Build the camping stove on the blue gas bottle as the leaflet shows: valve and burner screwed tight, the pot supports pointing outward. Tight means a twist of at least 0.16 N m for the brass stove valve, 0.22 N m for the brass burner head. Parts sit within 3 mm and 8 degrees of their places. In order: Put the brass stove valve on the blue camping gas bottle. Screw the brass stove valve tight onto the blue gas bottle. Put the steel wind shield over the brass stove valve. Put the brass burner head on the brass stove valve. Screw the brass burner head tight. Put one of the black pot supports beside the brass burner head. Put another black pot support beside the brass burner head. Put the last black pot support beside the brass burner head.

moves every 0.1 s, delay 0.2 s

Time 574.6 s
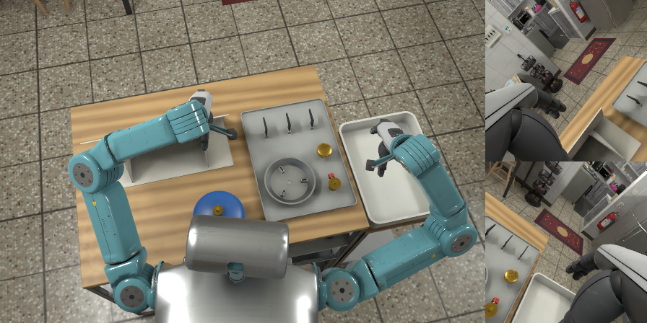C565 R587758378500600500500500600096t515488623i521606624m504606625e626764327 L479739386500600499500499400096t515512623i521394624m504394625e419732353

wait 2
R500501500 L500501500
Re501498496 Le498498500
Re502496493 Le497496499
R500500500e503494491 L500500500e496495499
Re503494490 Le496495500
Re503492489 Le495494499
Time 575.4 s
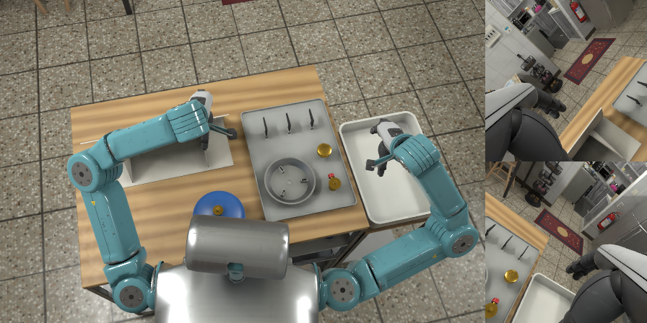C565 R587758377500600500500500600096t515488623i521606624m504606625e627763325 L479739385500600500500500400096t515512623i521394624m504394625e418730352

Re504491487 L500501500e495493498
Re504490486 Le495493498
Re504488486 Le495492498
Re504488486 Le495491498
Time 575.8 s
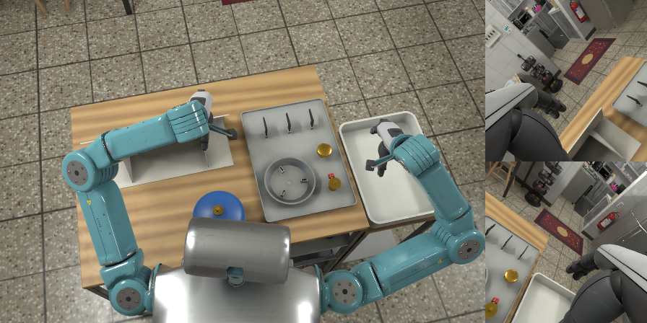C565 R587758378500600500500500600096t515488623i521606624m504606625e628759320 L479739386500600500500500400096t515512623i521394624m504394625e416727352

Re503487486 Le494491498
Re504485484 Le494489497
Re503484484 Le494489497
Re503483484 Le494489497
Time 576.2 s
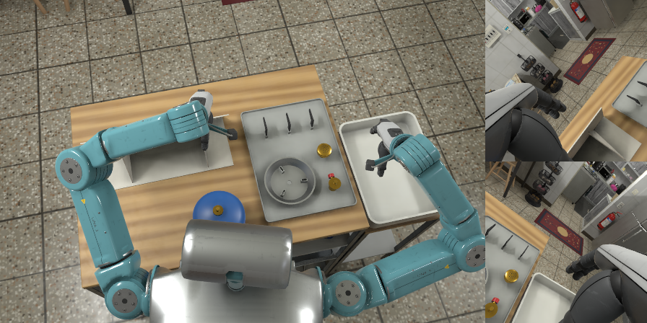C565 R587758378500600500500500600096t515488623i521606624m504606625e630753314 L479739386500600500500500400096t515512623i521394624m504394625e414723351

Re503482484 Le495489497
Re502482486 Le495489497
Re502482486 Le495488496
Re502482488 Le496488496
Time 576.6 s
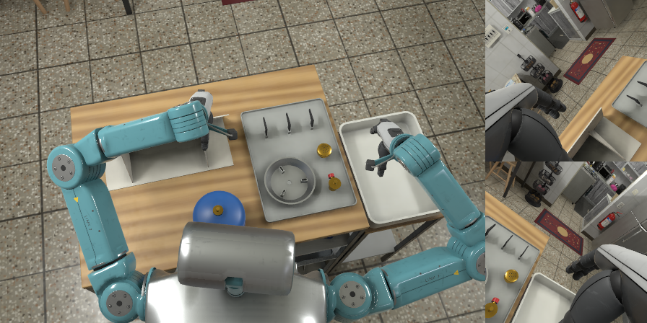C565 R587758378500600500500500600096t515488623i521606624m504606625e631746307 L479739386500600499500499400096t515512623i521394624m504394625e412718349

Re501485490 Le497491497
Re501487492 Le497493498
R500499500e501487493 L500499500e497492498
Re501486493 Le497491498
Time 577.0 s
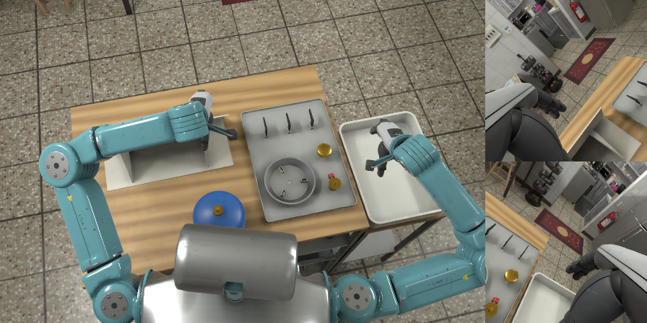C565 R587758378500600500500500600096t515488623i521606624m504606625e631739303 L479739386500600499500499400096t515512623i521394624m504394625e410714348

Re501484492 Le497490498
Re501483492 L500500500e497489497
R500500500e501486494 Le497491498
Re500491496 Le498494498
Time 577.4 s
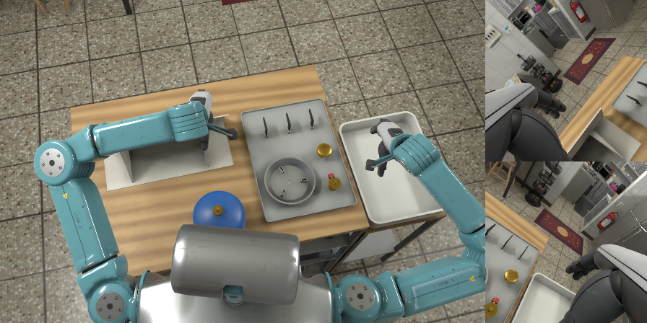C565 R587758378500600500500500600096t515488623i521606624m504606625e632733300 L479739386500600499500499400096t515512623i521394624m504394625e409710347

Re500493497 L500499500e499496499
R500499500 Le499497499
hold
hold
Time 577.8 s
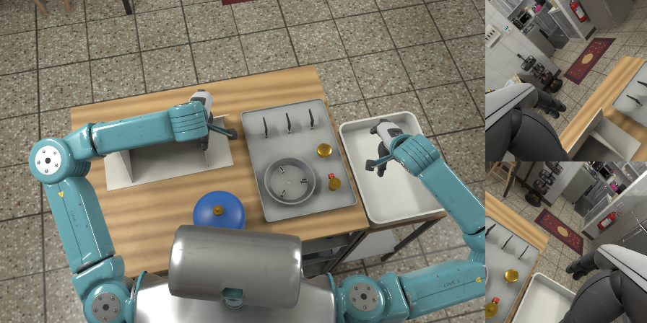C565 R587758378500600500500500600096t515488623i521606624m504606625e632730299 L479739386500600499500499400096t515512623i521394624m504394625e409708346

hold
L487497507498493497500
L472494513495485494500
L460492519493478491500
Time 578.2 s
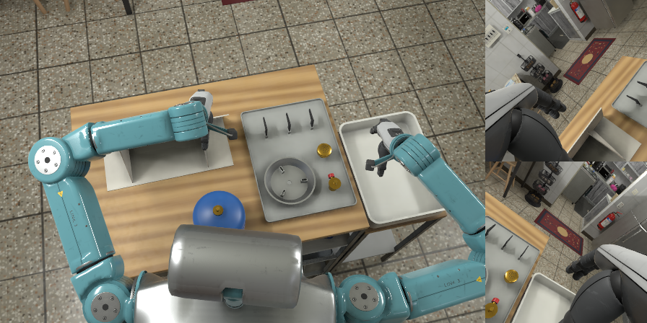C565 R587758378500600500500500600096t515488623i521606624m504606625e632730299 L477738386502600498503498400096t515512623i521394624m504394625e408708346

L455492522492474490500
L452492523492473489500
R501500500 L451491523492473489500
L451491523492473490500e488499492
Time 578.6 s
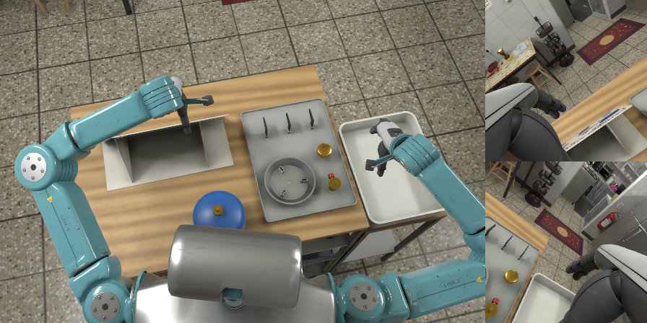C565 R587758378500600500500500600096t515488623i521606624m504606625e632730299 L460735395518598491536485408096t515512623i521394624m504394625e400710343

L451491522491472490500e492496493
L451491522491472490500
L452492522492473490500
L454492521493474490500
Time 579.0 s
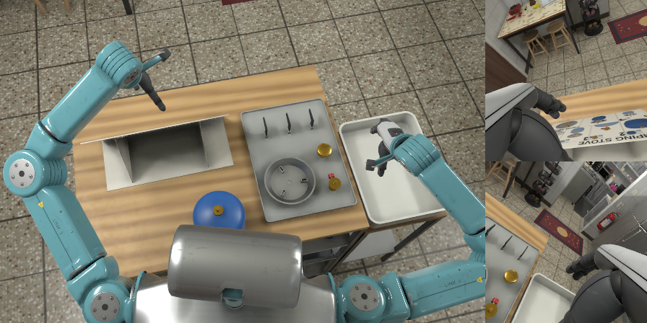C565 R587758377500600500500500600096t515488623i521606624m504606625e632730299 L440731404537592489565466432096t515512623i521394624m504394625e397710340

L458492519493476491500
L466493515494480493500
L475495512496485495500
L487498507498492498500
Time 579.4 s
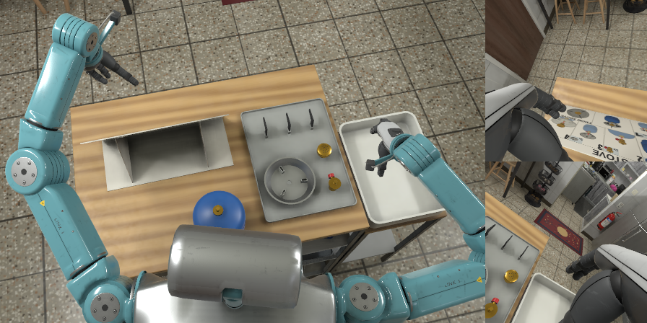C565 R587758378500600500500500600096t515488623i521606624m504606625e632730299 L422728412553585495578450462096t515512623i521394624m504394625e400707342

hold
hold
hold
B500499503
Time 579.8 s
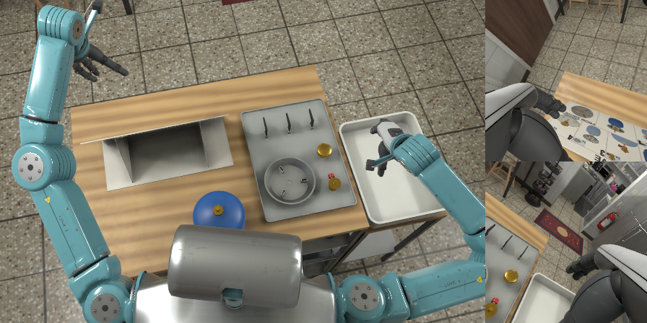C565 R587758378500600500500500600096t515488623i521606624m504606625e632730299 L419727414555584497579447469096t515512623i521394624m504394625e402706343

L499500500 B499495510
B497490521
B495485533
B494481543
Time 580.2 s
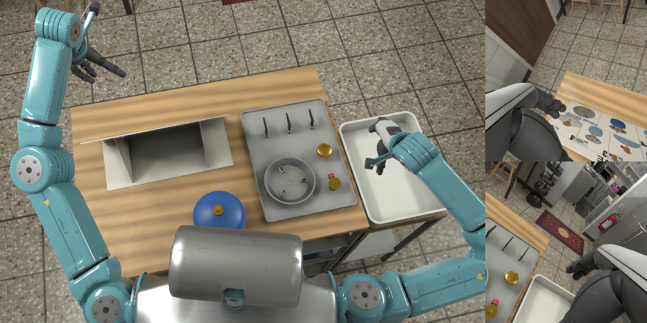C565 R586758380500600500497500600096t515488623i521606624m504606625e633730302 L416727411555584499580448471096t515512623i521394624m504394625e402706339

B494477552
B493473561
B492470568
B491468572
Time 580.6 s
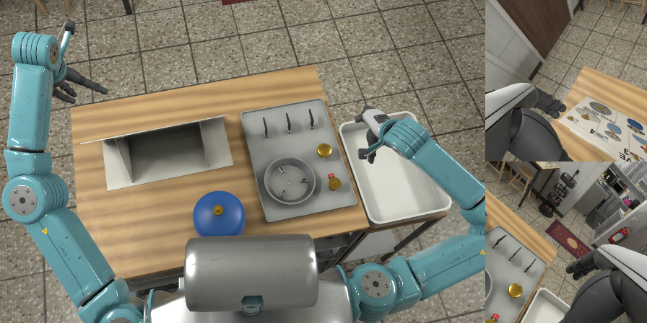C565 R577758389500600500481500598096t515488623i521606624m504606625e636730320 L405727394554584508584448484096t515512623i521394624m504394625e402706321

B491466575
B492465577
L501500501 B492465578
B492466576
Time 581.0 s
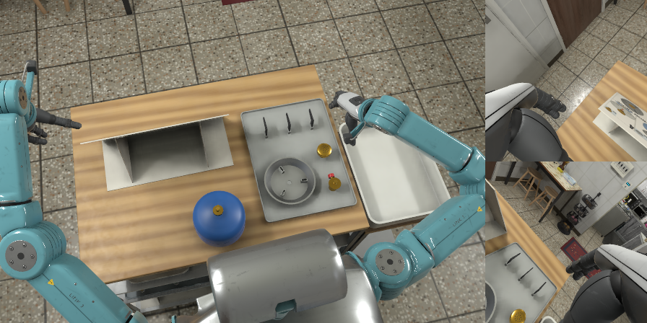C565 R562758401500600500460500592096t515488623i521606624m504606625e635730347 L394727366551584520585448503096t515512623i521394624m504394625e407706294

B492467573
B492470568
B492473561
B493477553
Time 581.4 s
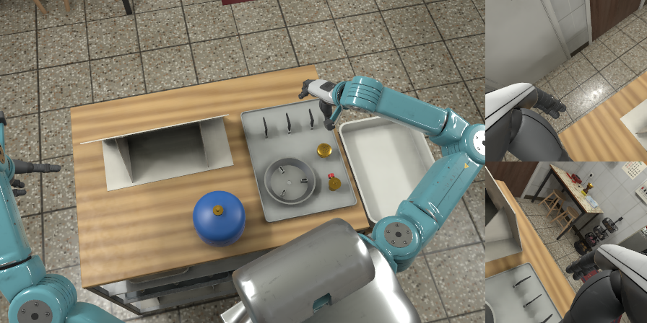C565 R546758409500600500440500580096t515488623i521606624m504606625e628730372 L389727338545584531582448522096t515512623i521394624m504394625e418706270

B495481544
B496485533
B497490522
B498495512
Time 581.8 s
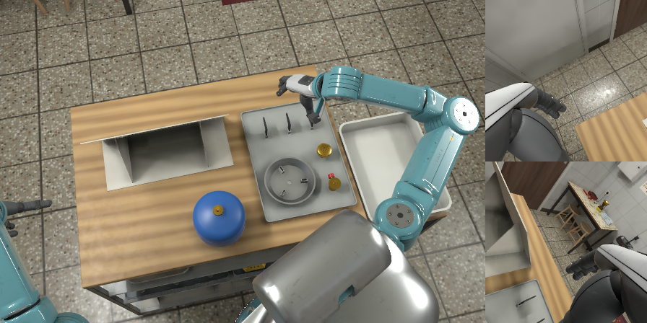C565 R534758412500600500430500571096t515488623i521606624m504606625e621730387 L389727320541584537579448533096t515512623i521394624m504394625e427706257

hold
hold
hold
hold
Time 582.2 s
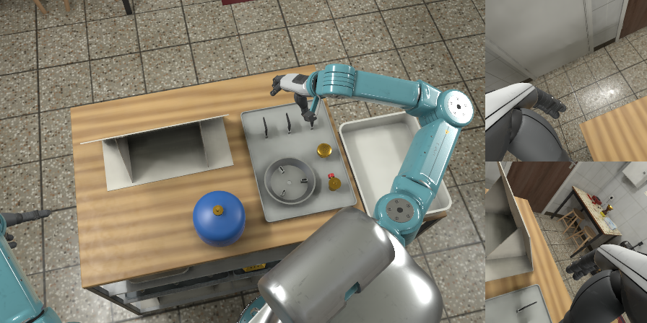C565 R533758412500600500428500570096t515488623i521606624m504606625e620730389 L389727317540584537578448535096t515512623i521394624m504394625e428706255

hold
hold
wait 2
Ri501500500
Ri502500500m501500500
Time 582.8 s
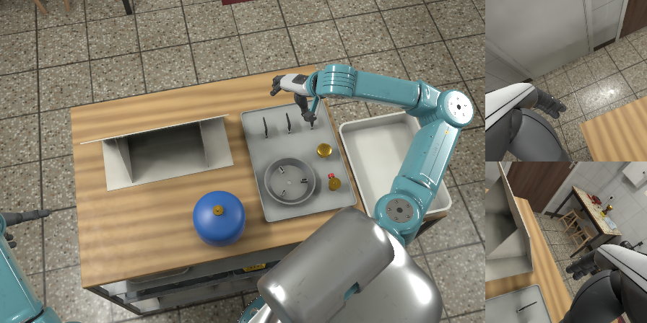C565 R533758412500600500428500570096t515488623i522605624m504606625e620730389 L389727317540584537578448535096t515512623i521394624m504394625e428706255

Ri502500500m502500500
Rm502500500
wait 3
R502501499500498500500i501498501
R514508494500491500500t500505501i500491501m500494500
R528517489500482500500t500511501i500486501m500488500
R539526483500474500500t500512501i500488500m500488500
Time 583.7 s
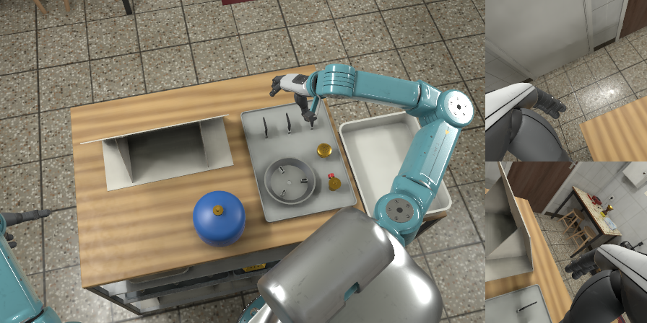C565 R533758411500600500427500568096t515488623i524604625m506606625e623729387 L389727317540584537578448535096t515512623i521394624m504394625e428706255

R544534480500470500500t500513500i500490500m500488500
R541540478500469500500t500512500i500489500m500488500
R537545476499470500500t500512500i500490500m500488500e526492467
R532550476499471500500t500505500i500496500m500495500
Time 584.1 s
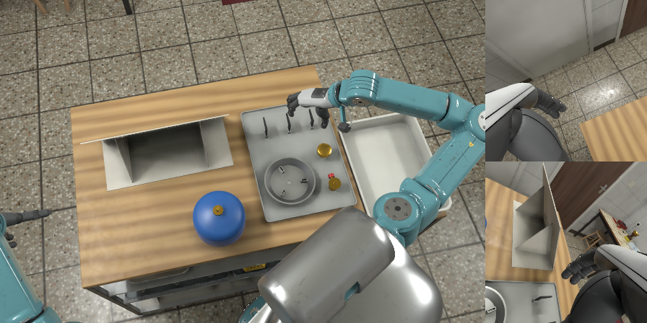C565 R550770404501600501407500536071t515503624i524588626m506591625e641724370 L389727317540584537578448535096t515512623i521394624m504394625e428706255

R528553478499472500500t500504500i500498500m500495500
R525555479500472500500i500498500m500498500
R524555480500472500500t500512499i500493499m500493499
R523553483500473500500t500501500i500499500m500499500
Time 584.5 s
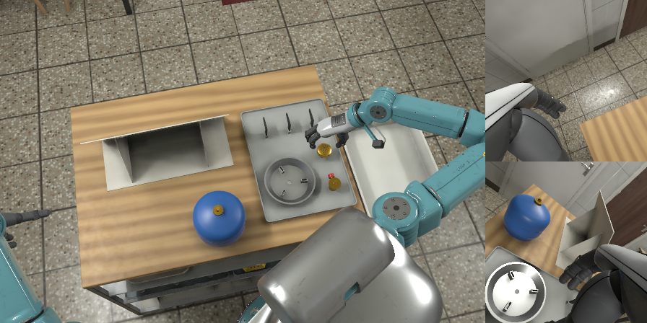C565 R563792394500600500400500496055t515512624i524581626m506582625e646724364 L389727317540584537578448535096t515512623i521394624m504394625e428706255

R521549486500475500500t500499500
R517540489500479500500
R512529492501484500500
R507516495
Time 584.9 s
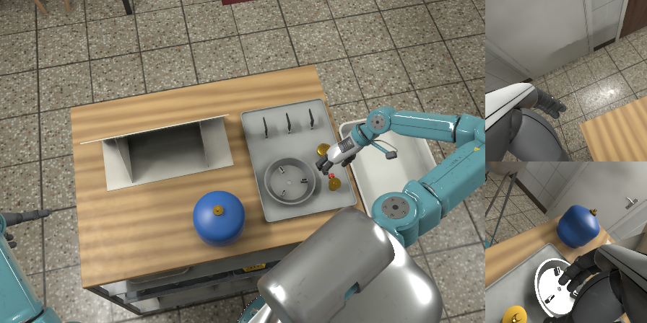C565 R572813388500600499408499460049t515515624i524579626m506579625e642727369 L389727317540584537578448535096t515512623i521394624m504394625e428706255

R503505498500497499500
hold
R500500501500500500500
hold
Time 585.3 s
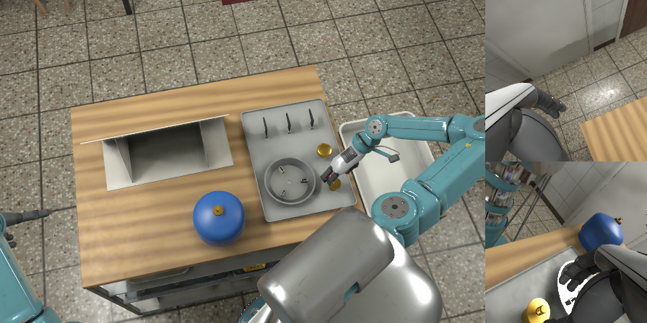C565 R575819386500600500413500450051t515514624i524579626m506580625e641728371 L389727317540584537578448535096t515512623i521394624m504394625e428706255

hold
hold
R499512500t500501500m500499500
R499525500
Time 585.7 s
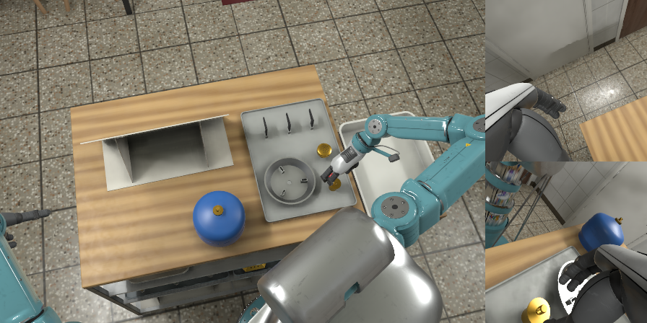C565 R574819386500600500413500450051t515514624i524579626m506580625e641728371 L389727317540584537578448535096t515512623i521394624m504394625e428706255

R500533500500499500500
R501532500
R500526499
R500518500t500503500i500497500m500497500
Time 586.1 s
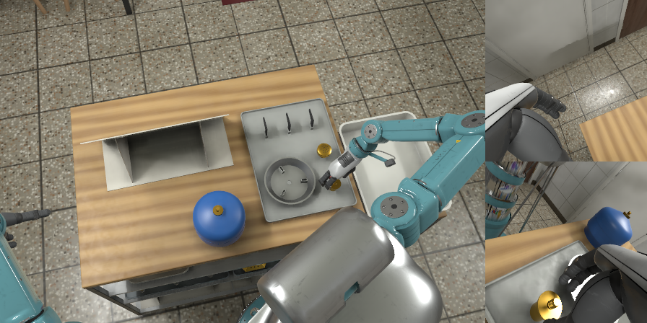C565 R574831386500600500414500449050t515514624i524579626m506579625e636732376 L389727317540584537578448535096t515512623i521394624m504394625e428706255

R500510500t500508500i500491500m500492500
Rt500512500i500488500m500488500
Rt500511500i500487500m500488500
Rt500510500i500494500m500495500
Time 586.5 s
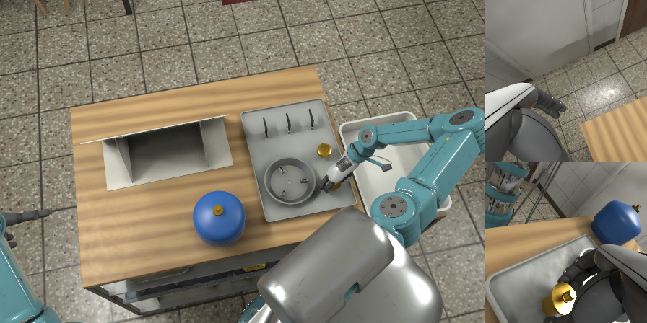C565 R574836386500600500414500449035t515521624i524571626m506572625e634734378 L389727317540584537578448535096t515512623i521394624m504394625e428706255

Rt500498500i500495500m500495500
Rt501511497i499493498m500495498
R500500500t503525491i498486495m500488495
R500499500t504535486i498483494m499486493
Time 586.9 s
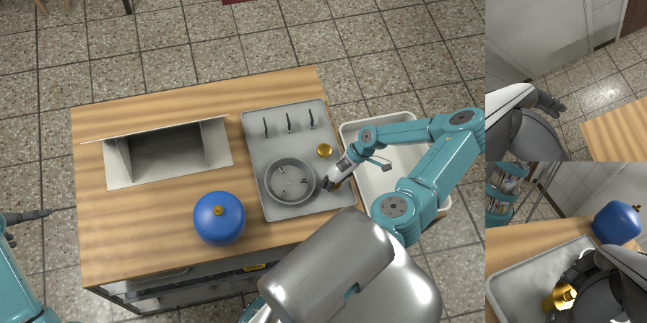C565 R574836386500600500414500449024t515525624i524565626m506564625e634734378 L389727317540584537578448535096t515512623i521394624m504394625e428706255

R501495500500499502500t503531487
R501490500500499504500t503532487i497481493m499484493
R501483500500500505500t503528489i497482494m500486494
R501479500500500505500t502521493i497486495m500489496
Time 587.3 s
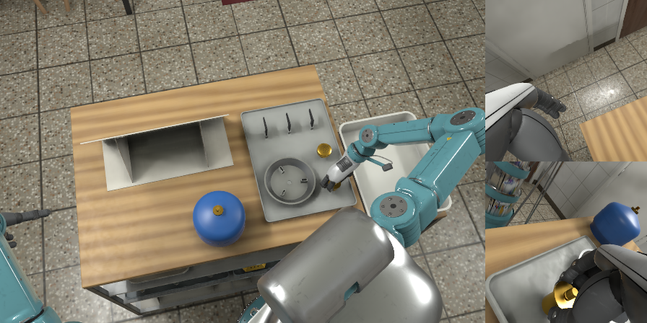C565 R575834386497600500414497449019t515530623i525564625m505563625e635733377 L389727317540584537578448535096t515512623i521394624m504394625e428706255

R501485499t502519494i498487496m500490496
Rt502520494
R499499500i498486496
hold
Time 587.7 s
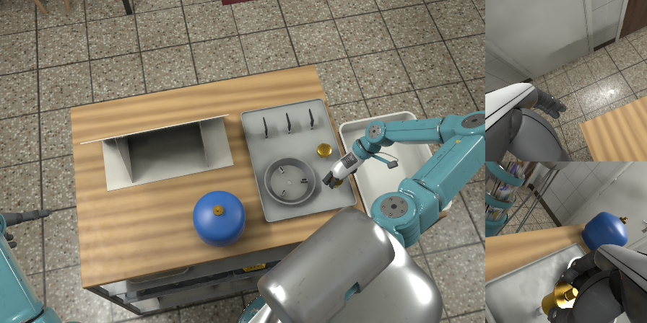C565 R575828386493600500414494449020t515529624i525564625m506564625e638731374 L389727317540584537578448535096t515512623i521394624m504394625e428706255

hold
R492483497500494501500
R483466494500487501500
R473455491500482500500
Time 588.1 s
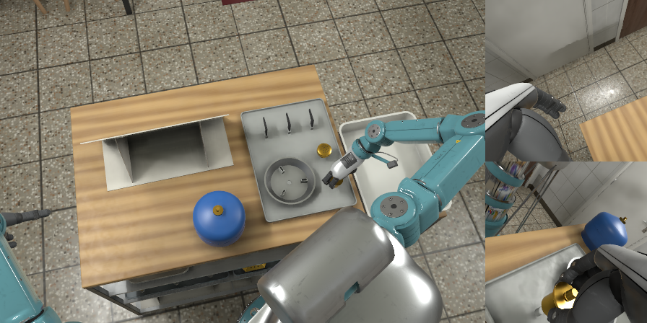C565 R573826385492600499416493446020t515528624i525564626m506563625e638731374 L389727317540584537578448535096t515512623i521394624m504394625e428706255

R465452488500479500500
R456455485500477500500
R449461482499476500500t503522493
R444467481499477500500
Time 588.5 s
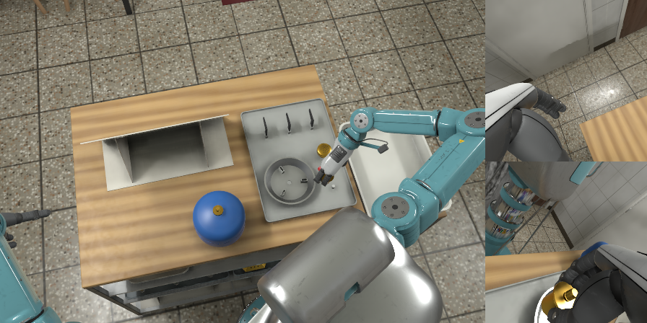C565 R559807381492600498435493424020t515528624i525564626m506563625e635731378 L389727317540584537578448535096t515512623i521394624m504394625e428706255

R442471480499477500500e444509537
R442472480499477500500
R442472480500478500500
R441476479500478501500
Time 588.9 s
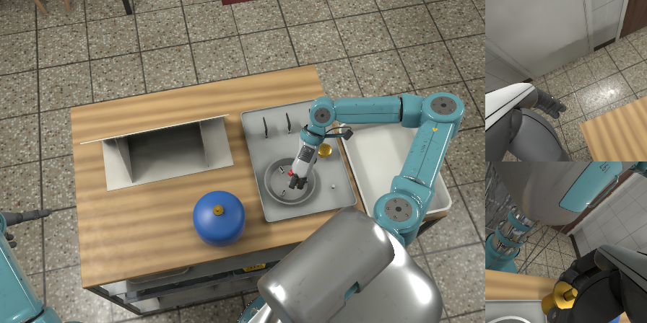C565 R535794372494600494465493407020t515528624i525564626m506563625e612735392 L389727317540584537578448535096t515512623i521394624m504394625e428706255

R439480478499477501500e418498514
R437486478499477500500e415496505
R437491477500478500500
R440497478500479501500
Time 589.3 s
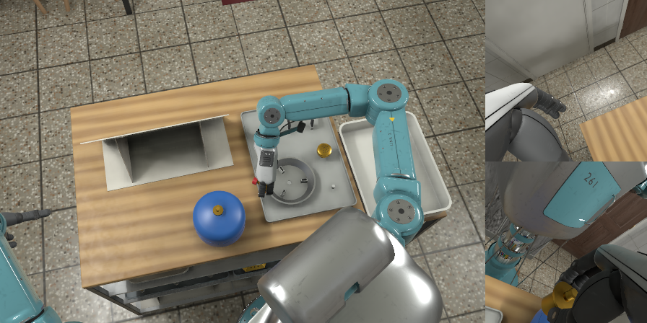C565 R510786363497600492497492400020t515528624i525564626m506563625e578735399 L389727317540584537578448535096t515512623i521394624m504394625e428706255

R446500480500481501500
R457502485500485501500
R469502489500489501500e458500479
R484502494500494500500e480498488
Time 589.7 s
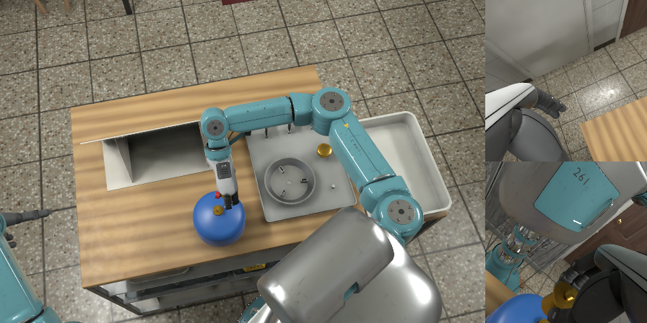C565 R488785355499600491524491403020t515528624i525564626m506563625e548736390 L389727317540584537578448535096t515512623i521394624m504394625e428706255

R495500498
hold
hold
hold
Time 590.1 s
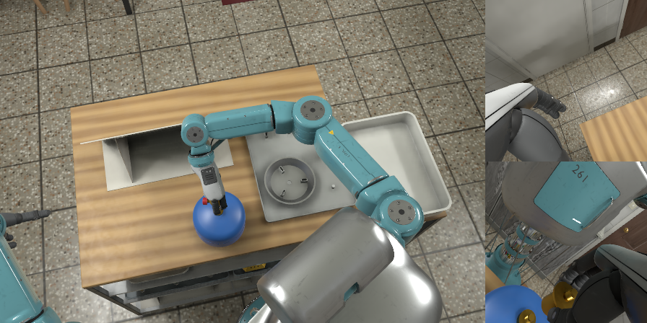C565 R484785353500600490529491405020t515528624i525564626m506563625e542736387 L389727317540584537578448535096t515512623i521394624m504394625e428706255

R500511500500500501500
R500523501500500502500
R500526502t504522493i497486495
R500522502
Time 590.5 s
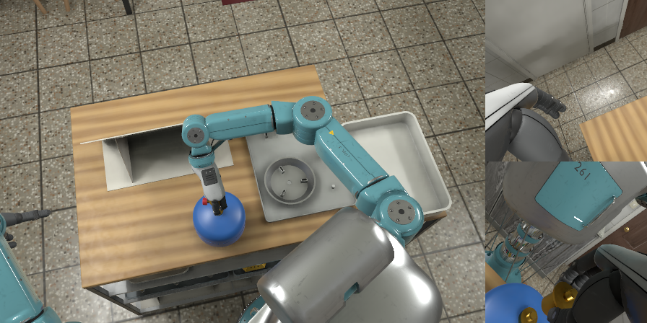C565 R484790354498600491529491405020t515528624i525564626m506563625e543738387 L389727317540584537578448535096t515512623i521394624m504394625e428706255

R500515500500500501500
R500508499
R500503499
R500502499t503523492i498485495
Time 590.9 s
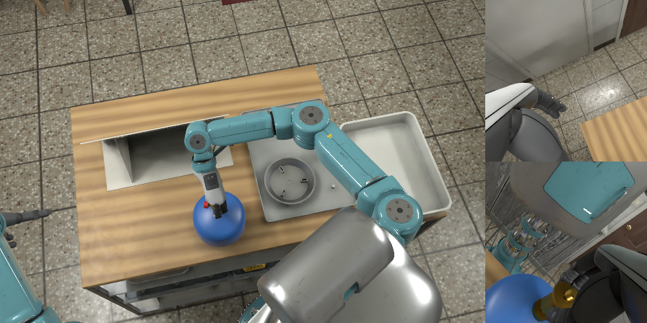C565 R483797354497600491529492405020t516528624i524564625m506563625e543742386 L389727317540584537578448535096t515512623i521394624m504394625e428706255

R500502500
R500501502
hold
R500500500
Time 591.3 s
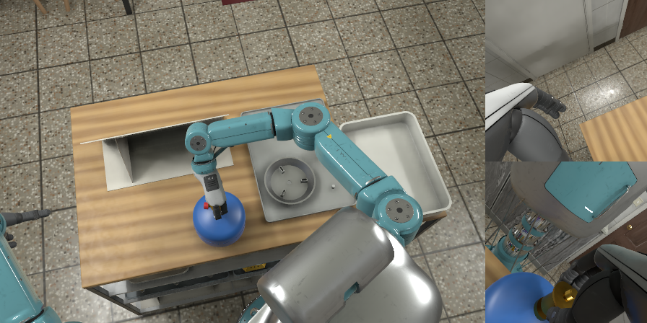C565 R483798354497600491529492405020t516528624i524564625m506563625e543743386 L389727317540584537578448535096t515512623i521394624m504394625e428706255

hold
hold
R500500500t502522493i497485495
hold
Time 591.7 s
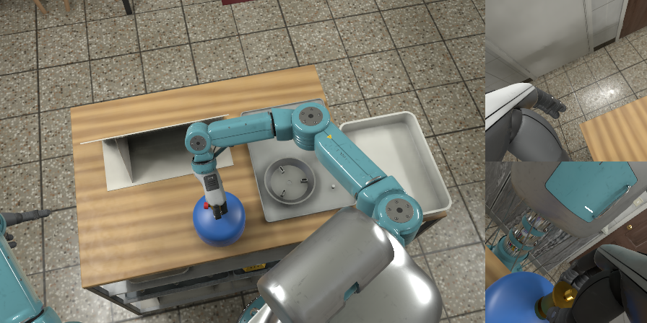C565 R483798354497600491529492405020t516529624i524564625m506563625e543743386 L389727317540584537578448535096t515512623i521394624m504394625e428706255

hold
R500501500
R500503500500502500500
R500502500500512500500e512498507
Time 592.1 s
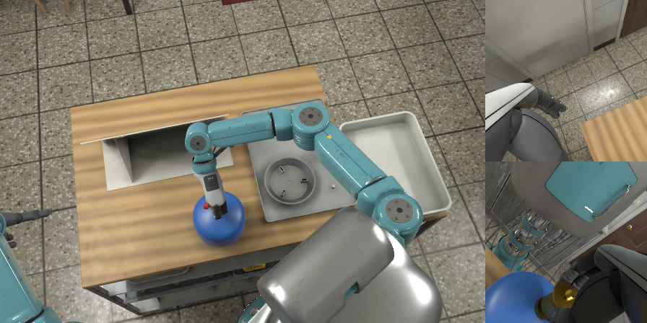C565 R483798354497600491529492405020t516528624i524564625m506563625e543743386 L389727317540584537578448535096t515512623i521394624m504394625e428706255

R501501501500525500500t502521493i498485495m500491496
R501502501500541500500
R501502501500553500500e550495521
R501501501500554500500
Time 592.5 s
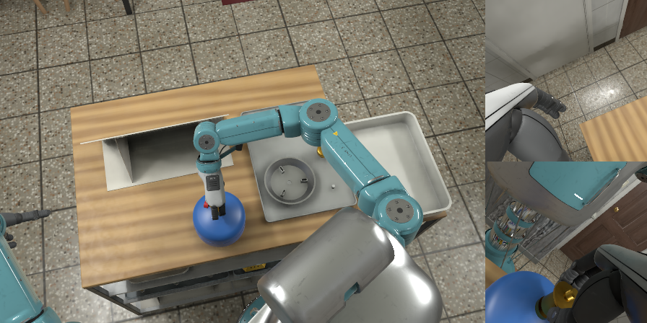C565 R483799354494600493496493400020t516529624i525564625m506563625e552743391 L389727317540584537578448535096t515512623i521394624m504394625e428706255

R501502500500549500500e532472512
R500502500499542500500e516456507
R501501500499532501500e505455502
R500501500499523501500t503523493i497485495e495462497
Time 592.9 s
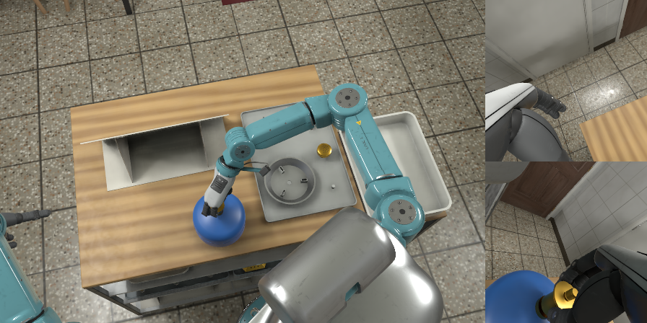C565 R483799354491600499432493427020t515529624i525564625m506563625e566731397 L389727317540584537578448535096t515512623i521394624m504394625e428706255

R500501501499520500500
R501501500500519500500
R501502499500518500500
R501502499499521500500
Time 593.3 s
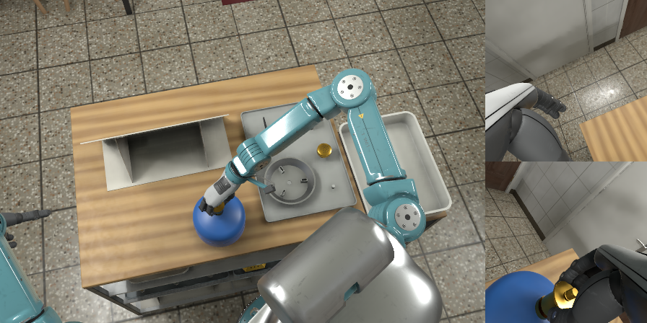C565 R484799354490600501413492451020t515529624i525564625m506563625e565719396 L389727317540584537578448535096t515512623i521394624m504394625e428707255

R501502500500530499500
R500502500500540499500t504521493e497535500
R500502500500549500500
R500502500500556501500e465529489
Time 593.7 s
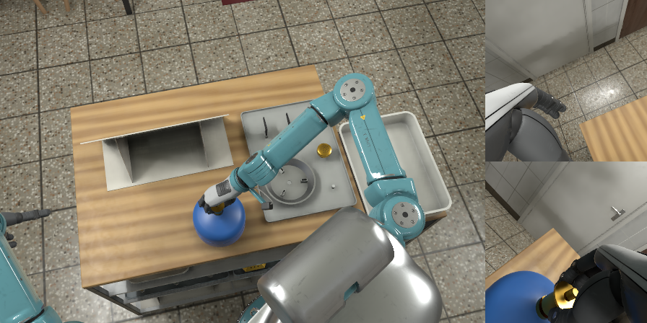C565 R484799354493600505401493490020t515529624i525564625m506563625e567730397 L389727317540584537578448535096t515512623i521394624m504394625e428706255

R500501500500560500500
R499501500501561500500e442522473
R499502500501561499500e441512467
R500502499501561499500e443493465
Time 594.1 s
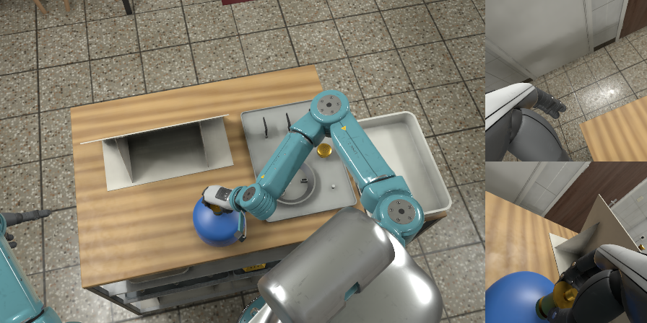C565 R484799354497600508426492566020t515528624i524563625m506563625e549741390 L389727317540584537578448535096t515512623i521394624m504394625e428706255

R500501500501555499500t504523493e451479466
R500501500501544499500e464477472
R500501500500529499500t503513496i498492497m500495498e478481481
R500500500500514499500t500501500i500499500m500499500e489486490
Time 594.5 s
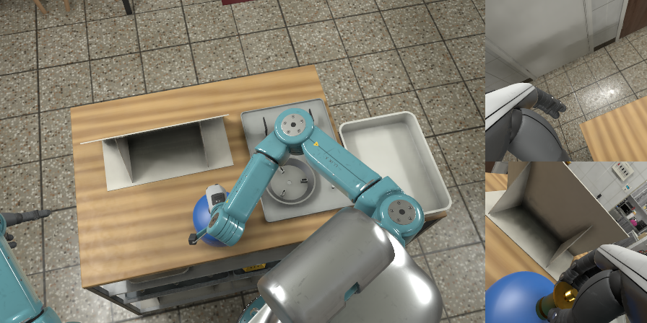C565 R484799354504600508493492599020t515528624i524563625m506563625e530735377 L389727317540584537578448535096t515512623i521394624m504394625e428706255

Rt500499500i500501500m500501500
Rt500499500i500501500m500502500
Rt501499500i500502500m500502500
Rt501498500i500503500m500503500
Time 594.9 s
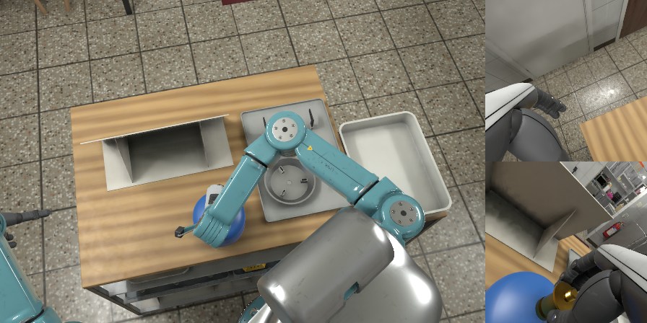C565 R484799354505600508505492600024t514526624i525565625m506565625e527731375 L389727317540584537578448535096t515512623i521394624m504394625e428706255

Rt501492500i500510500m500508500
Rt500491500i499510500m500510500
Rt500494500
hold
R500499500
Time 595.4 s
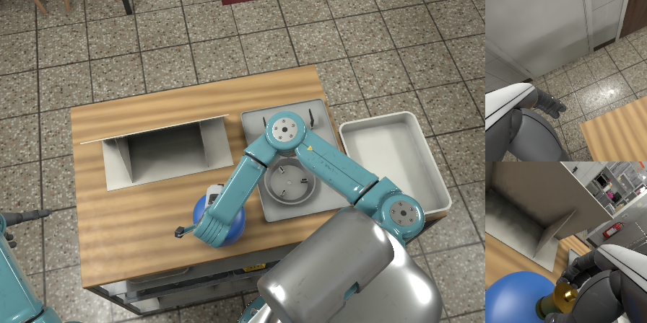C565 R484799354506600508505492600041t515518624i524575626m506574625e527731375 L389727317540584537578448535096t515512623i521394624m504394625e428706255

R500493501496498503500m500501500
R500487502492495506500
R501487502493487504500
R501491501497478501500e515485512
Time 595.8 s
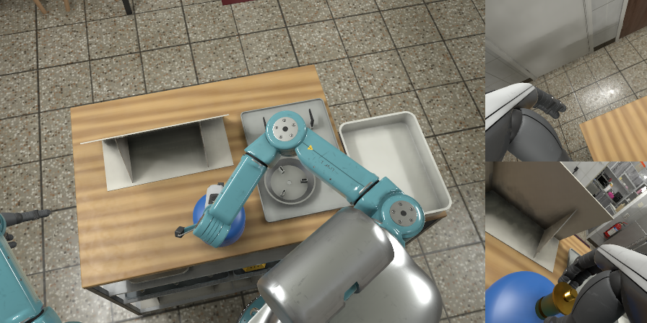C565 R484797354503600504503496600044t515517624i524576625m506576625e530730378 L389727317540584537578448535096t515512623i521394624m504394625e428706255

R500495500500462500500e523482518
R499496500500448500500e534482523
R501498501500440500500e545485527
R501499501500438500500
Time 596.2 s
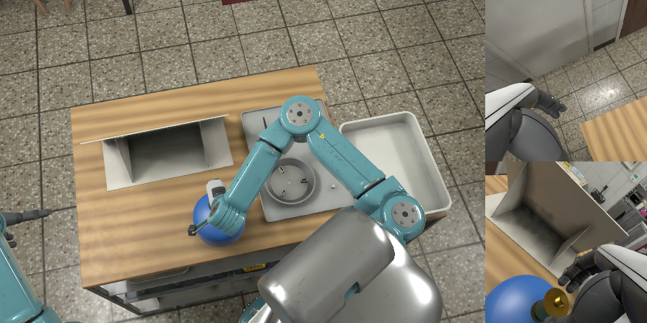C565 R483794354500600500462500592044t515517624i524576625m506576625e540723385 L389727317540584537578448535096t515512623i521394624m504394625e428706255

R501501500499438500500e550491521
R500500500499440500500
R500499500499451501500e528485507
R500499501499464501500
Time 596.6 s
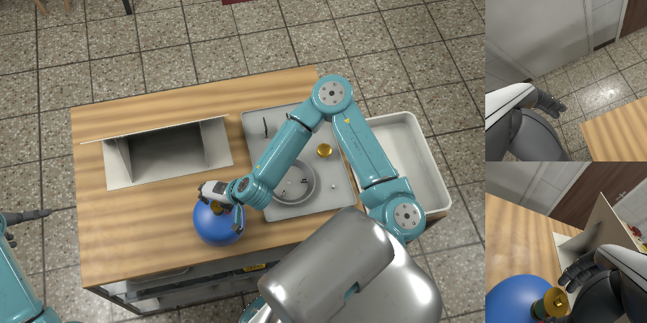C565 R484794354501600501404501529044t515517624i524576625m506576625e559718394 L389727317540584537578448535096t515512623i521394624m504394625e428706255

R499499501499472500500e502481496
R499500500499473500500e493474491
R500500500500474500500
R499500501500476501500e499501500
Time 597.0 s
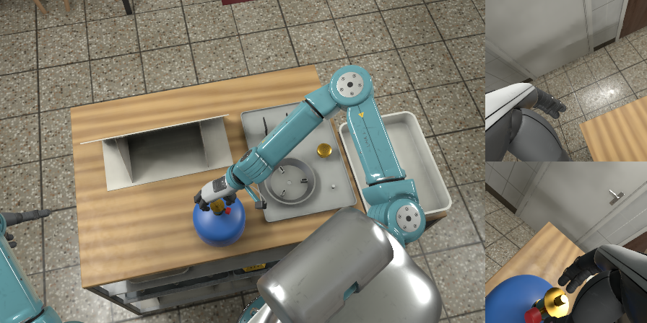C565 R484793354501600500403501476044t515517624i524576625m506576625e561710393 L389727317540584537578448535096t515512623i521394624m504394625e428706255

R498499501500478501500e508527510
R500501501500478500500e509540512
R501500500500477500500e507539509
R501500499500476500500e502537505
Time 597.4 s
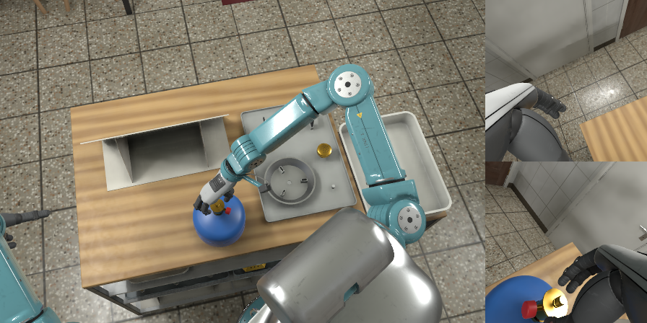C565 R483793354500600500416500445044t515517624i524576625m506576625e562716395 L389727317540584537578448535096t515512623i521394624m504394625e428706255

R500501500500466500500e491541500
R500503501500454500500
R500504500500452500500
R499505499500459500500i500499500
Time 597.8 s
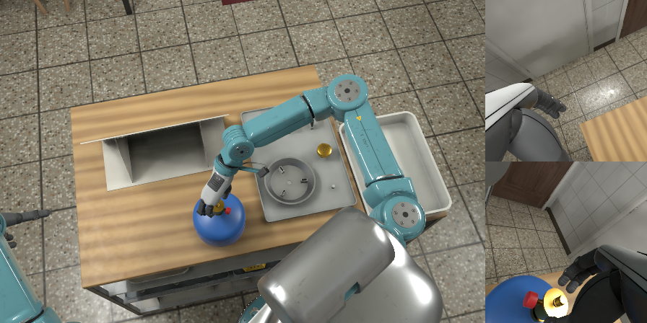C565 R484793354500600500447500415044t515517624i524576625m506576625e559732395 L389727317540584537578448535096t515512623i521394624m504394625e428706255

R500505499500471500500t500505500i500495500m500495500
R500503500501484500500
R500502501501495500500i500496500
R500501500501502500500t500499500i500499500m500501500
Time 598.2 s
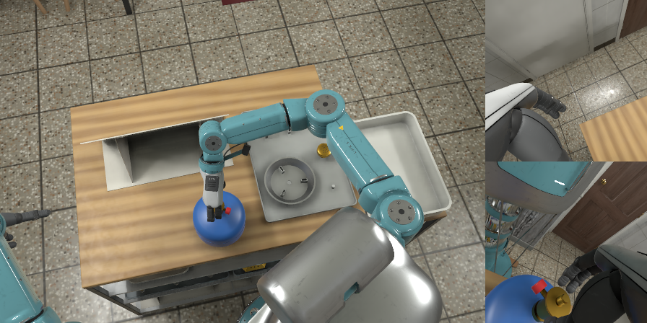C565 R484795354500600499497499400039t515519624i524573626m506574625e549737391 L389727317540584537578448535096t515512623i521394624m504394625e428706255

R500501500500512500500t501512498i499493498m500495498
R500500501500523500500t502524494i499488497m500489496e519494509
R500500501500535500500t502526493i499487497m499488496
R500500500501544500500t502518496i499491498m499492498e531484512
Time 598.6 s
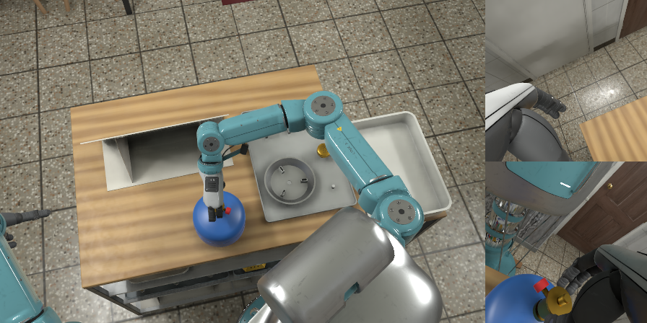C565 R484796354500600500487500401034t515522624i524571625m506571624e553736392 L389727317540584537578448535096t515512623i521394624m504394625e428706255

R500500500500547500500t503518496i498490498e527474509
R500500501500542500500
R500500501500536500500t502517496
R500501500500532500500t501514497i499491498m500493498e505481500
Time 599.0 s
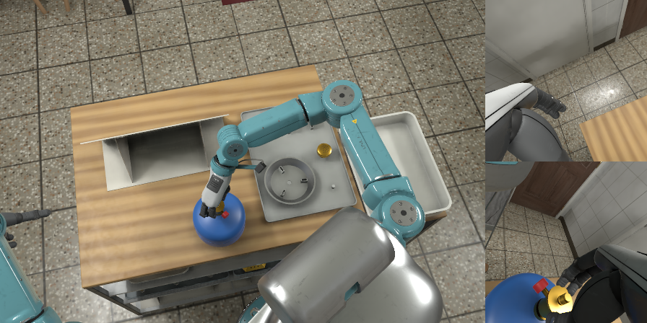C565 R484796354500600501433501426033t515523624i524571625m506571624e563727396 L389727317540584537578448535096t515512623i521394624m504394625e428706255

R500501500499532500500t501512497i499492498m500495498e507500502
R500501500499535500500t501511498i499493499m501495499e507518503
R500501501500538500500t502510498i499494499m501496499
R500500501501541500500t502511498m500495499
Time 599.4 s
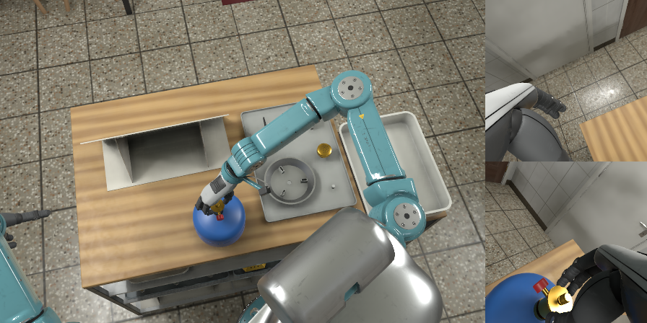C565 R484796354501600500406501465033t515523624i524571625m506571624e566726397 L389727317540584537578448535096t515512623i521394624m504394625e428707255

R500501501500549500500
R500501501500556500500
R499501501500560500500e454514483
R499501501501562500500t501510498m500496499
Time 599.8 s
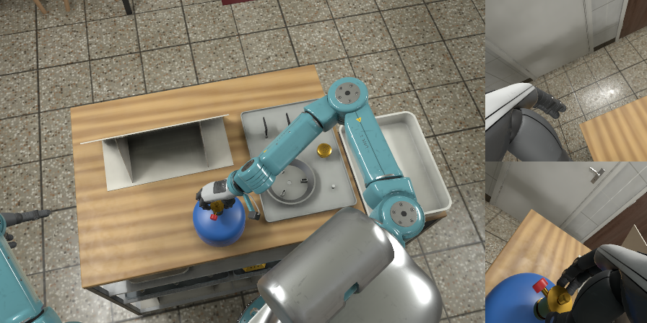C565 R484796354501600499404501528033t515523624i524571625m506571625e559733395 L389727317540584537578448535096t515512623i521394624m504394625e428706255

R500501500501562500500e447507471
R500501500501560499500i499495499e449487469
R500500500501550499500e459476472
R500500500501538499500t501508498i499496499m500498499e472483478
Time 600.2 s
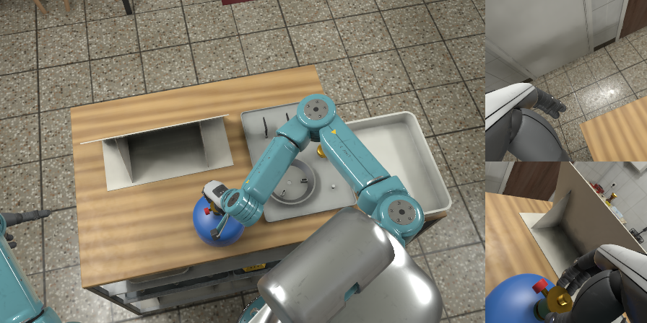C565 R484796354499600499460501592034t515522624i524571625m506571625e538734384 L389727317540584537578448535096t515512623i521394624m504394625e428706255

R501500501500521499500t501503500i500499500m500499500
R501499501t500499500i500501500m500501500
R500499500500501500500t500499500i500501500m500501500e499496499
Rt500499500i500502500m500502500
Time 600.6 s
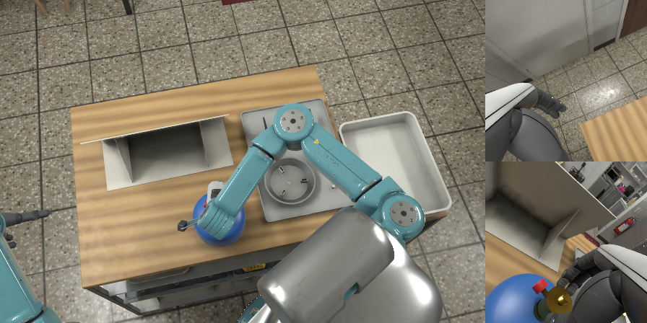C565 R484796354500600500505500600035t515521624i524571625m506571625e531730379 L389727317540584537578448535096t515512623i521394624m504394625e428706255

Rt500498500i500503500m500503500
Rt500497500i500503500
Rt500498500i500503500m500502500
R500499500500492500500
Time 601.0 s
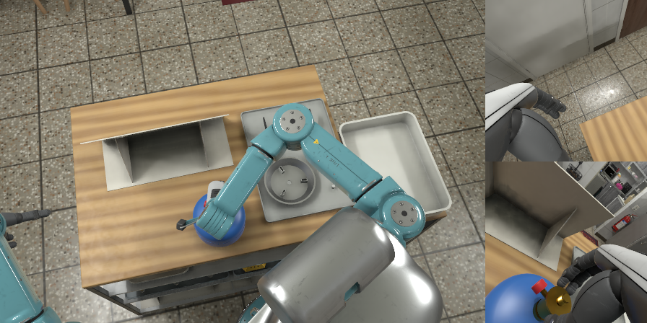C565 R484795354500600500505500600040t515519624i524574625m506574625e531729378 L389727317540584537578448535096t515512623i521394624m504394625e428706255

R500496500500476500500m500501500
R500495501500460500500
R501496500500448500500m500501501e534481525
R501497500500441500500e543481526
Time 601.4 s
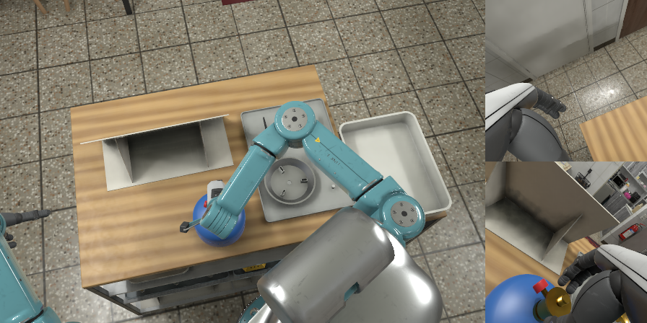C565 R483794354500600500483500598043t515517624i524576625m506575625e536726382 L389727317540584537578448535096t515512623i521394624m504394625e428706255

R500498500499439500500
R500499500499439500500e550491522
R501501500499441500500e544489516
R500500500499448501500
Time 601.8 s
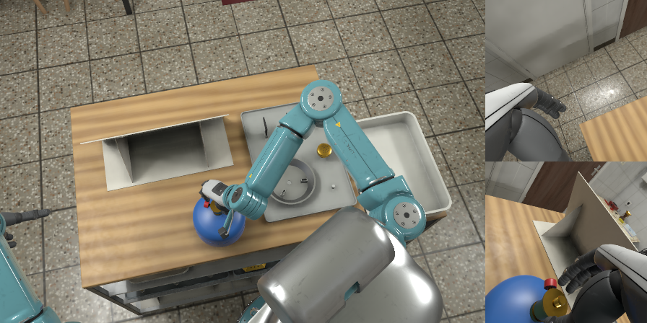C565 R484793354501600500415501553044t515517624i524576625m506576626e554720393 L389727317540584537578448535096t515512623i521394624m504394625e428706255

R499498501499462501500
R500499500499473500500e504483497
R499500500499477500500e496475493
R499500500499478500500
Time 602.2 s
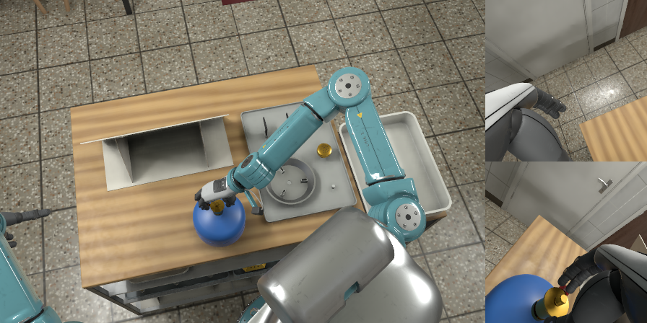C565 R484794354500600501401501489044t515517624i524576625m506576626e562714394 L389727317540584537578448535096t515512623i521394624m504394625e428706255

R500500501500478500500e494486494
R499499501501477501500e501510503
R499500500500476500500e508531511
R500501500499475500500e510542512
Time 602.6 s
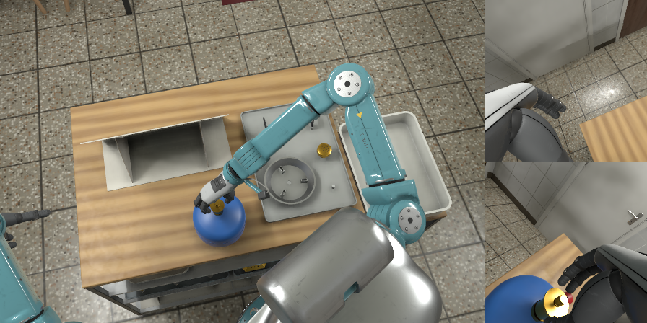C565 R484793354500600500409500458044t515517624i524576625m506576626e561709393 L389727317540584537578448535096t515512623i521394624m504394625e428706255

R500500500500475500500e505542508
R501500500500474500500e498539503
R501501500500464500500e488537498
R500502501500451500500
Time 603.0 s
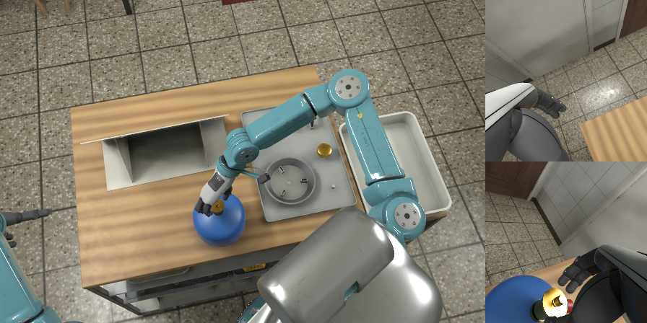C565 R484793354500600500430500429044t515517624i524576625m506576626e562726396 L389727317540584537578448535096t515512623i521394624m504394625e428706255

R500505500500449500500
R499505499500455500500t500501500i500499500m500498500
R500505499500468500500t500505500i500495500m500494500
R500503500501483500500
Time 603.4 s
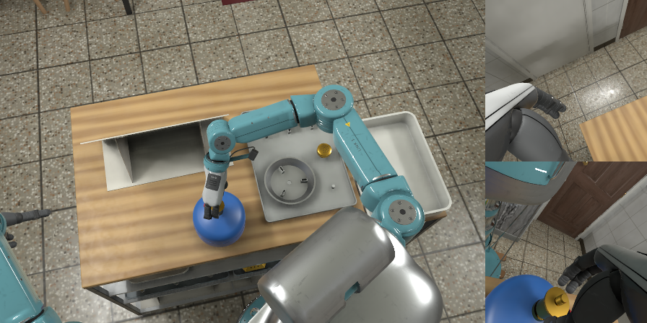C565 R484795354500600499487499401044t515517624i524576625m506576626e550736391 L389727317540584537578448535096t515512623i521394624m504394625e428706255

R500502500501495500500t500505500i500496500
R500501501501503500500t501508499i500497500m500496499e500495501
R500501500501515500500t501518496i499492498m500491497
R500500500500529500500t502524493i499489497m500488495
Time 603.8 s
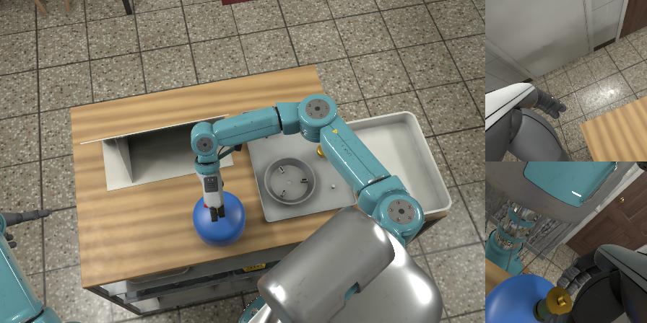C565 R484796354500600500509500400036t515521624i524572625m506572626e546737389 L389727317540584537578448535096t515512623i521394624m504394625e428706255

R500500501500543500500t502519495i499492498m500490496e536493516
R500501501500552500500t502518496i499492498m499490497e538483515
R500500500500550500500t501510498i499494499m499493498e532474511
R500500500500541501500
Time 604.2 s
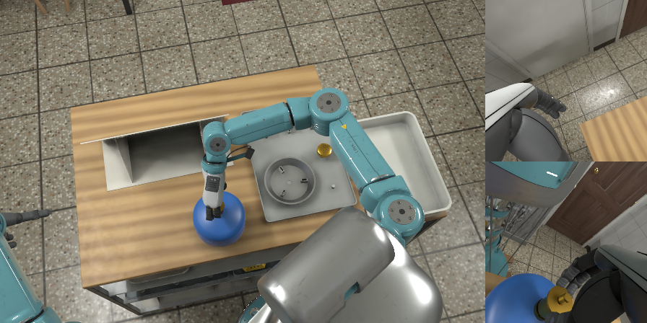C565 R484796354501600501462501407033t515523624i525571625m507571625e559733395 L389727317540584537578448535096t515512623i521394624m504394625e428706255

R499501501500535501500t501511498
R500500501500532500500t501511498i499495499
R501500500499532499500e506496501
R500501500499533500500t500510498m500494499e508517503
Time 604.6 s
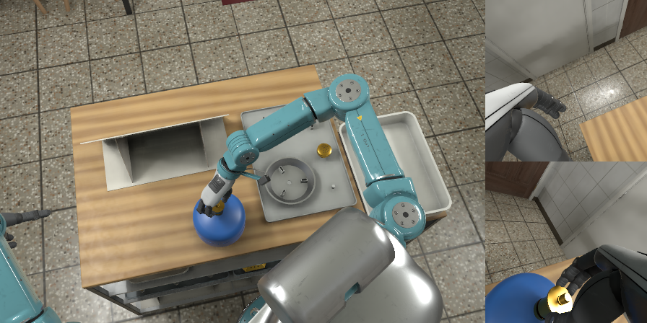C565 R484796354500600501417500444033t515522624i525571625m506571625e564722396 L389727317540584537578448535096t515512623i521394624m504394625e428706255

R500501501500535500500t501509498
R500501501501537500500
R500501501501546500500
R500501501500555500500
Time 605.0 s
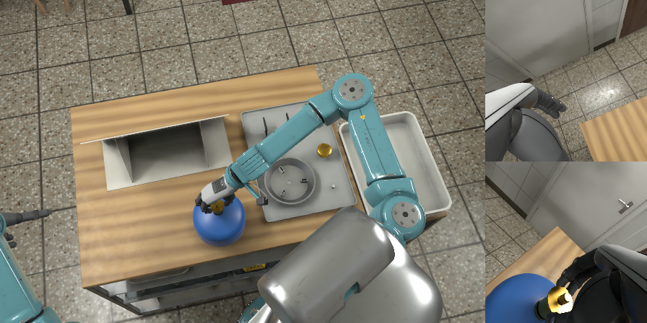C565 R484796354501600500401501488034t515523624i525571625m506571626e565729397 L389727317540584537578448535096t515512623i521394624m504394625e428706255

R500501501500560500500t501510498e457516485
R500501501500562500500t500511498
R500501500501562500500e447509473
R500501500501561499500e447490469
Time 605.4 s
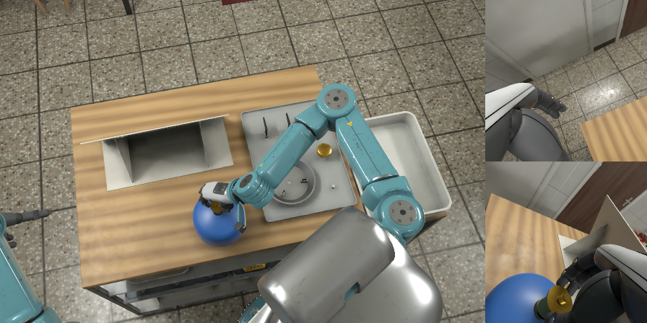C565 R484796354500600499421500562034t516522624i524571625m506570625e550736391 L389727317540584537578448535096t515512623i521394624m504394625e428706255

R500500500501553499500e455476470
R500500500501542499500t501508499i499496500m500496499e469479477
R501500500500525500500t500503500i500499500m500499500
R501499500t501500500i500501500m500501500
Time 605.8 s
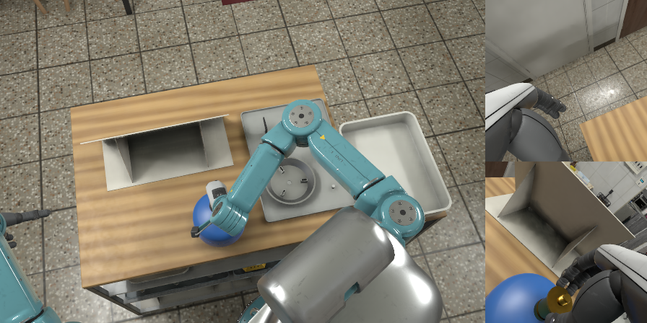C565 R483796354500600500491500600034t515522624i524570625m506570626e532730380 L389727317540584537578448535096t515512623i521394624m504394625e428706255

Rt500499500i500502500m500501500
Rt500498500i500502500m500502500
Rt500498500i500502500m500503500
Rt500497500i500503500m500503500
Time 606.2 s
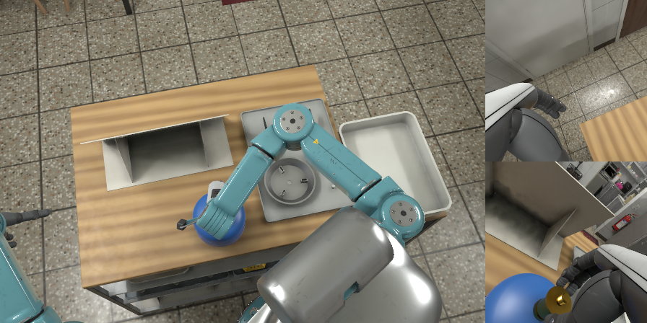C565 R484796354500600500505500600037t515520624i525572625m506572626e531730379 L389727317540584537578448535096t515512623i521394624m504394625e428706255

Rt500498500m500504500
Rm500502500
R499498500500493500500i499501500e502493501
R499496500500479500500
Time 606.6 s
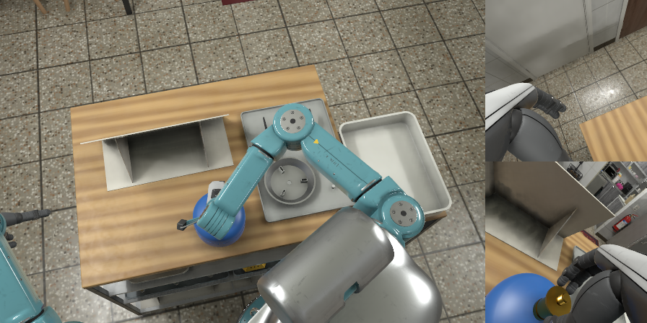C565 R484796354500600500505500600043t515517624i525575625m506576626e531730379 L389727317540584537578448535096t515512623i521394624m504394625e428706255

R500495501500463500500
R501496501500449500500e532482523
R501497500500441500500e542481526
R500499499500439500500
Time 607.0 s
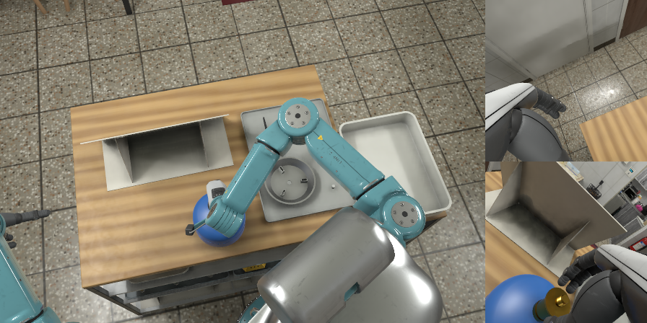C565 R483794354500600500468500595044t515517624i524576625m506576626e539724385 L389727317540584537578448535096t515512623i521394624m504394625e428706255

R500499500499439500500e552490524
R501500500499438500500e548488518
R500499500499446501500
R499499501499461501500
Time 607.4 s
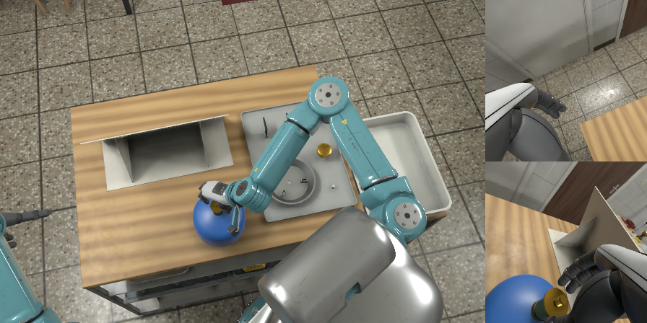C565 R484794354501600500406501535044t515517624i524576625m506576626e558719394 L389727317540584537578448535096t515512623i521394624m504394625e428706255

R500500500499472500500e505484498 Le500501500
R500500500499476500500e496476493
R500500500499477500500
R499500501500477500500
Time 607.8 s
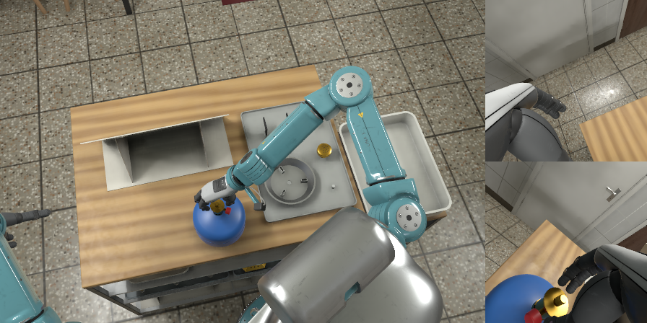C565 R484794354501600500402501480044t515517624i524576625m506576626e562711393 L389727317540584537578448535096t515512623i521394624m504394625e428706255

R498499501501478501500e499505501
R498499500500478501500
R501501500499478500500e509541512
R501500500500478500500e506541509
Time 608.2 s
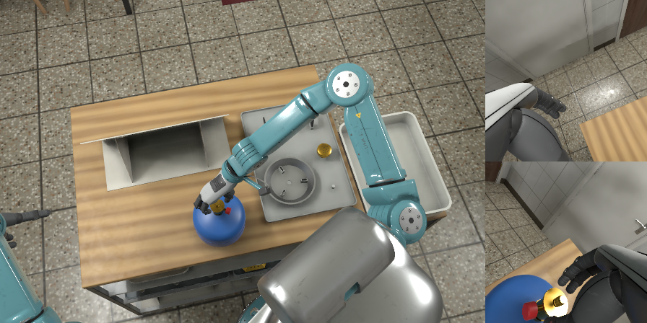C565 R483794354500600501413500450044t515517624i524576625m506576626e561712393 L389727317540584537578448535096t515512623i521394624m504394625e428707255

R501500500500478500500e502537505
R500501500500469500500e492540500
R500502501500455500500
R500504501500450500500
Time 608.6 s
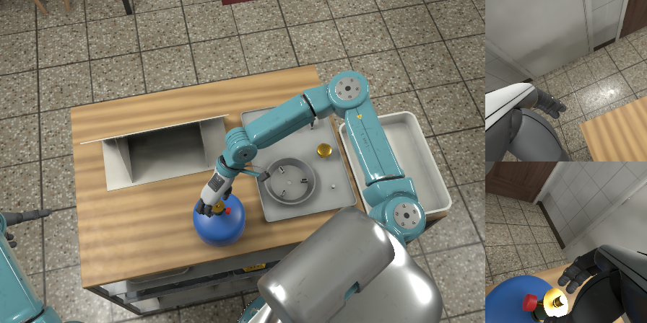C565 R484794354500600500434500425044t515517624i524576625m506576626e562728396 L389727317540584537578448535096t515512623i521394624m504394625e428706255

R499505500500455500500
R500505499500468500500t500506500i500495500m500494500
R500503499501482500500
R500502500t500502500i500498500m500498499
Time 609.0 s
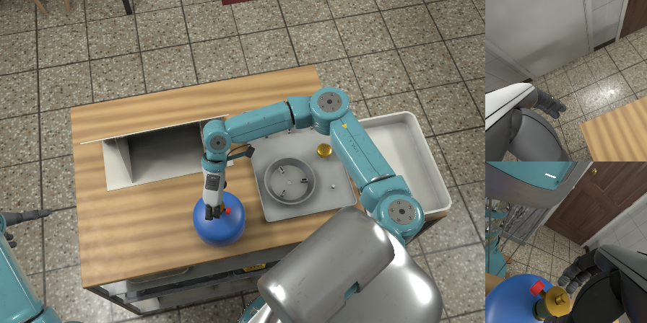C565 R483795354500600499493499400043t515517624i524576625m506576626e549737391 L389727317540584537578448535096t515512623i521394624m504394625e428706255

R500501500501501500500t501508498i500497499m500497498
R500501500500511500500t501517496i499493498m500493497
R500501500500523500500t502523494i499490498m500489497e520495510
R500500500501537500500i499490498
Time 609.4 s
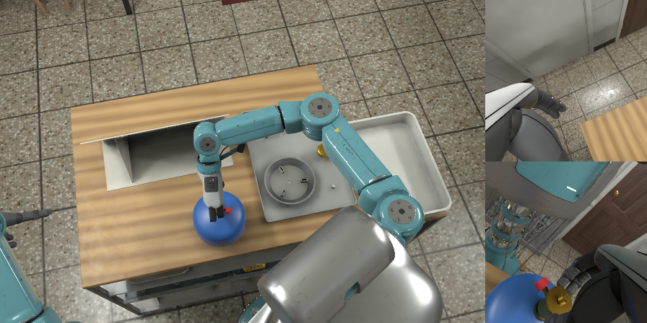C565 R484796354500600500500500400035t515522624i524572625m506572625e549737391 L389727317540584537578448535096t515512623i521394624m504394625e428706255

R500500500501548500500t502522494i499489498m500489497
R500500500500550500500t502520495i499490498m500490497e532475511
R500500500499543501500t502518496i498491499m500492498
R500501500499536500500t502516496i498493498m500493498
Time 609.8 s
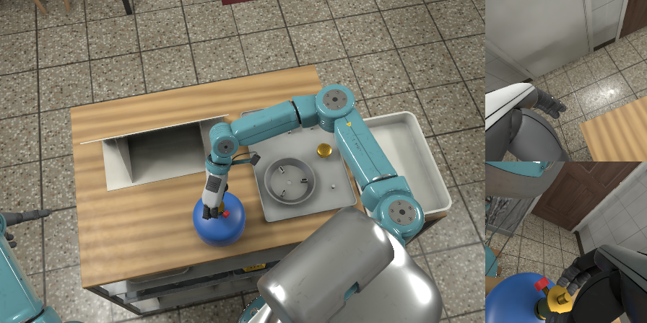C565 R484796354500600501446501416033t515523624i524571625m506571625e561731396 L389727317540584537578448535096t515512623i521394624m504394625e428707255

R500501500500532500500t502514497i499494499m500494499
R501501500500532500500t502511498i499495499m500495499e504489500
R501501500500533500500t501510498i499495499
R500501500499535500500t501509498i499495499m500495499
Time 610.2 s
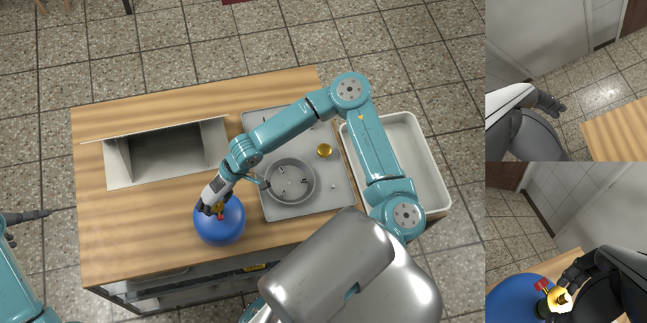C565 R484796354500600501412500453033t515523624i524571625m506571625e565722396 L389727317540584537578448535096t515512623i521394624m504394625e428707255

R500501501500537500500i499496499
R500501501500545499500m500495499
R499501501500554499500t502510498i499495499
R499501501500560500500t502512498i499493499m500493498e457517485
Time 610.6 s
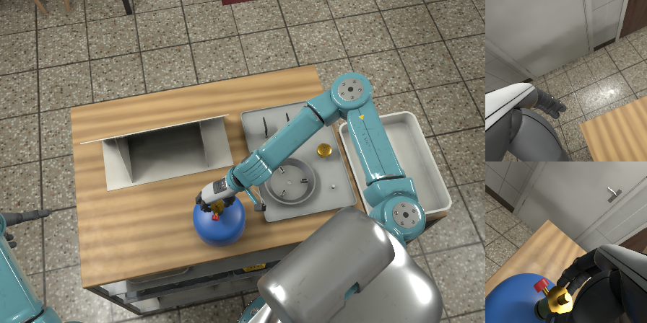C565 R484796354500600500400500503034t515523624i524572625m506572625e563728396 L389727317540584537578448535096t515512623i521394624m504394625e428707255

R499501501501562500500t502513498
R500501501501562499500e448513473
R500501500501562499500i499495499m500495499e449498470
R500501500501554499500t502512498i499496499m500496499e457487471
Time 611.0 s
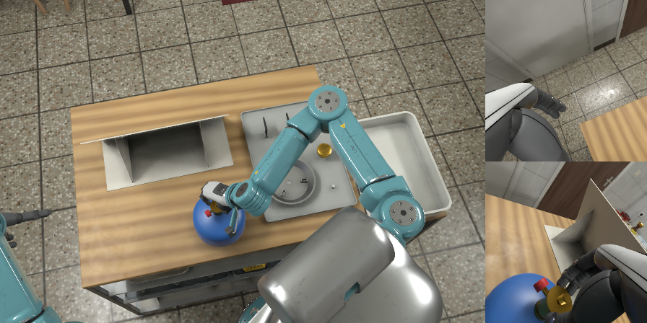C565 R484796354500600499436500577034t515522624i524570625m506570625e544735388 L389727317540584537578448535096t515512623i521394624m504394625e428707255

R500500500501543499500t501509498i499497499m500497499e468483475
R501500500500526499500t501504500i500499500m500498500e482487485
R501500500500511499500t501500500i501500500m500499500
Rt500499500i500501500m500501500
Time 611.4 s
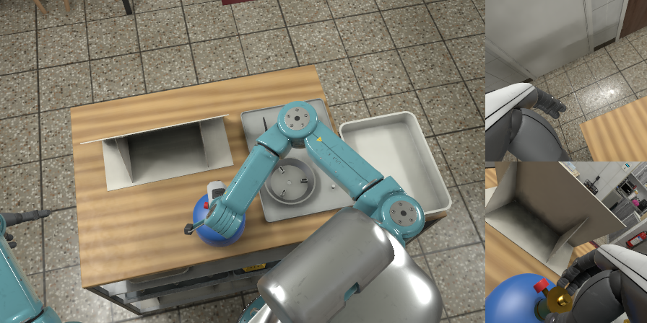C565 R483796354499600500501500600034t515522624i524571625m506571625e531729379 L389727317540584537578448535096t515512623i521394624m504394625e428707255

R500499500t500498500i500502500m500502500
R500500500t500498500i499503500m500503500
Rt501497500i500503500m500503500
Rm500503500
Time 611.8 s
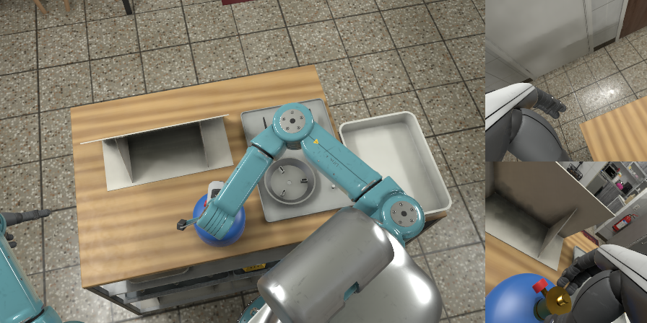C565 R484796354500600500505500600039t515519625i524573625m506573625e531729378 L389727317540584537578448535096t515512623i521394624m504394625e428707255

Ri500502500
R500499500500495500500
R500496500500481500500
R500495500500465500500e519484515
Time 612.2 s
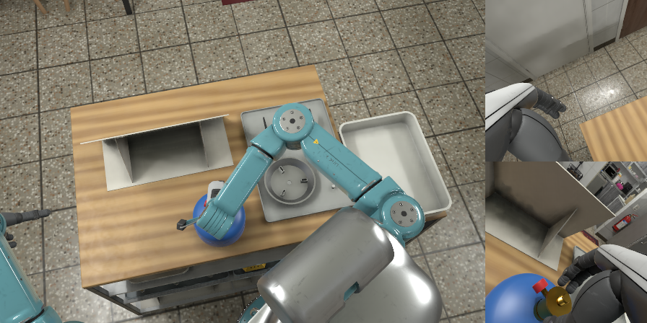C565 R484796354500600500503500600044t515517625i524576625m506576626e531729379 L389727317540584537578448535096t515512623i521394624m504394625e428707255

R500495500500451500500e530480522
R501497500500442500500e541482526
R501499500500439500500
R500499500500438500500e552489525
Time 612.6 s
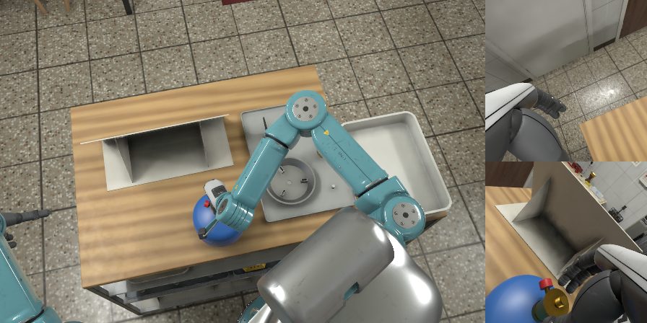C565 R484794354501600500442500581044t515517625i524576625m506576626e542722387 L389727317540584537578448535096t515512623i521394624m504394625e428707255

R501500500499438500500e549488519
R500499501499444501500
R499499501499460501500
R499500500499473501500e506484499 Le500500501
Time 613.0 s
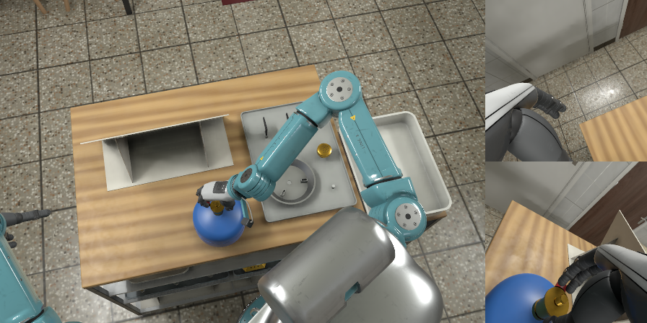C565 R484794354501600501400501508044t515517625i524576625m506576626e560717394 L389727317540584537578448535096t515512623i521394624m504394625e428706255

R499500500499478500500
R500500500499479500500e493475491
R500499501500479500500e491476490
R499499501500479500500e495492496
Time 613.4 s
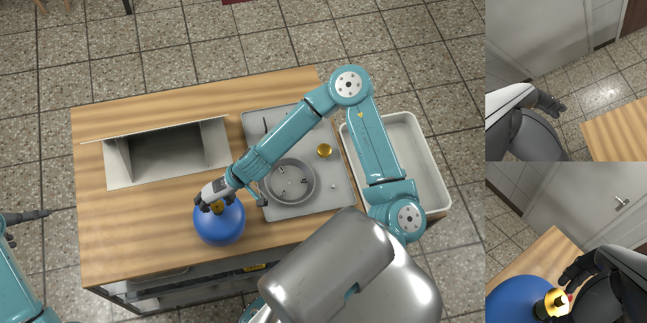C565 R484794354500600500404500472044t515517625i524576625m506576626e561709392 L389727317540584537578448535096t515512623i521394624m504394625e428706255

R499500501500479500500e504520507
R500501500500478500500e511538513 Le500500500
R501500500500477500500e510542512
R500499500500477500500e504538507
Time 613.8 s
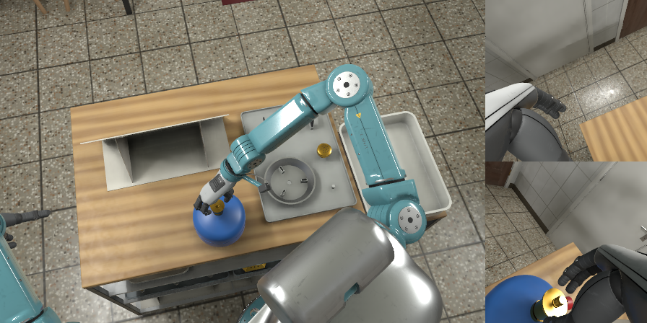C565 R484794354500600500417500444044t515517625i524576625m506576626e561714394 L389727317540584537578448535096t515512623i521394624m504394625e428707255

R500500500500476500500e498536503
R500502501500465500500
R501503500500452500500
R500504499500450500500
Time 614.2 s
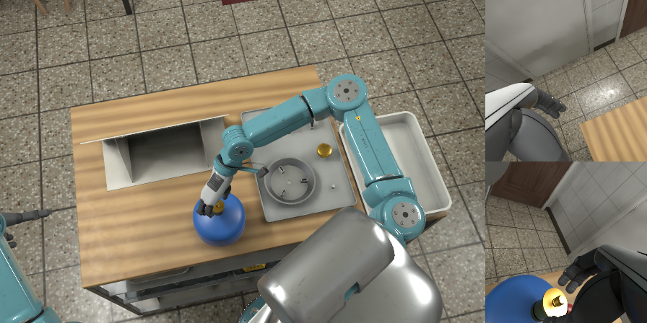C565 R484794354500600500445501417044t515517625i524576625m506576626e561729395 L389727317540584537578448535096t515512623i521394624m504394625e428706255

R499505499500457500500t500503500i500499500m500498500
R499505500500471500500t500506500i500495500m500495500
R500503500500485500500m500495500
R500502500501496500500t500501500i500499500m500499500
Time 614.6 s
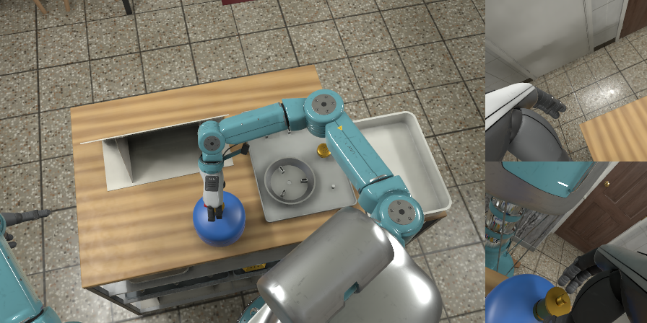C565 R484796354500600499502499400040t516519625i524574625m506574626e548736390 L389727317540584537578448535096t515512623i521394624m504394625e428706255

R500501500501503500500t500509498i500497499m500496498
R500501500501516500500t501520495i499492498m500491497e513495507
R500500500500529500500t502525493i499489498m500488496
R500500500500542500500t502523494
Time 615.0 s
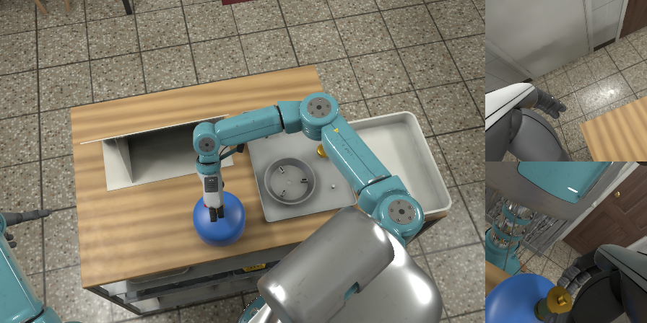C565 R484796354500600500497500400034t515523624i524571625m506571625e549736391 L389727317540584537578448535096t515512623i521394624m504394625e428706255

R500500500500552500500t502521494i499491498m499490497e536480514
R500500500500549500500t502519495
R500500500500538500500t502516496i498493499m500492498e516472504
R500500500500530500500t502514497i498494499m500493498
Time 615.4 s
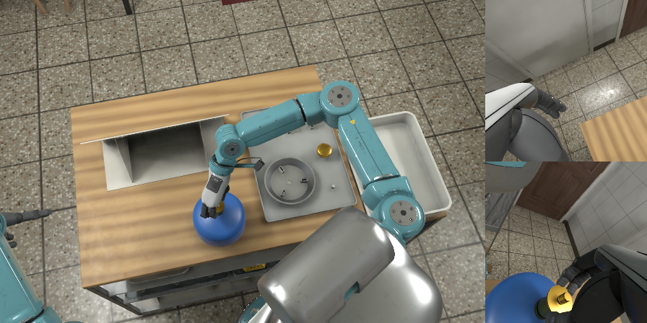C565 R484796354500600501436501423033t515523624i524571625m506571625e562729396 L389727317540584537578448535096t515512623i521394624m504394625e428707255

R500500500500528500500t502513497
R500500500500527500500t501512498i499494499m500494499e498473496
R500500500499527500500i499495499
R500501500499528500500t500511498
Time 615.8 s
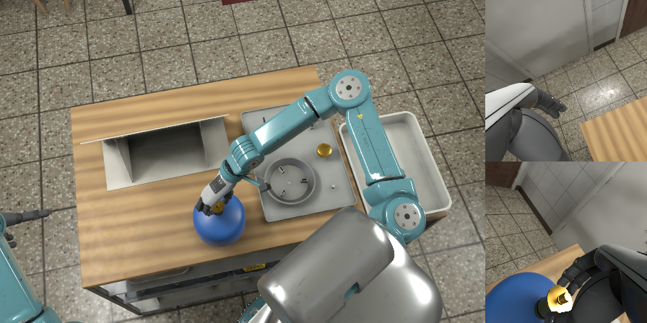C565 R484796354500600501410501455033t516523624i524571625m506571625e563718395 L389727317540584537578448535096t515512623i521394624m504394625e428706255

R500501500500529500500t501510498m500495498
R500501500500530500500i500496499
R500501501500540500500t501509498e489518499
R499501501500552500500m500495499
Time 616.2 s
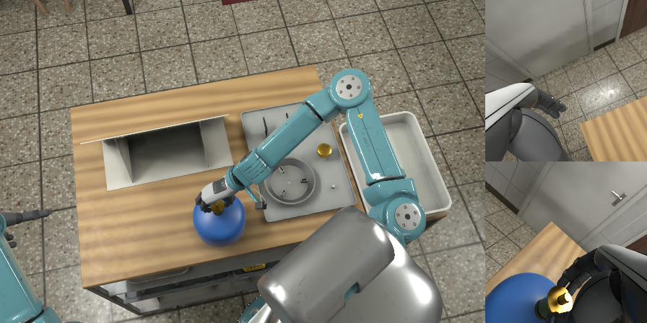C565 R484796354500600500400500495034t515523624i524572625m506572625e563722396 L389727317540584537578448535096t515512623i521394624m504394625e428706255

R499500500500560500500t501511498i499495499m500494499e458515486
R499500500500562500500t502514497i499494499m500493498
R499501501501562500500t502515497e449514474
R500501501501562499500e451507470
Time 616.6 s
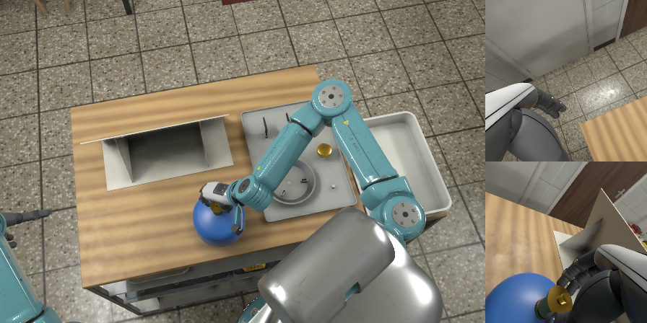C565 R484796354500600499427501568034t515522624i524571625m506571625e549728391 L389727317540584537578448535096t515512623i521394624m504394625e428707255

R500500500501555499500t502514497m500495499e459501471
R500500500501544499500t501512498i499496500m500496499e470496476
R500500500500527499500t501505500i500498500m500498500
R500499501500511499500t500499500i500500499m500500499e493495494
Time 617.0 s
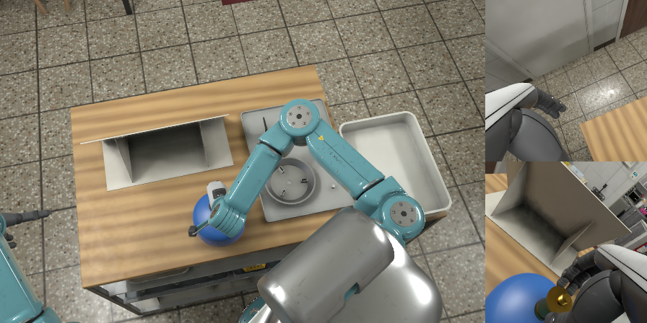C565 R484796354499600500495500600034t515522624i524571625m506571625e532730380 L389727317540584537578448535096t515512623i521394624m504394625e428706255

Rt500499500i500501500m500501500
Rt500499500i500502500m500502500
Rt500499500i500503500m500503500
Rt501498500i500503500m500503500
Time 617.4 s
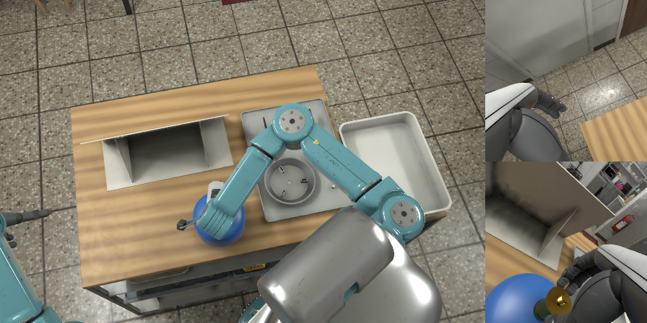C565 R484796354500600500505500600038t515519625i524572625m506572625e530729378 L389727317540584537578448535096t515512623i521394624m504394625e428707255

hold
R500499500500495500500
R500497500500482500500i500501500m500501500
R500495500500467500500m500501500
R500495500500452500500m500501500e529482521
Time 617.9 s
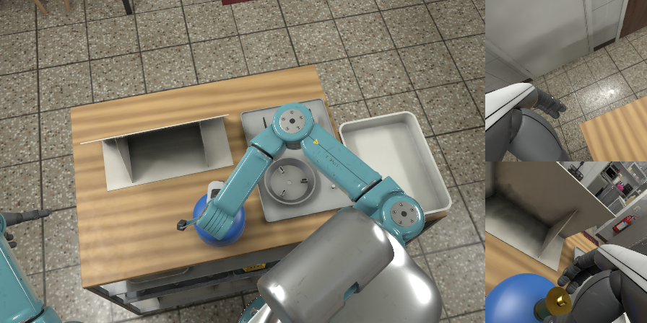C565 R483796354500600500499500600042t516518625i524575625m506575625e532727380 L389727317540584537578448535096t515512623i521394624m504394625e428707255

R501497500500443500500i500501500e540481526
R501499500499439500500
R501500500499438500500e552489525
R500500500499438500500
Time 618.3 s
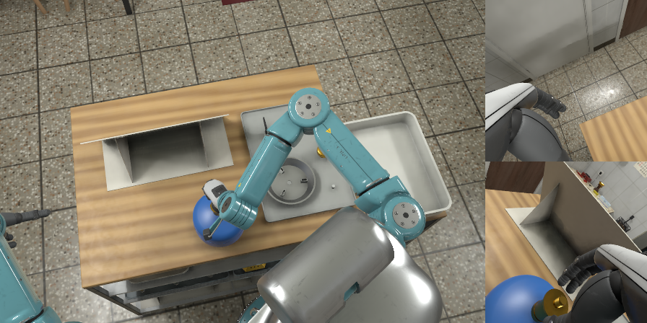C565 R484794354501600501434500575043t516517625i524576625m506576625e547721389 L389727317540584537578448535096t515512623i521394624m504394625e428706255

R500499500499444501500e537485511
R500499501499459501500
R500499501499472501500
R499500500499478500500e500482496
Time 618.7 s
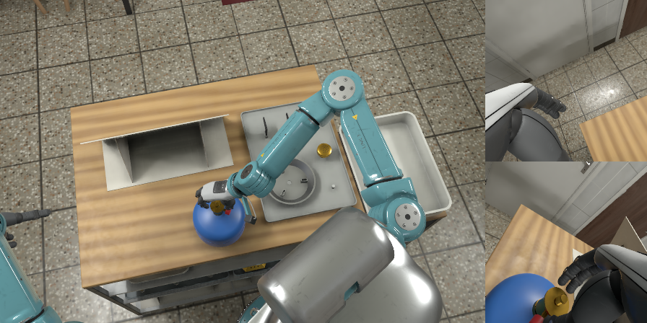C565 R484794354500600501400500502044t516517625i524576625m506576625e561715394 L389727317540584537578448535096t515512623i521394624m504394625e428706255

R499500500499479500500e491474490
R500500500500479500500e488474488
R499499501500479500500e494491495
R499500501500480500500
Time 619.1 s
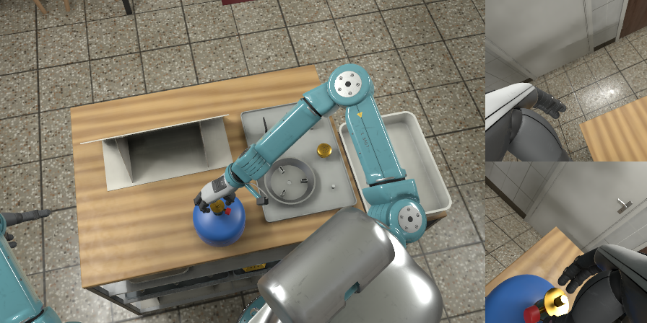C565 R484794354500600500405500469044t516517625i524576625m506576625e559706391 L389727317540584537578448535096t515512623i521394624m504394625e428706255

R500500500500479500500e510534513
R501500500500479500500e511542513
R501500500500479500500e507539509
R500500500500479500500e503533505
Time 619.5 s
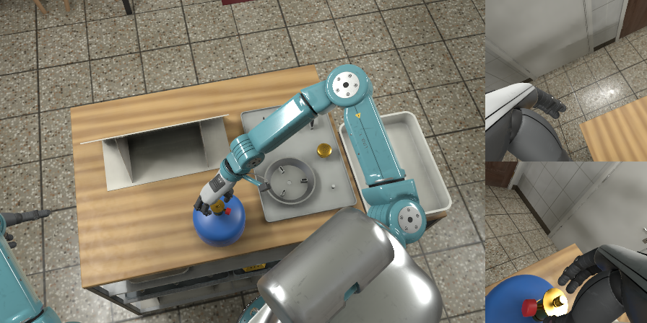C565 R484794354500600500418500443044t516517625i524576625m506576625e562717395 L389727317540584537578448535096t515512623i521394624m504394625e428706255

R500501500500470500500e494541501
R500502501500455500500
R500505500500450500500
R499505499500455501500
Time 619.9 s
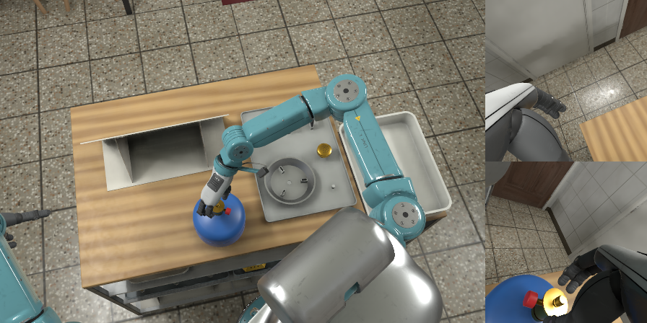C565 R484794354500600500446500416044t516517625i524576625m506576625e559733395 L389727317540584537578448535096t515512623i521394624m504394625e428707255

R499507499500468500500
R500509500500482500500
R500509500501492500500
R500507501
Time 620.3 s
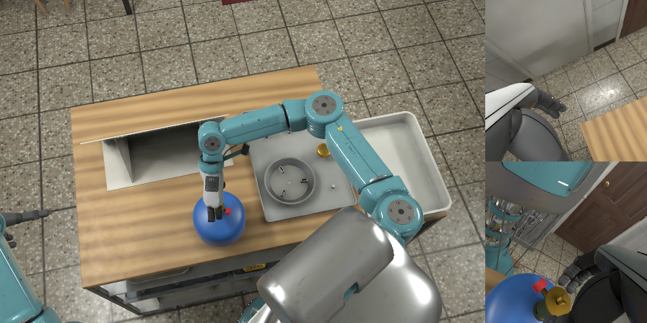C565 R484797354500600499500499400044t516517625i524576625m506576625e548738390 L389727317540584537578448535096t515512623i521394624m504394625e428706255

R500504500t499507499i500495500m500495500
Rt499512499i500490500m500489500
Rt500512500i500489500m500489500
Rt500510500i500489500m500488500
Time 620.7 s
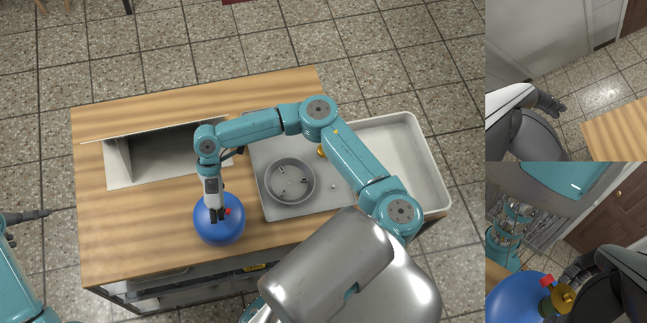C565 R484799354500600500504500400038t515521624i524574625m506573625e547739390 L389727317540584537578448535096t515512623i521394624m504394625e428706255

Rt501501500i499501500m500500499
Rt502515495i498496498m500495497
Rt503529488i498489496m499489494
Rt504535485i498485495m499485493
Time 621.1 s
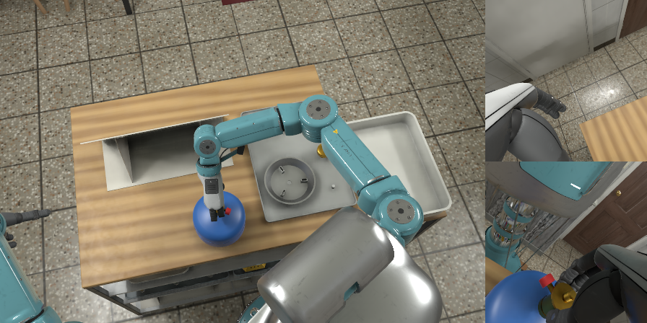C565 R484799354500600500504500400025t515526625i524566625m506566625e547739390 L389727317540584537578448535096t515512623i521394624m504394625e428706255

R500499499500506500500t504531486i498485495m499485493
R500498498500518500500t504532486i497482494m499482493
R500498498501533500500e526494512
R500498499501547500500m500483493
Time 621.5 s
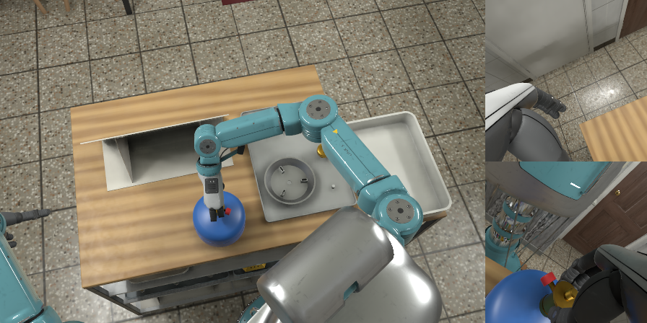C565 R484800354500600499498499400020t515530623i524566625m506565624e550739391 L389727317540584537578448535096t515512623i521394624m504394625e428706255

R500498499501550500500e535479514
R499498499501543500500e523472509
R499499500501536499500
R499499500501533499500
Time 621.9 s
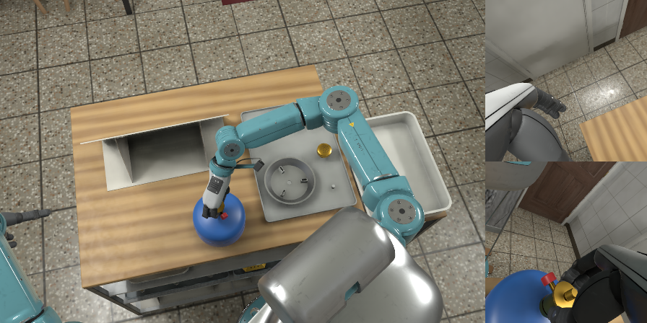C565 R484800354500600500439500421020t516530623i523565624m506564624e563733396 L389727317540584537578448535096t515512623i521394624m504394625e428707255

R500499499500533499500t502533485e505487501
R499499499500533499500
R499499500501533499500
R499499500501536498500
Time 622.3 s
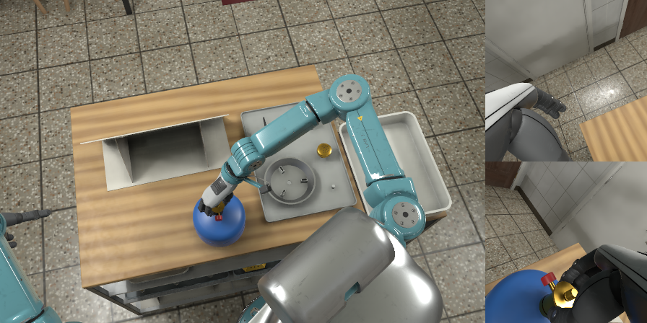C565 R484800354499600499409499458020t515530623i523565624m506565624e566727397 L389727317540584537578448535096t515512623i521394624m504394625e428707255

R499499500500545498500
R498499501500552499500
R498499501500556499500
R498499501500557498500
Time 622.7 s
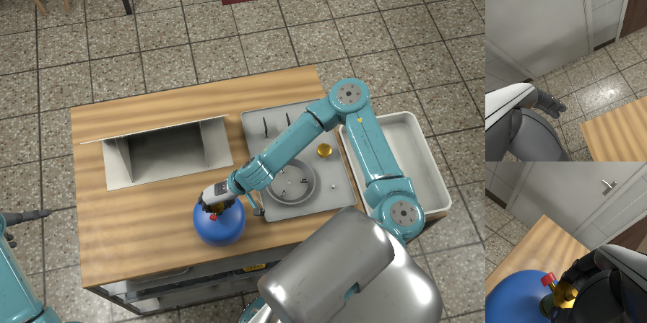C565 R484800354499600499401499514020t515530623i523565625m506565624e562735396 L389727317540584537578448535096t515512623i521394624m504394625e428706255

R499499501500550498500e457512480
R499499502501541498500
R499499502500535498500e470505482
R499499502499532498500e472496483
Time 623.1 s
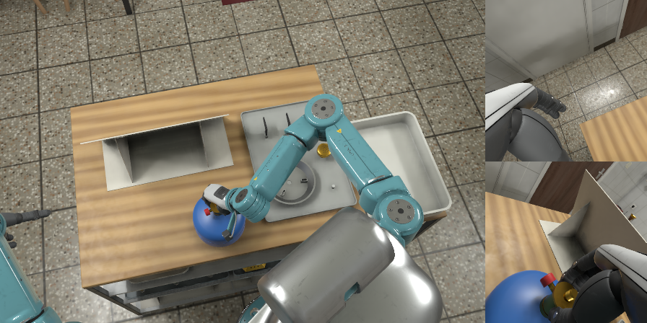C565 R484800353498600500436499577020t514529623i523565624m506565624e546742388 L389727317540584537578448535096t515512623i521394624m504394625e428706255

R499499502499530498500i498485495e473483485
R500499502499529498500e475478485
R500499502499525498500e481483487
R500499502499518498500t511534486i498486495
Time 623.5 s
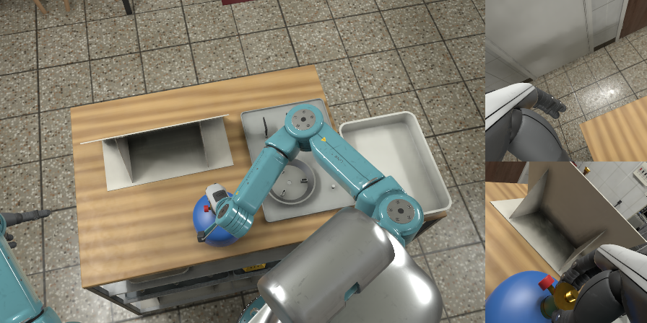C565 R483800353498600501475499597020t509529623i523563624m506565624e535737382 L389727317540584537578448535096t515512623i521394624m504394625e428707255

R501499502499510498500
Rt514534486
hold
R501499502
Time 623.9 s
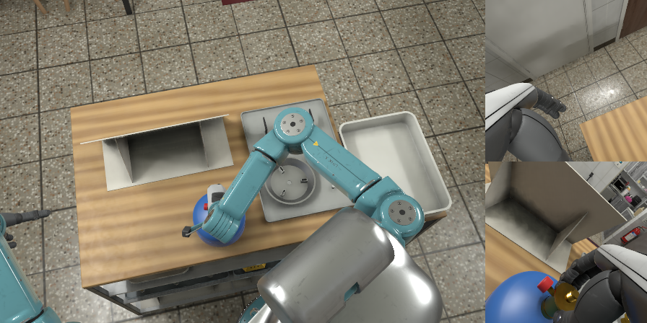C565 R483800353499600502495498600019t508529623i524562624m506565624e532736379 L389727317540584537578448535096t515512623i521394624m504394625e428706255

Rt512532487i497487495
Rt506517495i499494498m499492497
Rt499500500i500501500m500500501
Rt499499500m500501500
Rt500499500i500502500m500502500
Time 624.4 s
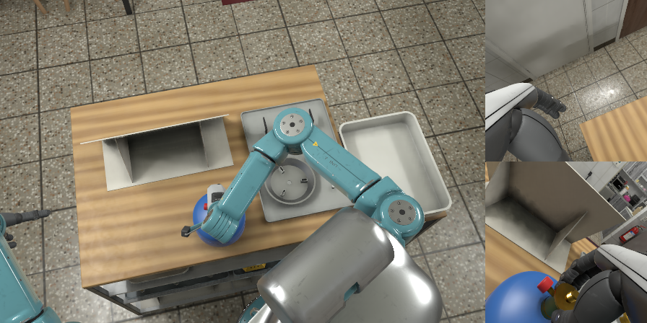C565 R483800354499600502496498600022t510528623i524563624m506566625e532736379 L389727317540584537578448535096t515512623i521394624m504394625e428706255

Rt500500499i500502500m500502499
Rt500499499i500503500m500503500
Rt503492500i500510501m500509501
Rt505489501i500511501m500509501
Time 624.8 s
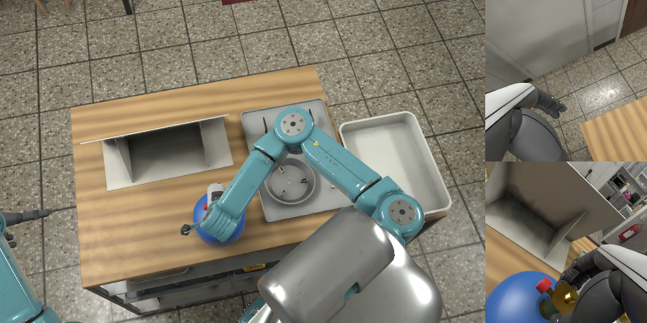C565 R483800354500600501497499600027t509524623i524565624m506568624e532736379 L389727317540584537578448535096t515512623i521394624m504394625e428706255

Rt506491501i500509501
Rt503497501m500503500
hold
Ri499501500m500501500
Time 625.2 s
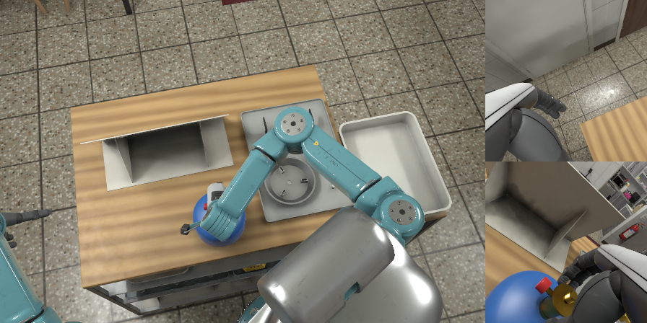C565 R483800354500600500497500600047t515515624i524577625m506577625e532736379 L389727317540584537578448535096t515512623i521394624m504394625e428706255

R500489500e499483500
R500471500t500502500i500499500m500499500e498460499
R503455505500496500500t500507500i500493500m500494500e507450504
R508448513500490500500t500512500i500488500m500488500e523447512
R516459530499479500500t500512500i500489500m500488500e546455524 Le500501500
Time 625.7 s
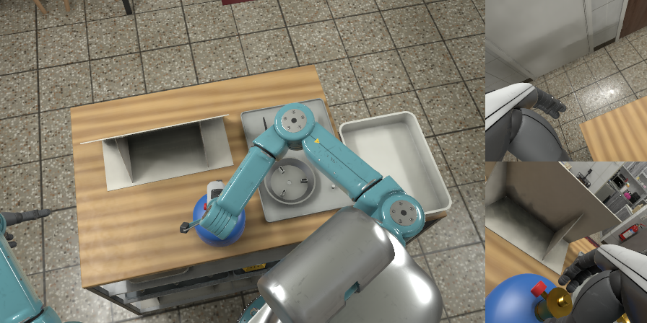C565 R483792354500600500496500600045t515516624i524577625m506577625e533723380 L389727317540584537578448535096t515512623i521394624m504394625e428706255

R525480546499467500500t501504499i500498499m500498499e572476536
R531497554500459500500t502516496i499492498m500493497e593502541
R535505553500457500500t500502500i500498500m500498500e603516532
R537513546500457500500t500508498i499495499m500495499e603519517
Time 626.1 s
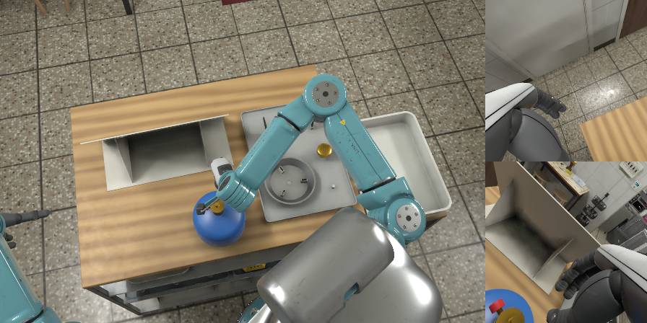C565 R491779368500600500461500592024t515528624i524566625m506567625e560712393 L389727317540584537578448535096t515512623i521394624m504394625e428707255

R540523537500456500500t501517494i499490497m499490497
R541533526501457500500t500501500i500499500m500499500
R540542517500460500500t501506499i500497500m500497500
R536544511500464500500t499486505i501507503m501506503
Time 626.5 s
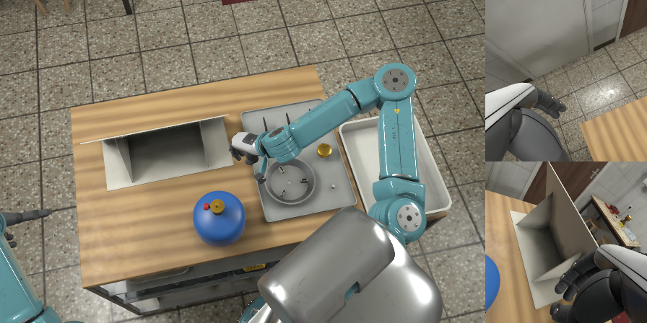C565 R507786386500600500414500551000t516543620i523557623m506558622e599722396 L389727317540584537578448535096t515512623i521394624m504394625e428707255

R528538510500469500500t499489503
R522533510500473500500i501505501
R519532510500475500500
R518532512501475500500t500499500m500501500e500513500
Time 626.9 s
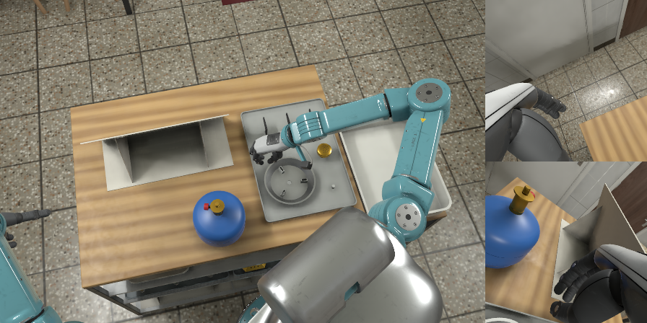C565 R521802391501600500400501504016t515532624i524563626m507563625e612728393 L389727317540584537578448535096t515512623i521394624m504394625e428707255

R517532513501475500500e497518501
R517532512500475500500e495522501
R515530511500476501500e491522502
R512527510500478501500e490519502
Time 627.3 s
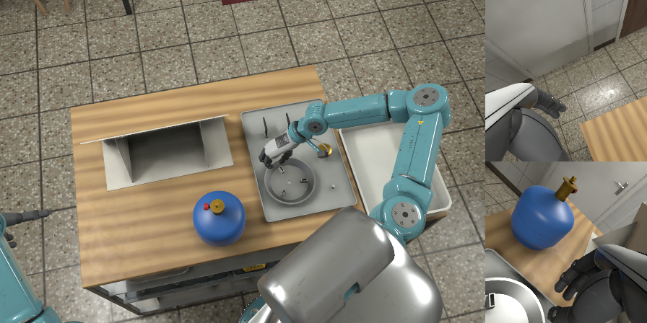C565 R528816396501600500405501469019t515530624i524564625m507564625e611735393 L389727317540584537578448535096t515512623i521394624m504394625e428707255

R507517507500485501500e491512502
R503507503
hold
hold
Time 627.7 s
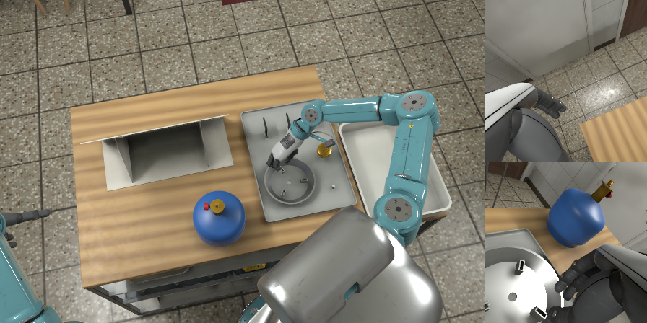C565 R532825399499600499416499446019t515530624i524564625m507564625e608740394 L389727317540584537578448535096t515512623i521394624m504394625e428707255

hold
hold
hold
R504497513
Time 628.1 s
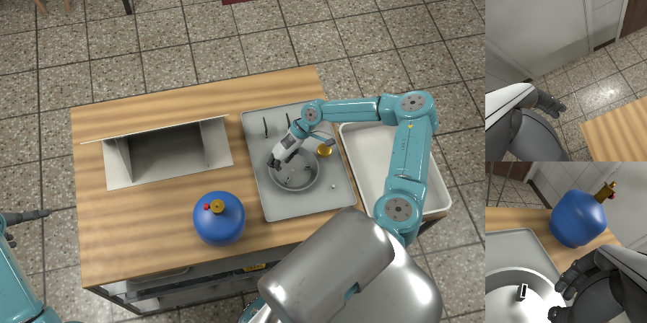C565 R533825399500600500416500446019t515530624i524564625m507564625e608740394 L389727317540584537578448535096t515512623i521394624m504394625e428707255

R508496525
R510499528
R508503523
R504503513
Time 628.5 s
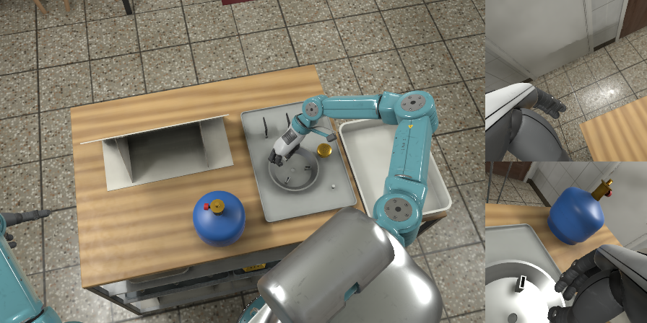C565 R535824406500600500416500446019t515530624i524564625m507564625e607741394 L389727317540584537578448535096t515512623i521394624m504394625e428707255

R501501504
hold
hold
hold
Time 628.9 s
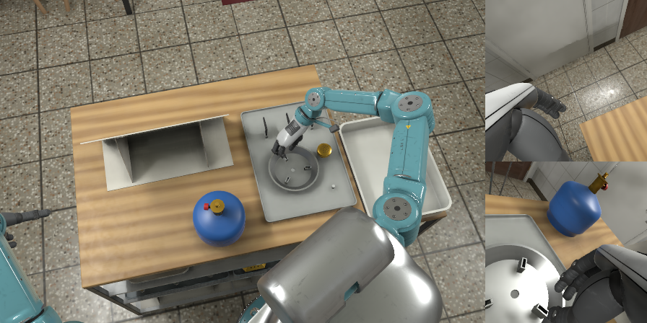C565 R536825411500600500416500446019t515530624i524564625m507564625e606741394 L389727317540584537578448535096t515512623i521394624m504394625e428707255

R500511500t500502500i500499500m500499500
R500522500t500506499i499497499m500497499
R500527500t500502500i500499500m500499500
R500526501t500499500e488511501
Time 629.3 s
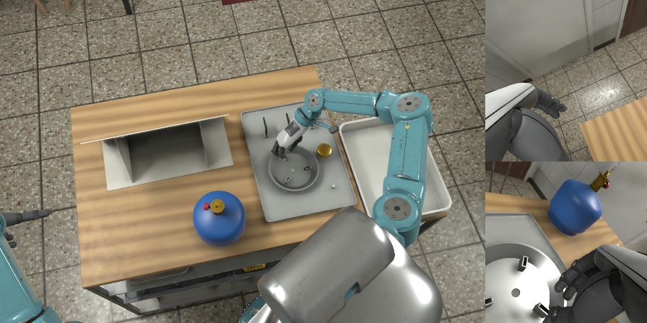C565 R536830411500600500416500446016t515532624i524563625m507563625e605744394 L389727317540584537578448535096t515512623i521394624m504394625e428707255

R500521500
R500515500t500501500i500498500m500498500
Rt500504500i500495500m500495500
R500502500
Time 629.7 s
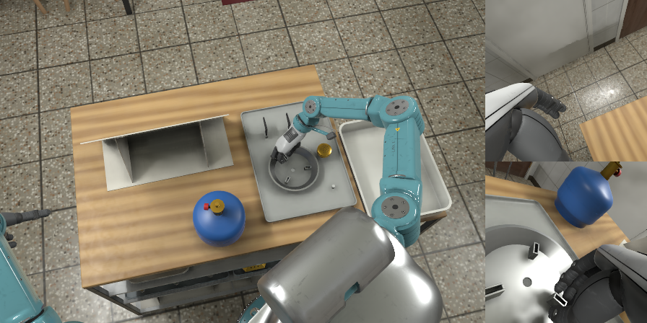C565 R536838411500600500416500446016t515532624i524562625m507562625e601748394 L389727317540584537578448535096t515512623i521394624m504394625e428707255

R500502500t500504500i500495500m500495500
Rt500504500i500495500m499500500
Rt500505500i500499500m500501500
Rt500505500
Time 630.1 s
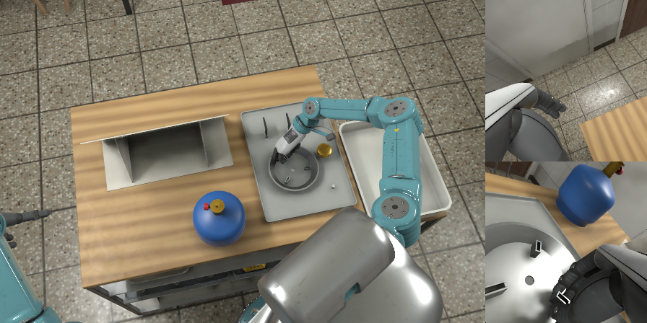C565 R536838411500600500416500446008t515535624i524557626m507558625e600748394 L389727317540584537578448535096t515512623i521394624m504394625e428707255

Rt501508497i499495498m500495498
Rt501516494i497489496m499490496
Rt502522490i497485494m499486494
Rm499488495
R501498501497500499500t503522490
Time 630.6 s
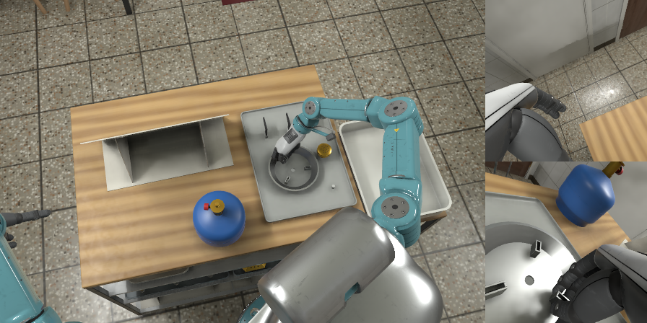C565 R536839411500600500416500446004t515538624i524556625m507556625e601748394 L389727317540584537578448535096t515512623i521394624m504394625e428707255

R501492501493500498500
R499483502492500498500t502520492i497489496m499491495
R499478501493500499500t501516494i497491497m499493497
R500484501495500499500
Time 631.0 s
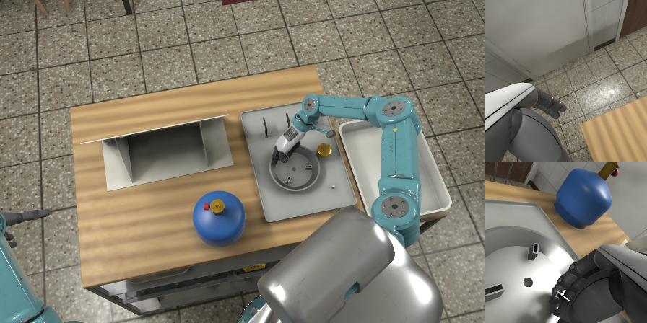C565 R536835411502600493416497446003t516537624i525556625m507556625e599748395 L389727317540584537578448535096t515512623i521394624m504394625e428707255

R500493500t502518493i497489496m499492497
Rt502521492i497488495m499491496
Rt503523490i497487494m499490495
hold
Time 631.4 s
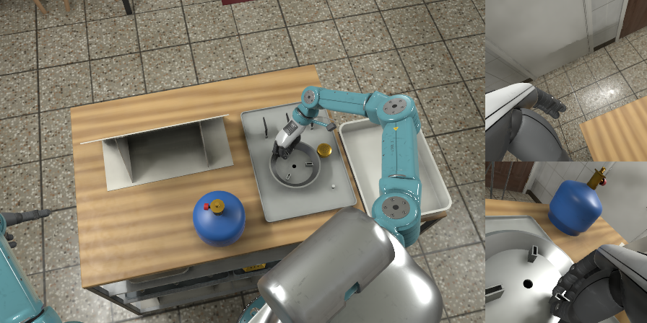C565 R536831411502599488416496446004t515537624i523556626m506555625e599747395 L389727317540584537578448535096t515512623i521394624m504394625e428707255

R498490499i498487495
R495472496499499500500
R489455491e510477502
R482444486499499500500e509473502
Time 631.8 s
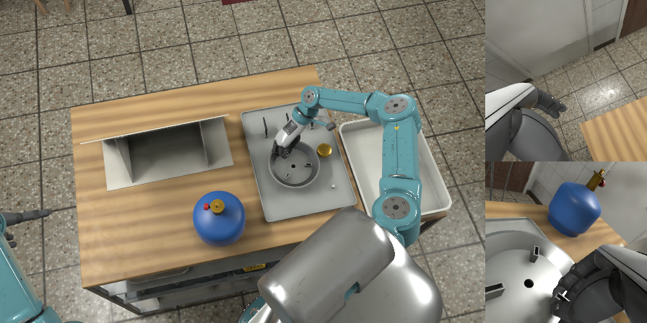C565 R535826410502599488416496446003t515537624i523556626m505555624e601744395 L389727317540584537578448535096t515512623i521394624m504394625e428707255

R476440481499499500500
R471441477499498500500
R465446472
R461451469499499499500
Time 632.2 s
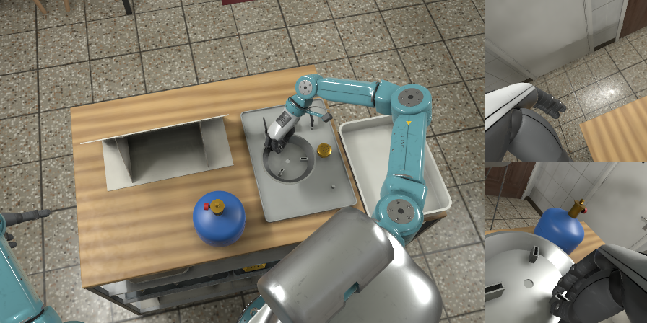C565 R526803403502599488417495444003t515537624i523556626m505555624e603734396 L389727317540584537578448535096t515512623i521394624m504394625e428707255

R456460466499499500500e474483506
R452471462499498500500t502523490e466485506
R448483458e458489505
R446495457498499500500e451495503
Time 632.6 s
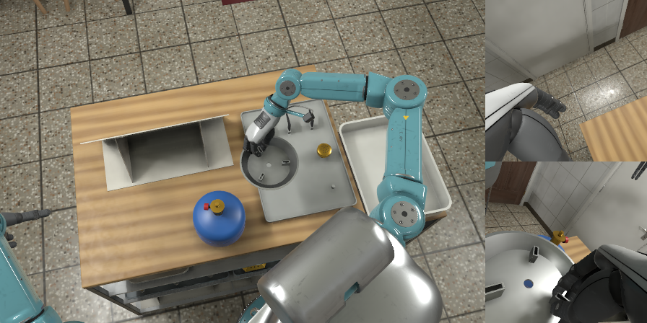C565 R508786389503599488418495442003t515537624i523556626m505555624e593728398 L389727317540584537578448535096t515512623i521394624m504394625e428707255

R447503458e449498500
R450506461499499501500e449499496
R458504467
R468503475
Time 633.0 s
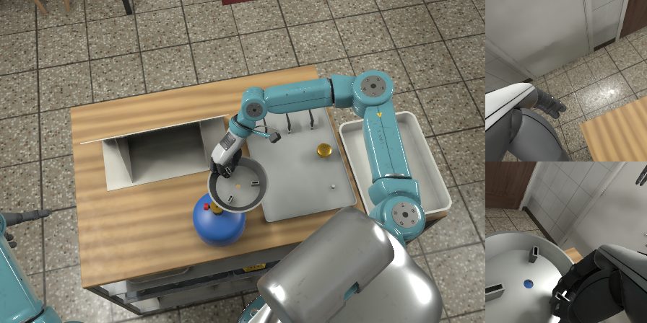C565 R486785371504599486419495441003t515537624i523556626m505555624e572726398 L389727317540584537578448535096t515512623i521394624m504394625e428707255

R480503484499500500500
R491501493
R498500499
R500500501500500501500
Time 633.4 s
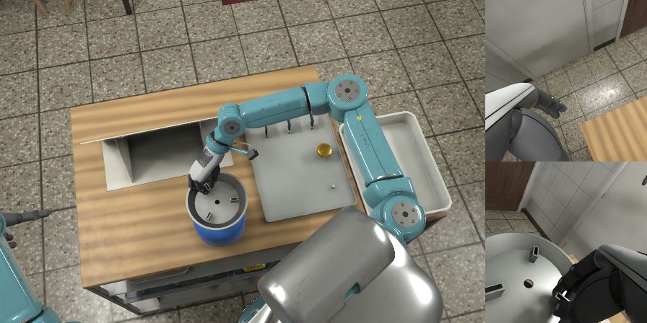C565 R476787363504599486420495441003t515537624i523556626m505555624e562726396 L389727317540584537578448535096t515512623i521394624m504394625e428707255

Rt501523490m500491496
hold
R501503500499500499500
R501507500498500499500
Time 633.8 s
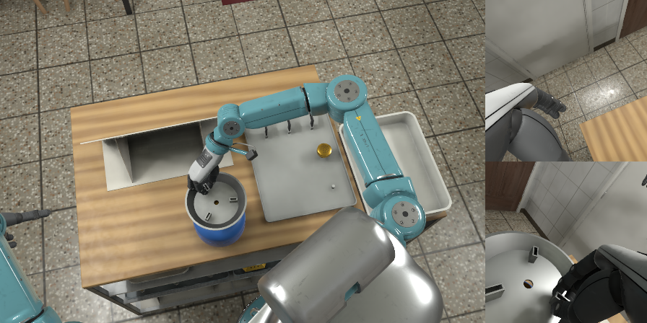C565 R476787363503599486420494441003t514537624i523556626m505556625e562727396 L389727317540584537578448535096t515512623i521394624m504394625e428707255

R500507500
R500505501499500500500
R500504500
R500503500
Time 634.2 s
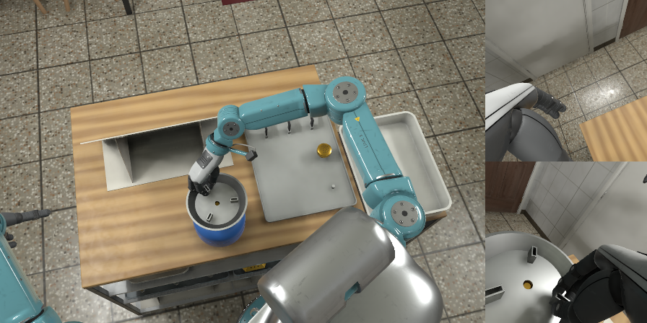C565 R477789363503599484420493441003t514537624i523555626m505556625e562729396 L389727317540584537578448535096t515512623i521394624m504394625e428707255

R500502500
hold
hold
hold
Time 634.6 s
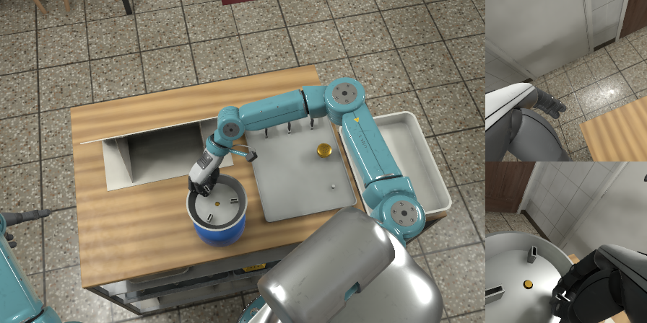C565 R477791363503599484420493441003t514537624i523555626m505556625e562729396 L389727317540584537578448535096t515512623i521394624m504394625e428707255

R500501500500500501500
R500503500
R500504500500500501500
R500504500
R500504499
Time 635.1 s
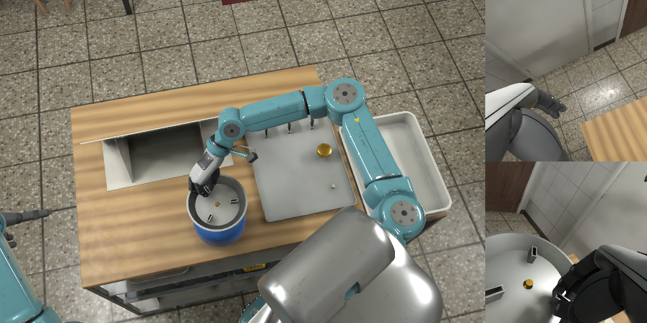C565 R477792364502599484420492441003t514537624i523555626m505556625e562730396 L389727317540584537578448535096t515512623i521394624m504394625e428707255

R500503499500500500500t501517494i498490496m500493497
R500502500t500506498i499496499m500498499
R500501500t500499500i500501500m500501500
Rt500499500i500501500m500501500
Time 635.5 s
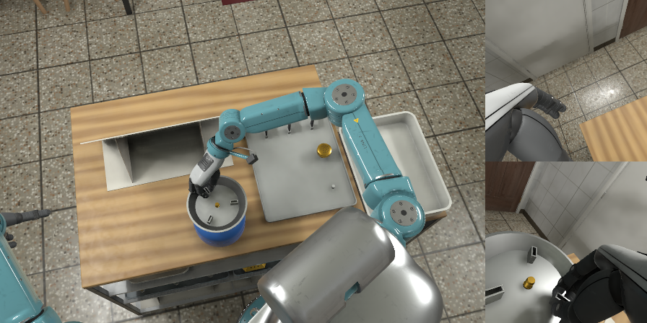C565 R476793363502599485420492441004t514537624i523556626m505556625e562731396 L389727317540584537578448535096t515512623i521394624m504394625e428707255

Rt500498500i500502500m500502500
Rt500498500i500502500m500502500
Rt500494500i500507500m500506500
Rt501493500
Rt501493500m501504500
Rt501495500
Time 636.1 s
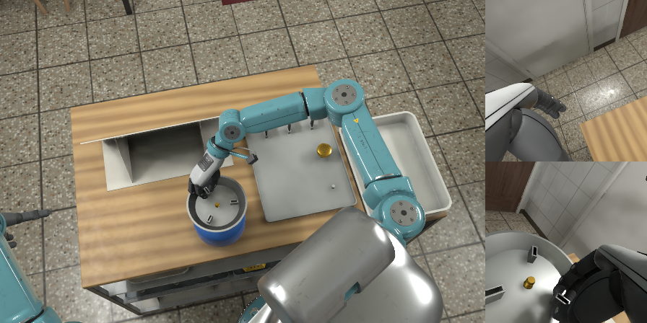C565 R476793363502599485420492441014t514533624i523561626m505561625e562731396 L389727317540584537578448535096t515512623i521394624m504394625e428707255

Ri500500499
Rt501497501
R500499500t501495501i500503500m500503500
R501486500t500489501i500509500m500509500
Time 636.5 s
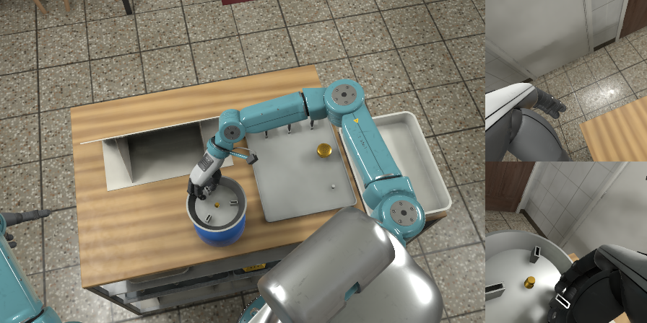C565 R476793363502599485420492441021t515528624i523564625m506564625e562731396 L389727317540584537578448535096t515512623i521394624m504394625e428707255

R502468501t500483500i500513500m500514500e504480501
R517462506501498500500t500483499i500515500m500516500
R537469511502496500500t500492500
R553482518502495501500t500498500
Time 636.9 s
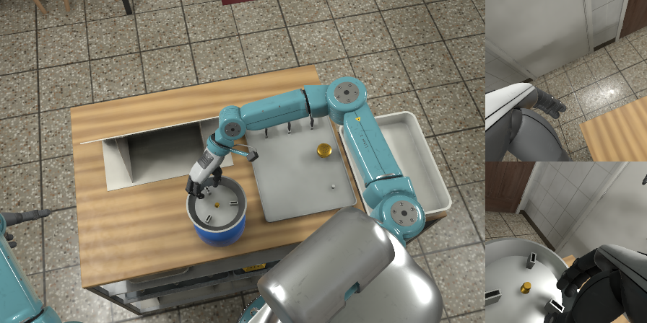C565 R477785364502599485420492441045t515515625i523574625m506575625e565725397 L389727317540584537578448535096t515512623i521394624m504394625e428707255

R561494521502494500500t500502500e557501504
R563504524502493500500e556505500
R562511525502492500500e555507495 Le501499498
R560517528502492500500e550510492
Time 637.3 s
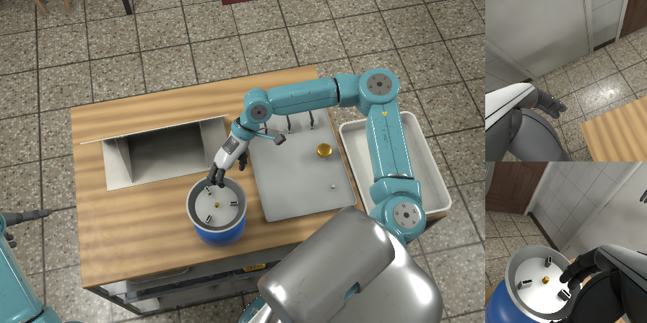C565 R500779371502599488425494435057t515510624i523582625m506583625e588724398 L389727317540584537578448535096t515512623i521394624m504394625e428707255

R557523530503493500500e543511490
R554531532503493500500e537512489
R549535534502493500500
R548536535502493500500
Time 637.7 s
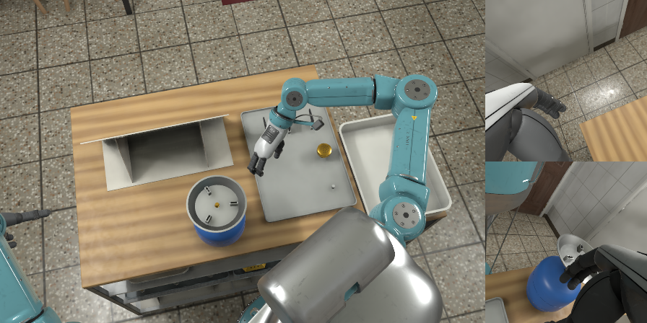C565 R524786383501600492432495427057t515511624i523582625m506583625e608729394 L389727317540584537578448535096t515512623i521394624m504394625e428706255

R548537534503493500500
R547536534503493500500
R547536534503493500500
R545534532503493501500
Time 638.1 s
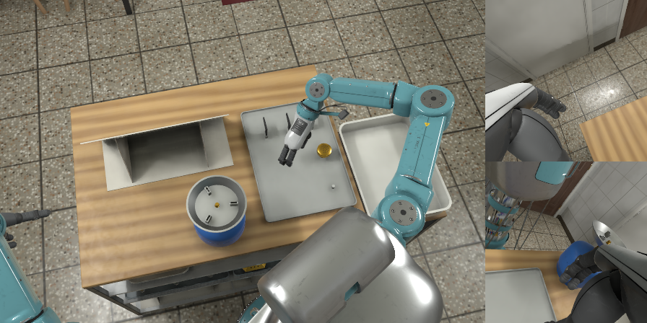C565 R544801398501600495440497420057t515511624i523582625m506583625e615733391 L389727317540584537578448535096t515512623i521394624m504394625e428706255

R543533530503494501500
R535527525502495500500
R526520520502496500500e494503503
R515512512
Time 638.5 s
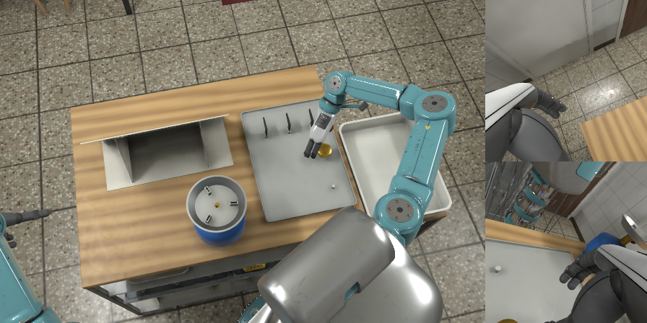C565 R563816411500600498447498415057t515511624i523582625m506583625e616737390 L389727317540584537578448535096t515512623i521394624m504394625e428706255

hold
hold
hold
hold
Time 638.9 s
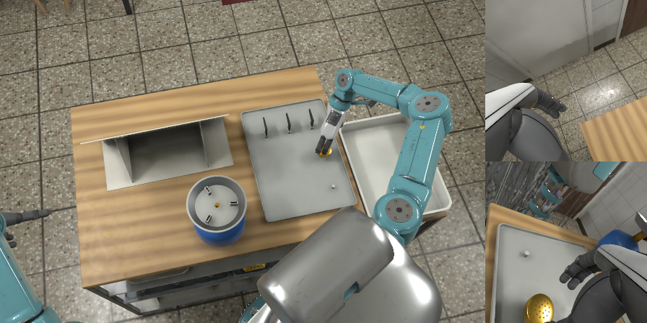C565 R568820416500600500450499414057t515511624i523582625m506583625e615737391 L389727317540584537578448535096t515512623i521394624m504394625e428706255

R500511500t500501500m500499500
R500522500
R500527500
R500525500
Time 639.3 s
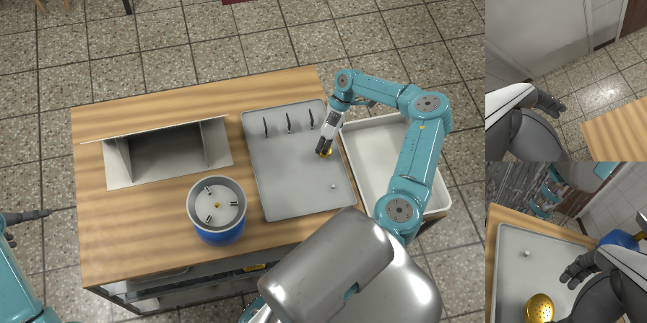C565 R568823415500600500450500414056t515511624i523582625m506583625e613739392 L389727317540584537578448535096t515512623i521394624m504394625e428706255

R500520500
R500514500t500503500i500497500m500497500
R500508500t500509500i500492500m500492500
Rt500504500i500498500m500498500
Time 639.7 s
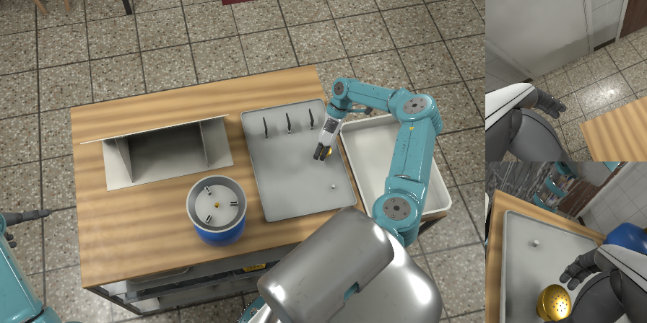C565 R568832415500600500450500414056t515511624i523582625m506582625e609743393 L389727317540584537578448535096t515512623i521394624m504394625e428706255

Rt501516498i500493499m500493498
Rt500502500i500496500m500496500
Rt499497500i501500500m500499500
Rt500512498i499493499m500494499
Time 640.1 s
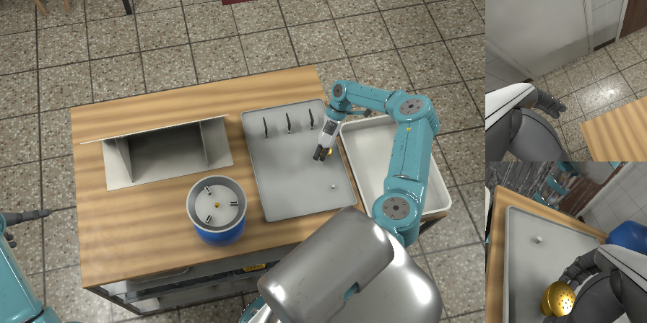C565 R568834415500600500450500414042t516520624i524577625m506577625e609743393 L389727317540584537578448535096t515512623i521394624m504394625e428706255

Rt502529492i499487497m500488496
R501499500t504539487i498482496m499483495
R500495500t504536488
R500490500i498481496m499482495
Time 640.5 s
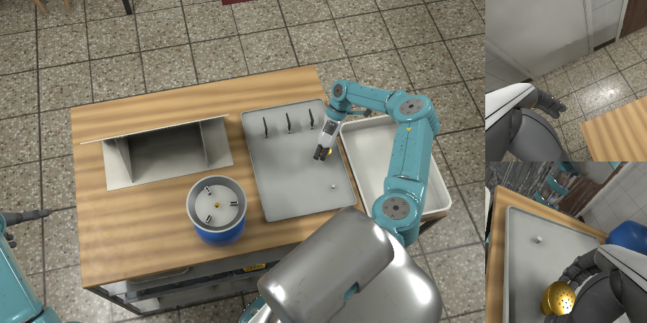C565 R568833415500600500450500414039t515521624i524575625m506575625e609743393 L389727317540584537578448535096t515512623i521394624m504394625e428706255

R500483500t503533489i498482496m500484495
R500479500t503529492i498484497m500486496
R500485500t502525494i498487498m500488497
Rt502521495i499489498m500490497
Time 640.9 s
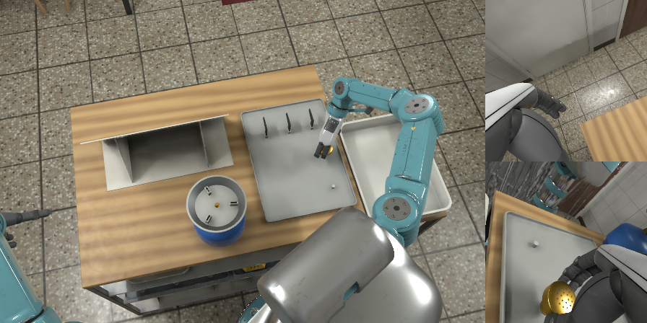C565 R568827416500600500450500414039t515521624i524575625m506575625e612741392 L389727317540584537578448535096t515512623i521394624m504394625e428706255

R500499500t502518496i499490498m500492498
Rt501515497i499492499m500493498
Rt501514497
R497491497500497500500t501517497i499491499
R491476493500492500500t502519496i499490498m500491498
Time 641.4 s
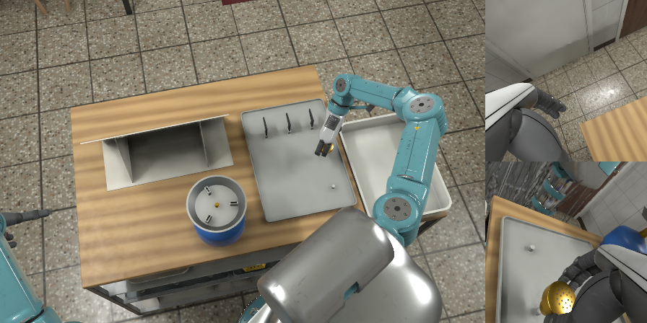C565 R568826415500600500450500414040t516520624i524575626m506575625e613740392 L389727317540584537578448535096t515512623i521394624m504394625e428706255

R483460488500487500500t502520495i499489498m500491497e502484501
R476450483500482500500
R470449478500480500500i499490498
R464453474500479500500
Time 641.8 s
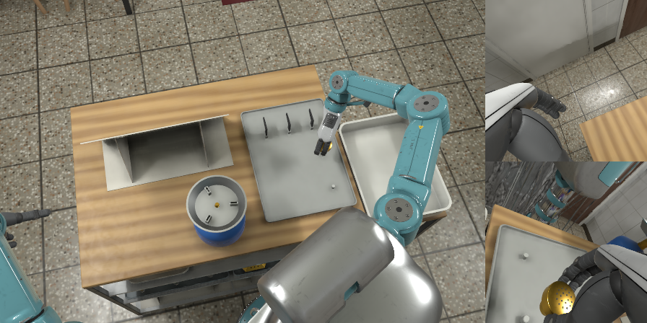C565 R563814412500600500462500407040t516520624i524575626m506575625e613735392 L389727317540584537578448535096t515512623i521394624m504394625e428706255

R459459470500480500500
R454465467499480500500t501522495i498489498m500491498
R452469465499480500500e459487512
R451470465499480500500
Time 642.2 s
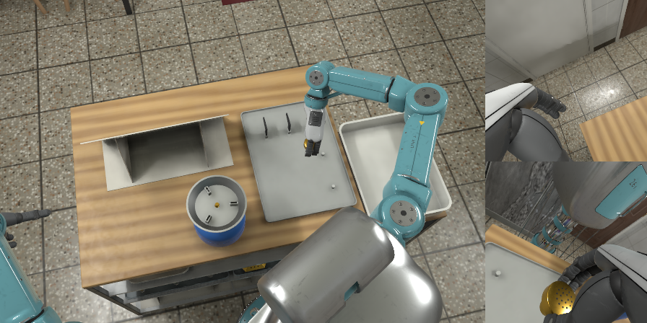C565 R548795400500600501491501400040t516520624i524575625m506575625e605731395 L389727317540584537578448535096t515512623i521394624m504394625e428706255

R452471465500480500500t502522495m500490497
R452472464500480500500
R451474464499481501500e442488500
R449477464499481501500e438486494
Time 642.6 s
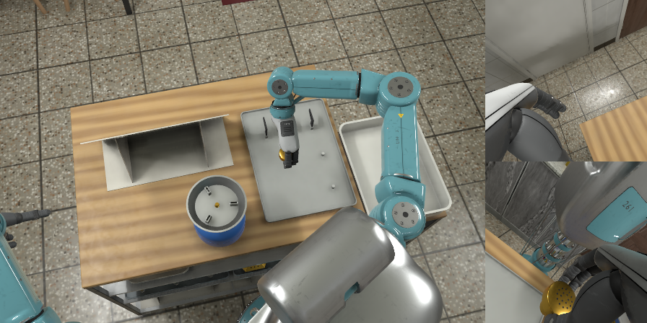C565 R527783386500600501520501402040t515520624i523575626m506575625e584725399 L389727317540584537578448535096t515512623i521394624m504394625e428706255

R448482463500480500500e434489487
R447488461500480500500e431493480
R449496462499481501500e434498475
R452500465499482501500
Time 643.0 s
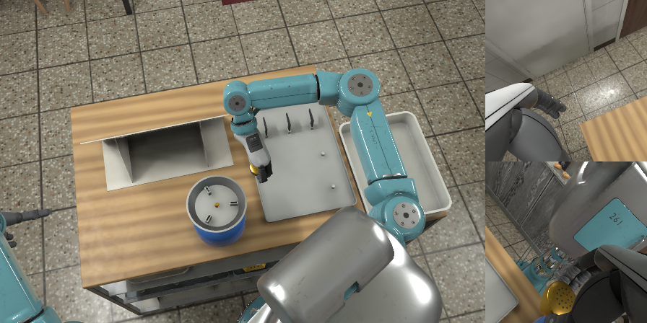C565 R506774370500600500548500412040t516520624i523575626m506575625e556721393 L389727317540584537578448535096t515512623i521394624m504394625e428706255

R459501471500485501500
R469501477500489501500
R481501485500493501500
hold
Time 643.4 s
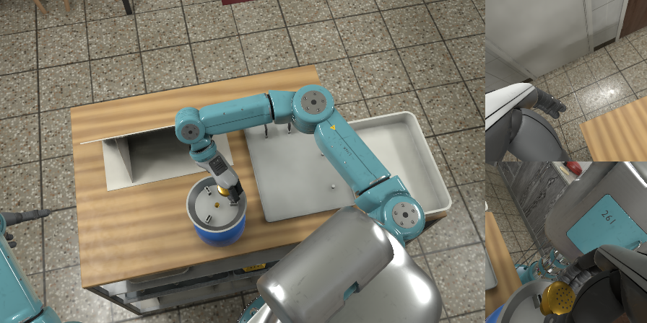C565 R487774356500600499567499426040t516520624i523575626m506575625e535722381 L389727317540584537578448535096t515512623i521394624m504394625e428706255

hold
hold
hold
R499510500501500500500
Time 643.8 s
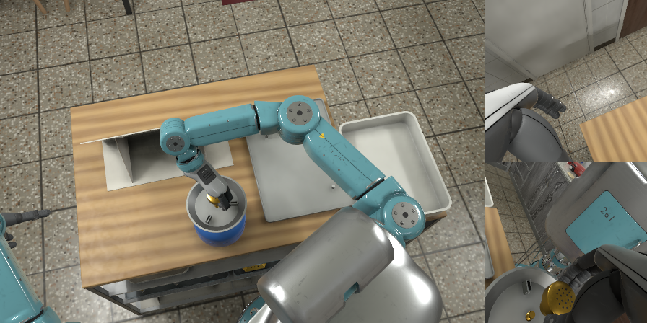C565 R484774354499600499570500429040t516520624i523575626m506575625e532723379 L389727317540584537578448535096t515512623i521394624m504394625e428706255

R499520500e498507499
R499524500e498509499
R500520500
R500514500
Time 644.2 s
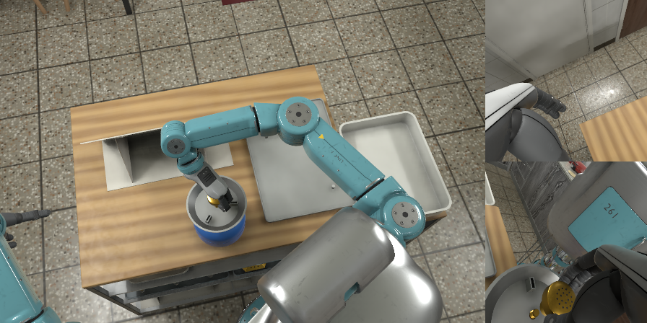C565 R483780354499600500570500429040t516520624i523575626m506575625e532725379 L389727317540584537578448535096t515512623i521394624m504394625e428706255

R500508500
R500504499
hold
R500501500
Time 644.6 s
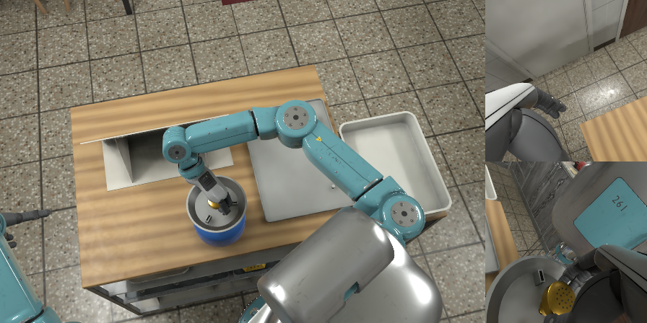C565 R483785354499600500570500429040t516520624i523575626m506575625e532728379 L389727317540584537578448535096t515512623i521394624m504394625e428706255

R500501501
R500502501
R500501500
R500500499
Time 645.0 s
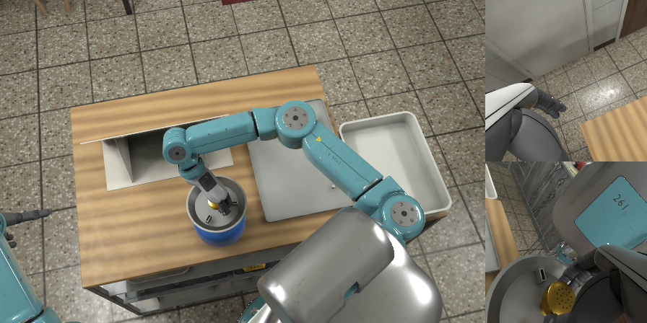C565 R483786354499600500570500429040t516520624i523575626m506575625e531728379 L389727317540584537578448535096t515512623i521394624m504394625e428706255

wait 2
R500502499
R500503499501502500500
R500503499501515500500
R500503500500531500500e521500517
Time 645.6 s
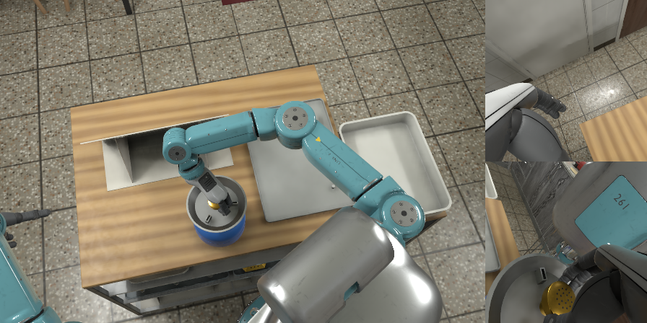C565 R483786354499600500570500429040t516520624i523575625m506574625e531728379 L389727317540584537578448535096t515512623i521394624m504394625e428706255

R500503500500546501500
R500503500500556500500e545498529
R500503501500561500500t500523494
R500503501499562500500e550488523
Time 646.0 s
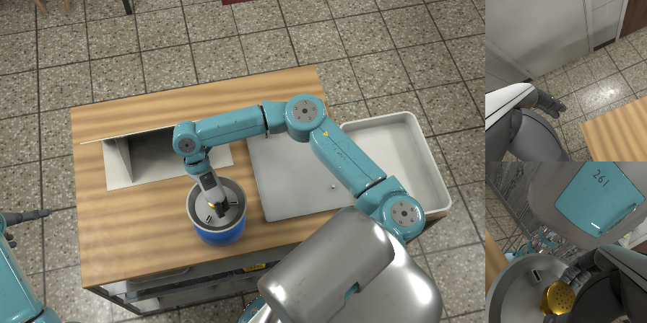C565 R483786354499600501528502404040t516520624i523575625m506574625e544728388 L389727317540584537578448535096t515512623i521394624m504394625e428706255

R500503501499558501500
R499503501500553501500e532475508
R499503500500545500500e518465500 Le500498500
R499503501499535500500
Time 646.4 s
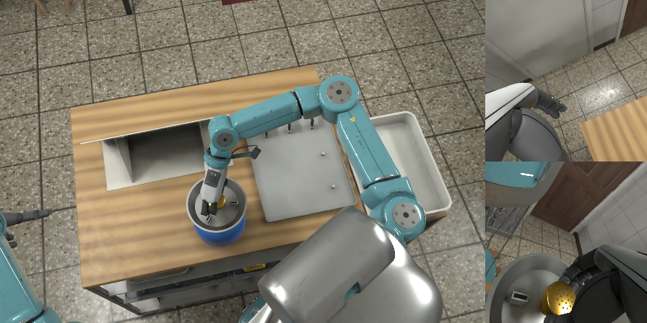C565 R483786354500600502447501415040t515520624i523575625m506574625e561720395 L389727317540584537578448535096t515512623i521394624m504394625e428706255

R499503501499528500500e499463490
R499503501500525500500
R500503501500524500500e492468486
R500503501500525499500e497492496
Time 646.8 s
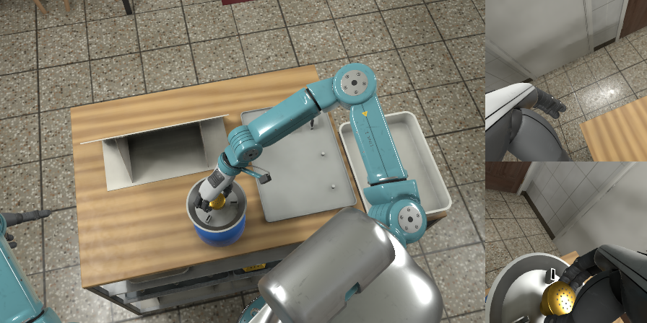C565 R484786354500600501413501450040t515519624i523574625m506574624e562704391 L389727317540584537578448535096t515512623i521394624m504394625e428706255

R500503501500529499500t502525494i499489498e503515507
R500503502500533500500
R499503502500535501500
R499503502501543500500
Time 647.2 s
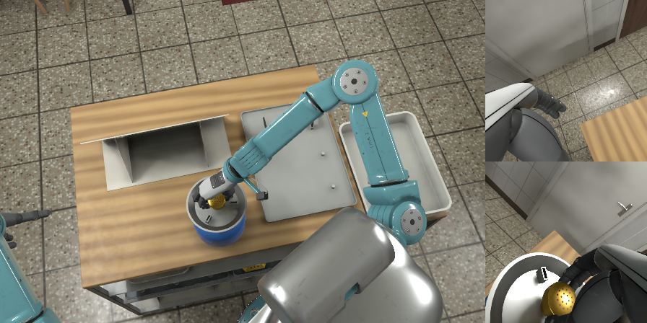C565 R484786354502600500401502486040t514520624i524574625m506574625e562706392 L389727317540584537578448535096t515512623i521394624m504394625e428706255

R500503502501554500500t503524494e465506489
R500503502500561500500
R500502502500563500500e450503475
R500502501501563499500
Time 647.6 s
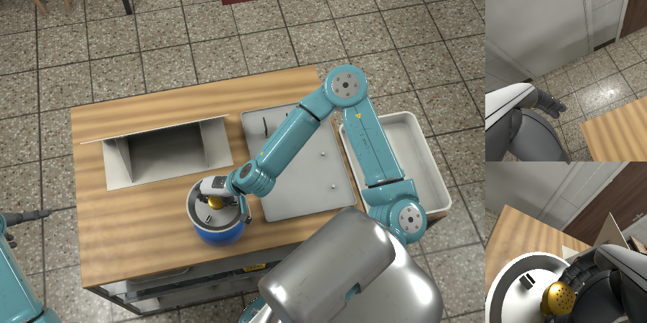C565 R484786354501600500414501550040t515519624i524574625m506574625e550709388 L389727317540584537578448535096t515512623i521394624m504394625e428706255

R500502501501562499500
R501502501501556499500e465514476
R501502501501546499500t502521495i499491498m500492498
R501502501501529500500t501510498i499496499m500496499
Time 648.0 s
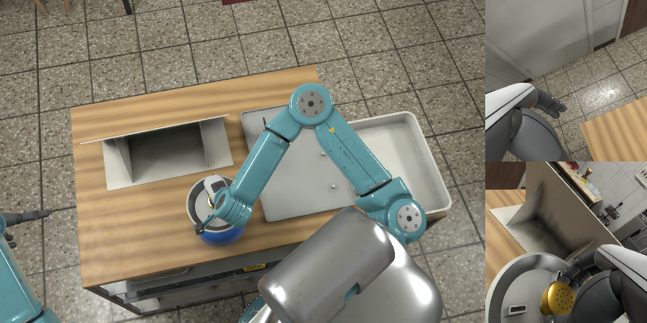C565 R484786354501600499484501599040t515519624i524574625m506574624e533713378 L389727317540584537578448535096t515512623i521394624m504394625e428706255

R501501501500513500500t500499500i500501500m500501500
Rt500499500
Rt500499500i500502500m500502500
Rt500499500i500502500m500502500
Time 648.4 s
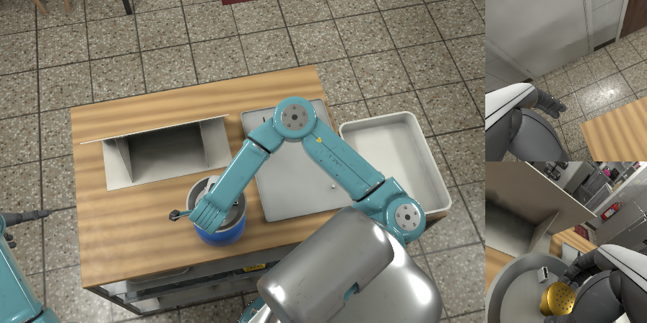C565 R484786354500600499519501598043t515517624i524575625m506575625e529715375 L389727317540584537578448535096t515512623i521394624m504394625e428706255

Rt500497500i500504500m500504500
Rt500496500
Ri500503500m500503500
R500500500500496500500t500499500
R499498500501484500500
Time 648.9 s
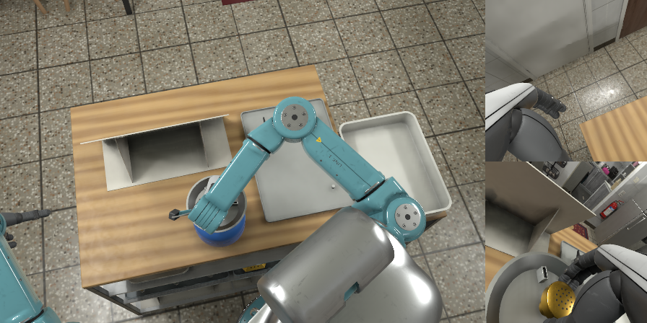C565 R484787354501600499519501598051t515513624i524579625m506579625e529715375 L389727317540584537578448535096t515512623i521394624m504394625e428706255

R499497500501470501500e513489509
R499498500500455501500
R500499500500444501500e535488524
R500500500500439500500m500500501
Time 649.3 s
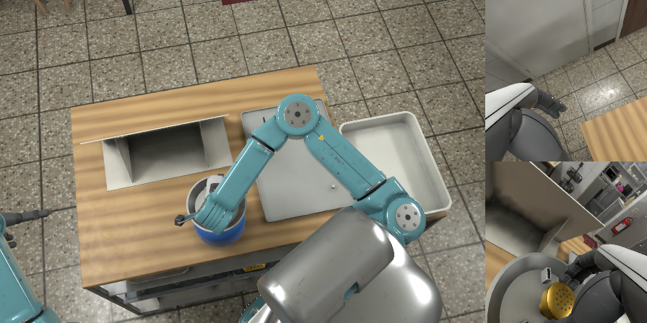C565 R483786354500600500489500599052t515513624i524580625m506580625e535712379 L389727317540584537578448535096t515512623i521394624m504394625e428706255

R500500500500439500500e550492528
R500500500499439500500
R501499500499441500500e548496519
R500499501499451501500
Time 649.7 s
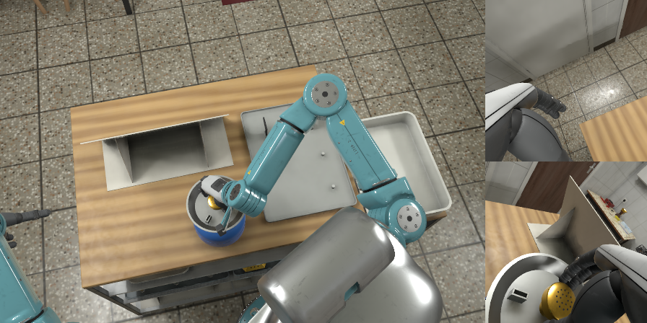C565 R484786354501600501417500556052t515513624i524580625m506580626e554709390 L389727317540584537578448535096t515512623i521394624m504394625e428706255

R500499501499460501500e520489503
R500500500499464500500e506481495
R499499500499468500500
R498499501500473501500e500497499
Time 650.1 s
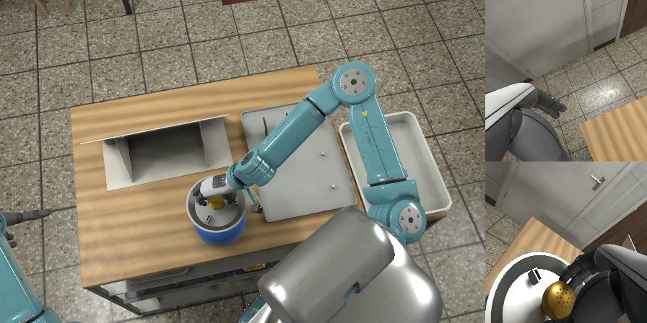C565 R484786354501600500400501490052t515513624i524580625m506580626e563704391 L389727317540584537578448535096t515512623i521394624m504394625e428706255

R498499501500475501500e506523510
R500500501500475500500e509539515
R501501501500474500500e506544513 Le500500501
R500500500500467500500e499549509
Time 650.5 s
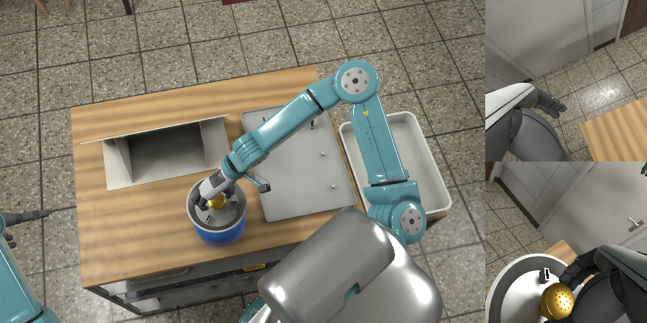C565 R483786354500600500412500453052t515513624i524580625m506580626e564710394 L389727317540584537578448535096t515512623i521394624m504394625e428706255

R500500500500457500500
R500501500500449500500
R499501500500443500500
R499500499500439500500e451511479
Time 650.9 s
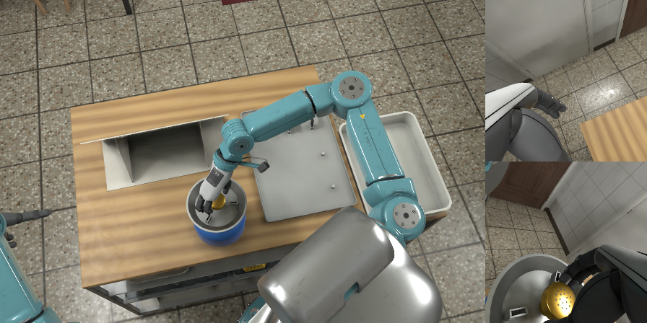C565 R484786354500600500448500415052t515513624i524580625m506580626e559728395 L389727317540584537578448535096t515512623i521394624m504394625e428706255

R499500499500438500500
R499500499501442500500e451500470
R500501500501453500500
R500500501501467500500t500505500i500496500m500495500
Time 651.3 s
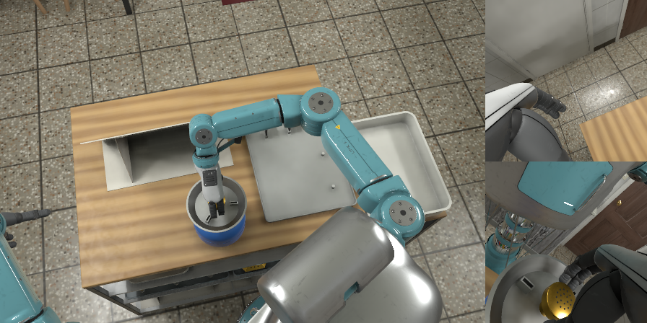C565 R484786354500600499531499405052t515513624i524580625m506580626e539732385 L389727317540584537578448535096t515512623i521394624m504394625e428706255

R500501501502481500500i500495500
R500501500502492500500t500505500i500495500m500495500
R500501500501500500500t500502500i500499500m500498499
R500501500501508500500t501512498i499495499m500494498
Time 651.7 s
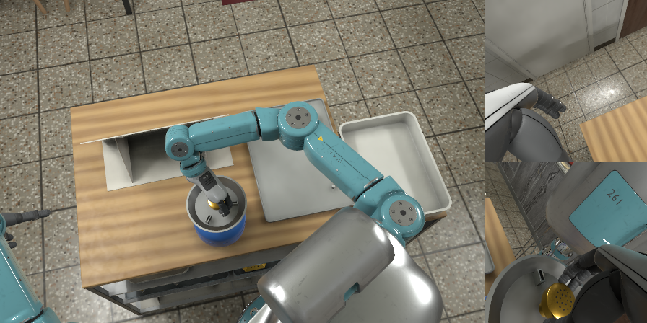C565 R484786354500600499567499426045t515517624i524576625m506576626e532732380 L389727317540584537578448535096t515512623i521394624m504394625e428706255

R500501501501520500500t502524494i499490498m500489496e513498511
R500500501500533500500t502528493i499487498m500487496
R500500501500547500500t502524494i499489498m500488497e536498525
R500500501500557500500t502522495
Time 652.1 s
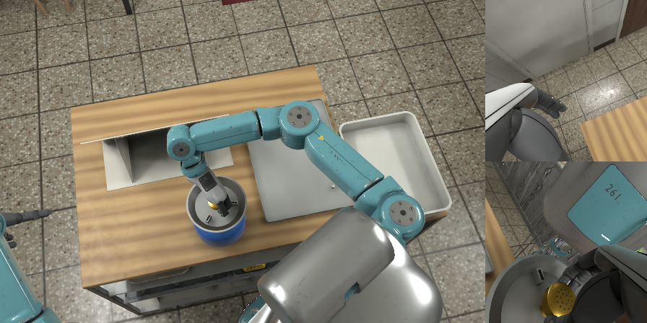C565 R483786354500600500552500414040t515520624i524575625m506575625e538731384 L389727317540584537578448535096t515512623i521394624m504394625e428706255

R500500501500562500500t502518497i499491499m499490498e552493526
R500500500500560500500t502514497i499493499m499491498
R500500500499553501500t501511498i499494499m499493499e541483514
R500501500499547501500t501508499i499496500m500494499e529472507
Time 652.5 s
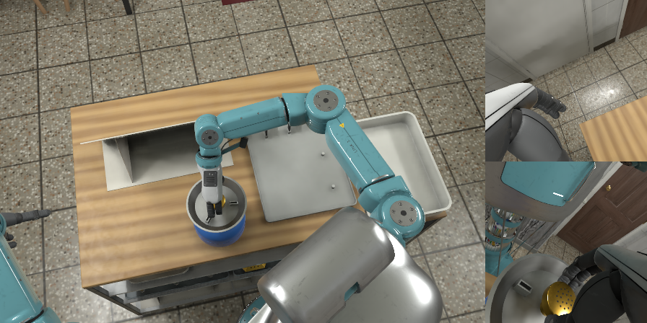C565 R484786354501600501474501404040t515520624i524575625m506575625e557728394 L389727317540584537578448535096t515512623i521394624m504394625e428706255

R500501501500542500500t501507499i499497500m500496499
R500500501500537500500
R500501501500533500500t500507499
R501501500500531500500e503491499
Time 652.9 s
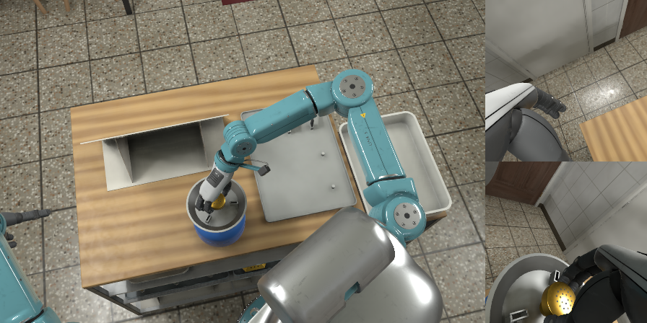C565 R484786354501600501420501440041t516519624i524575625m506575625e565716395 L389727317540584537578448535096t515512623i521394624m504394625e428706255

R501501500500534500500t500508499i499496499m500495499e503511503 Le500500501
R500501500500539500500t500509499
R500501501500543500500t501510499i500495499m500494499
R500501501500549500500i500494499m500493499
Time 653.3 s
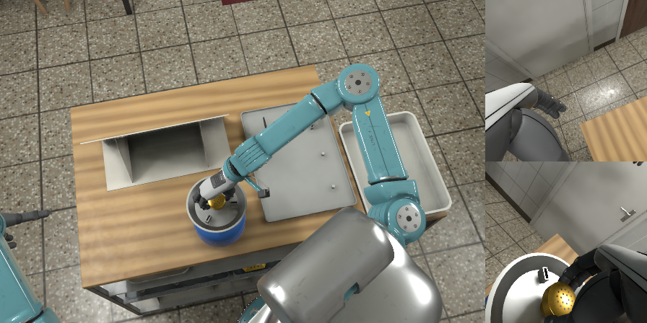C565 R484786354500600500401500484041t515519624i524575625m506575625e566716396 L389727317540584537578448535096t515512623i521394624m504394625e428706255

R499501501500556500500t501511498
R499501500500561500500t500510498e449505481
R500501500500563500500i499496500m500495499
R500501500501562499500t501510499e447501469
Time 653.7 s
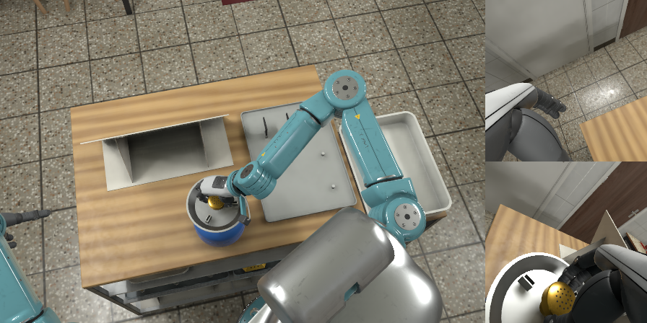C565 R484786354500600499416500554041t515518624i524574625m506574625e551720391 L389727317540584537578448535096t515512623i521394624m504394625e428706255

R500501500501562499500t501510499i499497500m500496499e453496467
R500501500501554499500t501509499e463494470
R500501500500542499500t501508499i500498500m500497500e475493477
R500500500500526499500t501503500i500499500m500498500e486491485
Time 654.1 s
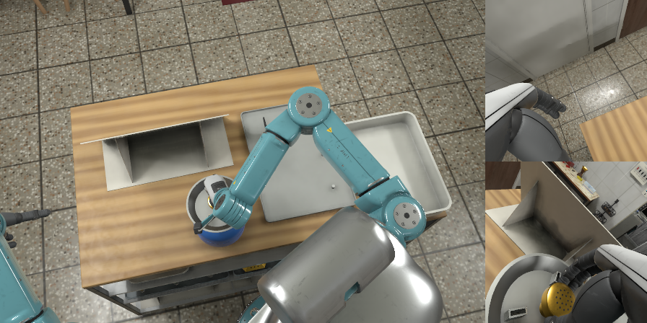C565 R483786354499600500488500599041t514518624i524574625m507574625e533719379 L389727317540584537578448535096t515512623i521394624m504394625e428706255

Rt501500500i500500499m500500499
Rt501499500i500501500m500501500
Rt501498500i500502500m500502500
Rt500498500i500503500m500502500
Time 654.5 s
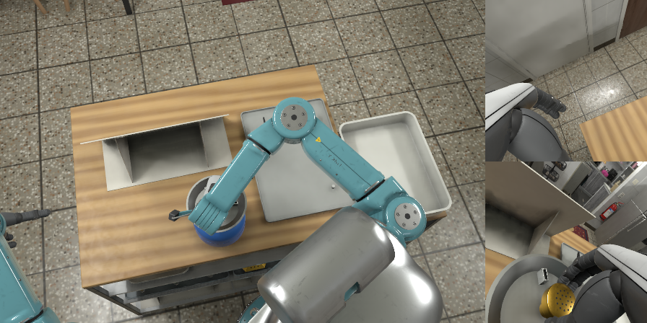C565 R483786354499600500519500598043t514516625i524574625m507575625e529717375 L389727317540584537578448535096t515512623i521394624m504394625e428706255

Rt500496500i500504500m500504500
Ri500504500m500504500
Rt501499500
R500499500500497500500
R500499500500485500500
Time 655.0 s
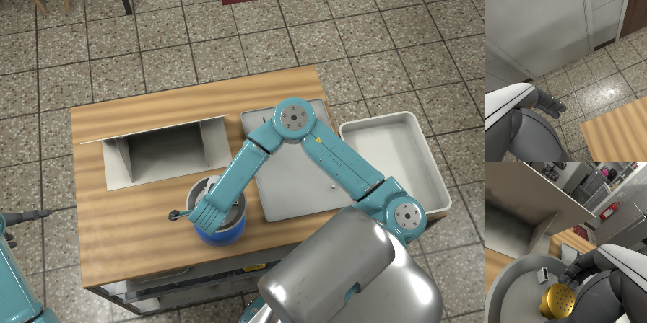C565 R483786354500600500519500598052t514512625i524579625m507579625e529717375 L389727317540584537578448535096t515512623i521394624m504394625e428706255

R500500500500470500500
R501500500500455500500e524488518
R501500500500444500500
R501500500500439500500e545491529
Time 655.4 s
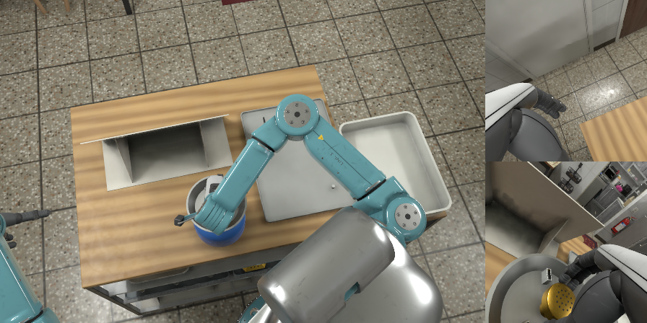C565 R483786354500600500489500599052t515513625i524580625m507580625e535714380 L389727317540584537578448535096t515512623i521394624m504394625e428706255

R500500501499439500500
R500500500499439500500e553495525
R501500500499441500500
R500499500499450501500
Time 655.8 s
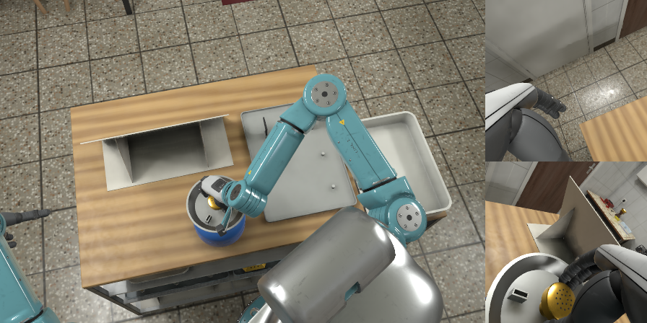C565 R484786354501600500417501556052t515513625i524580625m507580625e554711391 L389727317540584537578448535096t515512623i521394624m504394625e428706255

R499499501499459501500e519487502
R500500501499464500500
R499499501500468500500
R498499501500471501500e501503501
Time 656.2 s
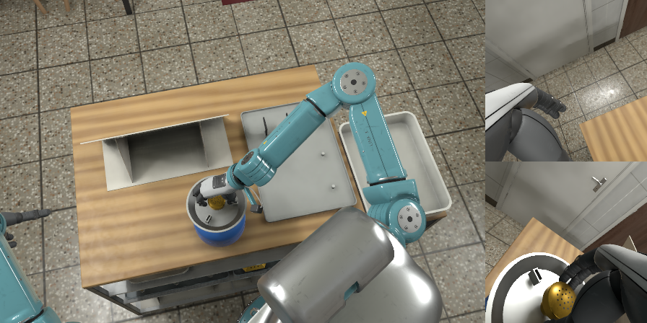C565 R484786354501600500401501489052t515513625i524580625m507580625e563706392 L389727317540584537578448535096t515512623i521394624m504394625e428706255

R498499501500473501500e505526509
R500500501500473500500e505539512
R501501501500470500500e501542509
R501500500500464500500
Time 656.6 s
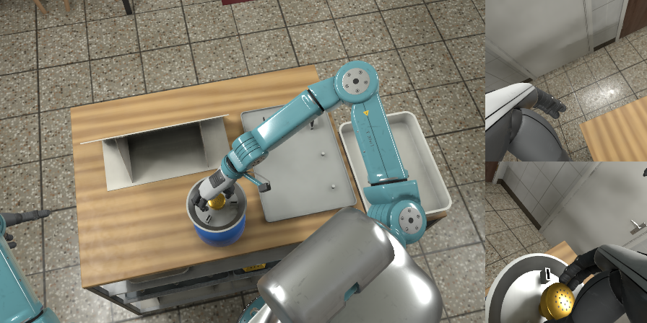C565 R483786354500600500413500450052t515513625i524580625m507580625e565714395 L389727317540584537578448535096t515512623i521394624m504394625e428706255

R501500500500457500500
R500500499500451500500
R499501500500444500500e457517485
R499501500500440500500
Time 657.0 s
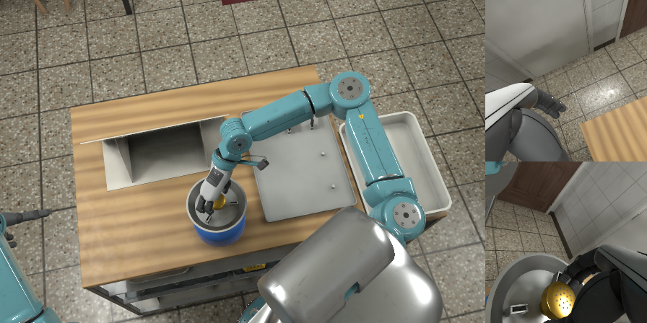C565 R484786354500600500452500412052t515513625i524580625m507580625e558728395 L389727317540584537578448535096t515512623i521394624m504394625e428706255

R499500499500438500500e447505472
R499500499501444500500
R499500500501456500500
R500501500502470500500t500506500i500495500m500495500
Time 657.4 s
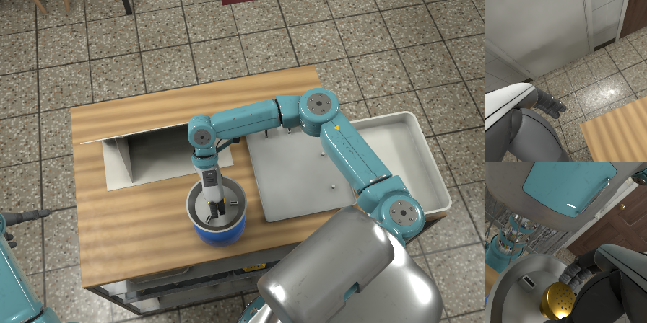C565 R484786354500600499535499406052t515513625i524580625m507580625e538731385 L389727317540584537578448535096t515512623i521394624m504394625e428706255

R500501501502483500500
R500501501i500495500m500495500
R500501501501501500500t500504500i499499500m500499500e500496500
R500501500501511500500t501514497i499494499m500494498e506496505
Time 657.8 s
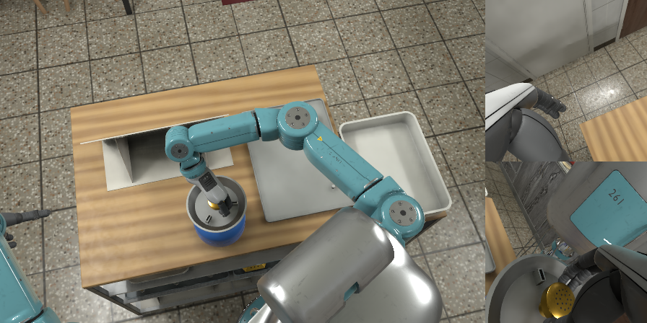C565 R483786354500600499567500426044t515517625i524576625m507576625e532731380 L389727317540584537578448535096t515512623i521394624m504394625e428706255

R500500501500522500500t502524494i499489498m499490497
R500501501500536500500m499489497
R500501500500550500500t502521495i499488498m500488497e540499527
R501500500500558500500t502517496i499489498m500490497
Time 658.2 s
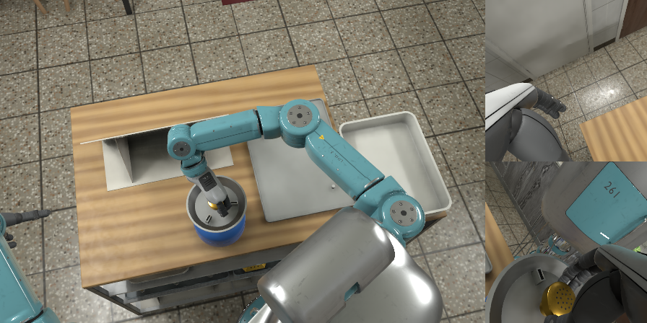C565 R483787354500600500550500413040t515520624i524575625m506575625e538731384 L389727317540584537578448535096t515512623i521394624m504394625e428706255

R501500500500561500500t501515497i499491499m500492498e551491525
R500500500500558500500t501513498i499493499m500493499
R500500500499552501500t501512498i499494499m500494499e538481512
R500501501499546501500t501510498m500495499e526470505
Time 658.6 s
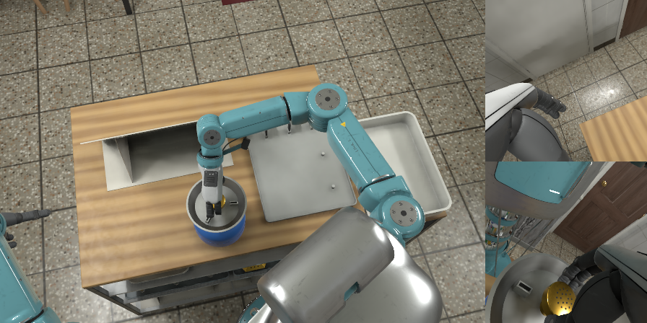C565 R484787354501600501470501405040t515519624i524575625m506575625e557727394 L389727317540584537578448535096t515512623i521394624m504394625e428706255

R500501501500540500500t501509499i499495500
R500501500500535500500
R500501500500531500500
R501501500500530500500t501509499i499496499m500496499e502489498
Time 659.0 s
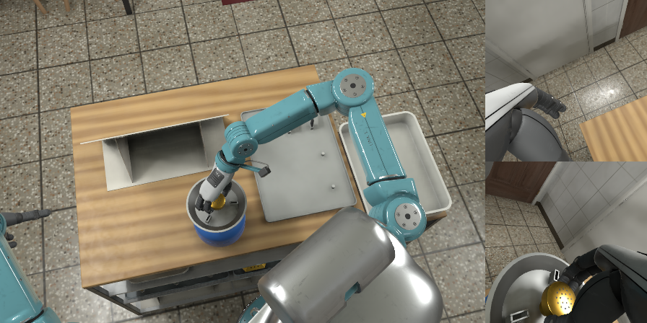C565 R484787354500600501419500442041t515519624i524575625m507575625e565714395 L389727317540584537578448535096t515512623i521394624m504394625e428706255

R501501500500533499500t501508499e504516505 Le500501500
R501501500500538499500e500531506
R500501501500543500500t502508499
R500501501500549501500t502510498i499495499m499494499
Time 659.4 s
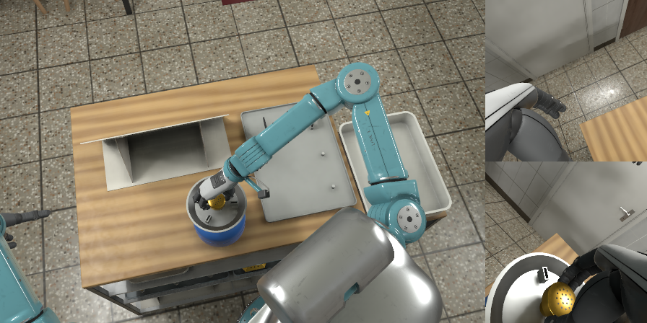C565 R484787354501600500401501484041t514519624i524575625m507575625e565717396 L389727317540584537578448535096t515512623i521394624m504394625e428706255

R500501500500556500500t501511498i499494499e459505487
R499501500500561500500
R499501501501563499500t501512498i499493499m500494499e445506475
R500501500501563499500e447503470
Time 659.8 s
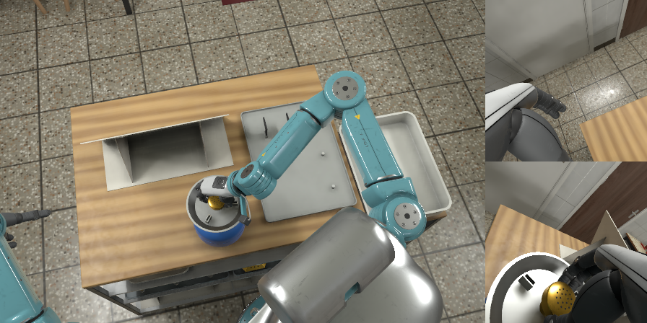C565 R484787354500600499416500554041t515519624i524575625m506575625e551721391 L389727317540584537578448535096t515512623i521394624m504394625e428706255

R500501500501562499500i499495499e453495467
R500501500501554499500e463489469
R500500500500542499500t502511499i500496500m500496499e475489476
R501500500500526499500t501505500i500498500m500498500
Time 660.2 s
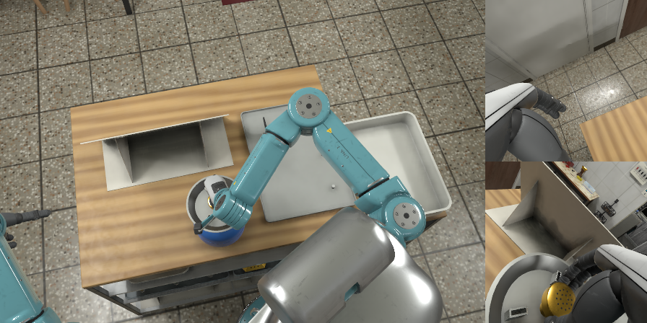C565 R483787354499600500488500599041t514518624i523574625m506574625e533719379 L389727317540584537578448535096t515512623i521394624m504394625e428706255

R500499500500511499500t501500500i501500500m501500500
R500499500500503499500t500499500i500501500m500501500
Rt501499500i500502500m500502500
Rt501498500i499503500m500502500
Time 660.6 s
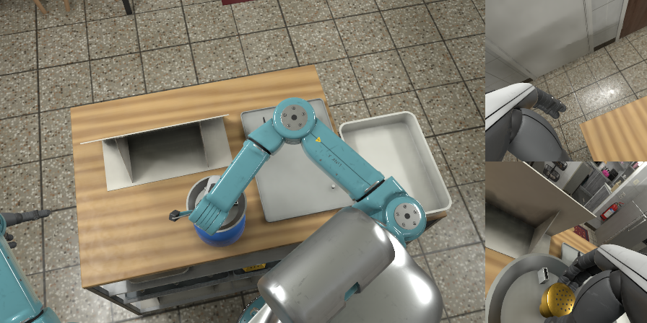C565 R483786354500600500519500598043t514516624i524575625m506575625e529718376 L389727317540584537578448535096t515512623i521394624m504394625e428706255

Rt501497500i500504500m500504500
Rt500497500i500503500
Ri500502500m500503500
R500500500500496500500
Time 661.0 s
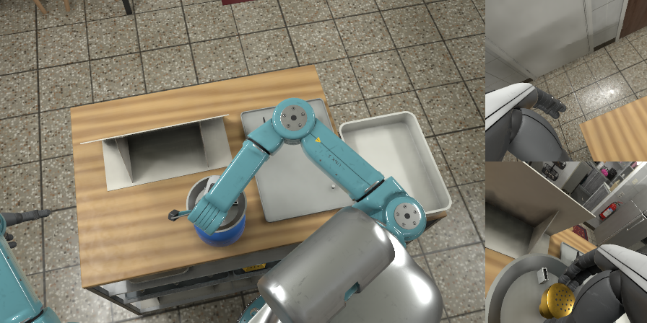C565 R483786354500600500519500598050t515514625i524579625m506579625e529718375 L389727317540584537578448535096t515512623i521394624m504394625e428706255

R500500500500485500500t501500500i500501500
R501500500500471500500
R501500500500456500500e524487518
R500501500500445500500
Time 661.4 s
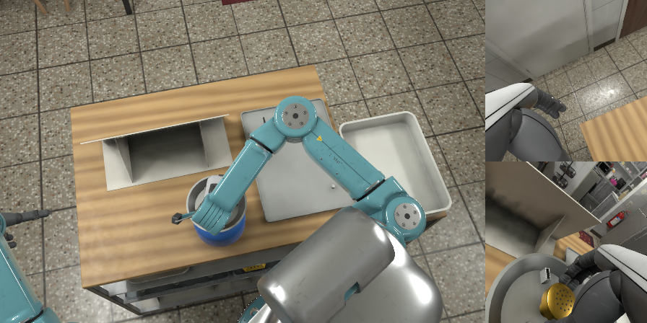C565 R483786354500600500498500600052t515513625i524580625m506580625e532717378 L389727317540584537578448535096t515512623i521394624m504394625e428706255

R500500500499439500500e545491529
R501500500499438500500e552493529
R501500501499438500500
R500500500500442501500e548496519
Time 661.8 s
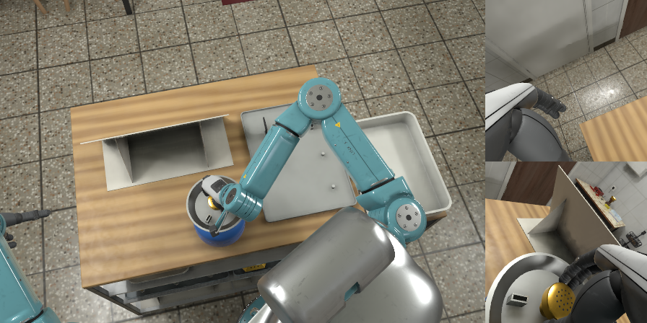C565 R484787354501600500424501565052t515513624i524580625m506580625e549712388 L389727317540584537578448535096t515512623i521394624m504394625e428706255

R500499500499450501500
R500499500499458500500e519487502
R500499501499463500500
R499500501499467500500
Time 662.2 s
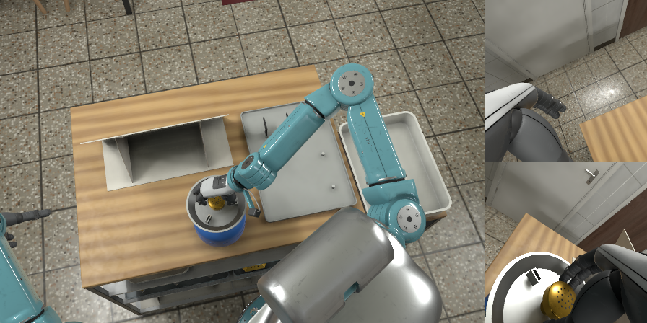C565 R484787354501600501400501496052t515513624i524580625m506580625e563709393 L389727317540584537578448535096t515512623i521394624m504394625e428706255

R498500502499471501500
R498499501500473501500e504520507
R500500500500472500500e507541512
R501500500500468500500e501550510
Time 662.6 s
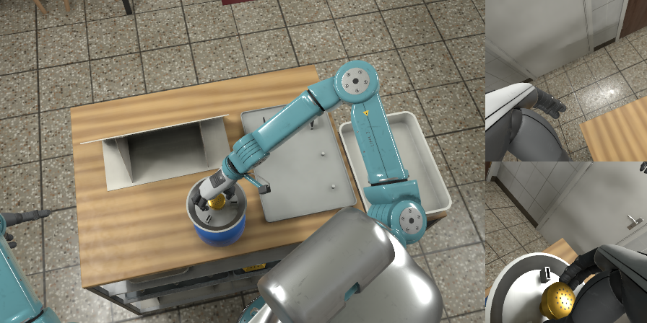C565 R483786354500600500411500454052t515513624i524580625m506580625e564709393 L389727317540584537578448535096t515512623i521394624m504394625e428706255

R500500501500460500500e493554505
R500500501500453500500
R500501500500446500500
R499500499500441501500
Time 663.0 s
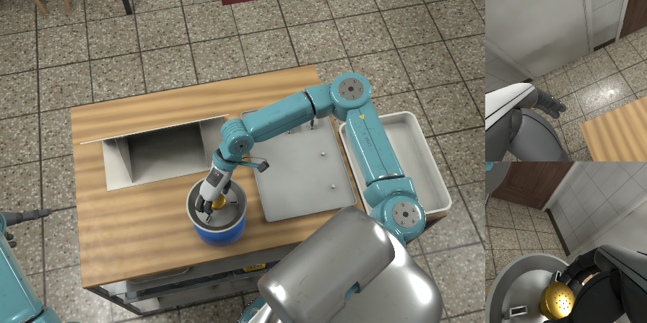C565 R484787354501600500449500414052t515513624i524580625m506580625e561729396 L389727317540584537578448535096t515512623i521394624m504394625e428706255

R499500499500438500500e447506475
R499500499501439500500e446496470
R499500500501449500500
R500500500502462500500t500503500i500498500m500498500e471494479
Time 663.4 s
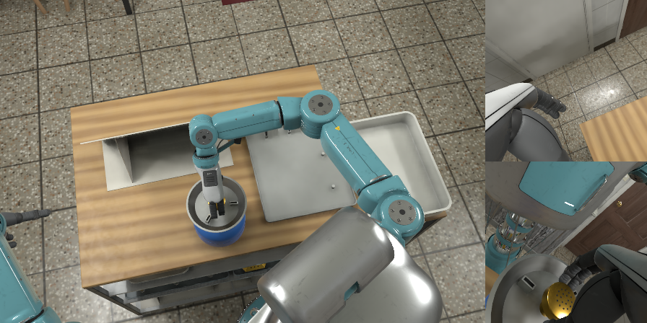C565 R484786354500600499532499405052t515513624i524580625m506580625e541733386 L389727317540584537578448535096t515512623i521394624m504394625e428706255

R500501501502476500500t500505500i500495500m500495500
R500501501502488500500t500505500m500495500
R500501500501498500500t500505500i500496500m500496500
R500501500501504500500t500508499i500497500m500497499
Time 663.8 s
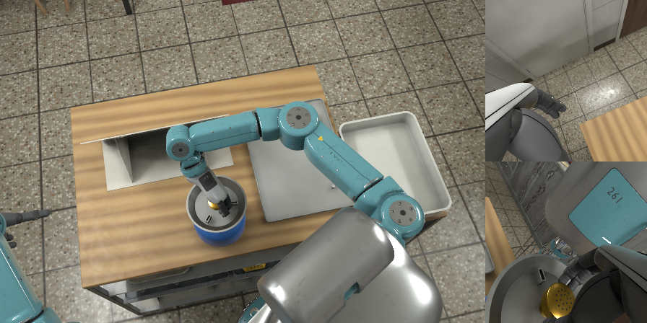C565 R484787354500600499566499425045t515517625i524576625m506576625e533732380 L389727317540584537578448535096t515512623i521394624m504394625e428706255

R500501501501514500500t501520496i499492499m500492498
R500501501500526500500t502528493i499487498m500487496e517499514
R500500500500541500500t502523495i499489498m500489497
R500500500500554500500t502521495i499488498m499488497
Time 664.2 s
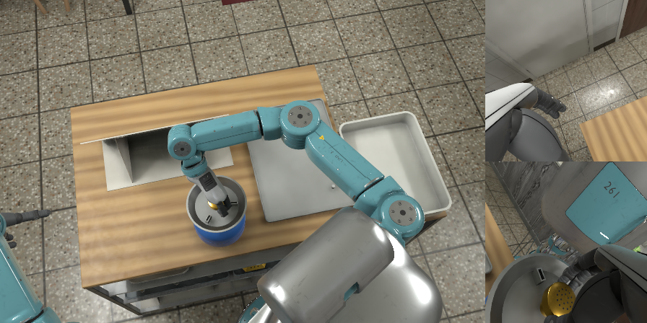C565 R484787354500600500550500413040t515520624i524575625m507575625e537732383 L389727317540584537578448535096t515512623i521394624m504394625e428706255

R500501500500560500500t502517497i498491499m499491498e551496527
R500501501500561500500t502513498i498493499m499493499
R500500501500555500500t502510498i499494499m500494499e543484516
R500500501500549501500t502507499i499495499m500495499e534476510
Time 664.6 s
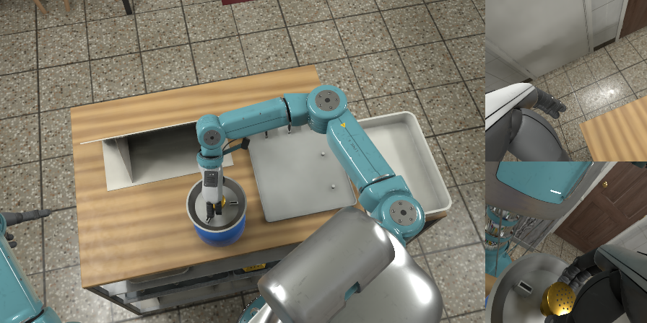C565 R484787354501600501471501404041t515519624i524575626m506575625e555730394 L389727317540584537578448535096t515512623i521394624m504394625e428706255

R499501501500544501500t502506499i500496499m500496499
R500501501500540501500t501506499e514469500
R500501501500535500500t500507499
R501501500500533499500t500510499i499494500m500495499e503488499 Le500500499
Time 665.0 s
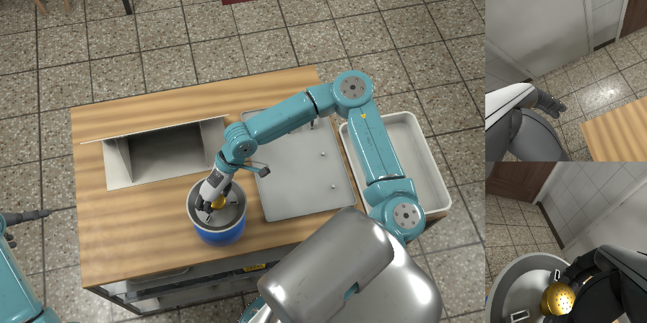C565 R484787354500600501418500442042t516518624i524575625m506575625e566719396 L389727317540584537578448535096t515512623i521394624m504394625e428706255

R501501500500535499500t500513498i499493499m500493498e504515503
R501501500500541500500t501513498e501528505
R500501501500545501500t502510498i499494499m500494499
R499501501500551500500t502509499i499495499m500495499
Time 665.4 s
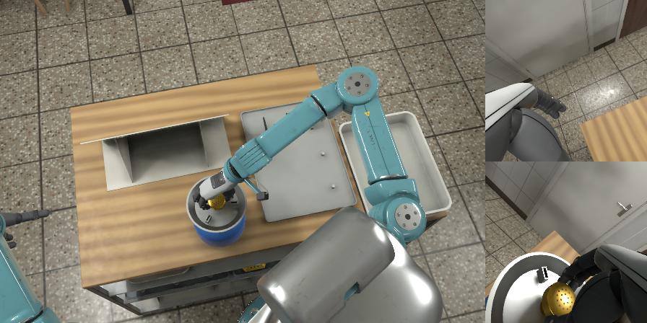C565 R484787354501600500401501490041t515519624i524575625m506575625e566721396 L389727317540584537578448535096t515512623i521394624m504394625e428706255

R499501501500558500500
R500501500501562500500t501509499e448506481
R500501500501562500500
R500501500500562499500e446491468
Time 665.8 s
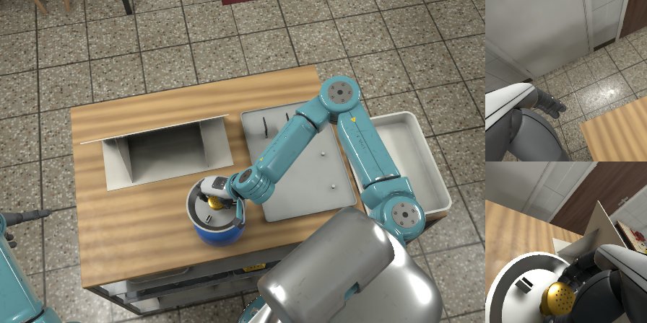C565 R484787354500600499423500564041t516518624i524574625m506575625e552726392 L389727317540584537578448535096t515512623i521394624m504394625e428706255

R500501500500562499500e450478464
R500501500501553499500e461474466
R500500500501541498500e474481474
R500500500500525499500t501504500i500498500m500498500e485487483
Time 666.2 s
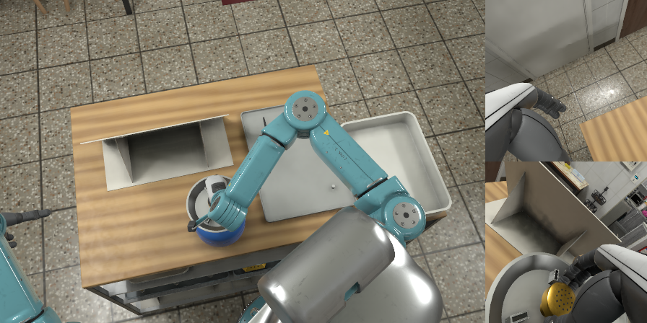C565 R483787354499600499497500600041t515518624i524574625m506574625e533720379 L389727317540584537578448535096t515512623i521394624m504394625e428706255

R500499500500511499500t501500500i500501500m500501500
Rt500499500
Rt501498500i500502500m500502500
Rt501498500i500503500m500502500
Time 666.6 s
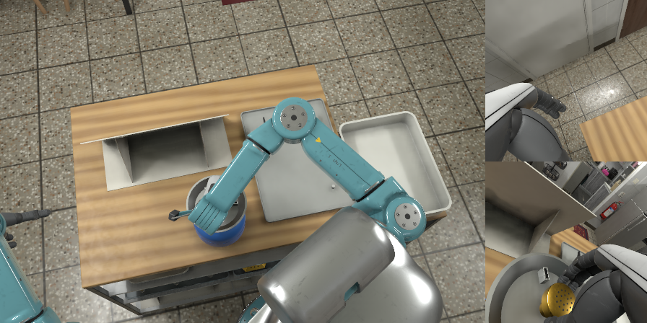C565 R483787354500600500519500598044t514516625i524575625m506576625e529716375 L389727317540584537578448535096t515512623i521394624m504394625e428706255

Rt501496500i500504500m500504500
Rt500497500
Ri500502500
R500500500500497500500m500501500
R500500500500486500500t500501500
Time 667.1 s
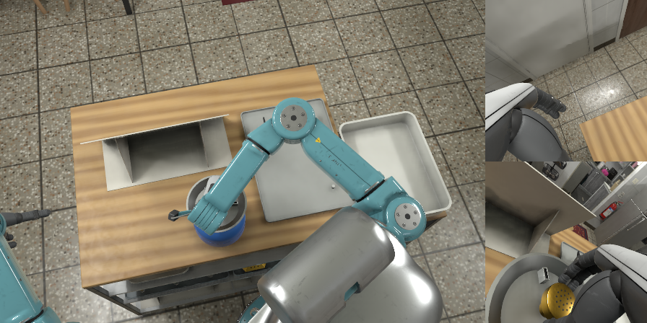C565 R483787354500600500519500598051t515513625i524579625m506580625e529716375 L389727317540584537578448535096t515512623i521394624m504394625e428706255

R501500500500472500500
R501500500500456500500e524487518
R500500501500445501500
R500500500500440501500e543488527
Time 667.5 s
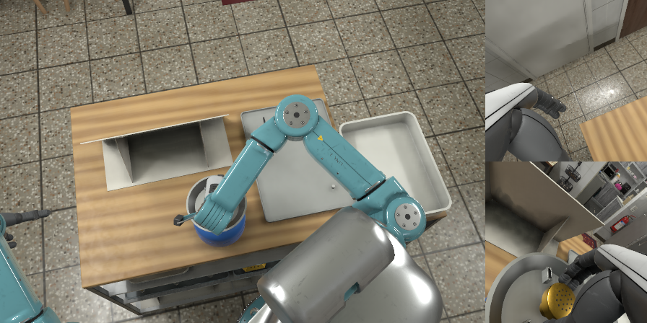C565 R483787354500600500491500600051t515513625i524579625m506580625e534714379 L389727317540584537578448535096t515512623i521394624m504394625e428706255

R501500500500440500500
R501500500500440500500e552497526
R500500500499441500500
R500500500499446500500e536493511
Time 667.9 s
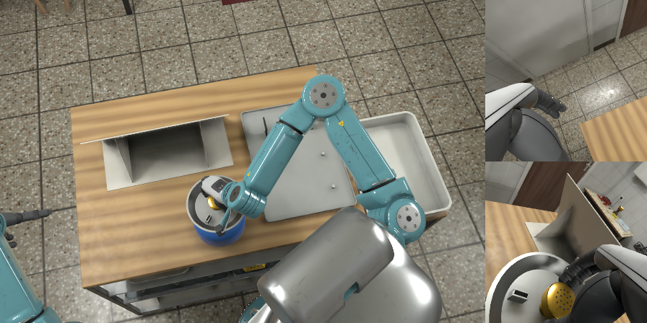C565 R484787354501600501419500558051t515513625i524579625m506580625e553711390 L389727317540584537578448535096t515512623i521394624m504394625e428706255

R500500501499451500500
R499499501499459500500e508477495
R498499501499468501500
R498499501499474501500e501502501
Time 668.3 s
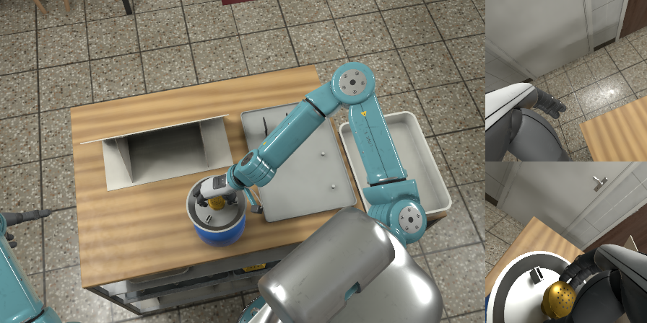C565 R484787354501600501401501486051t515513625i524579625m506580625e563705392 L389727317540584537578448535096t515512623i521394624m504394625e428706255

R499499501500476500500e507527511
R500500501500475500500e508540514
R500500501500469500500e503553512
R500500500500460500500
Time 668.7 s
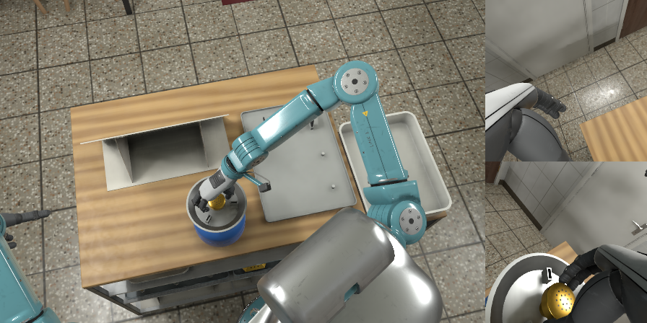C565 R484787354500600501414501450051t515513625i524579625m506580625e564712394 L389727317540584537578448535096t515512623i521394624m504394625e428706255

R501501501500454500500
R499500500500447500500
R499500500500442500500
R499500499500439500500e448509476
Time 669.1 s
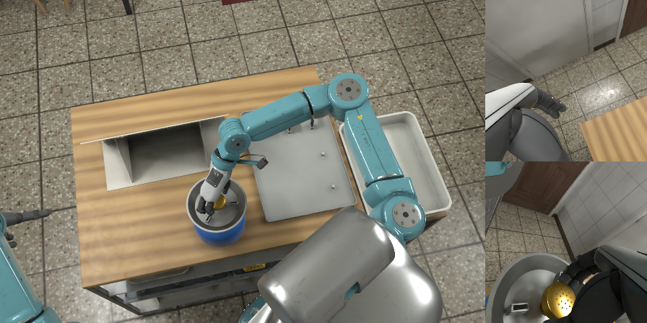C565 R484787354500600501456501410051t515514625i524579625m506580625e557729394 L389727317540584537578448535096t515512623i521394624m504394625e428706255

R499501499500442500500
R499500499501453500500
R500501500501466500500
R500501501502479500500e484496488
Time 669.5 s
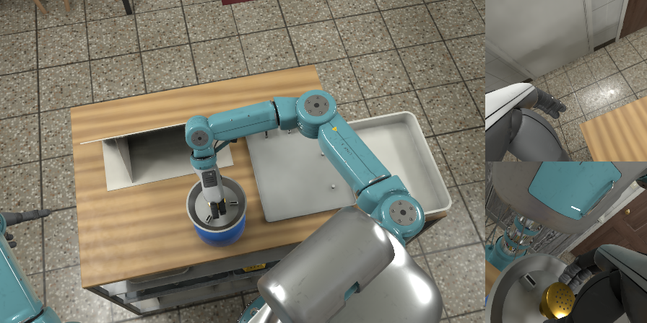C565 R483787354500600499537499407051t515514625i524579625m506580625e538732384 L389727317540584537578448535096t515512623i521394624m504394625e428706255

R500502501501490500500t500504500i499497500m500496500
R500501501501496500500t500509500i499491500m500491500
Rt500504499i500498500m500498499
R500500500t501516497i499493499m500493498
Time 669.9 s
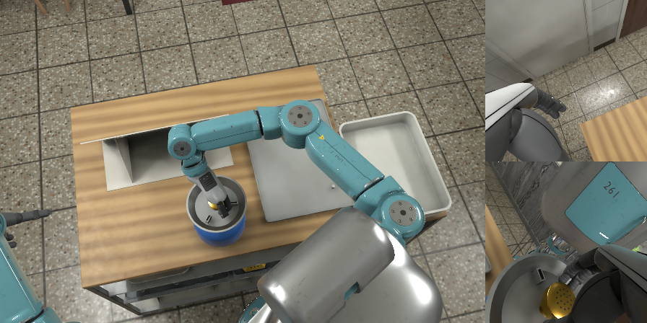C565 R484787354500600499560499420048t515515625i524578625m506578625e534732381 L389727317540584537578448535096t515512623i521394624m504394625e428706255

Rt502529491i499487497m500487495
Rt503537488i498482496m500482495
R500499500500503500500i498482496
R500499499500513500500t504537487i498480495m499481494
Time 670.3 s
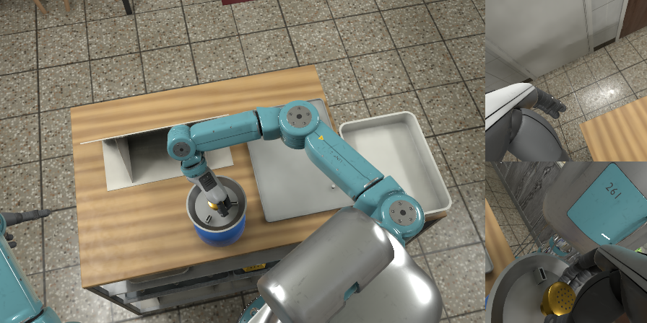C565 R483787354500600500560500420039t515521624i524575625m506575625e534732381 L389727317540584537578448535096t515512623i521394624m504394625e428706255

R500500500500526500500
R500500500500542500500e532498522
R500500500500553500500
R500500500500558500500e548493525
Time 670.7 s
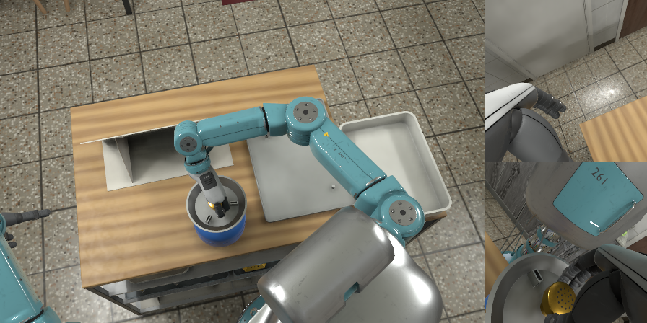C565 R484787354500600500529500404039t515520624i524574625m506575625e542732387 L389727317540584537578448535096t515512623i521394624m504394625e428706255

R500500500500558500500
R500500500500554500500
R500500500500549501500e531473508
R499500501499543501500t503536487m500482494
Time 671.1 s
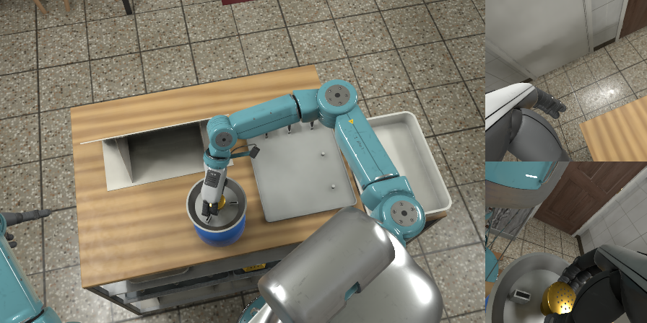C565 R484787354501600501450501414039t515520624i524574625m506574625e560728395 L389727317540584537578448535096t515512623i521394624m504394625e428706255

R499500501499538500500e509466498
R500500500500534500500e505476498
R500501500500533500500e504496500 Le500501500
R500501500499536500500e504521504
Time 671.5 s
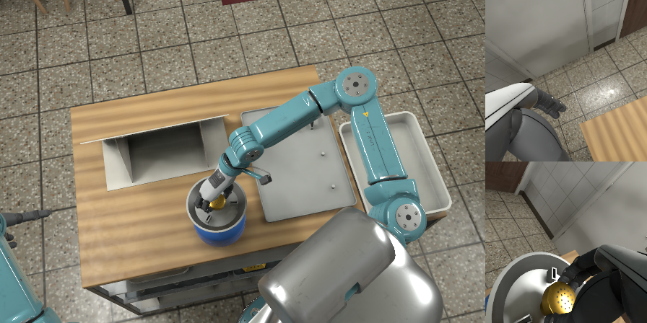C565 R484787354500600501411501454039t515520624i524574625m506574625e566715395 L389727317540584537578448535096t515512623i521394624m504394625e428706255

R500501501500541500500t504535488i497482496m500483495
R499500501500545500500
R499501501500551500500
R499501501500556500500
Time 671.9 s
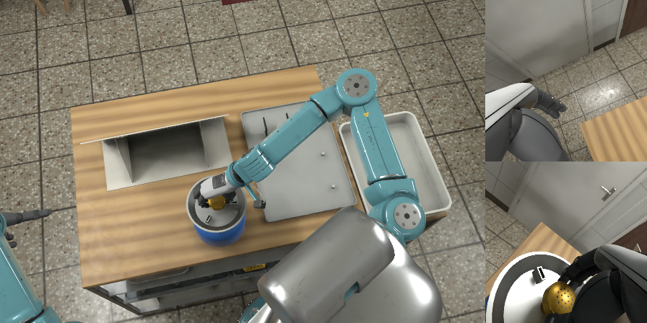C565 R484787354500600500400500509039t515520624i524574625m507575625e564722396 L389727317540584537578448535096t515512623i521394624m504394625e428706255

R499501501500559500500
R499500501500557500500e450506477
R499500501501548499500t503534489
R499501501501539499500i498483496m499484495e466496478
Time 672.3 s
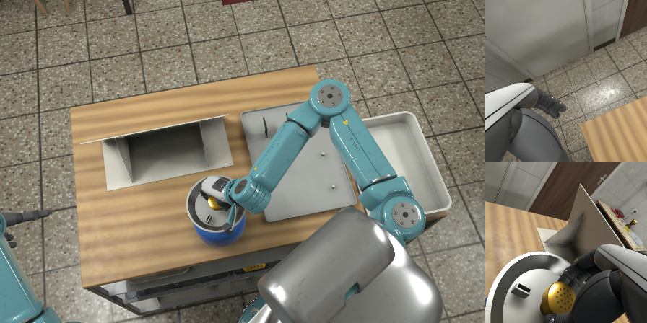C565 R484787354499600499438500578039t516520624i524574625m507574625e546726389 L389727317540584537578448535096t515512623i521394624m504394625e428706255

R500501501500534499500t504534489e473485480
R500501501500531500500t505533489i498484496e477486481
R499501501500530499500t506532490m499485495e481490483
R500502501500529499500e483490483
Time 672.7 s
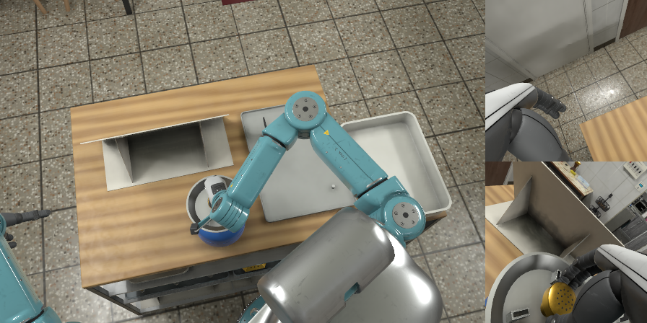C565 R483787353499600500484500599039t512520624i524573625m507575625e534722381 L389727317540584537578448535096t515512623i521394624m504394625e428707255

R501502501500524500500t510532491i497486497e487490486
R501501501500517500500t513532491
R501501501499509499500t515531491
Rt516531491i497487497
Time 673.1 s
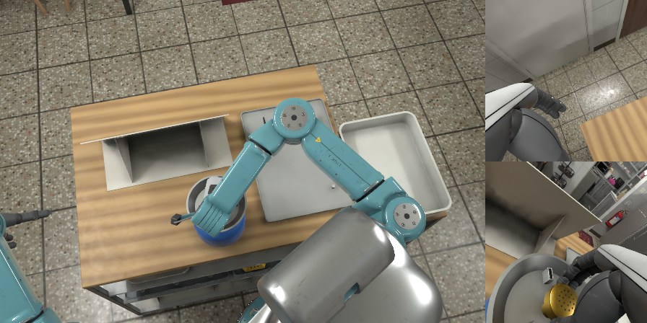C565 R483787354499600501516499599039t507520624i525572625m507575625e529719376 L389727317540584537578448535096t515512623i521394624m504394625e428707255

Rt517531491
Rt518531491
Rt515528493i497489497m499486496
Rt508513498i499495499m499494498
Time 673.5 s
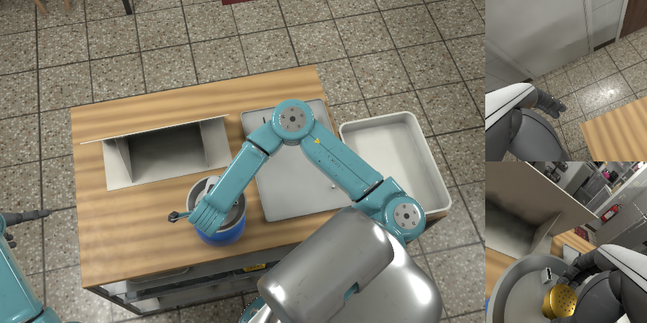C565 R483787354500600501517499598039t508520624i525572625m507575625e529719375 L389727317540584537578448535096t515512623i521394624m504394625e428706255

Rt499500500i500501500m500501500
Rt500499500
Rt500499500i500502500m500502500
Rt501499500i500502500m500502500
R500501500t500497500i500504500m500504500
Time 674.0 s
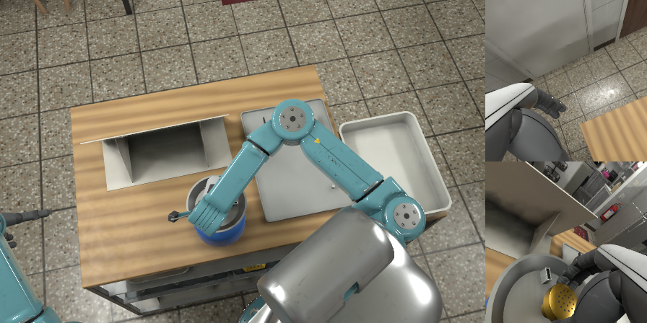C565 R483787354500600500519500598043t507517624i525574625m507576625e529719375 L389727317540584537578448535096t515512623i521394624m504394625e428706255

Rt505493500i499506500m500505500
Rt507495500m500503500
Rt506498500m499500500
Rt504501500
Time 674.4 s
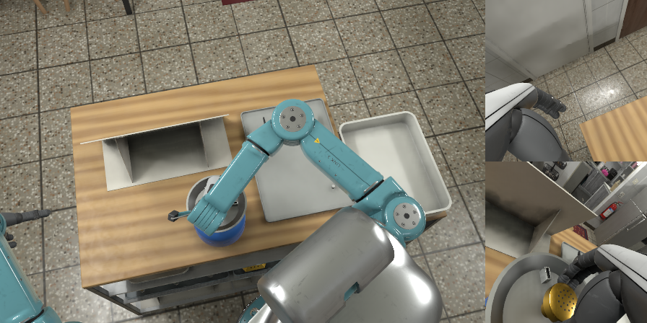C565 R483788354500600500519500598052t509513624i525579625m507581625e529719375 L389727317540584537578448535096t515512623i521394624m504394625e428706255

R502487502500501500500e503483499
R506470506500502500500t501502500i500499500m500499500e510466499
R519469521500507500500t501508500i500493500m500494500e522467510
R534482539500514500500t501513500i500488500m500488500e535473520
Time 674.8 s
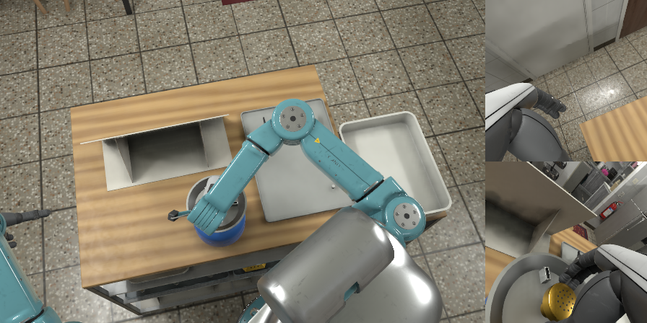C565 R484784355500600500520500598053t515512624i524580625m506580625e530712375 L389727317540584537578448535096t515512623i521394624m504394625e428706255

R543496551500518500500i500488500m500488500e541472520
R546503554500519500500t500510500i500488500m500488500e543481520
R546508552500519499500t500508500i500495500m500495500e544496523
R545515552500519499500t500507500i499495500m500495500e544508524
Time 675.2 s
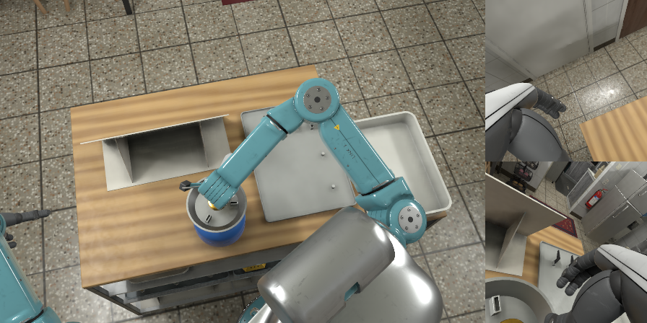C565 R498778371499600500539500592029t516524624i524568625m506569625e547702384 L389727317540584537578448535096t515512623i521394624m504394625e428706255

R544522551500519500500t500503499i499497499m500497499e541517522
R543527550500519500500t500498500i500499500m500499500e540523520
R541530549501519499500t500499500e534522515
R541532548501519499500t501511497i499495499m500495498
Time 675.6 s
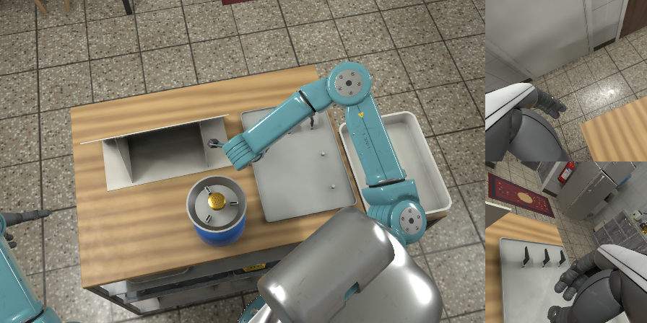C565 R517785393499600499563501578016t516531624i523562625m506562625e565708393 L389727317540584537578448535096t515512623i521394624m504394625e428706255

R540533547501519500500t500499500i500501500m500500501e530526511
R540533548500519500500t499499501i500501500m500500501e531533509 Le500499500
R541533548500519500500t500507499i500496499m500496499e526533506
R541533548501518500500t500500501i500500501m500501500e522531503
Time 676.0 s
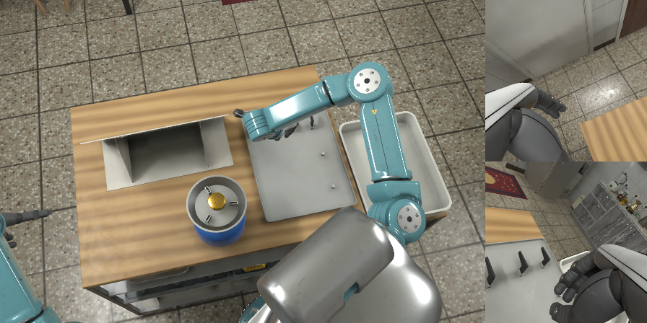C565 R534799413500600500582500557012t516533623i523561625m506561625e578719398 L389727317540584537578448535096t515512623i521394624m504394625e428706255

R539532546501518500500i500501501
R537530544501517500500m500503501
R531526537501514500500
R523520529501511500500
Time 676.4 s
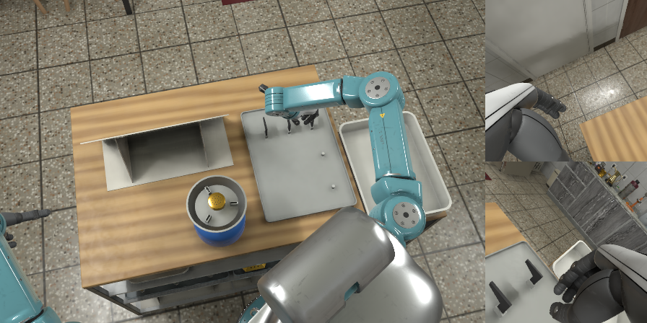C565 R551812433500600499594500533013t516533624i524561626m506562625e584731399 L389727317540584537578448535096t515512623i521394624m504394625e428706255

R513511517501507500500
R504504507
hold
hold
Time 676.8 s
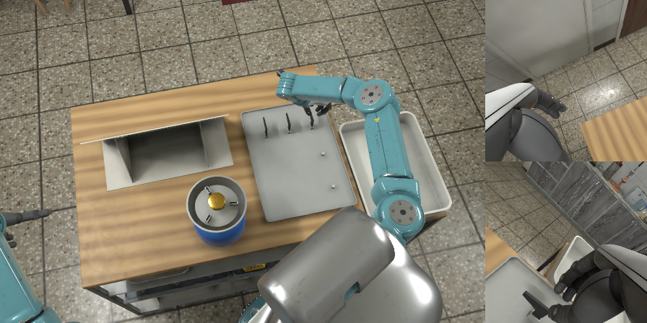C565 R560819444501600499598500519015t515532624i524562626m506562625e583736398 L389727317540584537578448535096t515512623i521394624m504394625e428706255

hold
hold
R500509500t500501500i500499500m500499500
R500518499500499501500
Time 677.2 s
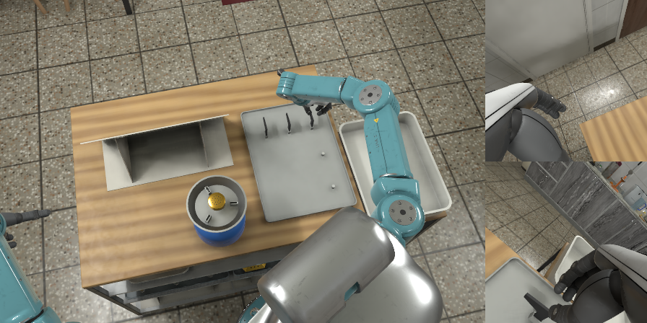C565 R559819444500600500598500520015t515532624i524562626m506562625e582736398 L389727317540584537578448535096t515512623i521394624m504394625e428706255

R500522499
R500520500500499500500
R500517500
R500512500t500502500i500496500m500497500
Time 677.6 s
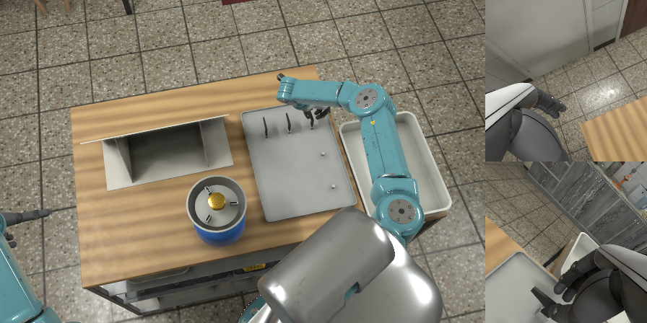C565 R559827444500600500598500521013t516533624i524561626m506561625e580740398 L389727317540584537578448535096t515512623i521394624m504394625e428706255

R500506500t500504500i500494500m500495500
Rt500504500i500494500m500495500
Rt499504500i500493500m500495500
Rt499504500m500495500
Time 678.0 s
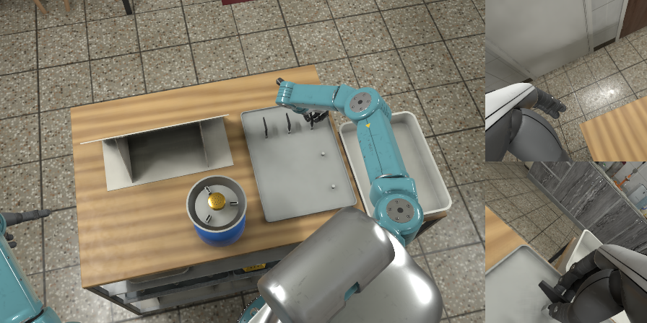C565 R559831444500600500598500521005t516536624i524556626m506557625e579742398 L389727317540584537578448535096t515512623i521394624m504394625e428706255

Rt500504500i500496499m500495500
Rt501503499m500499499
Rt501508497i499495498m500498498
Rt501511496i498494498m500497497
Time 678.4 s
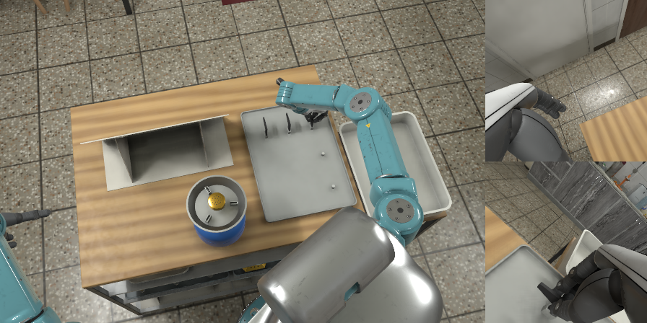C565 R559831443500600500598500521001t515537625i524553626m506553626e579742398 L389727317540584537578448535096t515512623i521394624m504394625e428706255

R500496500
R500490500t501510496i498493497m499495497e502492502
R500483500m499495498e505486502
R500479500
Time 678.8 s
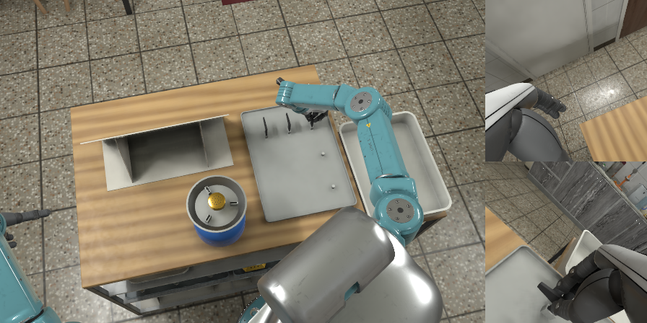C565 R559829444500600500598500521000t515538624i524552626m507554625e579741398 L389727317540584537578448535096t515512623i521394624m504394625e428706255

R500485500
hold
hold
R500500500
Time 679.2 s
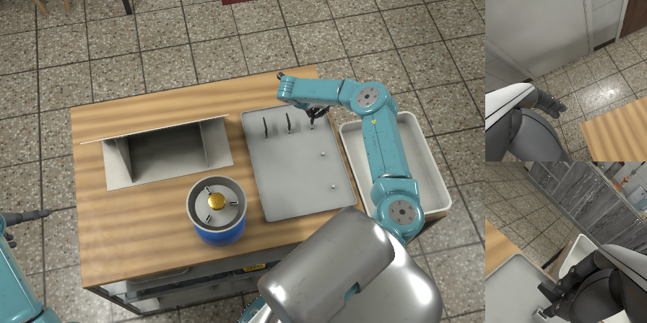C565 R559823444500600500598500521000t515538624i524552625m506554625e581737398 L389727317540584537578448535096t515512623i521394624m504394625e428706255

hold
R497491496500495500500
R492476491500488500500e520488500
R485460484501480500500
R479451478501474500500
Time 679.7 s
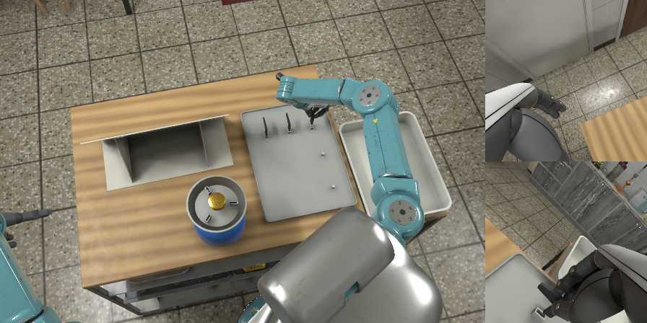C565 R558819442500600500596500529000t515538624i524552625m506554625e585735399 L389727317540584537578448535096t515512623i521394624m504394625e428706255

R473449471501470500500
R469453465501469500500
R465459460500468500500e504480498
R462465456500469500500e496481499
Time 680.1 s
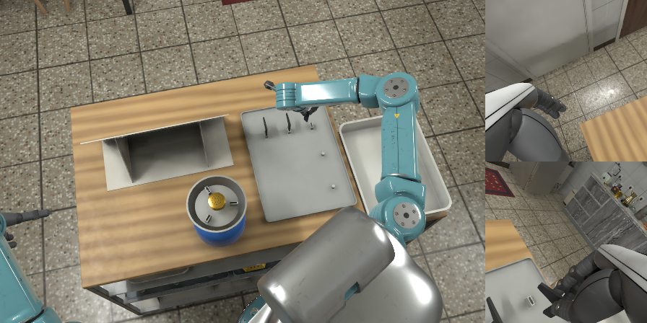C565 R547798430499600502576499565000t515538624i524552625m506554625e594725398 L389727317540584537578448535096t515512623i521394624m504394625e428706255

R459470454500469500500t502511497e488484500
R457472454500470500500e481479499
R457473455500470500500e475478498
R456473456500470500500e476480498
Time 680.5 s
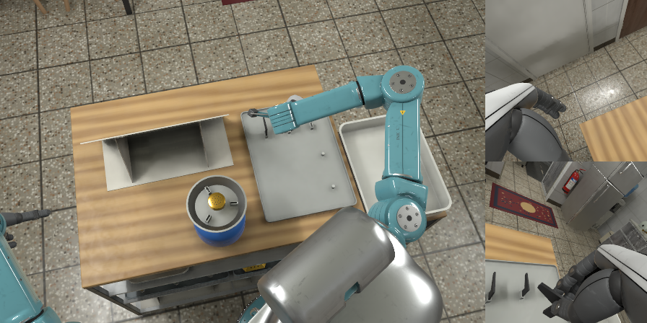C565 R530785411498600503540498591000t515538624i524552626m506554625e590717397 L389727317540584537578448535096t515512623i521394624m504394625e428706255

R455473455500470501500e474482497
R456475455500470501500e472482495
R456479454500470501500e471483494
R457483452499470501500
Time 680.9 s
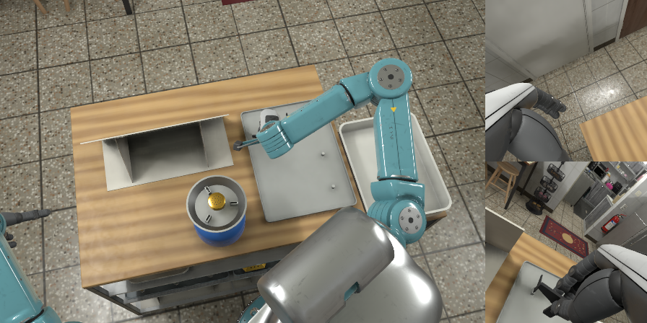C565 R512773393496600503498497600000t515538624i524552626m506554625e579709396 L389727317540584537578448535096t515512623i521394624m504394625e428706255

R460488448499469501500
R462494445499469501500
R463497444499470501500
R464499444499470501500
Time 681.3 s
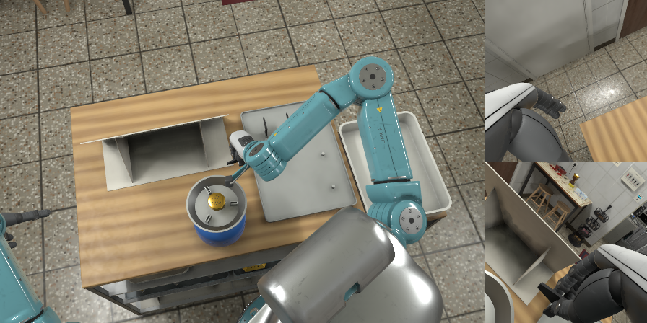C565 R495768371495600501455497589000t515538624i524552626m506554625e565705392 L389727317540584537578448535096t515512623i521394624m504394625e428706255

R466502446499471502500
R469505450499473502500e469503487
R477511462499480501500
R486518479499489501500
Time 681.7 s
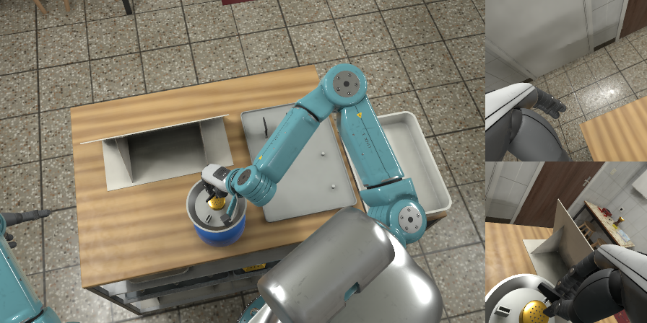C565 R481769348494600498422497563000t515538624i524552626m506554625e551705387 L389727317540584537578448535096t515512623i521394624m504394625e428706255

R494519492499495501500
R498512498
R500505500
hold
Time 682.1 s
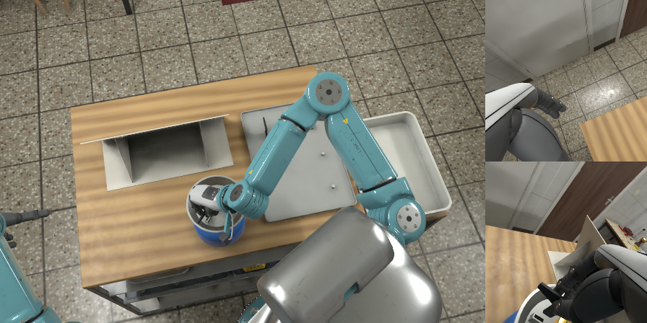C565 R477775342494600497416496554000t515538624i524552626m506554625e546709386 L389727317540584537578448535096t515512623i521394624m504394625e428706255

R500500500
Rt503511496m500494497
hold
R500501500
R500505500
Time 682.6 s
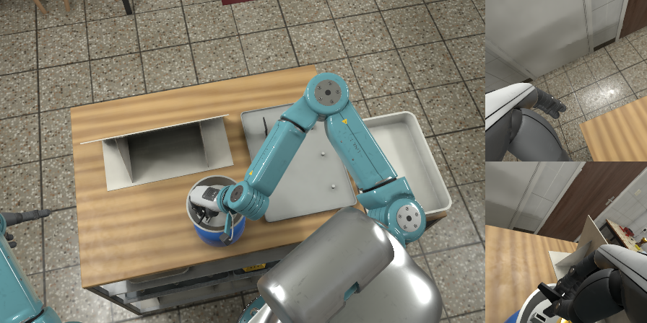C565 R477775342493600497416496554000t515539624i524552626m507554625e546710386 L389727317540584537578448535096t515512623i521394624m504394625e428706255

R500509500501500501500
R500510500
R500508500
R500505500
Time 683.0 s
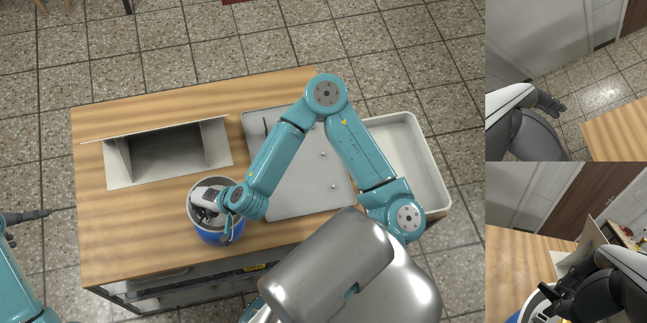C565 R477778342493600498416495554000t516538624i524552626m507554625e545712386 L389727317540584537578448535096t515512623i521394624m504394625e428706255

R500504500
R500504500
R500504500
R500503500
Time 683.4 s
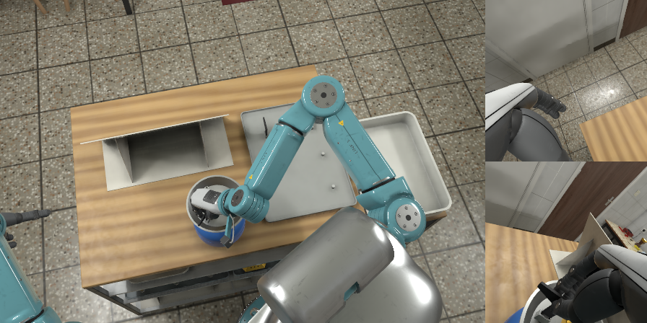C565 R477780342493600498416495554000t516538624i524552626m507554625e544713386 L389727317540584537578448535096t515512623i521394624m504394625e428706255

hold
hold
hold
R500503500
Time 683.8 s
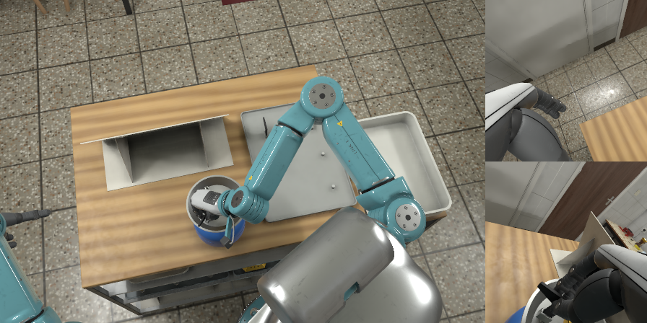C565 R477781342493600498416495554000t516538624i524552626m507554625e544714386 L389727317540584537578448535096t515512623i521394624m504394625e428706255

R500506499
R500507499
R500506500
R500505500
R500503500t502508497i499495498m499496498e499498499
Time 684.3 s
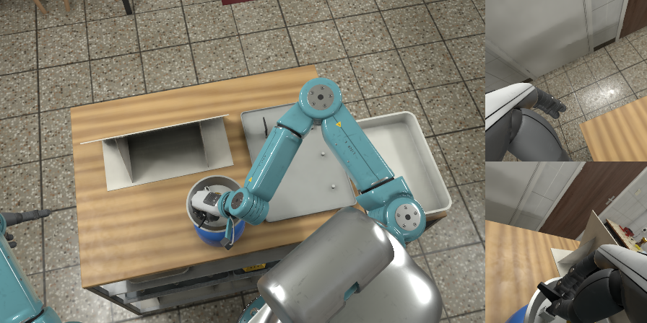C565 R477783342493600498416495554000t516538624i524552626m507554625e544716386 L389727317540584537578448535096t515512623i521394624m504394625e428706255

R500502500t501503499i500498499m500499499
R500501500t500499500i500501500m500501500
Rt500499500i500502500
Rt500498500i500502500m500502500
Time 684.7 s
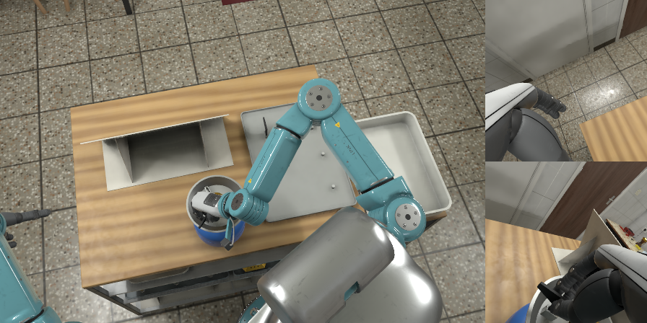C565 R477785342493600498416495554001t516538624i525552626m507554625e543715386 L389727317540584537578448535096t515512623i521394624m504394625e428706255

Rt500498500i500502500m500503500
Rt500495500i499507500m500506500
Rt500496500i499507500
Rt500498500
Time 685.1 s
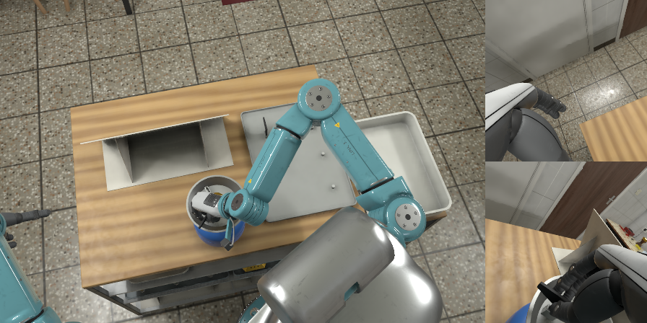C565 R477785342492600498416495554008t515535624i524556626m507558625e543715386 L389727317540584537578448535096t515512623i521394624m504394625e428706255

hold
R501491502m500501500
R502475505500499500500
R509469518500496499500t500499500
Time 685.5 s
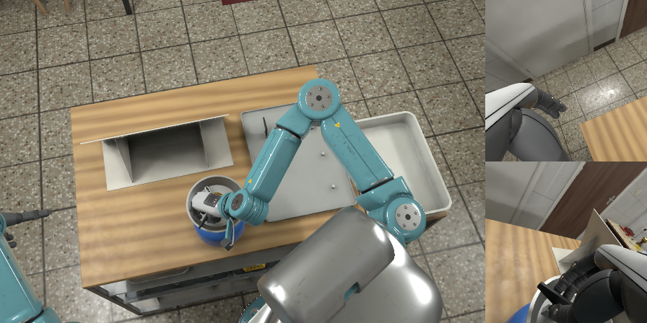C565 R477784342493600498416495554014t515532624i524562626m507561625e544715386 L389727317540584537578448535096t515512623i521394624m504394625e428706255

R518478538500492499500e552487520
R526490554500489499500
R529497560501487499500
R530501560501487499500
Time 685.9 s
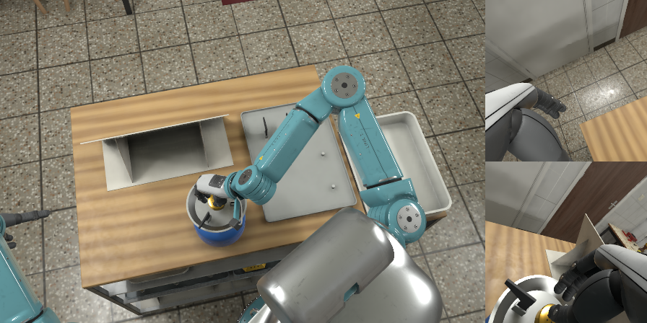C565 R484774356494600497411496545015t515532624i524562626m507562625e563710393 L389727317540584537578448535096t515512623i521394624m504394625e428706255

R530504560501488499500e566510505
R531509558501488499500
R532515556501487499500
R533523553501487498500
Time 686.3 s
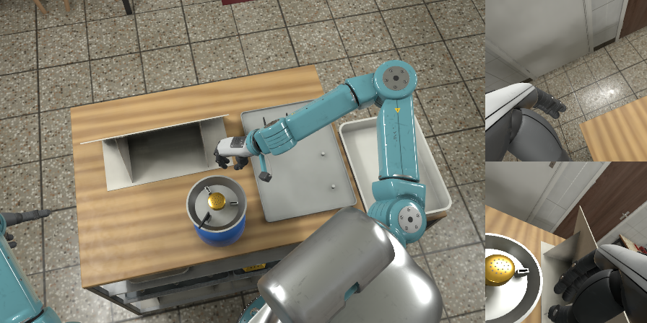C565 R497776381496600497404496529015t515531624i524562626m507562625e591715397 L389727317540584537578448535096t515512623i521394624m504394625e428706255

R534530549501488498500
R532536546501488499500
R529540546502488499500
R524543546502487499500
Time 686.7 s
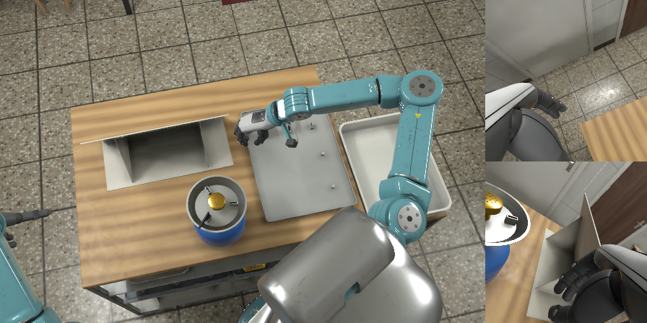C565 R510788402498600497401498511015t515531624i524562626m507562625e605723395 L389727317540584537578448535096t515512623i521394624m504394625e428706255

R518545546502487499500
R512544546502487500500
R508542544502487499500
R505537538501489499500e466524505
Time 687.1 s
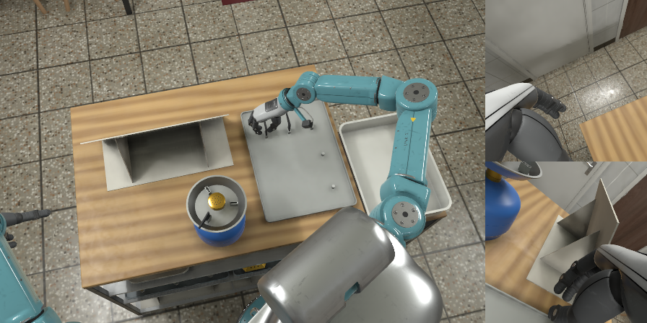C565 R519806422499600499400499493015t515531624i524562626m507562625e602733396 L389727317540584537578448535096t515512623i521394624m504394625e428706255

R502529530501492500500
R501518520502495500500
R501509509
hold
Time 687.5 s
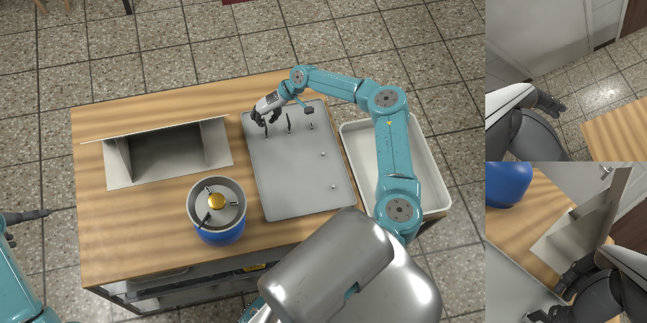C565 R520819434500600499402500481015t515531624i524562626m507562625e589742397 L389727317540584537578448535096t515512623i521394624m504394625e428706255

hold
hold
R500508501500499500500t500501500i500498500m499499500
R500517501t500505499i500496499m499497499
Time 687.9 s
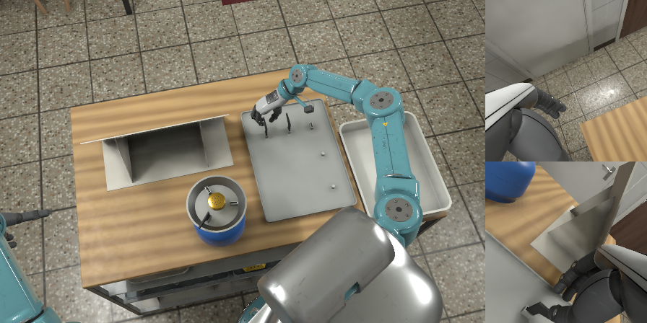C565 R520820435500600500402500481015t515531624i524562626m507562625e589742397 L389727317540584537578448535096t515512623i521394624m504394625e428706255

R500522500500499500500t500501500i500499500m500499500
R500520500i500501500
R501516500
R501512500500499500500t500501500i500497500m500498500
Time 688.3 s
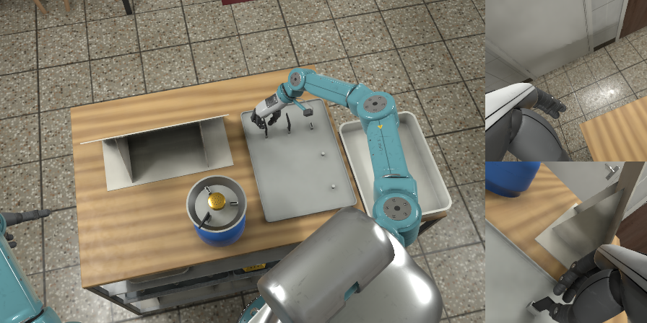C565 R520827435500600500402500479012t515533624i524560625m506560625e585748397 L389727317540584537578448535096t515512623i521394624m504394625e428706255

R500507500t500504500i500495500m500495500
Ri500495500
R500500500t500504500i500494500m500495500
Rt500503500i500494500m500495500
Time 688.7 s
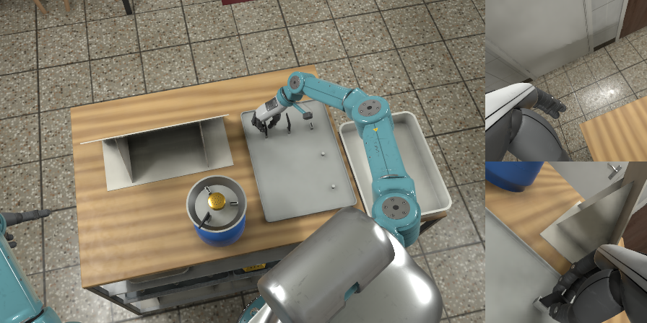C565 R520831435500600500402500478005t515536624i524556626m507556625e584750396 L389727317540584537578448535096t515512623i521394624m504394625e428706255

Rt500503500m500495500
Rt500502499i499498499m500500499
Rt501507497i499497498m499499498
Rt501511496i498496498m499497498
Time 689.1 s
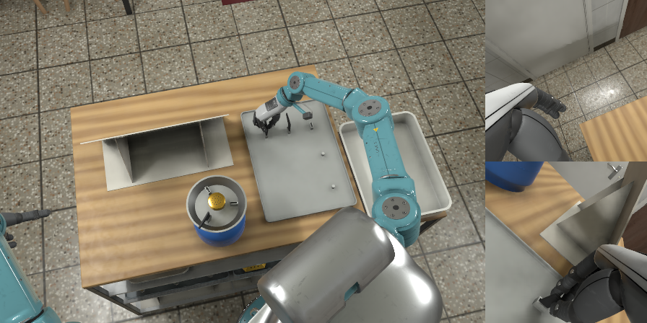C565 R520830435500600500402500478001t515536625i524553626m507553626e584750396 L389727317540584537578448535096t515512623i521394624m504394625e428706255

Rt501510497
R500499500i499495498m500496498
R500495500i499494498
R500490500
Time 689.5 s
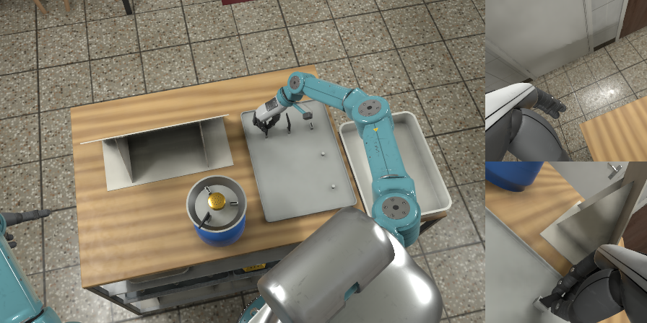C565 R520830435500600500402500478000t515538624i524553626m506554625e584750396 L389727317540584537578448535096t515512623i521394624m504394625e428706255

R500483500
R500480500
R500486500e505488502
R500494500
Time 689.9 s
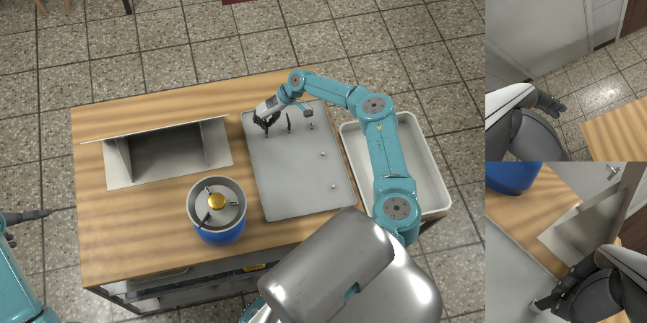C565 R520824435500600500402500478000t515538624i524553626m506553625e587746397 L389727317540584537578448535096t515512623i521394624m504394625e428706255

hold
hold
hold
R497482494500499500500
R495463488501497500500
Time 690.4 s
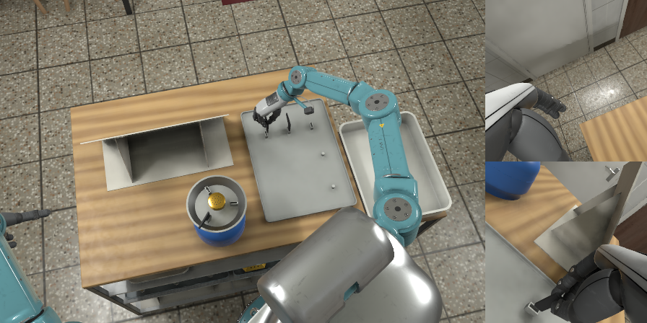C565 R520823435500600500402500478000t515538624i524553626m506553625e587745397 L389727317540584537578448535096t515512623i521394624m504394625e428706255

R494447481501495501500
R494442473500494501500e521469500
R494443464500494500500
R494448456500494500500
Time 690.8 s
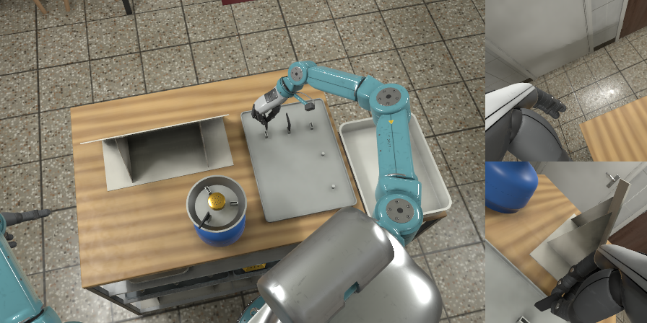C565 R518807429499600501404499474000t515538624i524553626m506553625e595734397 L389727317540584537578448535096t515512623i521394624m504394625e428706255

R492453450501494500500
R487457447500494501500
R476461449500494501500e494482501
R466464452500494500500e478480504
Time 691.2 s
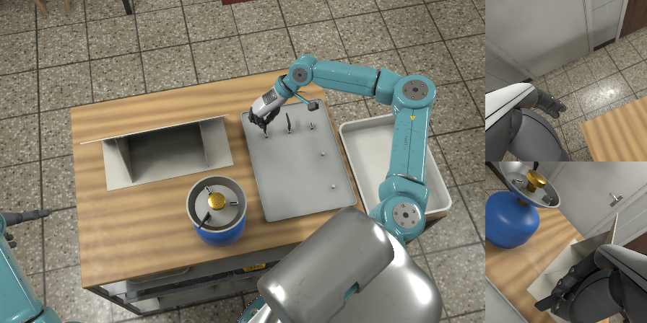C565 R515785411499600503406500466000t515538624i524553626m506553625e603725396 L389727317540584537578448535096t515512623i521394624m504394625e428706255

R458469454500494500500e466481505
R454476453500494501500e459482504
R453485452500494501500e454484502
R453491451500494501500e451486499
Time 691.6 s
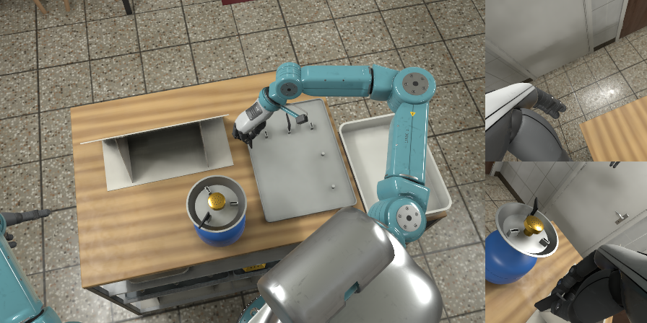C565 R500771391498600503409499458000t515538624i524553626m506553625e591717397 L389727317540584537578448535096t515512623i521394624m504394625e428706255

R455499453500494501500e451489496
R460505458500495501500
R474514472500497501500
R487520486
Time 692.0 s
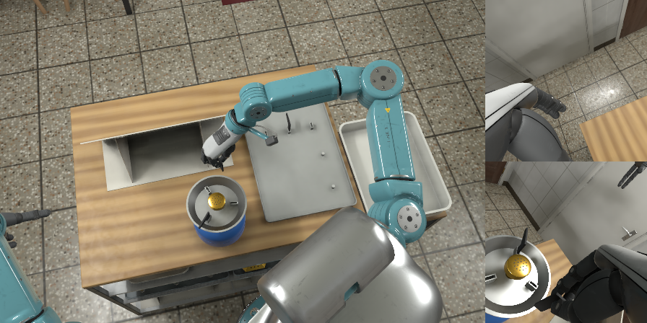C565 R481768370497600504413499450000t515538624i524553626m506553625e570712396 L389727317540584537578448535096t515512623i521394624m504394625e428706255

R496517496500499501500
R499509499
hold
hold
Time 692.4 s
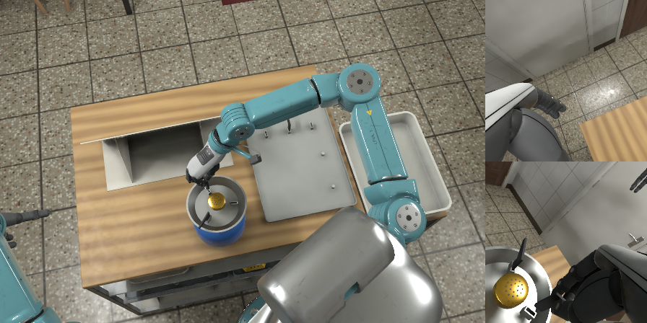C565 R476775365496600504415499448000t515538624i524553626m506553625e565715395 L389727317540584537578448535096t515512623i521394624m504394625e428706255

hold
hold
R501505502500500501500
R501509502499499502500
R501510501
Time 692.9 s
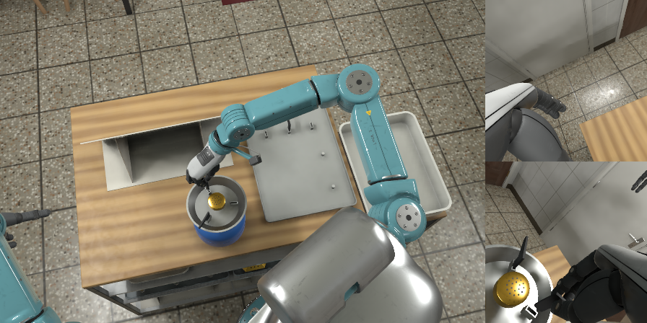C565 R476775365496600504415498448000t515538624i524553626m506553625e566715395 L389727317540584537578448535096t515512623i521394624m504394625e428706255

R500508501
R500506500
R500505500m500497499
R500504500
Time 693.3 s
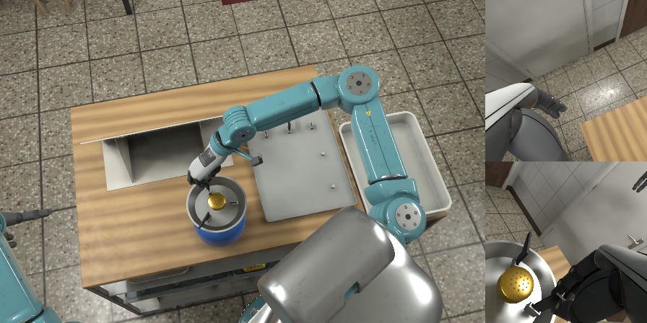C565 R476779365494600503415496447000t515538624i524553626m506553625e566718396 L389727317540584537578448535096t515512623i521394624m504394625e428706255

R500503500
R500502500
hold
hold
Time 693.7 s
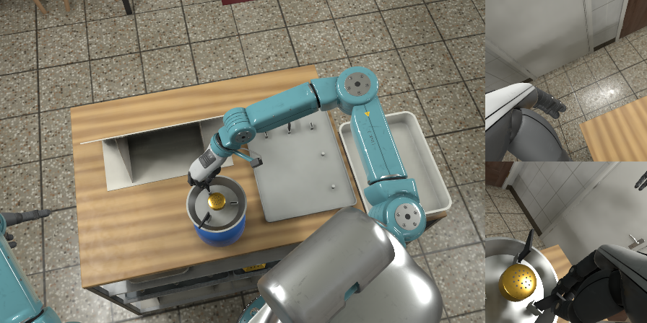C565 R476781365494600503415496447000t515538624i524553626m507554625e566719396 L389727317540584537578448535096t515512623i521394624m504394625e428706255

hold
R500503500e498497499
R500506500
R500507500
R500507500
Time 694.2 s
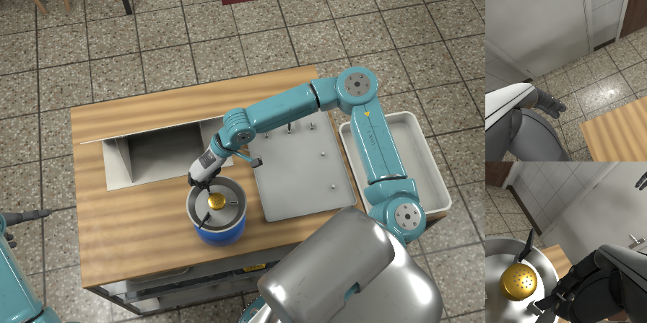C565 R476782365494600503415497447000t515538624i524553626m507554625e565718396 L389727317540584537578448535096t515512623i521394624m504394625e428706255

R500505501
R500503500t501506498i499496498m499497499
R500502500t500502499i500499499m500499499
Rt500499500i500501500m500501500
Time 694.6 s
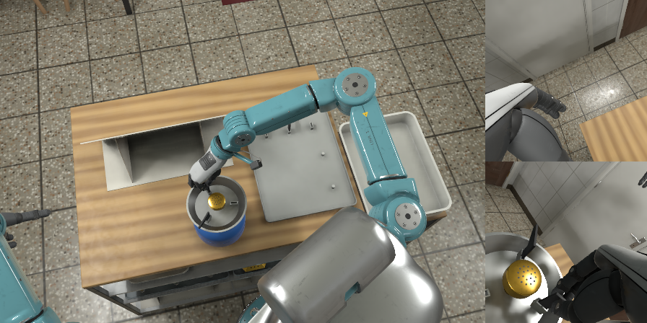C565 R476784365494600503415496447000t515538624i524553626m507554625e565719396 L389727317540584537578448535096t515512623i521394624m504394625e428706255

Rt500499500i500501500m500502500
R500501500t500498500i500502500m500502500
Rt500498500i500503500m500503500
Rt500494500i500507500m500506500
Rt500496500i500507500
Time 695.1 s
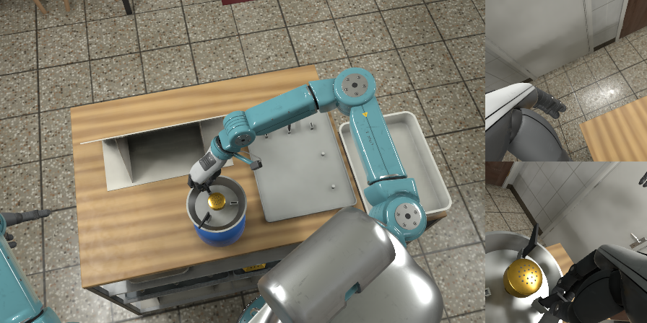C565 R476785365494600503415496447004t515536624i524555625m507556625e565719396 L389727317540584537578448535096t515512623i521394624m504394625e428706255

hold
R502490502
R506473504
R519468513500502500500
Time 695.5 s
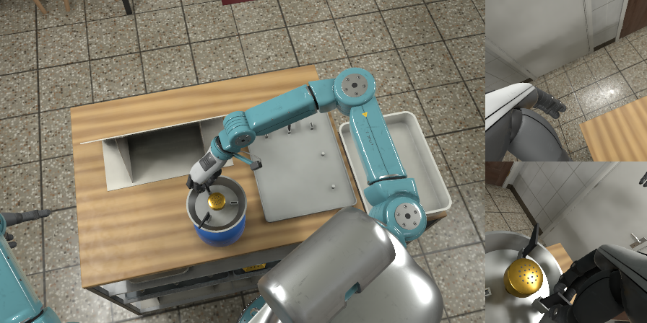C565 R476785365494600503415497447015t515532624i524562625m507561625e566719396 L389727317540584537578448535096t515512623i521394624m504394625e428706255

R538479526500504499500t500500501e545493505 Le500500501
R552494538499506499500e559503504
R555504543499507499500e561509500
R552513545499507498500
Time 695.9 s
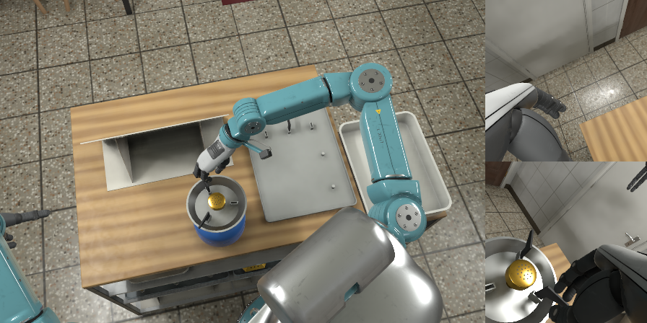C565 R487775373494600503413497451015t515532624i524562625m507562625e582717398 L389727317540584537578448535096t515512623i521394624m504394625e428706255

R547522546499506498500
R542530548499506498500
R537535549500507498500
R534539549500507499500e516513496
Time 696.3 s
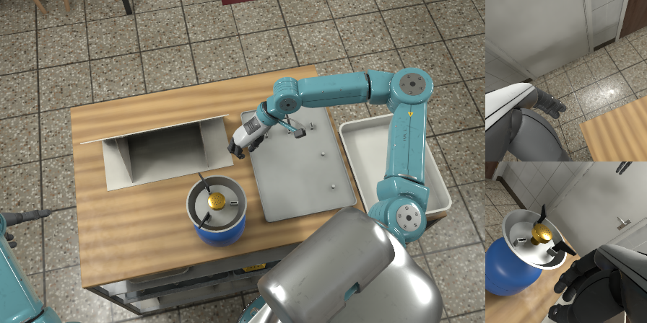C565 R508781392496600502409497459015t515532625i524562625m507562625e602724396 L389727317540584537578448535096t515512623i521394624m504394625e428706255

R532540549500507499500
R531540549500506499500
R532541549499506498500
R531540548499506499500
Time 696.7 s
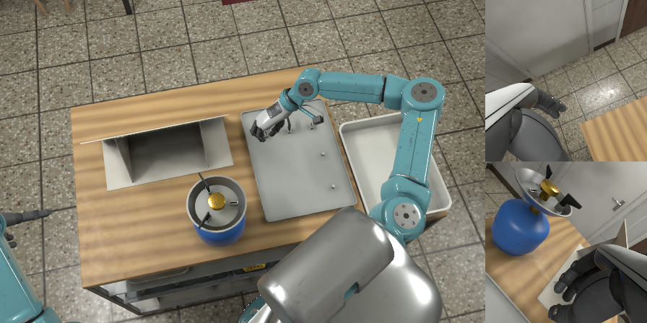C565 R522797413498600501405498469015t515532625i524562625m507562625e607730394 L389727317540584537578448535096t515512623i521394624m504394625e428706255

R529538546500506499500
R526533539501506499500
R520526531501505499500e486513502
R513516520e488508502
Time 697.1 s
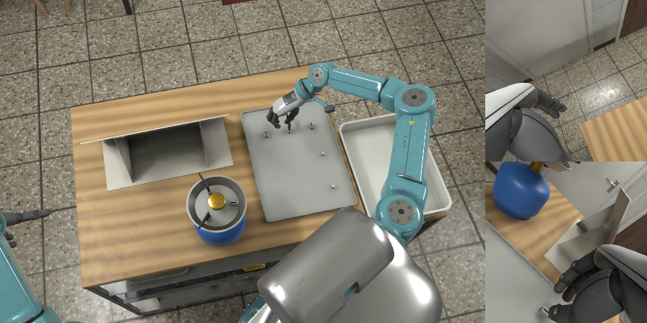C565 R535814432499600499403499477015t515532625i524562625m507562625e603738395 L389727317540584537578448535096t515512623i521394624m504394625e428706255

R506507509
hold
hold
hold
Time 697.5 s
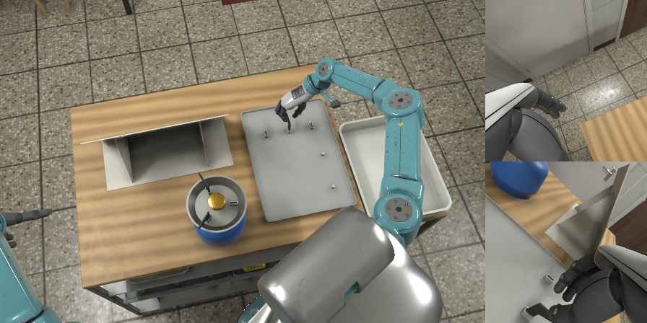C565 R540820439500600500402500480015t515532625i524562625m507562625e600741396 L389727317540584537578448535096t515512623i521394624m504394625e428706255

R500509501500501500500t500501500i500499500m500499500
R500518501
R499522500
R500520500i500499500
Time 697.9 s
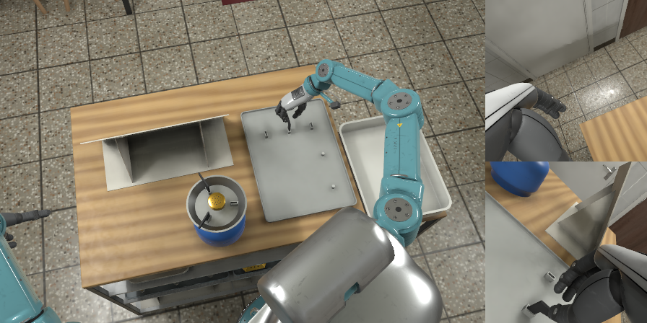C565 R540823439500600500402500481014t515533625i524562625m507561625e599743396 L389727317540584537578448535096t515512623i521394624m504394625e428706255

R500516501
R500512501t500504500i500497500m500497500e496511498
Rt500506500i500495500m500495500e499508498
Rt500506500i500494500m500495500
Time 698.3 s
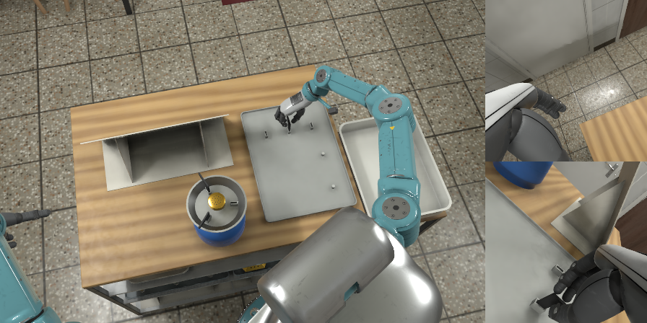C565 R540830440500600500402500481012t515534625i524560626m507560625e596748395 L389727317540584537578448535096t515512623i521394624m504394625e428706255

R500500500t500506500i500494500m500495500
R500500500t500506500i500494500m500495500
R500496500t500503499i499498499m500499499
R501491500t501507497i499497498m500498498
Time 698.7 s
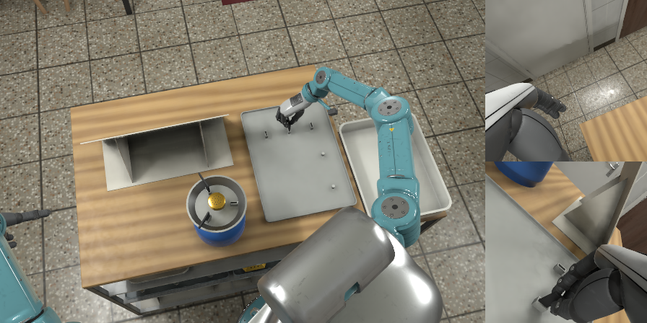C565 R540830440500600500402500481001t515539626i525554626m507555626e596749395 L389727317540584537578448535096t515512623i521394624m504394625e428706255

R500484500t501512495i498496497m499496497
R500479500t501513495i499495498
R500485500m499495498
R500494500t501511496
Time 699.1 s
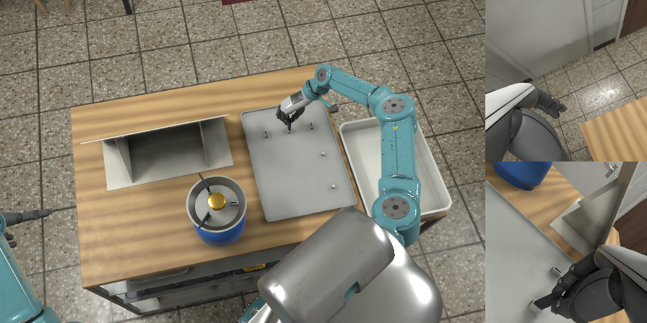C565 R540824440500600500402500481000t515540624i524555625m506555625e599745395 L389727317540584537578448535096t515512623i521394624m504394625e428706255

hold
hold
hold
R497484495500508500500
R494466489500516500500
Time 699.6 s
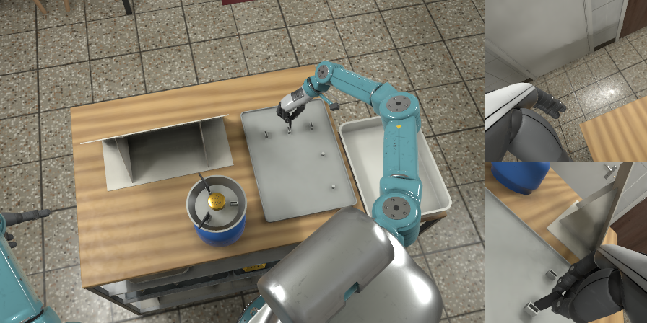C565 R540823440500600500402500481000t515540624i524555625m506555625e599744395 L389727317540584537578448535096t515512623i521394624m504394625e428706255

R491453482501521501500
R488451477501523501500
R484454473500524501500
R482460471500524501500
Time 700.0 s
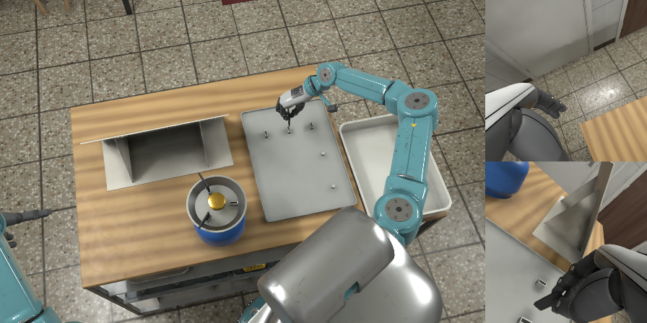C565 R537809434500600502400500504000t515540624i524554625m506555625e614734392 L389727317540584537578448535096t515512623i521394624m504394625e428706255

R480465468500523500500e511488495
R478469465500523500500e501488500
R474471462501524500500e492491504
R471471459501526501500e479491510
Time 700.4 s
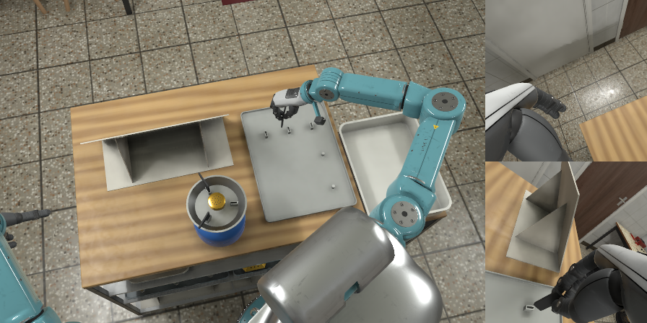C565 R529792422500600503407499536000t515540624i524554625m506555625e619729389 L389727317540584537578448535096t515512623i521394624m504394625e428706255

R467469456501528501500
R464467454501528500500
R463469453501529500500
R465474450501529500500e417473510 Le500499500
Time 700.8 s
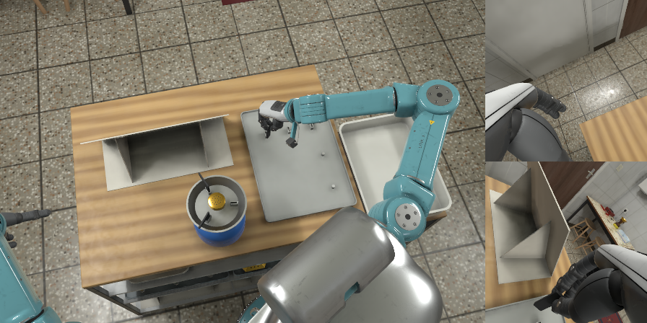C565 R517780404500600505427497568000t515540624i524554625m506555625e604723395 L389727317540584537578448535096t515512623i521394624m504394625e428706255

R469479445501529499500e410472499
R475486439501529498500e407470486
R479492435500528498500e410463470
R484500437501526499500e420460458
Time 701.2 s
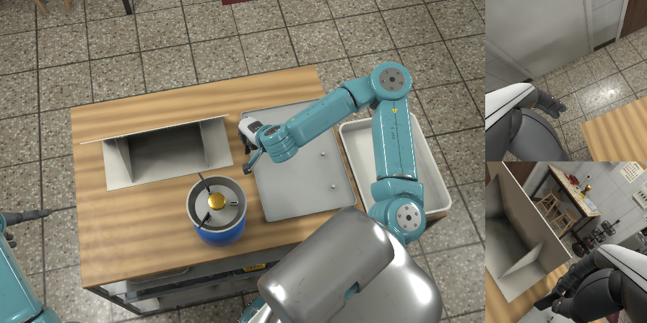C565 R503769382503600506460496592000t515540624i524554625m506555625e568712395 L389727317540584537578448535096t515512623i521394624m504394625e428706255

R488505444501523499500e434464452
R493513461500516499500e454483463
R496519480499509499500
R499517493
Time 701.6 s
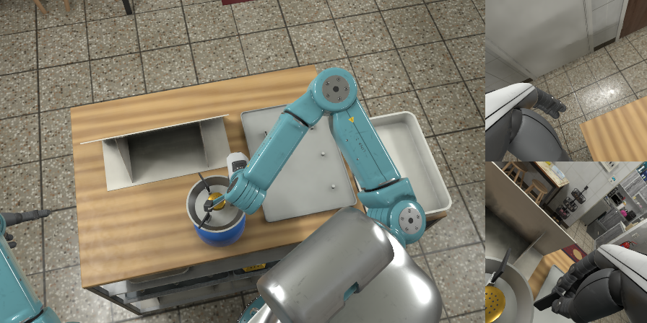C565 R497770358506600507494494600000t515540624i524554625m506555625e541699378 L389727317540584537578448535096t515512623i521394624m504394625e428706255

R500510499499501500500t502510497i498494498m500494497
hold
R500501499
hold
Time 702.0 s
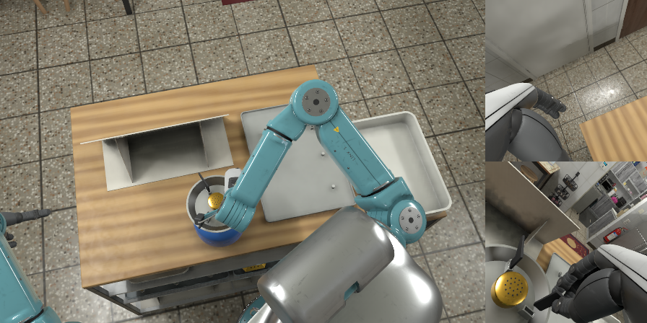C565 R497775355507600505499495600000t515540624i524554625m506555625e537701377 L389727317540584537578448535096t515512623i521394624m504394625e428706255

hold
hold
R500504500500500501500
R500508499
R500509499501499501500
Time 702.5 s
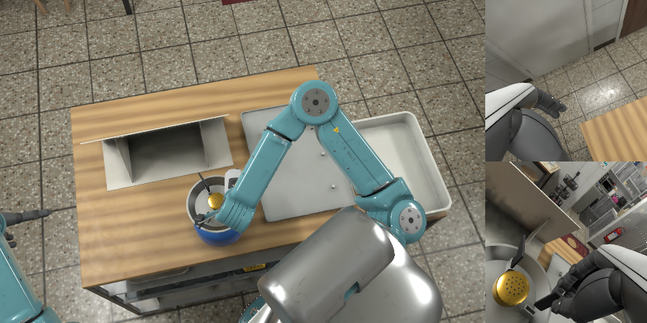C565 R497776355507600505499495600000t515540625i524554626m507555625e537702377 L389727317540584537578448535096t515512623i521394624m504394625e428706255

R499508500
R500506500500500500500
R500504500
R500504500
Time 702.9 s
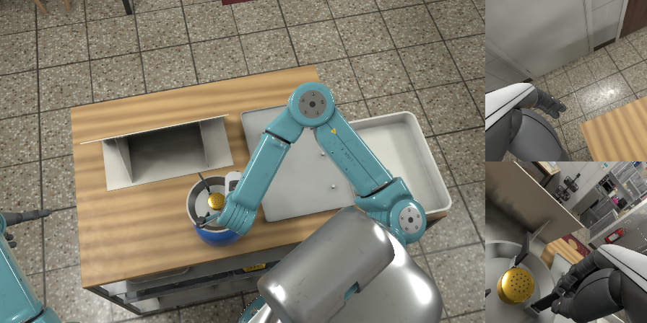C565 R497779354506600506498494600000t515540625i524554626m507555625e536704377 L389727317540584537578448535096t515512623i521394624m504394625e428706255

R500504500
hold
hold
R500500500
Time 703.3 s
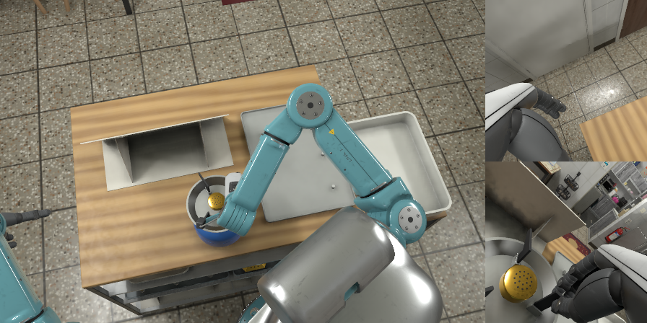C565 R497781354506600506499494600000t515540625i524554626m507555625e536705377 L389727317540584537578448535096t515512623i521394624m504394625e428706255

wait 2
R500503500
R501506500
R501507500
R500507500
R500505500
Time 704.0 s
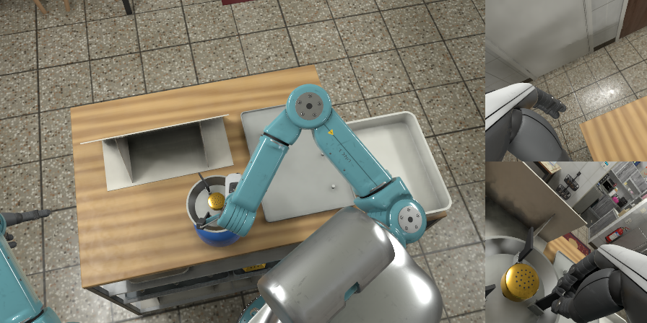C565 R497782354506600506499494600000t515540625i524554626m507555625e535706377 L389727317540584537578448535096t515512623i521394624m504394625e428706255

R500503500t501508497i499496498m500496498
R500502500t500503499i500499499m500499499
Rt500499500i500501500m500501500
Rt500499500i500501500m500501500
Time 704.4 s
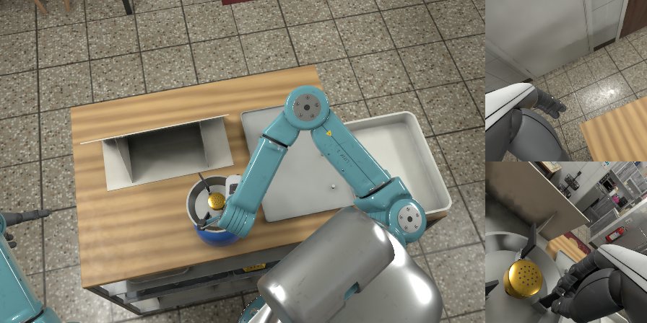C565 R497784354506600506499494600000t515540624i524554625m507555625e535707377 L389727317540584537578448535096t515512623i521394624m504394625e428706255

Rt500498500i500502500m500502500
Rt500498500i500503500m500503500
Rt500494500i500506500m500506500
Rm500504500
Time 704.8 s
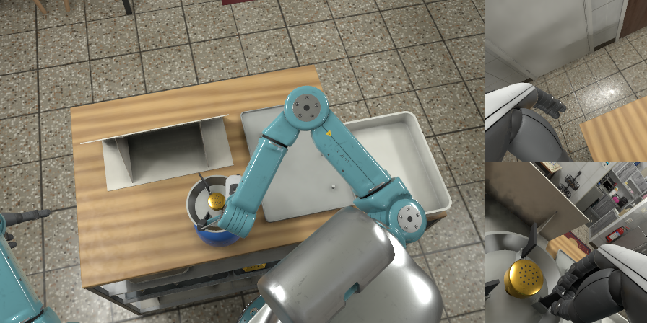C565 R497785354506600506499494600005t515537625i524557625m507558625e535707377 L389727317540584537578448535096t515512623i521394624m504394625e428706255

Ri500503500
hold
R500490499t500495500i500504500m500504500
R499472496500498500500t500490500i500510500m500510500
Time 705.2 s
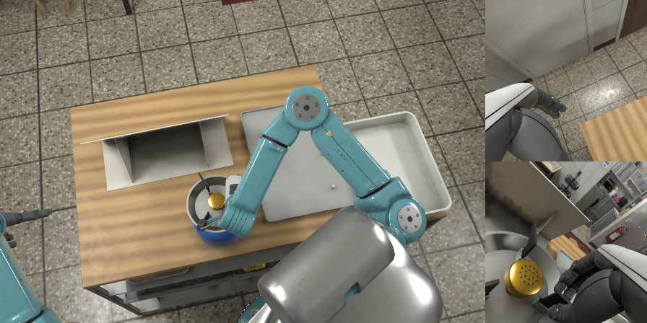C565 R497785354506600506499494600014t515532625i524561625m507561625e535707377 L389727317540584537578448535096t515512623i521394624m504394625e428706255

R495463482499493501500t500485500i500514500m500515500
R489468460498484501500t501483500i500517500m500517500e492477480
R484478443498477501500t501482500i500517500m500517500e480485471
R482485435498473501500t500486500i500513500m500513500
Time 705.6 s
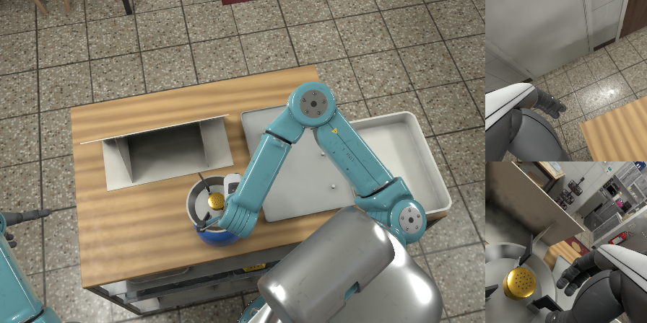C565 R495772346504600505487496599043t515518625i524576625m507576625e535699373 L389727317540584537578448535096t515512623i521394624m504394625e428706255

R482489435497473501500i500508500e475501470
R482490437496474501500
R484491445496478501500
R488493457497483501500
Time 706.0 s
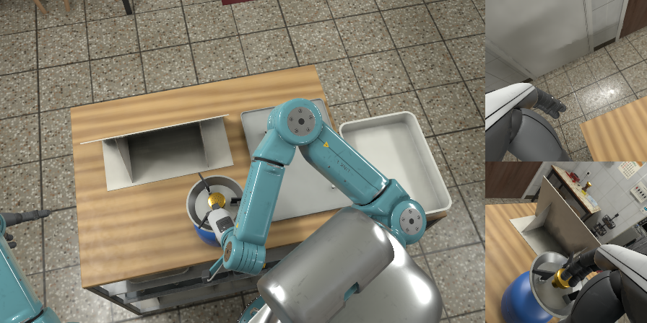C565 R487767319501600503451498587069t515505625i524589625m507589625e525698360 L389727317540584537578448535096t515512623i521394624m504394625e428706255

R492496473498489501500
R496498488499494501500
hold
hold
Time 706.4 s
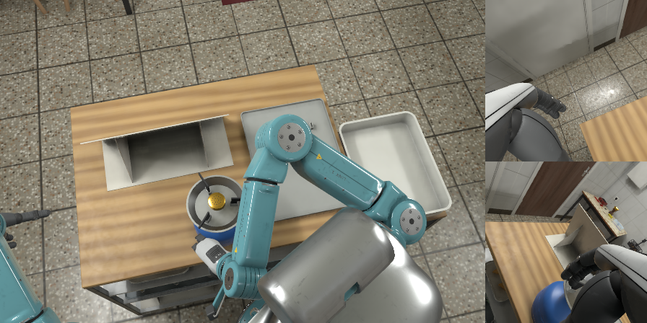C565 R483765306500600500436500577070t515504625i524589625m507589625e521698354 L389727317540584537578448535096t515512623i521394624m504394625e428706255

hold
hold
hold
hold
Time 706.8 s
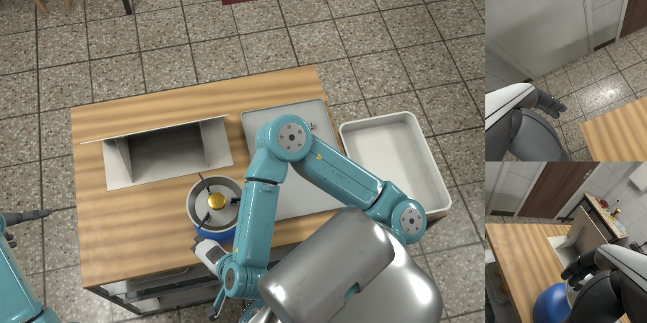C565 R483765306500600500436500577070t515504625i524589625m507589625e521698354 L389727317540584537578448535096t515512623i521394624m504394625e428706255

hold
hold
hold
hold
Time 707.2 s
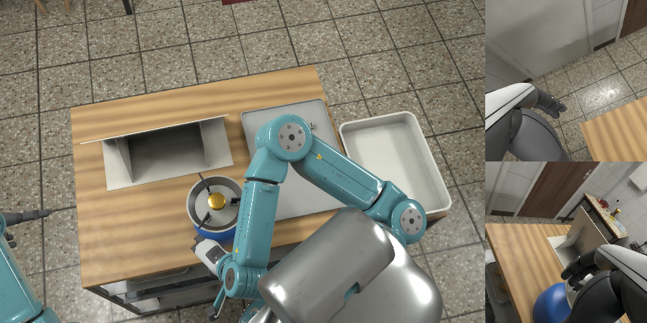C565 R484765306500600500436500577070t515504625i524589625m507589625e521698354 L389727317540584537578448535096t515512623i521394624m504394625e428706255

done
